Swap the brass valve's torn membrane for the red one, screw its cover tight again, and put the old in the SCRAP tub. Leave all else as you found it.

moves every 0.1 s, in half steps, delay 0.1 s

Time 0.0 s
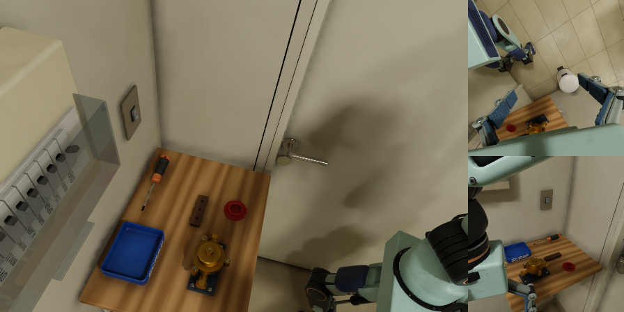C549 R560648257504600502454504411138e621548309

hold
R494498509
R483496525500498500500
R467492547
R453488568499496502500
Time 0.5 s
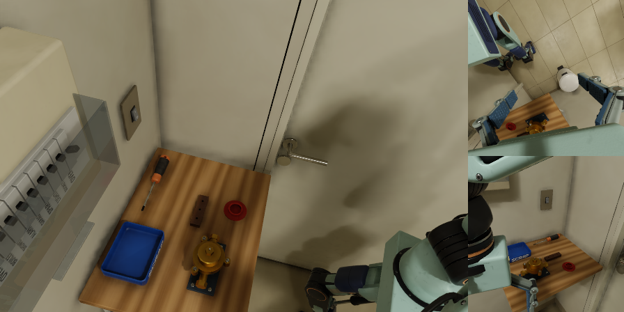C549 R558647260504600502455504411138e621548309

R443486582499494502500
R442486588500494500500
R439486590500494500500
R437486591499496502500
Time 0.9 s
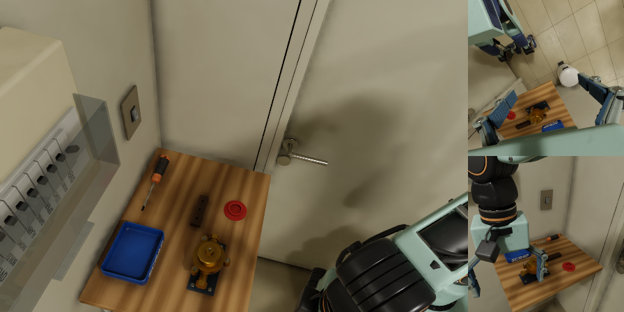C549 R546644278504600501458503409138e620548312

R439484592501496502500
R439484590501494502500
R439486590501494502500
R439486592501496502500
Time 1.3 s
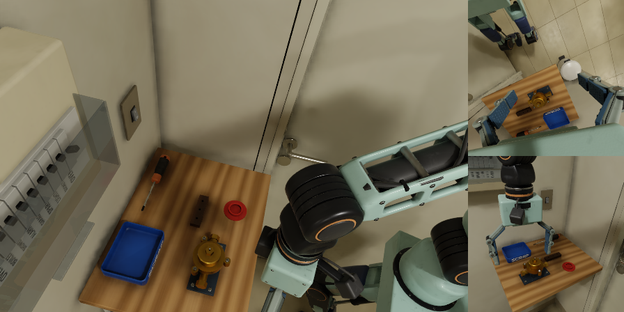C549 R532641298503600501462502407138e615548315

R439486590500496500500
R440484588499494502500
R439486592501494502500
R439486590501494502500
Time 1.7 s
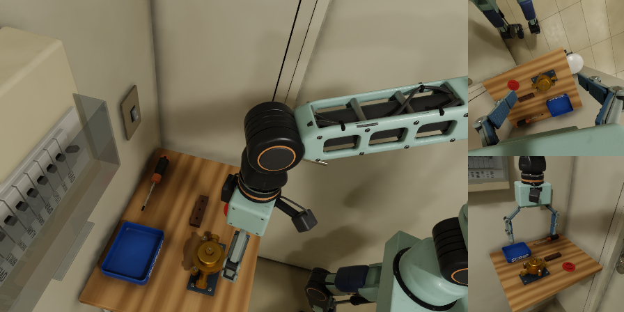C549 R519637318502600500466501406138e606551320

R440486588
R439486590499496502500
R439486590499494502500
R439486590501494502500
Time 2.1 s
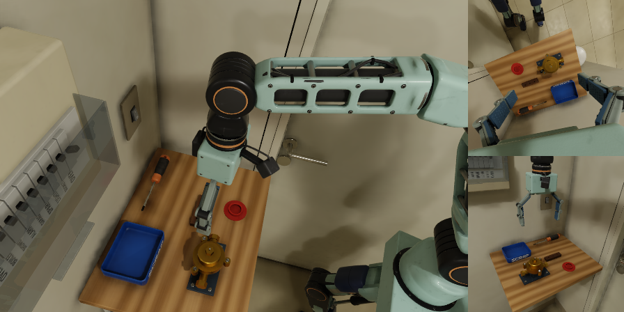C549 R506634337501600500470500405138e594557327

R440486588501494502500
R442486586501494502500
R452488572
R464492551499498502500
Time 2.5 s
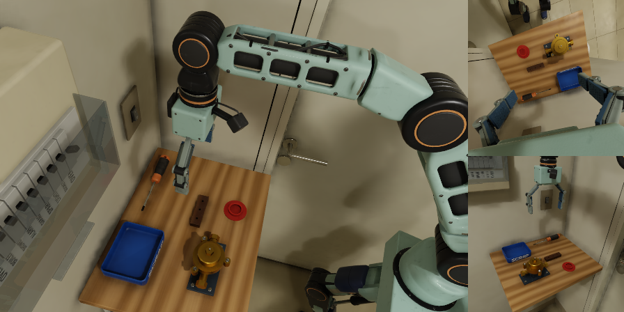C549 R494631356501600500474500403138e580567335

R478496527
hold
hold
R501498498
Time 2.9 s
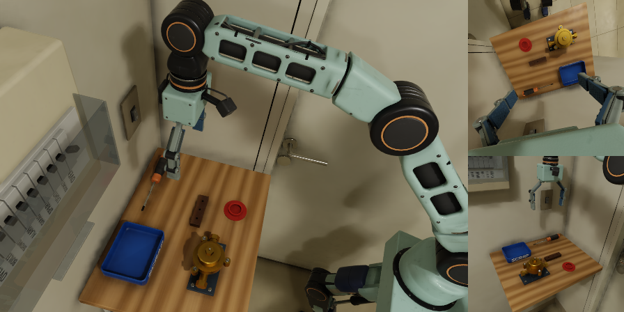C549 R490630361500600499475500403138e573575339

hold
hold
R500500500
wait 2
R495514511501510502460
R488530524501526504460
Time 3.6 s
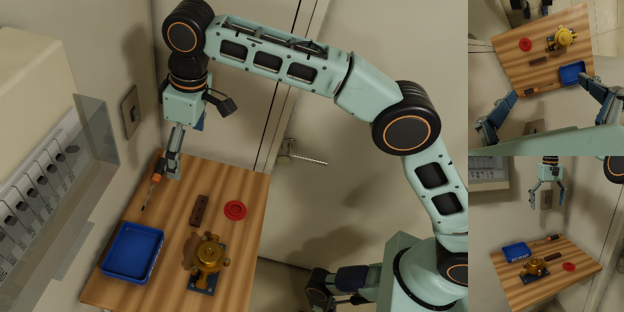C549 R490630361500600500475500403138e574574339

R481552542499544504460
R475570557498558506460
R471582565498566508460
R469582564497568510460
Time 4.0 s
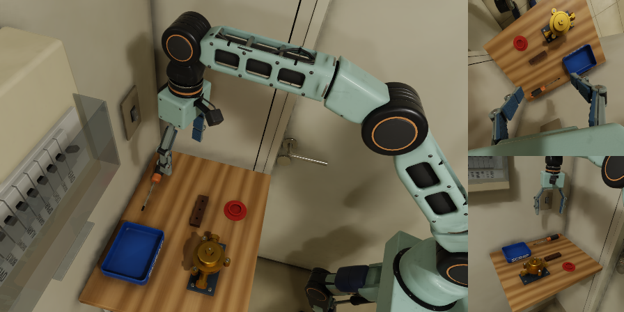C549 R486641370497600500447499415105e572578342

R468580566497568512460
R468582566497570512471
R470580567495568511500
R468580566495568511500
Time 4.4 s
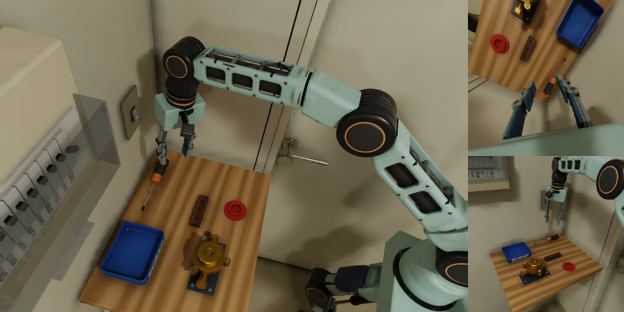C549 R480659384491600501412492453047e567587347

R471580565493566511500
R472576561493562511500
R477558548496548509500
R484538531496534507500
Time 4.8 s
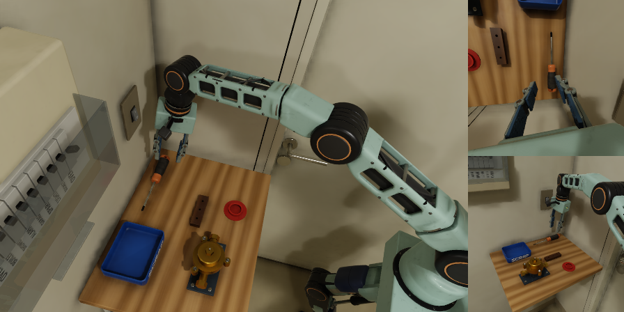C549 R474676398485599502401485501047e561601354

R492518514
R498506506499506502500
hold
hold
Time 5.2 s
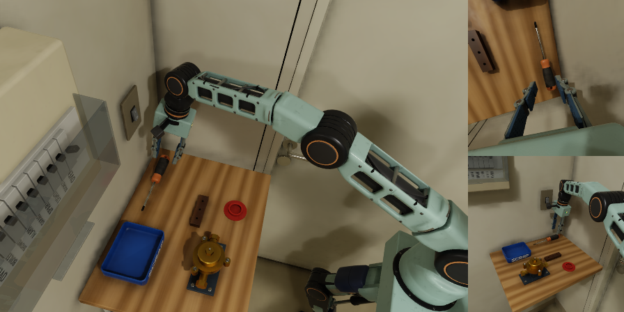C549 R472682402482598503403482517047e560606356

hold
R498500499
hold
hold
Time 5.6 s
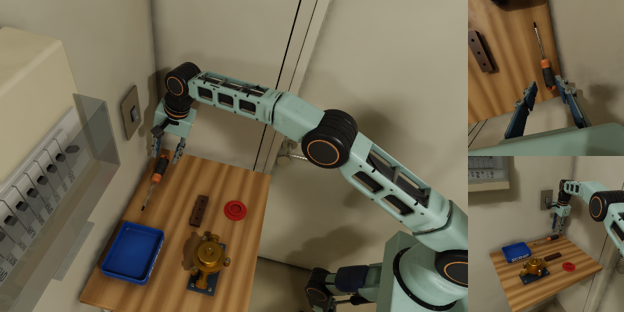C549 R472681402482598503403482517047e560606356

hold
R496516501501500504495
R489532501502500507500
R485548502502502507500
R483556502502502507500
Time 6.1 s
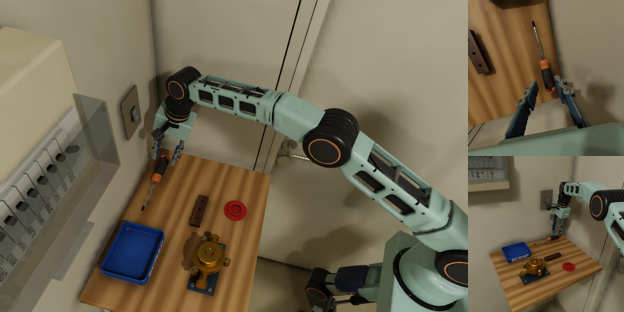C549 R471685402480598504404479517042e561605356

R487552503
R491538502
R494522500499500502500
hold
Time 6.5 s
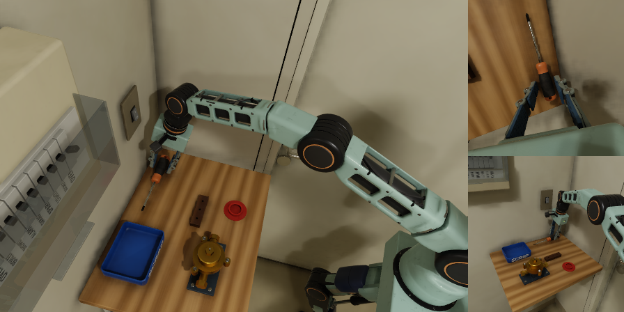C549 R468695403477597505404476518042e559610356

hold
hold
hold
R500502500
R500506500
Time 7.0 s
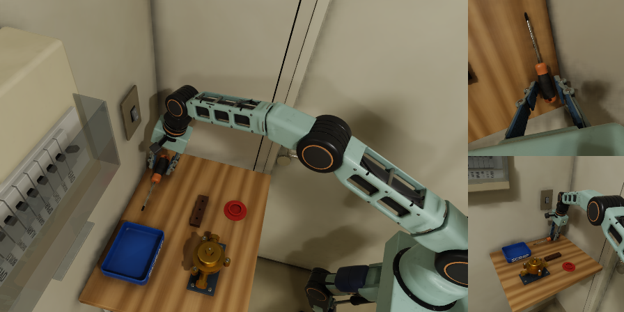C549 R467696403476597505405476518042e559610356

R498510501
R498510501
R498508499
R498508499
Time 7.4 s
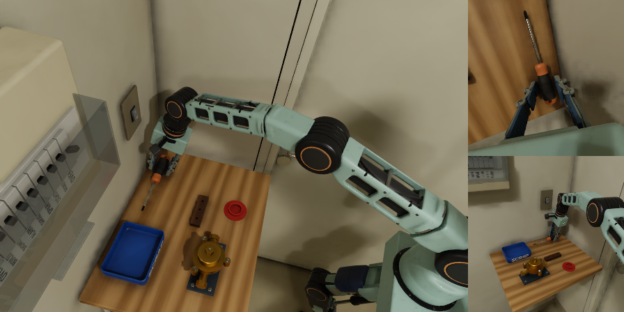C549 R467698403476597505405476518042e559612357

R498508499
R498510501
R500500500
hold
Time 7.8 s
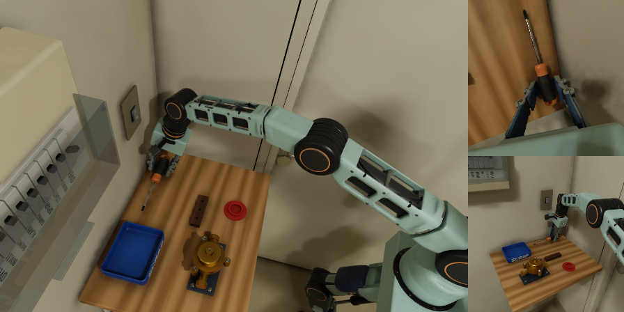C549 R467699403476597505405476518042e558613357

hold
hold
hold
hold
R500502500500500500494
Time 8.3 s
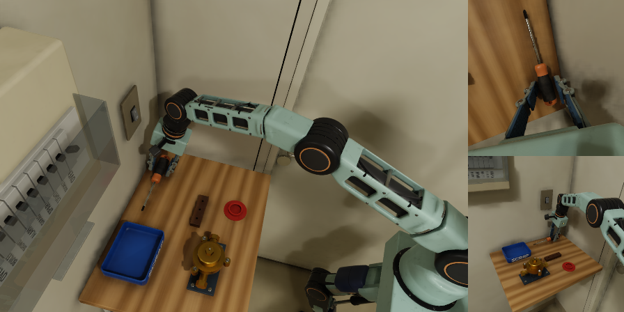C549 R467699403476597505405476518042e558612357

R500502500500500500460
R500502500500500500460
hold
hold
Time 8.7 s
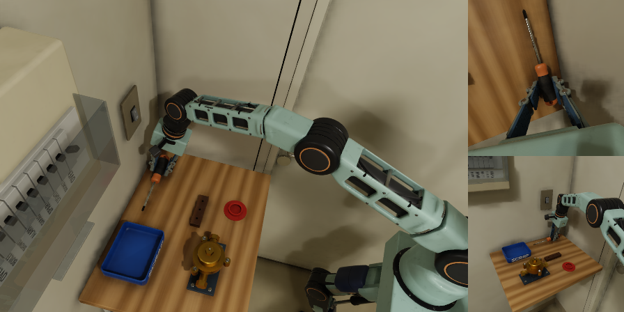C549 R467699403476597505405476518031e558612357

hold
hold
R500498500
R500484500505502497500
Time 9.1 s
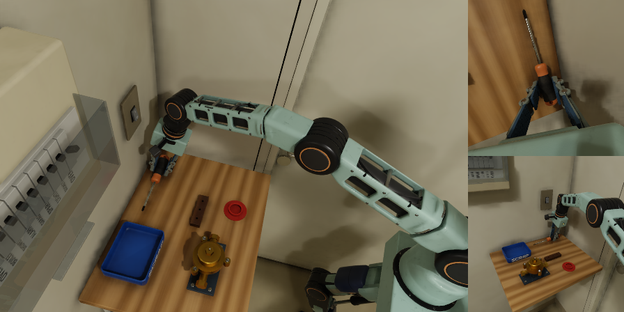C549 R467699403476597505405476518031e558612357

R502464499510502494500
R509434496519504490500
R521416497526504486500
R547416502534506482500
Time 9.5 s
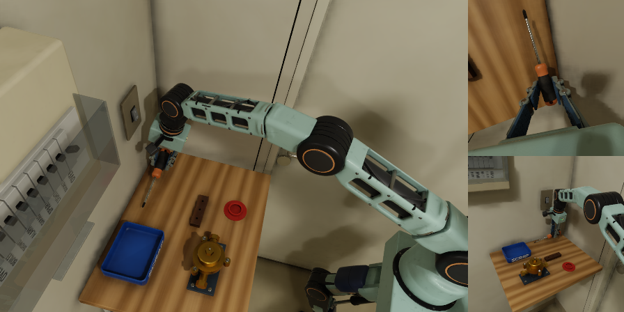C549 R468689402481597515404479517031e558607352

R572428508540508480500
R586438510543508478500
R593444510543508476500
R591452507543508476500
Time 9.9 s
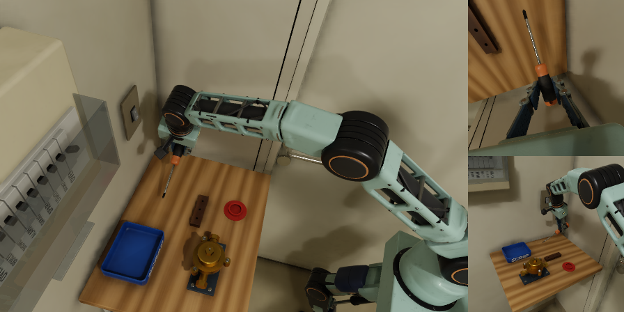C549 R484674404496590544402487517031e561589336

R586456502543508476500
R585462497543508476500
R580470496542508480500
R555498496531506485500
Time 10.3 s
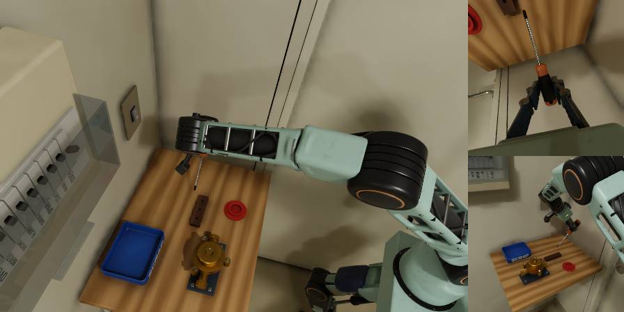C549 R502665404511571569402497519031e564581317

R530524497517504490500
R512538501508504494500
R504532501
R500518500
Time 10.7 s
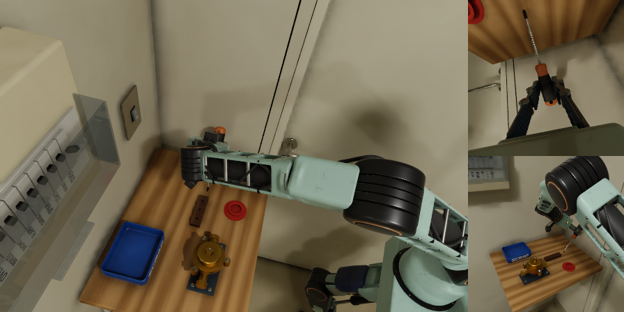C549 R508669404518561577402501522031e562584308

hold
hold
hold
R499498487
R496498474499498502500
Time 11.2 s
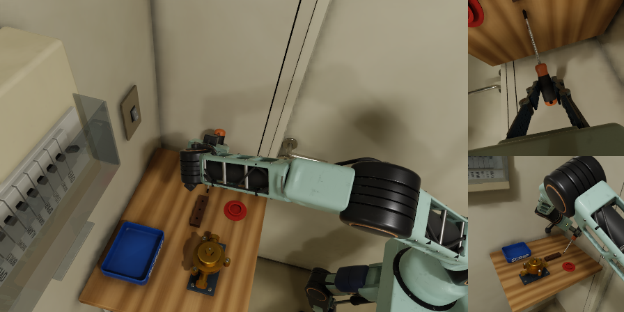C549 R508671404518562577402500522031e561586307

R494492467495498503500
R493484471489500503500
R493482471478500505500
R492482467469500506500
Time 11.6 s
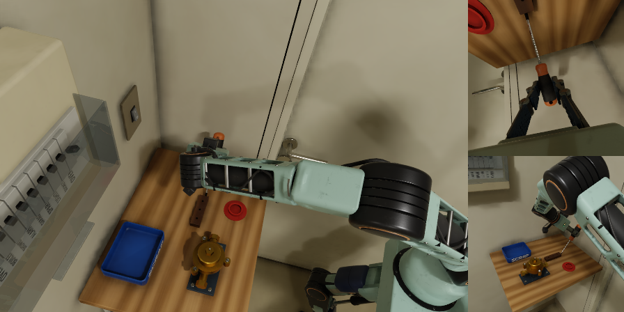C549 R507669398516564575402500521031e563583306

R492480467463500509500
R492480467460500510500
R494482469458500510500
R494484469458500510500
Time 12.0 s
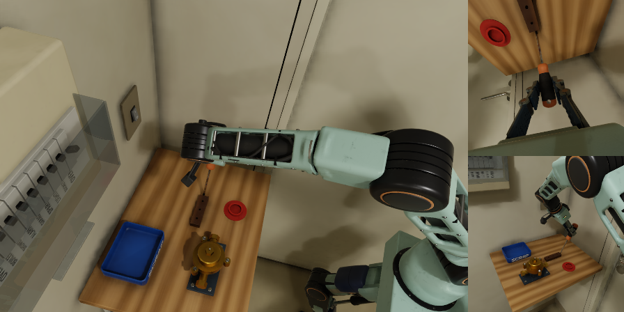C549 R506665392512581558402500521031e569574314

R495488472458500510500
R494490474458500510500
R495492480459500508500
R496494484461498508500
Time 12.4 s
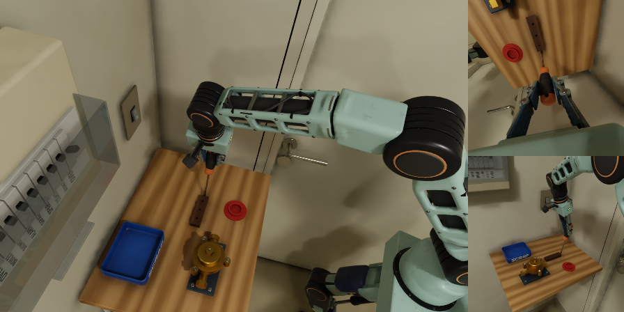C549 R504663386506595531402499522031e575570325

R497496487464498509500
R499496487469500508500
R499500489476500506500
R498502491482500504500
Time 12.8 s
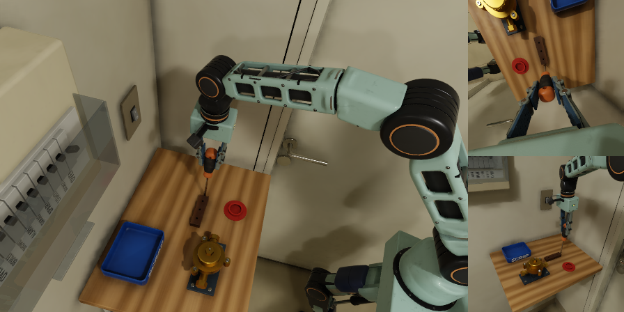C549 R504662383501600507402499521031e577570334

R498506493489500501500
R499510496
hold
hold
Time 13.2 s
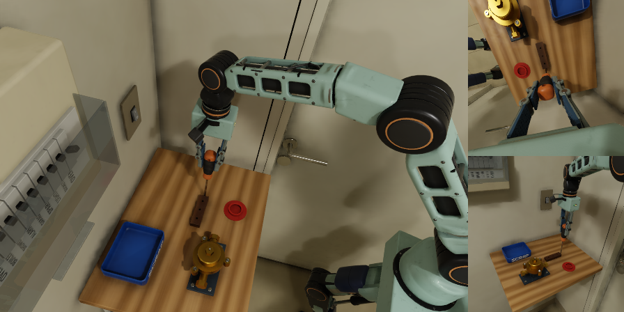C549 R504662382499600500402499521031e577571337

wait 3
R500504494
R498498491
R499496489
R499496489
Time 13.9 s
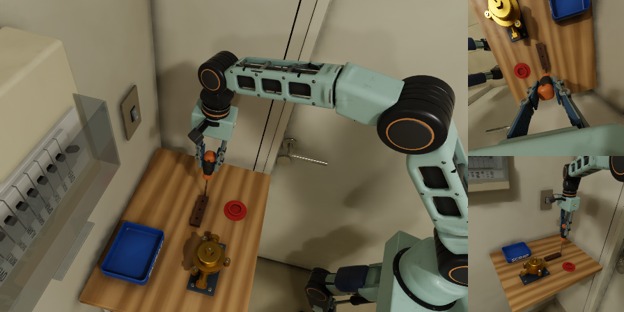C549 R503662382499600501402499521031e577571337

R500502492
R499506496
R501506498
hold
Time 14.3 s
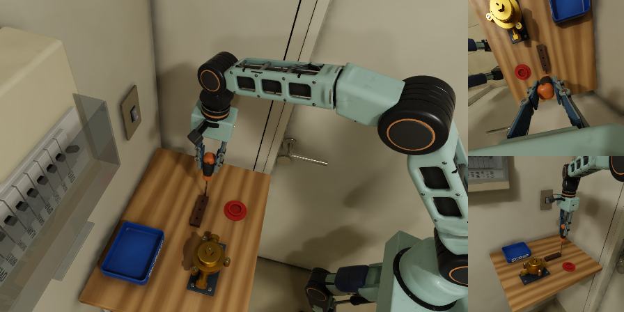C549 R503662381499600500402499521031e577571336

hold
hold
hold
R501484504
R504464507498502499500
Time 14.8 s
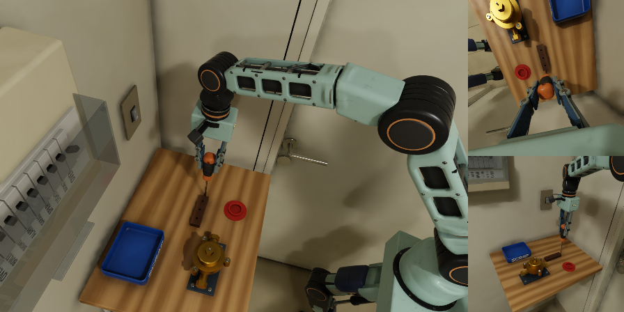C549 R503662381499600500402499521031e577571336

R504452501498510499500
R506456485500518500500
R512462454500526500500
R524464426501532498500
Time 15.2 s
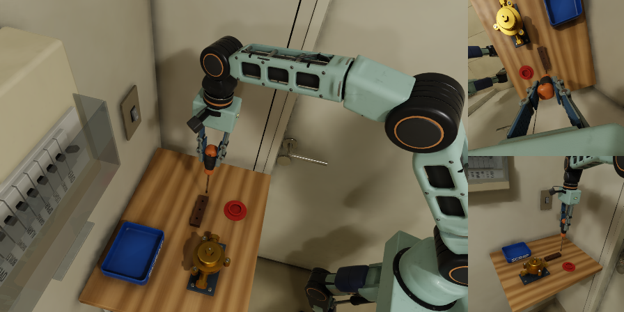C549 R504653378499600498405500530031e579569336

R529464412501534498500
R528468410501536498500
R527470412499536498500
R528470410498536499500
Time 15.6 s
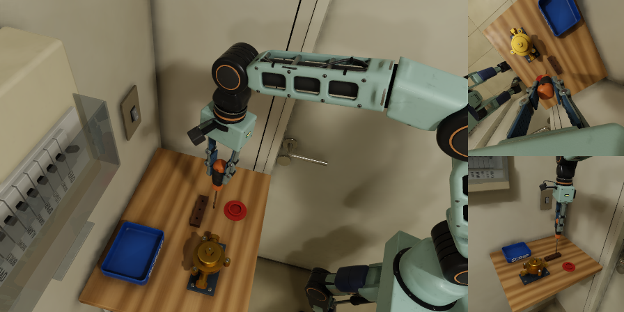C549 R510645360499600500416499554031e588560325

R528470410498534499500
R530472411499534498500
R528478410499536498500
R527484412498534499500
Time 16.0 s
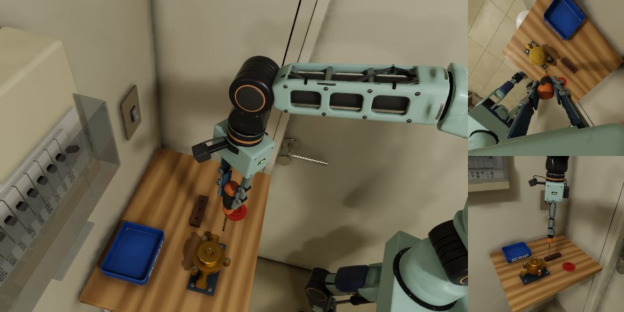C549 R516639340499600499433500574031e599554317

R523488427498528499500
R516494446499520498500
R507498473499510498500
R502500492
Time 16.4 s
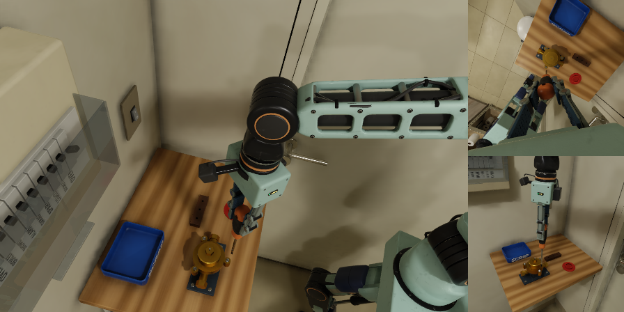C549 R520637326499600499448500585031e606551313

hold
hold
hold
R500500500502502501500
hold
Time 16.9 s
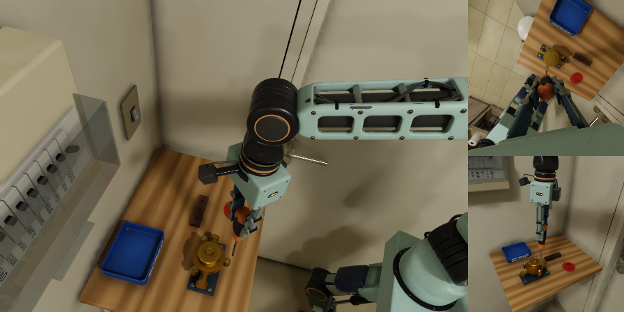C549 R520637326500600499448501586031e606551313

hold
hold
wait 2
R490514497501498498500
R484528498
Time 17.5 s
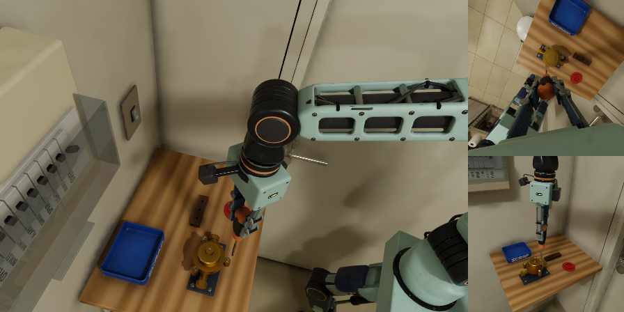C549 R520637326499600500449500586031e607551313

R486530498
R496520499
R500510500
R500506500
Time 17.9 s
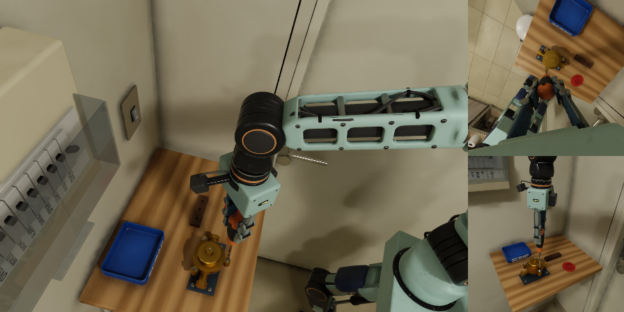C549 R518643325500600500448500586031e603552312

R500506500
R500506500
R500504500
R500504500
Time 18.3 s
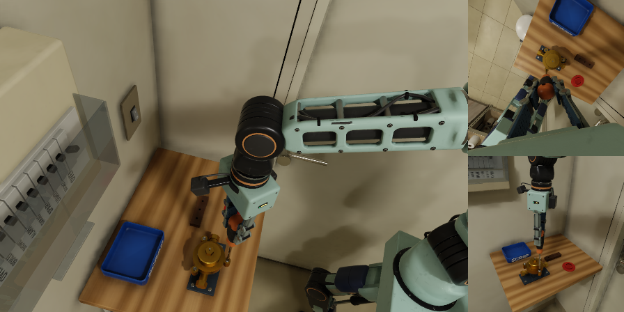C549 R518644325500600500448500586031e602552312

hold
R501502498
hold
hold
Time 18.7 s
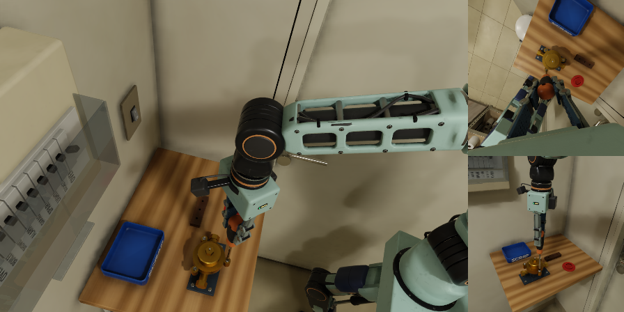C549 R518645325500600500449500586031e602552312

R500504500500494500500
R500506500500480500500
R499506502498450499500
R501506502500422500500
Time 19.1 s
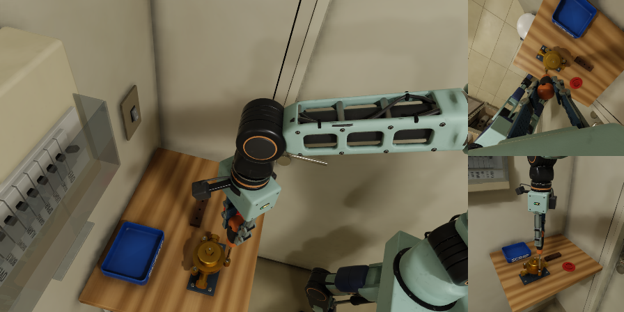C549 R518645325500600500439500579031e602552312

R502506501500402500500
R502506501502392501500
R499506502500386500500
R499506502500386500500
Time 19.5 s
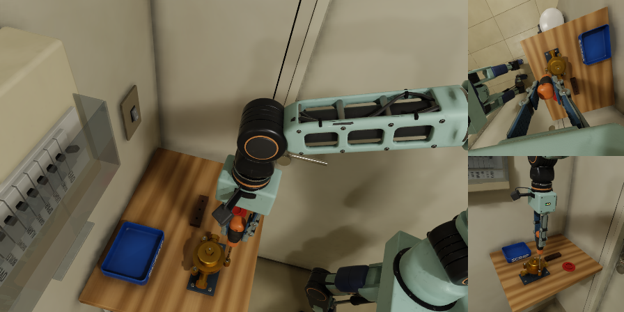C549 R519645325500600500402500518031e603552314

R499504502501388502500
R499504502501388502500
R499504504499388502500
R497504505499388502500
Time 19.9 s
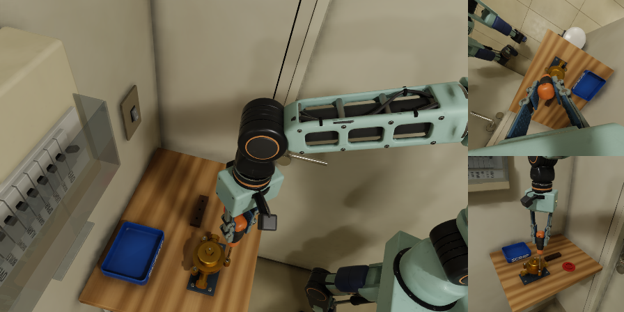C549 R519645325501600500421501439031e603552316

R497504503501388502500
R496504501501388504500
R495504503499388504500
R495504503499388504500
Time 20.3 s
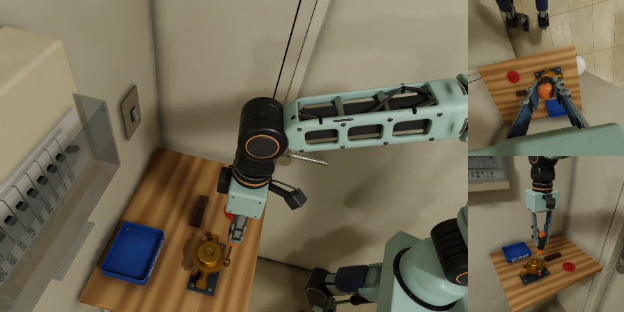C549 R520645326501600501493501400031e603552318

R494504500499388504500
R494504498499386502500
R494504498499388502500
R494504498498388501500
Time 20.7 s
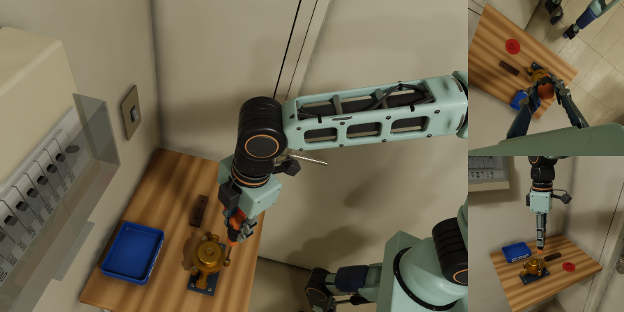C549 R519645327502600501569500428031e603552320

R496504499497386503500
R494504498498388501500
R495504497498388501500
R497504497498386501500
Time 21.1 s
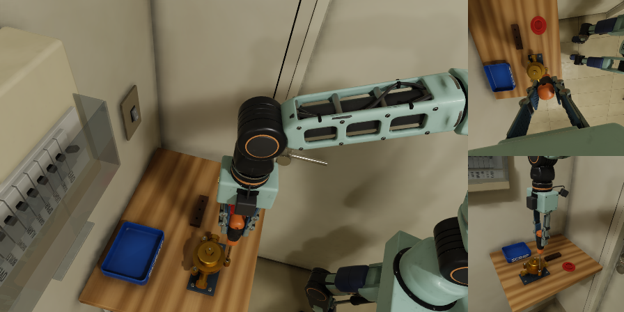C549 R518645327501600501600499503031e603552323

R499504498498388501500
R497504495498396501500
R497498497498434499500
R499492498498484499500
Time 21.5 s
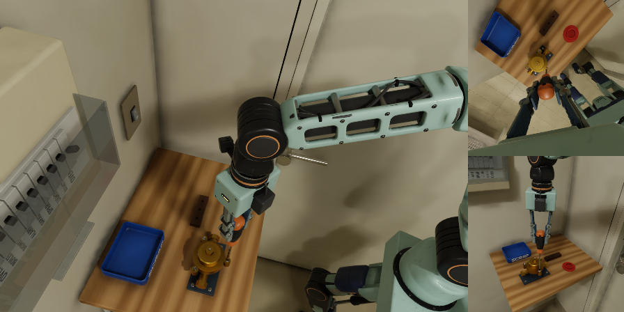C549 R518645326500600501569499572031e603553325

R501490498498546501500
R502494501498594501500
R501500502498614499500
R501500502500618500500
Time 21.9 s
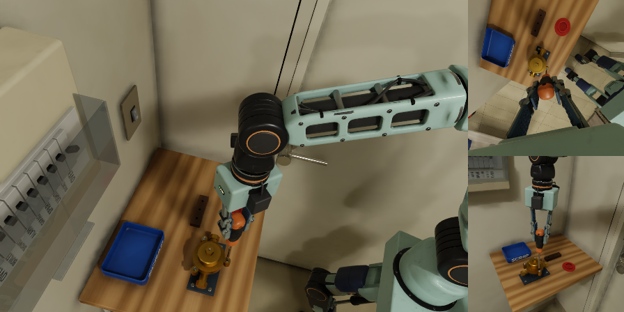C549 R518643326500600500593500537031e603552324

R502500501502618501500
R504498501500618500500
R502500501498618499500
R502500501498620499500
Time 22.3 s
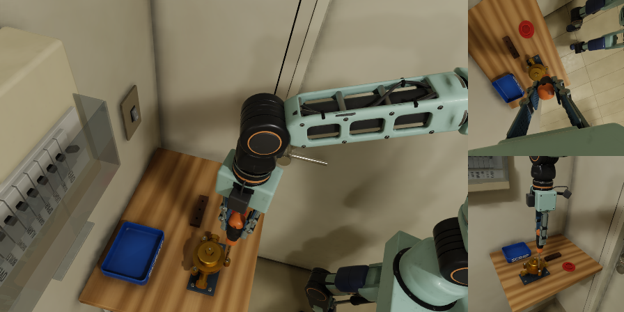C549 R518643326500600500587500451031e604552322

R502500499501620498500
R502500499501618498500
R501500498500618500500
R501500498499620502500
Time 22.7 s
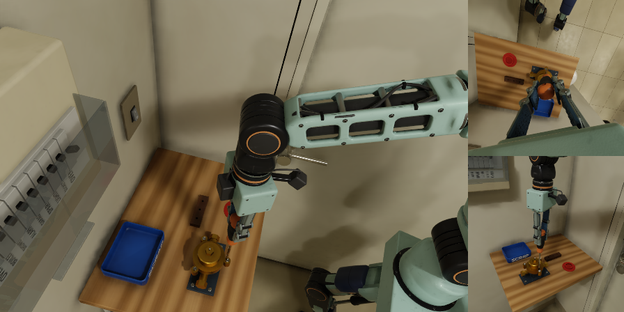C549 R519644326501600500516500401031e604552320

R501498496500618500500
R501498498500618500500
R499500498500618500500
R499500498500620500500
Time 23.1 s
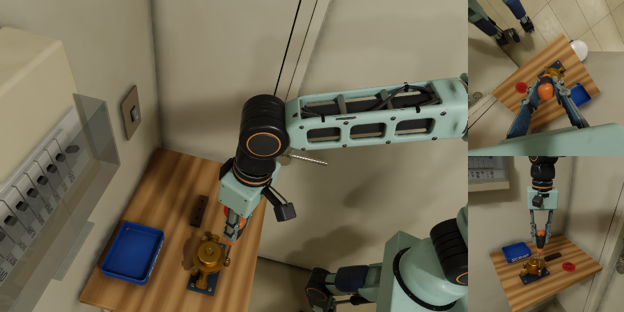C549 R519644326500600500434501425031e604552318

R499500498500620500500
R498500499499618502500
R498500499499620502500
R498498499498620499500
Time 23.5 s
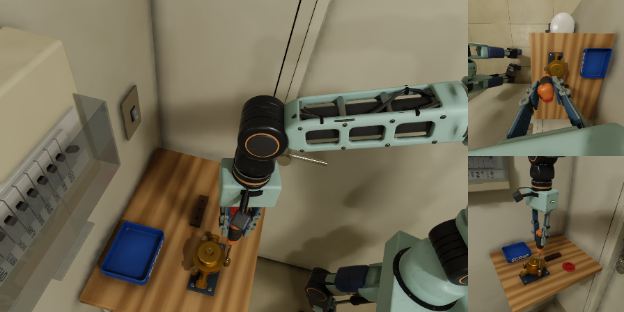C549 R519644326500600500400500505031e603552316

R498500499498620499500
R498500501500614500500
R498500499502582501500
R498500499500544500500
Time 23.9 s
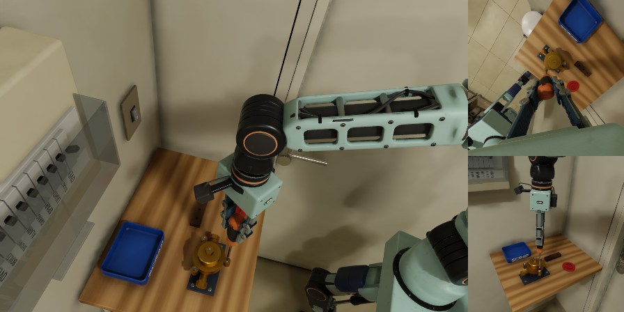C549 R518644325500600500438500578031e603552314

R500508500500518500500
R502512501
hold
R500506500500500500500
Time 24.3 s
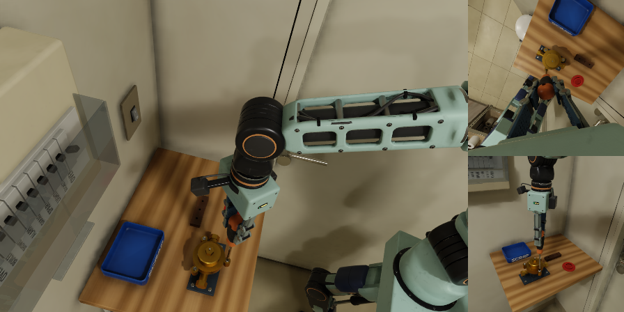C549 R518644325500600500449500586031e602552313

hold
hold
R500506500500452500500
R502506499500406500500
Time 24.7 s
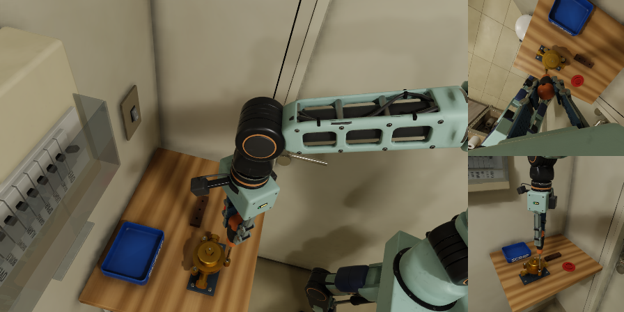C549 R518644325500600500446500584031e602552313

R502506501500388500500
R502504501500388500500
R501504502500386500500
R501504502500388500500
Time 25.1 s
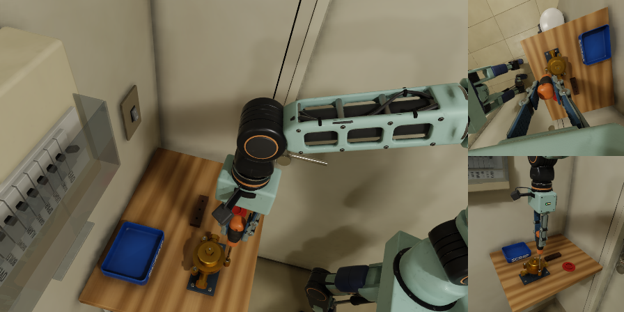C549 R519645325501600500401501517031e603552315

R501504502501388502500
R499504502501388502500
R497504503501386502500
R497504503499386502500
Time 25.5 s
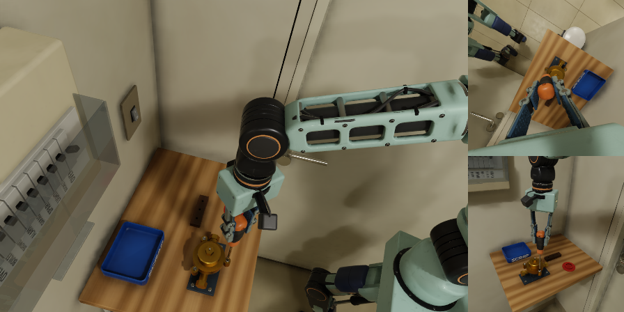C549 R519645326501600500421501439031e603552317

R497504503499388502500
R498504501501386502500
R496504501501386502500
R495504503499388504500
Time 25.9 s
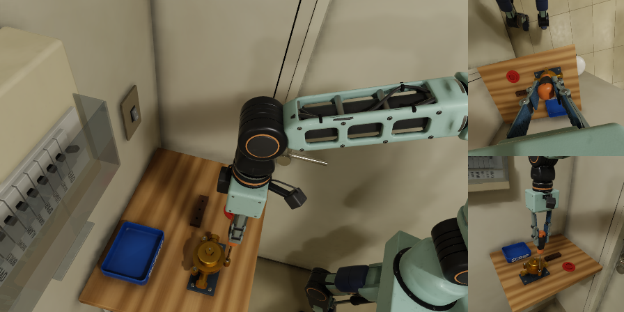C549 R519645326501600501493501400031e603552319

R495504503499386502500
R494504500499386502500
R494504498499386502500
R496504499497386503500
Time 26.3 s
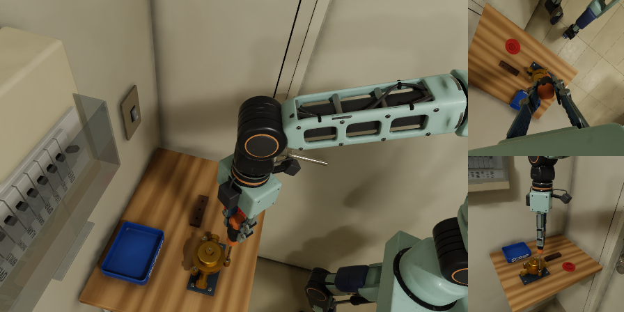C549 R519645327502600501569500428031e603552321

R496504499497386503500
R497504497498388501500
R495504497499388502500
R497504497498388501500
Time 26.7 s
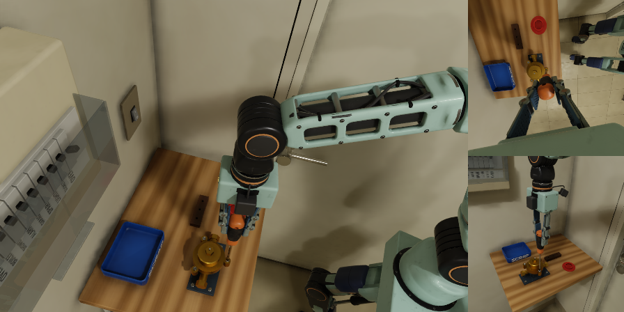C549 R518645327501600501600499503031e603553324

R497504497498386501500
R497504497498394501500
R499498498498432501500
R499492498498484501500
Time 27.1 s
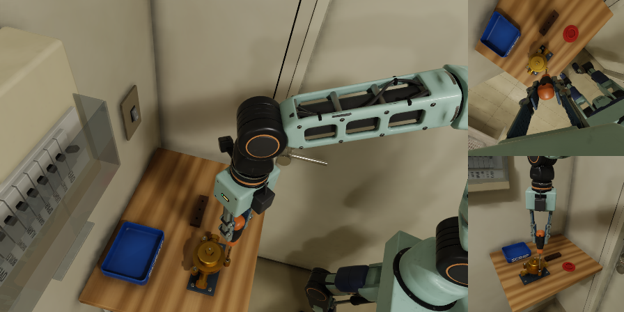C549 R518645326500600501569499572031e603553326

R501490498500546500500
R500494500500594500500
R501498502500614500500
R501500502500616500500
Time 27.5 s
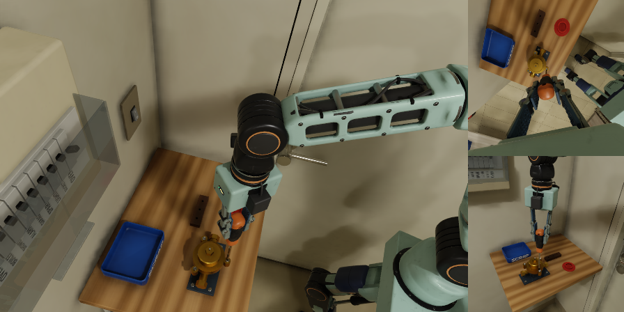C549 R518643326500600500593500537031e603553325

R504500501500620500500
R502500501500618500500
R502500501500618500500
R502500499500620500500
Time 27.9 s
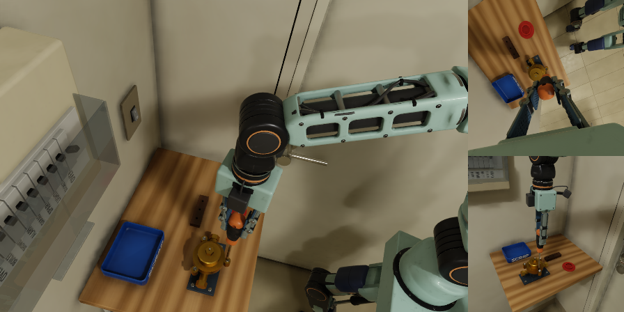C549 R518643327500600500581500442031e604552322

R502500499500620500500
R502498499500618500500
R501500498500618500500
R501500498500618500500
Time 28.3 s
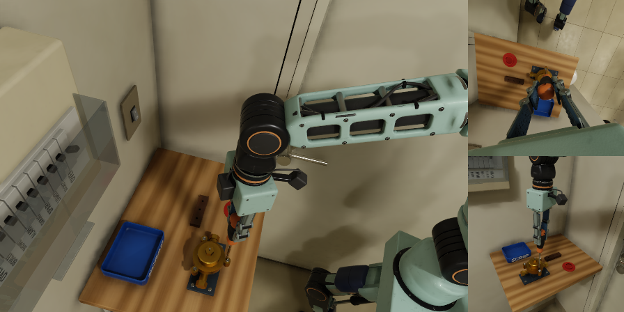C549 R519643326501600500516500401031e604552321

R501500498499618502500
R501498498499620502500
R501498498498618499500
R499500498498618499500
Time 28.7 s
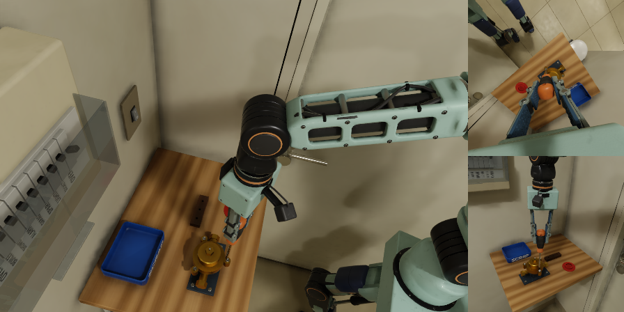C549 R519643326500600500434500425031e604552319

R497500497500620500500e496500482
R499500498500618500500
R499500498500618500500
R498500501500620500500
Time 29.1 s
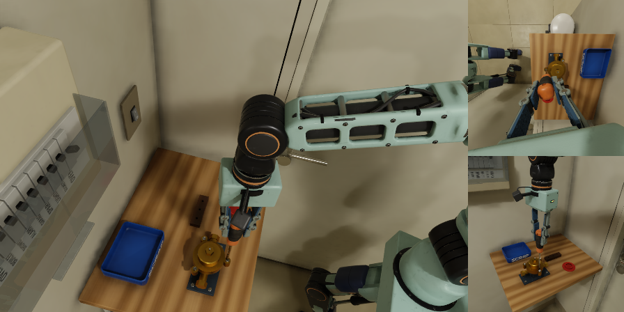C549 R519643325500600500400500506031e603552316

R498500501500618500500
R498500499500612500500
R498500499500582500500
R499500502500544500500
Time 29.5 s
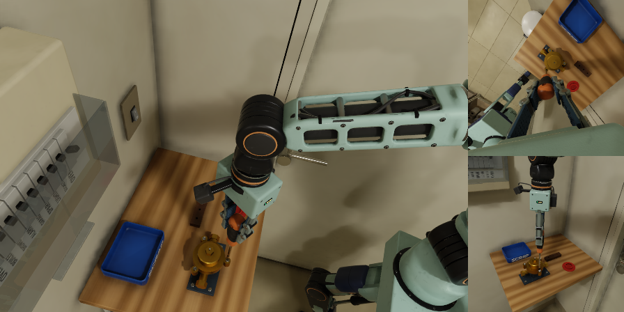C549 R518643325500600500438500578031e603552314

R500506500500518500500
R500512500500506500500
hold
R500506500
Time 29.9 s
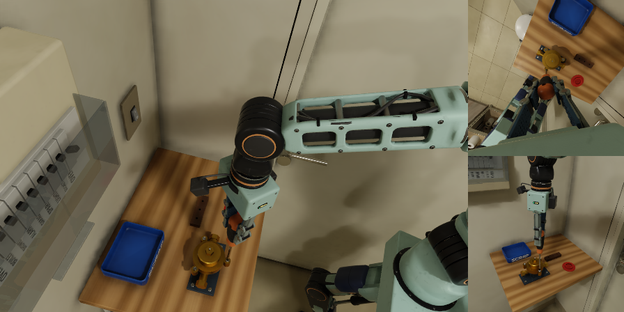C549 R518644325500600500449500586031e602552313

hold
hold
R500506500500452500500
R502506501500406500500
R502506501500390500500
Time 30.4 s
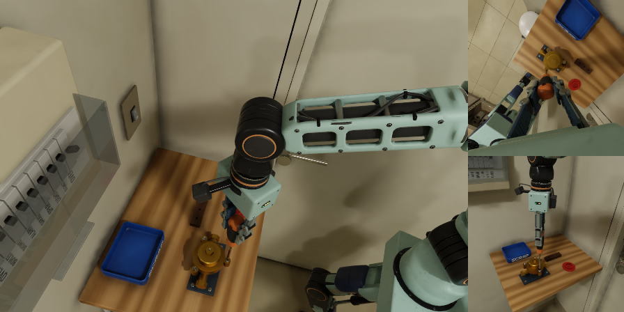C549 R518645325501600500430500572031e602552313

R502504501500388500500
R502504501500386500500
R501504502499386502500
R501504502499386502500
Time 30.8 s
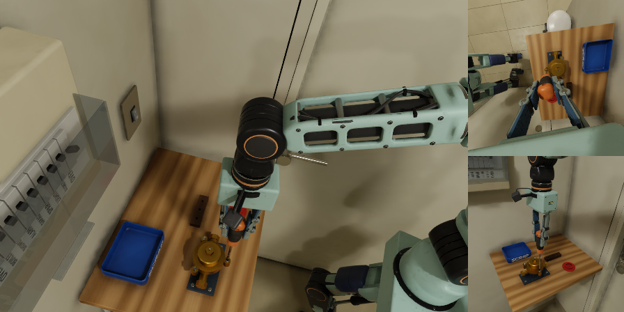C549 R519645325501600500400501497031e603552316

R499504502501386502500
R498504501502386501500
R497504503501386502500
R497504503499388502500
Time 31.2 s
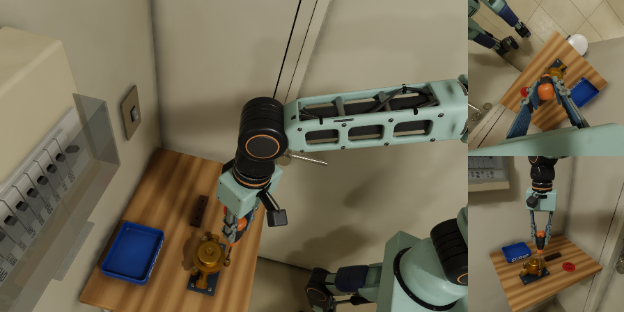C549 R519645326501600500444501417031e603552318

R497504503499388502500
R496504501501386502500
R498504501499388502500
R496504501499386504500
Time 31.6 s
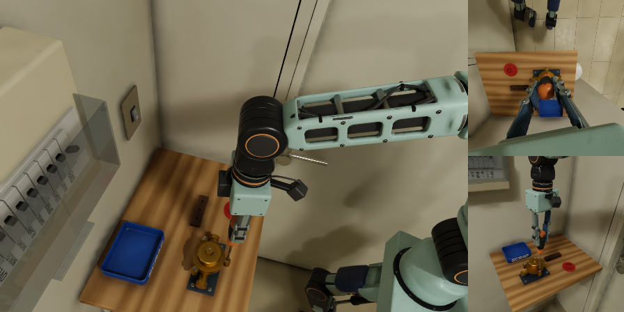C549 R519644326501600501513500401031e603552320

R496504501499386502500
R494504500499388502500
R496504501499386502500
R496504499498388501500
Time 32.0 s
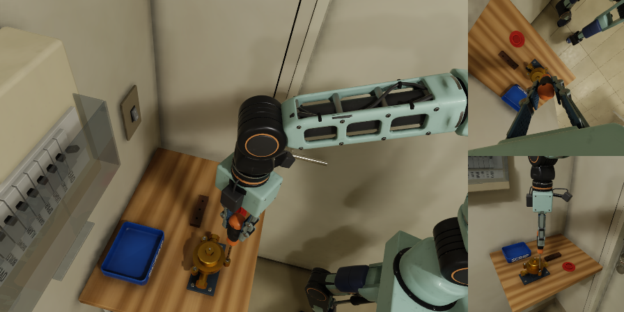C549 R519644327501600501583499444031e603552322

R496504499499388502500
R497504497499386502500
R497504497498386501500
R497504497498386501500
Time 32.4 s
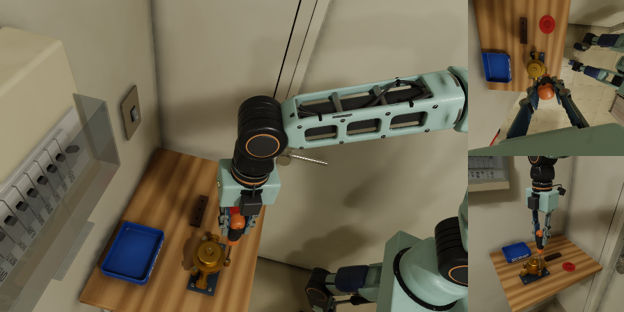C549 R518644327501600501597499524031e603552324

R497504497498394499500
R499498498498434499500
R501492498498484501500
R502490501499544502500
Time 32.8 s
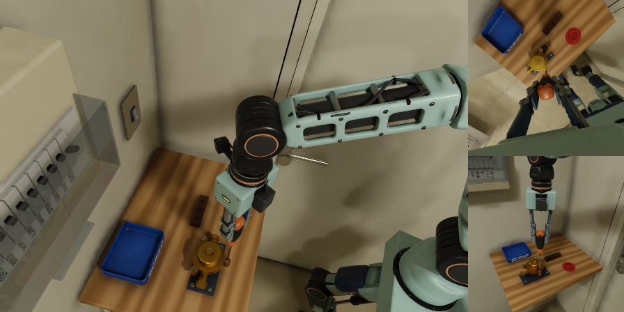C549 R518644326501600501567499574031e603553326

R502494501499594502500
R500500500498614499500
R500500500498618499500
R502498501500618500500
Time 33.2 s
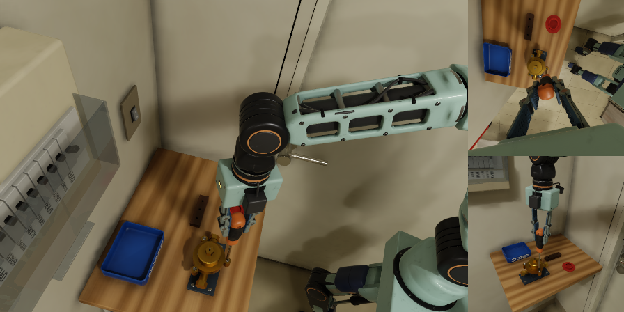C549 R518643326500600500599500515031e604552324

R504498501500618500500
R502500501500618500500
R502500501499620498500
R502500499498618499500
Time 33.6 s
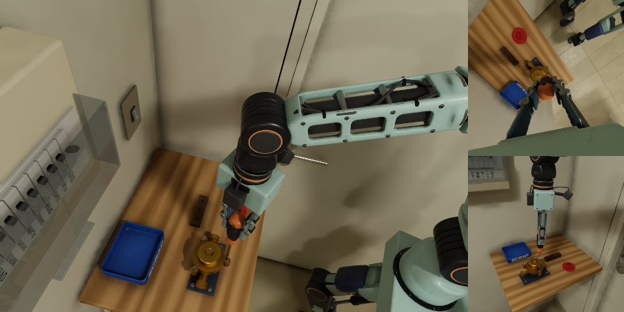C549 R519643327500600500574500433031e604552322

R502500499500620500500
R501500498500618500500
R499500498500620500500
R501500498500618500500
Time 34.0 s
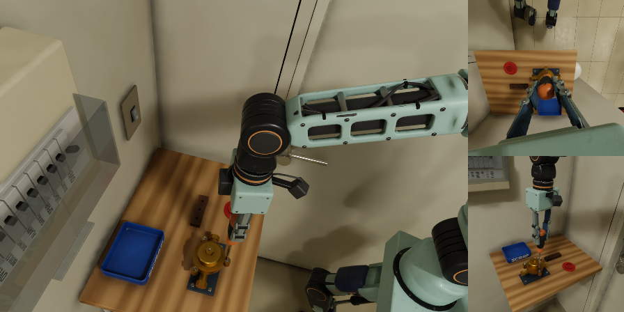C549 R519643326500600500494500400031e604552320

R501498498500620500500
R501498498500618500500
R499500498498620499500
R499500498498618499500
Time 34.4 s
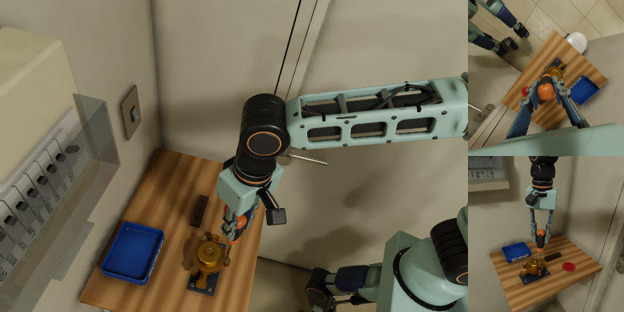C549 R519643326500600500418501443031e604552318

R498500499500618500500
R498500499502620501500
R499500498500620500500
R498500499500618500500
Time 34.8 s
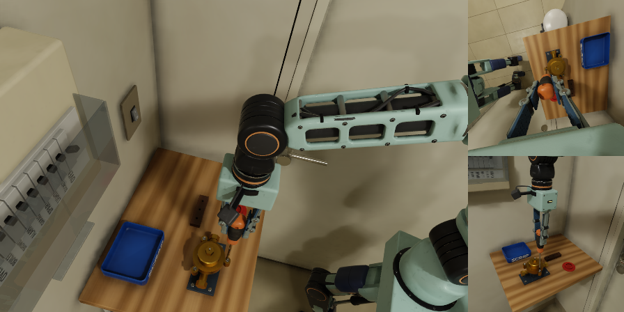C549 R519643325500600500404500527031e603552316

R498500501500612500500
R498500501500580500500
R500500500500544500500
R500506500500520500500
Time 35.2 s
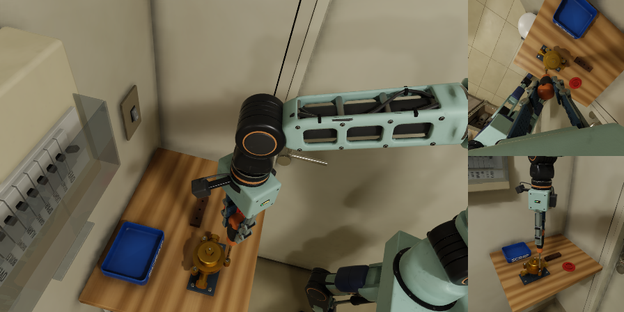C549 R518643326500600500444500583031e603552314

R500512500
R500510500
hold
hold
R501506498500452500500
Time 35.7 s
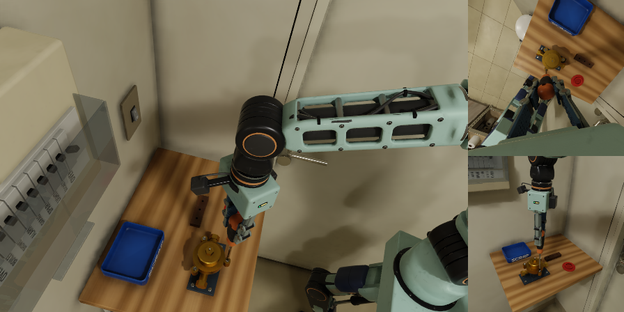C549 R518644326500600500449500586031e602552314

R502506499500406500500
R502506501500388500500
R502504501500388500500
R501504502500388500500
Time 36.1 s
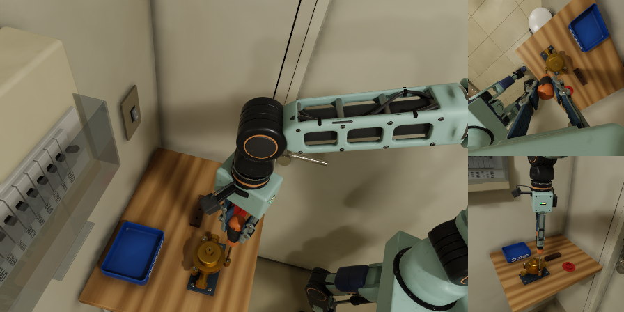C549 R519644325500600500412500547031e603552315

R501504502500386500500
R501504502499386502500
R499504502501388502500
R499504502501386502500
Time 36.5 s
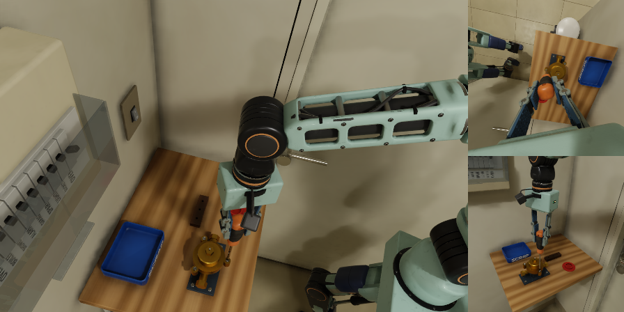C549 R519644326501600500406501466031e603552317

R497504503499388502500
R497504503499388502500
R498504501501386502500
R498504501501388502500
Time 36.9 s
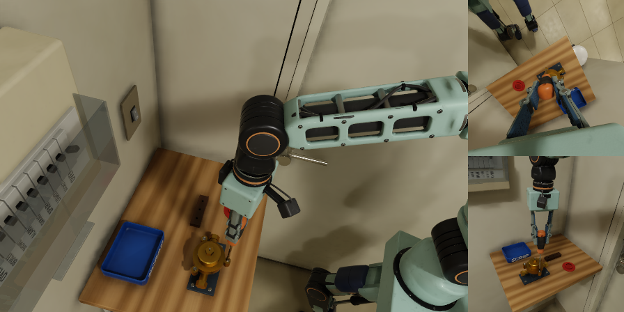C549 R519644326501600500473500404031e604552320

R495504503499388502500
R495504503499386502500
R496504501499386502500
R496504501499386502500
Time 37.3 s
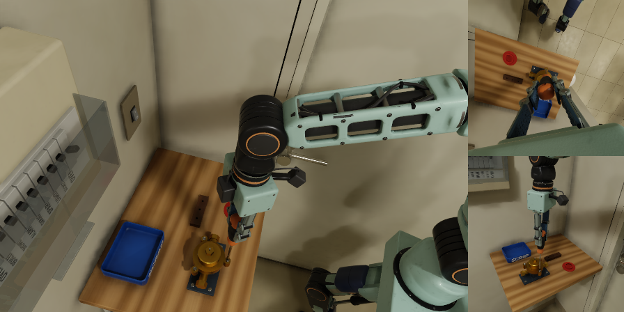C549 R519644327501600500543500410031e603552321

R496504501499386502500
R496504499499388502500
R496504499499388502500
R496504499498386501500
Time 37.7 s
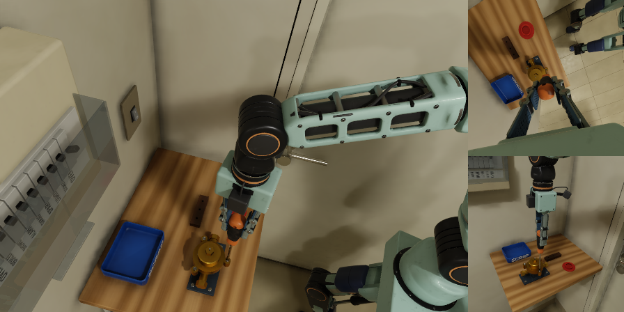C549 R519644327501600501596499472031e603552324

R496504499498386501500
R497504497499386502500
R497504495500396500500
R499498498500432500500
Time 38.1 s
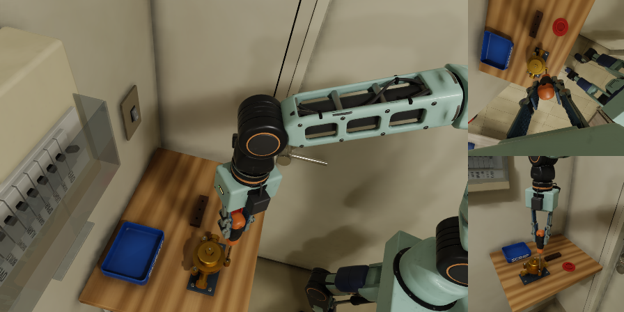C549 R518644327500600501585499553031e603553326

R500492500498484501500
R502490501498544501500
R499494502500594500500
R499498502500614500500
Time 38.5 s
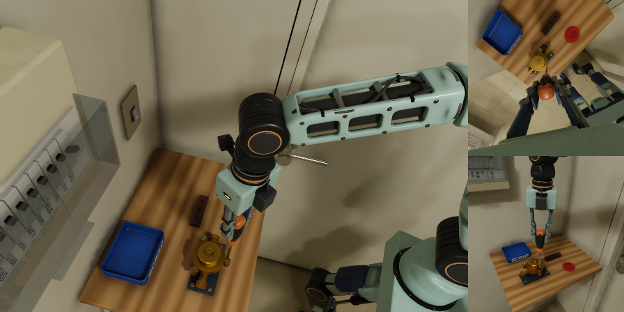C549 R518643326500600500577500564031e604552326

R502500501500616500500
R504500501500618500500
R502500501500620500500
R502500499498620499500
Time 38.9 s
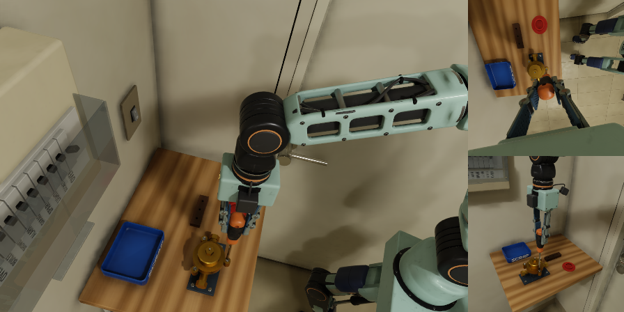C549 R518643327500600500599500483031e604552324

R502500499498618499500
R502500499500620500500
R501500498500618500500
R501498498500618500500
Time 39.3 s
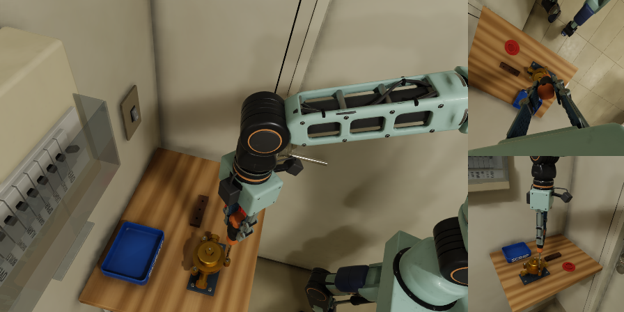C549 R519643326500600500547500412031e604552322

R500498500500620500500
R501500498500618500500
R501500496500620500500
R501500498500618500500
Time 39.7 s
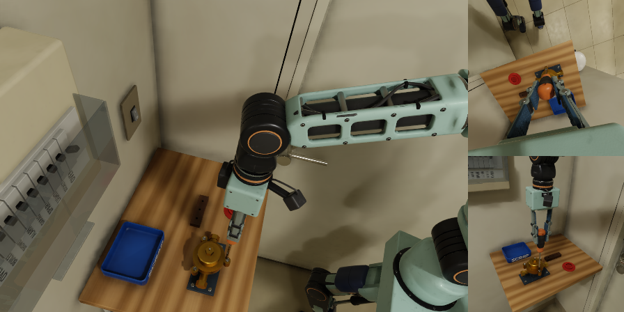C549 R519643326500600500462500408031e604552320

R499498498500618500500
R499500498499620502500
R499500498499620502500
R498500499498618499500
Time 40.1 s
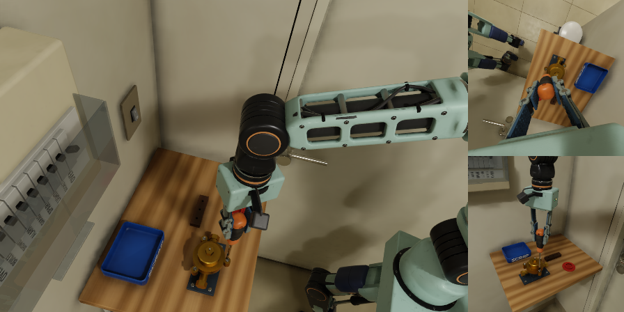C549 R519643326500600500404500472031e604552317

R498498501498620499500
R498500501500618500500
R498500499500612500500e496502482
R498500499500580500500
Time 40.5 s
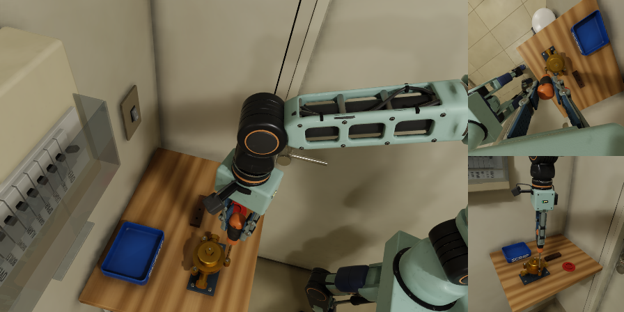C549 R518643326500600500418500558031e603552316

R498502499500546500500
R499506502502520501500
R502512501
R500510500500500500500
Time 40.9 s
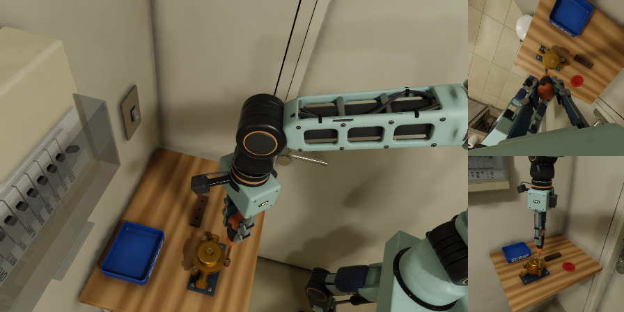C549 R518644326500600500448500586031e603552314

hold
hold
R500506500
R500506500500492500500
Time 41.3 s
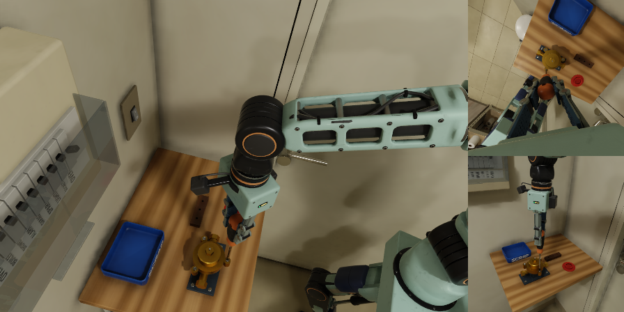C549 R518644326500600500449500586031e602552314

R501506498500452500500
R502506499500412500500
R502506501500392500500
R502504501500388500500
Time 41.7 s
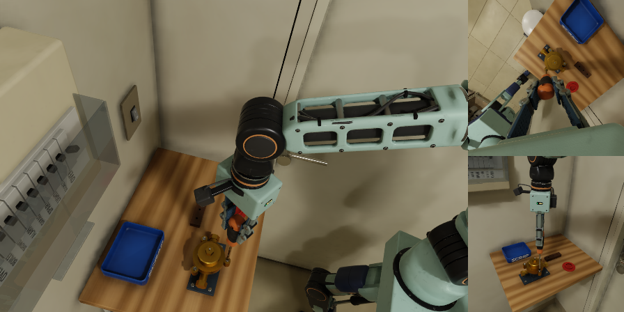C549 R518644325500600500423500564031e603552314

R502504501500386500500
R501504502500386500500
R501504502500388500500
R501504502501386502500
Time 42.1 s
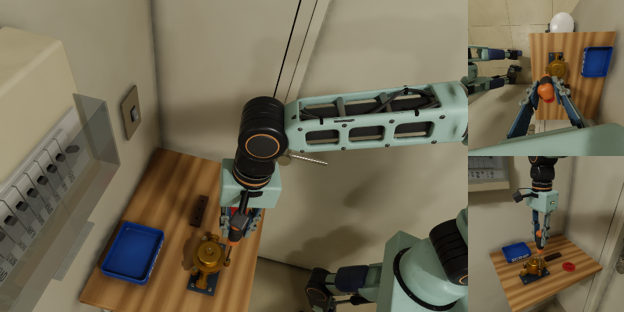C549 R519644325501600500401501486031e603552316

R499504502501386502500
R497504503500386500500
R497504503500388500500
R499504502499388502500
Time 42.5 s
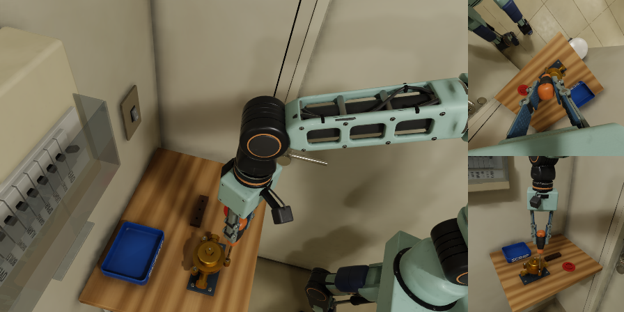C549 R519644326501600500444501417031e603552318

R499504502501388502500
R498504501499386502500
R495504503499386502500
R496504501499388502500
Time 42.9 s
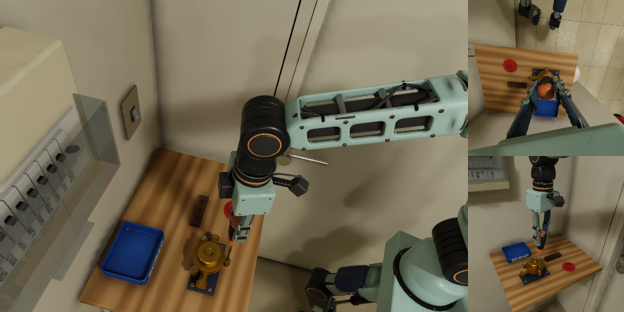C549 R519644327501600500534500406031e604552321

R496504499499386502500
R496504499499386502500
R496504499499388502500
R494504498499386502500
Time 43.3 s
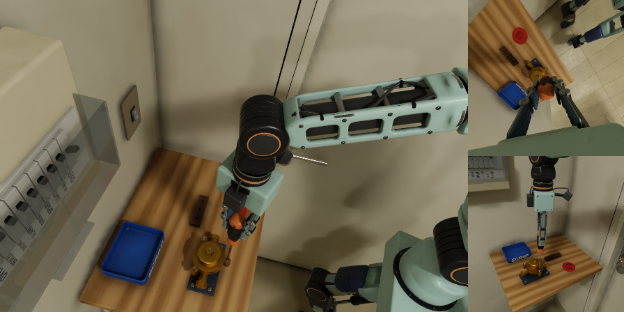C549 R519644327501600501588500453031e604552322

R494504498498386499500
R496504499498388499500
R499504498498386501500
R499504496499394502500
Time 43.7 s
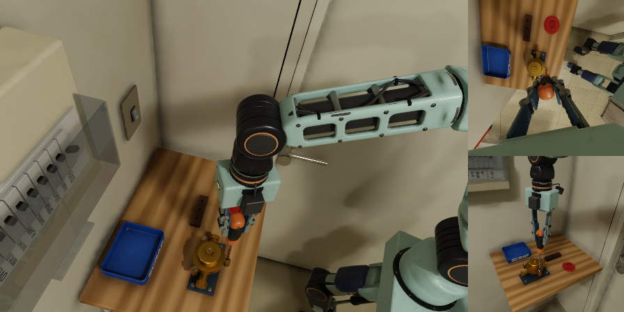C549 R518644327501600501594499534031e603553325

R499498498499434502500
R498492499498482499500
R500490500498544499500
R502494501499594502500
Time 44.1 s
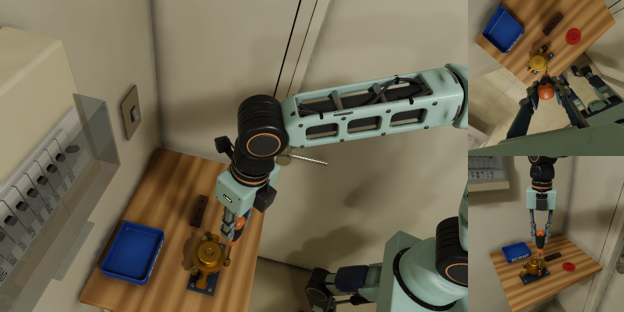C549 R518643326500600500570500571031e603553326

R502498501500616500500
R502500501500618500500
R501500502500620500500
R504500501500618500500
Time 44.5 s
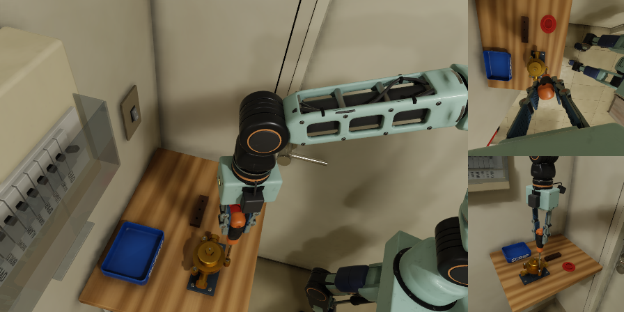C549 R518643326500600500600500504031e604552324

R504500499500618500500
R502500499500618500500
R500498500498620499500
R500498500498618499500
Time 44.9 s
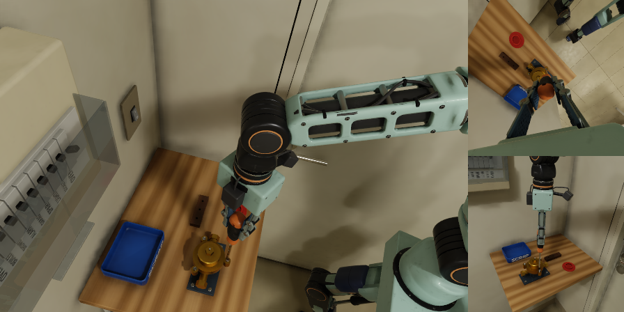C549 R519643326500600501566500425031e604552322

R501500498500620500500
R501500496500620500500
R501500496500618500500
R501500498500616500500
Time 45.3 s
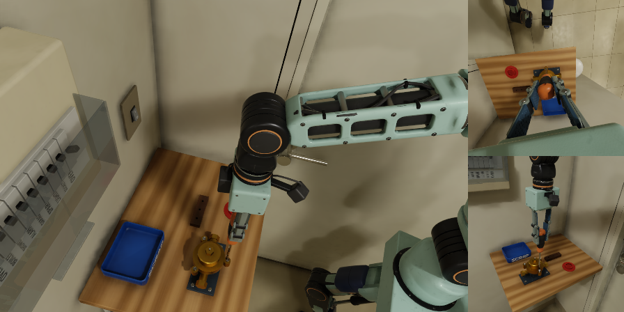C549 R519643326500600500482500402031e604552320

R501500498500618500500
R499500498500620500500
R498498499499620502500
R498500499499618502500
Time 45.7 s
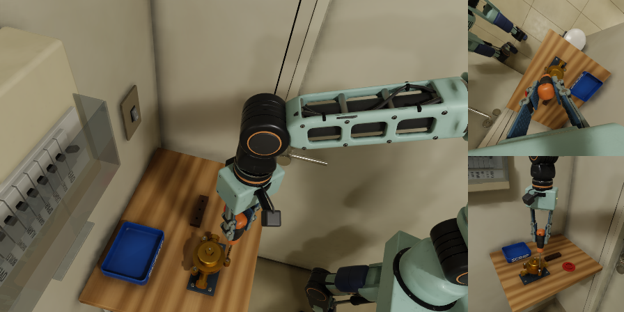C549 R519643326501600500408501462031e604552317

R498500499500618500500
R498500499500620500500
R498500499500620500500
R498500499498612499500
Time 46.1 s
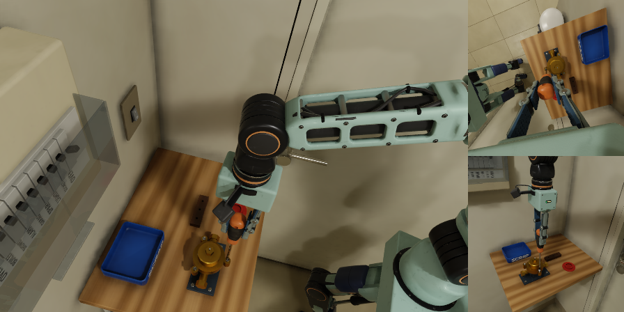C549 R518643326500600500408500538031e604552316

R498498499500580500500
R499500502500544500500
R500506500500520500500
R500512500
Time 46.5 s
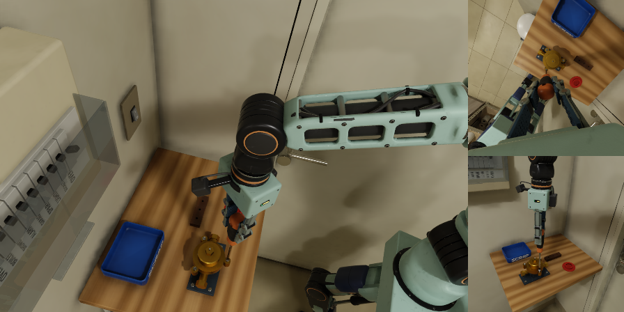C549 R518643326500600500446500584031e603552314

R500510500
R500506500500500500500
hold
hold
R502506499500454500500
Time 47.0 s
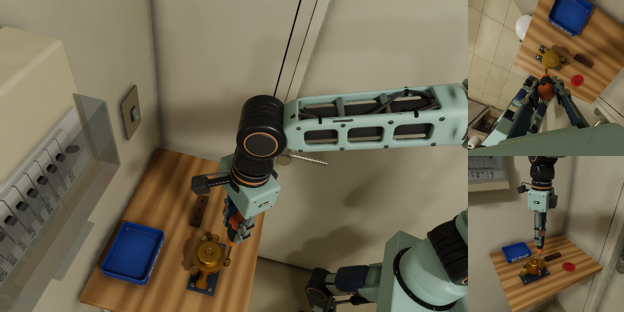C549 R518644326500600500449500586031e603552314

R502506499500406500500
R502506501500388500500
R502504501500388500500
R502504501500388500500
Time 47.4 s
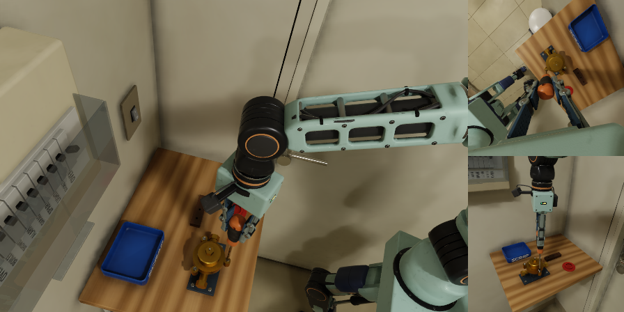C549 R519644325500600500411500547031e603552316

R502504501502388501500
R499504502502386501500
R499504504500388500500
R499504504500388500500
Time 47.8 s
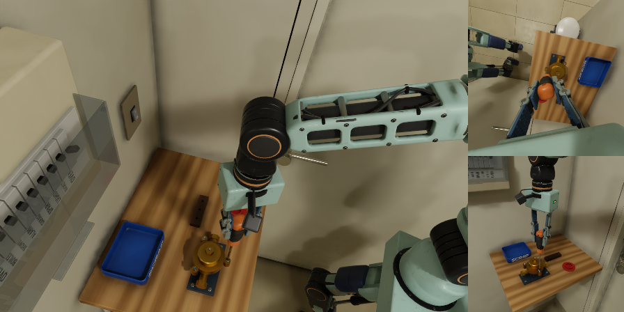C549 R519644325501600500406501465031e604552317

R499504502501386502500
R499504502501386502500
R497504503499388502500
R495504503499388502500
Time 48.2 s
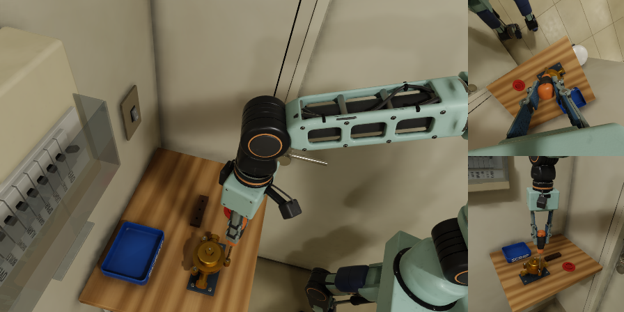C549 R520644326501600500463501407031e604552319

R496504501499386502500
R496504501499386502500
R496504501499386502500
R496504501499386502500
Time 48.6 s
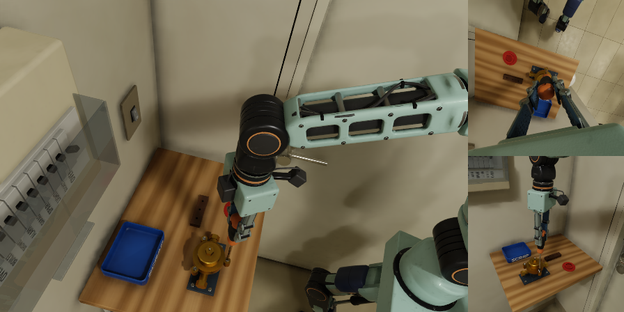C549 R519644327501600500543500410031e604552322

R496504499499388502500
R496504499499388502500
R496504499499388502500
R497504497500386500500
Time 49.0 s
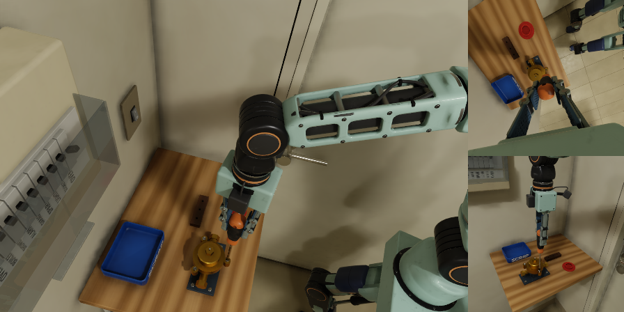C549 R519644327501600501596500472031e604552324

R497504497500386500500
R499504498498386499500
R498504499498396499500
R499504498498434499500
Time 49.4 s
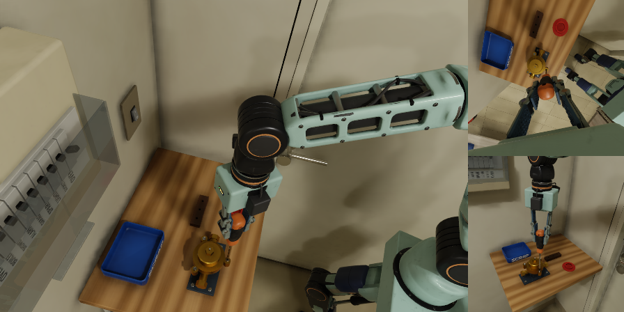C549 R518644326500600501585499553031e603553326

hold
R500504500500494500500
hold
R500504500
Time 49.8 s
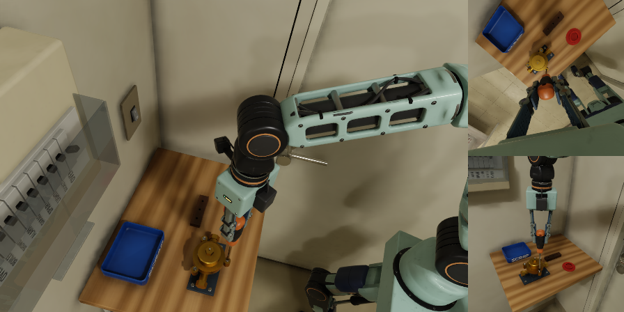C549 R518644326500600501566499575031e603553327

R500502500
R500496500
R501488498498506499500
R497486495498536499500
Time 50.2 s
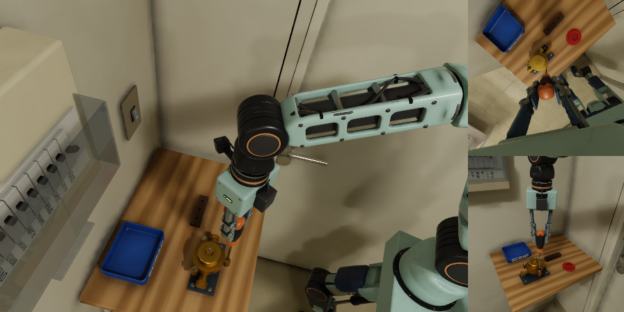C549 R518644326500600501566499575031e603553327

R494492490500570500500
R491496487500596500500
R491494485500608500500
R491492485500612500500
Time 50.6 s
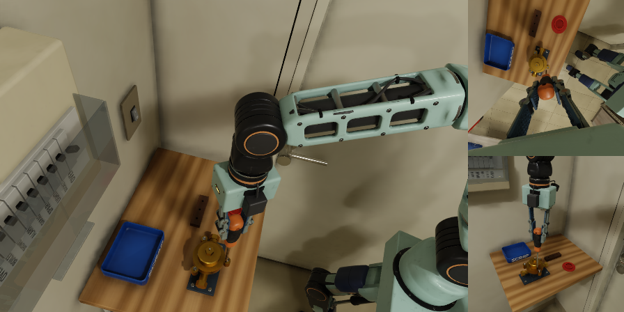C549 R517642324500600500596500528031e603553325

R489494485500614500500
R489494485500614500500
R491494485500616500500
R491494485499614502500
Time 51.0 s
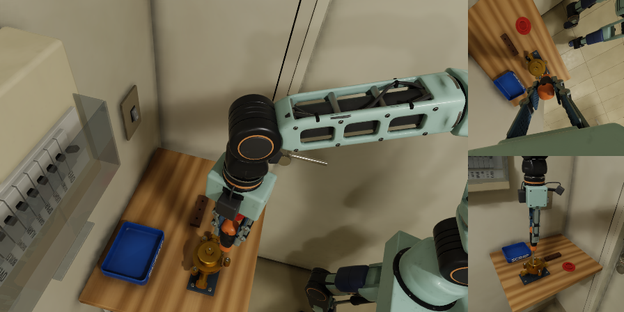C549 R515640321501600500584500446031e601553322

R489494487499614502500
R486494490500616500500
R486496492498616499500
R486496492498616499500
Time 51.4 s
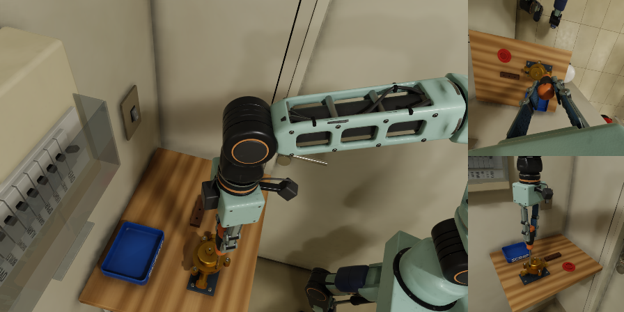C549 R512639318500600500513500401031e599554320

R487496495500614500500
R483496495500614500500
R482496497500614500500
R481496501499614502500
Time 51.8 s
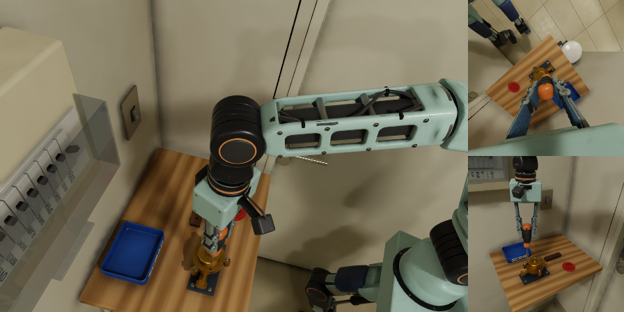C549 R509638317501600500433500425031e596555317

R481498503499614502500
R479498503500612500500
R478498505500616500500
R478498505500616500500
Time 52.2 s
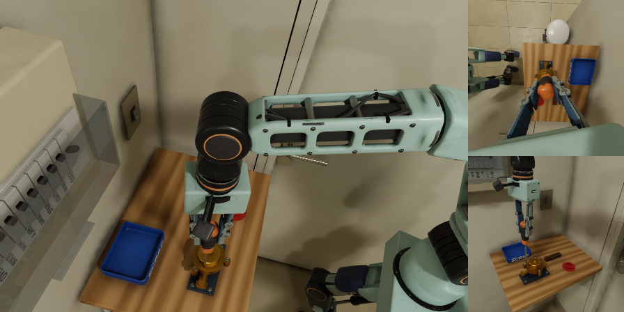C549 R504638318500600500400500502031e592557314

R480496505499612502500
R480498505500600500500
R484498504500586500500
R489500501500552500500
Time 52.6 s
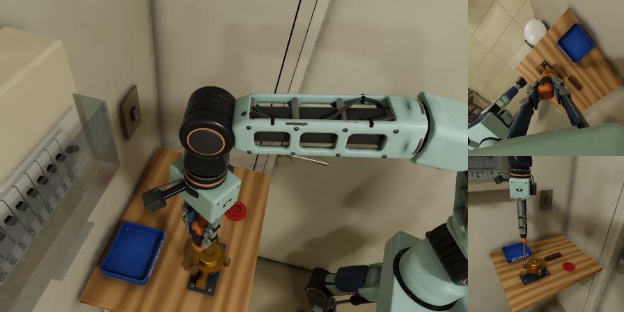C549 R500637319500600500431500573031e588560311

R498498501499518502500
hold
R500500500500500500500
R500500500
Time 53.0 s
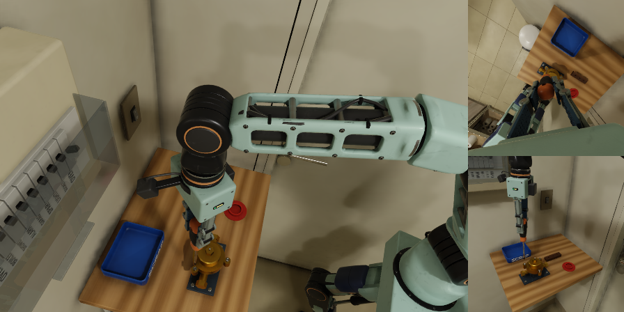C549 R499637319500600500444500583031e587560310

hold
hold
hold
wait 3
R500514500
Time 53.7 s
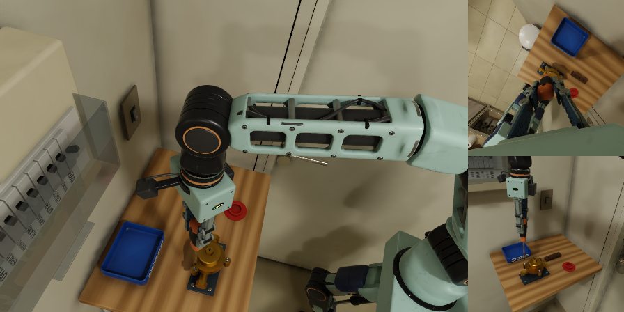C549 R499637319500600500443500582031e587560310

R498526501500502500500
R498528501
R499520502
R502512501
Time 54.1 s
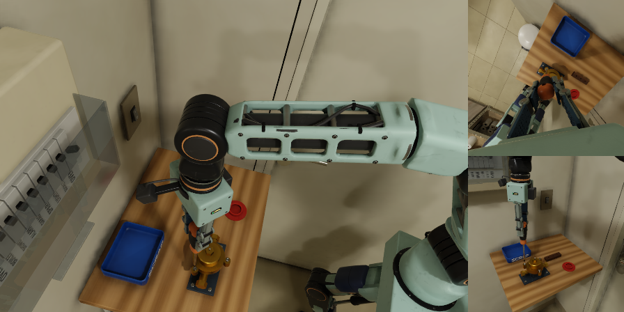C549 R499642319500600500444500583031e586561310

R502508501
R500504500
R500504500
R500504500
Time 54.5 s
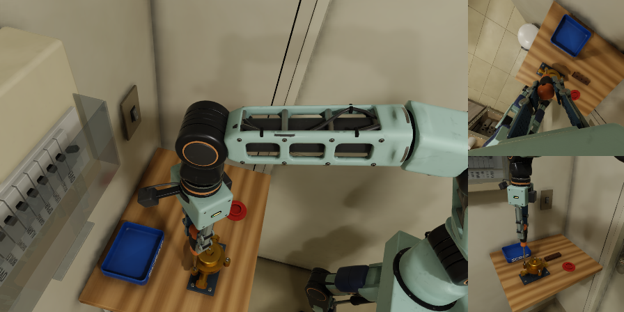C549 R499644320500600500444500583031e586561310

R500506500
hold
hold
R500504500500492500500
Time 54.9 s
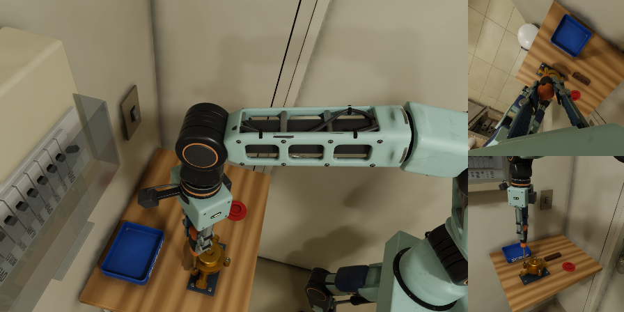C549 R499645320500600500444500583031e586561310

R500506500500478500500
R500506500500450500500
R500506500500422500500
R500506500500402500500
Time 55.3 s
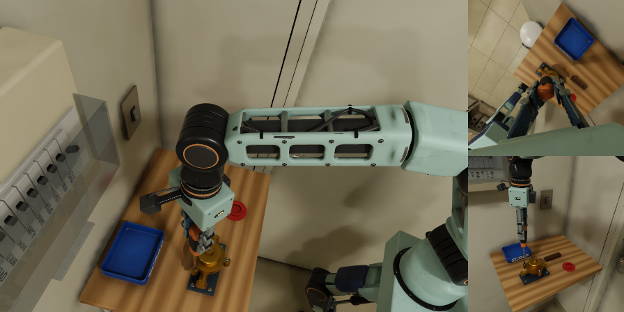C549 R499645319500600500429500571031e586561311

R499506502500392500500
R499506502500388500500
R499504502500388500500
R499504502499388502500
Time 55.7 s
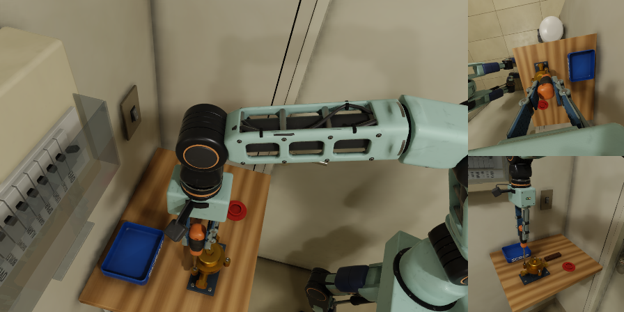C549 R499645319501600500400501501031e586561314

R499504504499388502500
R497504503499390502500
R498504501499388502500
R498504501499388502500
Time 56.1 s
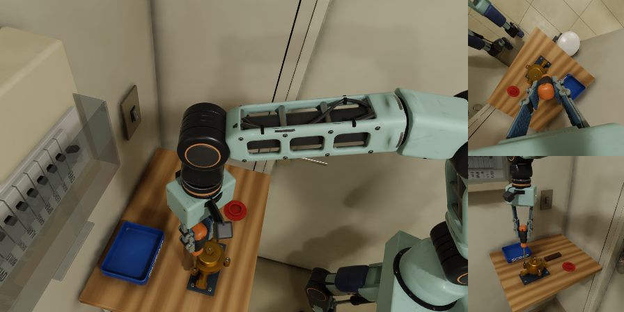C549 R500645320501600500432501426031e586561318

R496504501499388504500
R496504501499390504500
R496504501499388502500
R496504501499386502500
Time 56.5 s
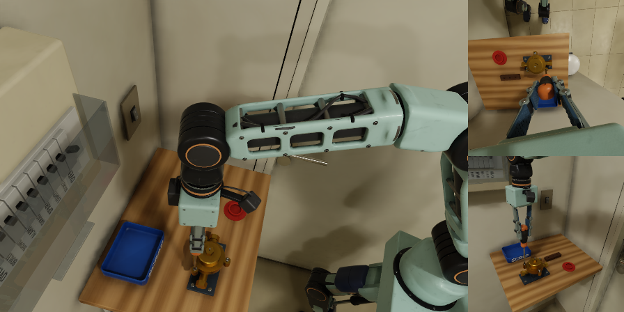C549 R500645320501600500509500400031e586561322

R496504501498388501500
R496504499498390501500
R496504499499388502500
R497504497497388503500
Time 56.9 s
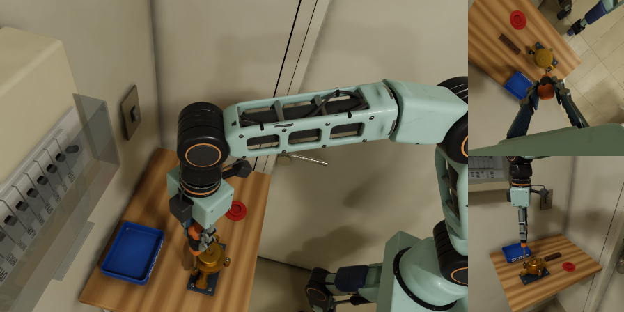C549 R499645320502600501580499440031e585562326

R498504499498388501500
R499504498498388501500
R499504498498388501500
R499504498498388501500
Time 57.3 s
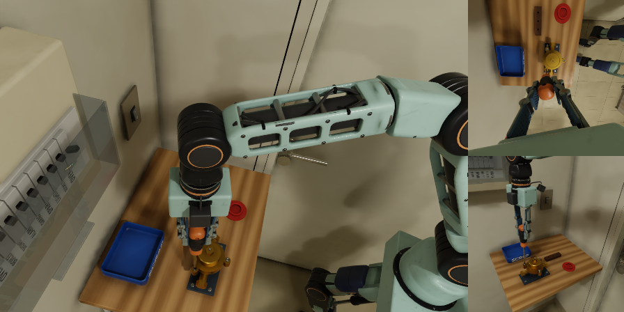C549 R499645320501600501598499520031e585563330

R499502498498396499500
R498496499498434499500
R498492499498484499500
R500490500498546501500
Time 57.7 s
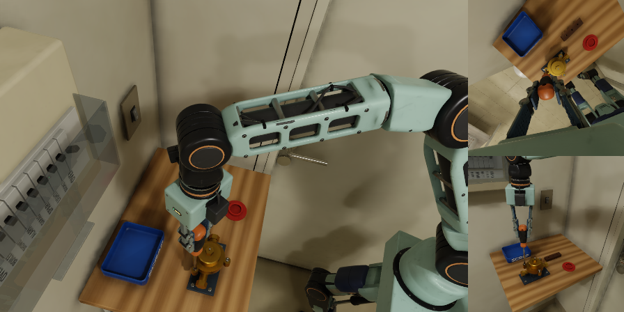C549 R499645320501600501563499578031e584564334

R502494501499594502500
R502498501500614500500
R500500500500618500500
R500500500500618500500
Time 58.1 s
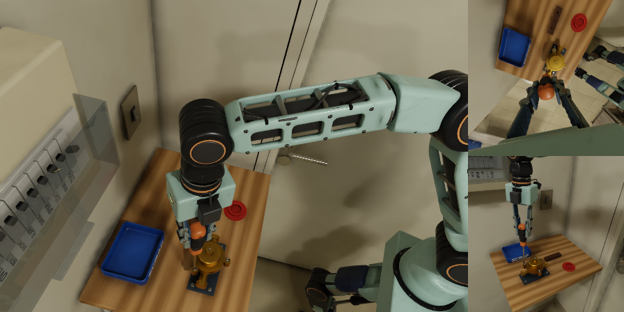C549 R499644320500600500595500532031e585563331

R502500501500620500500
R502500501501620498500
R502498501500618500500
R500498500500618500500
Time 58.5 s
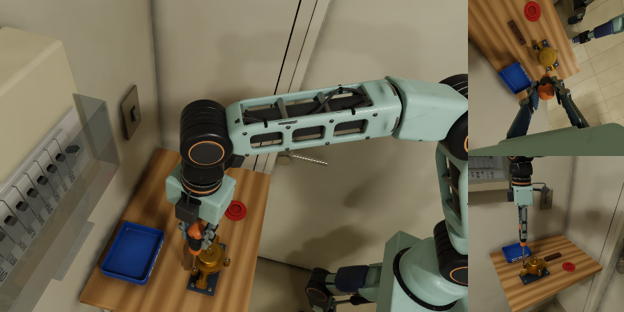C549 R499644320500600500584500446031e586562326

R502500501498618499500
R500500500498618499500
R501500498500618500500
R501498498500618500500
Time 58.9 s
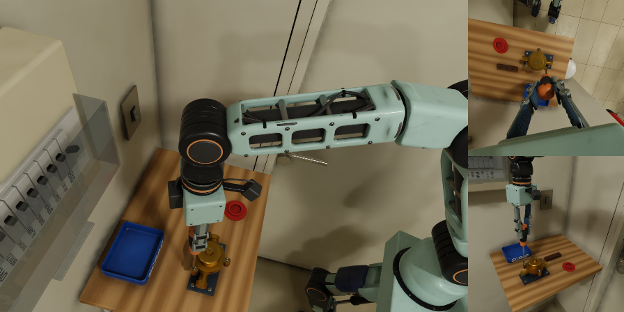C549 R499644320500600500511500401031e586561322

R501500498500620500500
R501500498500620500500
R501500498500620500500
R501498498500618500500
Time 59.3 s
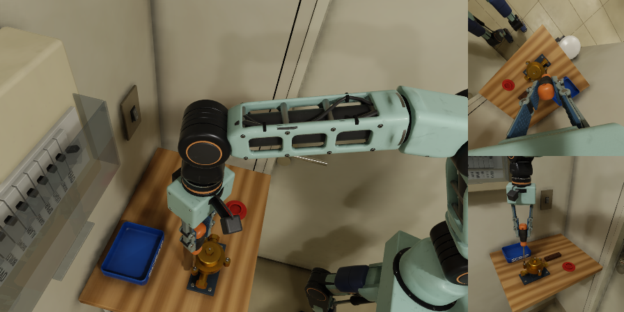C549 R499644320500600500429500430031e586560318

R498498499500616500500
R498500499500618500500
R498502499498620499500
R500500500500618500500
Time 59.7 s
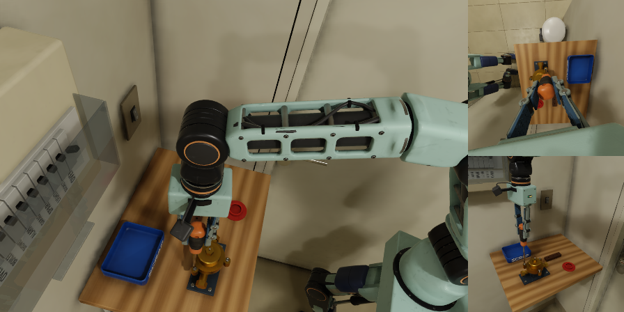C549 R499643319500600500401500511031e586561314

R500500500500612500500
R501500498500580500500
R500502500500544500500
R499506502500518500500
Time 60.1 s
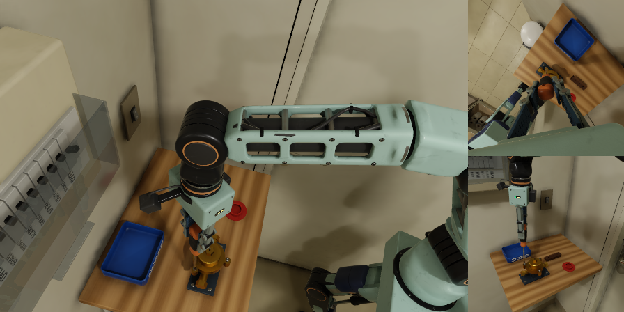C549 R499644319500600500437500578031e586561310

R500512500
hold
R499506498500500500500
hold
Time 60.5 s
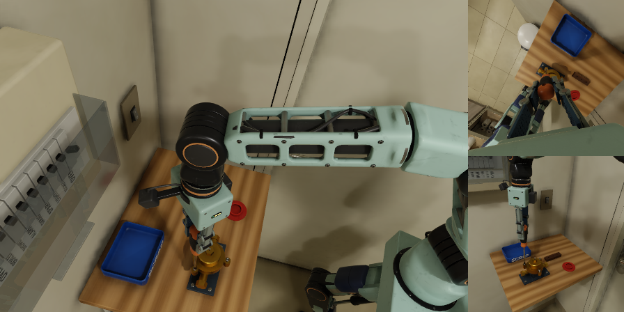C549 R499645320500600500444500583031e586561310

hold
R500506500498452499500
R500506500498406499500
R500506500500390500500
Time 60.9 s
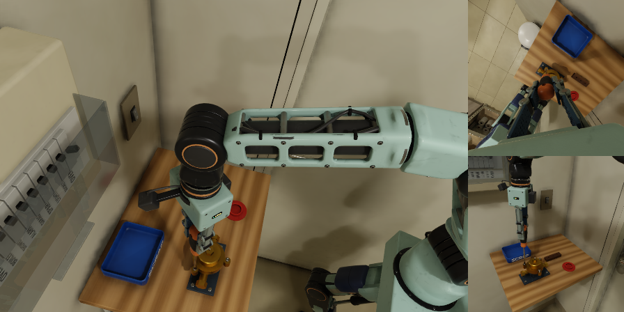C549 R499645319500600501433500574031e585561310

R502504501499388502500
R499504502499388502500
R499504502500388500500
R498504501500388500500
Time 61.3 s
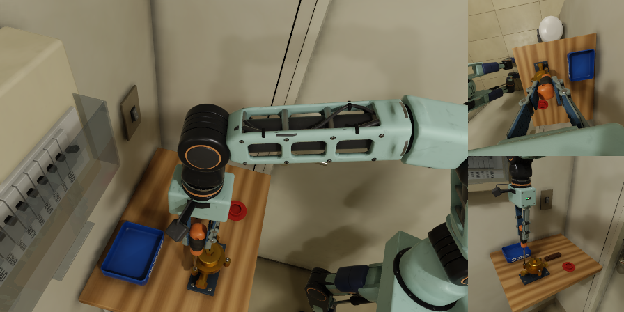C549 R500645319500600500400500501031e586561314

R499504502499386502500
R499504504499388502500
R497504503499388502500
R496504501499388502500
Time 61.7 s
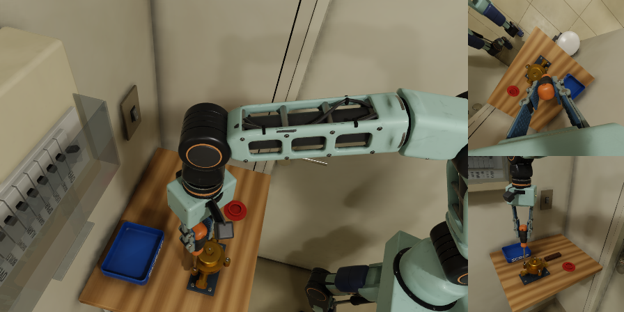C549 R500645320501600500432501426031e586561318

R498504501499388502500
R498504501499388502500
R496504501499386502500
R496504501499386502500
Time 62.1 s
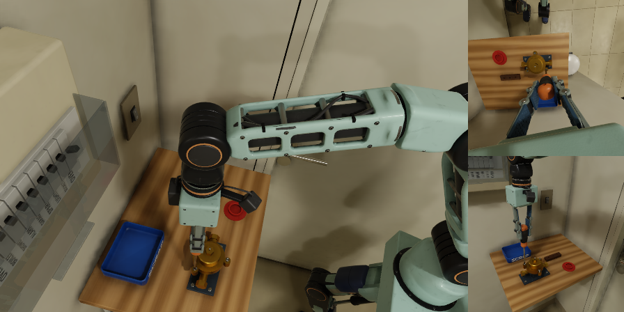C549 R500645320501600500509500400031e586561322

R496504501499388502500
R496504499498388501500
R496504499498388501500
R496504499498388501500
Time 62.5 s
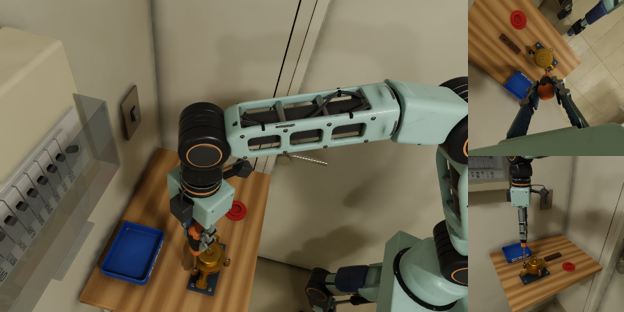C549 R499645320501600501581499441031e585562326

R499504498498386501500
R499504498498386501500
R499504498498388501500
R499504498498388501500
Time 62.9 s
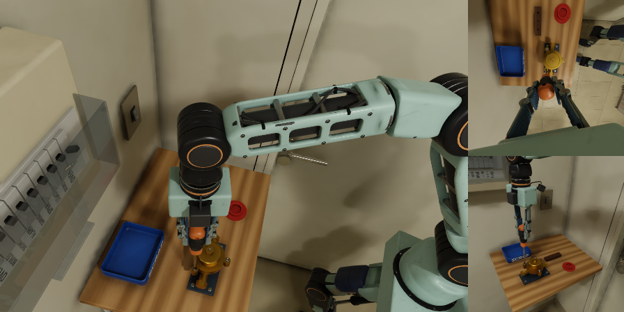C549 R499645320501600501598499519031e585563330

R498504499498396501500
R498498499498434501500
R498492499498484499500
R500490500498544499500
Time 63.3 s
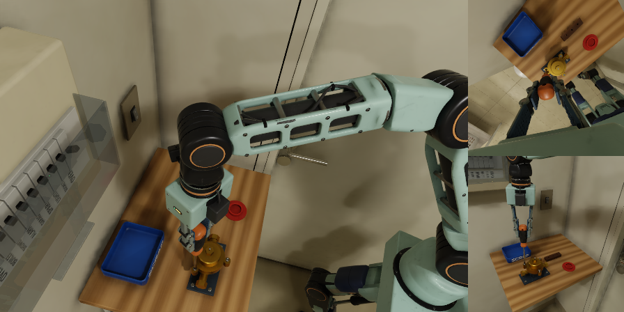C549 R499645320500600501563499578031e585564334

R502494501499594502500
R502498501500614500500
R500500500500618500500
R499500502500618500500
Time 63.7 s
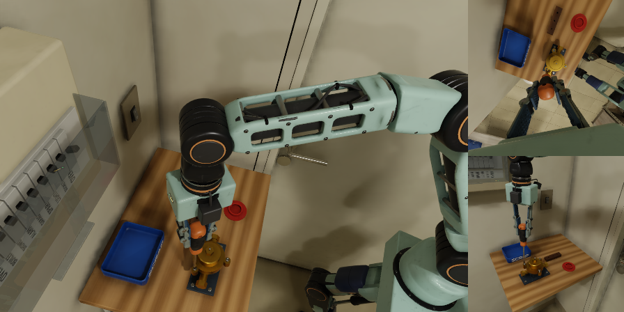C549 R499643320500600500595500532031e586563331

R502500501500618500500
R502498499500616500500
R502498501500618500500
R502500501498620499500
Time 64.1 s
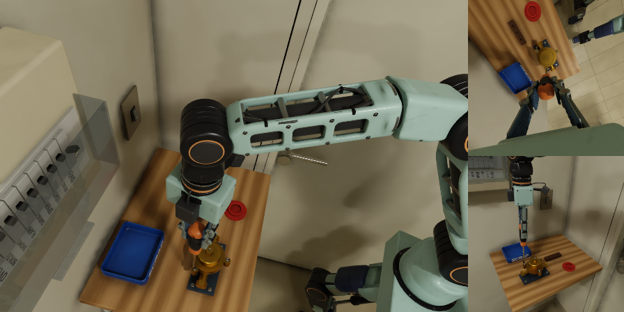C549 R499644320500600500585500447031e586561326

R501500498498618499500
R501500498501620498500
R501498498501618498500
R500500500500618500500
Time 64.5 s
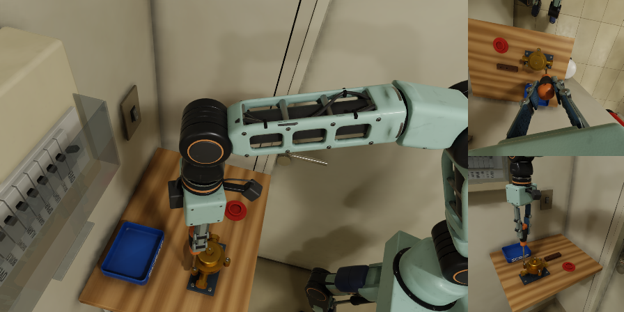C549 R499643320500600500511500401031e586561322

R500500500500618500500
R501500498500620500500
R501500498500618500500
R501500498500618500500
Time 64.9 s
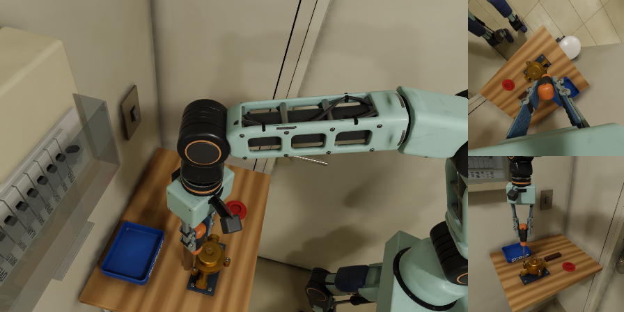C549 R499644320501600500429500429031e586561318

R501498498500618500500
R498498499500618500500
R498500499500618500500
R498502499500618500500
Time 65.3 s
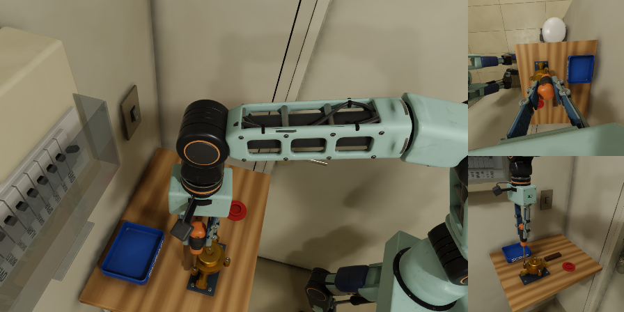C549 R499643320500600500401500511031e586561313

R500500500500612500500
R500500500500580500500
R500500500500546500500
R500506500500520500500
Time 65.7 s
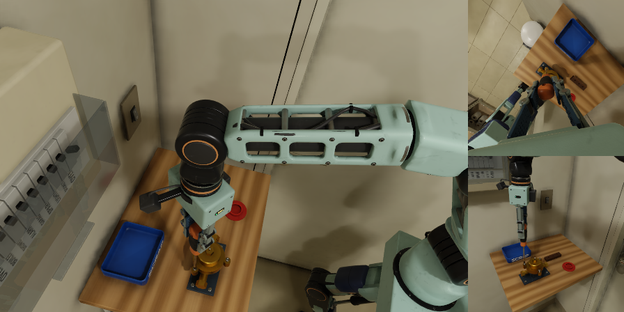C549 R499643319500600500437500577031e586561310

R500512500
R500510500
hold
hold
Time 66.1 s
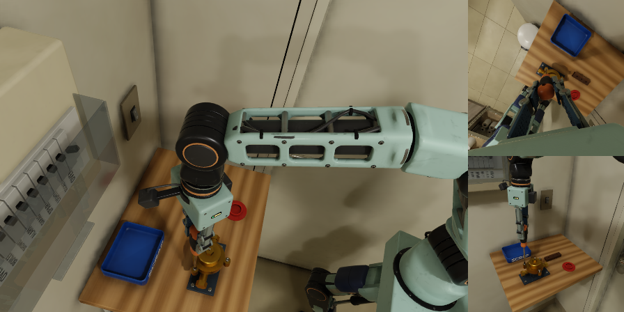C549 R499644320500600500444500583031e586561309

R500506500500452500500
R499506502500406500500
R499506502498388499500
R499504502500388500500
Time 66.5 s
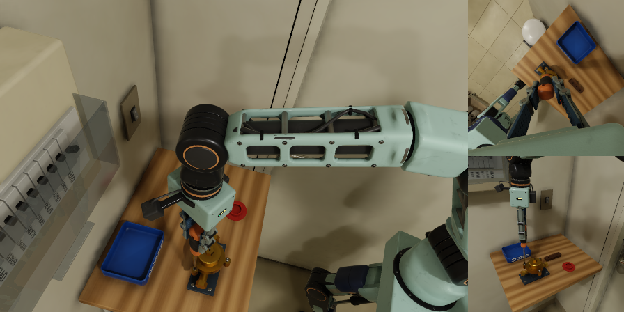C549 R499645319500600501419500559031e586561311

R499504502500386500500
R499504502500388500500
R499504504499388502500
R499504502499388502500
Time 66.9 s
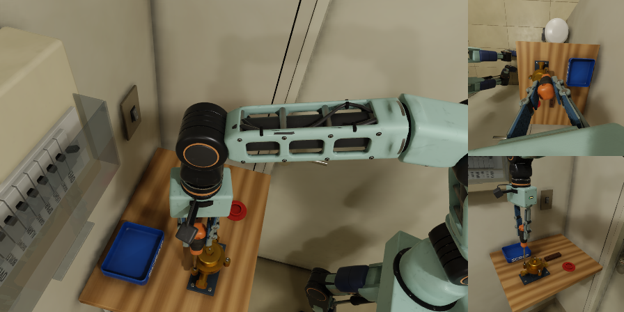C549 R499645320501600500402501480031e586561315

R499504502501388502500
R498504501501386502500
R497504503499388502500
R495504503499386502500
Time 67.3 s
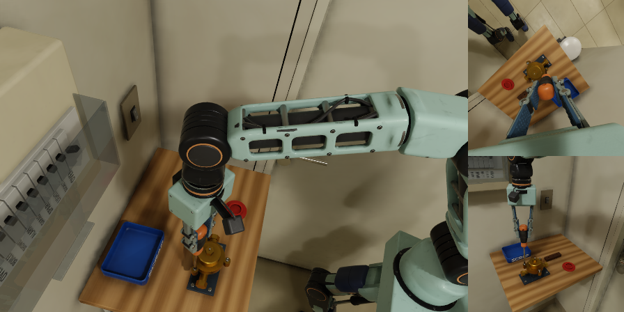C549 R500645320501600500449501414031e586561319

R496504501499386502500
R496504501499386502500
R496504501499388502500
R498504501499388502500
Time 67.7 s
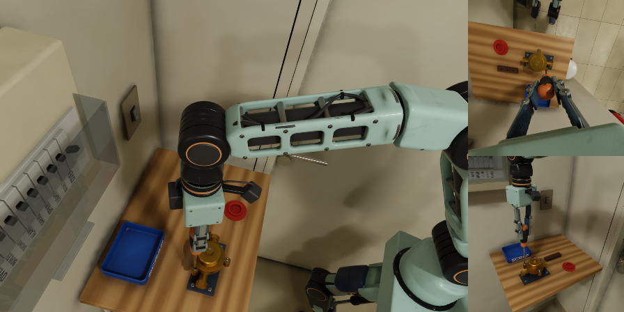C549 R500645320501600500530500405031e586561323

R498504499499388502500
R496504499499386502500
R496504499499388502500
R496504499498386501500
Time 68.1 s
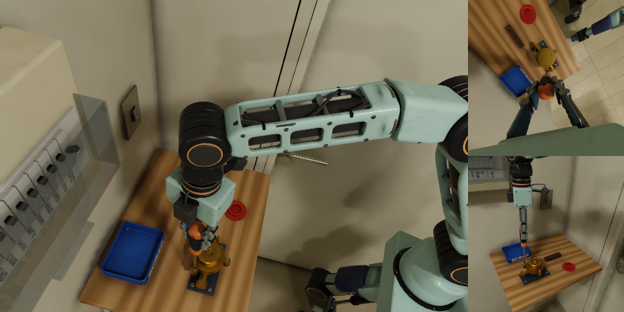C549 R499645320501600501591499458031e585562327

R498504499498386501500
R498504499498388501500
R499504498498388501500
R499502498500394500500
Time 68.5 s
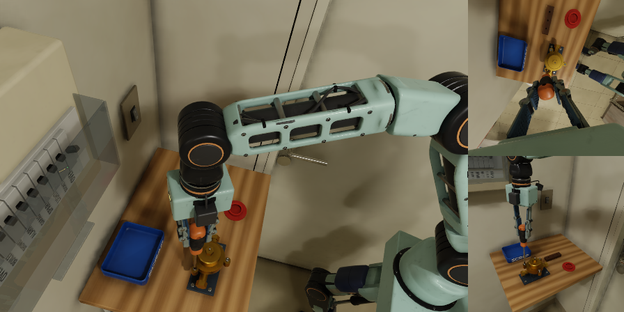C549 R499645320501600501592499539031e585563331

R499498498500434500500
R500492500498484501500
R499490502498544501500
R502494501500592500500
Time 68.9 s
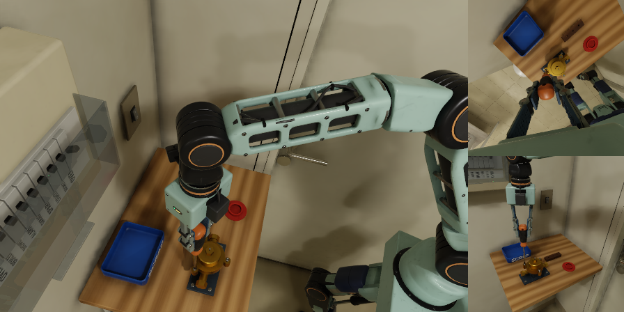C549 R499644320500600500563500577031e585564334

R501498498500614500500
R500500500500618500500
R501498502500618500500
R501500502500618500500
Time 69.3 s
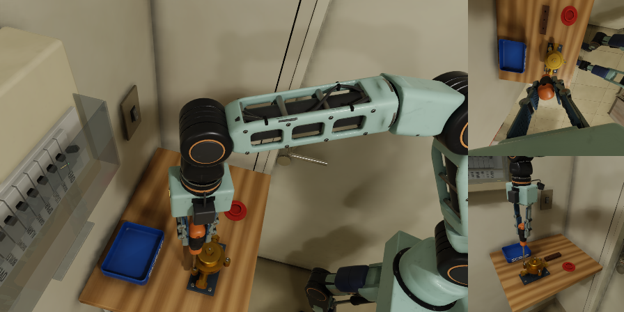C549 R499643320500600500600500510031e586562329

R502500501500618500500
R502498499500620500500
R501498498498618499500
R500500500498618499500
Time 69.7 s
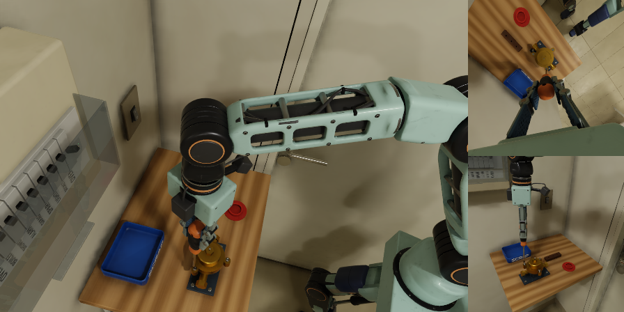C549 R499643320500600500562500421031e586561324

R500500500500618500500
R501500498500618500500
R501500498500618500500
R500500500500620500500
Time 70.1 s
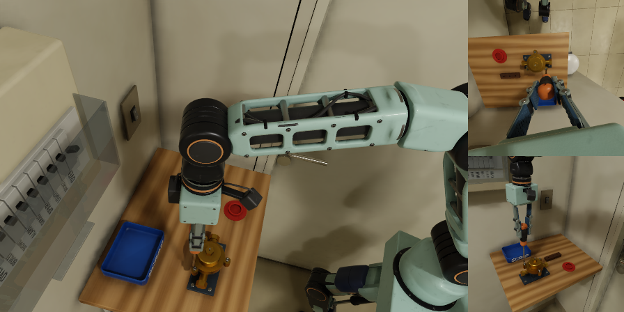C549 R499643320500600500489500401031e587560320

R500498500498618499500
R501498498498618499500
R501500498500618500500
R499500498500618500500
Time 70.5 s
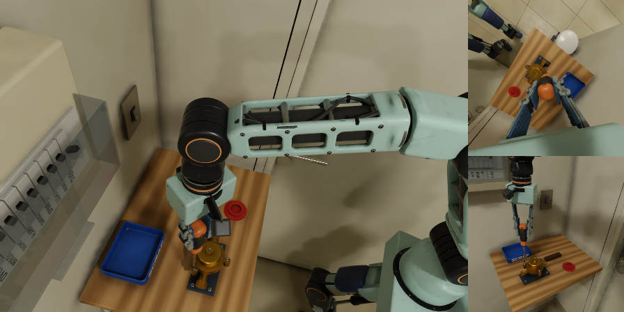C549 R499643320500600500415500447031e586560317

R498500499500620500500
R500500500500620500500
R500500500500618500500
R500498500500614500500
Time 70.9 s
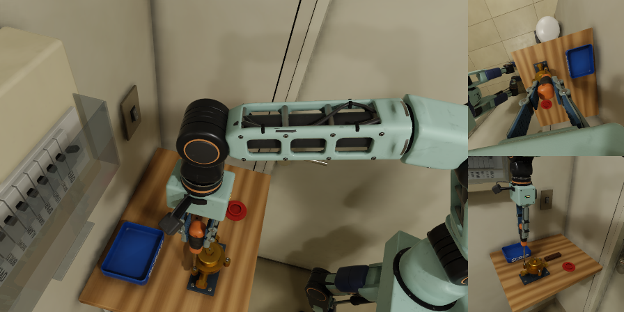C549 R499643320500600500405500532031e586561312

R498500499500580500500
R498502499500544500500
R500508500500520500500
R500512500
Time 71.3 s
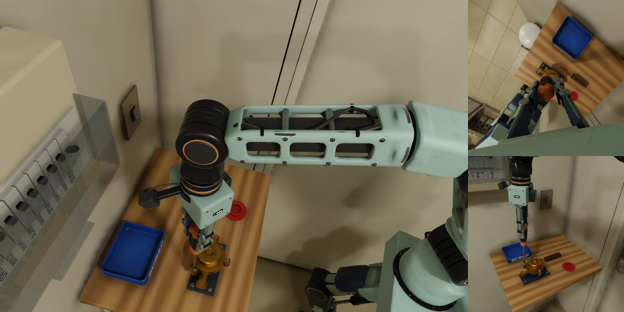C549 R499643320500600500441500581031e586561310

hold
R500506500
hold
hold
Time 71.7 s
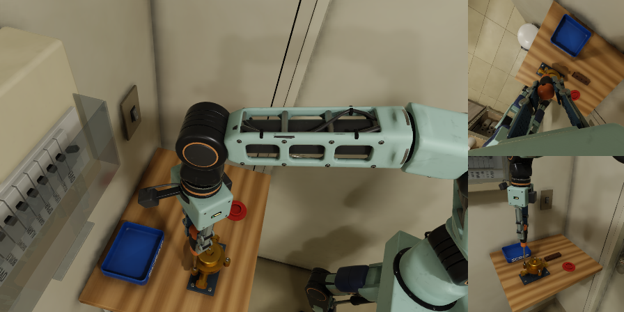C549 R499644320500600500444500583031e586561309

R500506500501452498500
R500506500501406498500
R501506502500390500500
R501504502500388500500
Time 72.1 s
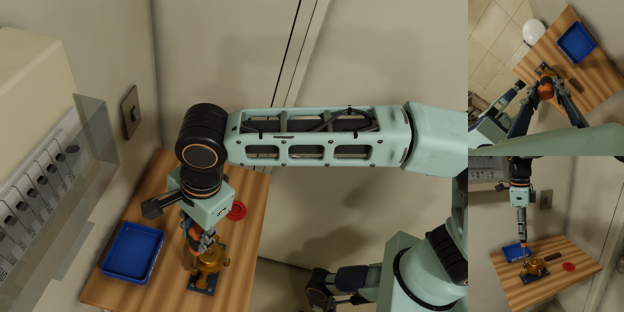C549 R499644319500600500420500560031e586561311

R499504502500386500500
R499504502500386500500
R499504502501388502500
R499504502501388502500
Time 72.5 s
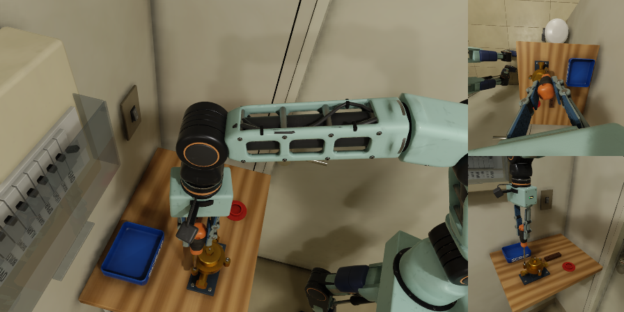C549 R499644320501600500402501480031e586561315

R497504503501386502500
R497504503499386502500
R497504503499386502500
R495504503501388502500
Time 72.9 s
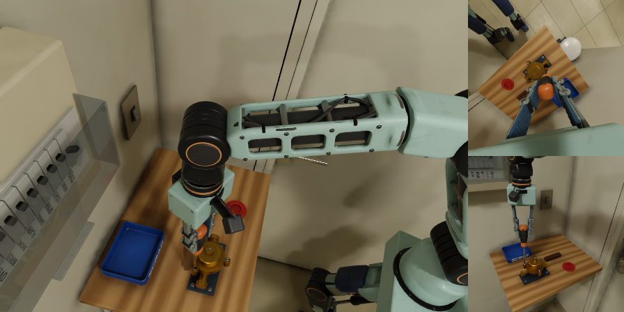C549 R500644320501600500449500414031e586561319

R496504501501386502500
R496504501499386502500
R496504501499388502500
R496504501499388502500
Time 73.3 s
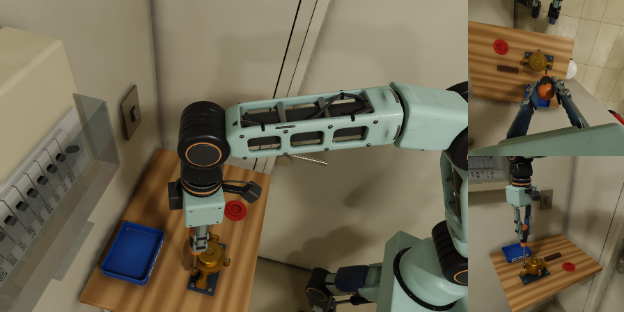C549 R500644320501600500530500405031e585561323

R498504501499388504500
R498504501499388504500
R496504499499388502500
R496504499499388502500
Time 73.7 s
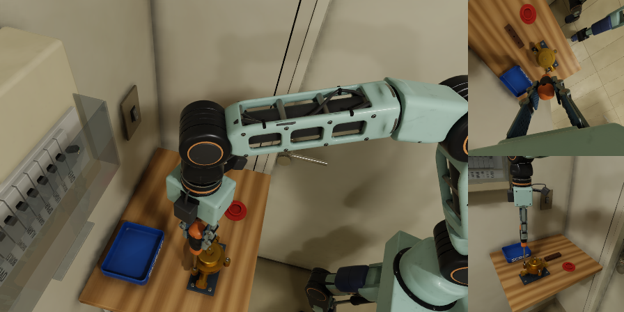C549 R499644321501600500591500458031e586562327

R496504499499386502500
R498504499498386501500
R498504499498388501500
R499502498499394502500e499508529
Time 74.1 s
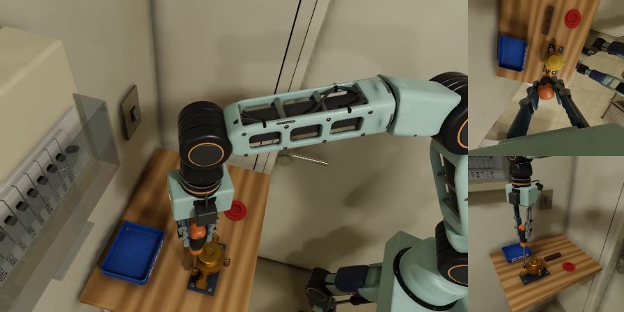C549 R499644320501600501592499539031e585563331

R499496498499434502500
R498492499498484499500
R500490500498544499500
R502496501500594500500
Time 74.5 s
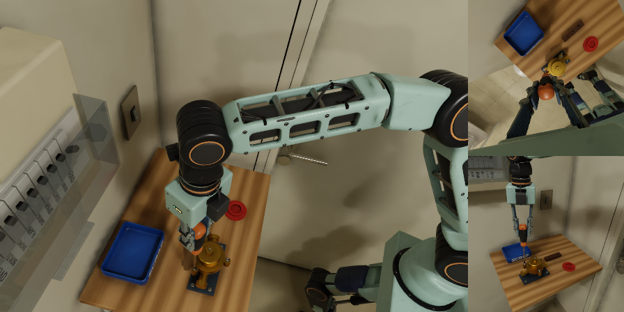C549 R499644320501600500563500577031e585564334

R502498501500616500500
R500500500500618500500
R500498500500618500500
R502498501500618500500
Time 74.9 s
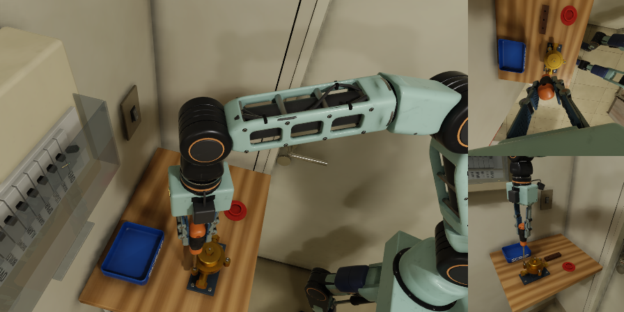C549 R499643320500600500599500510031e586563330

R502500501500618500500
R502500501500620500500
R502500501501620498500
R502500499501618498500
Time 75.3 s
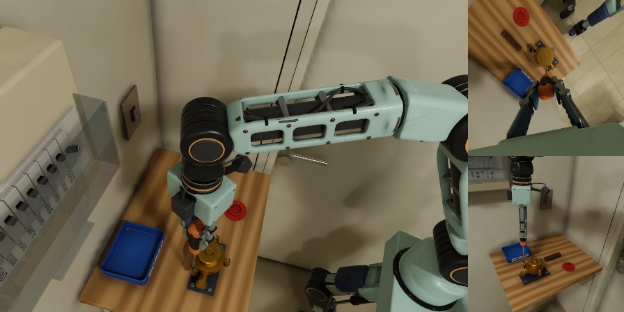C549 R499643320500600500570500429031e586561325

R501500498500618500500
R501498498500618500500
R500498500500620500500
R501500498500618500500
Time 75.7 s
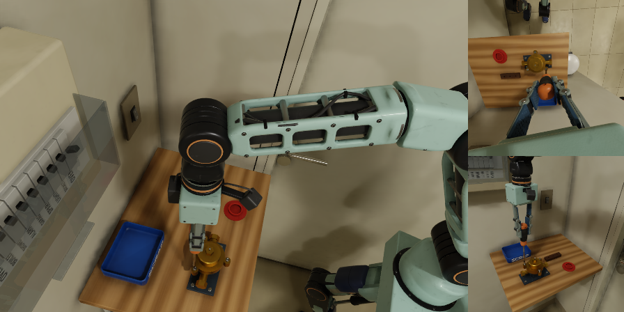C549 R499643320500600500488500401031e586561321

R501500498500618500500
R501500498500618500500
R498500499499620502500
R500500500500620500500
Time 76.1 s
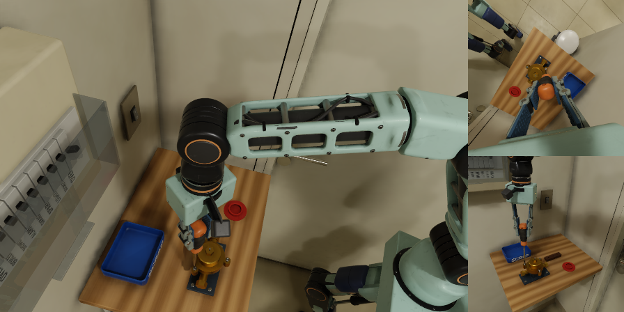C549 R499643320501600500416501446031e586561317

R500498500500618500500
R498500499500616500500
R498500499500618500500
R498500499500614500500
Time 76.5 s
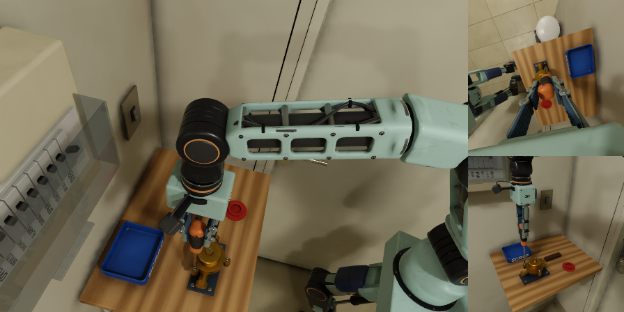C549 R499643320500600500405500532031e586561313

R501500498500580500500
R500502500500546500500
R500506500500518500500
R500512500500506500500
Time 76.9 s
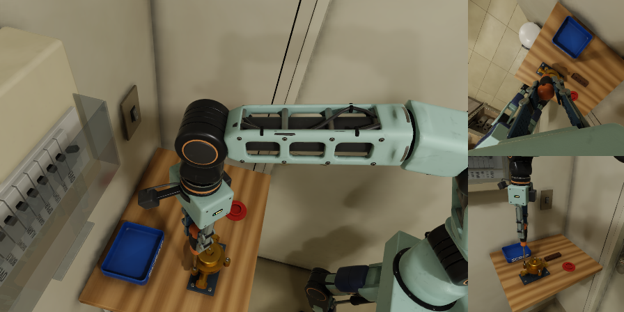C549 R499643320500600500442500581031e586561310

hold
R500506500
hold
hold
R500506500500452500500
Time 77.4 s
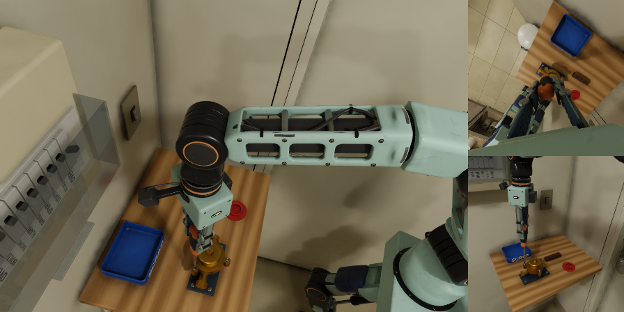C549 R499644320500600500444500583031e586561310

R500506500500406500500
R500504500500390500500
R499504502500388500500
R499504502500388500500
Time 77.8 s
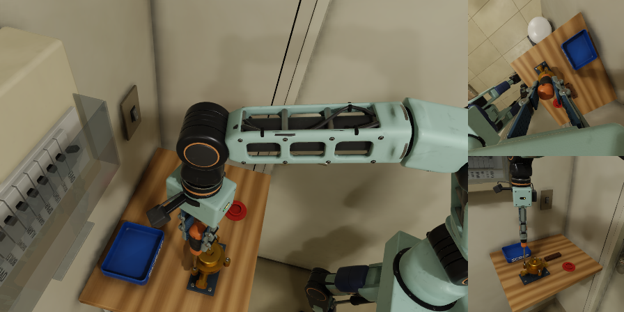C549 R499644320500600500409500542031e586561312

R499504502500388500500
R499504502500388500500
R499504502499386502500
R499504504499388502500
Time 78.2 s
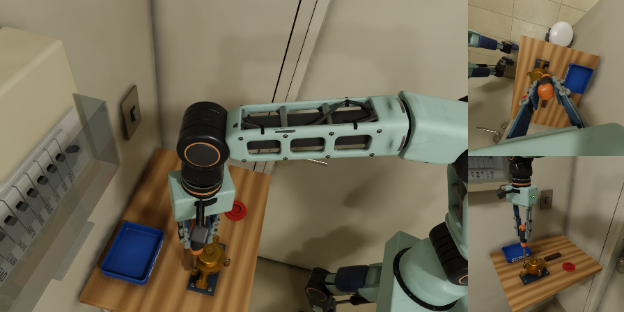C549 R500644320501600500408501461031e586561316

R497504503499386502500
R496504501501386502500
R496504501501386502500
R498504501499388502500
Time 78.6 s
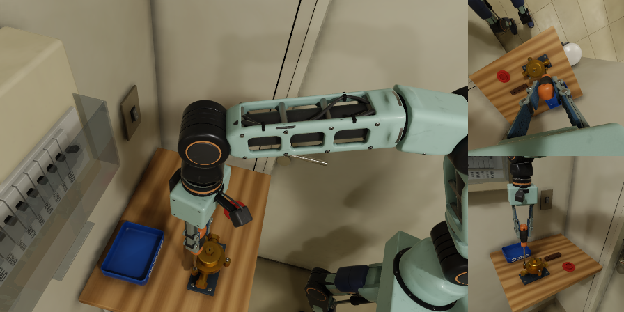C549 R500644320501600500468500405031e586561320

R497504503499388502500
R496504501499386502500
R496504501499388502500
R496504501499388502500
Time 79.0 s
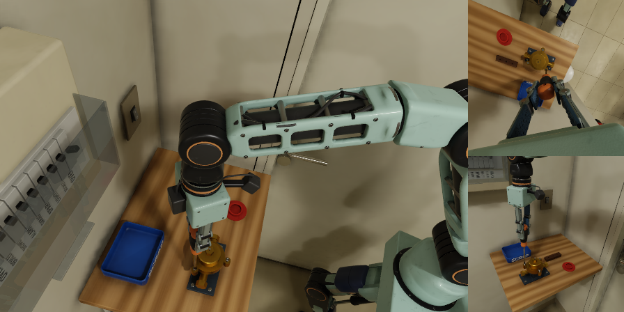C549 R500644320501600500549500413031e586562324

R496504501499386502500
R496504499499388502500
R498504499498388501500
R498504499498386501500
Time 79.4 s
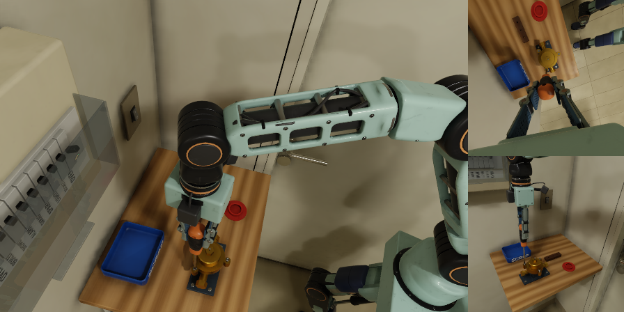C549 R499644320501600501597499478031e585562328

R498504499498386501500
R499504498499388502500
R498502499499396502500
R498496499498434499500
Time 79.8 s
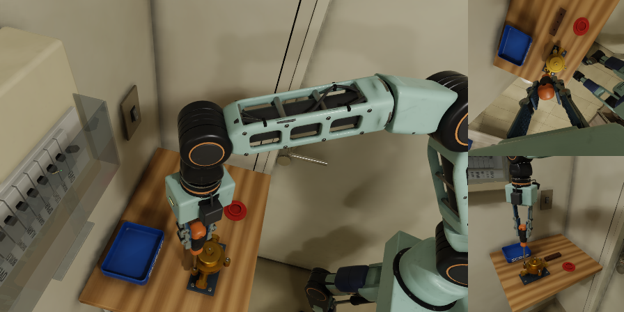C549 R499644320500600501582499558031e585563332

R498492501498484499500
R500492500500544500500
R502494501499594502500
R500498500500616500500
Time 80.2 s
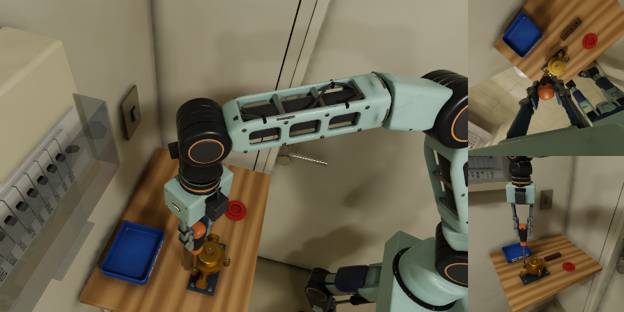C549 R499643320501600500573500569031e585564333

R499498502500618500500
R500498500500618500500
R502500499500618500500
R502500501500616500500
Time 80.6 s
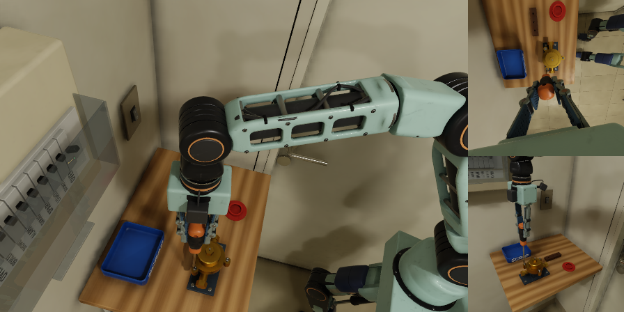C549 R499643320500600500599500487031e586562328

R502500501500618500500
R502498499498618499500
R502500499498620499500
R500500500501620498500
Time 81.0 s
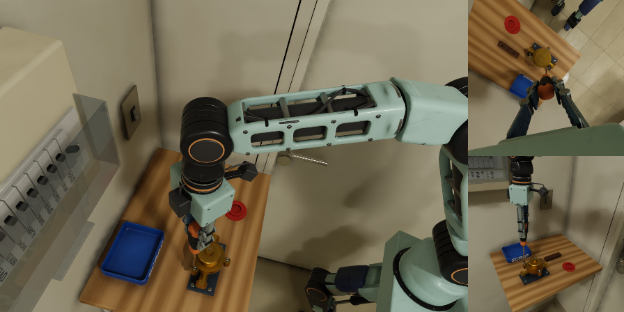C549 R499643320500600500553500415031e587561324

R500500500501618498500
R501500498500618500500
R501500498500618500500
R501498498500620500500
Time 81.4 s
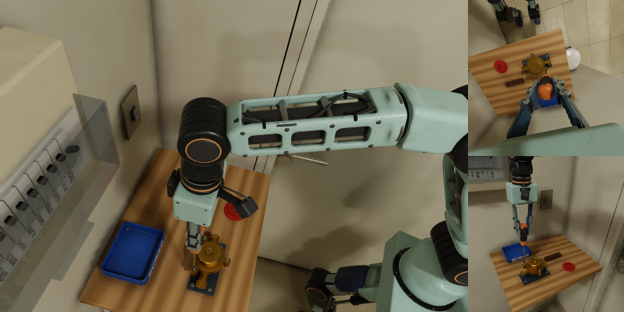C549 R499643320501600500467500406031e586561320

R500500500500620500500
R500500500500618500500
R499500498500620500500
R499500498500620500500
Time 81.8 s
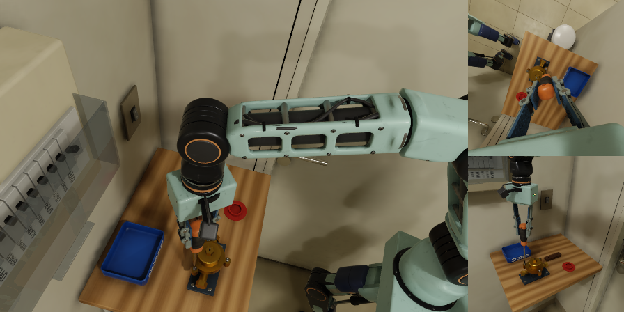C549 R499643320500600500406500467031e586561316

R498500499500620500500
R500498500500618500500
R500498500500612500500
R500500500500582500500
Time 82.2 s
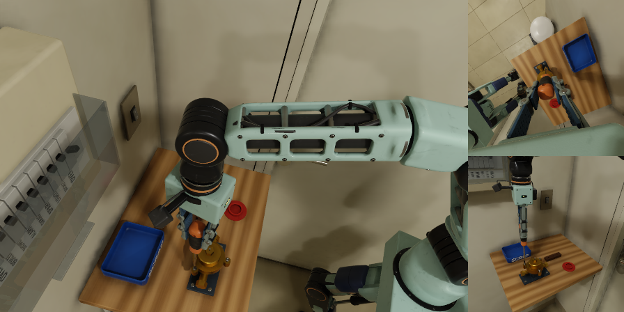C549 R499643320500600500421500562031e586561311

R500502500500544500500
R500508500500518500500
R500512500
R500508500500500500500
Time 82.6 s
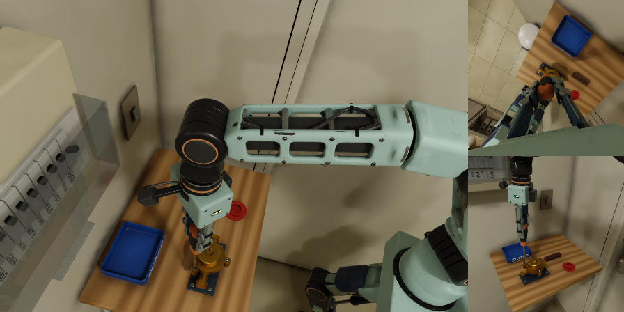C549 R499644320500600500443500582031e586561310

R498506499
hold
R498506499500500500500
hold
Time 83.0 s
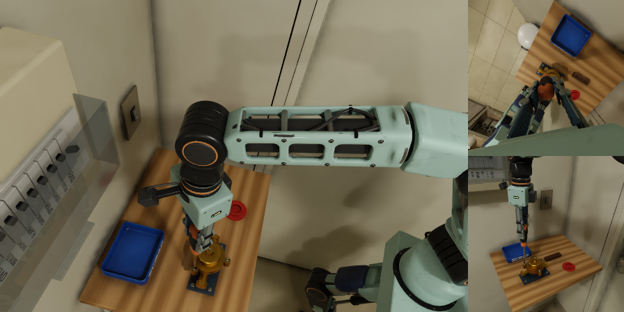C549 R499644320500600500444500583031e585561310

R500506500500492500500
R500506500500452500500
R500506500500412500500
R501504502500392500500
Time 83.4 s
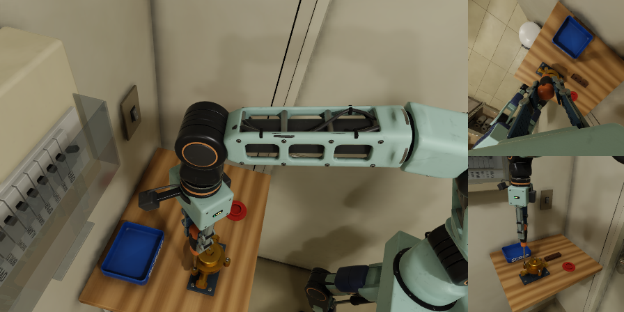C549 R499644320500600500432500574031e586561310

R501504502500388500500
R499504502500388500500
R499504502500386500500
R499504504500388500500
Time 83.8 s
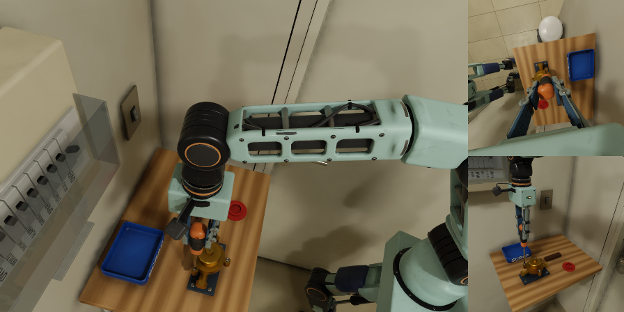C549 R499644320500600500400500501031e586561314

R499504504499388502500
R499504504499386502500
R498504501501386502500
R496504501501388502500
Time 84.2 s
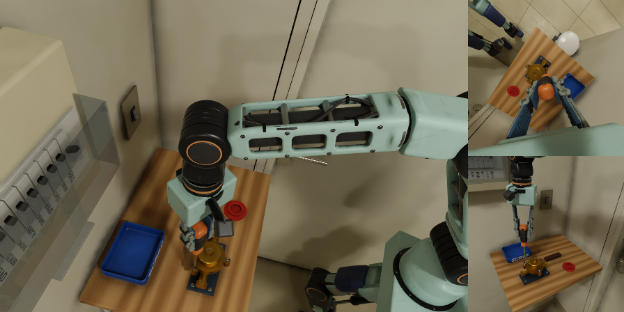C549 R500644320501600500432500427031e586561318

R495504503499388502500
R495504503499386502500
R498504501499386502500
R498504501499388502500
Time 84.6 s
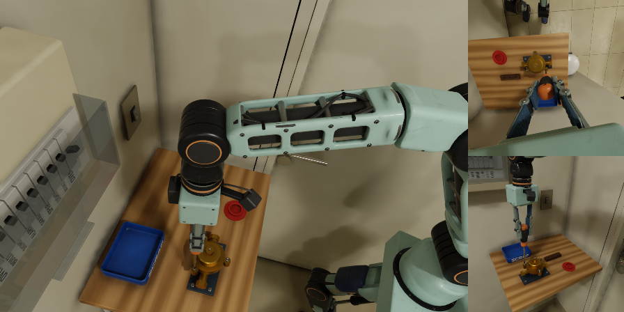C549 R500644320501600500509500400031e586561322

R496504501499386502500
R496504501499388502500
R496504499499388502500e501502527
R498504499499386502500
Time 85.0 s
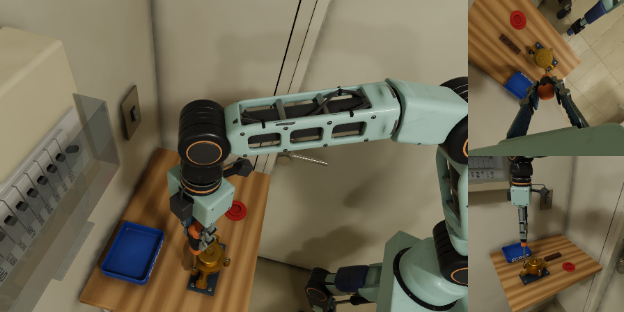C549 R499644320501600500580499440031e585562326

R498504499499386502500
R498504499498386501500
R496504499498386499500
R498504499500386500500
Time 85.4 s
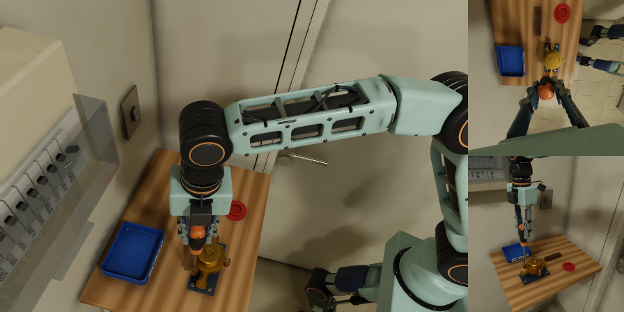C549 R499644320500600501598499519031e585563331

R498504499499394502500
R500504500498434501500
R498504499498476499500
hold
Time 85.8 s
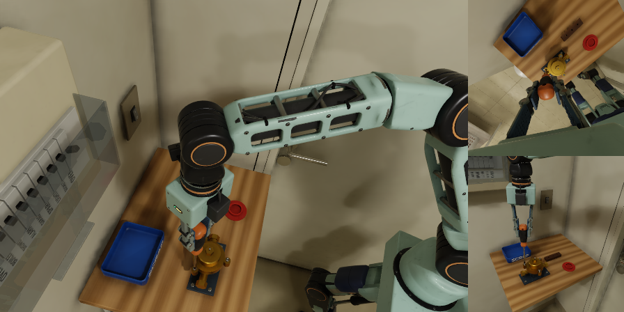C549 R499644320500600500563500578031e585564335

hold
R500496500
R499488502499506502500
R498486506499534502500
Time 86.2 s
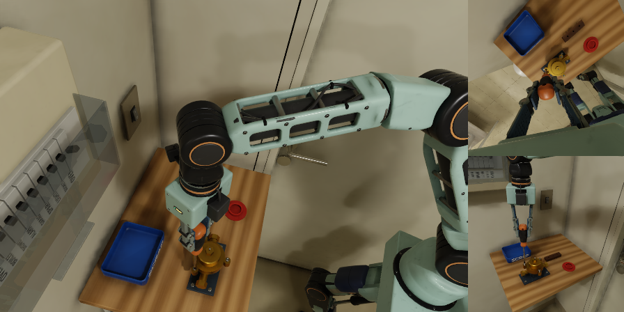C549 R499644320501600500561499579031e585564335

R497490510500566500500
R494496515498590499500
R493496519500604500500
R494494517500610500500
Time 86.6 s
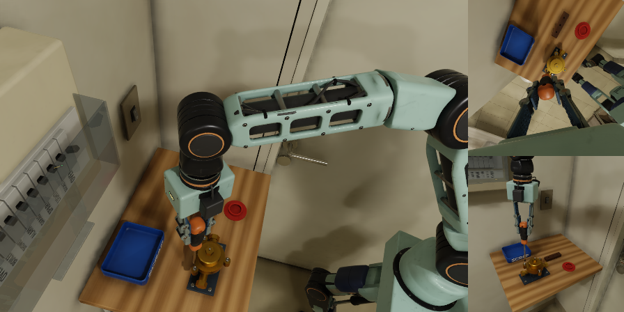C549 R498642322500600500589500546031e585563333

R494492515500608500500
R494494517500610500500
R495494517500610500500
R496494515500610500500
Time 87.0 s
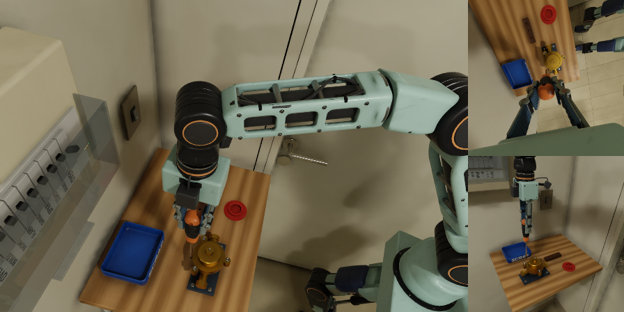C549 R497641326500600500594500466031e584563330

R498494516500610500500
R498494514500610500500
R500496515498610499500
R502496515500610500500
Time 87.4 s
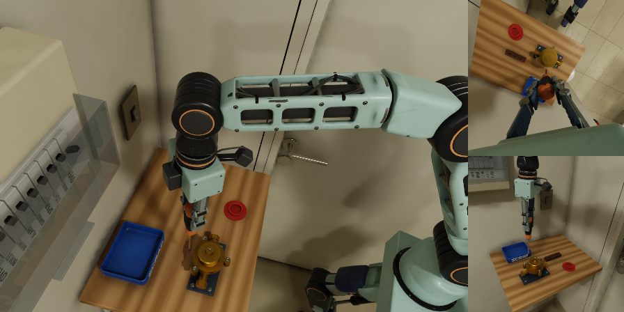C549 R496640329500600500538500407031e584563327

R502496515500610500500
R505496512500610500500
R507496512500610500500
R507496512500610500500
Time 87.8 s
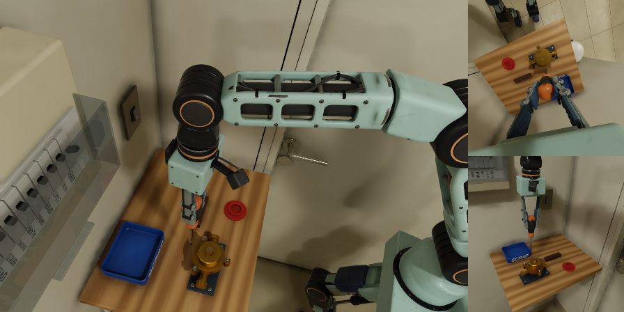C549 R497639332500600500457500410031e584562324

R509496513498610499500
R511498513498610499500
R512498511500610500500
R512496511500610500500
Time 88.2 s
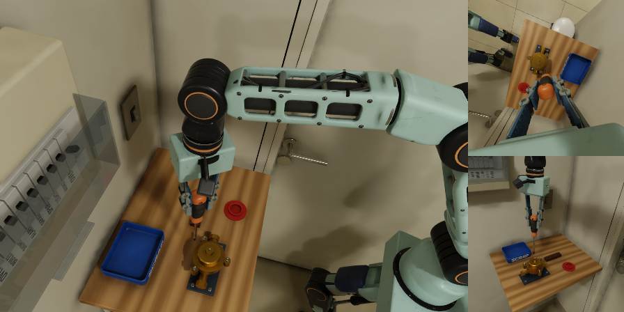C549 R499638335500600500404500470031e585561321

R512496511501610498500
R512498511501610498500
R512498511500608500500
R512498511500598500500
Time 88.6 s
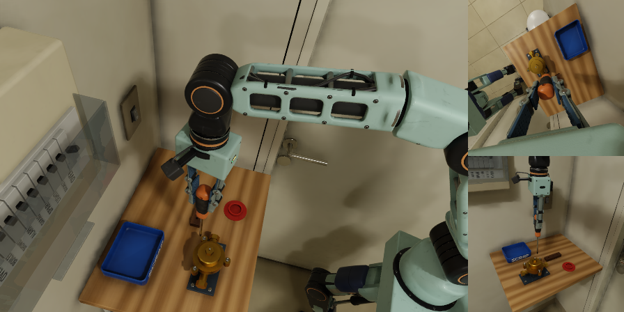C549 R501638338501600500414501551031e586560318

R510496511500582500500
R505498505500548500500
R502500501500516500500
hold
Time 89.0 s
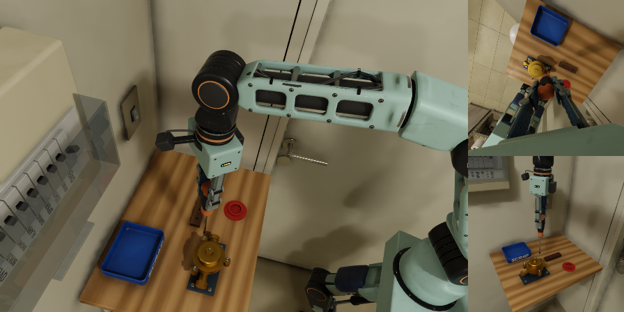C549 R503637340500600500456500590031e588559316

hold
hold
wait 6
R500514500
R502526501502502501500
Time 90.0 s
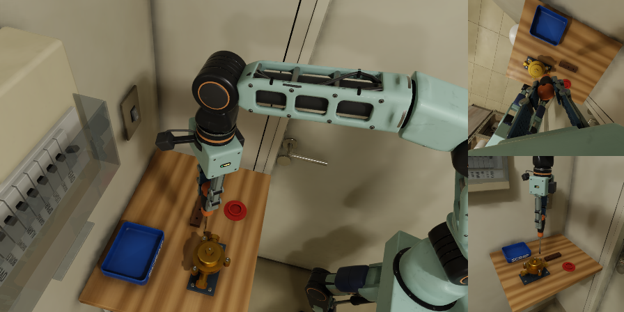C549 R503637339500600500457500590031e588559316

R502528499
R501520498
R500512500
R499508502
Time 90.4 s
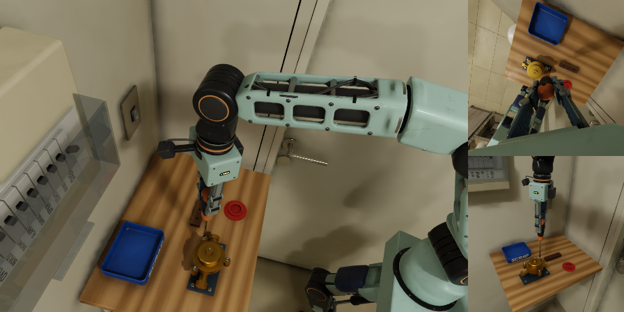C549 R503643339500600501458499591031e588560316

R500504500
R500504500
R500504500
R500504500
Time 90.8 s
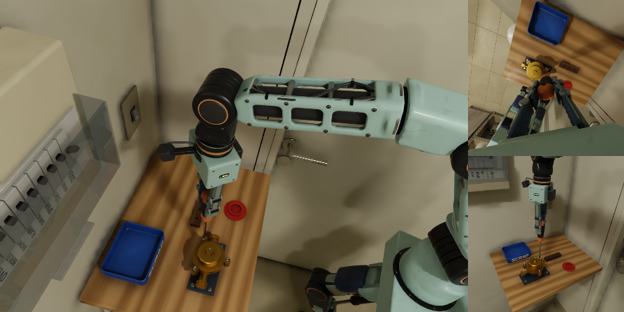C549 R503644339500600501457499591031e587560316

R500504500
R500502500
hold
hold
R500504500500492500500
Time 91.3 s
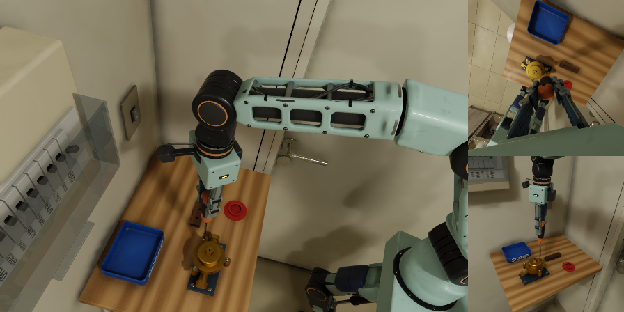C549 R503645339500600501457499591031e587560316

R500506500500480500500
R500506500500450500500
R499506502500420500500
R499506502500400500500
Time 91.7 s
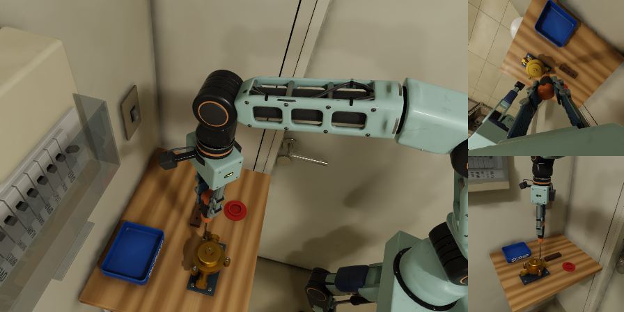C549 R504645339500600501435500576031e587560317

R499506502500394500500
R499506502500390500500
R499506502502386501500
R499504502501388502500
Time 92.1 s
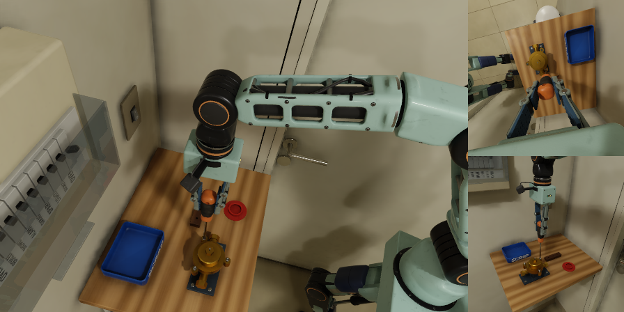C549 R504645339501600500400501506031e588560320

R497504503501390502500
R495504503502390501500
R495504503501388502500
R497504503501388502500
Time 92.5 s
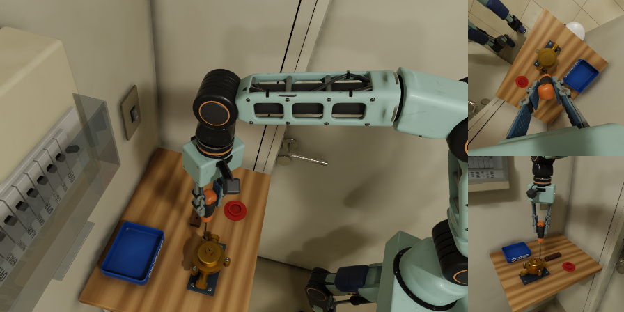C549 R504645340501600500428501430031e588560324

R496504501501388502500
R496504501501386502500
R496504501499388502500
R496504501499388502500
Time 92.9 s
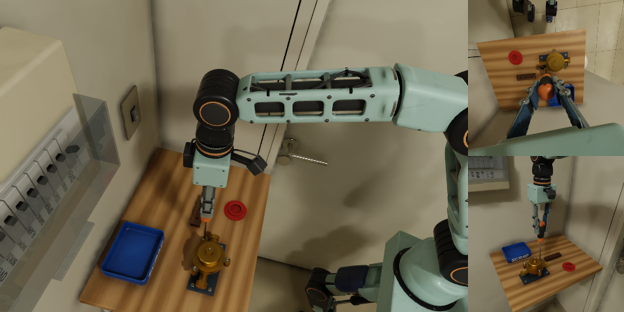C549 R504645340501600500504500400031e589560327

R496504501499388502500
R496504499499388502500
R496504499499388504500
R496504499499386504500
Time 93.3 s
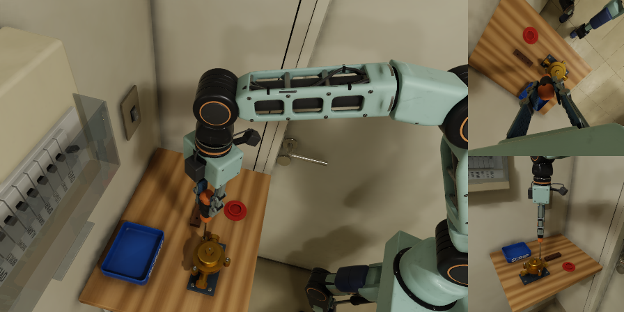C549 R504645340501600500583499445031e589560332

R497504497499388502500
R497504497499388502500
R497504497499388502500
R498504499498388501500e505506528
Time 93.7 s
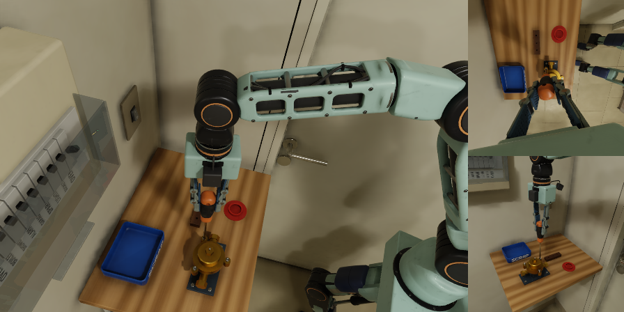C549 R503645340501600501597499525031e590561336

R498502499498396501500
R498496499498434501500
R499490498499484502500
R499490498499546502500
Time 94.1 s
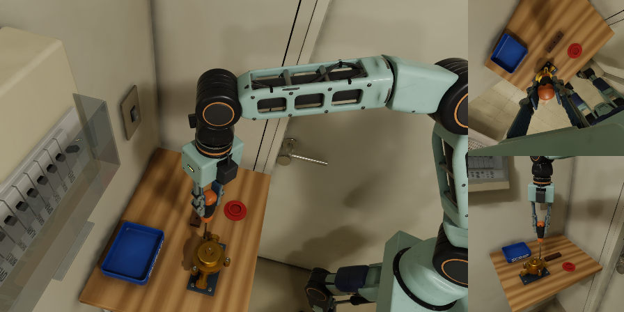C549 R503644340501600501574499568031e590562339

R500496500499594502500
R499500502500616500500
R499498502500616500500
R500498500500618500500
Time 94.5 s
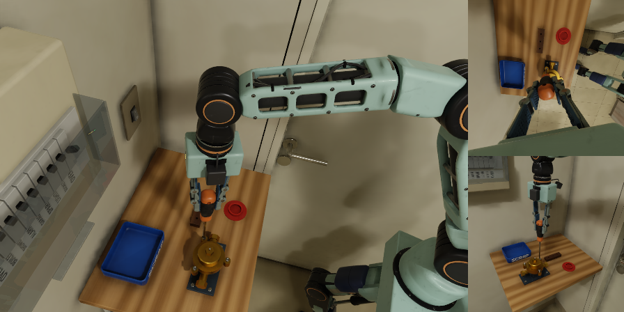C549 R503644340500600500600500506031e590561336

R500500500500618500500
R499500502500618500500
R500500500499620502500
R500498500499618502500
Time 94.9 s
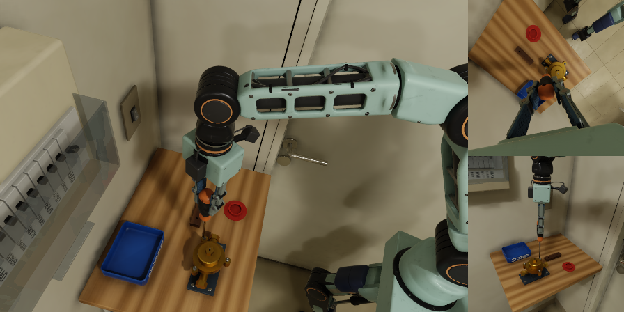C549 R503644340500600501567500426031e590560332

R502498501500618500500
R502500501498618499500
R502500501498620499500
R502500501500620500500
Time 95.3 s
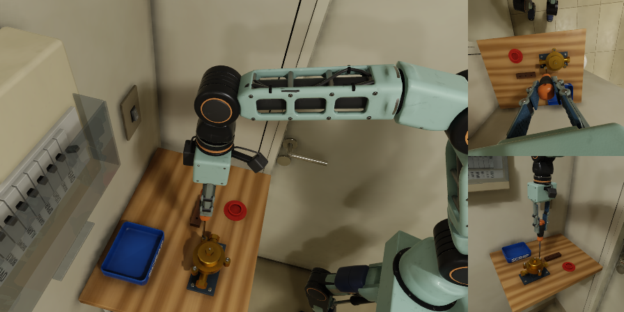C549 R503643340500600500474500404031e589559327

R501500498500620500500
R501500498500618500500
R500500500499618502500
R500500500499618502500
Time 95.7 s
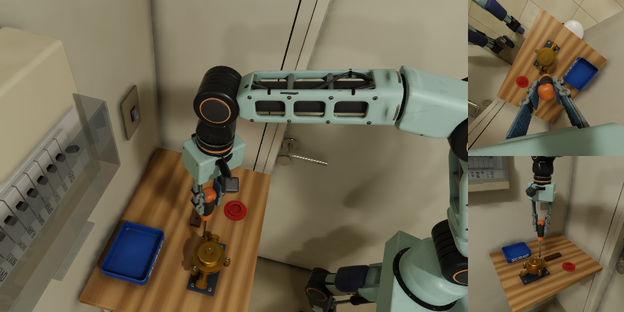C549 R503644340500600500413501450031e589559324

R501498498500620500500
R501498498500620500500
R500500500500620500500
R500500500498618499500
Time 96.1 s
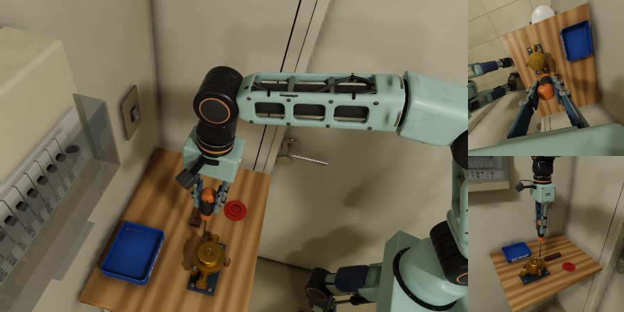C549 R503643340500600501407500537031e588559320

R500500500500612500500
R499500498500582500500
R501502498500544500500
R499506502500518500500
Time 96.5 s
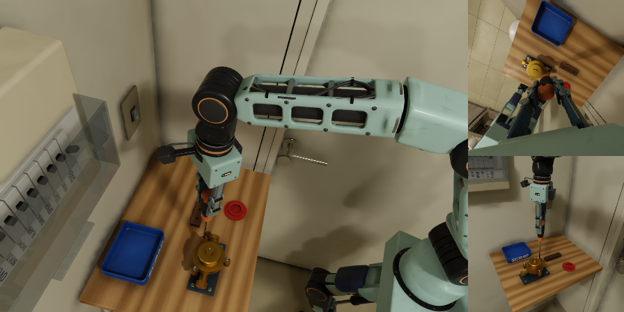C549 R503643339500600500453500588031e587560317

R500512500
hold
hold
hold
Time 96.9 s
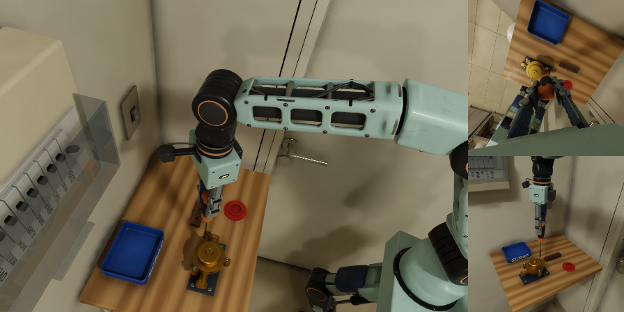C549 R504644340500600501457499590031e587560316

R500506500499454502500
R500506500499406502500
R499504502500388500500
R499504504500388500500
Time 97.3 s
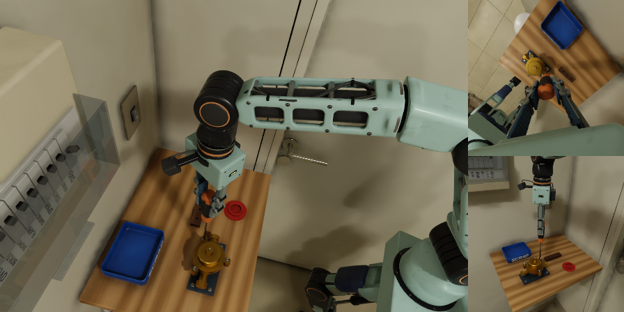C549 R504645339500600501423499563031e588560317

R499504504500388500500
R499504502500386500500
R498504501500388500500
R498504501502386501500
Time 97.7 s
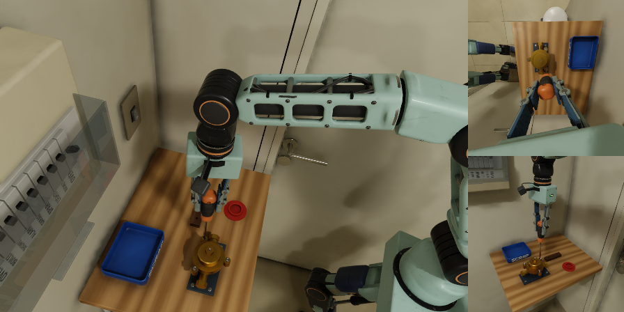C549 R504645340501600500401501485031e588560321

R499504504501386502500
R499504504499388502500
R497504503499388502500
R496504501502388501500
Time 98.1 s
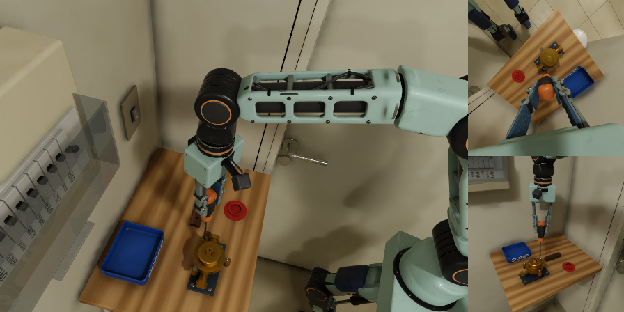C549 R504645340501600500445500417031e589560325

R496504501501386502500
R498504501501386502500
R498504501499386502500
R496504501499386502500
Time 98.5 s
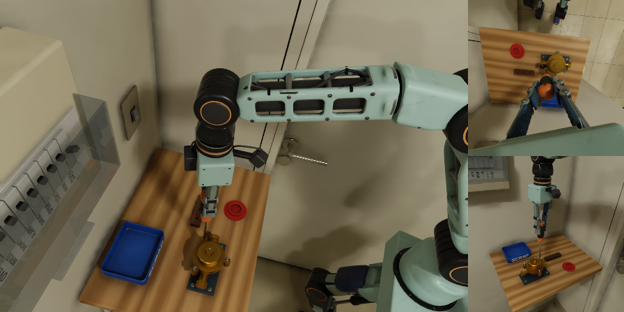C549 R504645340501600500525500403031e589560329

R496504501499386502500
R496504501499388502500
R496504499499388502500
R498504499499388502500
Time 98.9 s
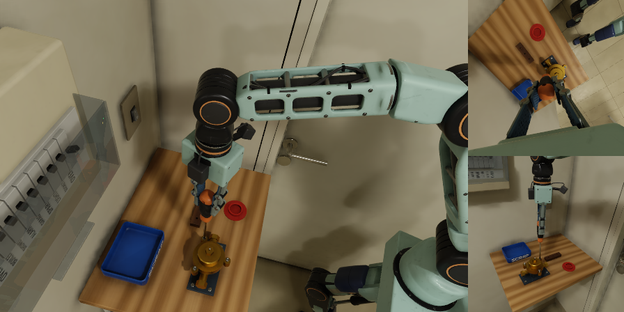C549 R503645340501600500588499453031e589561332

R498504499499386502500
R498504499499386502500e507502529
R498504499499386502500
R500502500498396501500
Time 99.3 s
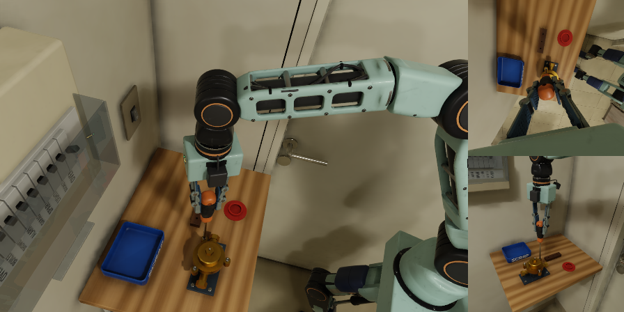C549 R503645339501600501594499535031e589562337

R498496499499434502500
R498492499499482502500
R498490499499544502500
R500494500499594502500
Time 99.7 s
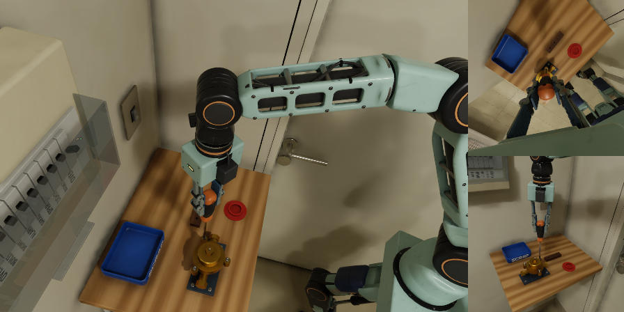C549 R503644340500600501577499564031e590562340

R500498500499616502500
R499500502500616500500
R499500502498616499500
R499500502500618500500
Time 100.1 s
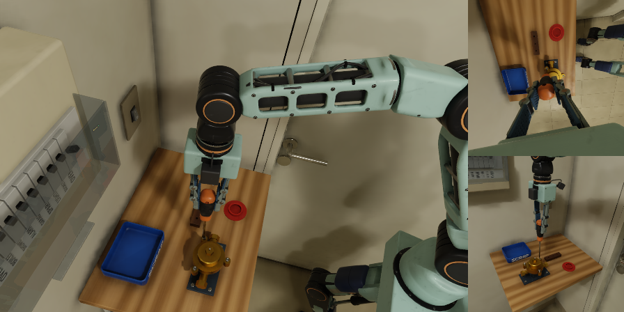C549 R503643340500600501599500484031e590561336

R502500501500618500500
R500498500500620500500
R501498502500620500500
R500500500499620502500
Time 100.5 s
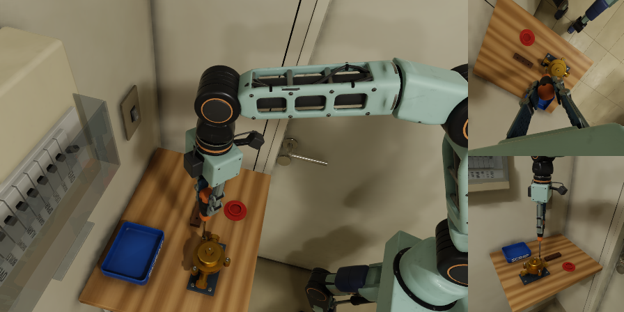C549 R503643340500600500549500413031e590560331

R502500499499618502500
R502500501500618500500
R500500500498618499500
R500500500498620499500
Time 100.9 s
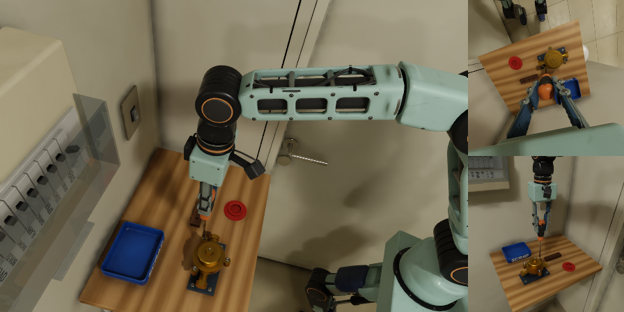C549 R503643340500600501463501407031e590559327

R502500499500618500500
R502500499500618500500
R500500500500618500500
R500498500499620502500
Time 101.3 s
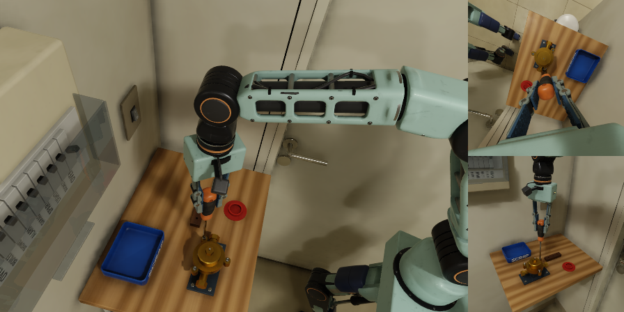C549 R504643340500600500404500471031e589559323

R501500498499620502500
R501500498500618500500
R499500498500618500500
R498500499500612500500
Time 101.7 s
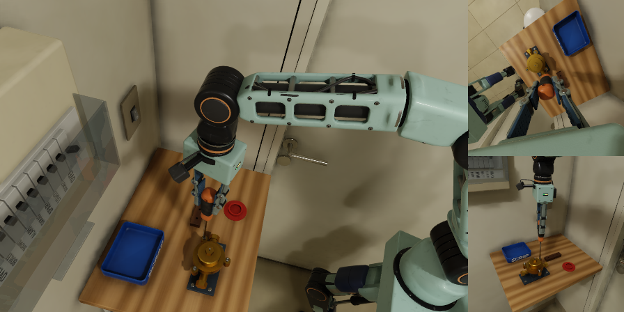C549 R504643340500600500417500556031e588559319

R501500498500582500500
R500500500500546500500
R500506500500518500500
R500512500500506500500
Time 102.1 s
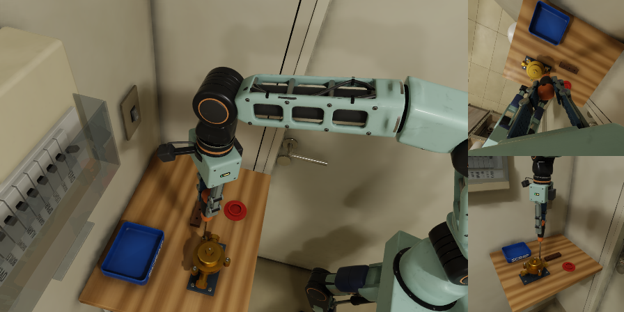C549 R503644340500600501456499590031e588559317

hold
hold
R500506500500452500500
R500506500500406500500
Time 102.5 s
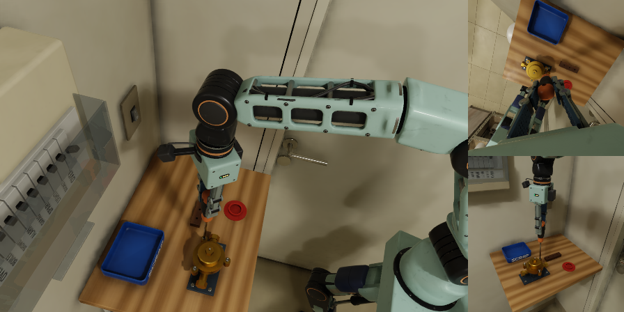C549 R504644340500600501454499589031e587560316

R501506502500388500500
R501504502500388500500
R499504504500388500500
R499504504500386500500
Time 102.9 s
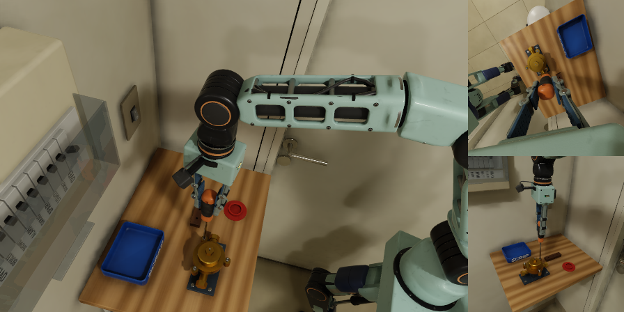C549 R504645340500600500401500517031e588559321

R499504504500388500500
R498504501502388501500
R498504501502386501500
R497504503502386501500
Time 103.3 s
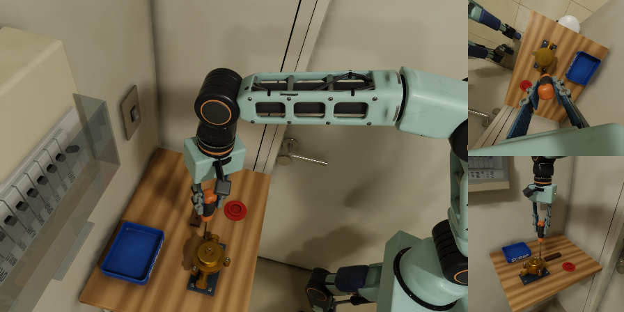C549 R504645340501600500415501447031e589559323

R497504503499388502500
R497504503501388502500
R498504501501386502500
R496504501501386502500
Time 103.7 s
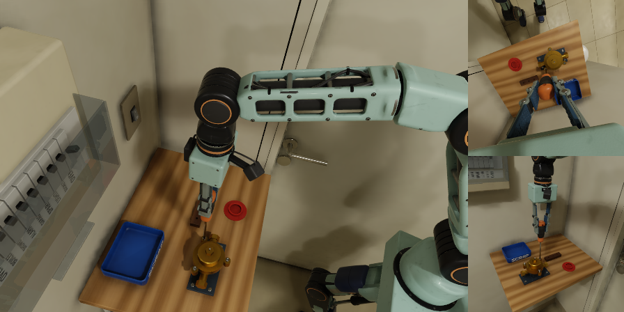C549 R504645340501600500483500401031e589559327

R496504501501388502500
R496504501501386502500
R496504501501388502500
R496504501499388502500
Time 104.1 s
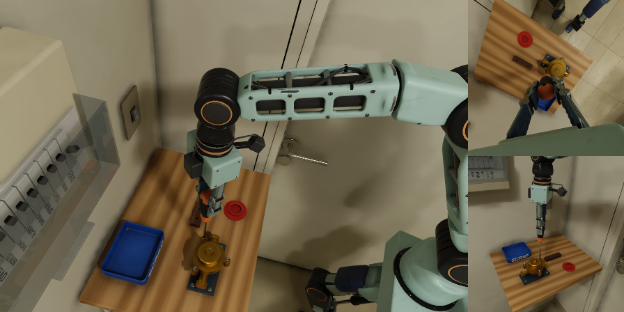C549 R504645340501600500562500422031e589560331

R496504501499388502500
R498504499499386502500
R498504499499388502500
R498504499499386502500
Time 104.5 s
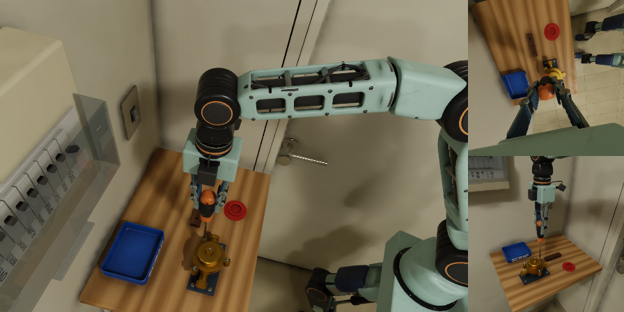C549 R503645340501600501600499494031e589561335

R498504499499388502500e505508528
R498502499499396502500
R498498499499434502500
R498492499499484502500
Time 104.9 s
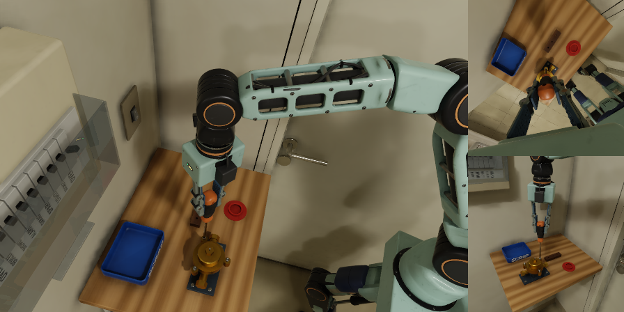C549 R503644340501600501576499565031e590562340

R498490499499544502500
R498494501499592502500
R499498502500614500500
R500498500500620500500
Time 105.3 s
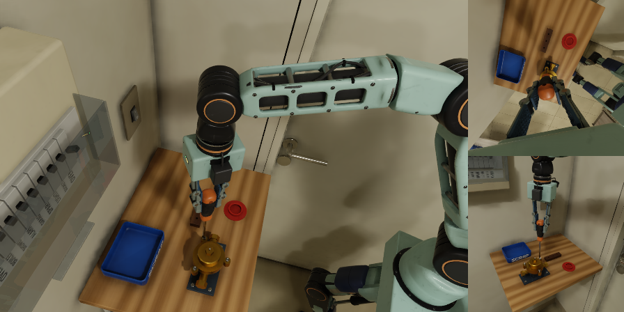C549 R503643340500600500598500517031e590561337

R502498501500620500500
R502500501499620502500
R499502502499618502500
R500500500500618500500
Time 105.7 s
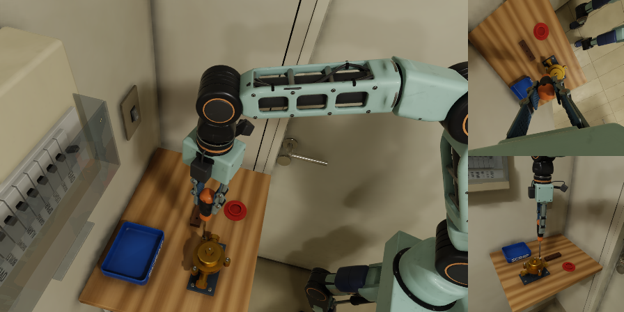C549 R503643340500600501582501443031e590560333

R500498500498618499500
R500498500498620499500
R502500501500618500500
R502500501500618500500
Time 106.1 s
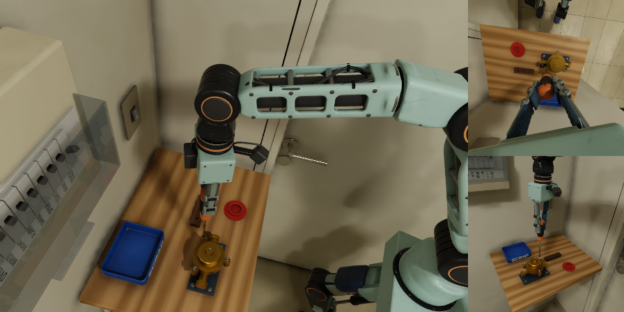C549 R503643340500600500506500400031e590560329

R500500500499618502500
R500500500500620500500
R502500499500618500500
R501500498500620500500
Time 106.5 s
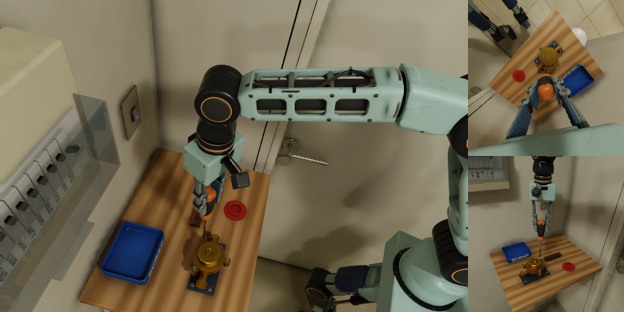C549 R504643340500600500426501432031e589559325

R500498500499618502500
R500500500499618502500
R502500499500618500500
R501500498498618499500
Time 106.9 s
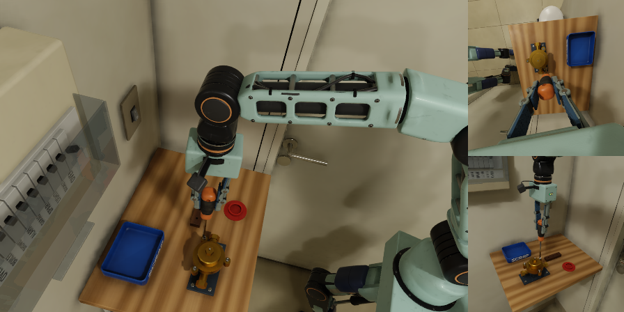C549 R504643340500600501401500515031e589559321

R499500498498618499500
R500500500500612500500
R500498500500580500500
R500500500500546500500
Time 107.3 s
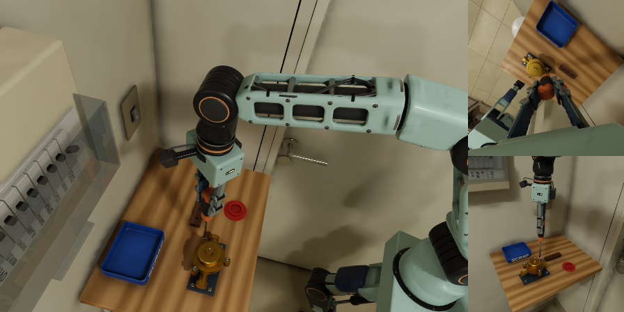C549 R504643340500600500445500584031e588560318

R500506500500520500500
R500512500
R500510500
hold
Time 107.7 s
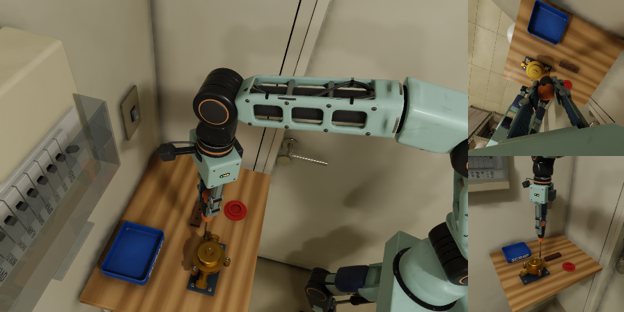C549 R504644340500600501457500590031e588560317

hold
R500506500500454500500
R500506500500406500500
R499506502500388500500
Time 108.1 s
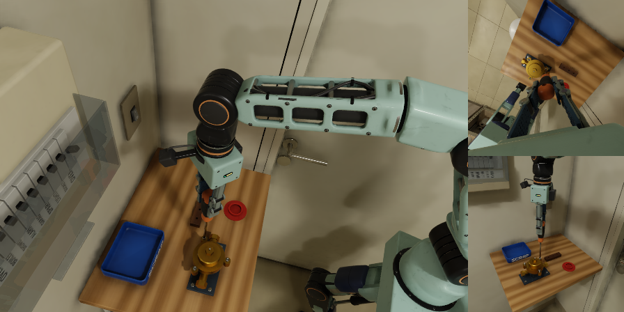C549 R504644340500600501438500578031e588560317

R499504502500388500500
R499504502500386500500
R499504502500386500500
R499504502500388500500
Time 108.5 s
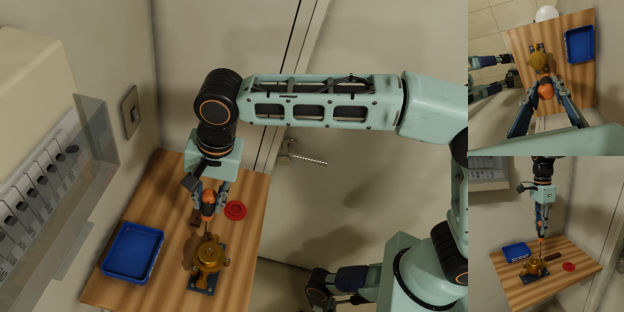C549 R504644340500600500400500506031e588560321

R499504504502386501500
R499504504502386501500
R499504504502388501500
R497504503502388501500
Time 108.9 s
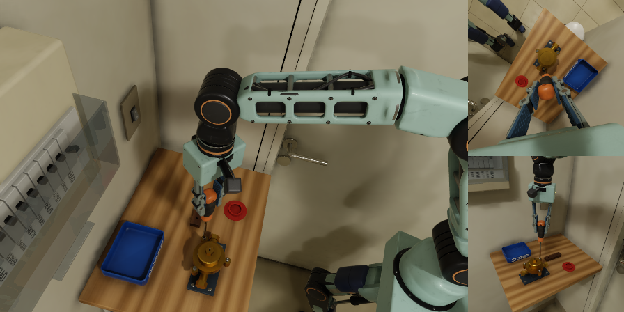C549 R504644340501600500429500430031e589560325

R497504503502388501500
R497504503501386502500
R498504501501386502500
R498504501501386502500
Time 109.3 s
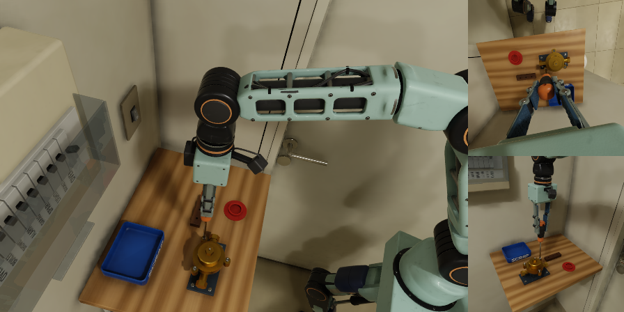C549 R504644340501600500504500400031e589560328

R496504501502386501500
R496504501501388502500
R498504501499388502500
R498504501499388502500
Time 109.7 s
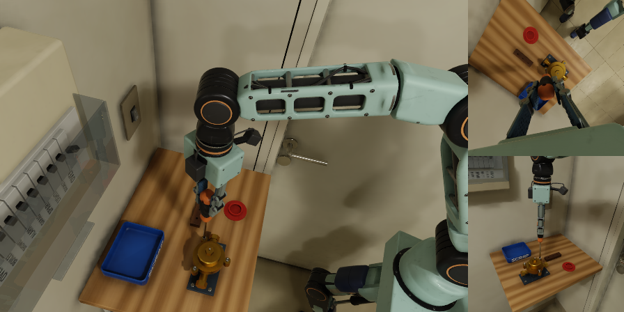C549 R504644340501600500577500436031e589560332

R496504499501386502500
R498504499501386502500
R498504499499388502500e505504528
R498504501499388502500
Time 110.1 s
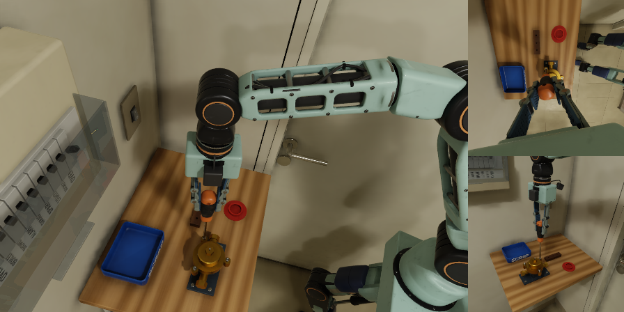C549 R504644340501600501599499514031e590561336

R498502499500394500500
R498498499499434502500
R500492500499482502500
R499490502499544502500
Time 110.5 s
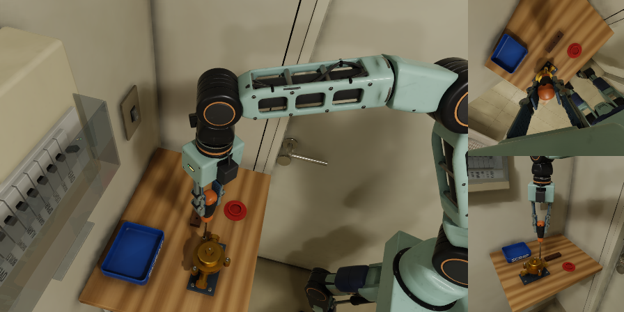C549 R503644340501600501574499567031e590562340

R498494501499594502500
R498498499500614500500
R500498500500618500500
R502498501500616500500
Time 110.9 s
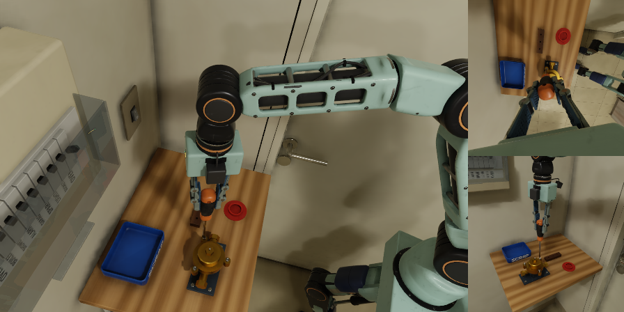C549 R503643340500600501600500506031e590561337

R502500501500618500500
R500500500500618500500
R500500500499620502500
R500500500499620502500
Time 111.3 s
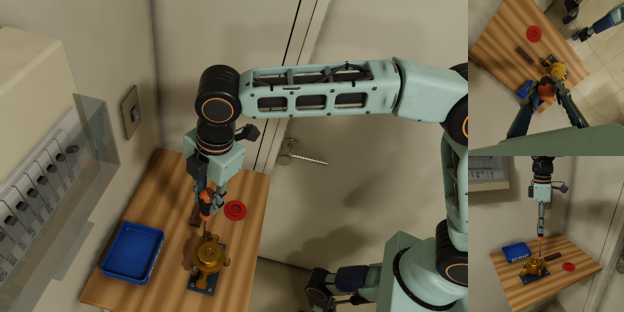C549 R503643340500600501567500426031e590560332

R500500500498618499500
R500500500498618499500
R502500501500618500500
R502498501500620500500
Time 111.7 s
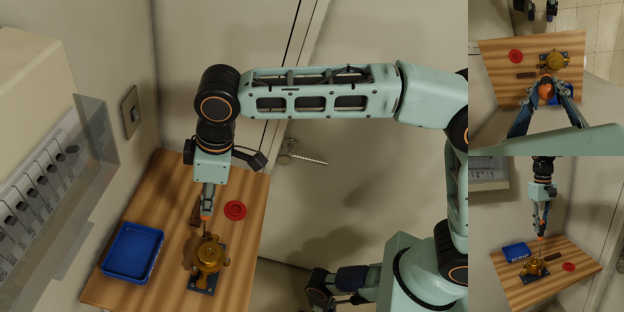C549 R503643340500600500484500401031e590560329

R502500501500620500500
R500500500499618502500
R501500498499618502500
R501498498500618500500
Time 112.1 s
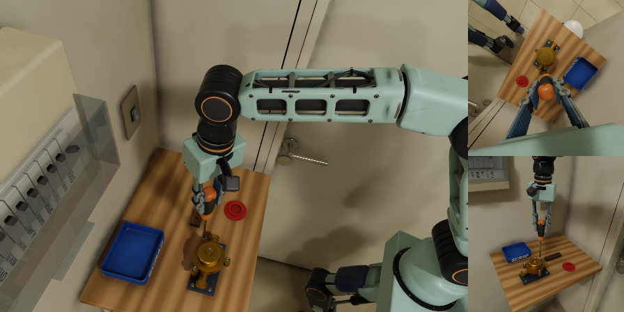C549 R504643340500600500413500451031e589559325

R501500498500618500500
R500500500500618500500
R501500498498620499500
R500500500500618500500
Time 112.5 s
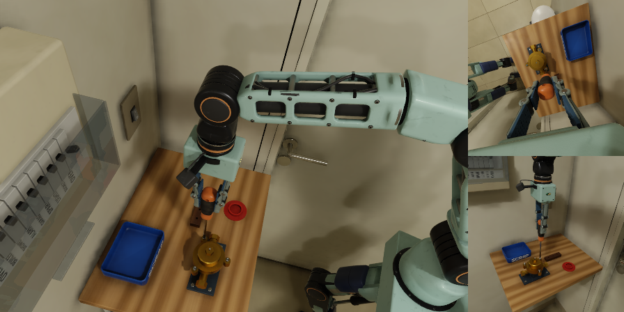C549 R504643340500600501407500536031e589559321

R500500500500614500500
R501500498499582502500
R500500500500544500500
R500506500500518500500
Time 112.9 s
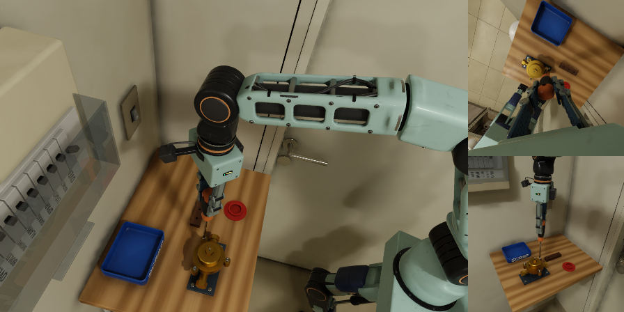C549 R504643340500600500453500588031e588559317

R498512499
R500508500
R500506500500500500500
hold
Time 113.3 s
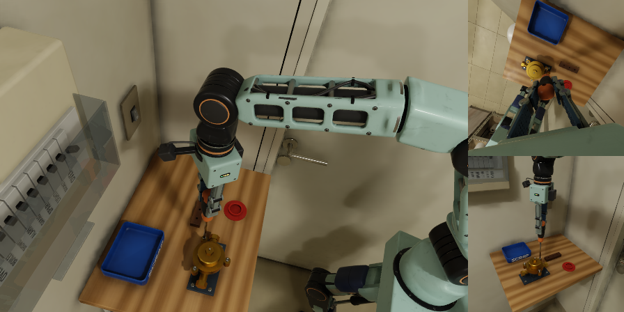C549 R504644340500600501457499590031e588560317

hold
R500506500500452500500
R500506500500406500500
R499506502500390500500
R499504502500388500500
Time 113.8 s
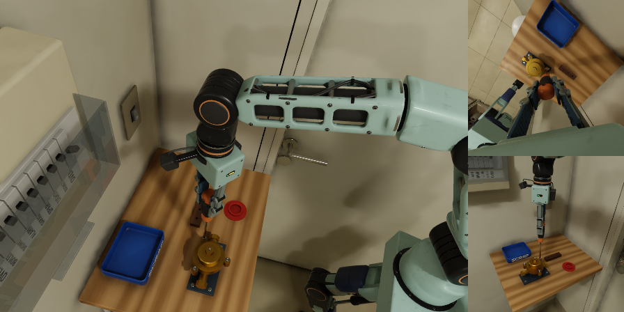C549 R504644340500600501430500571031e588560318

R499504502500386500500
R499504502500388500500
R499504504502386501500
R499504504502386501500
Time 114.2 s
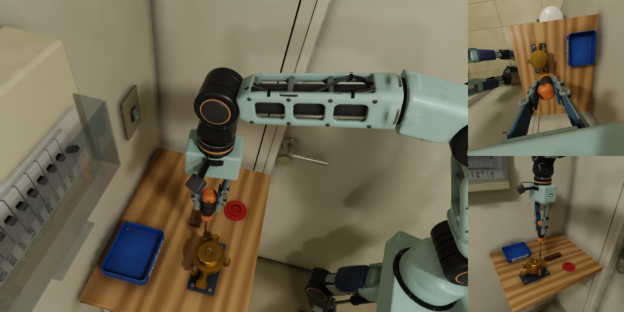C549 R504644340500600500400500496031e589559322

R499504504502386501500
R499504504502388501500
R497504503502388501500
R497504503502388501500
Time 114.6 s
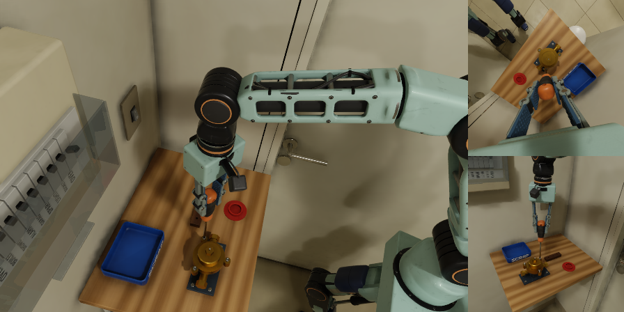C549 R504644340501600500437500423031e589559326

R497504503501388502500
R497504503501386502500
R496504501501386502500
R496504501501388502500
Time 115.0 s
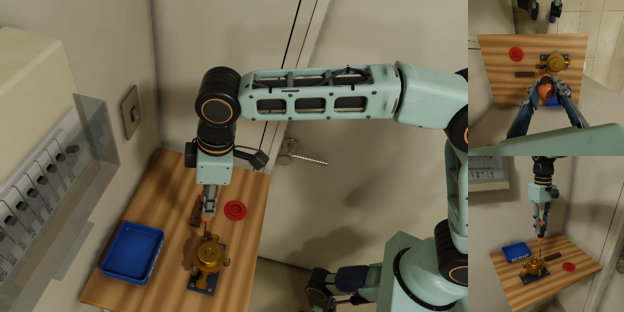C549 R504644340501600500515500401031e589560329

R496504501501388502500
R496504501501388502500
R496504499499386502500e506502526
R498504499499388502500
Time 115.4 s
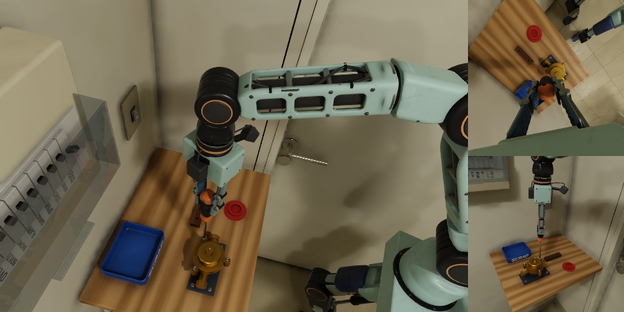C549 R504644340501600500583499445031e590561333

R498504499499388502500
R498504499499386502500
R498504499499388502500
R498502499499396502500
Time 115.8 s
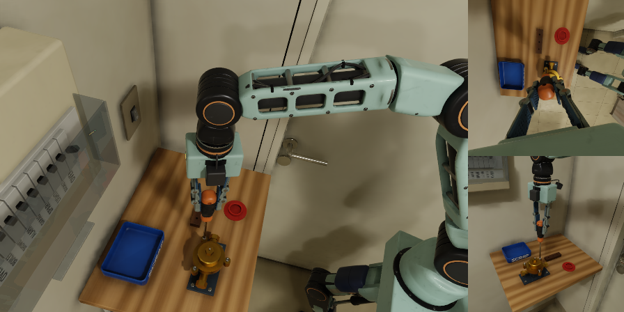C549 R503644340501600501597499525031e590561338

R498496499499434502500
R498492499499482502500
R498490499499544502500
R499494502499594502500
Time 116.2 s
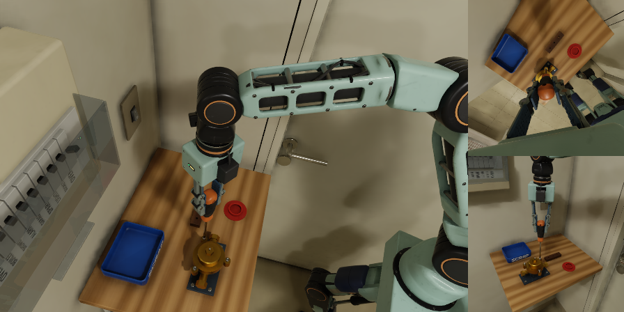C549 R503644340500600501574499567031e590562340

R499498502498616499500
R500500500498618499500
R500500500500618500500
R502500501500618500500
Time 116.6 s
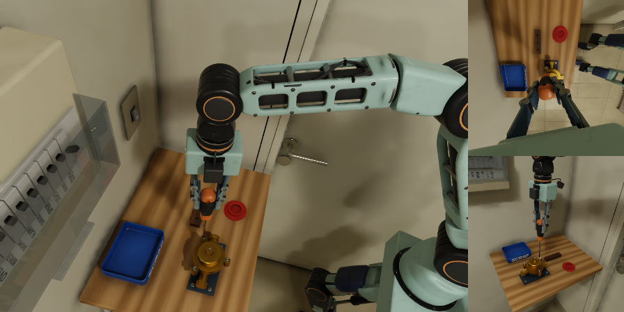C549 R503643340500600500600500495031e590561336

R500498500500620500500
R499498502500618500500
R500500500500618500500
R502500501500620500500
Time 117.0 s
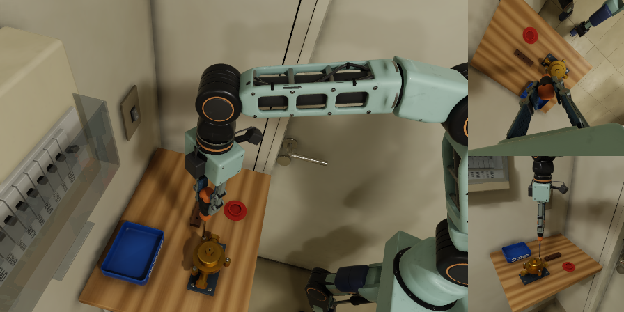C549 R503643340500600500559500419031e590560332

R502500501500620500500
R500500500499618502500
R500500500499618502500
R502498501498618499500
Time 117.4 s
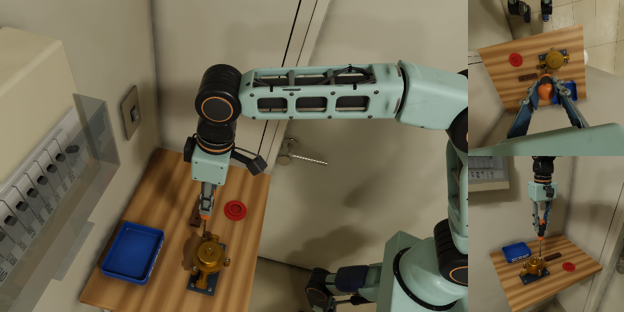C549 R503643340500600501473501404031e590559327

R502498499498618499500
R501500498500618500500
R501500498500620500500
R501500498500620500500
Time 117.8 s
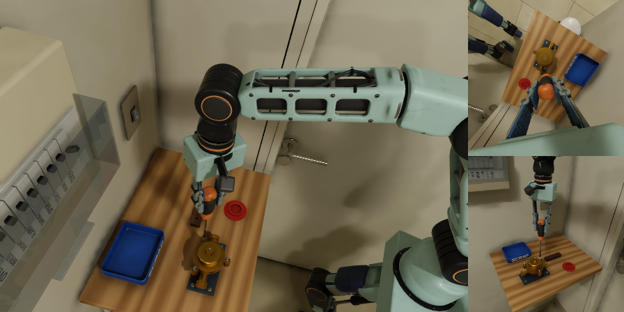C549 R504643340500600500408500460031e589559324

R500500500500618500500
R500500500499618502500
R500500500499618502500
R501500498500614500500
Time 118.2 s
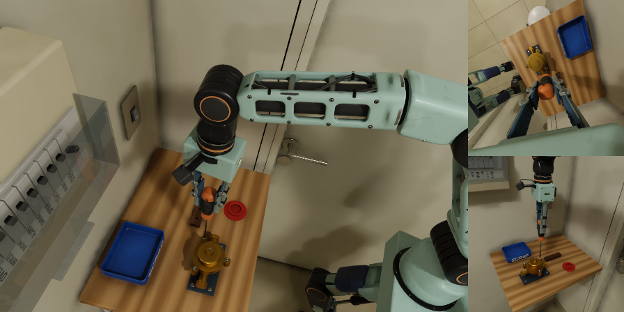C549 R504643340500600500411500546031e589559320

R501500498500580500500
R498500499500544500500
R499506502500520500500
R500512500
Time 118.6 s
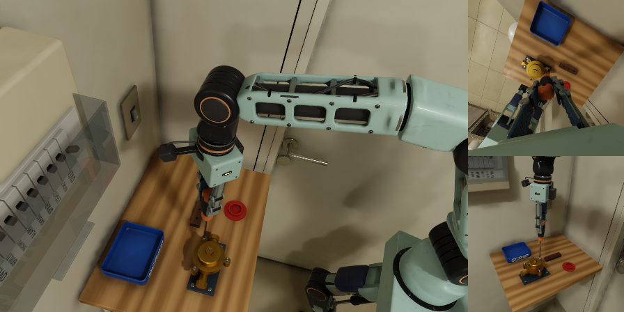C549 R504643340500600501455499589031e588559317

R500510500
R500506500
hold
hold
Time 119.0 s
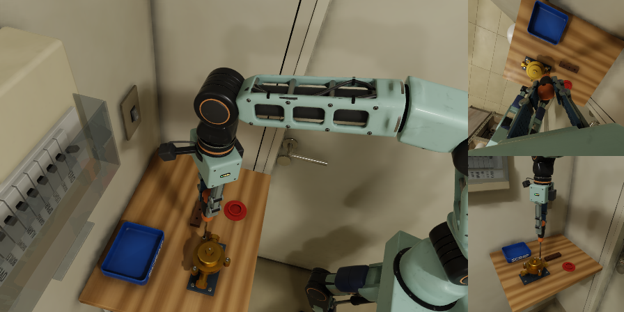C549 R504644340500600501457499590031e588559317

R500506500500452500500
R500506500500406500500
R499506502500390500500
R499504502500390500500
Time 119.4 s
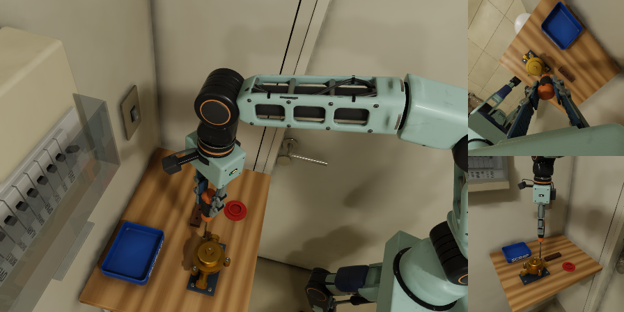C549 R504644340500600500423500563031e588559318

R499504502500388500500
R499504502502388501500
R499504502502388501500
R499504504502388501500
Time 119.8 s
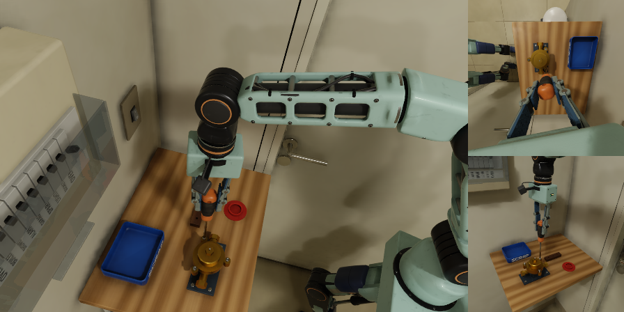C549 R504644340500600500401500485031e589559322

R499504504502388501500
R497504503502388501500
R497504503502388501500
R497504503502386501500
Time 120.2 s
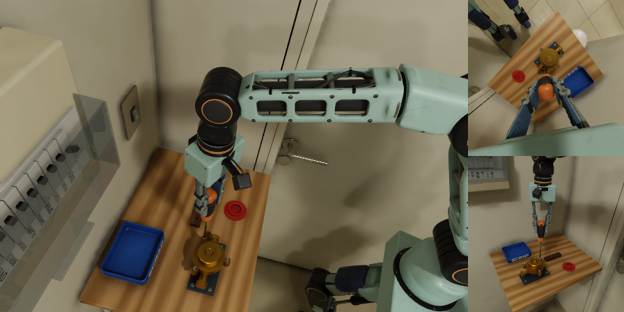C549 R504644340501600500445500417031e589559326

R497504503501388502500
R497504503501388502500
R496504501501386502500e504504524
R496504501502388501500
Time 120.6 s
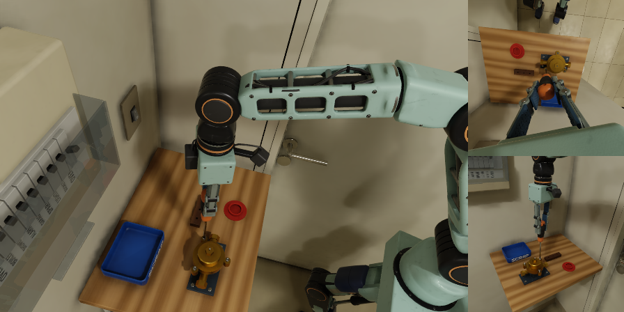C549 R504644340501600500525500403031e590560329

R496504501501388502500
R498504501499386502500
R498504499499386502500
R498504499499386502500
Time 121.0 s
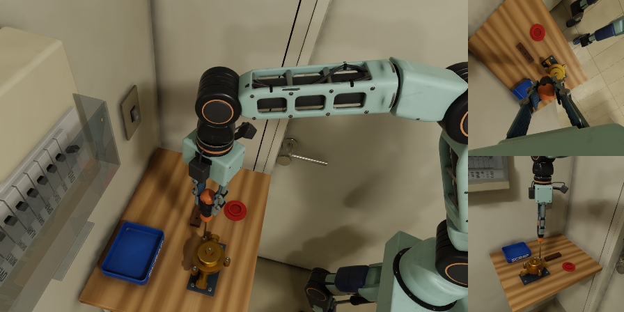C549 R504644340501600500589499454031e590561334

R498504499499388502500
R498504499499386502500
R498504499500388500500
R498504499500396500500
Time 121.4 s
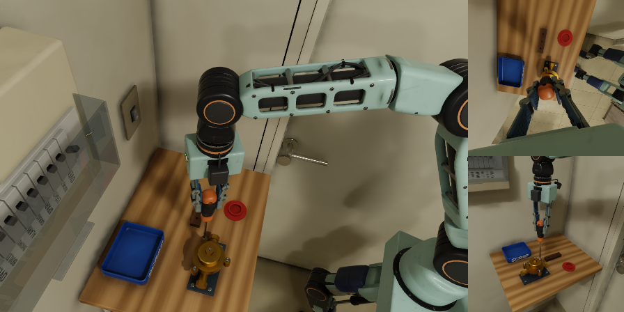C549 R504644340501600501594499535031e590562338

R500504500499434502500
R500504500
hold
R498504499500498500500
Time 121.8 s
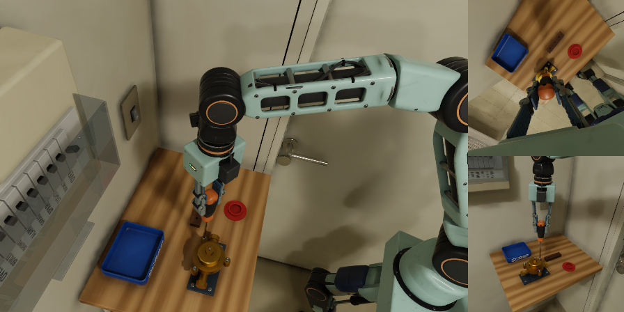C549 R504644340500600500573500568031e591562341

R498504499
hold
R498502499
R500494500
R502484501499504502500
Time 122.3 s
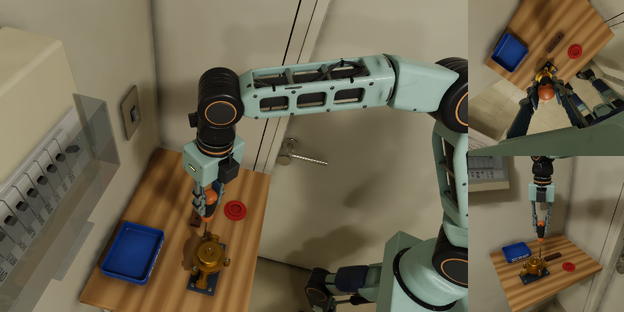C549 R503644340500600501572499569031e591562341

R503476503498518501500
R502478509496538501500
R489488520493566502500
R479496532489590503500
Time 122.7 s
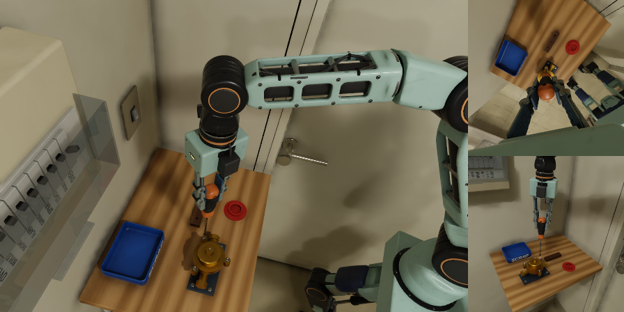C549 R504640341499600498585502552031e592561340

R473504539487600501500
R470510542485602500500
R470516538486602498500
R470516538485604496500
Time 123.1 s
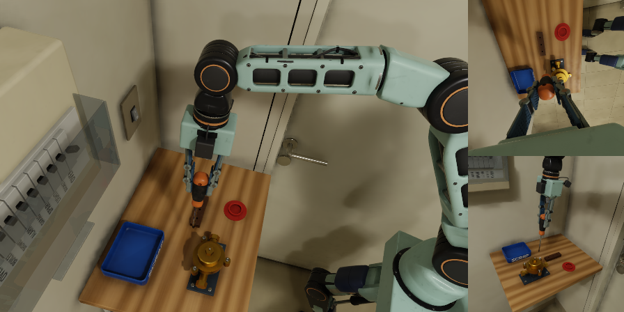C549 R498641349494599491598504480031e589564342

R470518538483602495500
R471520540481602493500
R471520540480602491500
R470520538478602488500
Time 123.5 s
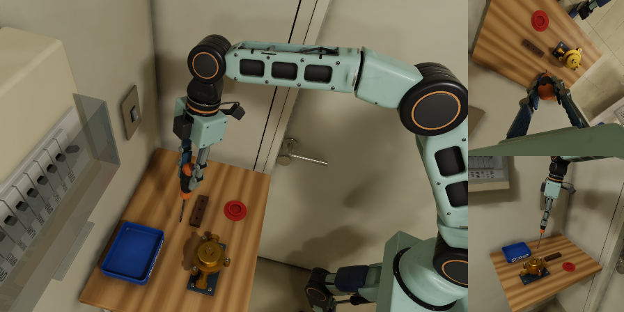C549 R491645358490598484556492417031e584568344

R470520536478600488500
R471518538477600486500
R471518538475600483500
R471522538473598483500
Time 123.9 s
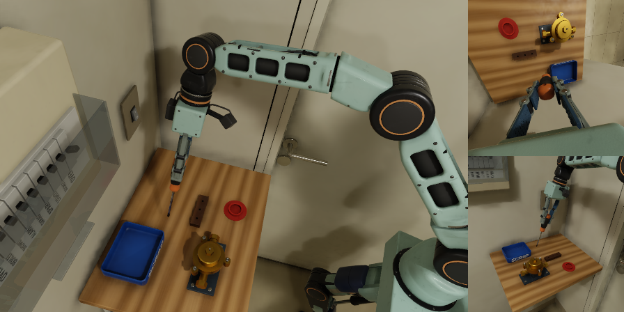C549 R485650366485596477482474405031e577575348

R470522536472598480500
R470522536471598478500
R470522538471598476500
R470524536469596475500
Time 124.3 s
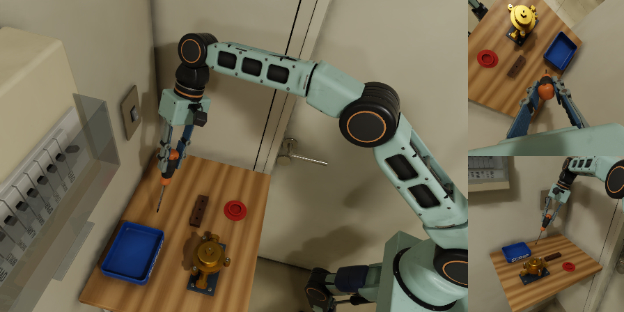C549 R479655374481593469420467449031e571586353

R475526533469590475500
R480532530473578478500
R484538521483552485500
R489542512492524492500
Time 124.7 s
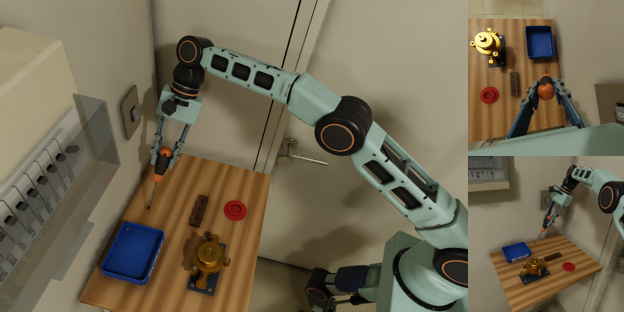C549 R474661380476590464403479512031e565599359

R493534513501508496500
R499522520507504498500
R502520532511504499500
R503534542518504496500
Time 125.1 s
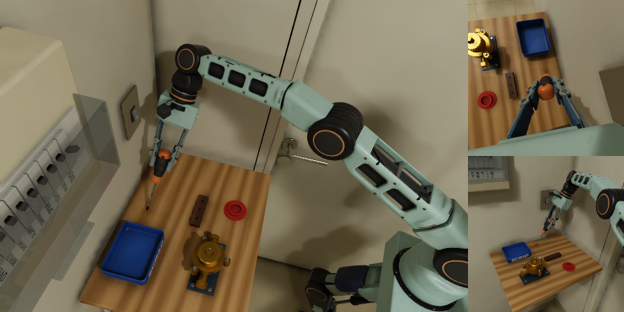C549 R473667385475591467404481519031e564605361

R500546548522502495500
R499554543522502493500
R498558541522504493500
R496562540524504496500
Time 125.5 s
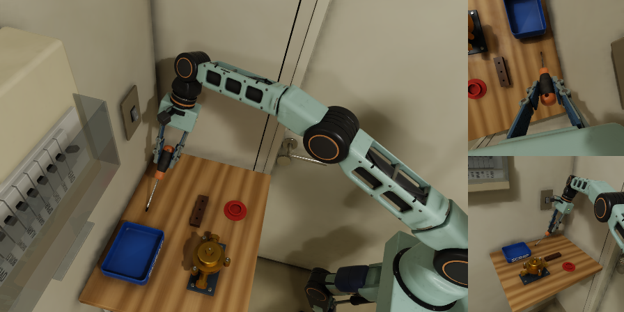C549 R473676393478595479404482519031e562607360

R493566533524504496500
R492562525522504495500
R493558519520502495500
R493550511518502496500
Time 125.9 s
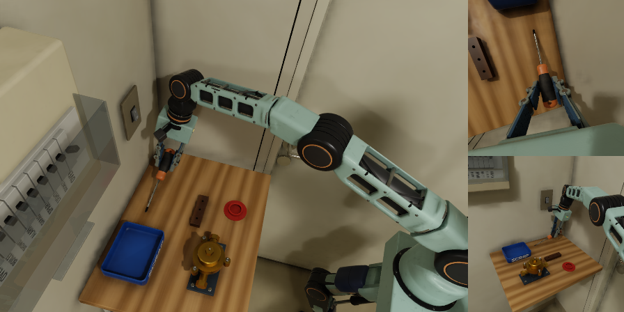C549 R471689400480598494404482519031e560610358

R494542507513502497500
R493534504511502499516
R497520503
R500508500504500499500
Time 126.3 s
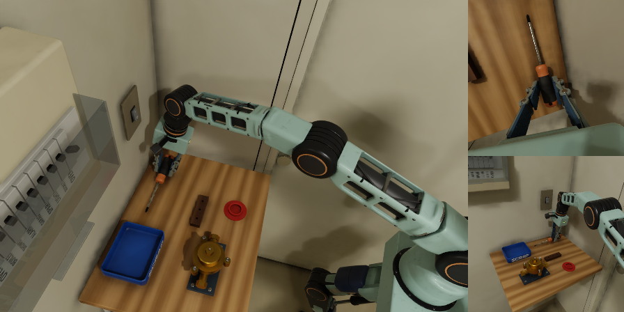C549 R470698401482598503404482519035e557613355

R500498500
hold
hold
hold
R502482499501498498500
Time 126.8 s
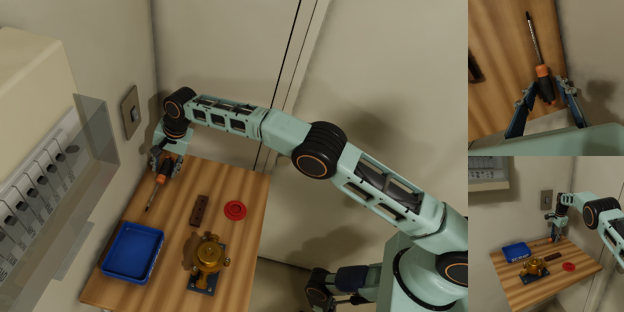C549 R470698402482598504403482519047e557613354

R508462494501494498500
R519444474501488496500
R532438448500484494527
R540448426500484492500
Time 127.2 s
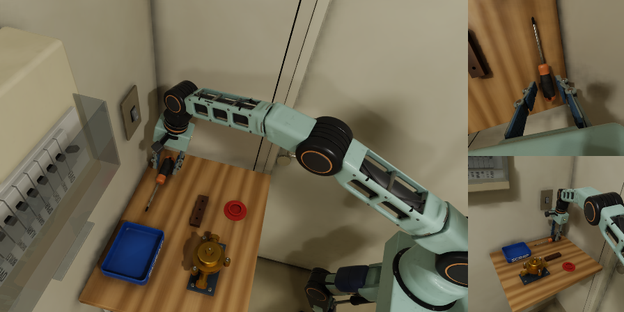C549 R472691399483599504402483514047e558606352

R546462413502484492500
R546466404502482492500
R548466403500482492500
R548468405498484491500
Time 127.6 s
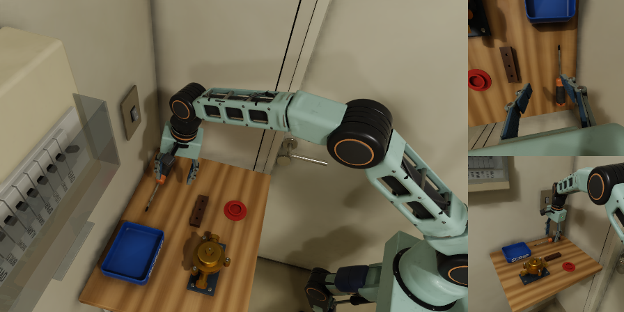C549 R481681381487599503401487501074e565585340

R546468404498484491500
R546466404498482491500
R545468406500482492500
R546470404500484492500
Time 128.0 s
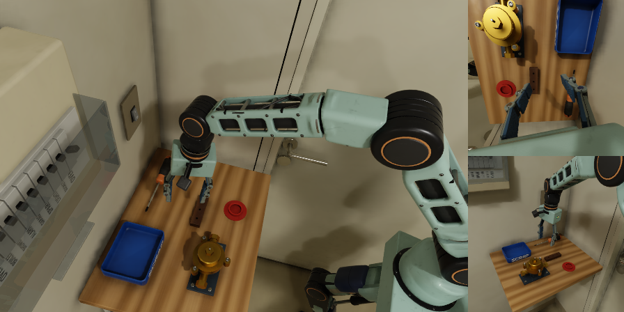C549 R491674361492600501401492488074e574572329

R546474402498484491500
R546482404498484491500
R545490408498484491500
R535494430498488493500
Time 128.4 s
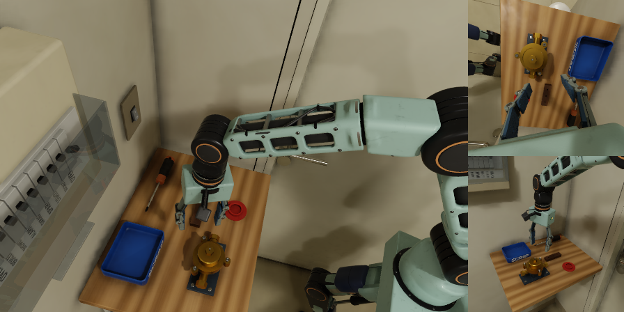C549 R501669340496600501403497476074e583563321

R523496452497492495500
R510498478499496498500
R502500492
hold
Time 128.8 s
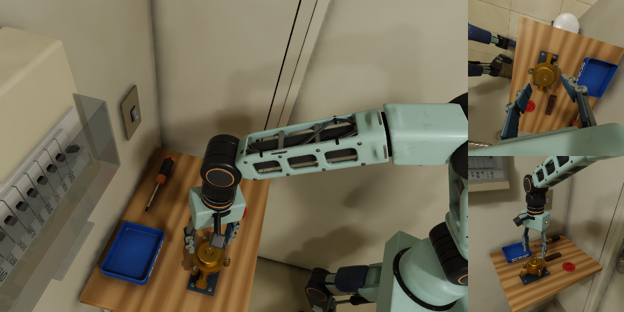C549 R507668329499600500405499470074e587561317

hold
hold
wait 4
R502518499
R505534497
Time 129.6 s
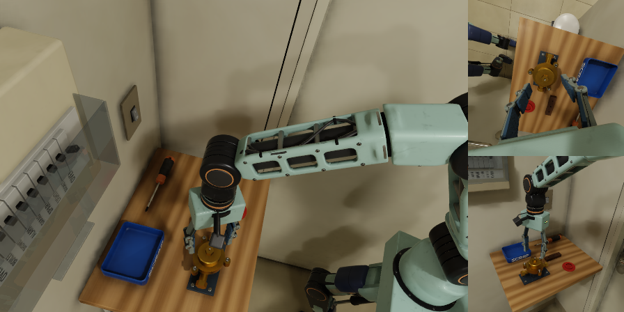C549 R507668329500600500405500470074e586561317

R505546497
R504548499
R502546501
R500538500
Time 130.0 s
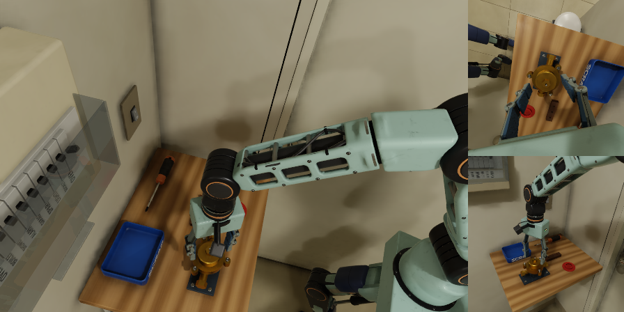C549 R508677328500600500405500470074e584563317

R500522500
hold
hold
R499500502500500500460
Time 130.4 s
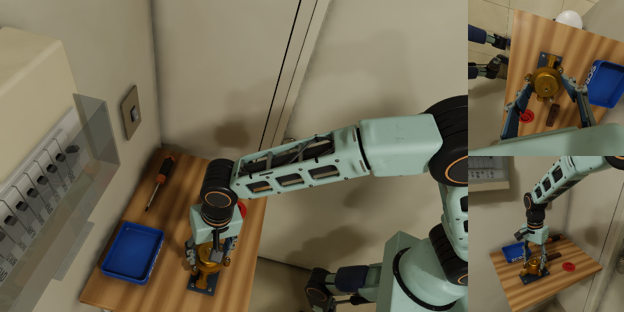C549 R508682328500600500405500470074e581564317

R500500500500500500460
R500500500500500500460
R500498500500500500460
R500500500501500498460
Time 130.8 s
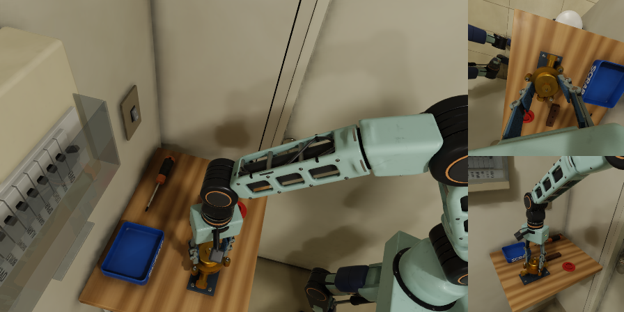C549 R508682328500600500405499470055e582564317

R500500500500500500490
R500500500500500500490
R500500500500500500490
hold
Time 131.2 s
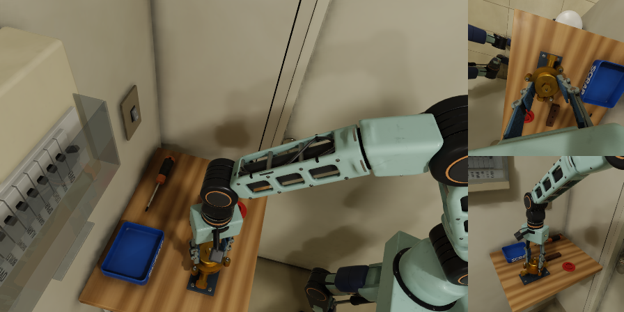C549 R508682328500600500405500470055e581564317

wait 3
R500498500
R500494500
R500490500
R500486500
hold
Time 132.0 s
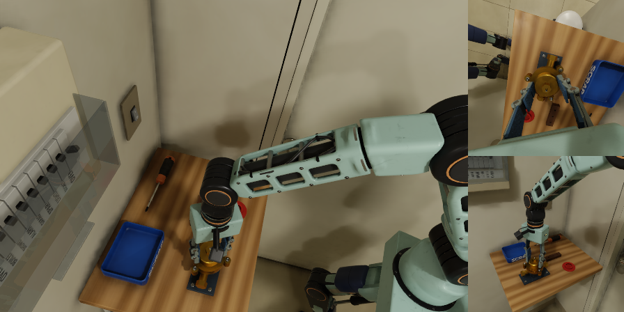C549 R508681328500600500405500470055e582564317

R500494500
R500494500
hold
hold
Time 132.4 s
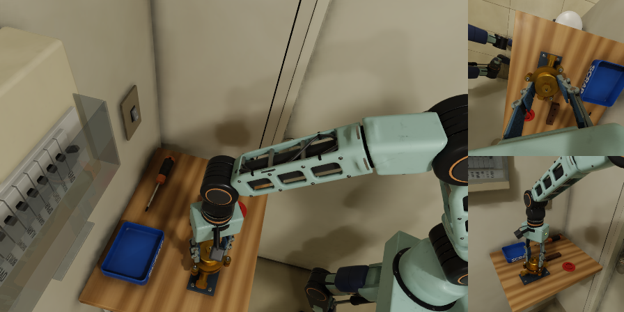C549 R508680328500600500405500470055e582563317

hold
R497482503
R491466510
R471468538
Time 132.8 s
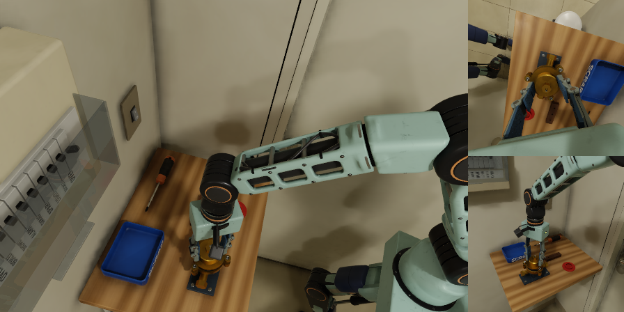C549 R507677329500600500405500470055e583563317

R450482565
R435496582
R432504586
R435516582
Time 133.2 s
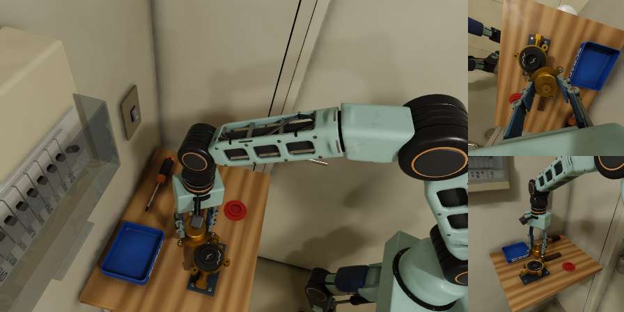C549 R496674343501600499405501470055e576568322

R438530579
R442542574
R445548568
R458550551
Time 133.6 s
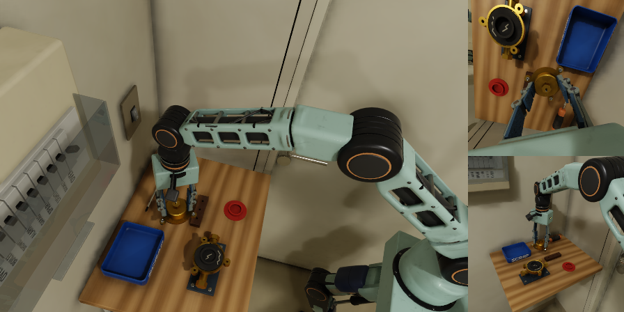C549 R483682360501600499405501470055e564584332

R473548532
R488542513
R497534503
R501518498
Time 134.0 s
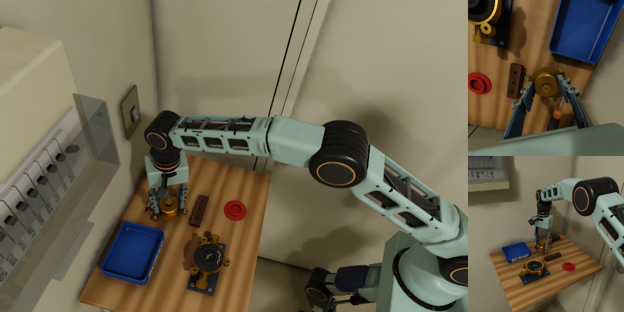C549 R478692366500600500405500470055e557596337

hold
hold
R500498500
hold
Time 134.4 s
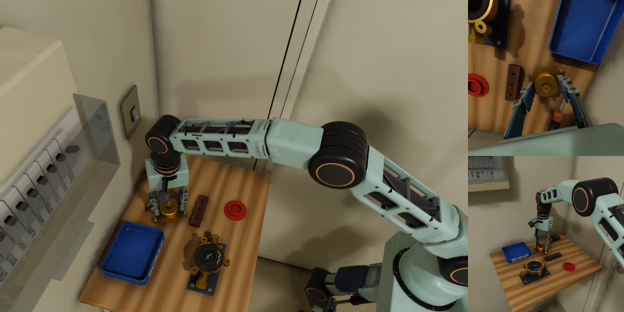C549 R478694366500600500405500470055e557597337

R500502500
R500504500
R500506500
R502506501
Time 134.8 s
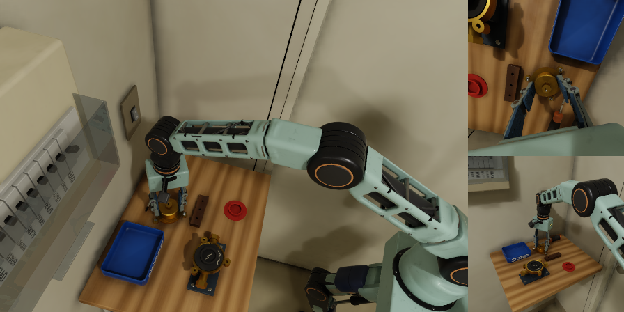C549 R478695366500600500405500470055e557597337

R502506501
R500506500
R500508500
R500506500
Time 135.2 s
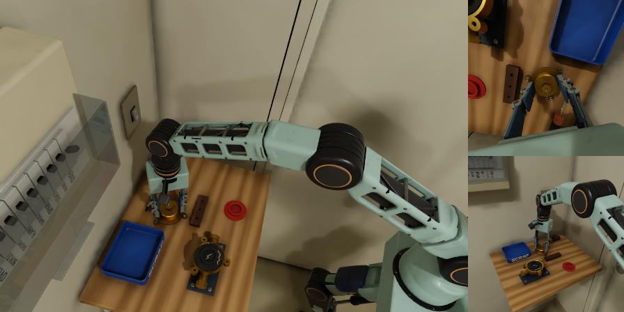C549 R478697366500600500405500470055e556598337

R500498500
hold
hold
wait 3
R500500500500500500520
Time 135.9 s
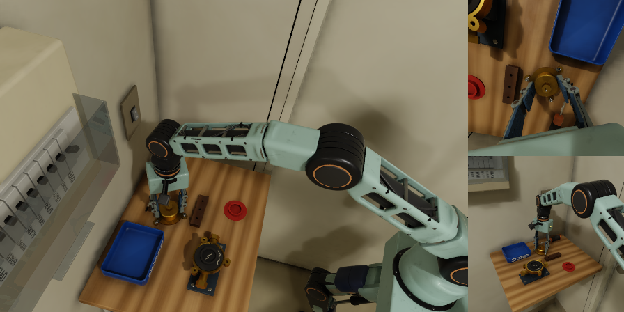C549 R478697366500600500405500470055e556598337

hold
hold
hold
R501498498
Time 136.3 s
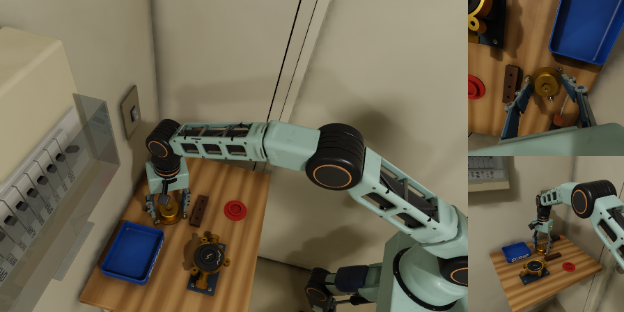C549 R478697366500600500405500470075e556598337

R501488498
R502472499
R508448494
R515432481500500500483
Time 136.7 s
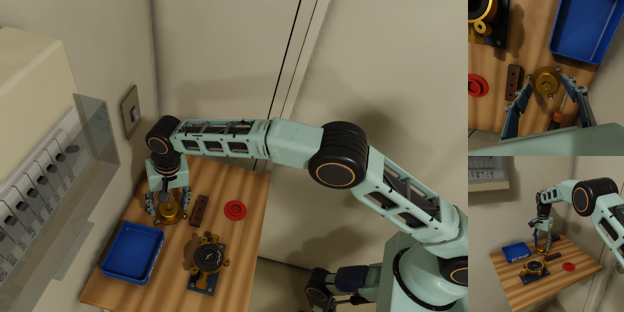C549 R478693366500600500405500470075e557597337

R531438461
R549456438
R558470426501498498500
R559474424
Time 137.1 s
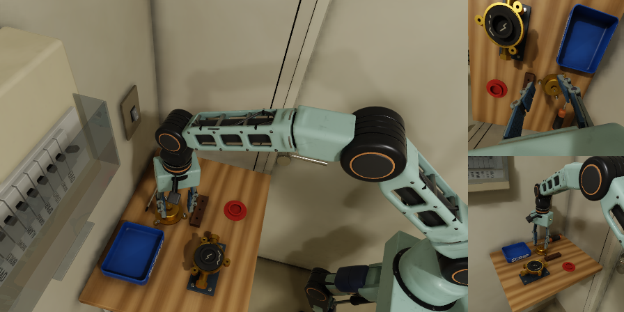C549 R486681356499600500405499469058e564583331

R559476424
R561476423
R558478426
R555480432
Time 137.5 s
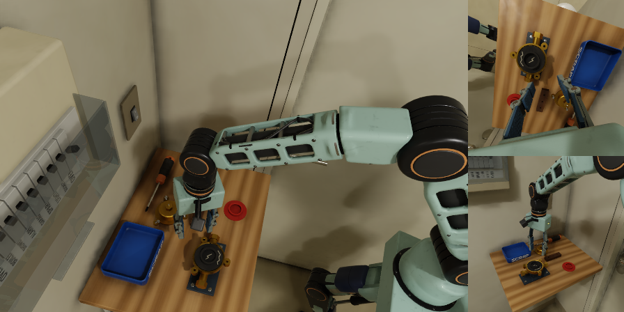C549 R499676339499600500405499469058e576569322

R543484447
R530488462
R515494481
R504498493
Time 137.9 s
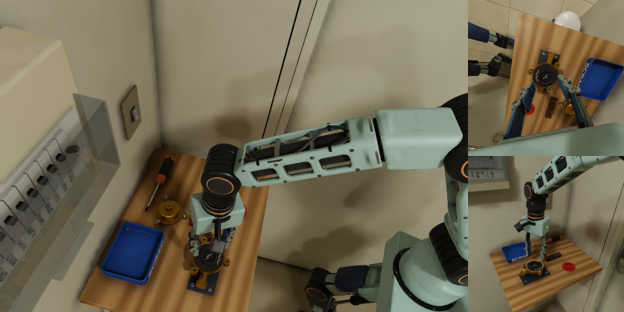C549 R508673329499600500405500469058e585562317

hold
hold
hold
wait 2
R500514500
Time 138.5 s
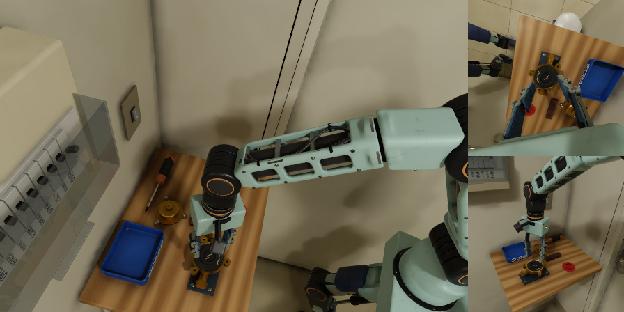C549 R508673328500600500405500469058e585561317

R500528500
R500538500
R500540500
R500536500
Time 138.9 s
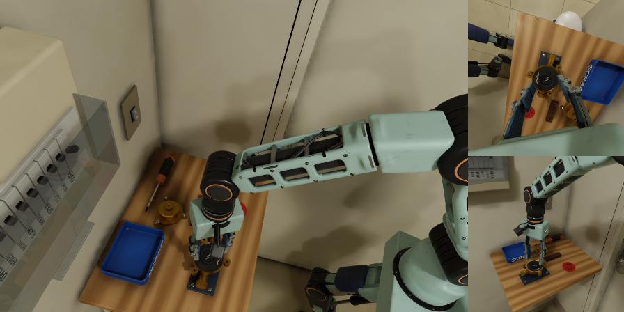C549 R508678328500600500405500469058e583563317

R500528500
R500516500
hold
hold
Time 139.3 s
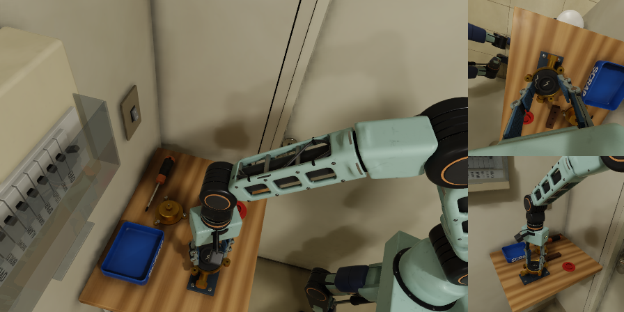C549 R508684328500600500405500469058e580565317

R502500501500500500472
hold
R500500500
hold
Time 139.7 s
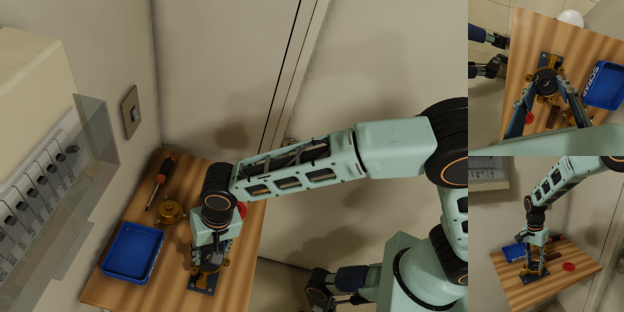C549 R508684328500600500405500469045e580565317

hold
hold
hold
hold
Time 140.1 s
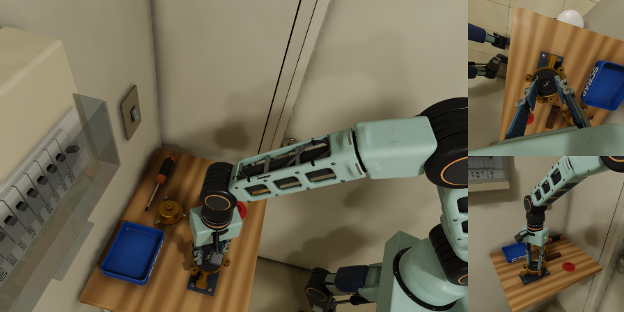C549 R508684328500600500405500469042e580565317

R500482500499500502500
R494468500501500504500
R464466505502500509500
R430476509503500511500
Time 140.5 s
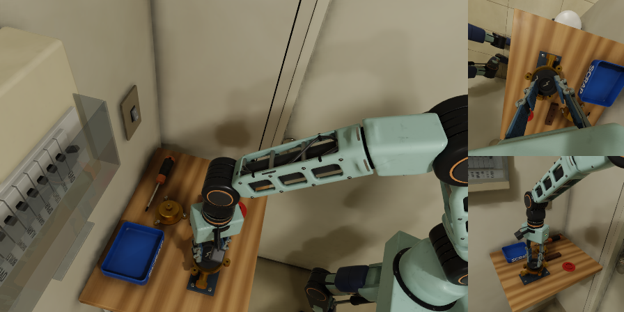C549 R507680328498600500405498469042e582563317

R408492511503500513500
R402506512503500513500
R402516512502500515500
R402524512502500515500
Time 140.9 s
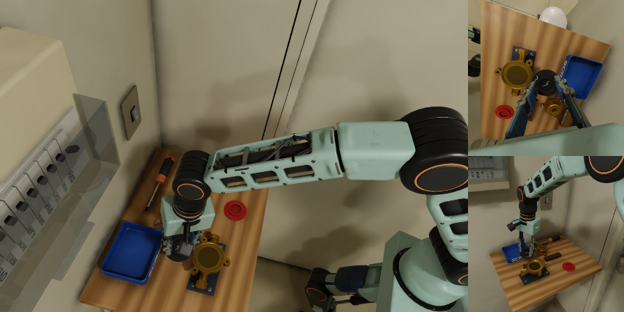C549 R487679331490599502405491469042e575570317

R404528510504500516500
R413530510504500516500
R432522507503500513500
R455514507
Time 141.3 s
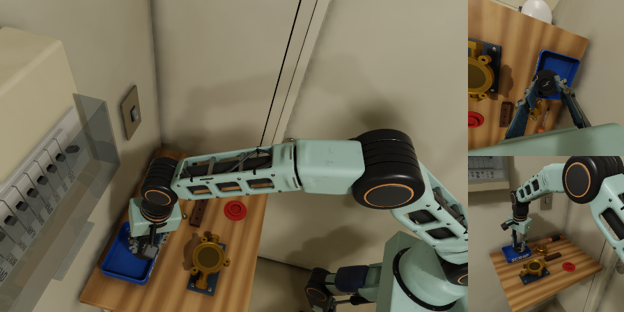C549 R468685333480598505407483468042e563582318

R476506504
hold
R500498500499500504500
R502500499499500502500
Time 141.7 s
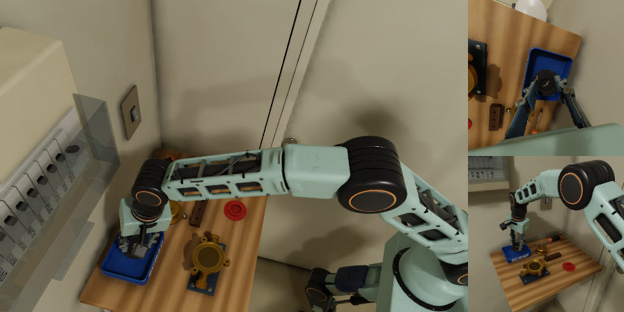C549 R463686334477597505407480469042e561586319

hold
hold
R498516499
R498532499502500501500
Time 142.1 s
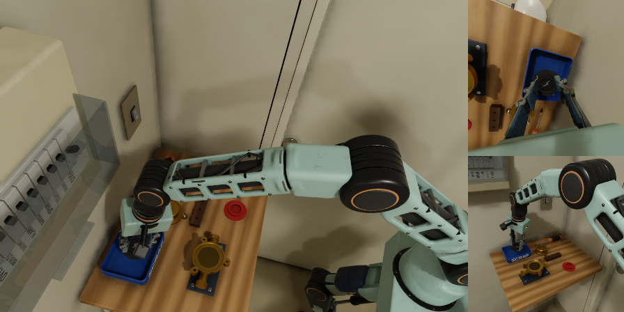C549 R464686334477597505407480468042e561586318

R498542499
R500538500
R499524502
hold
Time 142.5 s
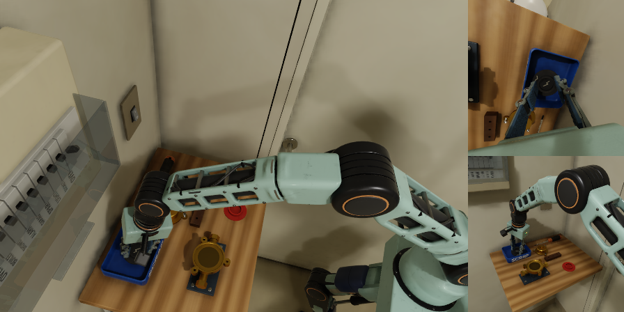C549 R463694334477597506407480468042e558589318

hold
hold
R500502500
R500506500
R500508500
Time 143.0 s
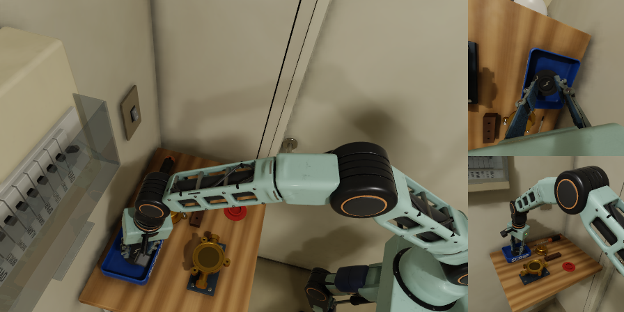C549 R463695334477597506407480468042e558589318

R500508500
R500510500
R500510500
R500500500
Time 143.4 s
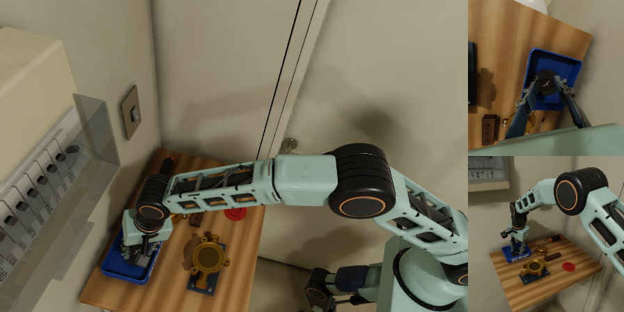C549 R463696334477597506407480468042e558590318

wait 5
R500500500500500500515
R500500500500500500510
hold
hold
hold
hold
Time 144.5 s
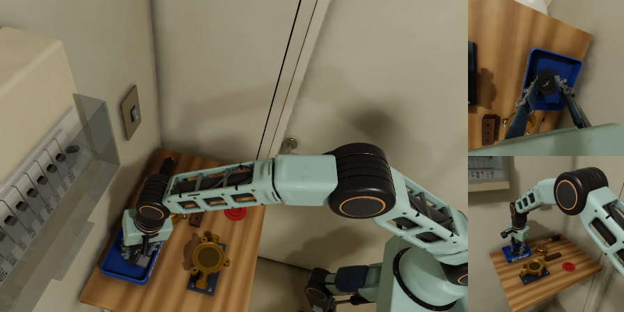C549 R463696334477597506407480468042e558590318

hold
hold
R500492500
R500478500499500498500
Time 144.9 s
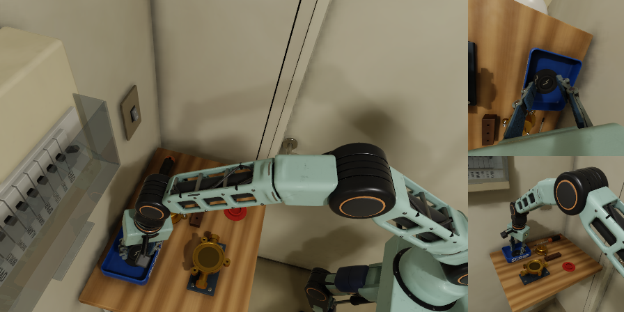C549 R463696334477597506407480468052e558590318

R511462505499500496500
R530452518498500493500
R554456533498500493506
R571474543498500491500
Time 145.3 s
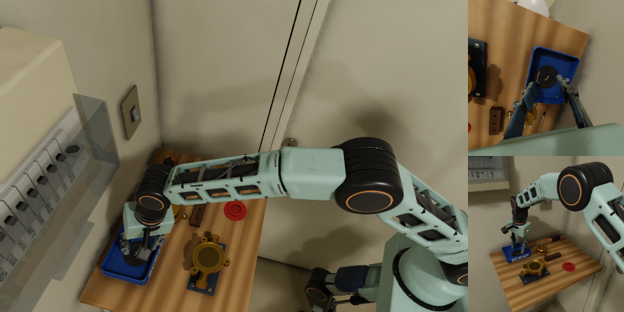C549 R466689335480598505407483469052e560586319

R582492548498500491500
R584496551498500491500
R585496553498500491500
R587496554499500489500
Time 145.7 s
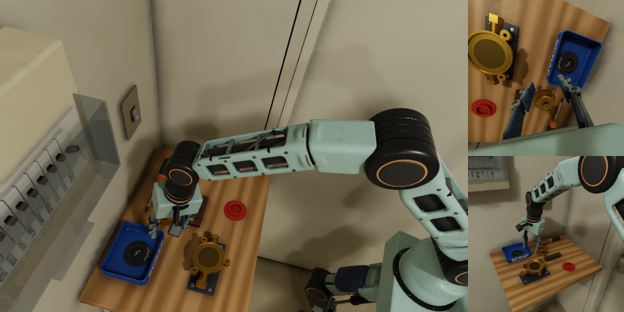C549 R483685345485599503406487469058e569575324

R587498554499500489500
R587500554498500491500
R584504551498500491500
R586508551499500489500
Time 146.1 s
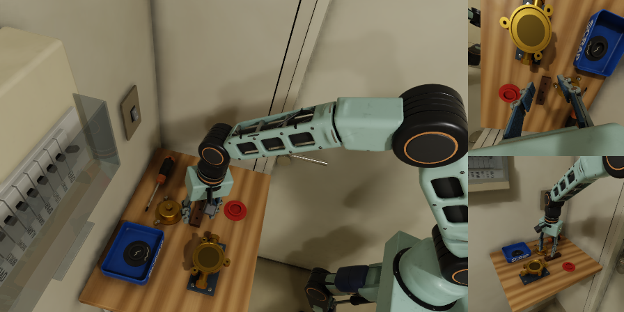C549 R502685357491600502405492469058e578568329

R584510551499500489500
R580510550498500491500
R569508543498500493500
R550506530500502494500
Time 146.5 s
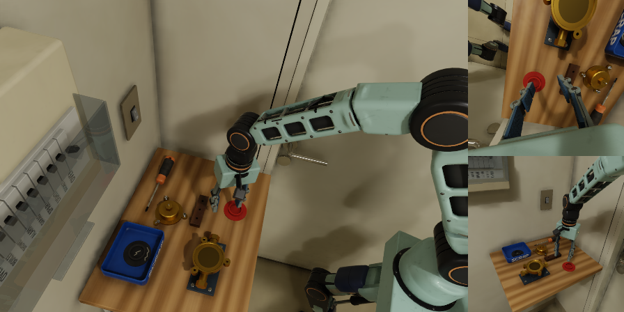C549 R520687368497600500405497469058e585564334

R528504518
R513502507
hold
hold
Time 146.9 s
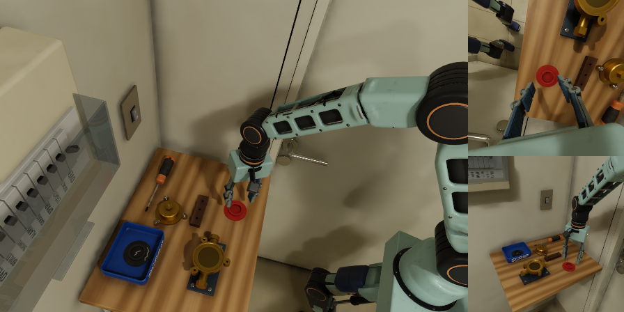C549 R528688372499600500405499470058e587563336

hold
hold
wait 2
R496514499
R495528497499500498500
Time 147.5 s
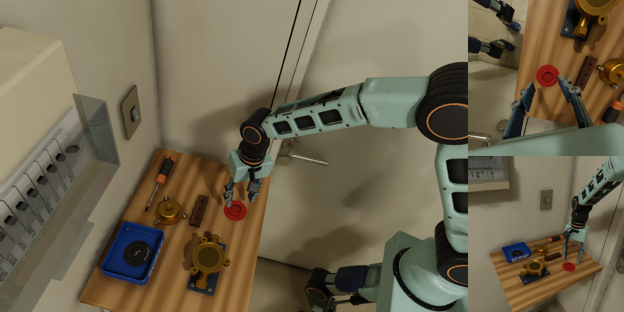C549 R528688372500600500405500470058e587563335

R493536496
R494538498
R498536499
R500530500
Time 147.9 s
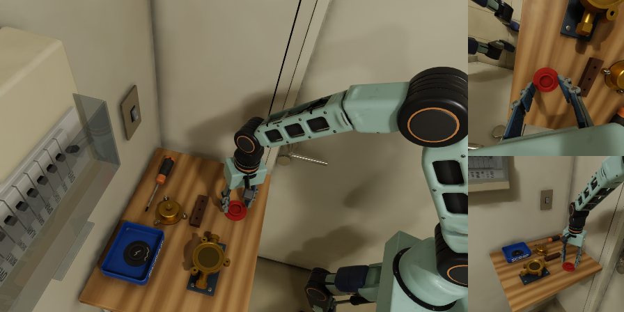C549 R527696372501600500405501470058e583567337

R500516500
hold
hold
R500500500500500500472
hold
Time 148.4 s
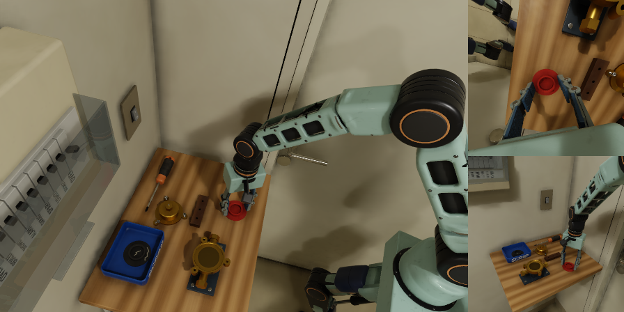C549 R527699372501600500405501470058e581568338

hold
hold
hold
hold
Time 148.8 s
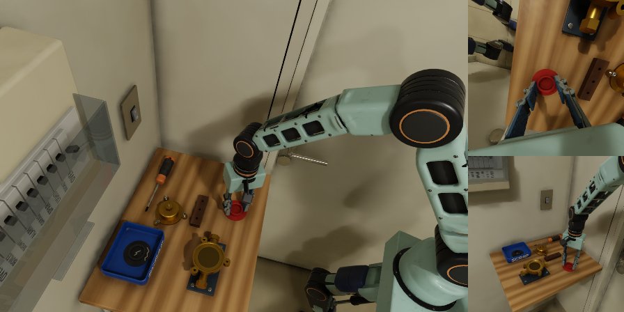C549 R527699372501600500405501470042e581568338

hold
hold
R499484498
R496466491
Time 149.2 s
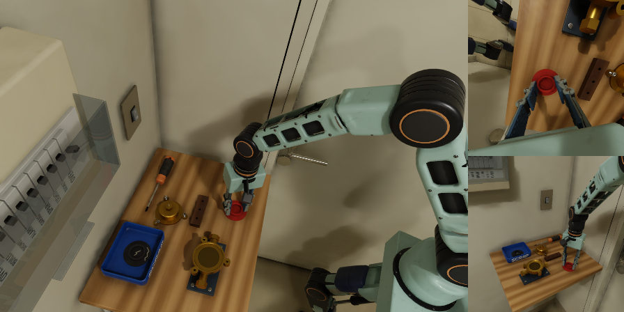C549 R527699372501600500405501470042e581568338

R486452465
R474446440
R468444424500498500500
R467446419
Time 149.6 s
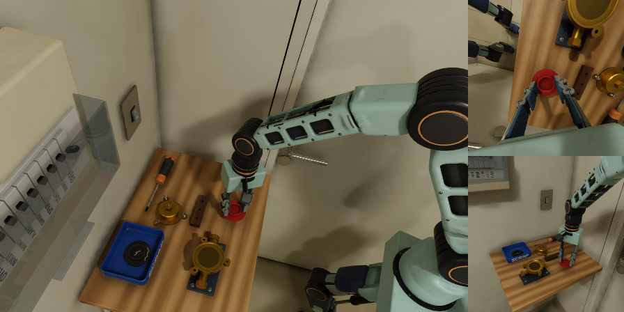C549 R522688363500600500405500469042e585563330

R464452414
R463460412500500500500
R462472409
R462486407
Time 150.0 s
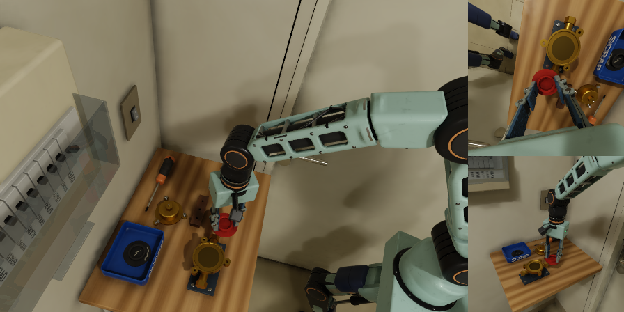C549 R516679346500600500405500469042e586561324

R467500421499500502500
R476508442
R488518468
R495526488
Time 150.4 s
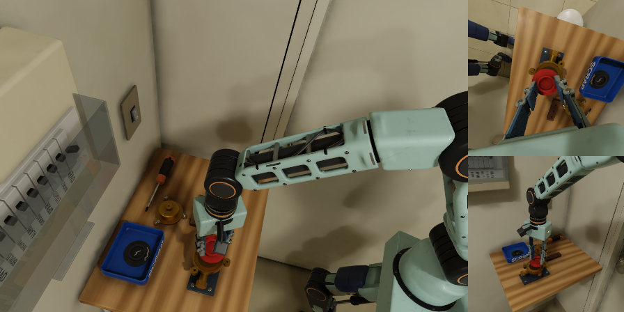C549 R508678329500600501405500469042e583563317

R498520499
hold
hold
hold
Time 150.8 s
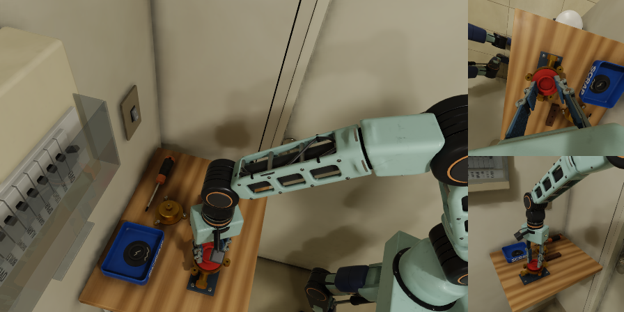C549 R508681328499600500405500469042e582564317

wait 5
R500506500
R500510500
R499512502
R499510502500498500500
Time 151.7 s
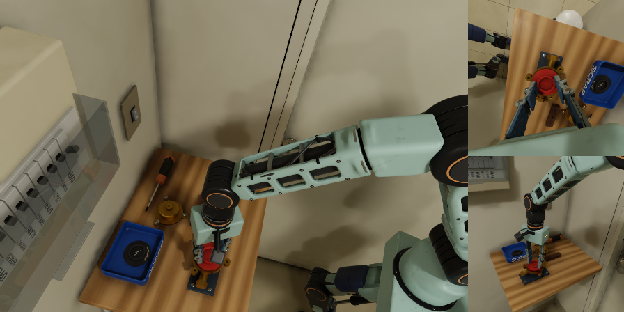C549 R508682328499600500405500469042e581564317

R500508500500492500500
R501508498500484500500
R502510501500474500500
R502510499500466500500
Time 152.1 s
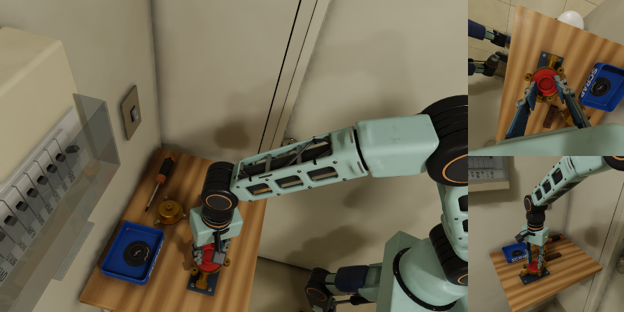C549 R508684328499600500408499461042e581565318

R502508501500462500500
R502508501500462500500
R502508501500460500500
R502508501500462500500
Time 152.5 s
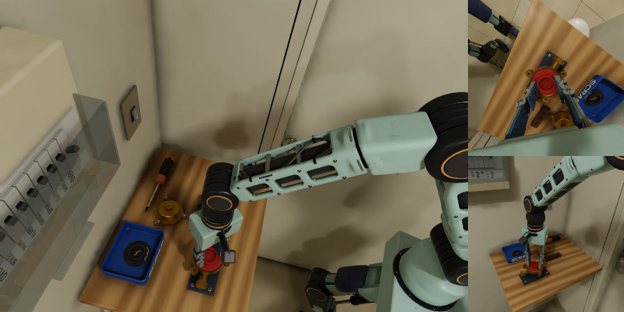C549 R508684328499600500419500441041e581565320

R502508501498468499500
R502508501500476500500
hold
hold
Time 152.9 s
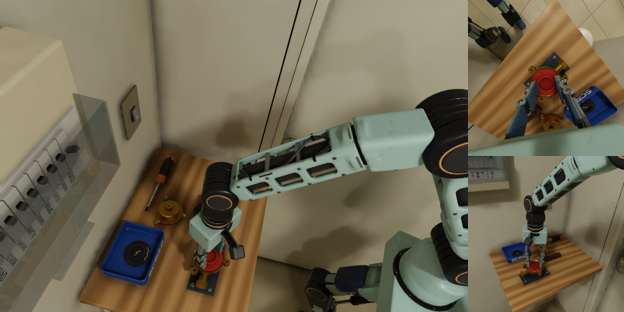C549 R508684328499600501435500424041e581565321

R500504500
R500502500498498499516
hold
R500500500
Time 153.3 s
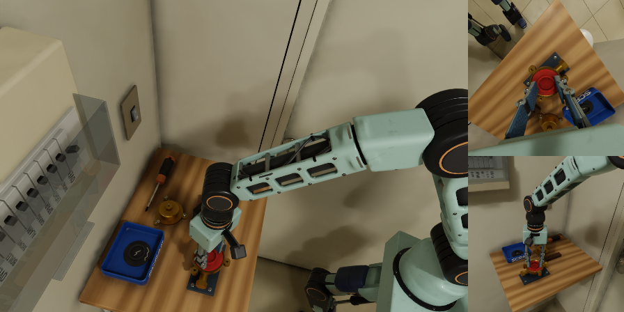C549 R508684328500600500435500424043e581565322

hold
R500496500
R500482500500504500500
R497464503500512500500
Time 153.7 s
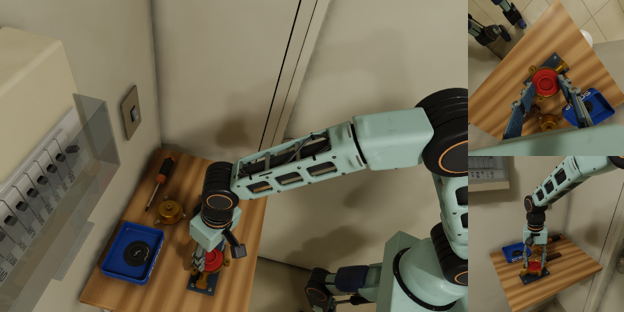C549 R508684328500600500436499423058e581565322

R481460526500522500500
R460468551500530500517
R444492572498532499500
R436512580500530500500
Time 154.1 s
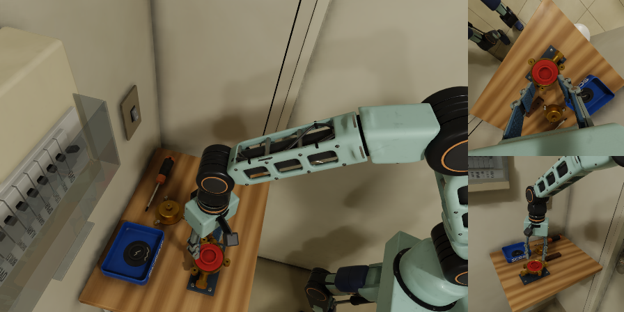C549 R504677334499600500425499434061e581565323

R432522586501530498500
R430522585500530500500
R433522584499530502500
R438520579501528502500
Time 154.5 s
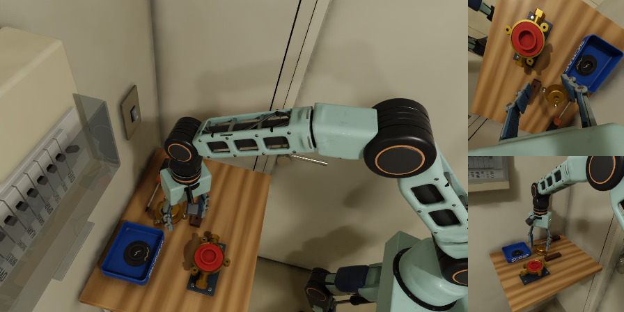C549 R489680352501600499412500453075e568578330

R451516562502522501500
R467512541500514500500
R484504521501506502500
R496502507501502502500
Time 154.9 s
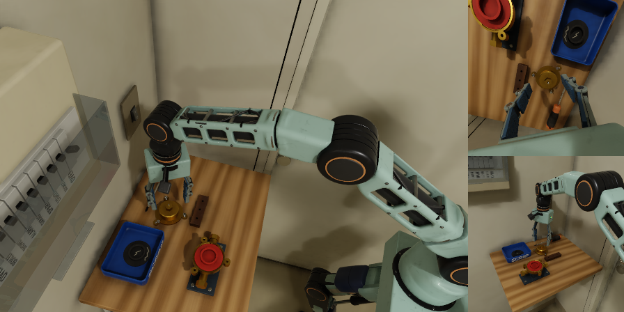C549 R479683365501600499405501468075e559593337

hold
hold
hold
hold
hold
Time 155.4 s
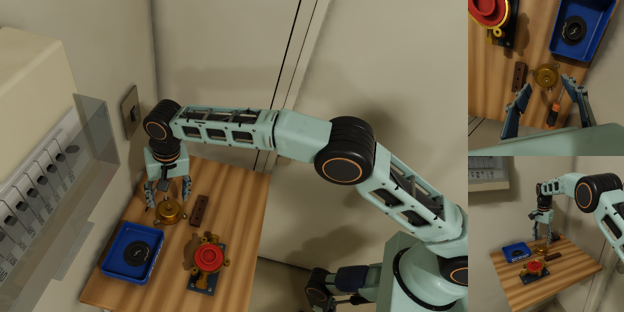C549 R478684366500600500405500469075e559594337

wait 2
R498514499
R498532499
R498546499
R498548499
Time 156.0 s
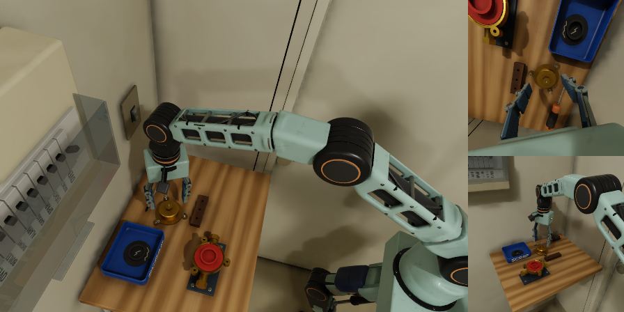C549 R478687366500600500405500469075e558595337

R500544500
R500536500
R499522502
hold
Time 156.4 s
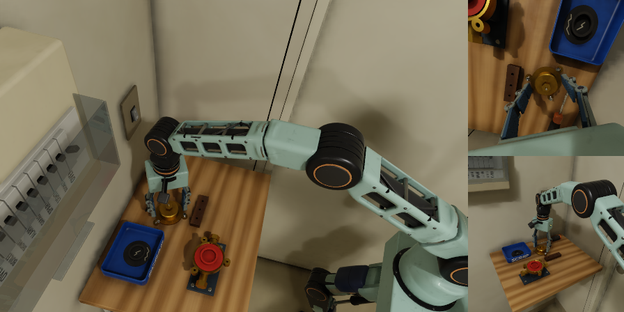C549 R478696366501600500405500469075e556599337

hold
R500498500500502500460
R500500500500502500460
R500500500500500500460
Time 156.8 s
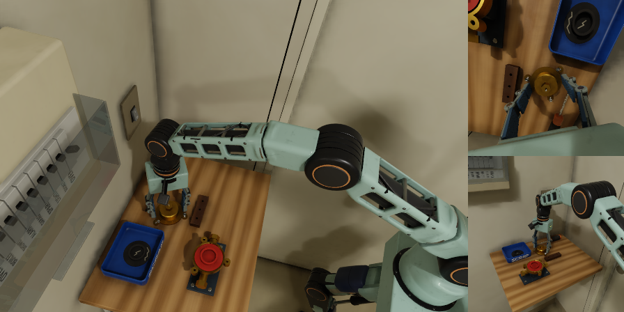C549 R478697366500600500405500469074e556599338

R500500500500500500460
R500500500500500500460
R500500500502500501490
R500500500502500501490
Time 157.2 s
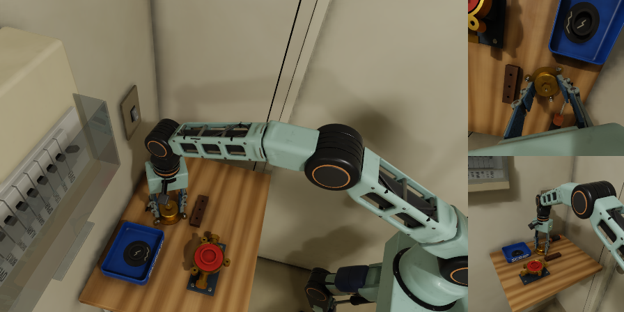C549 R478697366500600500405500470055e556599338

R500500500500500500490
hold
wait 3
R501480498
R506458493
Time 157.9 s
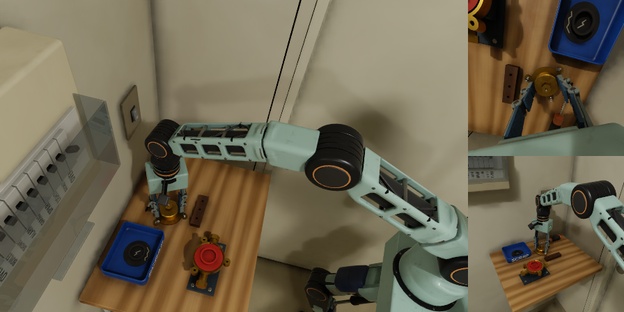C549 R478697366500600500405500470055e556599337

R518432478
R533418459
R546420442
R557434430
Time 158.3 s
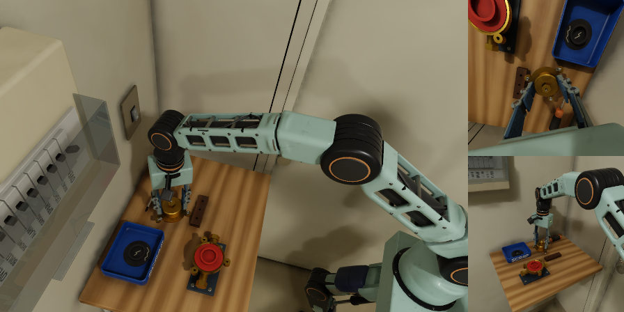C549 R482685361500600500405500470055e561588334

R564452420
R565466416498498499500
R568480414
R567490416
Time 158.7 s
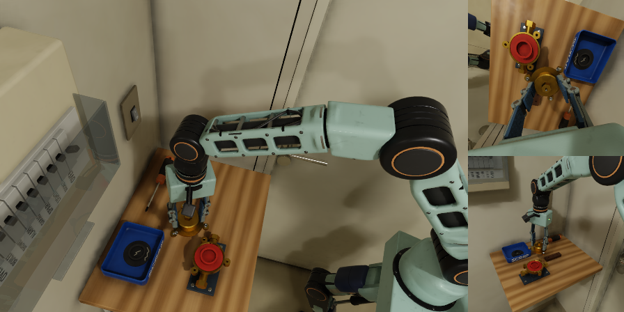C549 R495674345499600500405499469055e574570324

R556500430
R541508447
R522520471
R509528490
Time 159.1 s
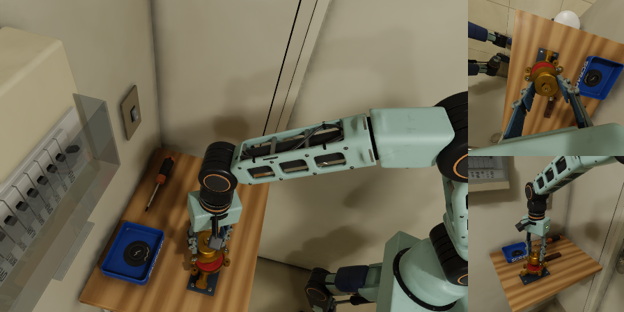C549 R507675329499600500405499469055e584562317

R502520499
hold
R500496500
hold
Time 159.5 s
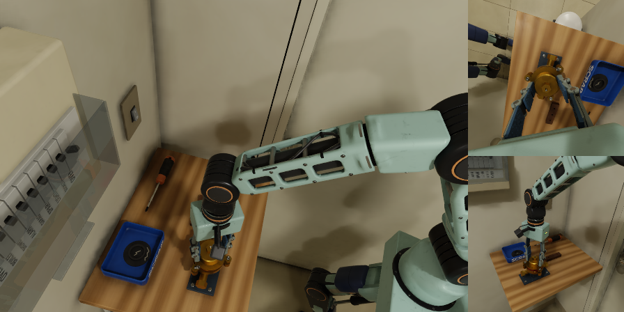C549 R508679328500600499405500469055e583563317

hold
hold
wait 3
R504484499500500494500
R511470497496500484500
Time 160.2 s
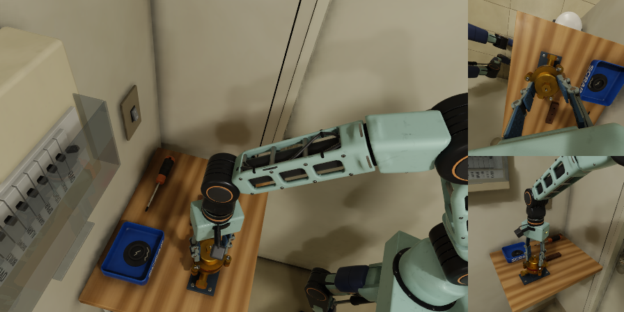C549 R508678328500600500405499469055e583563317

R524464494491500464500
R537466493488500449500
R533474494488500451500
R524482494491500464500
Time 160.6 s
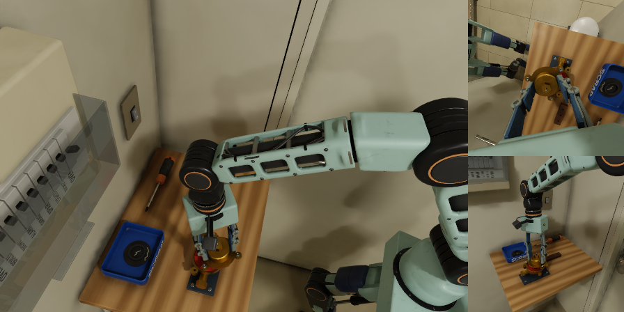C549 R514671327528596493408524468055e573571320

R513490497496500482500
R502498499
R494506500503500511500
R481512503507500529500
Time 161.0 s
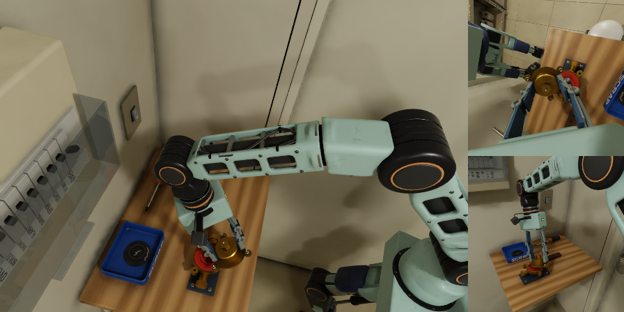C549 R516669327539592490412534467055e570574320

R469518506511500546500
R464526509513500553500
R473528507510500540500
R484524504505500522500
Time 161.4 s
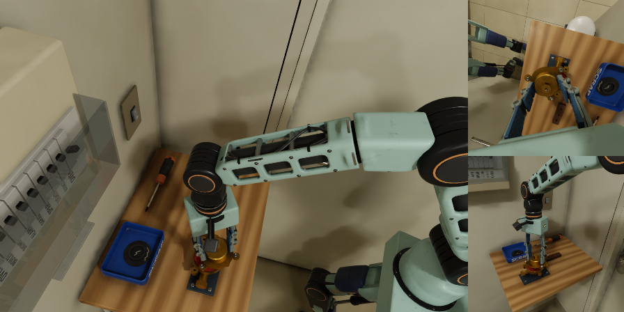C549 R510675328510599497405508469055e581565318

R491516502502500509500
hold
hold
hold
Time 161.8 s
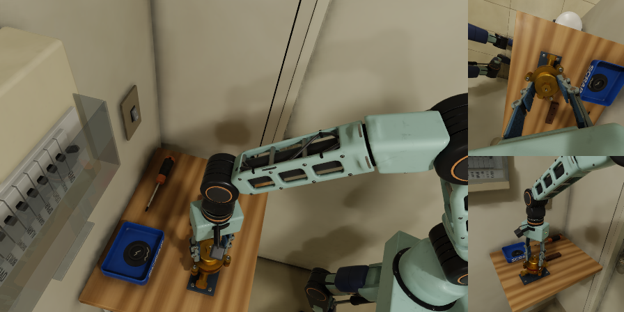C549 R508679328500600500405500469055e583563317

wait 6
R502502499500502500500
R502504499
R500506500
R500504500
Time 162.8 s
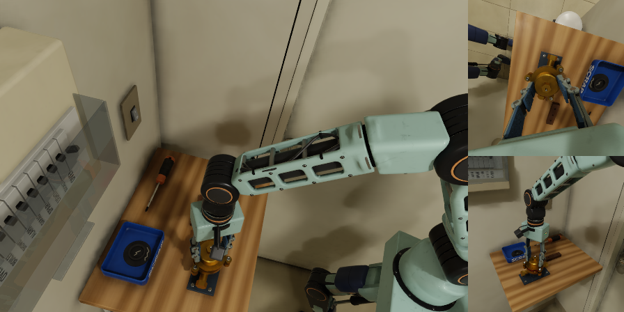C549 R508679328500600500405500470055e583563317

R500504500
R500504500
R500504500
R502504501
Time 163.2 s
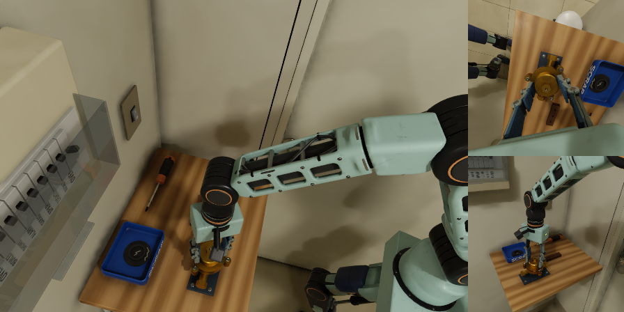C549 R508681328500600500405500470055e582564317

R502504501
R502506501
R500506500
R500498500
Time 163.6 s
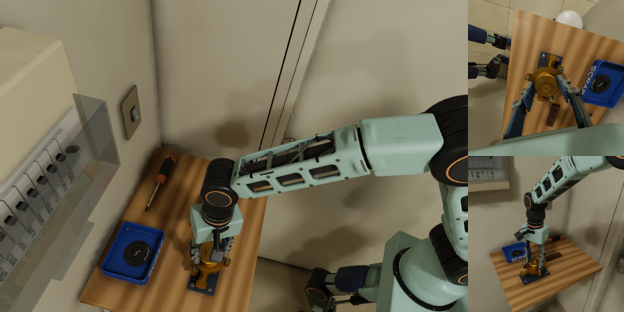C549 R508682328500600500405500470055e581564317

hold
hold
hold
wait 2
R500500500500500500520
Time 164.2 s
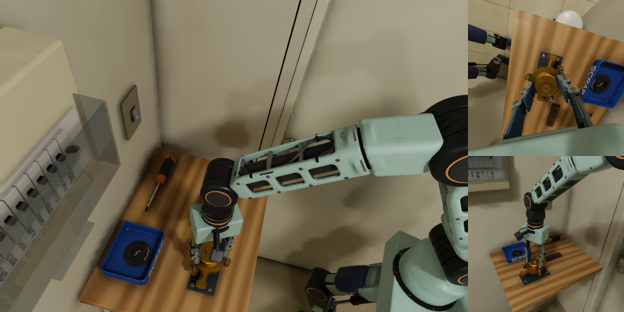C549 R508682328500600500405500470055e582564317

hold
hold
R502500501
hold
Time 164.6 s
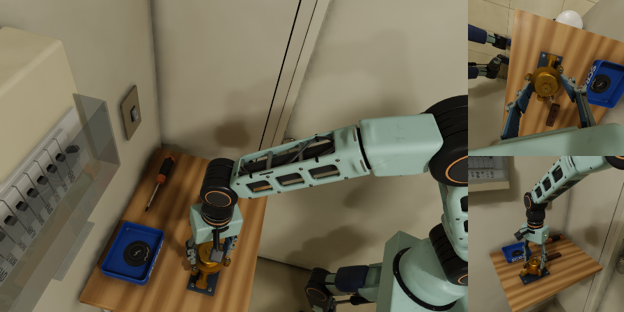C549 R508682328500600500405500470075e581564317

R500486500499502502500
R500468500499506502500
R494448515501512504500
R482438539500516506472
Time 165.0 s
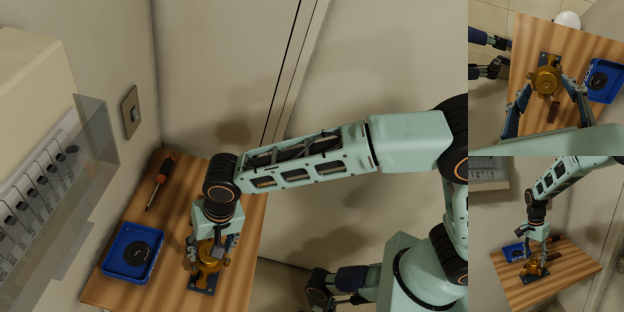C549 R508677329499600500404499473075e583563317

R468452566500518506500
R456484588501518504500
R450508597501516504500
R450518598500516506500
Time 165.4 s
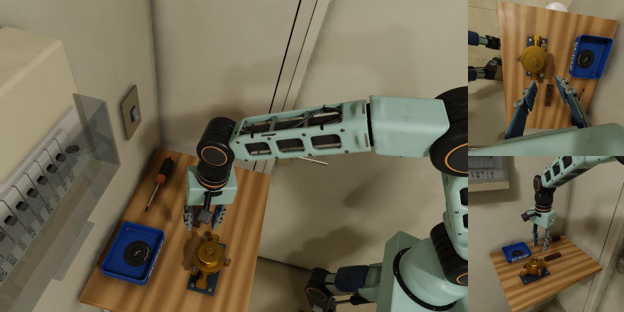C549 R500669344494600501401495486047e583563321

R453522599500516508500
R454524598500516508500
R451526599500516508500
R451526595500516508500
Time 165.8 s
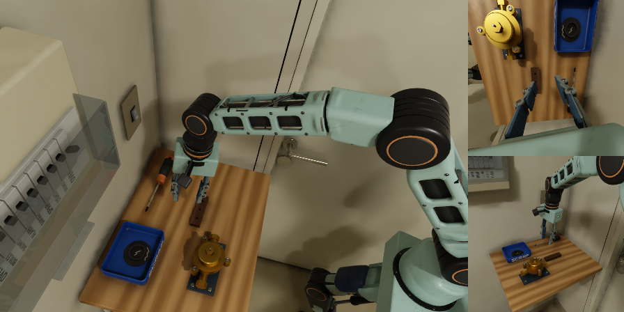C549 R490674365490600501400490498047e574572330

R452528597500516508500
R452528597500516508500
R452526597502516509500
R452524595500516508500
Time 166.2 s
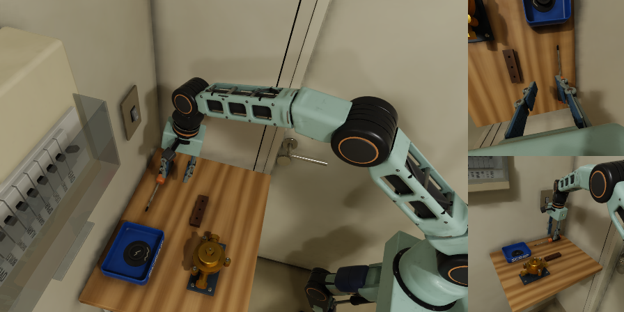C549 R480680386486599502401486510047e565586341

R462520575500514506500
R474516553500510506500
R483506527
R493502511
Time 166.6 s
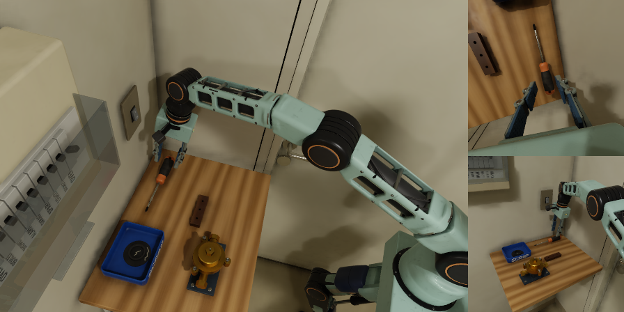C549 R473684401482598503403482519047e560603352

R498500501
hold
hold
hold
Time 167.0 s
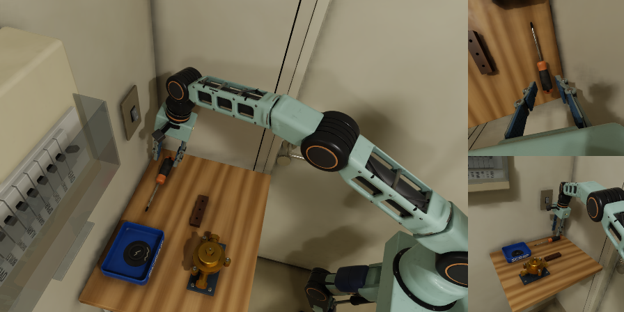C549 R472684402482598503403481519047e559605353

hold
R498514499500502500495
R498528501500504500500
R496544501501506498500
R491550502
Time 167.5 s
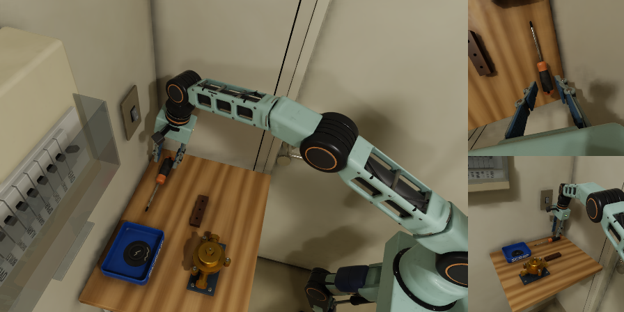C549 R472687401482598504404482520042e559606353

R491550502500502500500
R493542502
R496526501
R498514501
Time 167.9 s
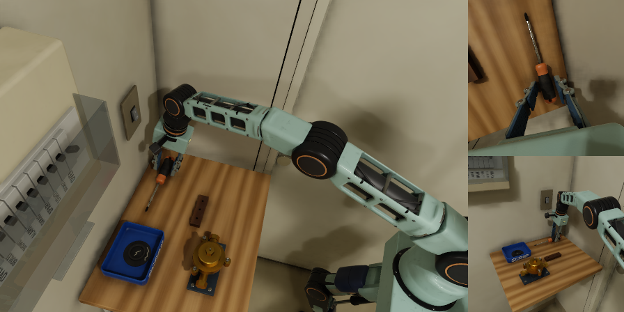C549 R470698402483598504404482522042e557614354

R498506499
hold
hold
R500502500500500500494
hold
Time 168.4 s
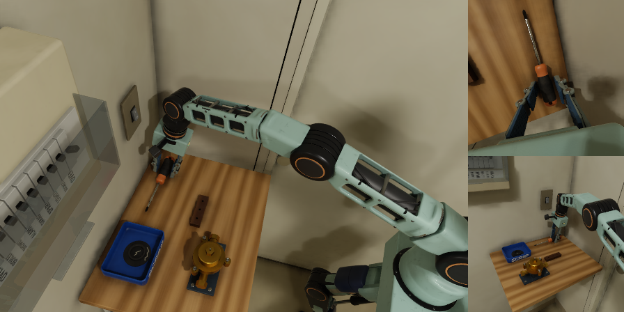C549 R470699402483598504404482522042e556614354

hold
hold
R500502500500500500464
hold
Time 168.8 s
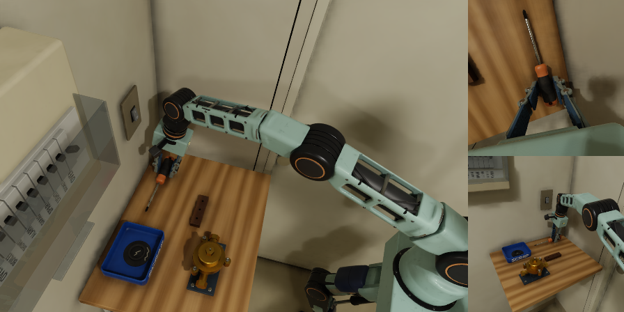C549 R470699402483598504404482522036e556614354

hold
hold
hold
hold
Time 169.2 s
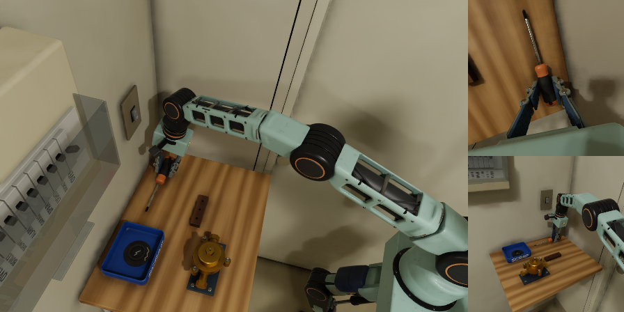C549 R470699402483598504404482522031e556614354

R498492499502500499500
R498476499507500498500
R501450496514502495500
R510424494521502491500
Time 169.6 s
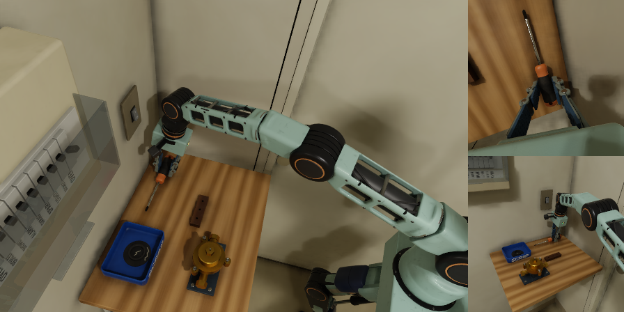C549 R470697402484598506404483521030e556613353

R526414496531502485500
R550418505538504481500
R570428508542506480500
R582440509544506481500
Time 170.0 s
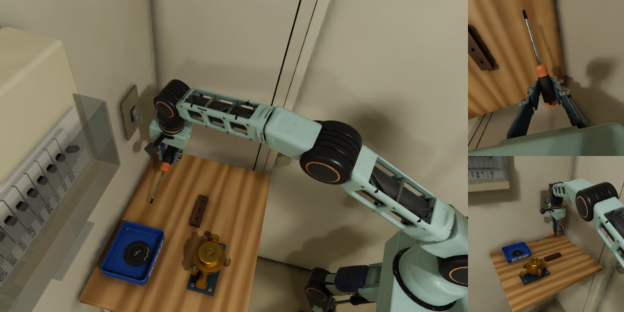C549 R476681402493596527403487520030e557599340

R585448506547504479500
R584454501545504479500
R583458497545506479500
R580466496545506479500
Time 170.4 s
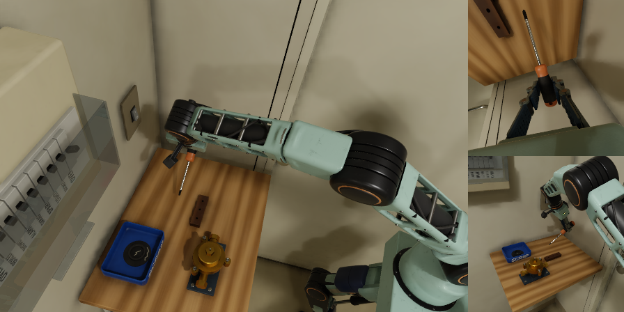C549 R493669403506582558402494519030e561585319

R563484496538504483500
R538514496523504490500
R517534498512504495500
R504536501
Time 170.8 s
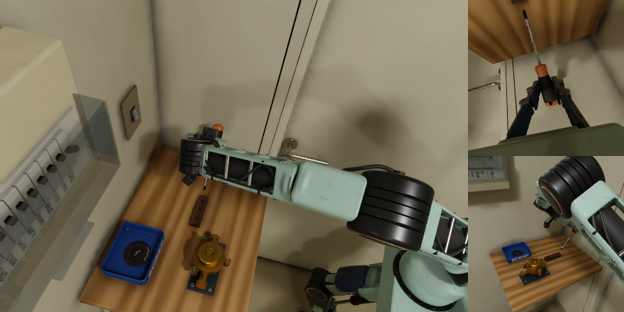C549 R507665402516563576402499521030e562586302

R502524501501500498500
hold
hold
R500500500
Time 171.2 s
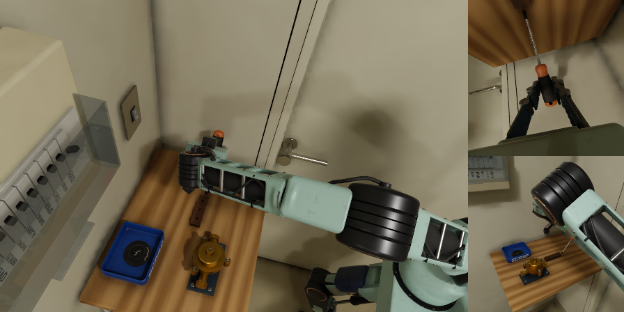C549 R507671402517561577402500522030e559589301

hold
R499500496
R497500487
R495496478496498501500
R494488474491498502500
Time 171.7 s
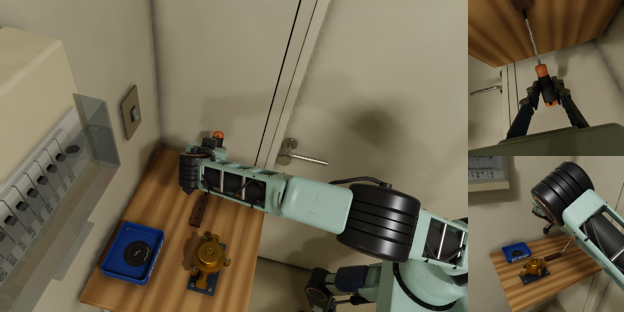C549 R507671401517562577402500522030e560589301

R493484471482500504500
R492480467472500505500
R491480464465500507500
R492480467462500511500
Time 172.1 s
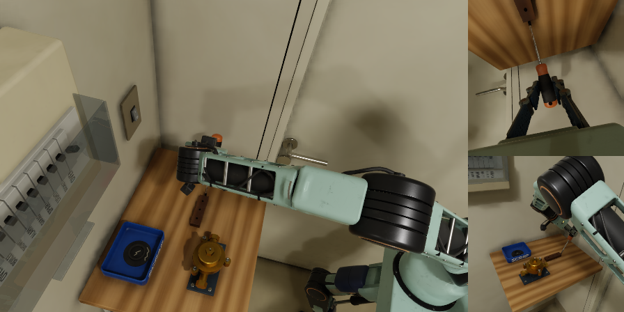C549 R506668395516569570402501521031e563583303

R494482469460500510500
R493484471458500510500
R493486471458500510500
R494488474458500510500
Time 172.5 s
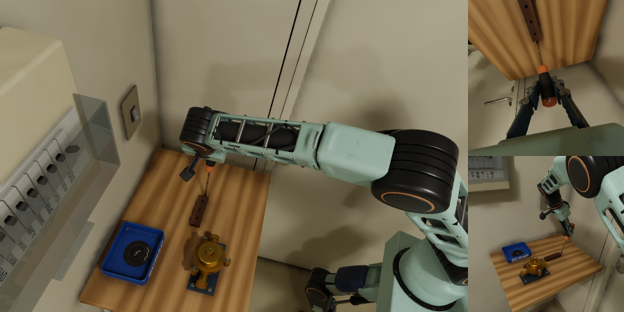C549 R504664389511587548402500521031e570574314

R494490476458500510500
R495492480458500510500
R496494484463500509500
R497496487467500508500
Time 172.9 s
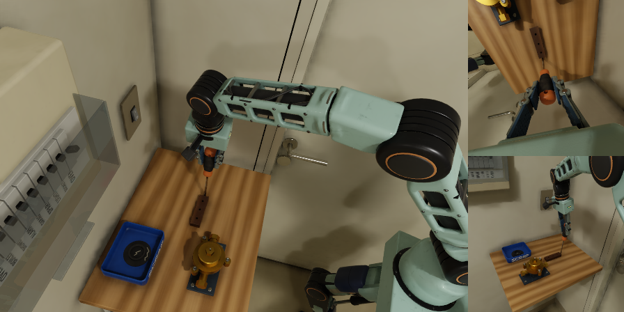C549 R503662384505598521402500521031e573572325

R499498487473500507500
R499500489478500505500
R498504491484500504500
R499508496491500502500
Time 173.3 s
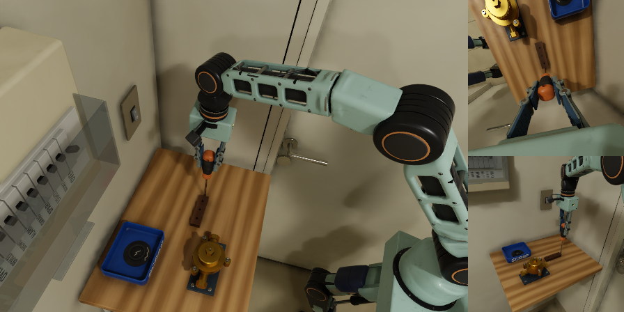C549 R503661381500600502402500522031e574572332

R501508498
hold
hold
hold
hold
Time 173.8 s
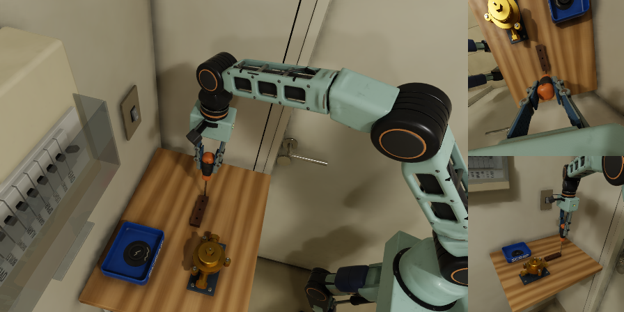C549 R503662381499600499402499522030e574572334

hold
R501484504
R502466509498496499500
R502462509500480500500
R502470501500458500500
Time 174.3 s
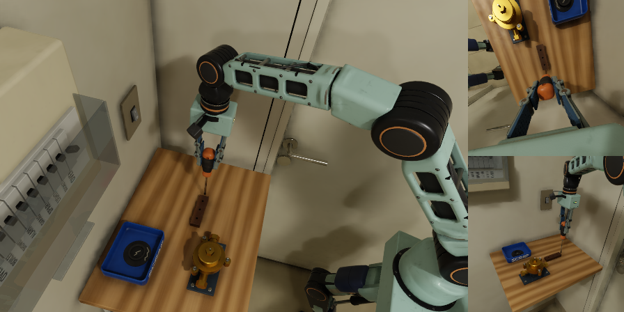C549 R503658382499600498402500518030e575572334

R506474483502428501500
R511472468502404501500
R516472455502392501500
R517476449502386501500
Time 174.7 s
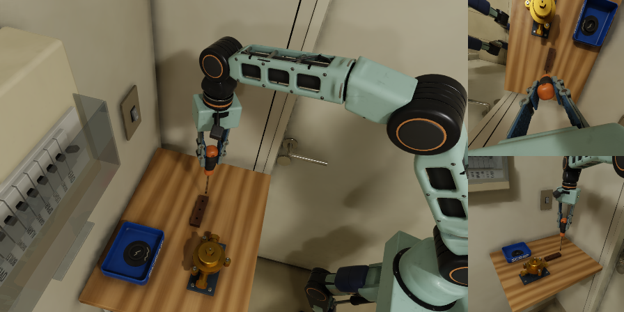C549 R504652377500600499408499460030e579569335

R518480447502386501500
R518480447500386500500
R517480444500386500500
R517480444500386500500
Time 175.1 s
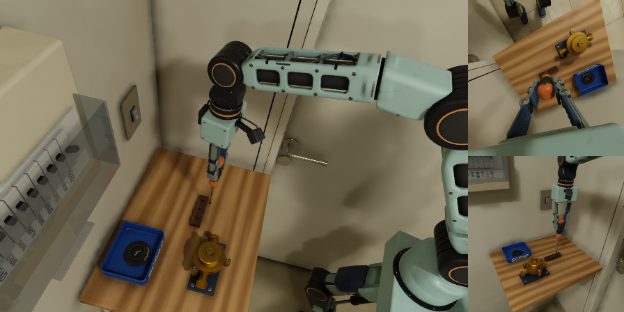C549 R508648365499600500470499405030e587562332

R517480444500386500500
R516482446500386500500
R516480446500386500500
R517480444500386500500
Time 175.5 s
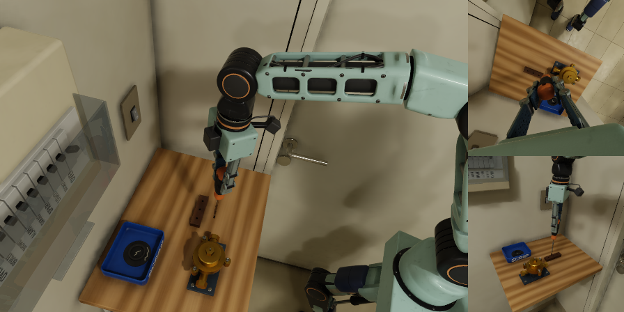C549 R512644353499600499553500415030e595557330

R515482444500386500500
R515482444502386501500
R515484442500386500500
R516486440500386500500
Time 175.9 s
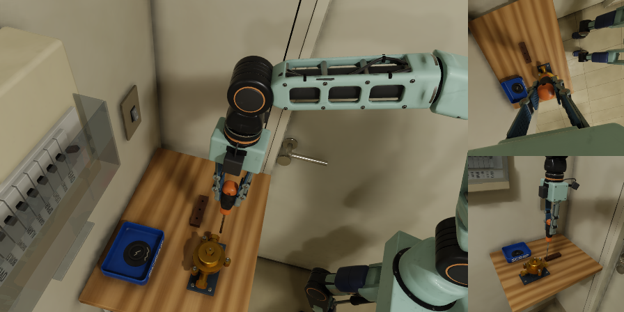C549 R515640341500600500599500485030e600554329

R515488442500388500500
R515492444500392500500
R512494455500416500500
R508496471500444500500
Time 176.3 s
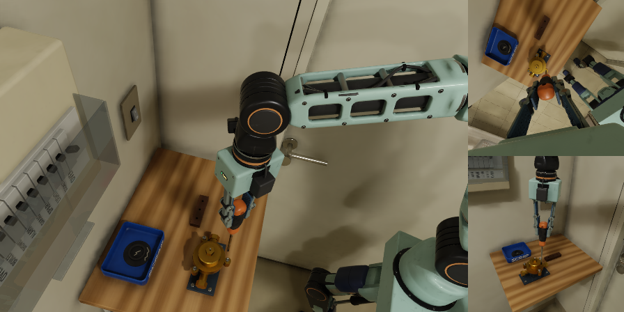C549 R518638329500600500579500562030e604553327

R504498486500470500500
hold
R500500500
hold
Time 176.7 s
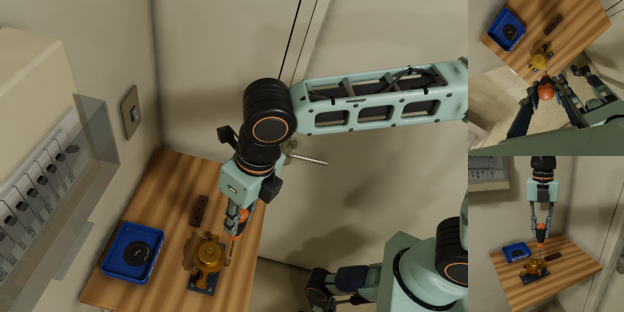C549 R519637326500600500565500576030e606552326

hold
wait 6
R497514505
R494526509
R496528509
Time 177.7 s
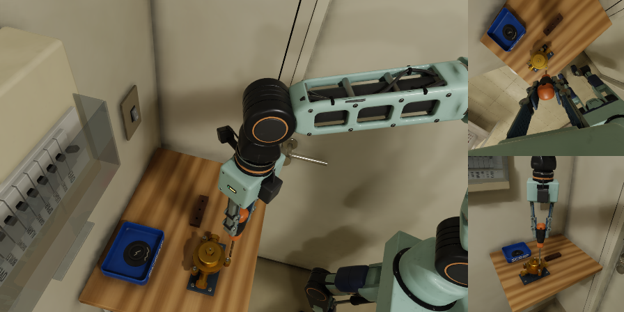C549 R519638326500600500566500575030e605552326

R499520504
R500512500
R501506498
R501504498
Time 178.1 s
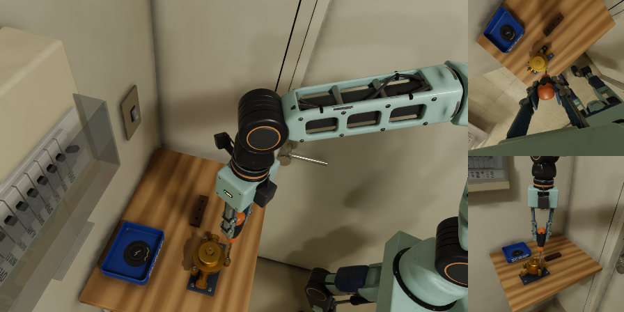C549 R518643327500600500566500575030e604553327

R500504500
R500506500
R500506500
hold
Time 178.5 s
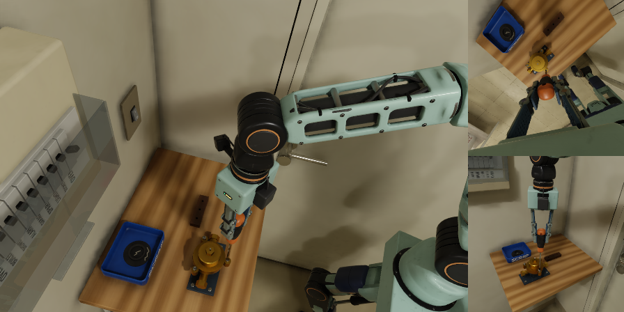C549 R518644327500600500566500575030e603553327

hold
hold
R500502500
R500504500
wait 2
R499504502500546500500
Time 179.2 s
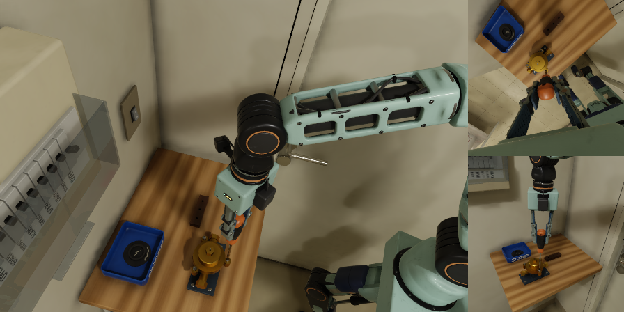C549 R518645327500600500566500575030e603553327

R501504502500592500500
R502504501500612500500
R501504498500612500500
R501504498499612502500
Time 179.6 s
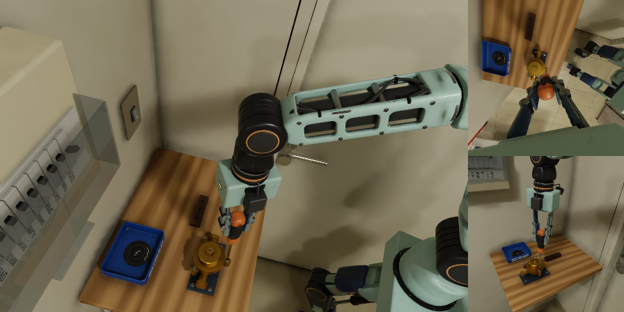C549 R519645328501600500598499520030e603553326

R500504500499612502500
R498504499499614502500
R496504499499614502500
R496504499501614504500
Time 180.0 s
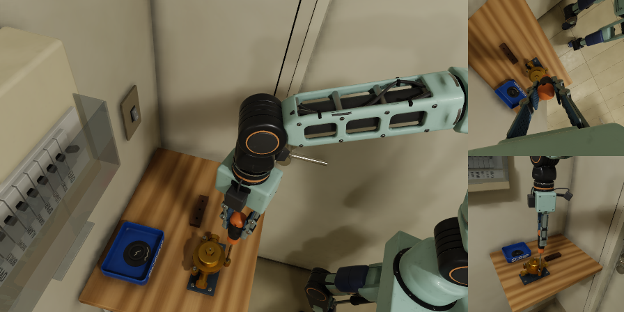C549 R519645327502600500581499441030e603553323

R498504499501614504500
R496504499501612504500
R496504499501612502500
R496504501501614502500
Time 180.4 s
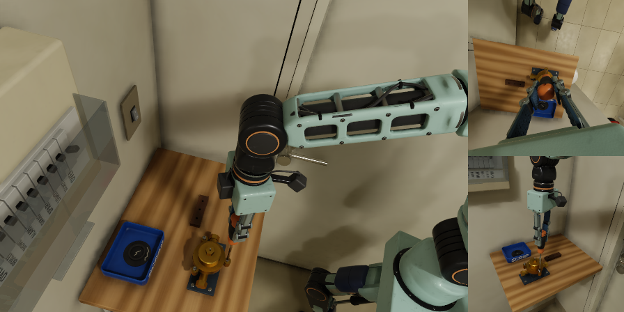C549 R519645327501600499511499401030e603552321

R496504501501614502500
R496504501501612502500
R496504501501612502500
R496504501501612502500
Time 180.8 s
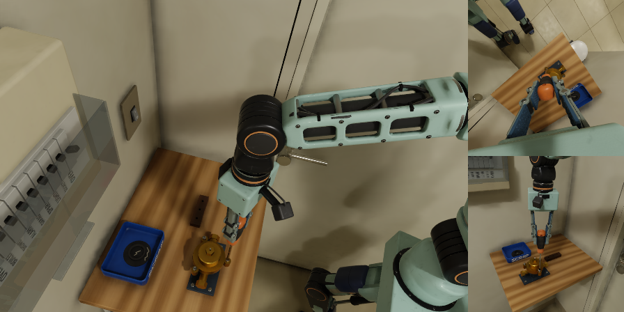C549 R519645326501600499426500433030e603552319

R496504501501614502500
R496504501501612502500
R496504501501614502500
R495504503501614502500
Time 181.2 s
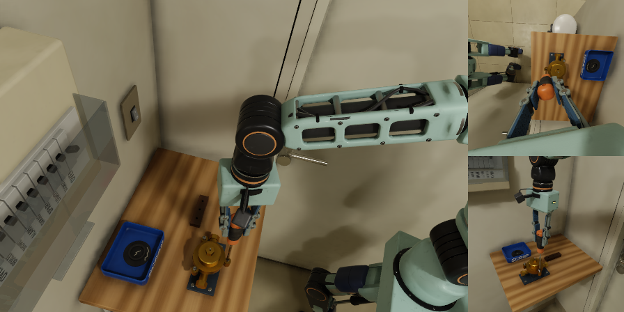C549 R519645326501600499400501500030e603553317

R495506503501612502500
R495506503501612502500
R497504503501606502500
R497498503501568502500
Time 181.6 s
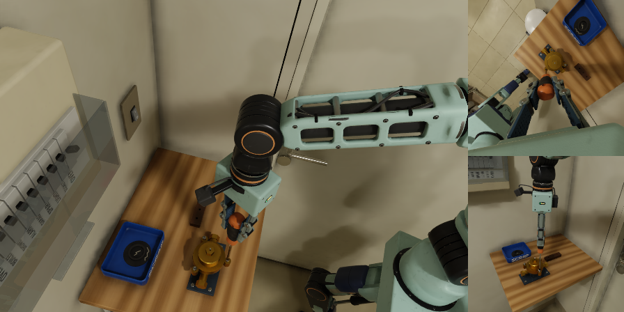C549 R518645326501600499432501574030e602553315

R498492501503518503500
R498490501503456503500
R499494502503406503500
R502500499500384500500
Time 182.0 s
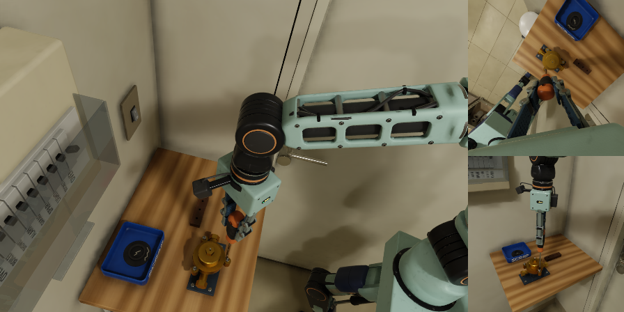C549 R518644327500600500429500570030e603552315

R502500499500382500500
R501500498500382500500
R502498501500382500500
R502498501500384500500
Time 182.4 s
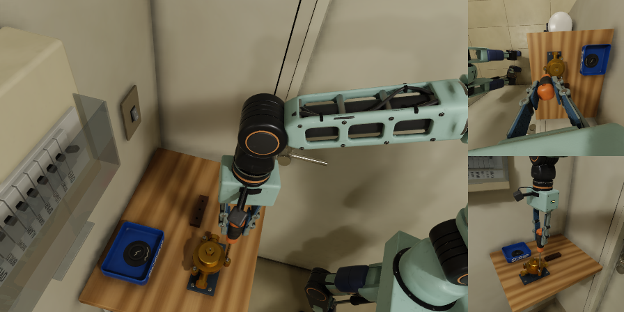C549 R518644326500600500401500489030e604552317

R502500501500382500500
R502500501502380501500
R501500502502382501500
R501498502500380500500
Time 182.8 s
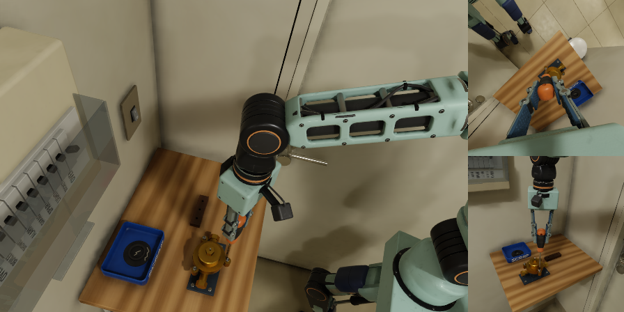C549 R519644327500600500447500415030e604552319

R499500502500382500500
R499500502502380501500
R499500502502382501500
R499498502500382500500
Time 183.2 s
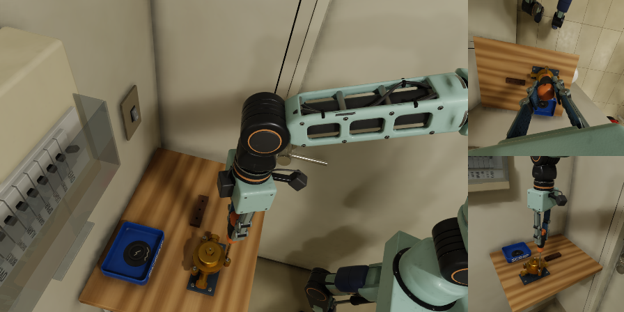C549 R519644327500600500533500406030e604552321

R499500502500382500500
R499500502502382501500
R498500499502382501500
R498500499502382501500
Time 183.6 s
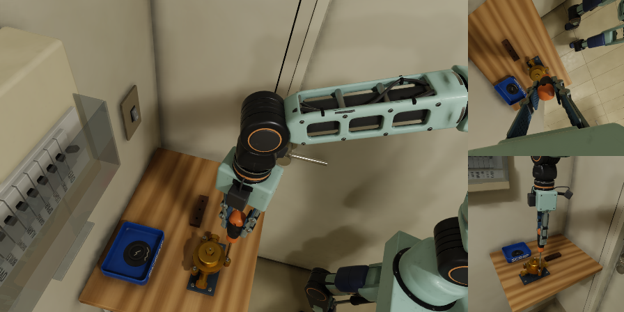C549 R519644327500600500594500466030e604552323

R498500501500382500500
R498500499500380500500
R498500499500388500500
R500500500502418501500
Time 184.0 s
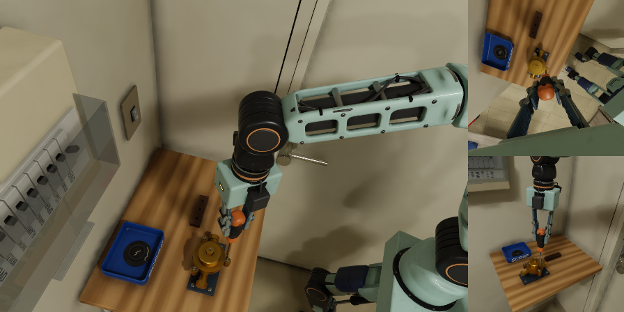C549 R518644327500600500586500552030e604553326

R501500498500456500500
R501506498500482500500
R500512500500494500500
hold
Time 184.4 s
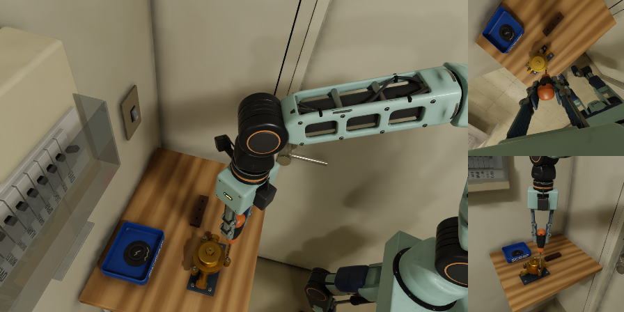C549 R518644327500600500566500575030e604553327

hold
hold
R500502500
R500496500
R502494499
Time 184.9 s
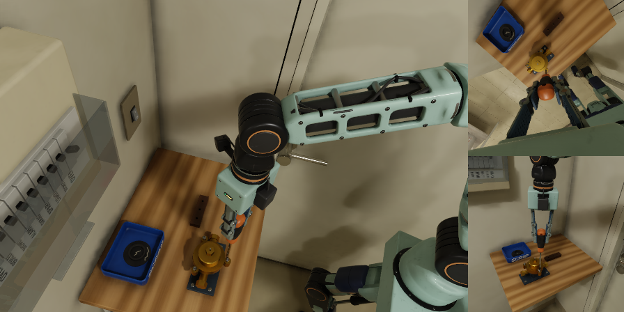C549 R518644327500600500566500575030e604553327

R503494497
R501498496
R501502498
R500504500
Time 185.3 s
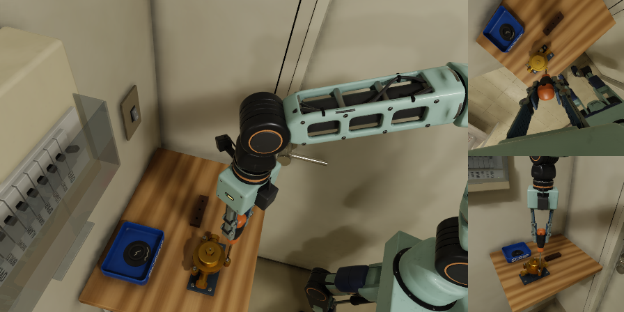C549 R518643327500600500566500575030e604553327

R500504500
R500504500
R500504500
R500504500
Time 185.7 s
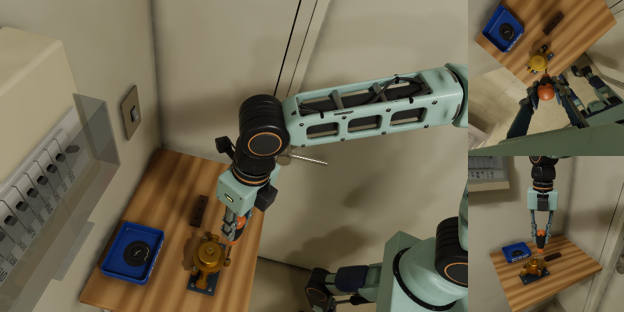C549 R519645327500600500566500575030e604553327

hold
hold
R500504500500508500500
R500506500500520500500
R500506500500548500500
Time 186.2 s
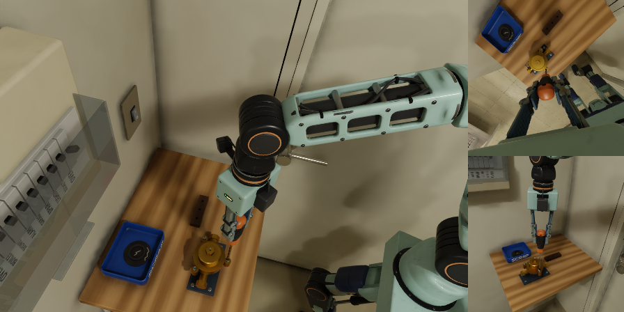C549 R519645327500600500569500572030e604553327

R498506499500578500500
R498506499500598500500
R498504499500608500500
R498504499499610502500
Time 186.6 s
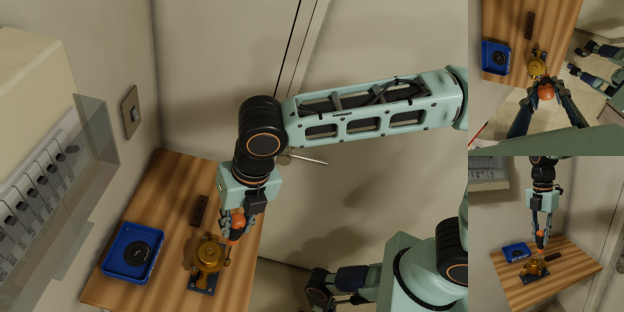C549 R519645327501600500598499521030e603553325

R496504499499612502500
R496504499499612502500
R496504501499614502500
R496504501499614504500
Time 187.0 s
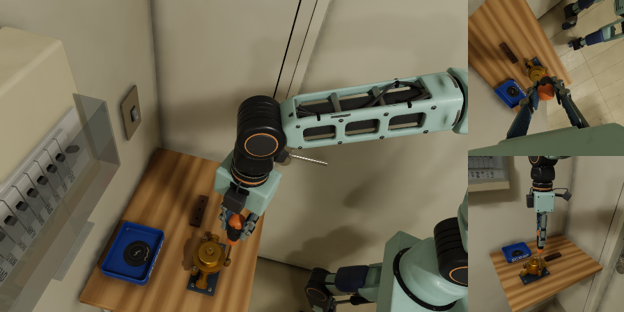C549 R519645327501600500581499441030e603553323

R496504501499612504500
R496504501501612502500
R496504501501612502500
R497504503501612502500
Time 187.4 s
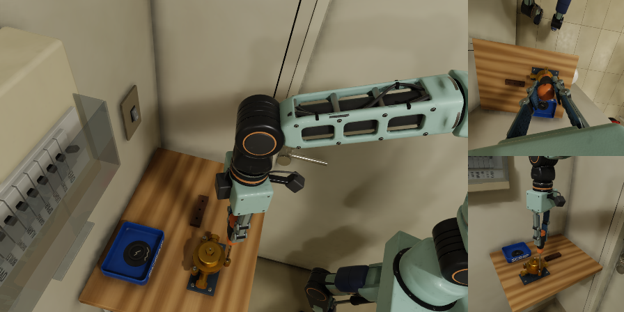C549 R518645327502600500510499400030e602553321

R497504503501612504500
R497504503501614502500
R498504501503612503500
R499504502501610502500
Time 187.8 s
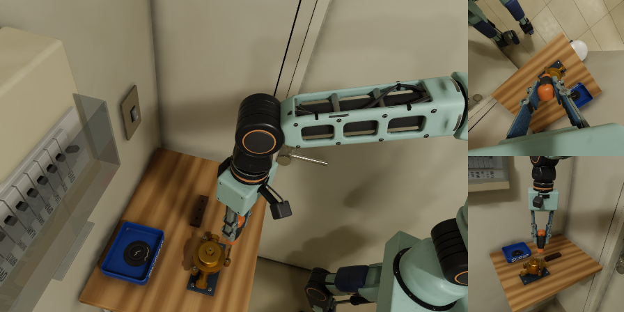C549 R518645327501600499432500426030e602553319

R499504502501612502500
R498504501501612502500
R498504501502612501500
R498504501502612501500
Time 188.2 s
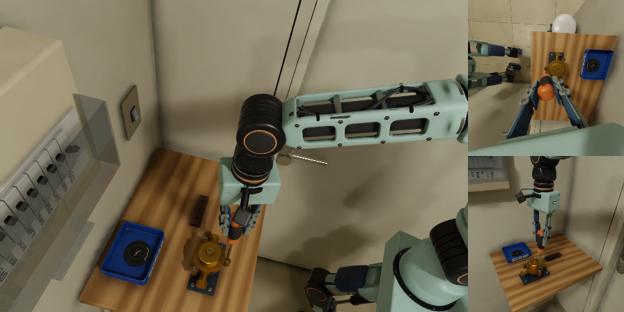C549 R519645327501600499400501500030e603552317

R499504502501614502500
R500504500501612502500
R498504499502604501500e503500482
R498498501502566501500
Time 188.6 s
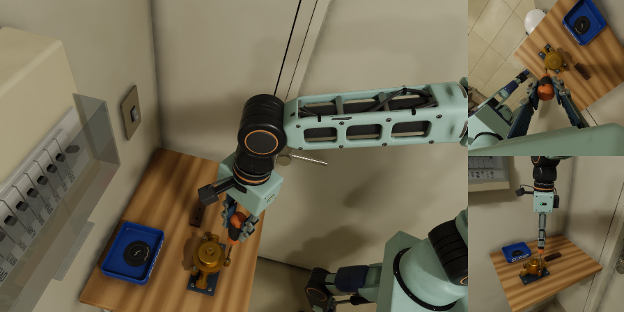C549 R519645327500600499433501574030e603552315

R498492501502516501500
R499490502501456502500
R499494502501406502500
R500500500502384501500
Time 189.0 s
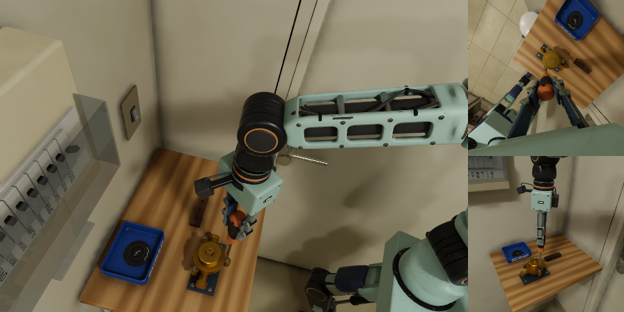C549 R519644327500600500429500570030e603552314

R498500499500382500500
R500500500500382500500
R499500502500382500500
R499500502502382501500
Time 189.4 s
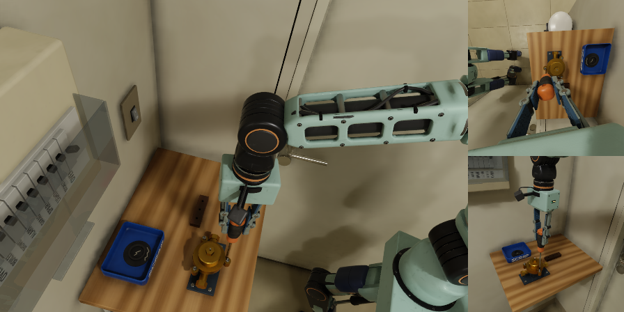C549 R519644327500600500401500489030e603552316

R498500499502382501500
R499498498500382500500
R498498499500380500500
R500500500500380500500
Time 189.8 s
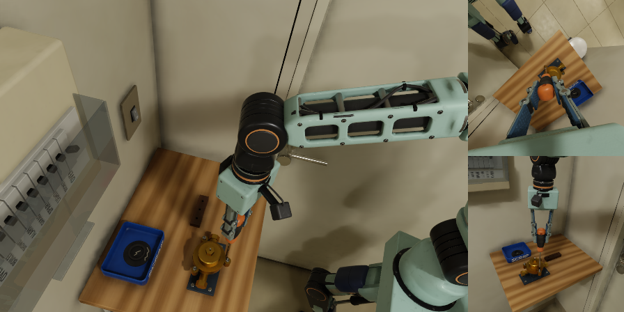C549 R518644327500600500446500416030e604552318

R501500498500380500500
R501500498502382501500
R500500500502382501500
R500500500502382501500
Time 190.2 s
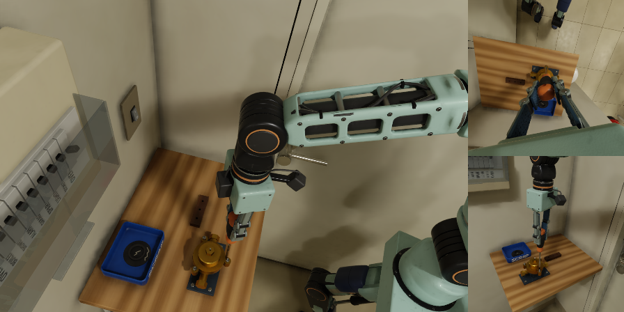C549 R518644327500600500532500405030e604552320

R501500498500380500500
R501500498500380500500
R500500500502380501500
R500500500502380501500
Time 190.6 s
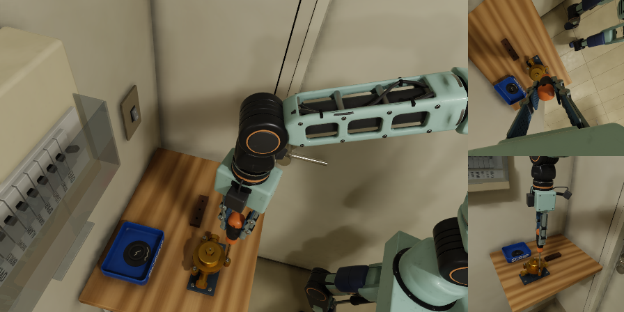C549 R518644327500600500594500466030e604552322

R502500499500382500500
R502498501500380500500
R502498501500386500500
R500500500500418500500
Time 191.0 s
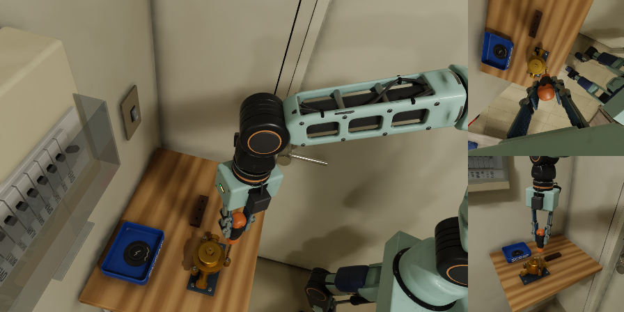C549 R518644327500600500586500551030e604553325

R500502500502454501500
R500506500502482501500
R500510500
R500510500
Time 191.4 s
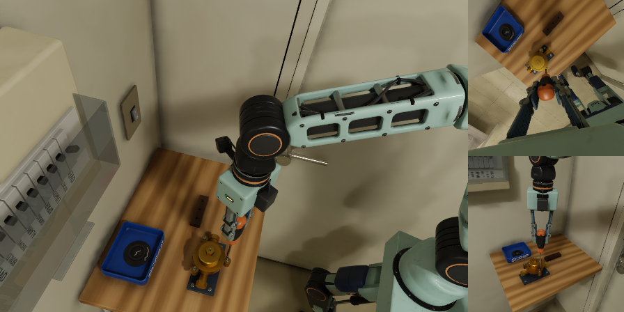C549 R518644327500600501566500575030e604553326

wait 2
R500502500
R502496501
R503494497
R503496495
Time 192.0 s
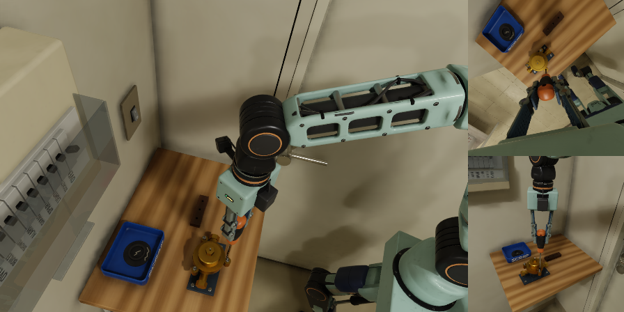C549 R519644327500600500566500575030e604553326

hold
R501502498
hold
R500504500
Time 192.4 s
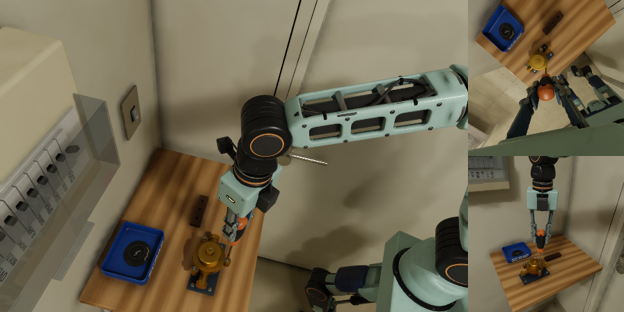C549 R519644326500600500566500575030e605552325

R500504500
R500506500
hold
R500502500500498500500
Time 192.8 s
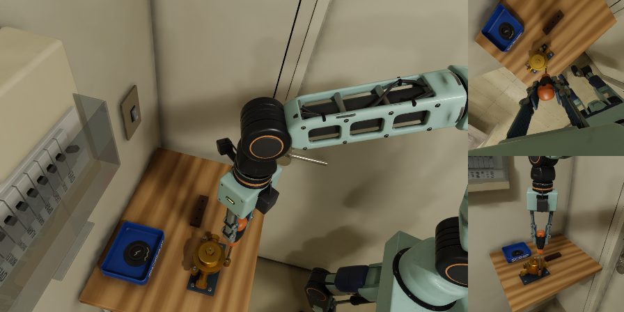C549 R519645326500600500566500575030e604552326

hold
hold
R500504500500508500500
R500506500498522499500
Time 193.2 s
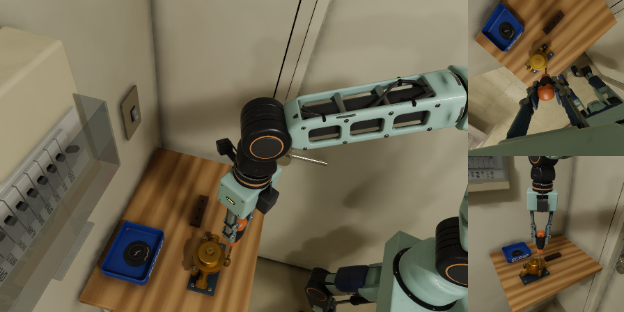C549 R519645326500600500566500576030e604552326

R498506499498550499500
R497506497500578500500
R497504497500598500500
R496504499498608501500
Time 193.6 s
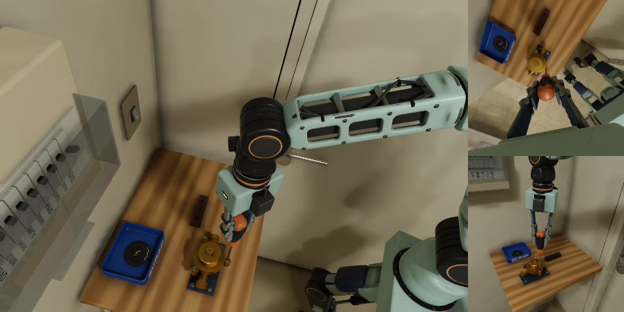C549 R519645326500600500588500548030e604553325

R494504500498610501500
R492504500498612501500
R492504500499612502500
R493504502499614504500
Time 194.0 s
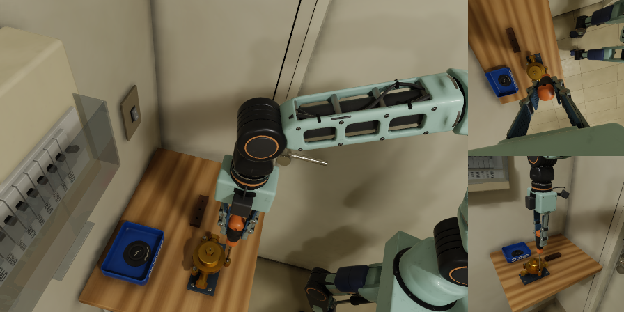C549 R518645326501600500595499469030e603553323

R495504503499612504500
R493504504499612504500
R493504504501614504500
R495504505501614504500
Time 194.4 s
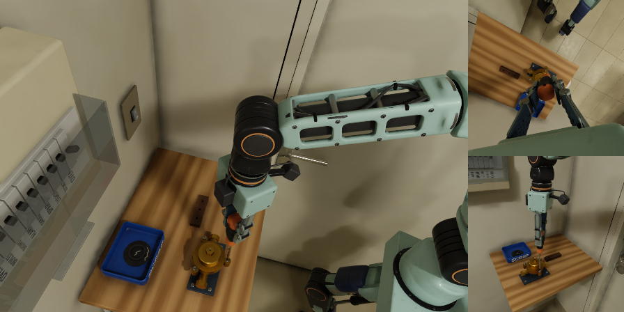C549 R518645326502600500541499409030e602553321

R497504505501614504500
R498504506501612504500
R498504506503612503500
R498504506503614503500
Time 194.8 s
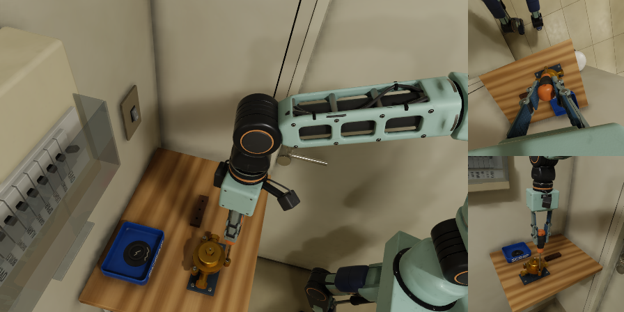C549 R518645327501600499459500409030e602553319

R500504506501614502500
R501504504501612502500
R501504502502612501500
R502504501504612501500
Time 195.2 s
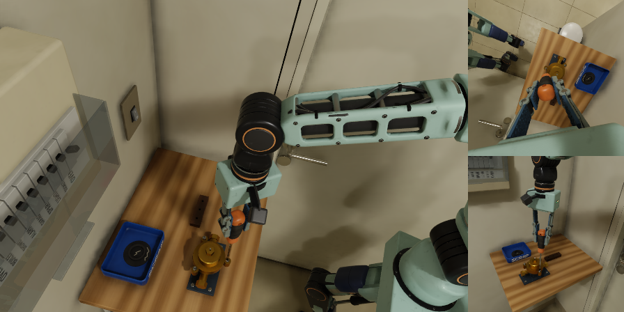C549 R519645328501600498405500470030e602553318

R502504501502612501500
R502504501502610501500
R502504501502612501500
R501504498502606501500
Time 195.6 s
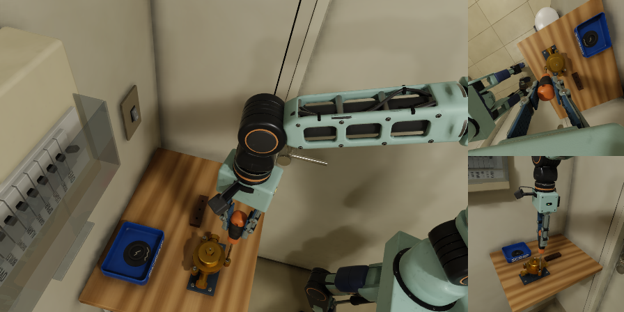C549 R519645327500600499413501550030e603552315

R500498500502566501500
R499492502502516501500
R499490504501456502500
R497494503501406502500
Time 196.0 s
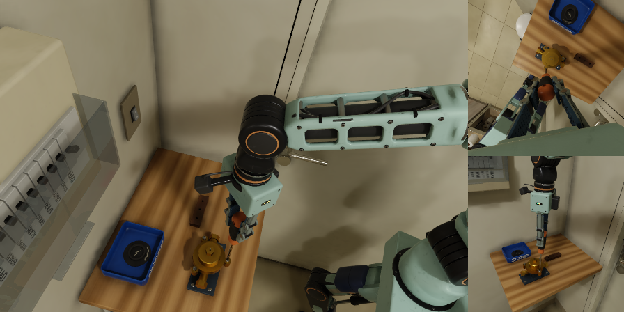C549 R519645327500600500447501585030e604552314

R498498501502384501500
R495500503501380498500
R495500503500382500500
R496500501500382500500
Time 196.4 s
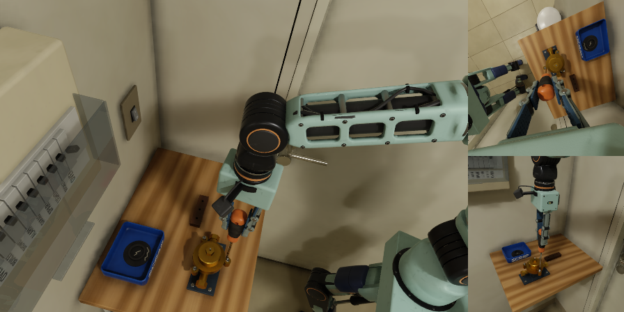C549 R519644328500600500402500522030e604552316

R496500499500384500500
R496500499500384500500
R496500499502380501500
R497498497502382501500
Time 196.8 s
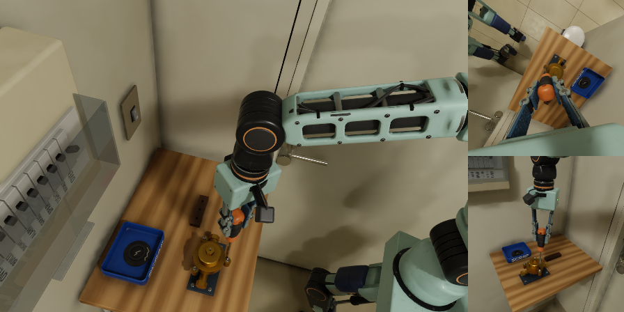C549 R518644328500600500422500438030e603552318

R497498495500382500500
R499500498500382500500
R499500498500380500500
R501500496500382500500
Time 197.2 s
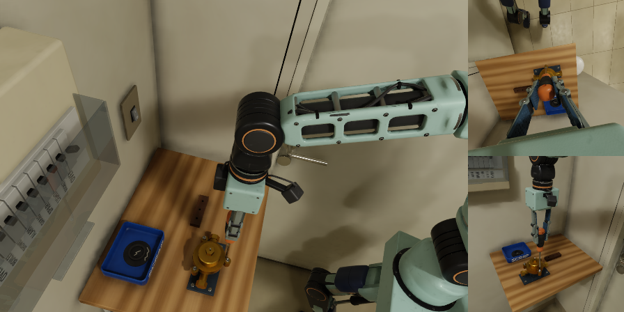C549 R517644327500600500499500400030e603553320

R502500494502382501500
R503500495502380501500
R503498497500382500500
R502500499500382500500
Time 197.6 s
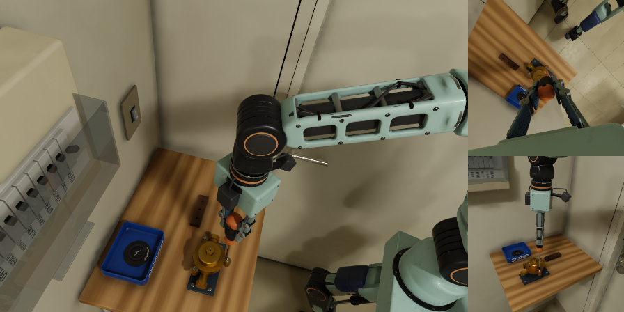C549 R518644326500600500578500437030e603553322

R504500499500380500500
R506500500500380500500
R506498502500382500500
R504500501502388501500e506498502
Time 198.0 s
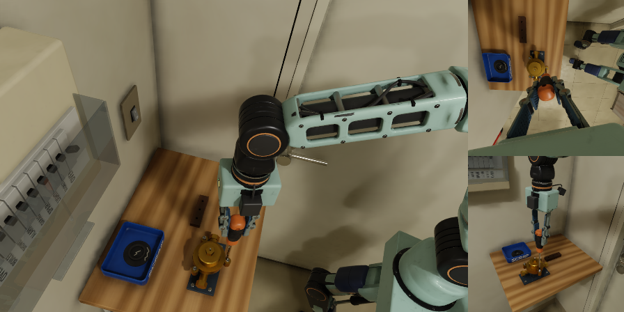C549 R518644326500600500598500522030e604553324

R502500501502420501500
R501500498500454500500
R499506502500480500500
R499512502
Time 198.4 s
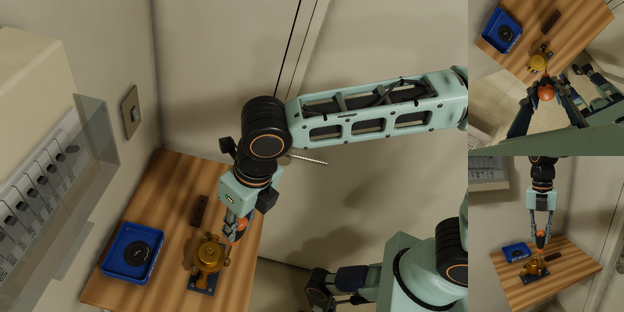C549 R519644326500600500568500573030e605552325

R502510501
hold
R500510500
hold
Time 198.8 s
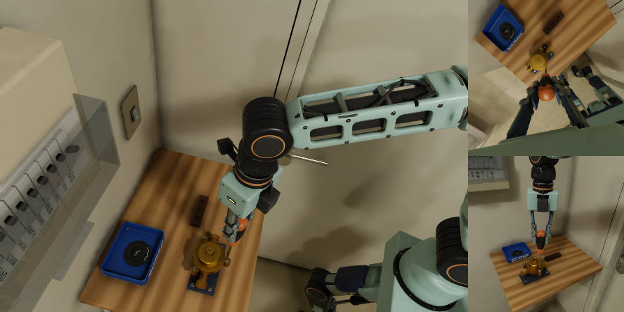C549 R519644326499600500566500575030e605552325

R500508500
R500502500
R502496501
R502494499
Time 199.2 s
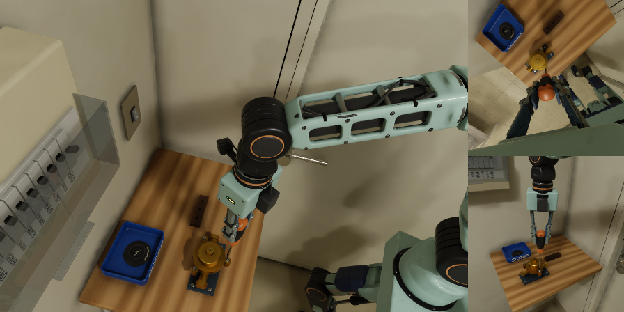C549 R519644326500600500566500575030e605552325

R503494497
R503500497
hold
R500502500
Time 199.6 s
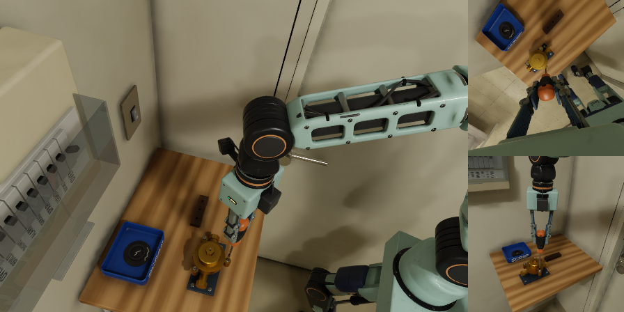C549 R520644325500600500566500575030e605552325

R500504500
R500506500
R500506500
hold
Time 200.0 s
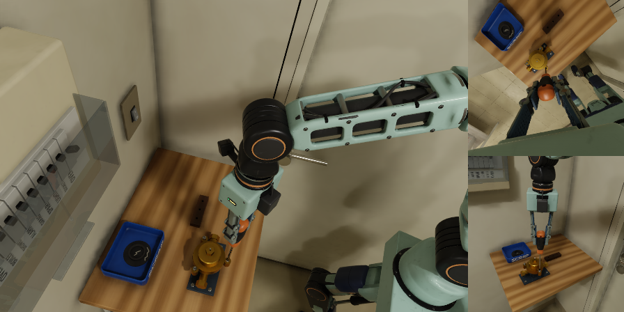C549 R520645325500600501566500575030e605552325

hold
R500504500498508499500
R498506499498520499500
R497506497498548499500
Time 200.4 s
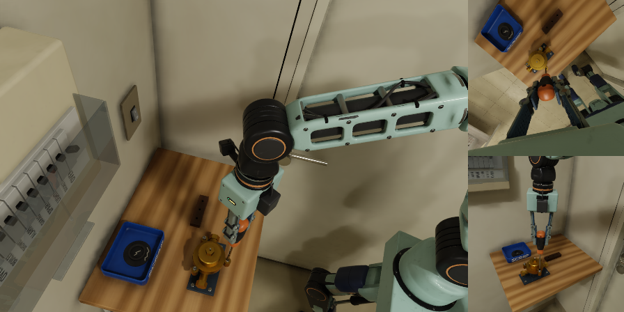C549 R520645326500600500569500572030e605552325

R495506497498578499500
R493506496498600499500
R492504498498608501500
R490504499498612501500
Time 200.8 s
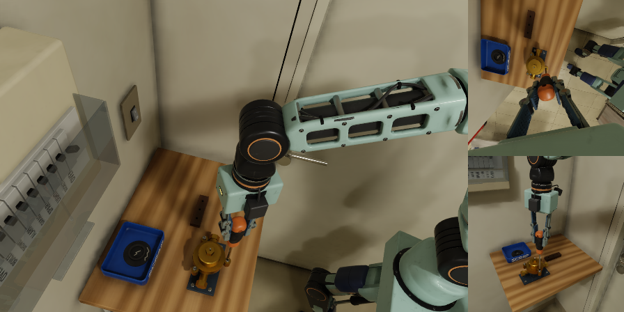C549 R519645325501600501598499520030e604553324

R490504499499610502500
R489504501499614502500
R491504504499614504500
R492504506498612506500
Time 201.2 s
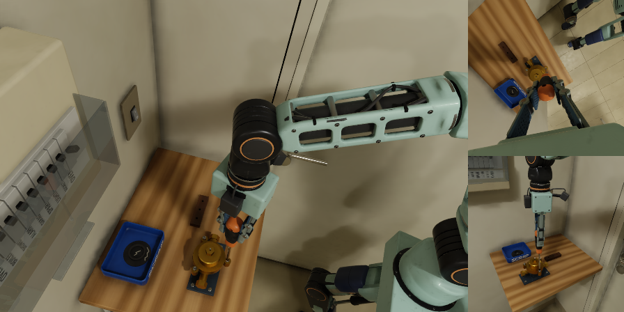C549 R518645326502600500581499441030e601553322

R492504506501612504500
R492504506501612504500
R494504509501612504500
R497504510501612504500
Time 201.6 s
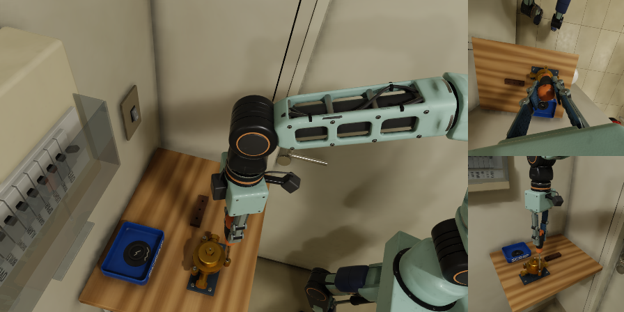C549 R517645327502600499510499400030e600554320

R499504510503612505500
R500504508503614503500
R500504508503612503500
R502504507503612503500
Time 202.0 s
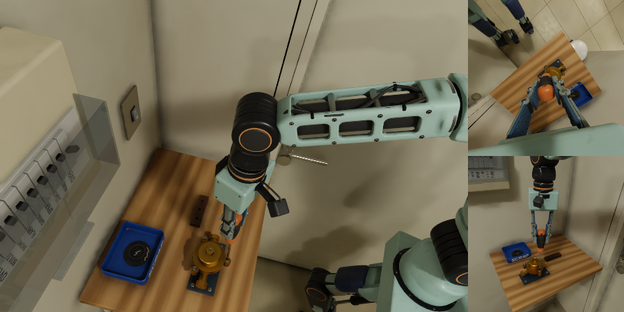C549 R518645328501600499433500426030e601553319

R505504505501614502500
R506504502502614501500
R504504501502612501500
R504504499502610501500
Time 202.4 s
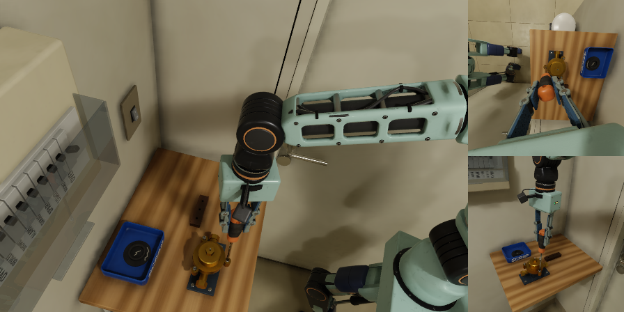C549 R519645329501600499400501501030e603553317

R504504499502612501500
R503504497502612501500
R503502497500606500500
R501498498501566502500
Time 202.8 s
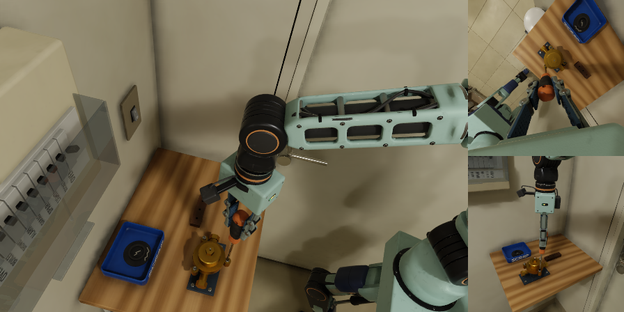C549 R520645328501600500433501574030e603552315

R498492499501516502500
R497490503501454502500
R496494507501406502500
R496498507500388500500
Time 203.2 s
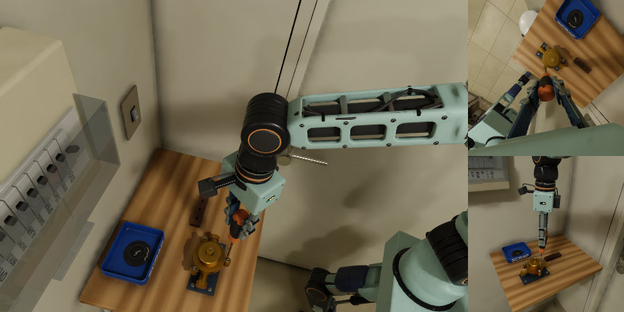C549 R520644328500600500429500570030e604552314

R493498502500382500500
R491500502500380500500
R491500502500380500500
R492500500500382500500
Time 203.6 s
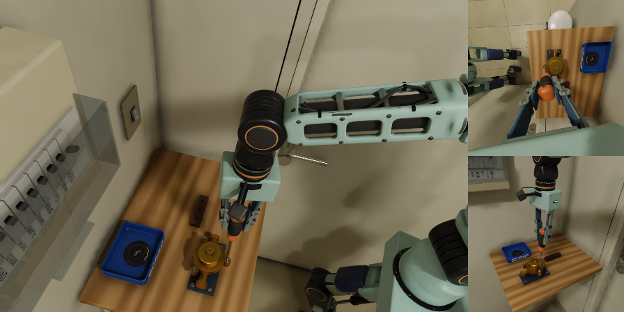C549 R518644329500600500401500489030e603552316

R493500496502382501500
R493500494502380501500
R495500495500380500500
R495500495500382500500
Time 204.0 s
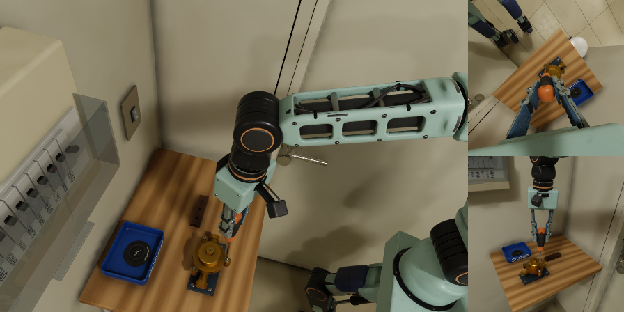C549 R517644328500600500446500416030e602553318

R498498493499382502500
R500498492500380500500
R502498492502380501500
R502500492502382501500
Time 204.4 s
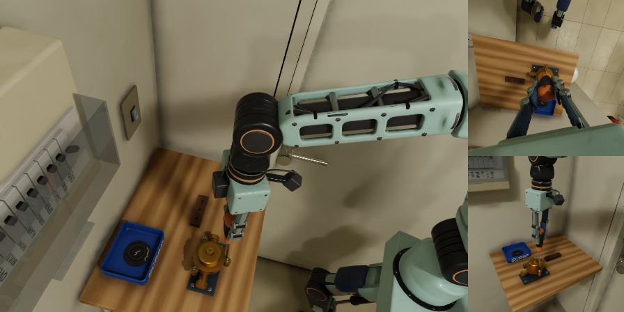C549 R517644327500600500532500405030e602553321

R504500493500382500500
R505500495500380500500
R505500495500380500500
R507498498500382500500
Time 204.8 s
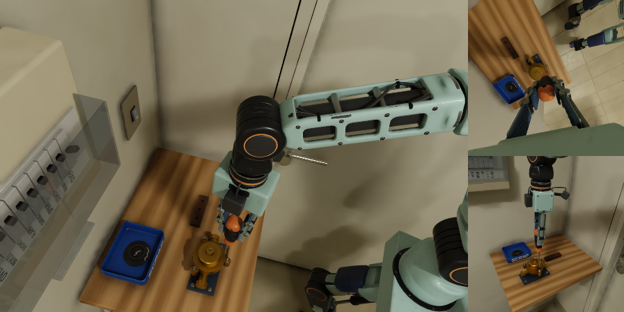C549 R517644325500600500594500466030e603553322

R508500500502380501500
R508500500502380501500e508496500
R508500500500388500500
R506500502500420500500
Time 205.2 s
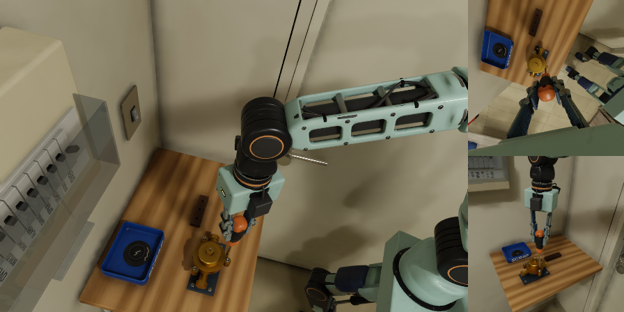C549 R519644325500600500585500552030e604552324

R503502503500456500500
R500506500500480500500
R500512500
hold
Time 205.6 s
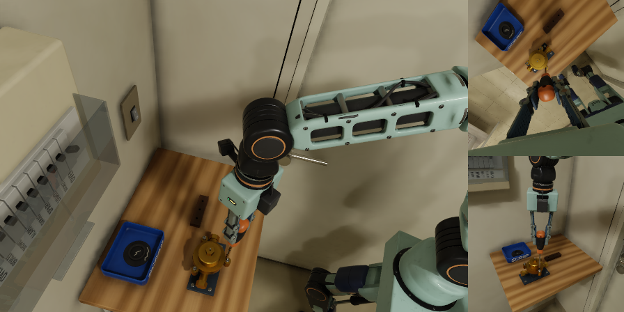C549 R519645325500600500566500575030e605552324

hold
hold
R500502500
R502496501
R504494499
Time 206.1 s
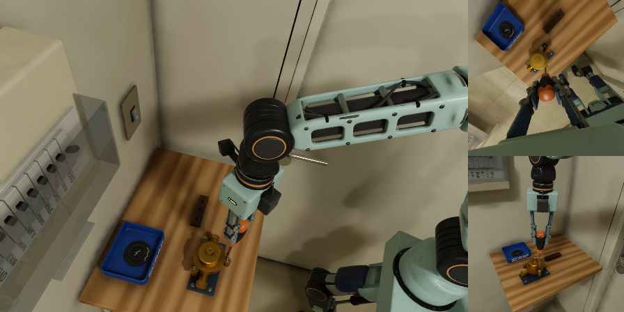C549 R520645325500600500566500575030e605552324

hold
R502498499
hold
R500502500
R500504500
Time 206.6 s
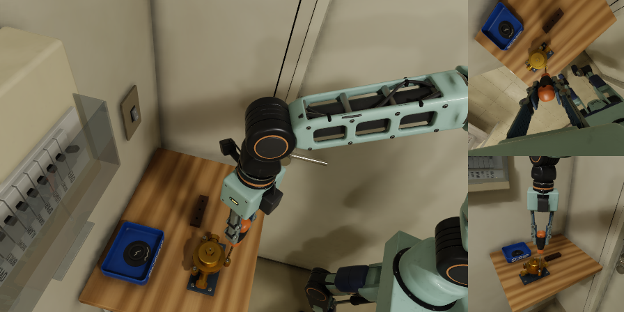C549 R520644325500600500566500575030e606552324

R500506500
R500506500
hold
hold
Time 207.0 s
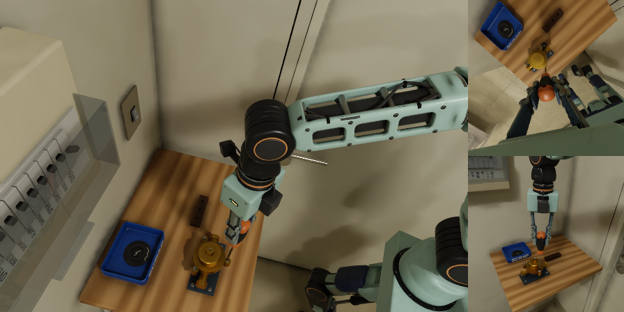C549 R520645325500600500566500575030e606552324

R498504499500506500500
R498506499500520500500
R497506497500550500500
R495506497500578500500
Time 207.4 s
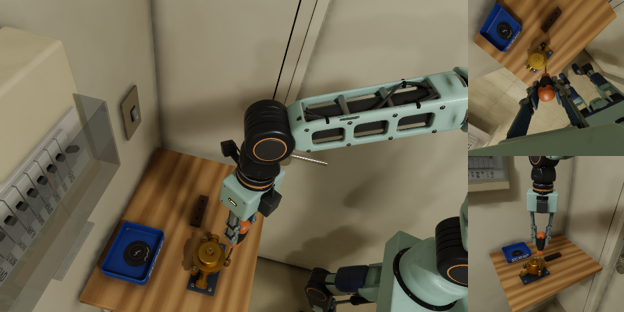C549 R520645325500600500571500571030e605552324

R494506498500598500500
R493504502500608500500
R495504505500612500500
R496504507500610500500
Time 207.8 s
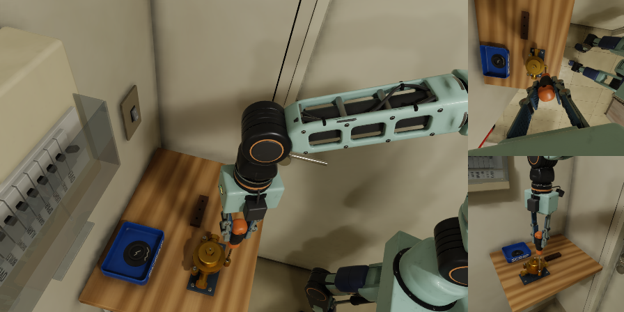C549 R519645324500600500600500509030e604552323

R498504508500612500500
R500504506502614499500
R502504507502612499500
R507504506501612496500
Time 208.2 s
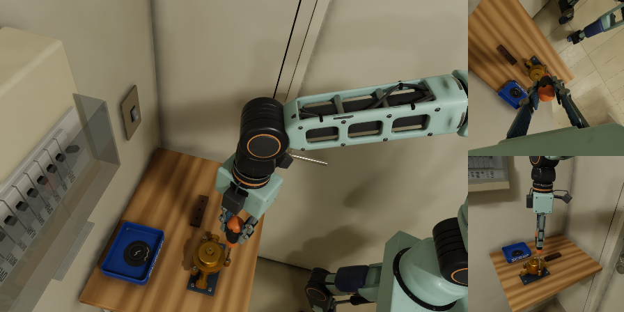C549 R518645325499600499574500432030e604552321

R507504504501614496500
R508504500501612496500
R509504498499610496500
R507504498497612495500
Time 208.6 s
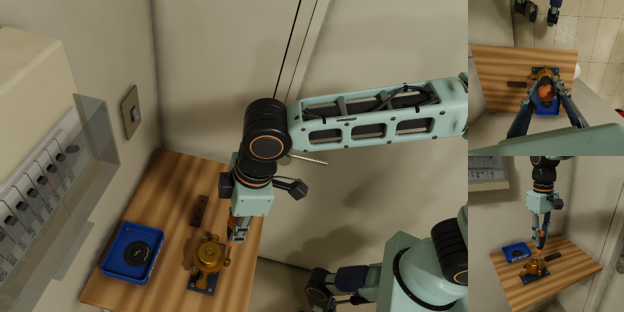C549 R519645326498600501489500401030e605552319

R505504497497614495500
R503504495497612497500
R502504494497612497500
R500504494497612497500
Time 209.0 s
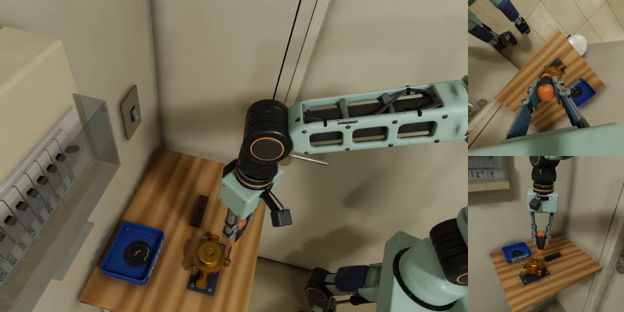C549 R519645326498600501425500434030e605552317

R499504496494612498500
R501504498496610501500
R500504500496612501500
R499504502496612499500
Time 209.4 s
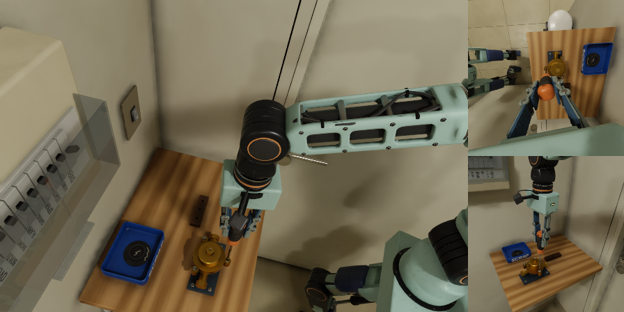C549 R519645326500600501401499511030e604552315

R500504500498610499500
R501504498498604499500
R501498498500566500500
R500492500500516500500
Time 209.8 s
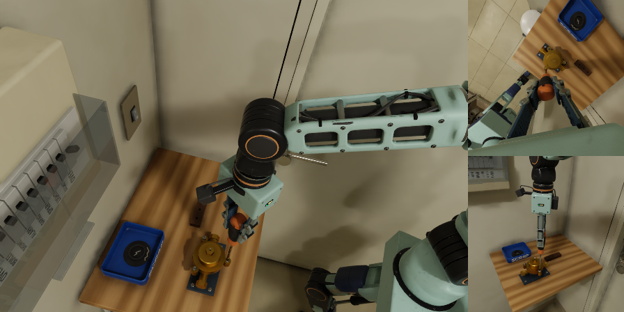C549 R519645326500600500440500580030e603552314

R500490500499454502500
R500494500499406502500
R500500500500388500500
R500500500501384498500
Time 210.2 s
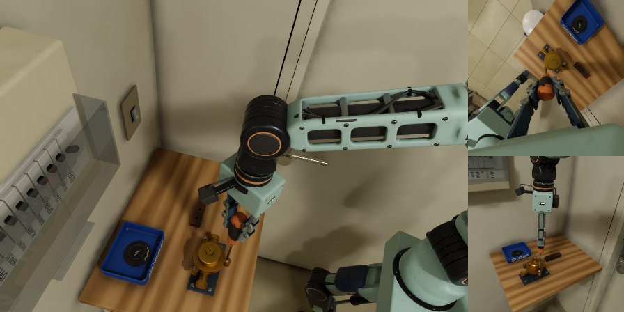C549 R519644326499600500421499561030e604552314

R499500502500382500500
R499498502500382500500
R500498500502382501500
R498500499502380501500
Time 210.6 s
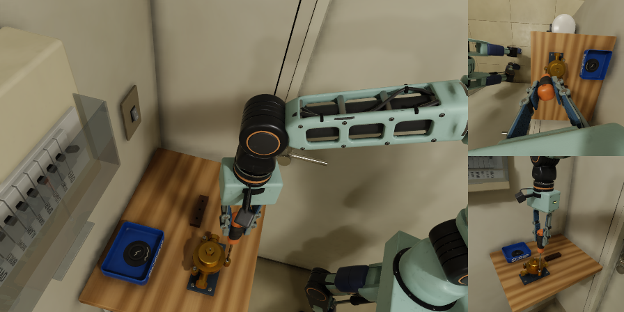C549 R519644327500600500402500478030e604552317

R498500499500380500500
R500500500500382500500
R500500500500382500500
R501500498502382501500
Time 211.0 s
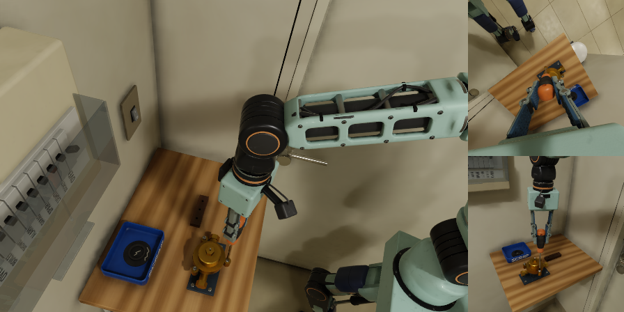C549 R519644326500600500456500410030e604552319

R499500498502382501500
R501498498500382500500
R500498500500380500500
R500500500500382500500
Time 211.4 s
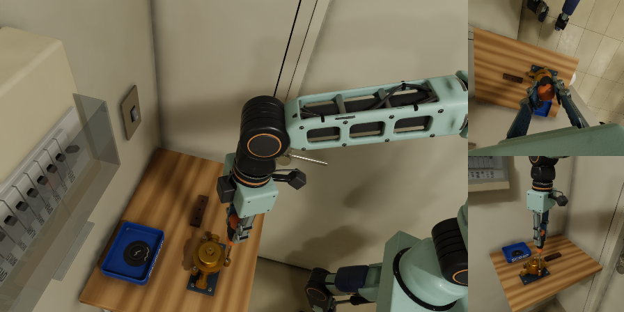C549 R519644326500600500543500410030e604552321

R501500498502380501500
R500500500502382501500
R502500501500382500500
R502500501500382500500
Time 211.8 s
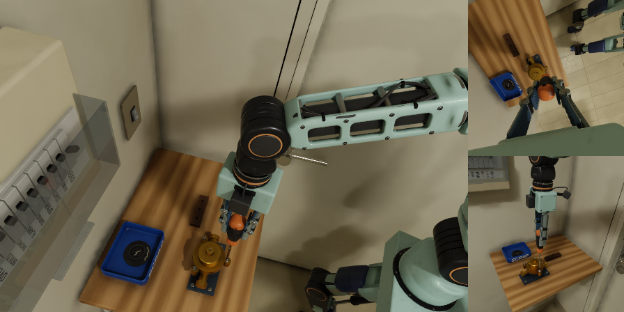C549 R519644326500600500597500477030e604552323

R502500501500380500500
R502500501502386501500
R500500500502418501500
R500500500500456500500
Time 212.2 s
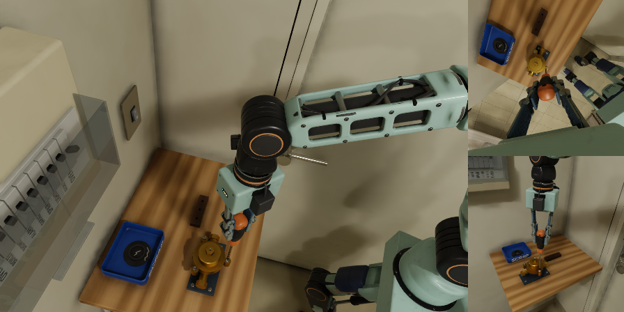C549 R519644326500600500580500560030e605552325

R500506500500482500500
R500512500500494500500
Re498500493
R500506500
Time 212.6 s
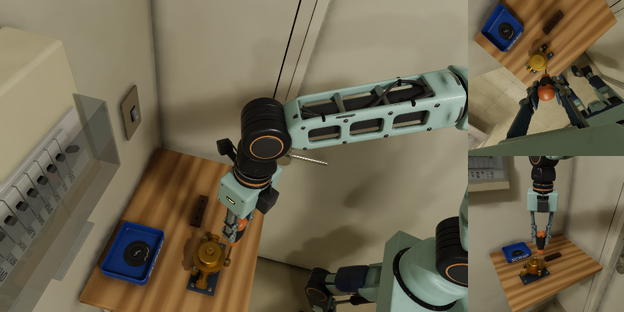C549 R519645326500600500566500575030e604552326

hold
hold
R500506500498548499500
R498506499498594499500
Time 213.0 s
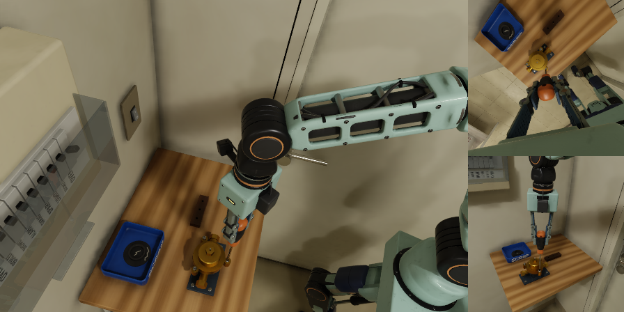C549 R519645326500600500566500575030e604552325

R498506499500610500500
R498504499500612500500
R498504499498614499500
R498504499498612499500
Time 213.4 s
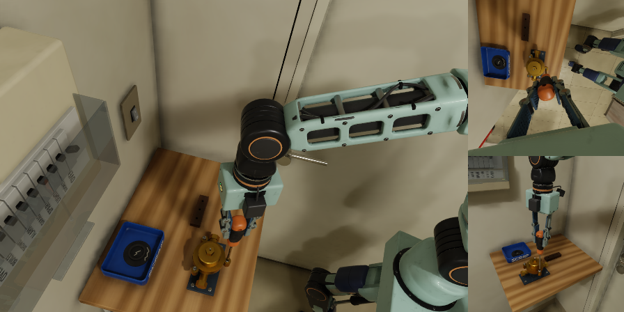C549 R519646326500600500600500510030e604552323

R498504499500614500500
R500504500500612500500
R500504500498612499500
R499504502498612499500
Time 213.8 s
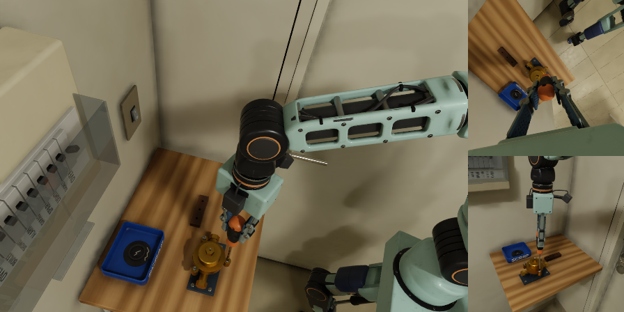C549 R519646326500600500574500433030e604552321

R498504499500614500500
R498504499500614500500
R499504502500614500500
R499504502498608501500
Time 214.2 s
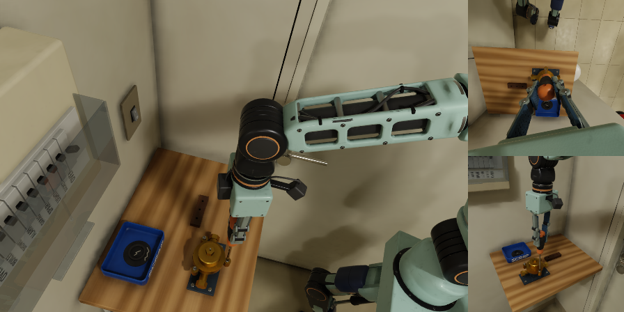C549 R519646326500600500499500400030e603552319

R500504500499584502500
R500504500500556500500
R498500499500500500500
hold
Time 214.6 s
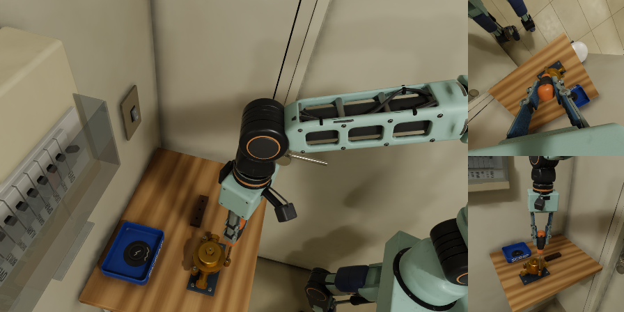C549 R519646326500600500443500418030e603552318

R500500500
hold
hold
hold
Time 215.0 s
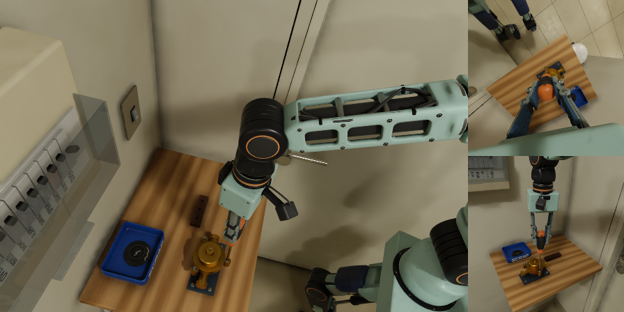C549 R519646326500600500450500413030e604552318

R500496500
R500490500
R500488500
R499490498500494500500
R494490492500468500500
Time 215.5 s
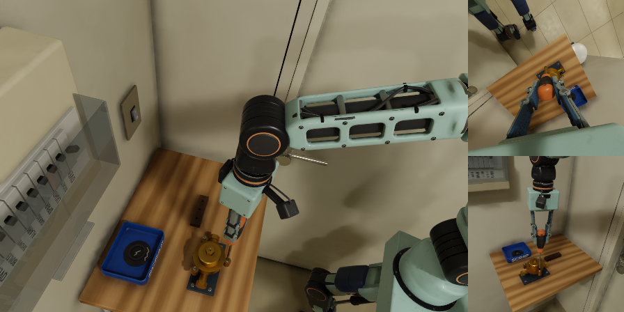C549 R519644326500600500450500413030e604552318

R487490486500436500500
R481490478500412500500
R479490476500400500500
R479488476502396501500
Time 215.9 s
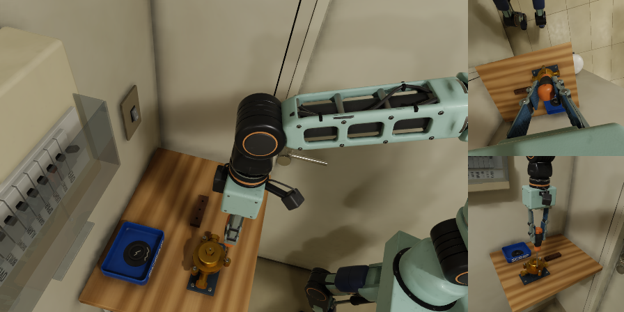C549 R516642323500600500491500400030e602553318

R479488478501396502500
R480490480500394500500
R479492486500394500500
R477492492500394500500
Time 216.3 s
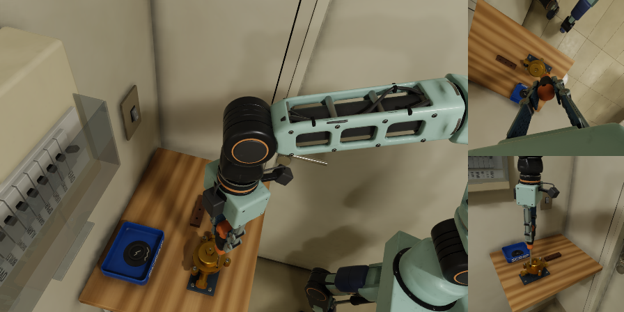C549 R512640319500600500564500423030e599554320

R476494496500394500500
R475494500499394502500
R474496504499394502500
R475496508502392501500
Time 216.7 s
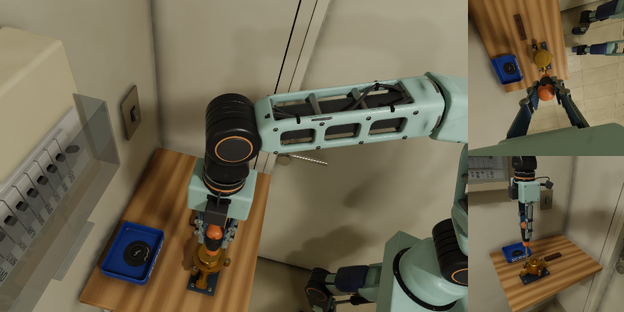C549 R506638318500600500600500492030e594557323

R475496508502396501500
R477496508500406500500
R480496507499422502500
R488500505499454502500
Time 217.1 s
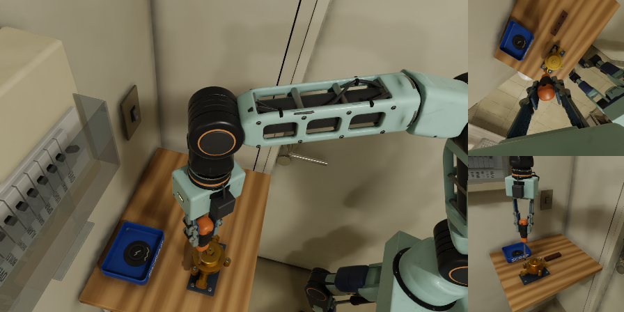C549 R501637319500600500577500564030e588560327

R498500501
hold
hold
hold
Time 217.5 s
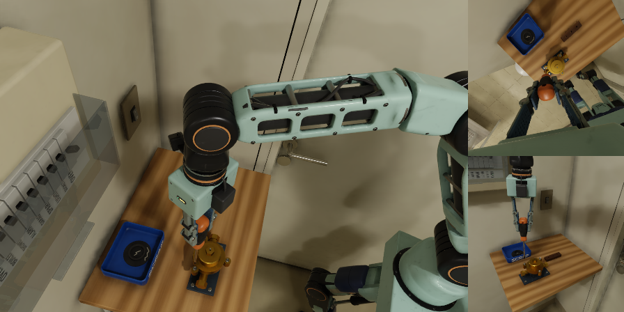C549 R500637320500600500562500578030e588561328

hold
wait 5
R498514499501498498500
R498526499
R498528499
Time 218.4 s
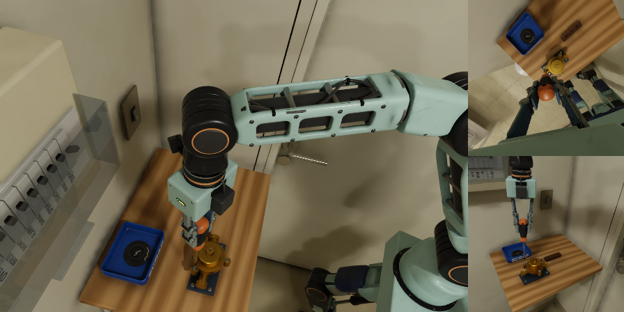C549 R500639320500600500562500579030e587561328

R500520500
R501512502
R499508502
R500504500
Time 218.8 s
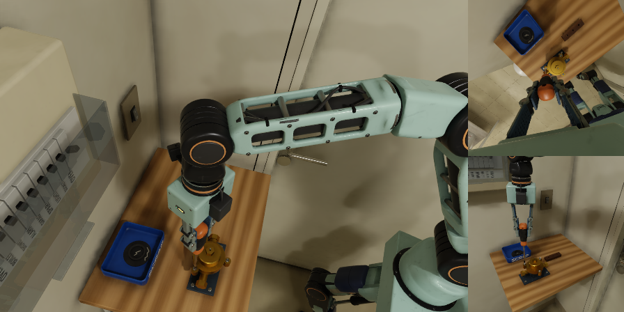C549 R499643320500600500562500579030e586562329

R501504498
R500504500
R500504500
hold
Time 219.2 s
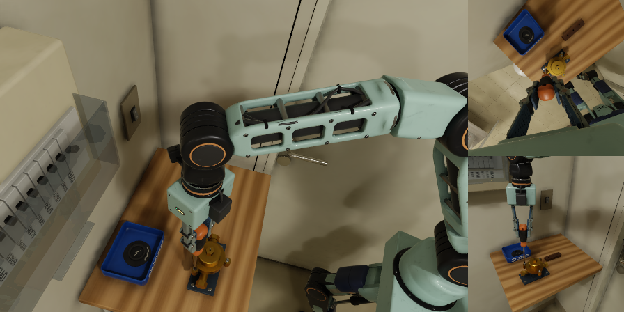C549 R499644320500600500562500579030e586562329

hold
R500504500500508500500
R500506500500520500500
R498506501498548499500
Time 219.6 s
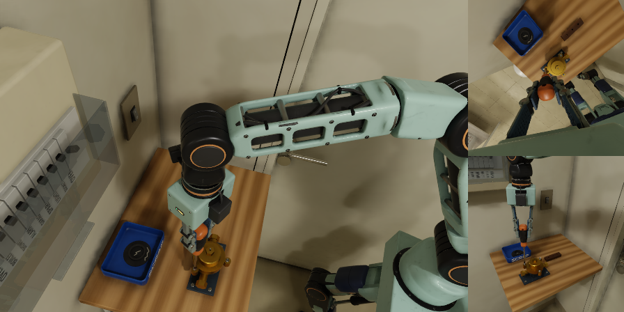C549 R500645320500600501565499576030e586562328

R498506501498578499500
R498506499500598500500
R499506498500610500500
R498506499500612500500
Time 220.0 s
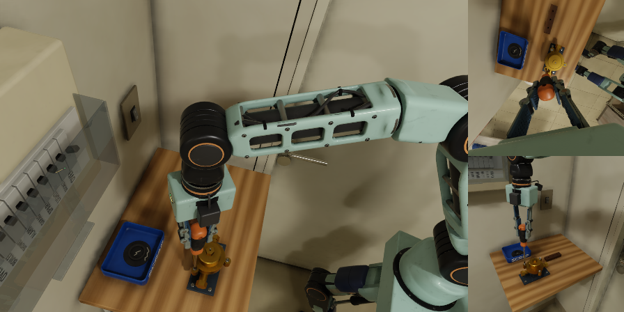C549 R499645320500600500597500526030e586562326

R498506499500612500500
R498506499500612500500
R498506501500612500500
R498506501500612500500
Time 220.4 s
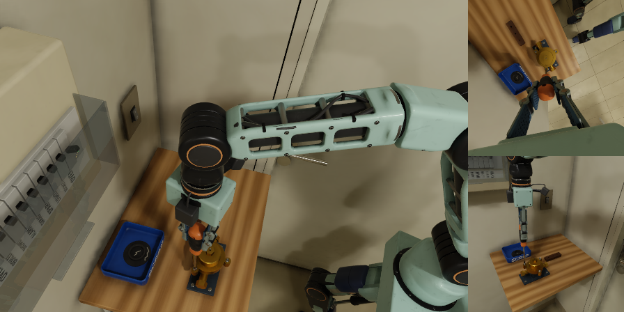C549 R499645320500600500584500446030e586561322

R498506501500612500500
R498504501500612500500
R498504501500614500500
R500506500500612500500
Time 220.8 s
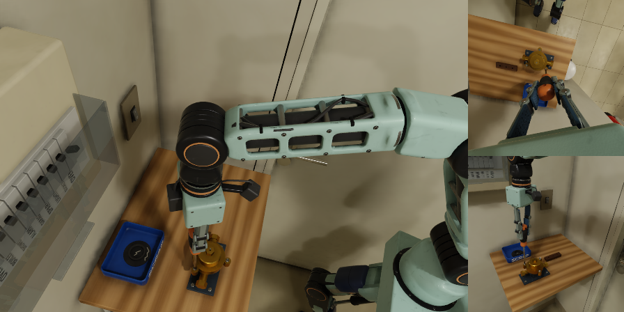C549 R499645320501600500516500401030e585561319

R500506500500612500500
R500506500500614500500
R500506500500612500500
R500506500500612500500
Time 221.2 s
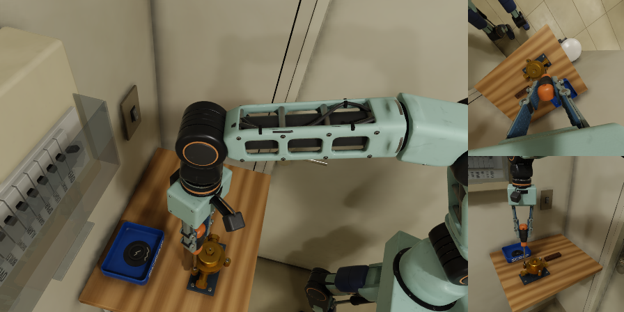C549 R499645320501600500437500423030e585561315

R500506500500612500500
R500506500500612500500
R500506500500612500500e499502473
R500506500500612500500
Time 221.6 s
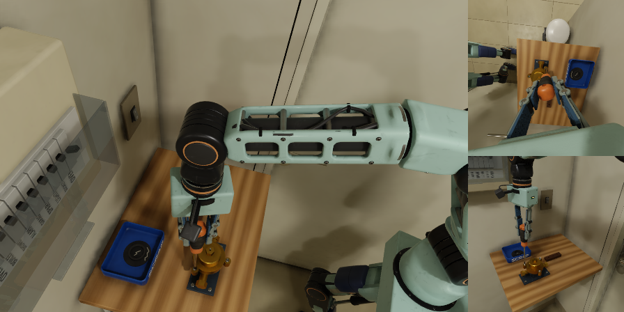C549 R499645320500600500400500495030e586561311

R501506498500612500500
R501506498500612500500
R499504498500606500500
R499498498501566498500
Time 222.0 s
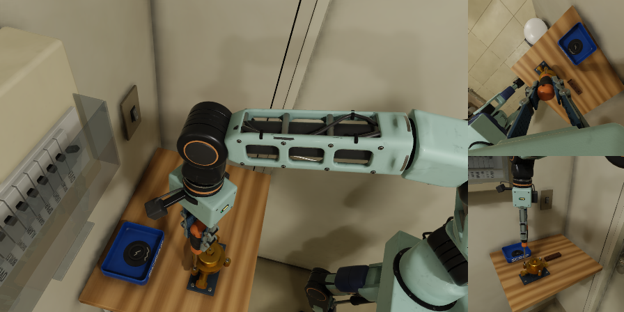C549 R500645320500600500429500570030e585562306

R498492499500516500500
R500492500500454500500
R499494502499406502500
R499498502500386500500
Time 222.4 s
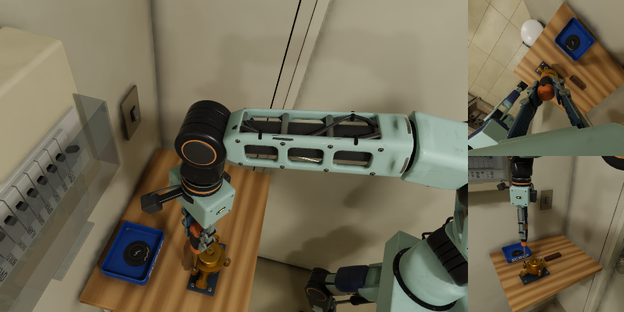C549 R499644320500600500425500566030e585562305

R499500502500382500500
R498500499500382500500
R500500500500382500500
R500498500500382500500
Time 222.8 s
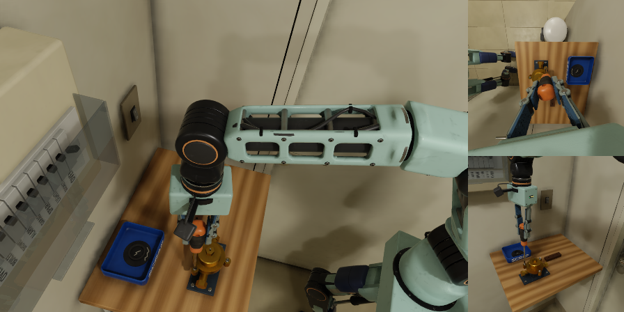C549 R499644320500600500401500484030e586561310

R498498499500382500500
R498500499500382500500
R500500500500380500500
R500500500500380500500
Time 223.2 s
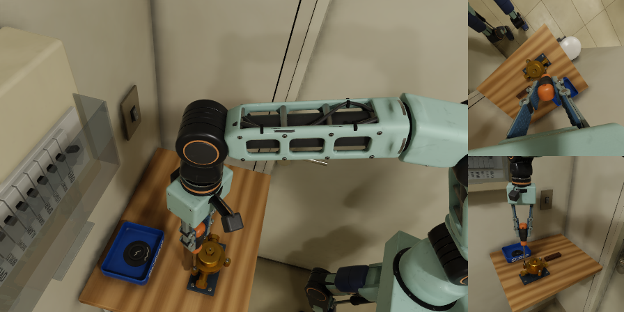C549 R499644320500600500451500413030e586561314

R500500500500382500500
R498500499500382500500
R501500498500380500500
R501500498500380500500
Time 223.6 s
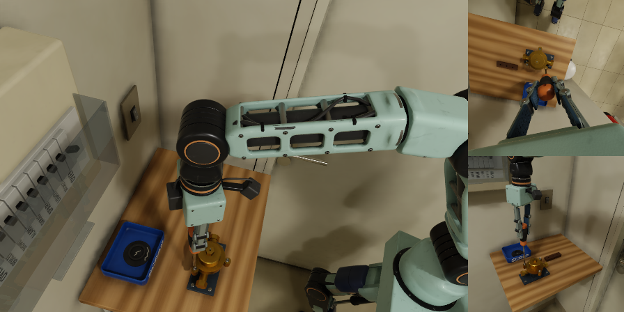C549 R499644320500600500538500407030e586561318

R501500498500382500500
R501500498500384500500
R502500501500382500500
R502498501500380500500
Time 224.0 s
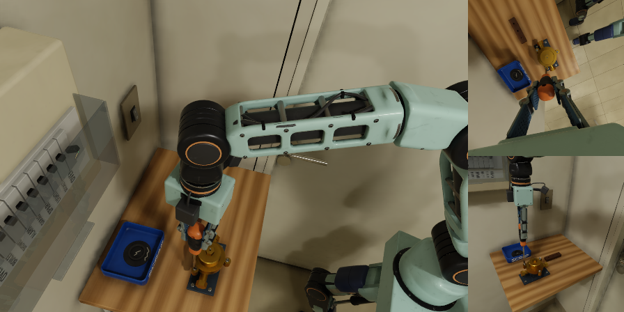C549 R499644320500600500596500471030e586561322

R502498501500382500500
R502500501500382500500
R502500501500390500500
R500500500500420500500
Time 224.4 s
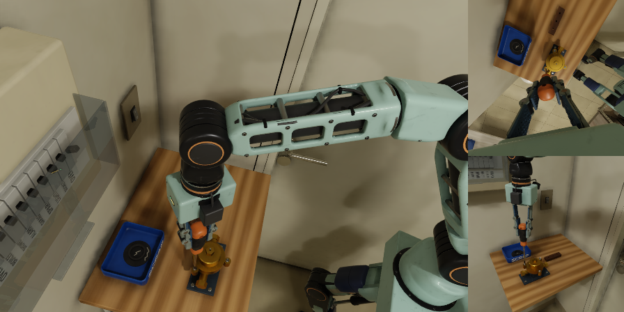C549 R499644320501600500583499556030e586562327

R500500500500454500500
R500506500500480500500
R500512500
R500510500
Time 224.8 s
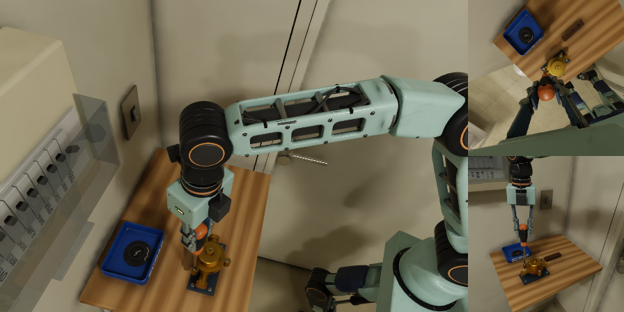C549 R499645320501600500562499579030e586562329

hold
hold
R500506500500546500500
R498506499500594500500
R499506498500612500500
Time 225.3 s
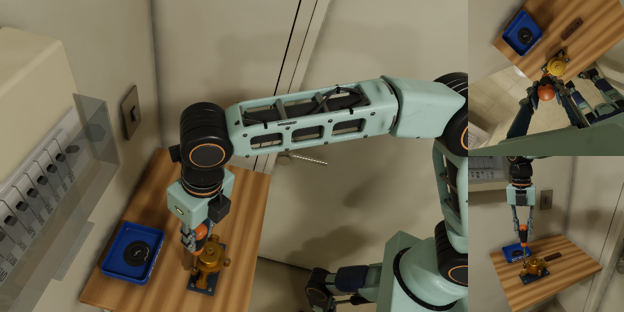C549 R499645320500600500571500571030e586562329

R499504498500612500500
R498504499500612500500
R498506499500612500500
R498504499500612500500
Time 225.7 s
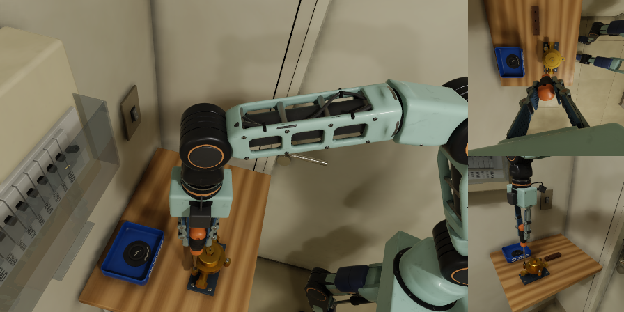C549 R499645320501600500600499494030e586561324

R498504499500614500500e500498475
R498506501500614500500
R498506501500612500500
R498506501500614500500
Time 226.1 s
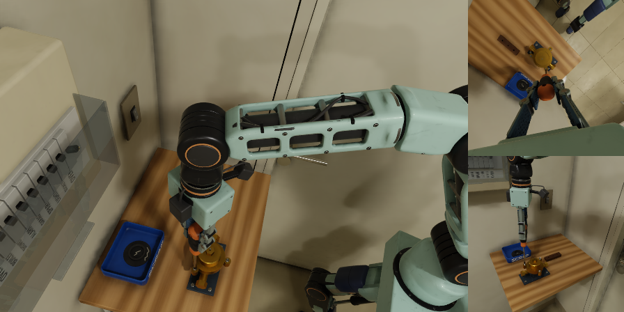C549 R499645320501600500563500422030e586561320

R498506499500614500500
R498506499500612500500
R500506500500614500500
R500506500500614500500
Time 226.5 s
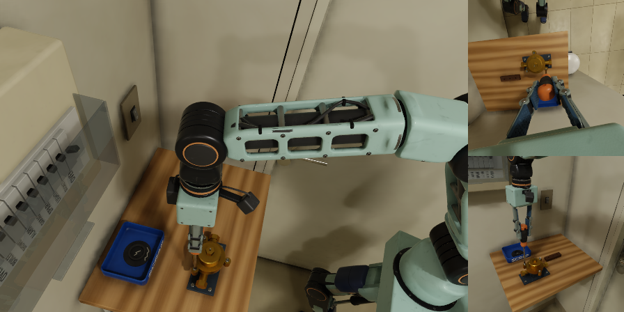C549 R499645320501600500485500401030e585561316

R500506500500612500500
R500506500500612500500
R500506500500612500500
R500506500500614500500
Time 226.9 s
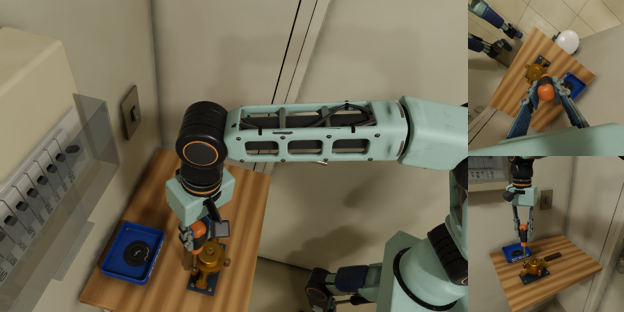C549 R499645320501600500416500445030e585561313

R500506500500614500500
R501506498500612500500
R501506498501614498500
R499506498501612498500
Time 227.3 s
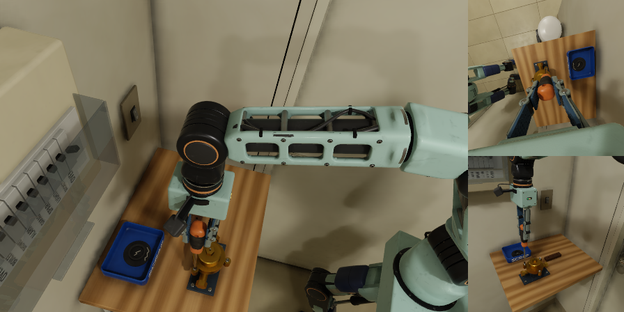C549 R500645321500600500403500526030e586561309

R501504498500606500500e497506472
R501498498500568500500
R499492498500516500500
R498492499500454500500
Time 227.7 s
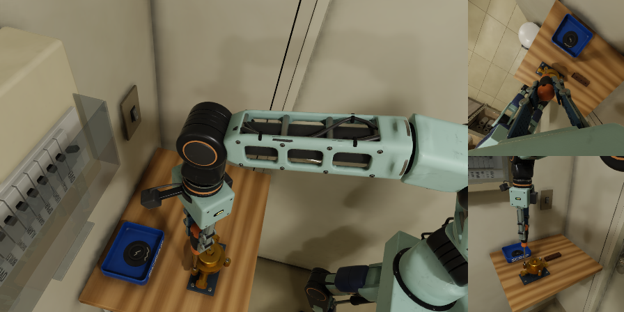C549 R500645320500600500443500582030e585562304

R499496502500406500500
R499498502500386500500
R499498502500382500500
R499498502500382500500
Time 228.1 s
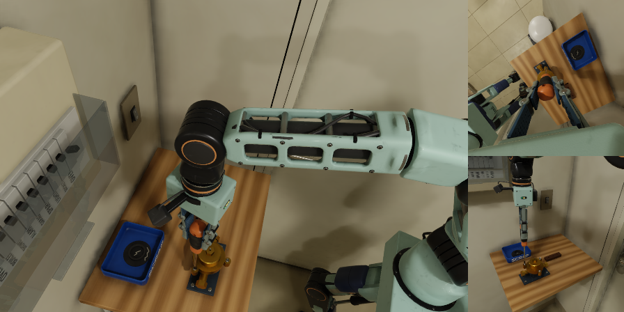C549 R499644320501600500407501538030e585562307

R500498500500380500500
R498500499500380500500
R498500499498384499500
R498500499498382499500
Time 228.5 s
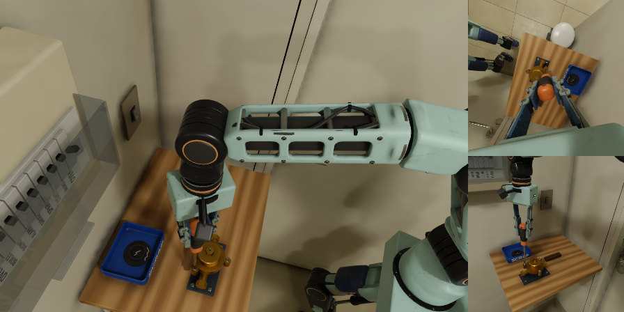C549 R499644320501600501412501452030e586561312

R500500500500382500500
R501500498499382502500
R501500498499382502500
R501500498500380500500
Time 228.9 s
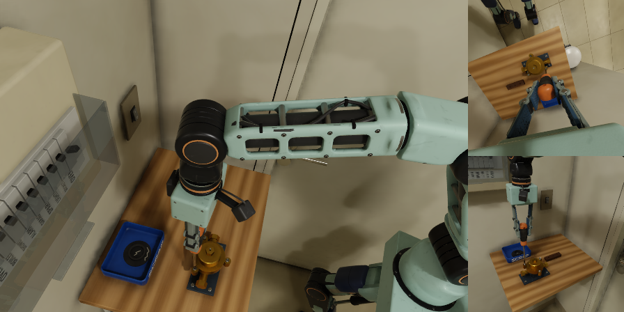C549 R499644320500600500482500402030e586561316

R500500500500382500500
R500500500500382500500
R501500498500380500500
R501498498500380500500
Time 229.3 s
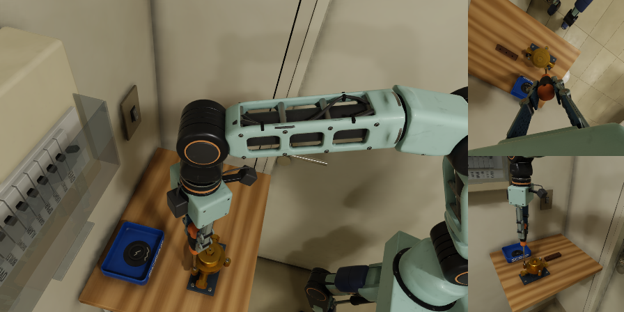C549 R499644320501600500565499424030e586561320

R502500501500380500500
R502500501499380502500
R502500501499380502500
R502498501500384500500
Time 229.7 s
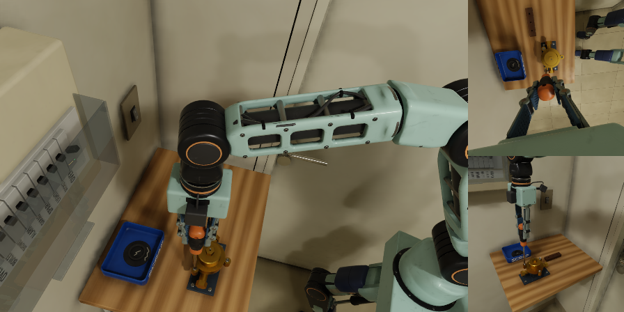C549 R499644320501600500600499505030e586561324

R500500500500388500500
R500500500500418500500
R502500501500454500500
R501506498500480500500
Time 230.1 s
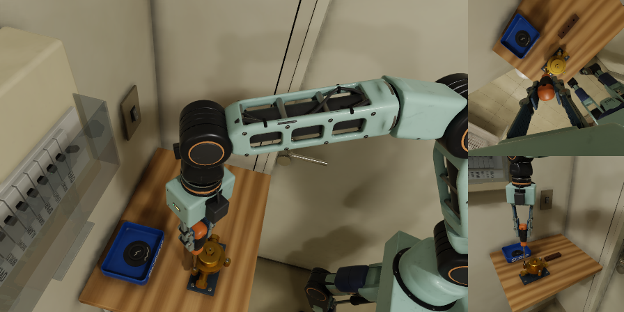C549 R499644320501600500568500573030e586562328

R500512500
hold
R500506500
hold
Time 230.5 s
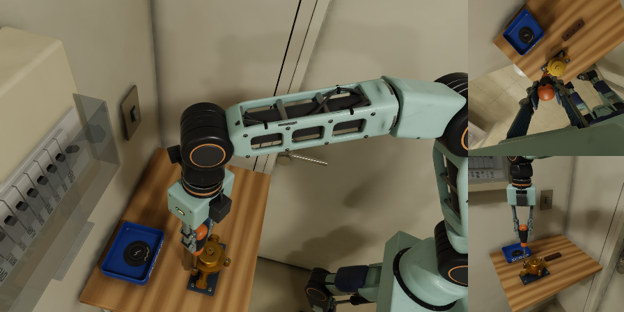C549 R499645320500600500561500579030e586562329

hold
R498506499500548500500
R498506499500594500500
R498506499500610500500
R498504499500612500500
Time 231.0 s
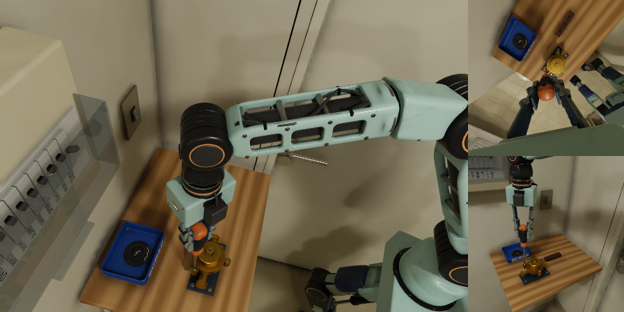C549 R499645320500600500584500554030e586562327

R498504499500614500500
R498504499500614500500
R498504499500612500500
R498504499500612500500
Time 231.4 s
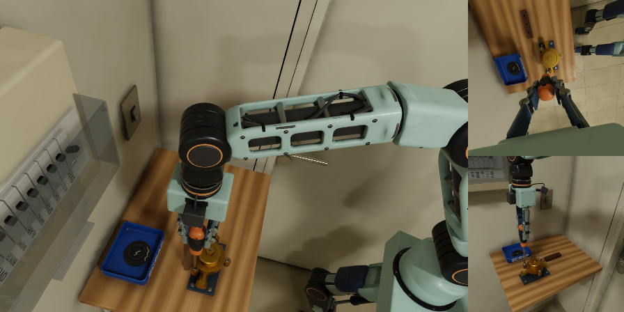C549 R499645320501600500596500473030e586561323

R498504499500614500500e498498475
R498504499500614500500
R498504499500612500500
R498504501500612500500
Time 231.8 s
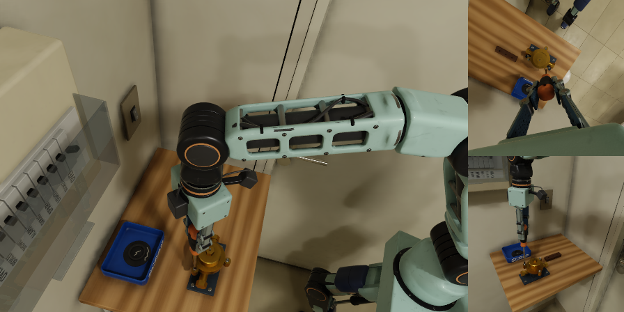C549 R499645320501600500545500411030e586561318

R498504501500614500500
R500504500500612500500
R500504500500612500500
R500506500500614500500
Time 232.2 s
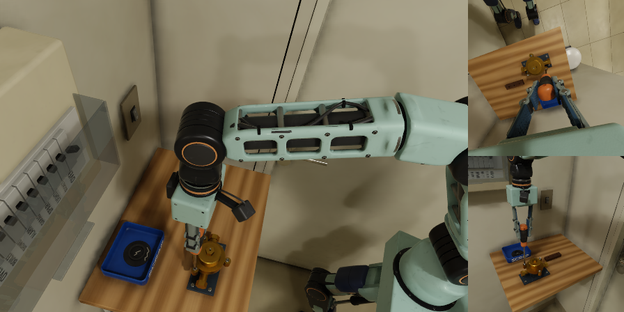C549 R499645320501600500464500407030e585561315

R500506500500614500500
R500506500500614500500
R500506500500612500500
R501506498500612500500
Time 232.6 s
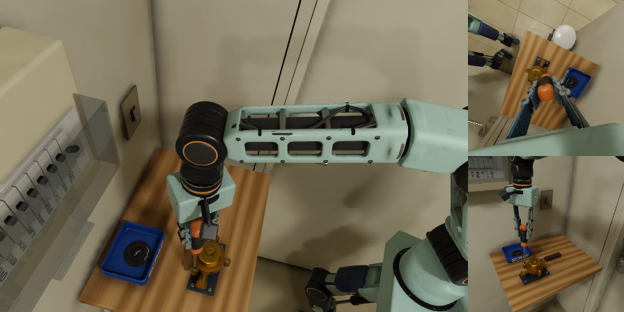C549 R499645321501600500407500464030e585561311

R501506498502614501500
R499506498500614500500
R498506499500612500500
R498504499500606500500
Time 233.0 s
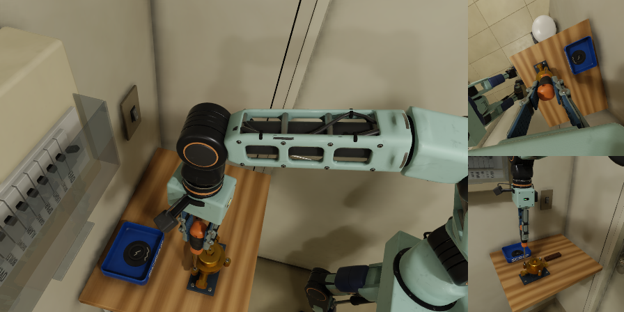C549 R500645320500600500416500555030e585562306

R501498498500566500500
R501492498500516500500
R500492500500456500500
R499496502500408500500
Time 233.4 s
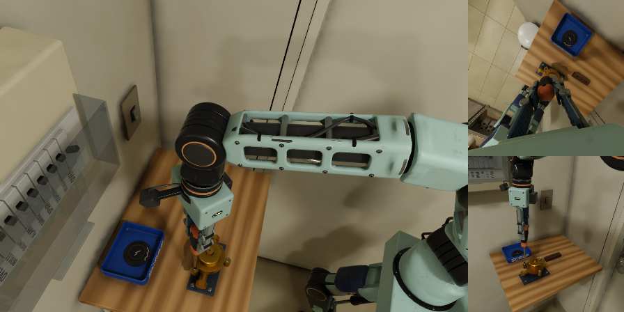C549 R500645320500600500442500581030e585562305

R498498501500386500500e501498513
R498498501499382502500
R500498500500382500500
R499498502500380500500
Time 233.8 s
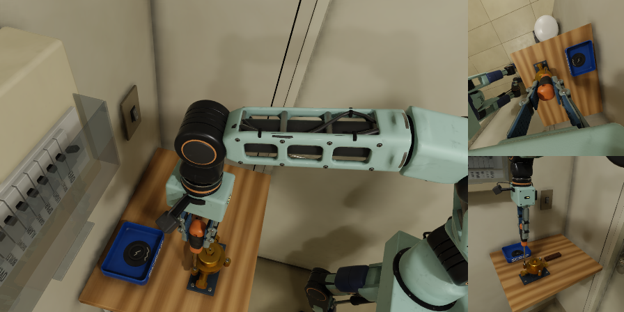C549 R499644320500600500401500517030e585561308

R498500499500380500500
R498500499500382500500
R501500498500384500500
R500500500500382500500
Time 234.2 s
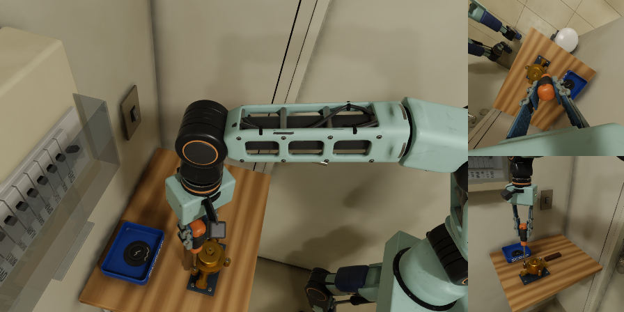C549 R499644320500600500425501434030e586561312

R500500500500380500500
R498500499500380500500
R499500498500380500500
R501500498500382500500
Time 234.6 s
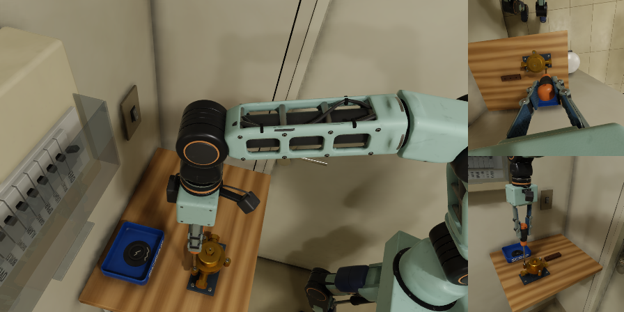C549 R499644320500600500505500400030e586561317

R502498501500382500500
R502500501500380500500
R501500498500380500500
R501500498500380500500
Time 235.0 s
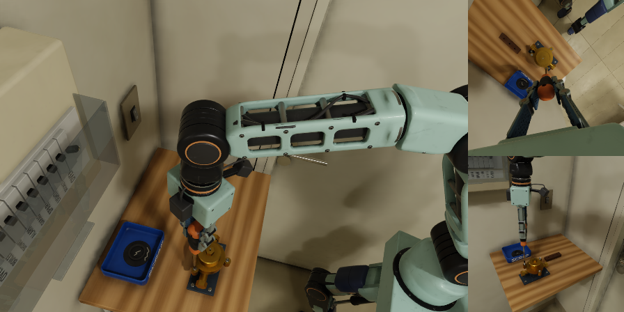C549 R499644320500600500581500441030e586561321

R501500498500382500500
R502500501500380500500
R502500501500380500500
R502498501500388500500
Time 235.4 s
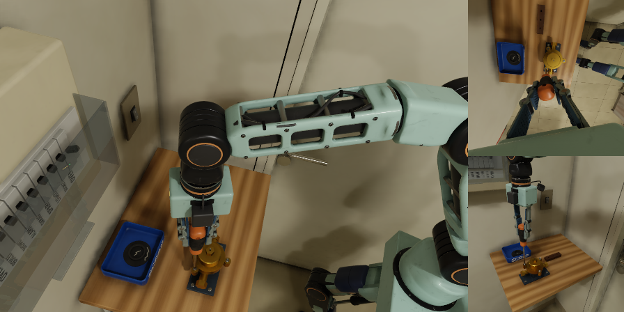C549 R499644320501600500597499526030e586561325

R502498501500420500500
R500500500500454500500
R500508500500480500500
R500512500
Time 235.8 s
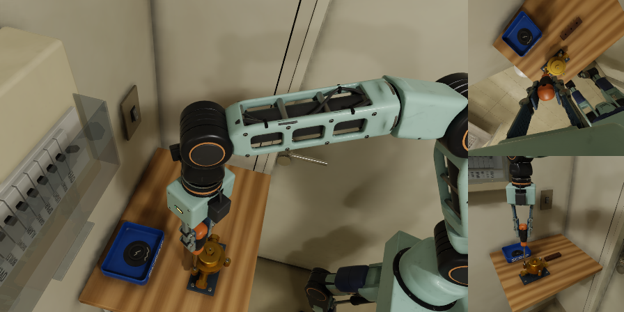C549 R499644320501600500564499577030e586562328

R500508500
hold
hold
R499506502498546499500
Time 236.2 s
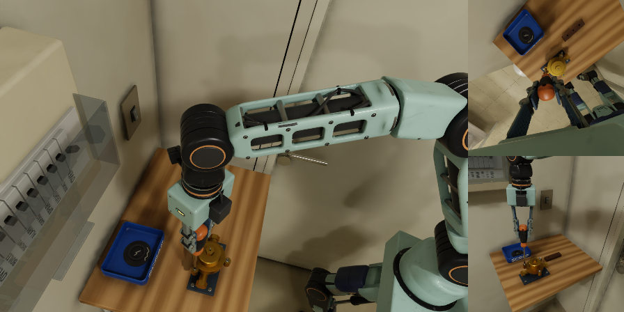C549 R499645320500600501562499579030e586562328

R499508502498594499500
R498506499500612500500
R499506498502612501500
R497506497500614500500
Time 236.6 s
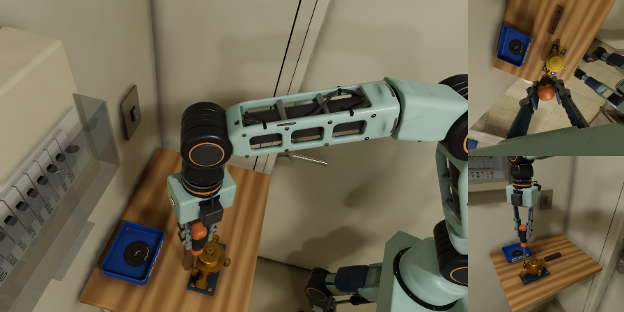C549 R499645320500600500593500536030e586562326

R498506499500614500500
R496506499500612500500
R498506499500612500500
R498506501500614500500e498500475
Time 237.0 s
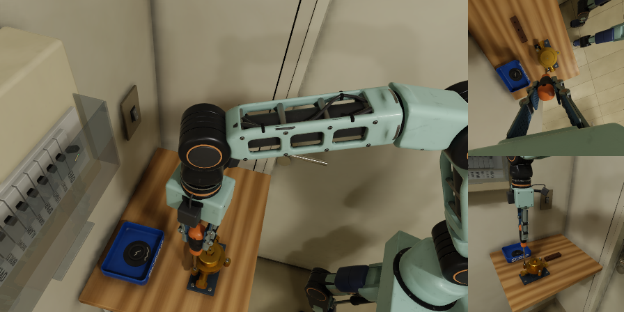C549 R499645320501600500589500455030e586561322

R498506501500614500500
R498506499500614500500
R498506499500614500500
R500506500500612500500
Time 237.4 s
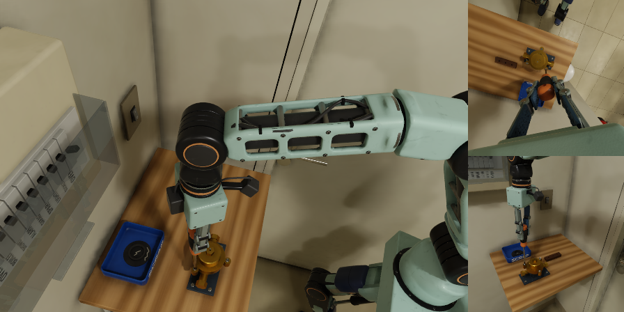C549 R499645320501600500525500403030e585561317

R500506500500612500500
R500506500500612500500
R498506499500614500500
R498506499500614500500
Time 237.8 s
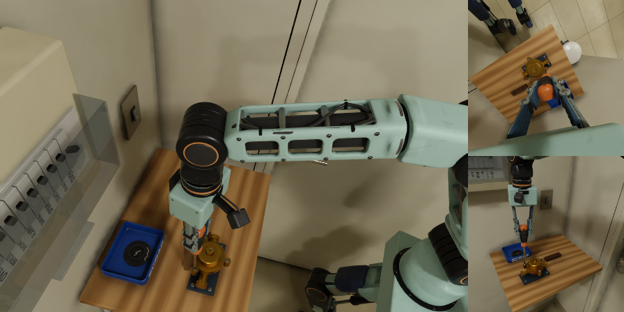C549 R499645320501600500446500416030e585561314

R500506500500612500500
R500506500500612500500
R500506500500614500500
R501506498500612500500
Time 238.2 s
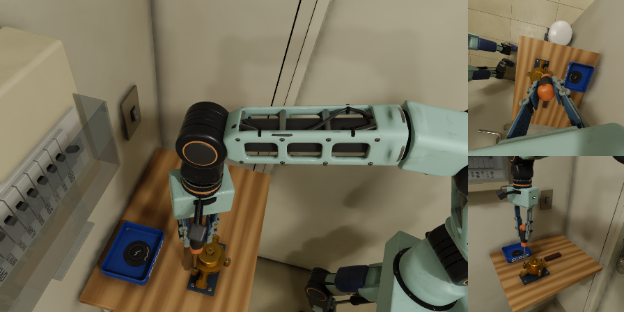C549 R499645321501600499401500485030e585561310

R501506498502614501500
R499506498501614498500
R498504499501606498500
R501498498500566500500
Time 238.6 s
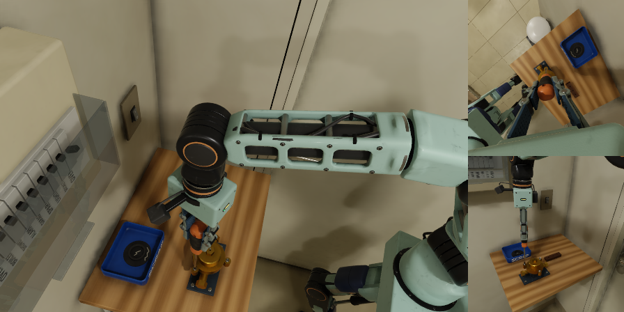C549 R500645320500600500422500563030e585562306

R501492498502516501500
R500492500500456500500
R499496502500408500500
R499498502500386500500
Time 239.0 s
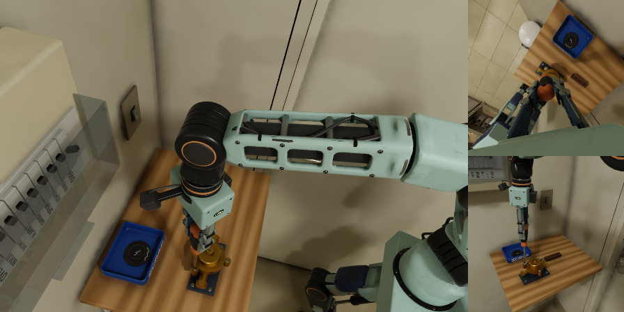C549 R499644320501600500432500573030e585562305

R500498500499382502500e500498515
R498498499499382502500
R498500501500382500500
R498500501500380500500
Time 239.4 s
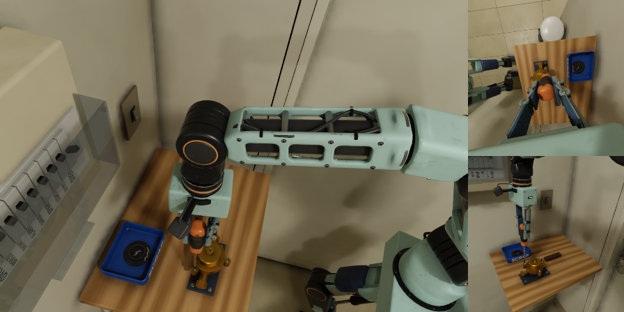C549 R499644320500600500400500495030e586561309

R498500499500382500500
R501500498500382500500
R501500498500380500500
R500500500500380500500
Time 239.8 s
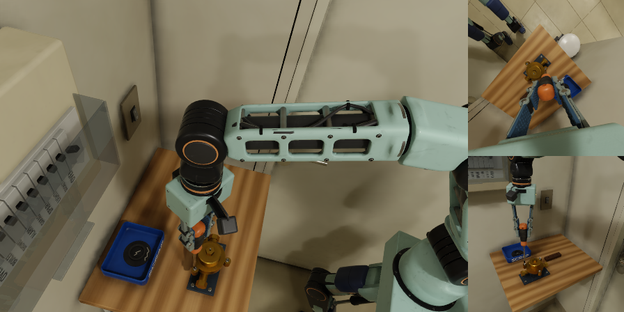C549 R499644320500600500441500419030e586561313

R500498500500382500500
R500498500500382500500
R500500500500380500500
R501500498500380500500
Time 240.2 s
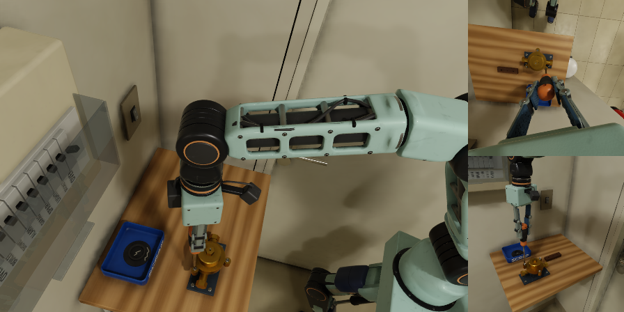C549 R499644320501600500538500407030e586561319

R501500498500382500500
R501500498500382500500
R500500500500380500500
R502500501500382500500
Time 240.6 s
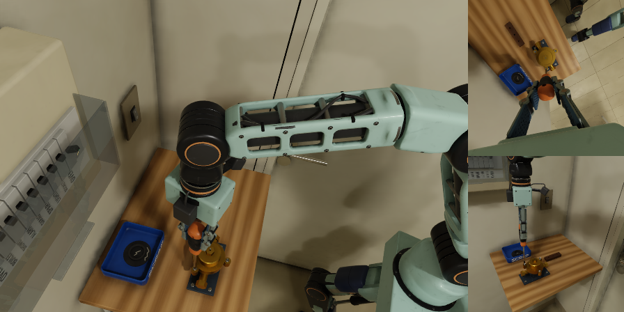C549 R499644320501600500592499461030e586561322

R502500501500382500500
R502500501500382500500
R502500501500386500500
R502500501499420502500
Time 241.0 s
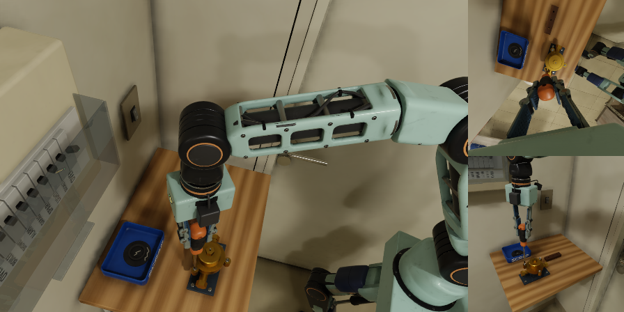C549 R499644320501600500588499547030e586562326

R500500500500454500500
R500504500500482500500
R500512500
hold
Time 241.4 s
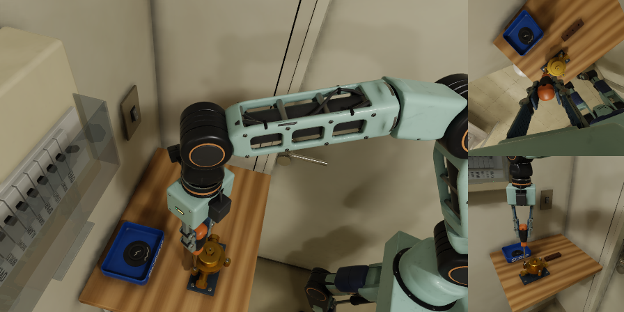C549 R499645320500600500562499578030e586562328

R500506500500500500500
hold
hold
R498506499500546500500
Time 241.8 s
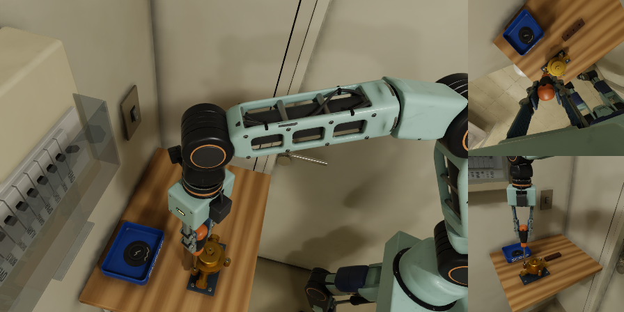C549 R499645320500600500562500579030e586562328

R498508499500592500500
R498508499500610500500
R498506499500612500500
R498506499500614500500
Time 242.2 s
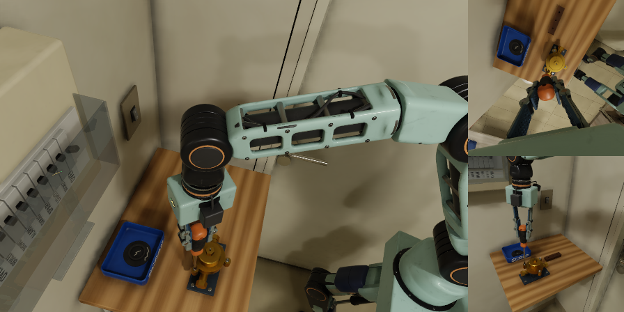C549 R499645320500600500593500536030e586562326

R496506499500614500500
R496506499500614500500e498498475
R498506499500614500500
R498506499500614500500
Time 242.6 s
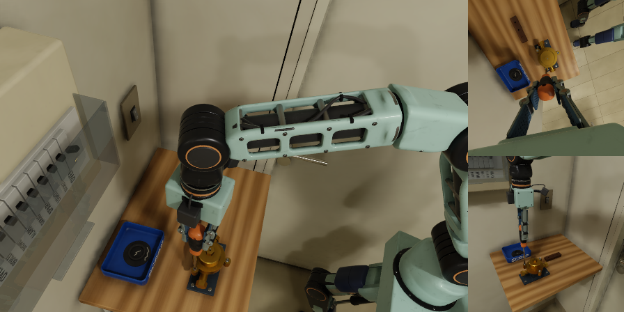C549 R499645320501600500589499455030e585562321

R498506501499612502500
R498506501499614502500
R498506501500614500500
R498506499500612500500
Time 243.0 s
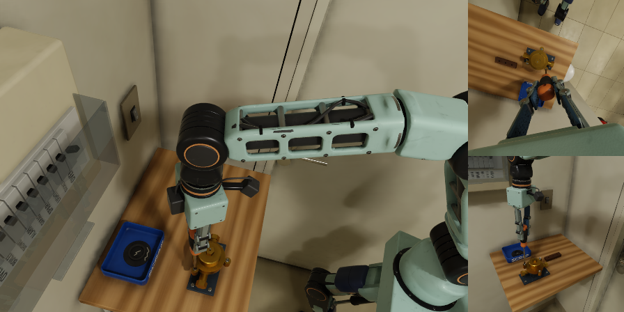C549 R499645320501600500526500403030e585561317

R498506499500614500500
R500506500499614502500
R500506500500612500500
R498506499500612500500
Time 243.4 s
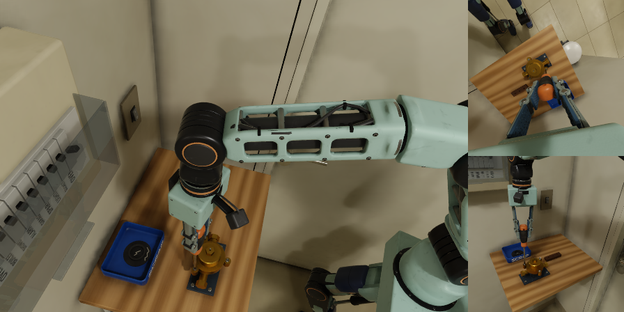C549 R499645320501600500445500416030e585561314

R498506499500614500500
R500506500502612501500
R500506500502612501500
R500506500500612500500
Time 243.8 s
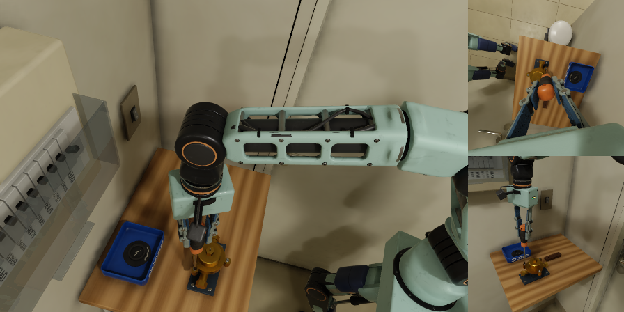C549 R499645320501600500400501494030e585562309

R500506500500614500500e499504473
R501506498500614500500
R499504498502604499500
R499500498501566498500
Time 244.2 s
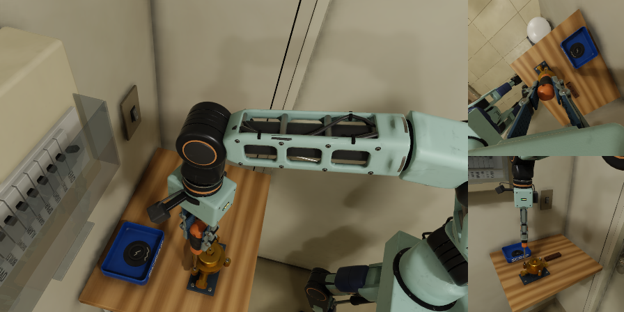C549 R500645321500600499422501563030e585562305

R500494500500516500500
R500492500499456502500
R500494500500408500500
R499498502500386500500
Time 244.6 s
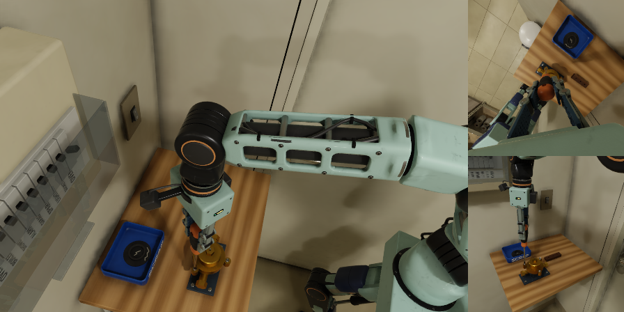C549 R499644320500600500425500566030e585562305

R498500501500380500500
R499498502499382502500
R498498499499382502500
R500500500500384500500
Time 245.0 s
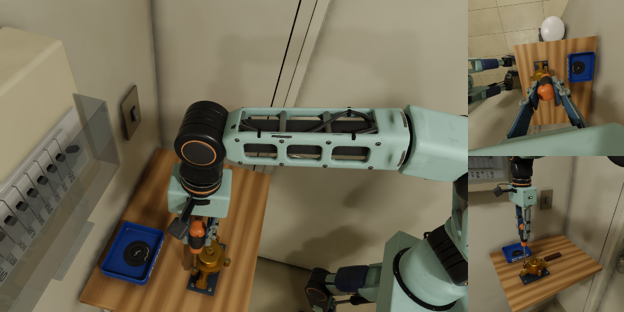C549 R499644321500600500400500494030e585562309

R498500499500382500500
R498500499500380500500
R500498500500380500500
R500500500500380500500
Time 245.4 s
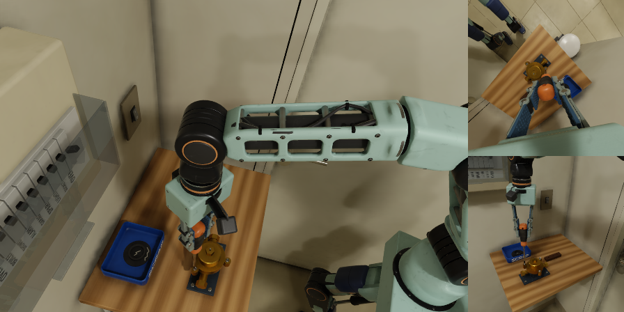C549 R499644320500600500441500419030e586561313

R501500498500382500500
R501500498500382500500
R500500500500380500500
R500500500500380500500
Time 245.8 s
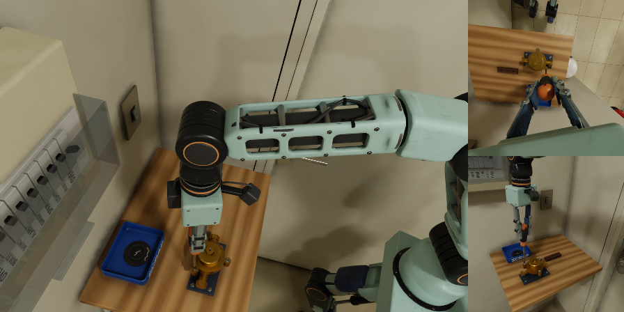C549 R499644320501600500526500403030e586561318

R501500498500382500500
R501500498500380500500
R502500499500380500500
R502500501500380500500
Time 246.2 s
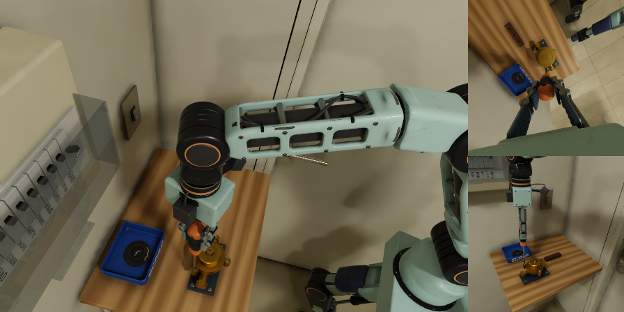C549 R499644320501600500592499460030e586561322

R502498501499380502500e503500513
R500498500500382500500
R500498500500388500500
R500500500500420500500
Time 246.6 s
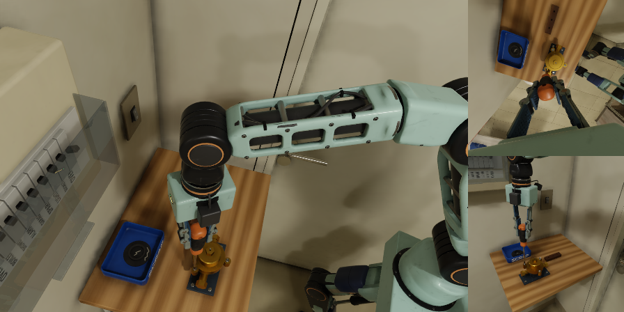C549 R499644320500600500588499547030e586562325

R502502501500456500500
R502506501500482500500
R500512500500494500500
hold
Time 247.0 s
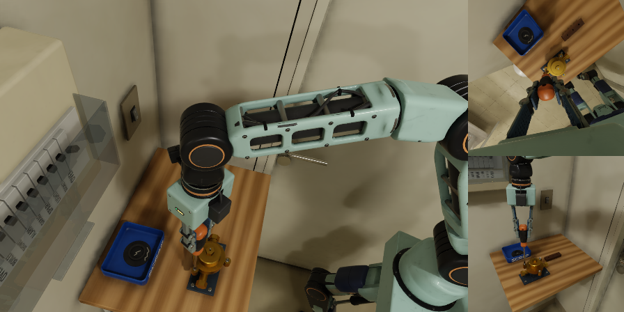C549 R499645320501600500562499578030e586562327

hold
R498508499500548500500
R498508499498594499500
R498508499500612500500
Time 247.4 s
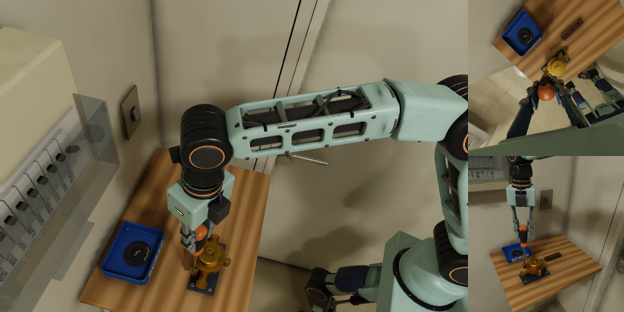C549 R499645320500600500571500570030e586562327

R499506498500612500500
R498506499500612500500
R496506499500612500500
R496506499500614500500
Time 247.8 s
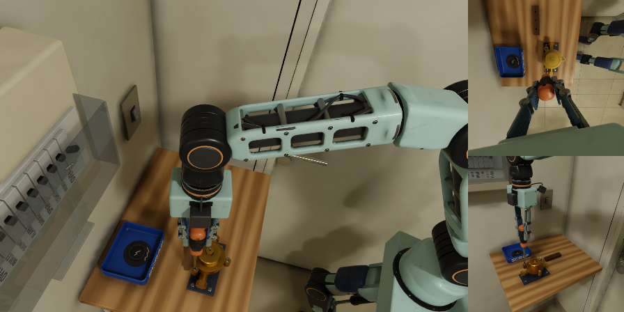C549 R499646320500600500600500495030e586562323

R498506499500614500500
R498506499499612502500
R498506499499612502500
R498506499500614500500
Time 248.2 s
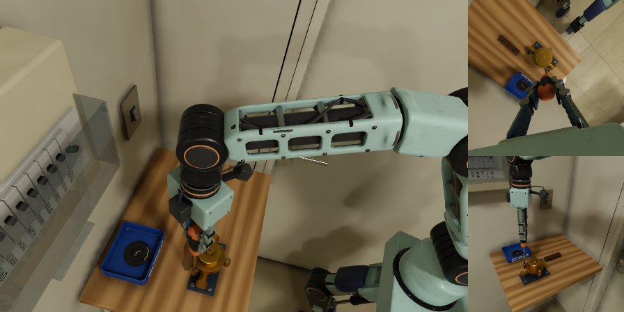C549 R499646320501600500563500422030e585562319

R498506501500612500500
R498506501499612502500
R498506499499614502500
R498506499500612500500
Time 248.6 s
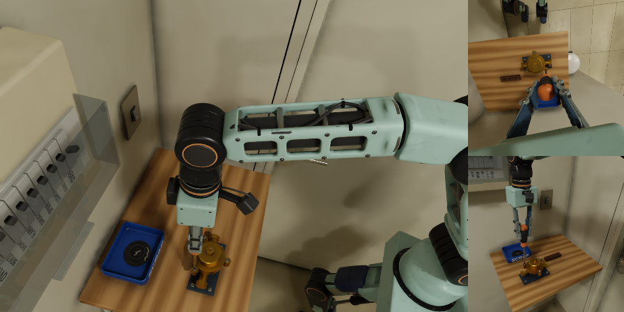C549 R499646320501600500484500401030e585562316

R498506499500612500500
R500506500502614501500e501498473
R500506500502614501500
R500506500502614501500
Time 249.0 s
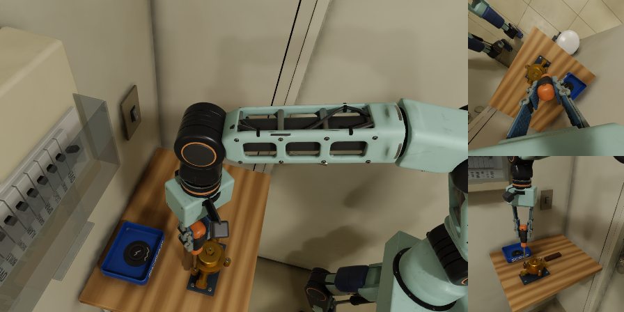C549 R499646320501600500417501445030e585562311

R500506500500610500500
R500506500500584500500
R498506499500556500500
R498500499500488500500
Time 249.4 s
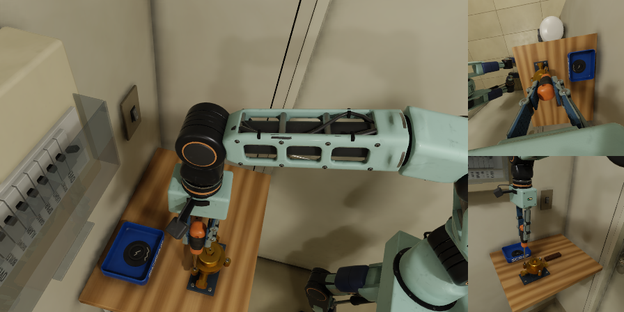C549 R499646320501600500401501515030e585562308

hold
hold
hold
R500500500
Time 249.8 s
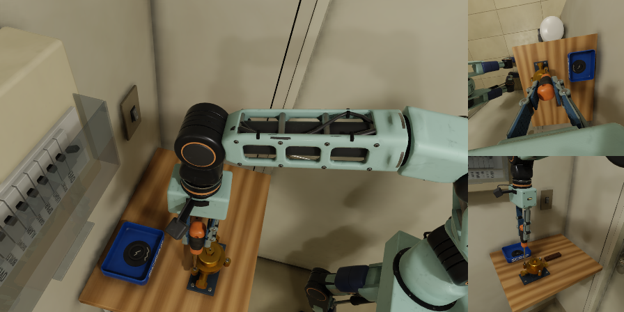C549 R499646320501600500400501509030e585562308

hold
R500494500
R500490500500502500500
R500488500
R499490504500490500500
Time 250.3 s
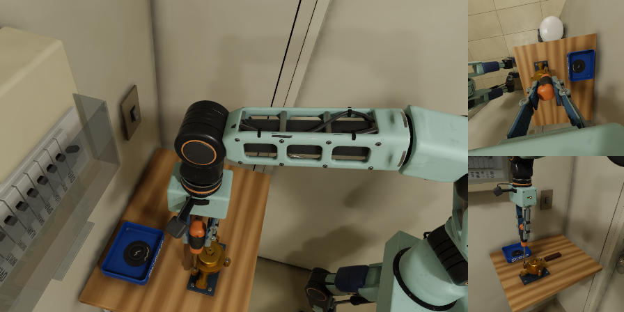C549 R499644320501600500401501510030e585562308

R496492509500458500500
R490492516500426500500
R485492519500404500500
R485492519499394502500
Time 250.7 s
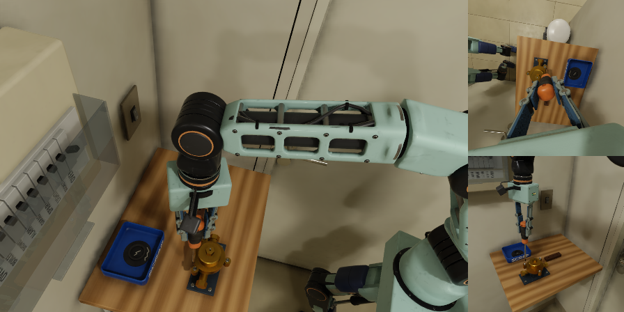C549 R498642323501600500404501471030e584562310

R487492519499390502500
R487492519499388502500
R489492520500388500500
R492492516500390500500
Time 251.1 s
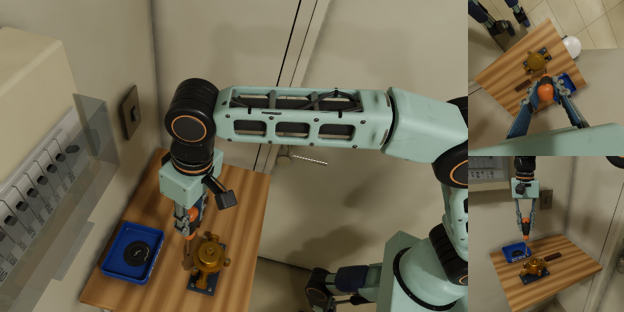C549 R494641328501600500466500406030e581564317

R496492515499388502500
R502492517501388502500
R506494518501388502500
R508494517500388500500
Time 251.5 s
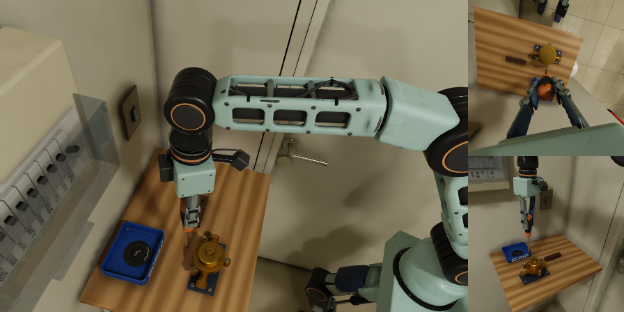C549 R494639331500600500538500408030e582564321

R512494516500388500500
R516496517502388501500
R520496518502388501500
R522496518500390500500
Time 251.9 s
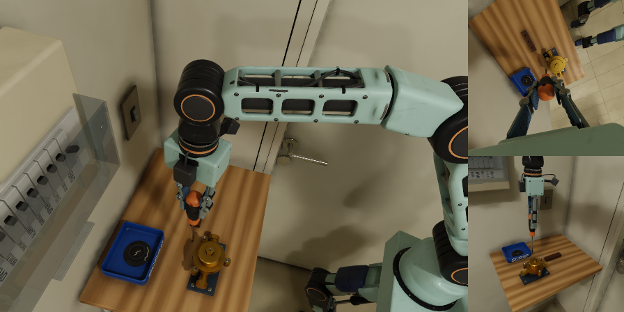C549 R497638334500600500594500467030e584563326

R522496518500388500500
R522496520500390500500
R520498518500402500500
R515498514500422500500
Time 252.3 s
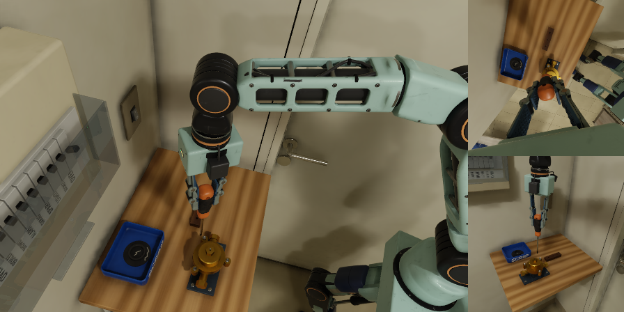C549 R502638338500600500589500546030e589561331

R508498508500458500500
hold
R500500500500498500500
hold
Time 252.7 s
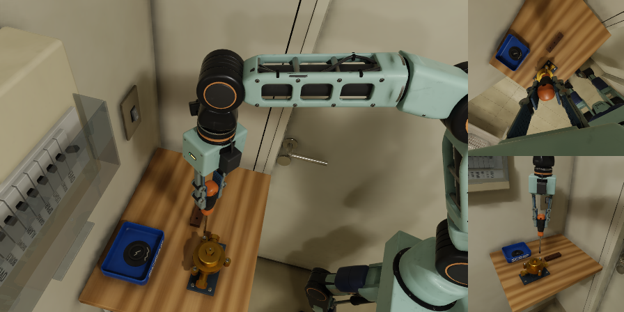C549 R503637340500600499573500568030e591560333

hold
hold
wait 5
R500514500502500501500
R502528501
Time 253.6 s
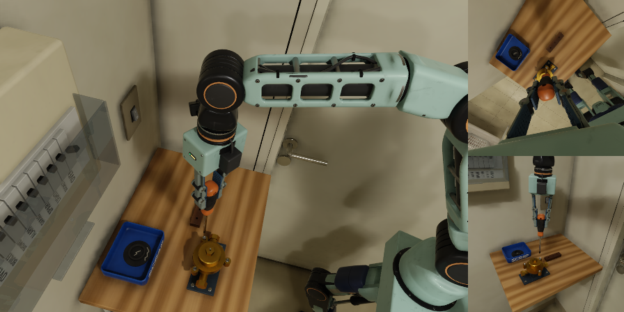C549 R503637340500600499573500569030e591560333

R502528499
R500518500
R500512500
R500508500
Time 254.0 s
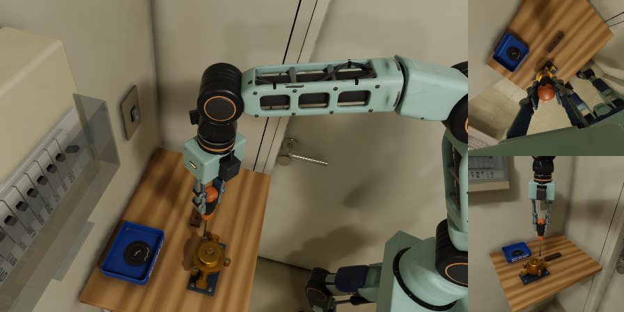C549 R504643340500600500573500569030e591560333

R500504500
R500504500
R500504500
R500506500
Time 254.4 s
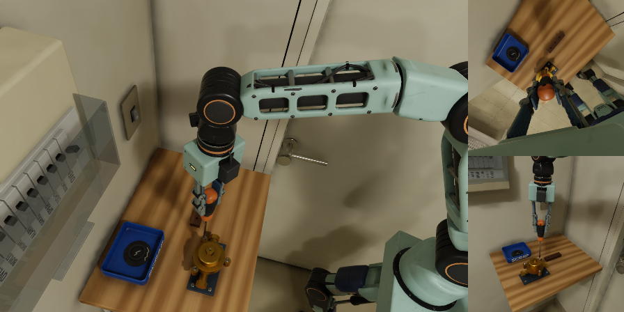C549 R504644340500600500573500569030e590560333

hold
hold
hold
R500502500
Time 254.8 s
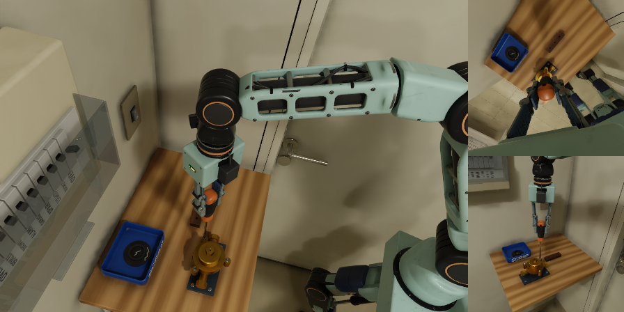C549 R504645340500600500573499569030e590560333

R498504499
hold
R498506499
hold
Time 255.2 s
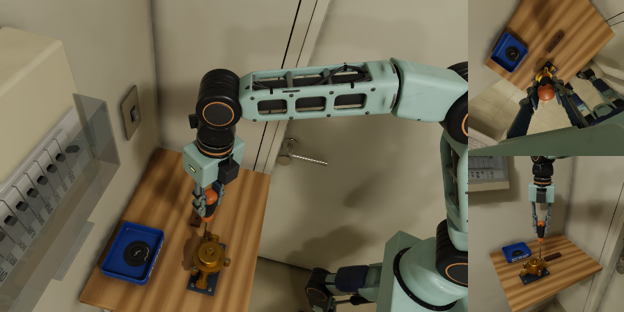C549 R504645340500600500573499569030e590560333

hold
R500506500499546502500
R500506500499592502500
R498506499499610502500
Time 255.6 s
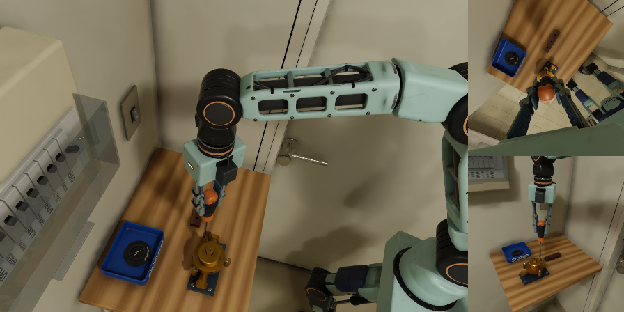C549 R504645340500600500587500550030e590560333

R498506501499612502500
R498506501499612502500e496498476
R498506501499614502500
R496506501500612500500
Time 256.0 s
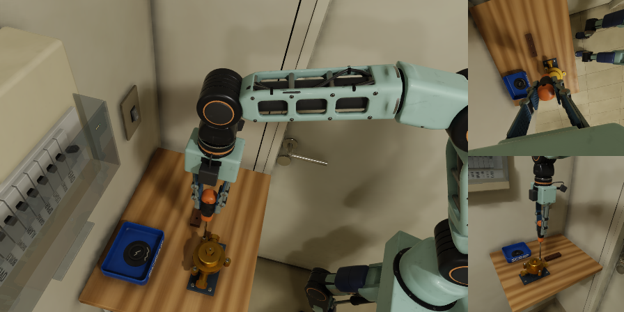C549 R504645340500600500595500470030e590560329

R496506501499612502500
R498506501499614502500
R498506501499614502500
R498506501499614502500
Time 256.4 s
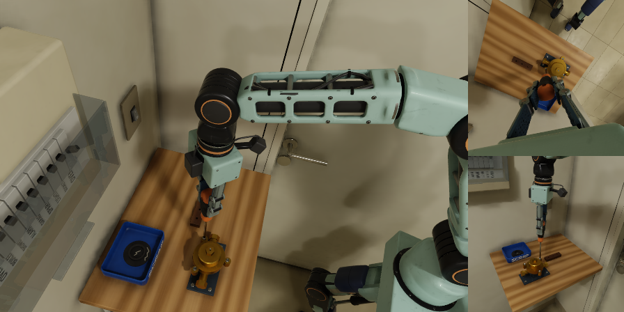C549 R504645340500600500541500409030e589560325

R498506501501614502500
R498506501501612502500
R499506502499612502500
R499506502499614502500
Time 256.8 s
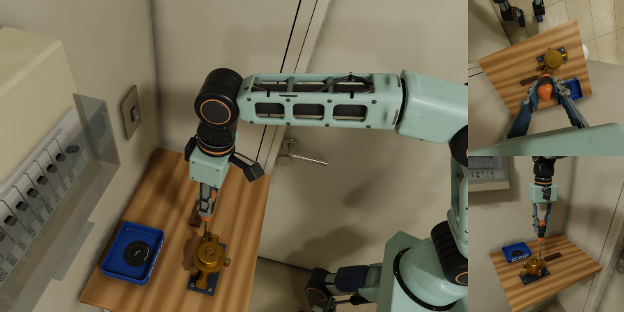C549 R504645340500600500460500408030e588560322

R499506502502614501500
R498506499502612501500
R499506502500612500500
R499506502499612502500
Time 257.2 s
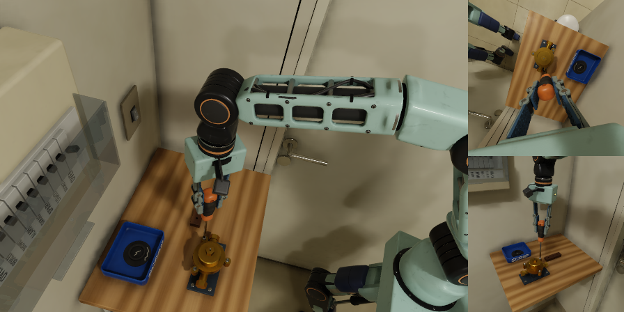C549 R504645340500600500405500469030e588560318

R500506500500612500500e495502472
R499506498502612501500
R499506498502614501500
R500506500500612500500
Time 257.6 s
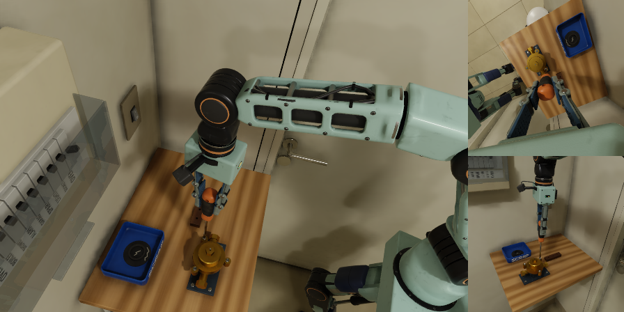C549 R504645340500600500413500549030e587560313

R500506500500606500500
R498500499500566500500
R498494499502516501500
R500492500502454501500
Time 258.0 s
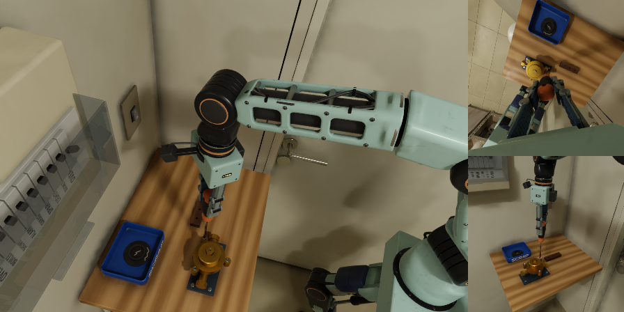C549 R504645340500600500456500590030e586561310

R501494502502406501500
R501498502500386500500
R499500502500382500500
R498500501500382500500
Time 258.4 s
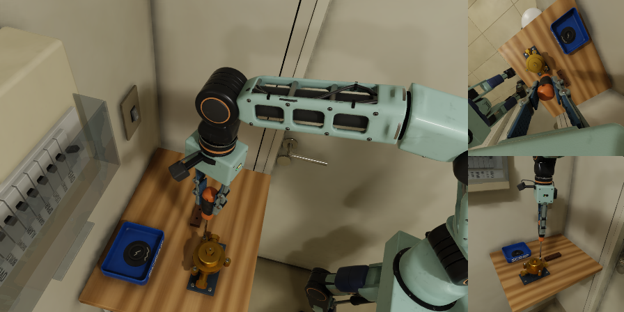C549 R504644340499600501409499542030e587560313

R498500499500382500500
R500500500501382498500
R500498500502382501500
R500498500502382501500
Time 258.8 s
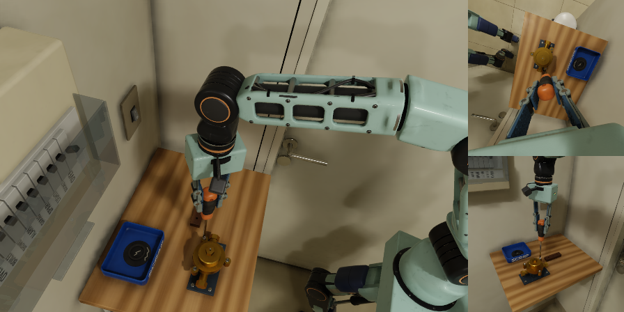C549 R504644340500600500411500455030e588559317

R500500500500382500500
R498500499501380498500
R498500499502382501500
R499500498500382500500
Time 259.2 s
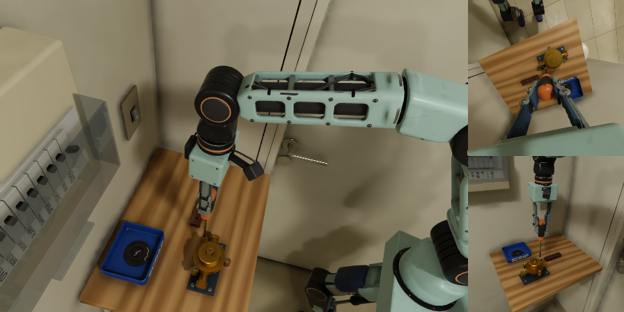C549 R504644340500600500479500402030e589559321

R501498498500382500500
R500500500502382501500
R500500500502382501500
R500500500502380501500
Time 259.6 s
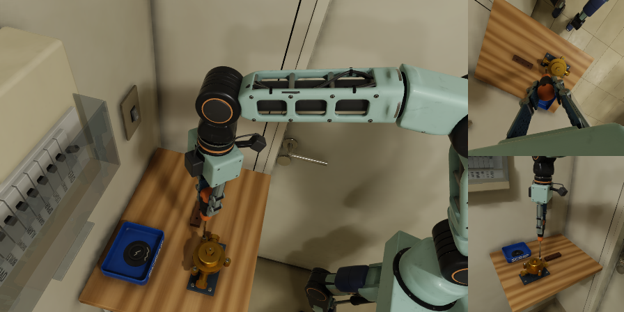C549 R504644340500600500562501422030e590559325

R500500500501380498500
R501500498501380498500
R501500498500380500500
R502500499500382500500
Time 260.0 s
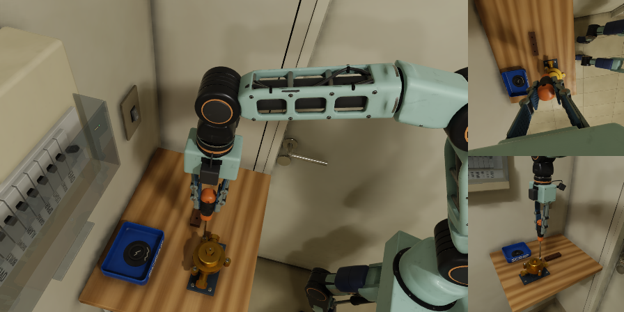C549 R503644340500600500600500500030e590560329

R502498501502388501500
R500500500502420501500
R500500500500454500500
R502506501500480500500
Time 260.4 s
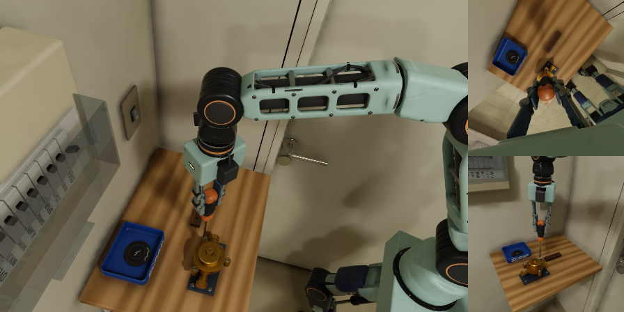C549 R504644340500600501576500564030e591560332

R500512500
hold
hold
R500502500
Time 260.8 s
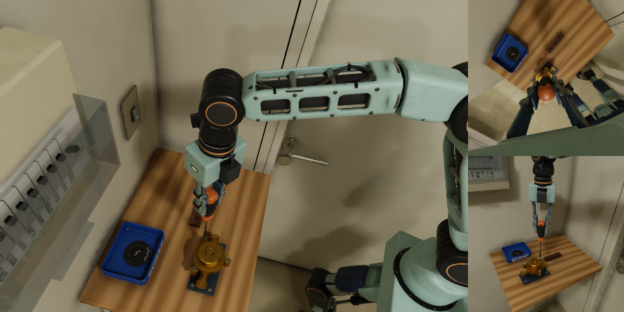C549 R504644340499600501573500569030e591560333

R500496500
hold
hold
hold
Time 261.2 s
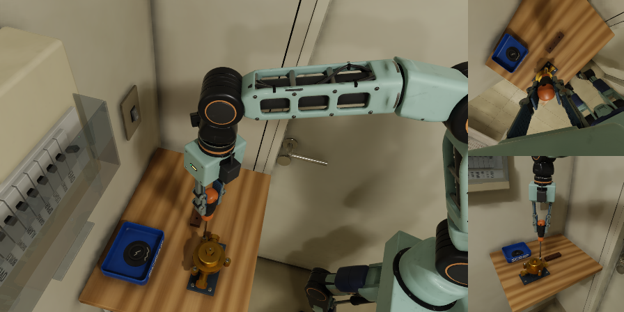C549 R504644340500600501573500568030e591560333

hold
R500502500
R500504500
R500506500
R500506500
R500504500500498500500
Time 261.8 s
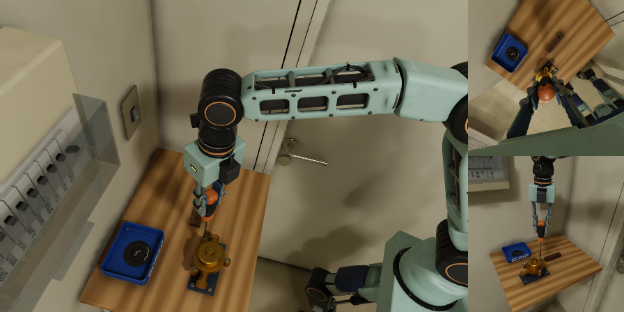C549 R504645340500600501573500568030e591560333

hold
R498504501500500500500
hold
hold
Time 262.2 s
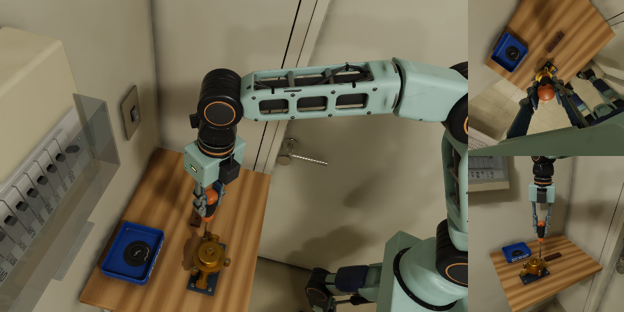C549 R504645340500600500573500569030e590560333

R500506500499508502500
R500508500499520502500
R500508500500550500500
R498508499500578500500
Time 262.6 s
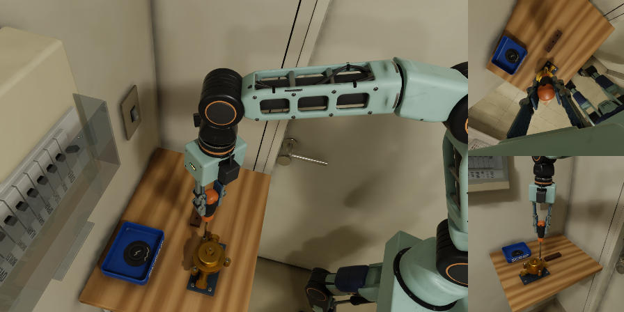C549 R504645340500600500580500560030e591560333

R498506499500598500500
R498506499500608500500
R498506501500612500500e496498476
R498506501500610500500
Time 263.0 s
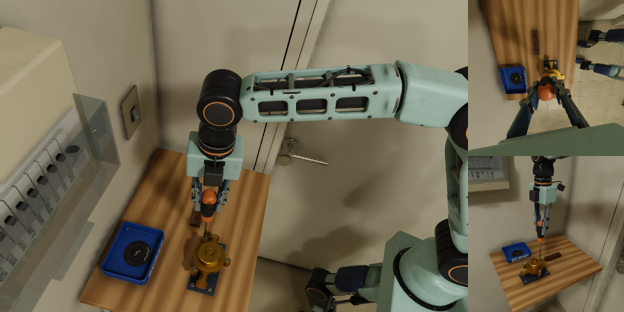C549 R504645340500600500599500490030e590560330

R498506501499612502500
R498506501499612502500
R498506501499614502500
R498506501500614500500
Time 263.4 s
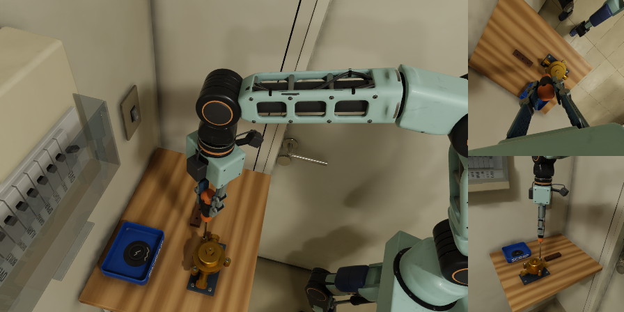C549 R504645340500600500559500420030e589559326

R498506501500612500500
R499506502499612502500
R499506502499612502500
R499506502500614500500
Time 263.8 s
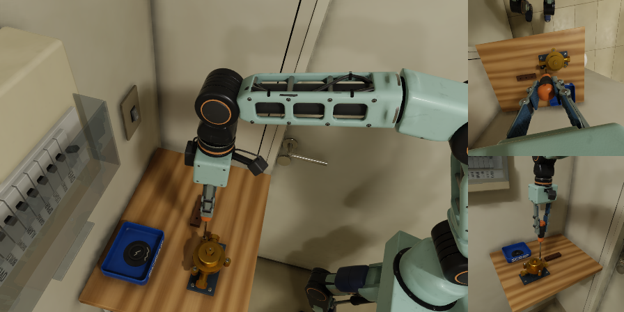C549 R504645340500600500480500402030e589559322

R498506501500614500500
R500506500502612501500
R500506500502612501500
R500506500500612500500
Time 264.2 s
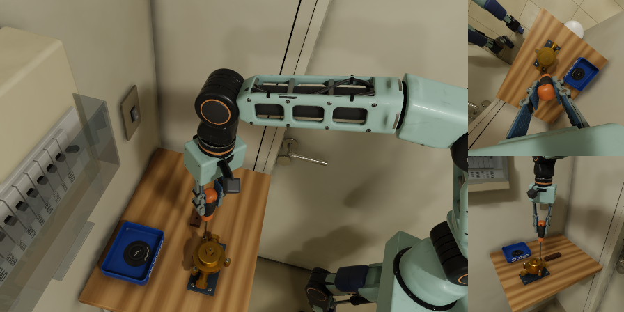C549 R504645340500600500414500450030e588559319

R499506502500612500500
R500506500500614500500e494504474
R500506500500614500500
R501506498500612500500
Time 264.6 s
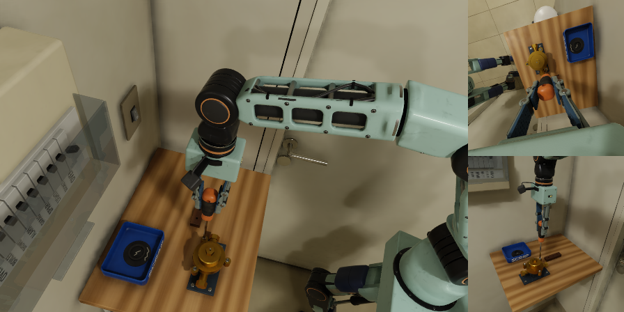C549 R504645340500600500409500541030e587560313

R501506498500612500500
R499506498500604500500
R498500499501566498500
R498494499501516498500
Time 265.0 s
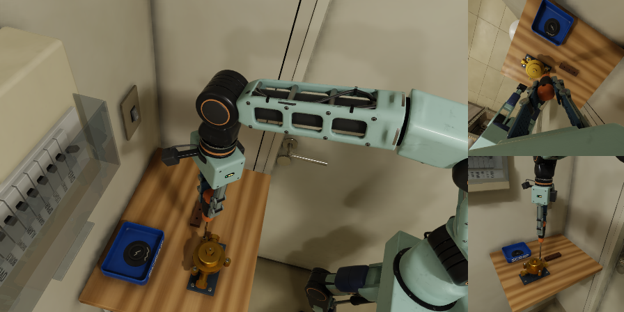C549 R504645340499600500453499588030e587561310

R499492502500456500500
R501494502499406502500
R501498502500386500500
R499500502502382501500
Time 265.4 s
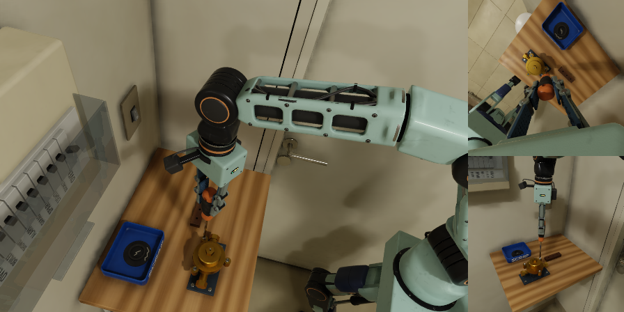C549 R504644340500600500421500561030e587560312

R498500499500380500500
R500498500500380500500
R499498502500382500500
R500500500500382500500
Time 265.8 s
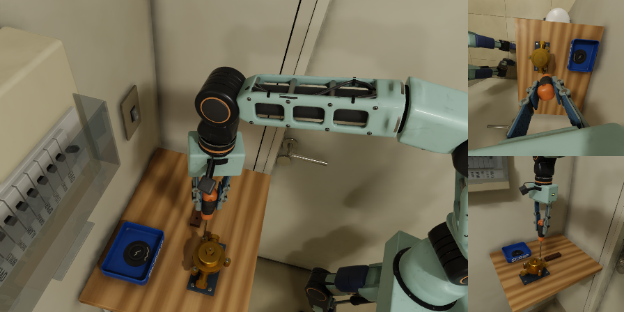C549 R504644340500600500403500477030e588559316

R498500499502382501500
R498500499502382501500
R500500500500382500500
R500500500500380500500
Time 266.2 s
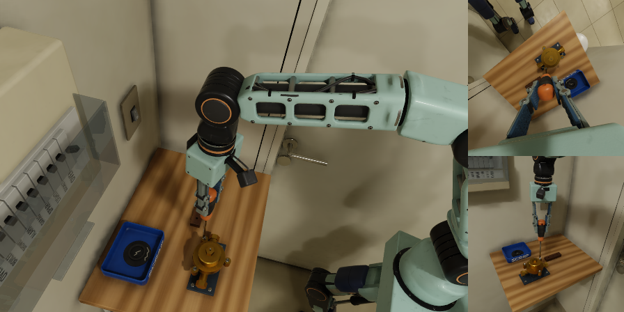C549 R504644340500600500457500410030e589559320

R498498499502380501500
R499498498502380501500
R501500498502380501500
R500500500500382500500
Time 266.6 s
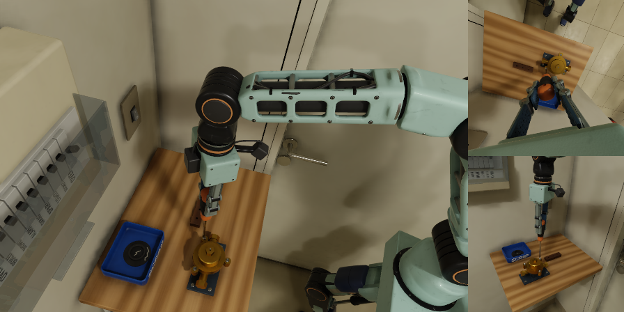C549 R504644340499600500544500410030e589559324

R500500500501382498500
R500500500502382499500
R501500498502382501500
R502500499500382500500e504500509
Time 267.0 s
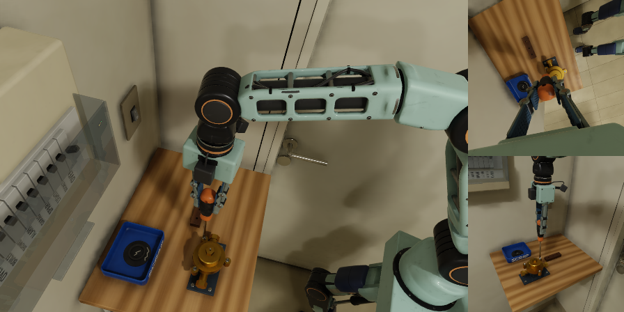C549 R503644340500600501598500478030e590559328

R502500501500382500500
R501500498500386500500
R502500501502418501500
R502500501500456500500
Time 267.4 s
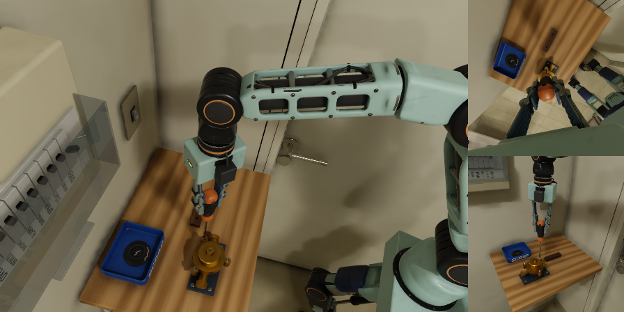C549 R504644340500600500581500558030e590560331

R501506498500480500500
R498512499
hold
R500508500
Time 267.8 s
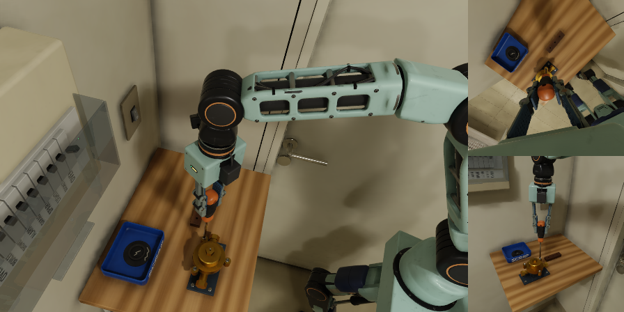C549 R504645340500600500573500569030e591560332

hold
hold
R498508501498548499500
R498508501498594499500
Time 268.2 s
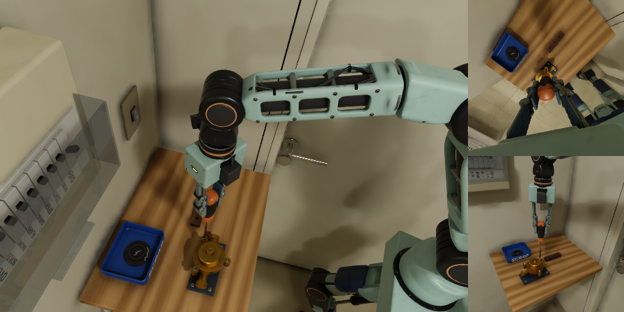C549 R504645340499600501575500566030e591560332

R498508499500612500500
R498506499500612500500
R498506501500612500500
R498506501498612499500
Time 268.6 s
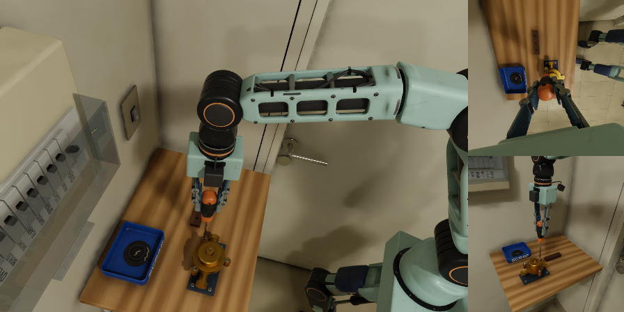C549 R504645340500600500600500490030e590559329

R498506501500614500500
R498506501499614502500
R498506501499614502500
R498506501499612502500
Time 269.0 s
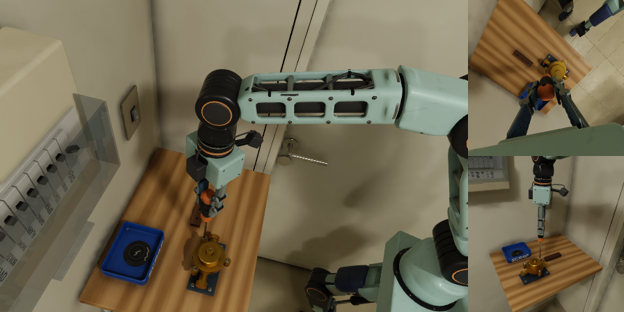C549 R504645340500600500559500420030e589559325

R498506501500614500500
R498506501500614500500
R499506502499614502500
R500506500499614502500
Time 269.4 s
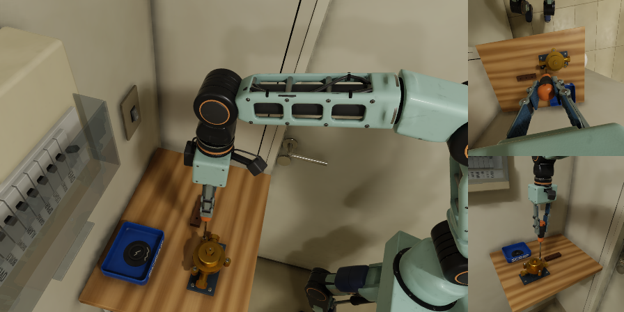C549 R504645340501600500480500402030e588560322

R500506500500614500500
R498506499500612500500
R500506500500614500500
R500506500500612500500
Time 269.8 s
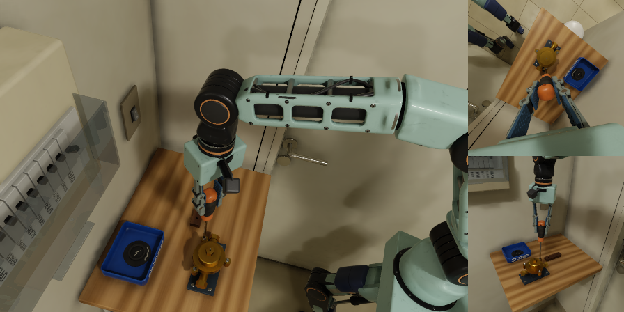C549 R504645340500600500414500450030e588560319

R500506500500612500500e496502474
R500506500500614500500
R500506500500614500500
R498506499500614500500
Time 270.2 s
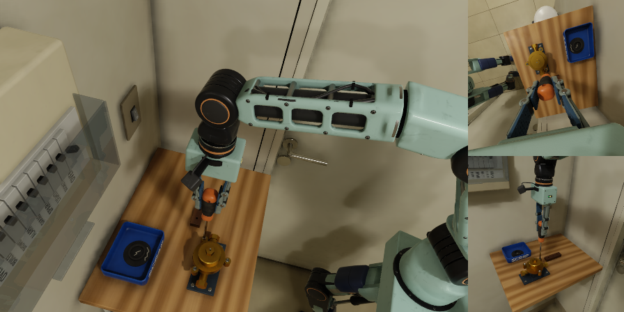C549 R504645340500600500405500530030e587560314

R499506498500614500500
R499506498500606500500
R500500500500568500500
R500494500500518500500
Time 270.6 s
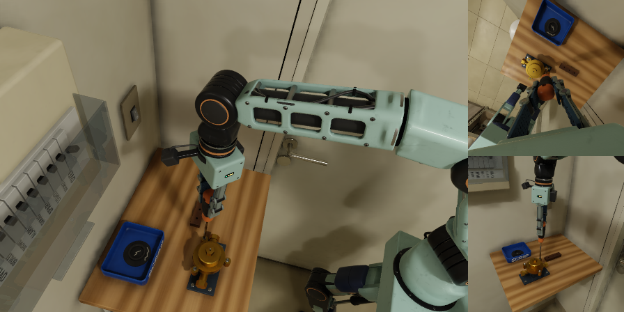C549 R504645340500600500455500589030e586561310

R500492500502456501500
R500494500502406501500
R499498502500384500500
R499500502500384500500
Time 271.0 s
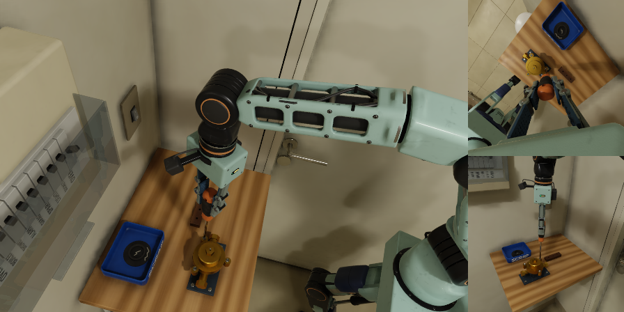C549 R504644340500600501420499561030e587560311

R499498502500382500500
R499498502502380501500
R498500501502382501500
R498500499500380500500
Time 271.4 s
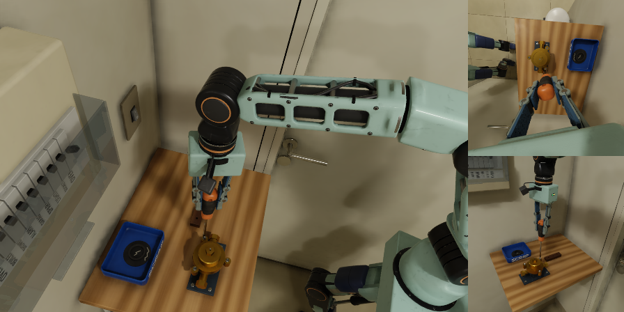C549 R504644340499600501406500466030e588559317

R498500499500382500500
R500500500502382501500
R501500498502382501500
R498498499502382499500
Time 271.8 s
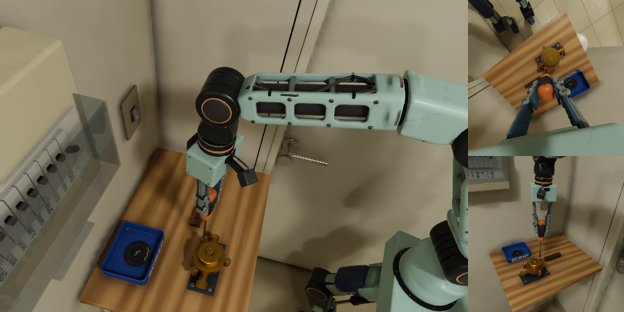C549 R504644340499600500457500410030e589559320

R498498499501380498500
R500500500500382500500
R500500500500382500500
R501500498502382501500
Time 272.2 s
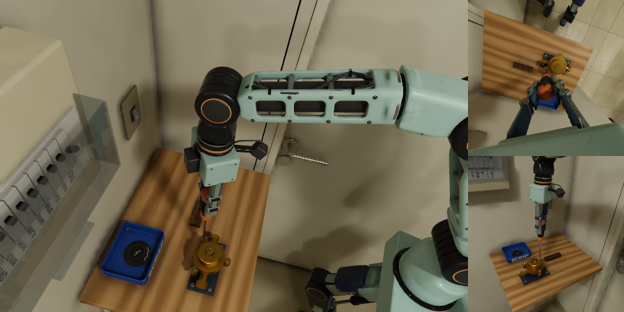C549 R504644340500600500544500410030e589559324

R501500498502382501500e502500509
R501500498500382500500
R501498498500382500500
R502500501502382501500
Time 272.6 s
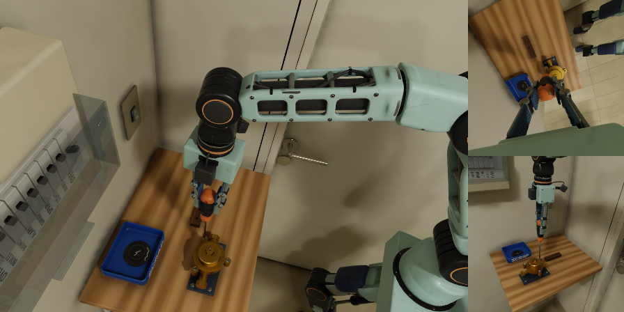C549 R504644340500600500598500478030e590559327

R502500501502382501500
R501500498500388500500
R500500500500418500500
R502500501500456500500
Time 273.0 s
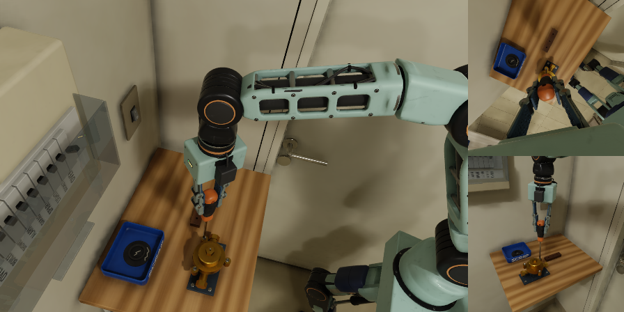C549 R504644340500600500581500558030e591560331

R502506501500482500500
R500512500500494500500
R498510499
hold
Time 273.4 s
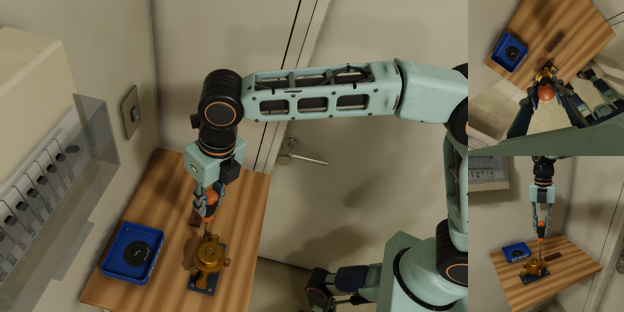C549 R504645340500600500573500569030e591560332

hold
R500508500500548500500
R500508500500594500500
R498508499500610500500
R498506501498612499500
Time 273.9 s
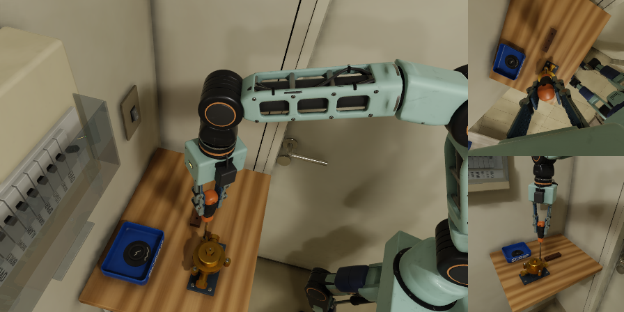C549 R504645340499600500591500541030e591560330

R498506501498614499500
R498506501500614500500
R498506499500612500500
R498506501500612500500
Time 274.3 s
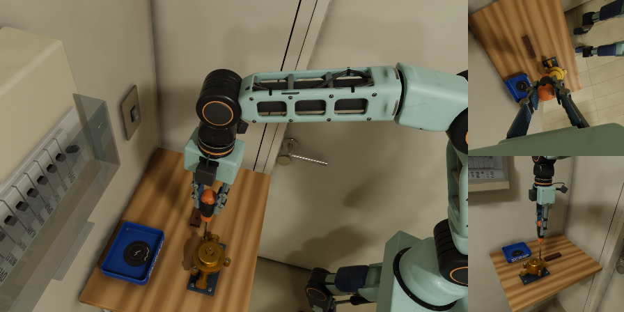C549 R504645340500600500591500460030e589560327

R498506501500614500500
R499506502500614500500
R499506502499612502500
R499506502499612502500
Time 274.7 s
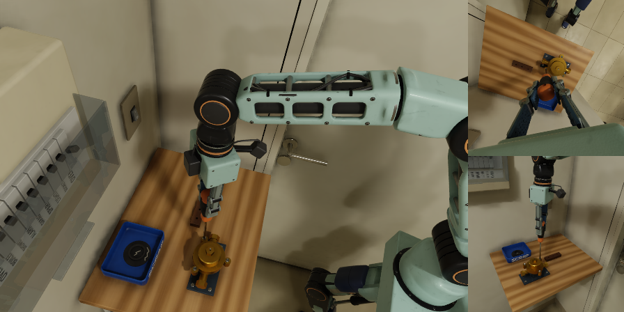C549 R504645340500600500531500405030e589560324

R498506499500614500500
R498506499502612501500
R500506500502614501500e496500474
R499506502500612500500
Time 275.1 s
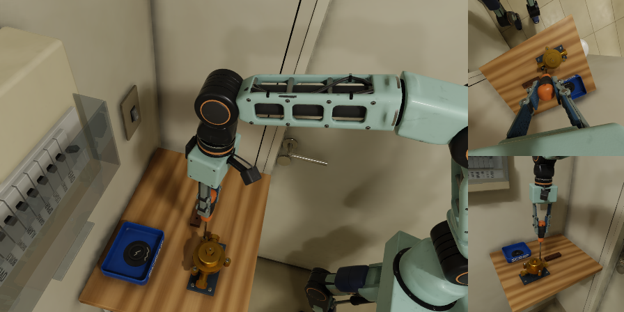C549 R504645340500600500450500413030e588560320

R499506502500614500500
R500506500500614500500
R500506500502612501500
R500506500500614500500
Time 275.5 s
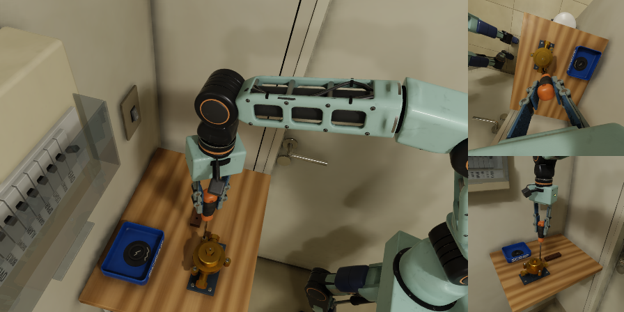C549 R504645340500600500402500478030e587560316

R500506500500614500500
R500506500500614500500
R499506498501614498500
R499506498501606498500
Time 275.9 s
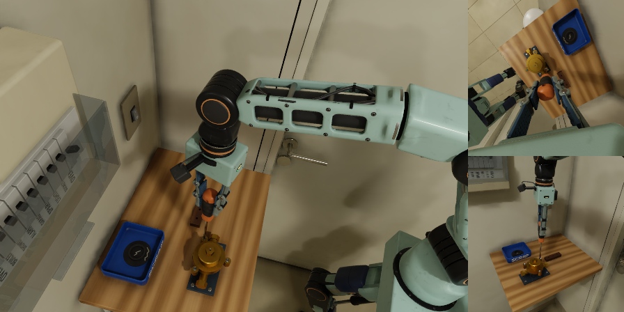C549 R504645340499600500419500558030e587560312

R500500500500566500500
R500494500500516500500
R500492500500456500500
R499496502502408501500
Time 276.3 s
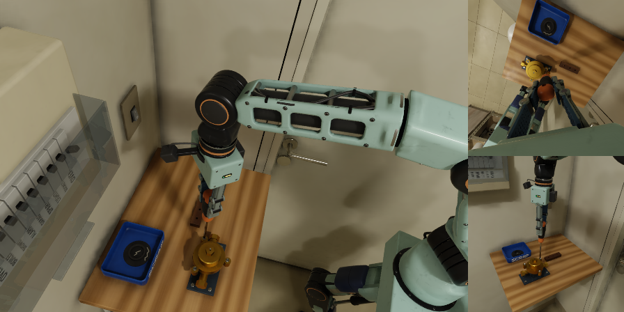C549 R504645340500600500455500589030e586561310

R499498502502386501500
R499498502500382500500
R500498500500382500500
R500500500500382500500e503498511
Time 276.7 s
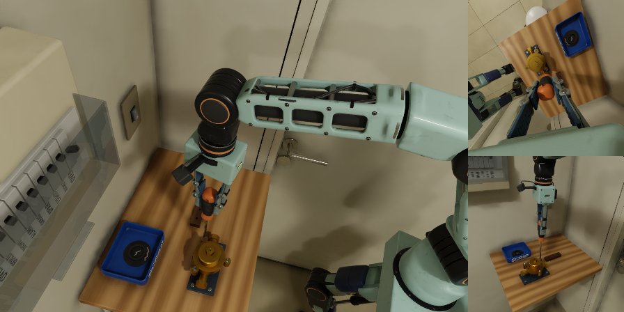C549 R504644340500600500405500531030e587560314

R499500502502382501500
R498500499502382501500
R500500500500382500500
R500500500500382500500
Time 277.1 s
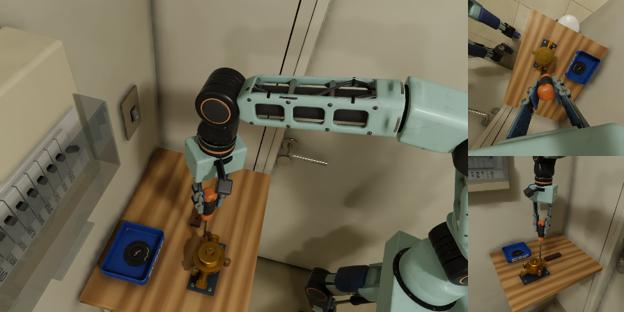C549 R504644340500600500416500445030e588559317

R498498501502382501500
R498498499502382501500
R499500498502380499500
R501500498501380498500
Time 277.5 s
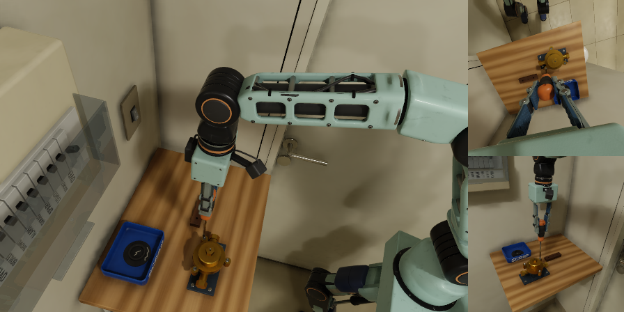C549 R504644340499600500489500401030e589559321

R501500498500380500500
R500500500500382500500
R500498500502382501500
R500500500502380501500
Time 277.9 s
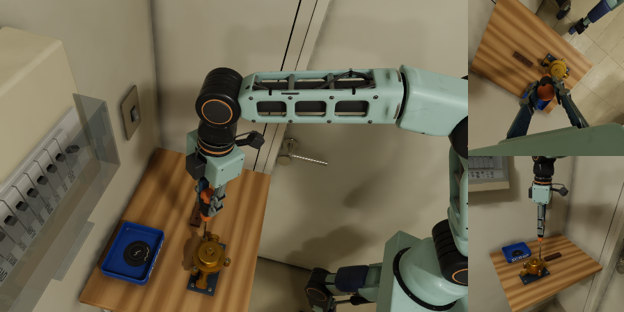C549 R504644340500600500578500438030e590559326

R502500499500382500500
R501500498500382500500
R500500500502382501500
R502500501502386501500
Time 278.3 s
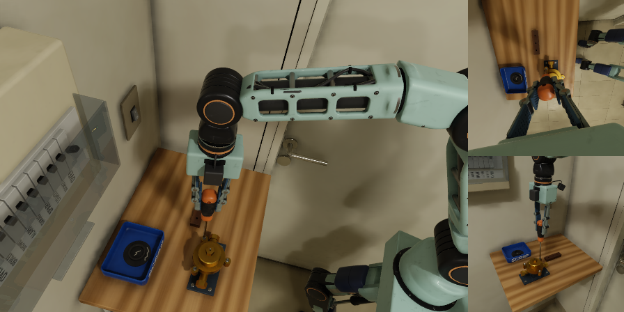C549 R504644340500600500599500511030e590559329

R502500501500420500500
R500500500500456500500
R499506498500482500500
R500512500
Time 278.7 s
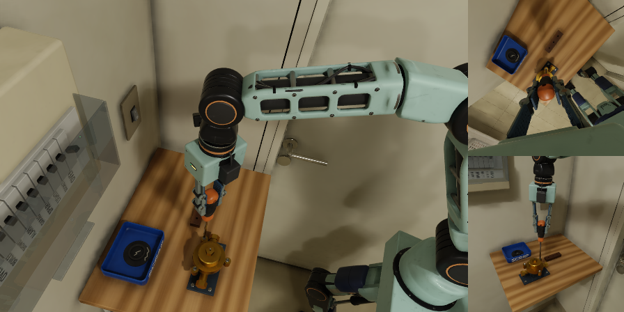C549 R504644340499600500575500567030e591559332

hold
R500508500500500500500
hold
hold
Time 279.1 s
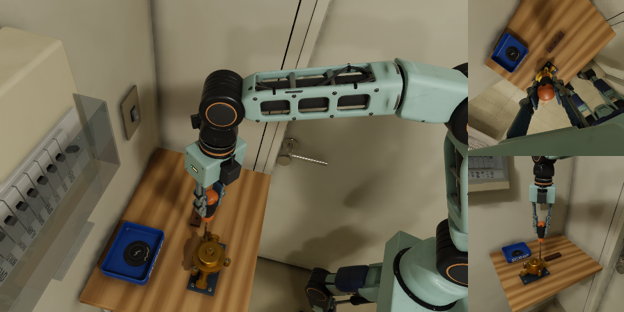C549 R504645340499600500573500569030e591560332

R498508501500548500500
R498508501498594499500
R498508501498610499500
R498506499500612500500
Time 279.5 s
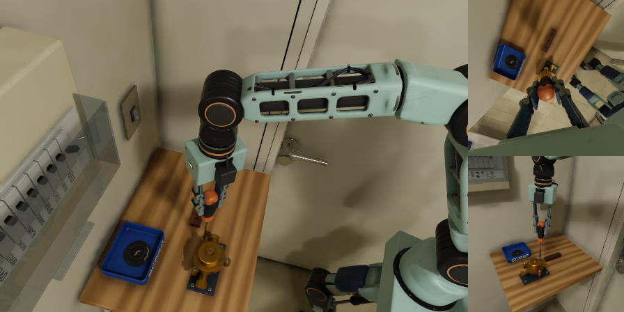C549 R504645340500600500591500541030e590560331

R498506499500612500500
R498506499500614500500
R498506501500614500500
R498506501499614502500e496498476
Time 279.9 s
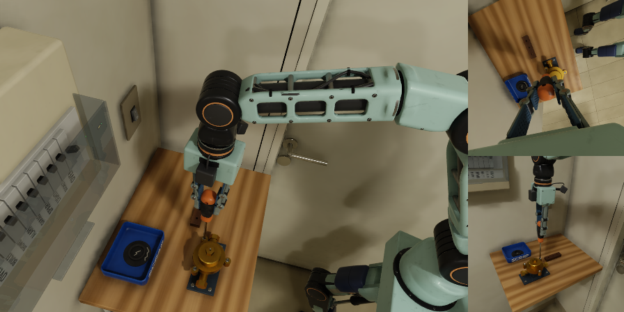C549 R504645340500600500592500460030e589559327

R499506502499612502500
R498506501499612502500
R498506501500612500500
R498506501500614500500
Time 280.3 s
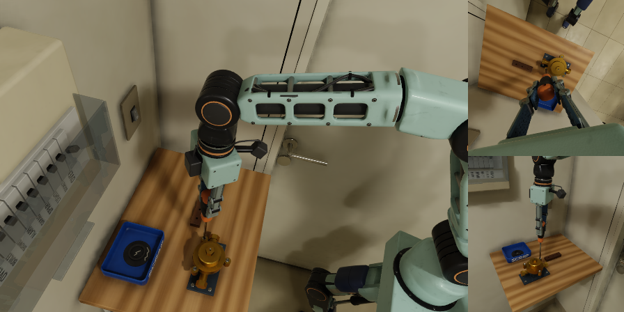C549 R504645340500600500532500405030e589559323

R500506500499614502500
R500506500501614502500
R500506500500614500500
R499506502500612500500
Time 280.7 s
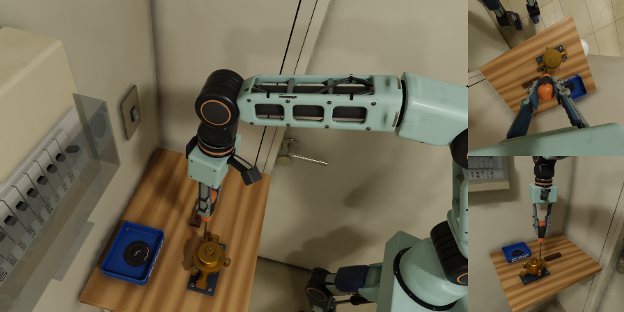C549 R504645340500600500450500413030e588559320

R499506502499614502500
R500506500502614501500
R500506500502614501500
R500506500500612500500
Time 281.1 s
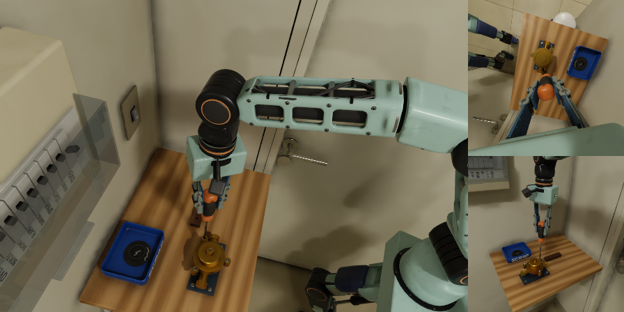C549 R504645340500600500402500479030e587560316

R499506502500612500500e493506473
R500506500500612500500
R499506498502616499500
R499506498501606498500
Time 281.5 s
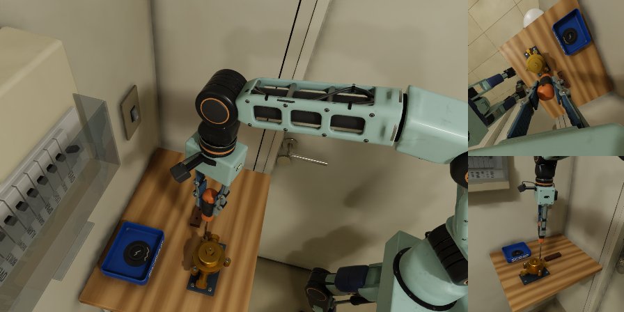C549 R504645340500600499419500558030e586560311

R500500500500566500500
R502494501500516500500
R500492500502456501500
R499494502502406501500
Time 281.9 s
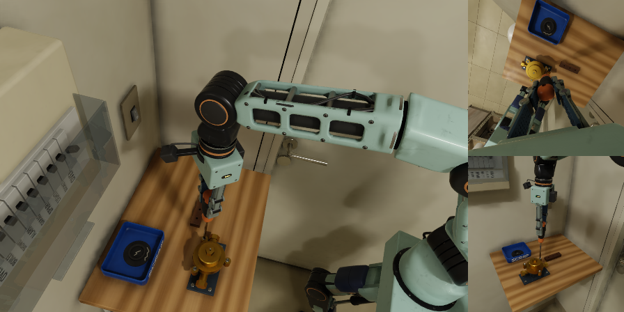C549 R504645340500600500455500589030e586561309

R499498502500386500500
R499500502500382500500
R499500502500380500500
R500498500502382501500
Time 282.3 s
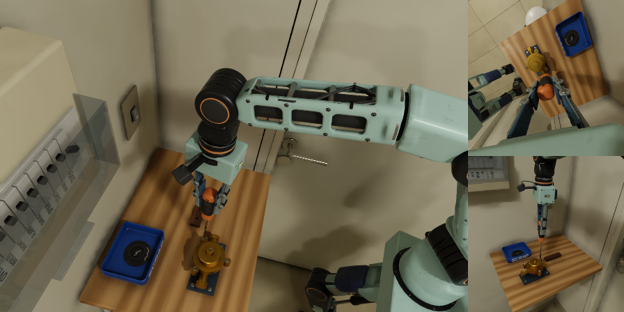C549 R504645340500600500405500532030e587560313

R500498500502382501500
R500500500502382501500
R498500501500380500500
R498500501501380498500
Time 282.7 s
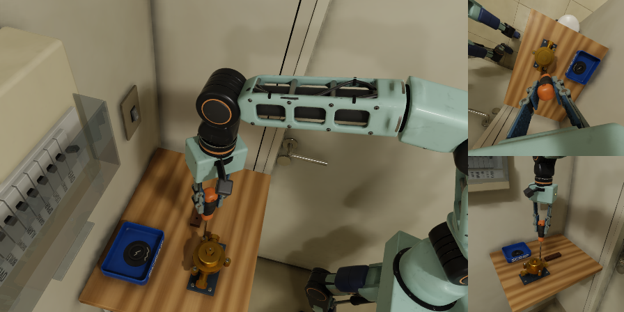C549 R504645340499600501416500446030e588559317

R500500500502382499500
R501500498502380501500
R501498498500382500500
R498498499500382500500
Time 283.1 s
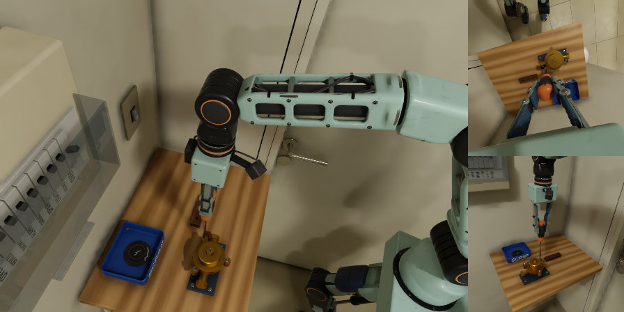C549 R504645340500600501490501400030e589559321

R498500499500380500500
R500500500502382501500
R501500498502382501500
R501500498500382500500
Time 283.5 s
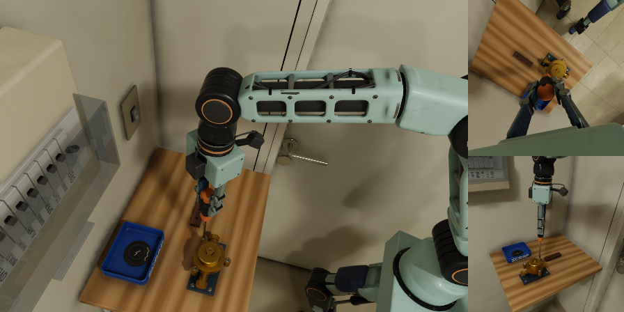C549 R504644340500600500571501430030e590559325

R501500498501382498500
R500500500502382501500e501500511
R502500501502382501500
R502500499500388500500
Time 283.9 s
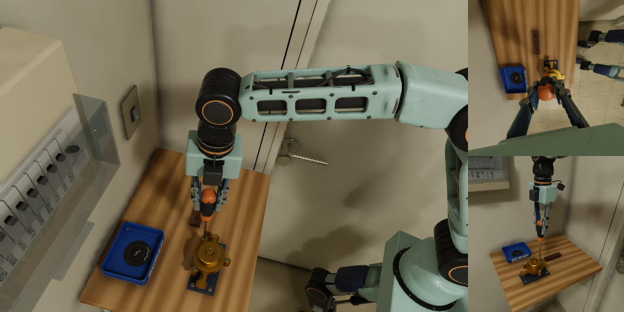C549 R504645340500600500599500511030e590559329

R502500501500418500500
R500500500500456500500
R500506500500480500500
R500512500
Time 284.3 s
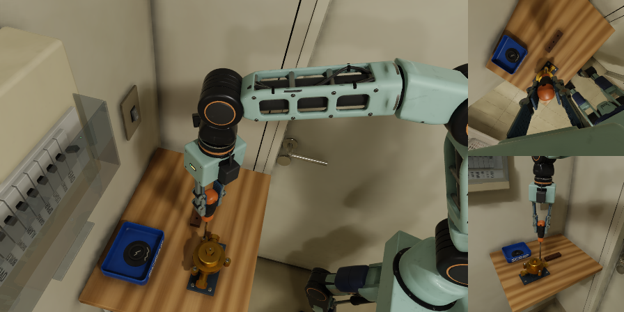C549 R504645340500600500575500567030e591559331

hold
R500508500
hold
hold
R498508499500548500500
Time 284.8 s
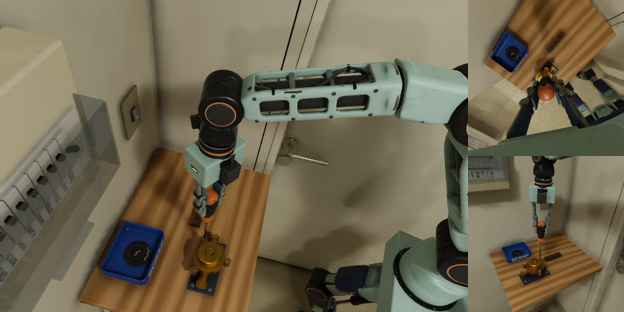C549 R504645340499600500573500569030e591560332

R498508499500594500500
R498508499500612500500
R498506501500612500500
R498506501498612499500
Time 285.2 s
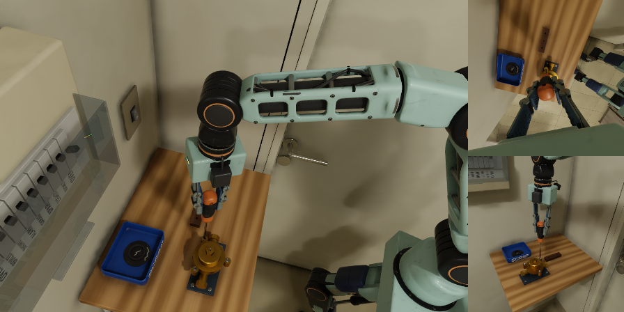C549 R504646340500600500598500521030e590559329

R498506501498614499500
R498506499500614500500
R498506499500612500500
R500506500499612502500
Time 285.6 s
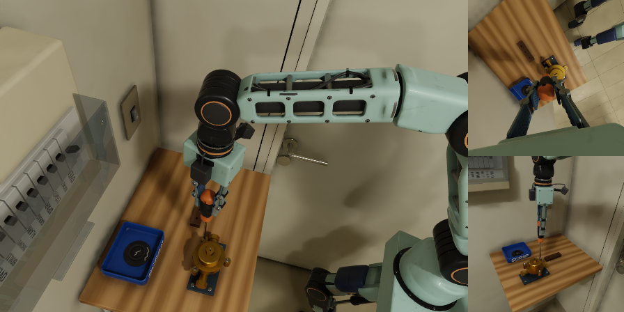C549 R504646340500600500581500441030e589560326

R499506502499614502500
R498506501499614502500
R498506501500614500500
R498506501500616500500
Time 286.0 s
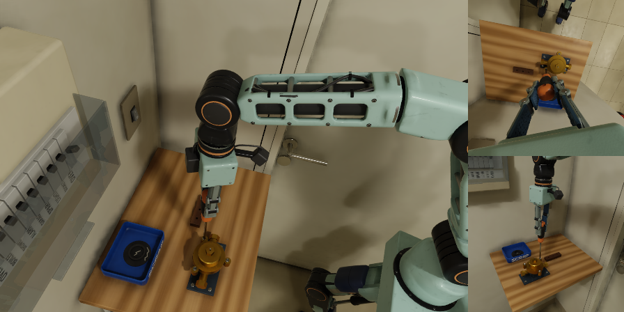C549 R504646340500600500512500401030e589559323

R499506502499612502500e498500475
R499506502501586502500
R498506499502556501500
R498500501500484500500
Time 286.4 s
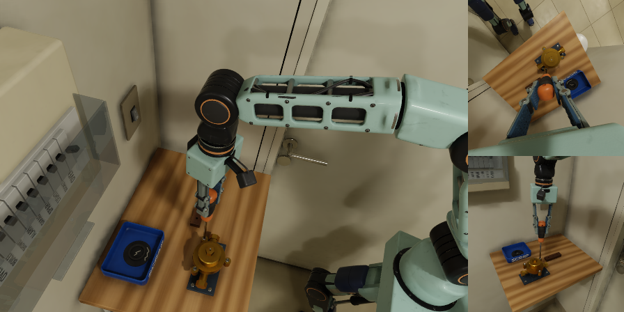C549 R504646340500600500442500419030e588560318

hold
hold
hold
R500500500
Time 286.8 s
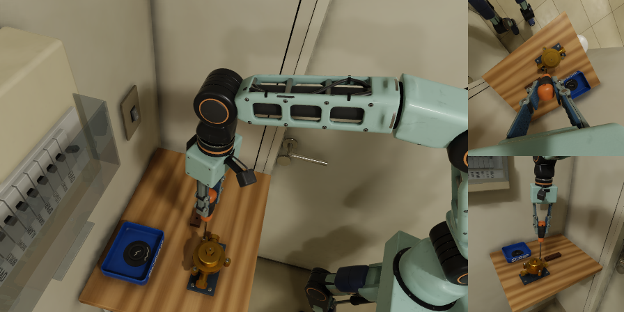C549 R504646340500600499448500415030e588560319

R500498500
R500494500
R500490500
R500486500
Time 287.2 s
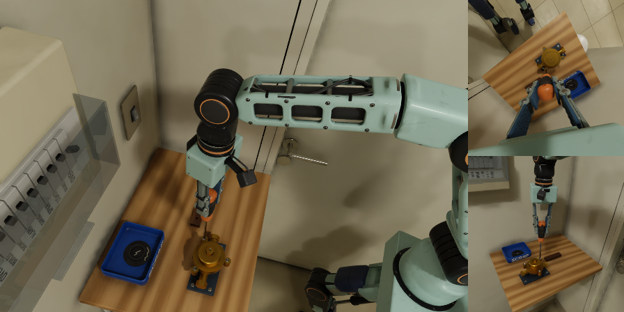C549 R504645340500600499448500415030e588560319

R501480502498504501500
R504466507495512503500
R501460519491526504500
R487464540484546506500
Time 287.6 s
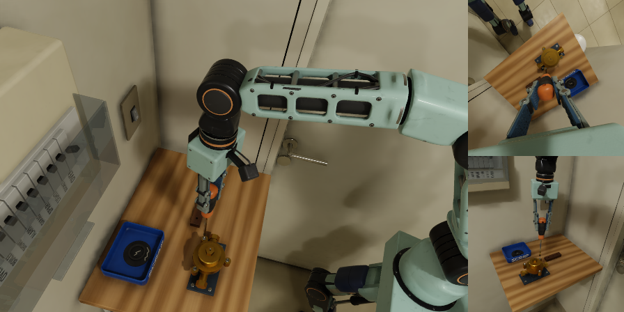C549 R504640341499600498444498417030e589559319

R468486560478556507500
R453516568478554505500
R445540568481550503500
R442548563481546503500
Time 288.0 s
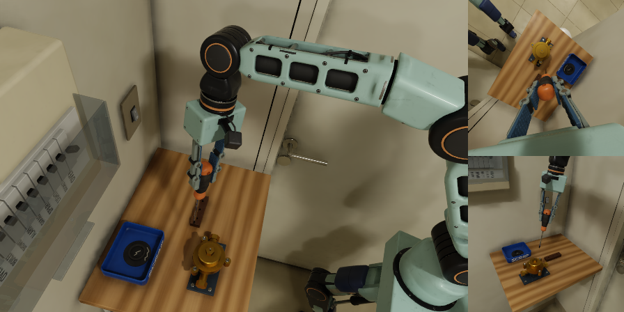C549 R498637352492599486418485444030e584563327

R442548563481546503500
R442548565479544501500
R442550563479544501500
R442552563477544500500
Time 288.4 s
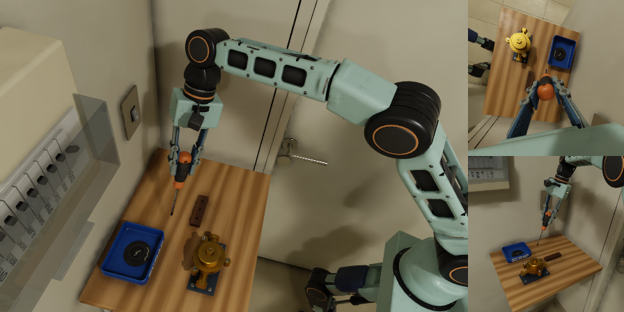C549 R486648366485596475405479478030e572577339

R445550560478542498500
R455552552480536499500
R465552538485528500500
R478546519492516500500
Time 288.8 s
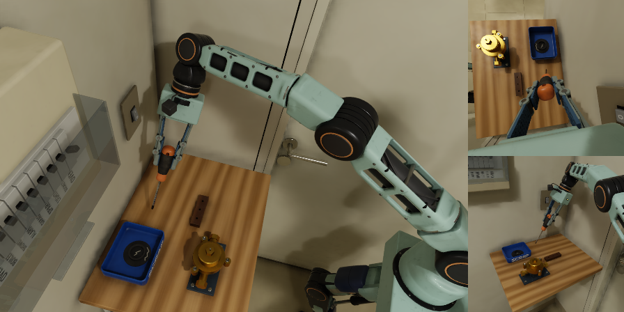C549 R475659379478591465402481511030e563598354

R489538510
R496528514504502499500
R500522523509502498500
R503528536513502497500
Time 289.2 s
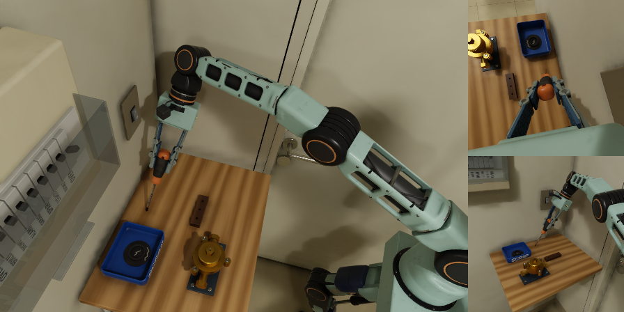C549 R472667383476590464404481519030e561606358

R500540546520504495500
R499548545522504493500
R497556543522504493500
R496564540522504493500
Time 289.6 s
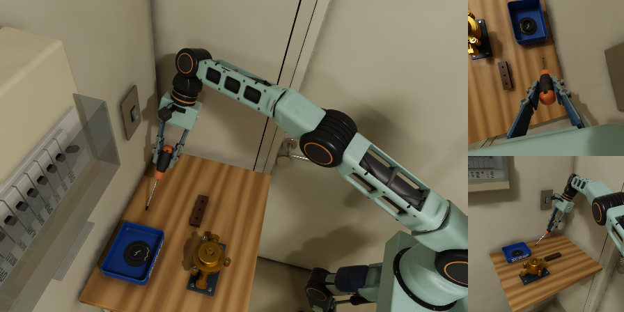C549 R473673392477594474404481519031e561609359

R496566538524502494500
R494566531524502496500
R492562525524504496500
R492556516520502495500
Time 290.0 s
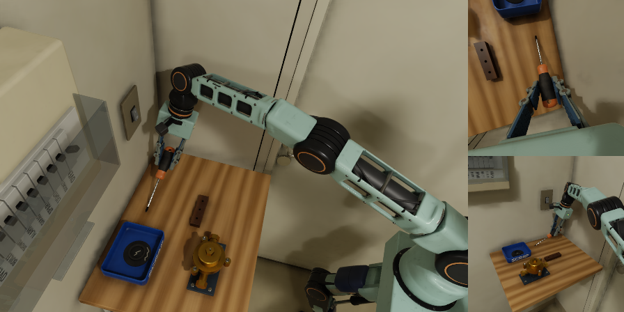C549 R472686399479597489404481519031e558613357

R493548511518502496500
R492542506515502498500
R495532503511502497516
R498518501507500498500
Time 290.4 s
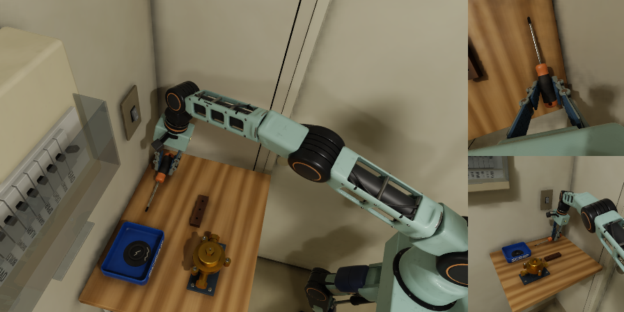C549 R470697402481598500404481519031e556615353

R498504501
hold
hold
hold
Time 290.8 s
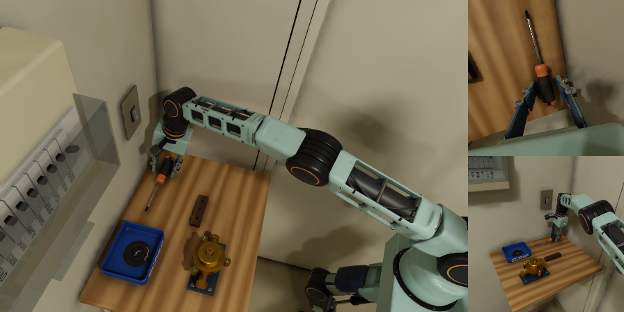C549 R470699402482598503403482518047e555616352

R502486501
R506464500
R516436496
R527418493500500500528
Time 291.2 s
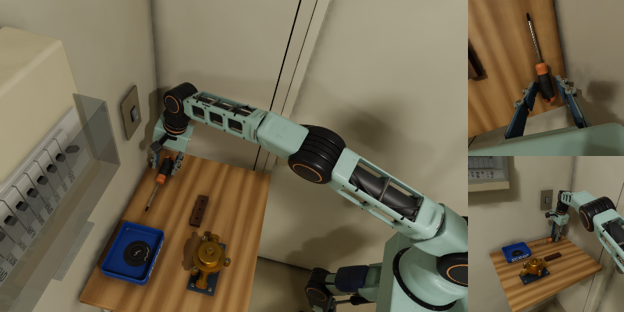C549 R471694402482598503403482518047e555613351

R540410490
R553414487e530406462
R561420487
R560428485
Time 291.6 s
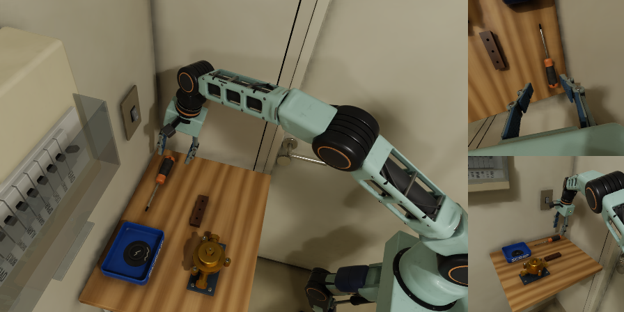C549 R480675400481598504404481518075e561594345

R546446489
R533464494
R515484498
R504496499
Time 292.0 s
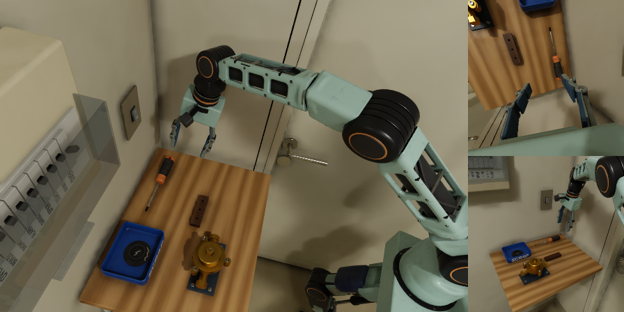C549 R489664398481598504404481518075e568580340

hold
hold
hold
hold
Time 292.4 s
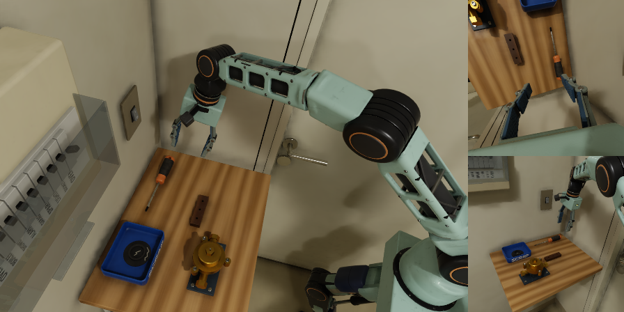C549 R490664398482598503403482518075e569580339

hold
hold
hold
hold
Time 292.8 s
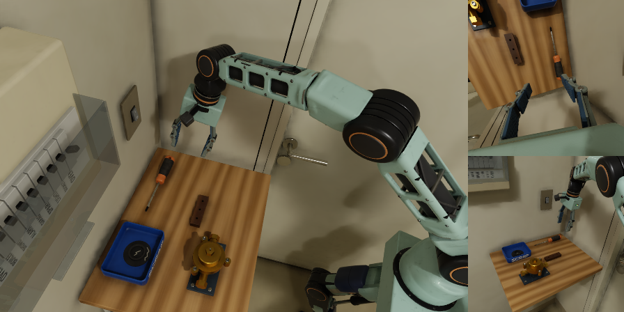C549 R490664398482598503403482518075e569580339

hold
hold
hold
hold
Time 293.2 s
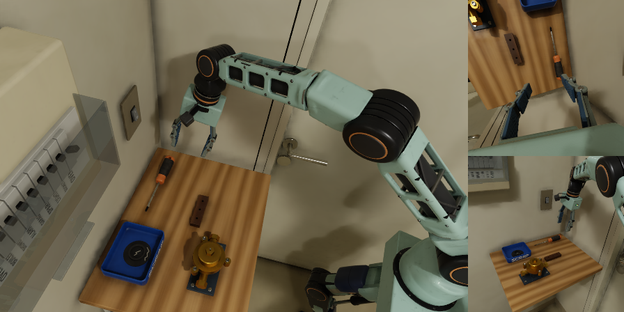C549 R490664398482598503403482518075e569580339

done
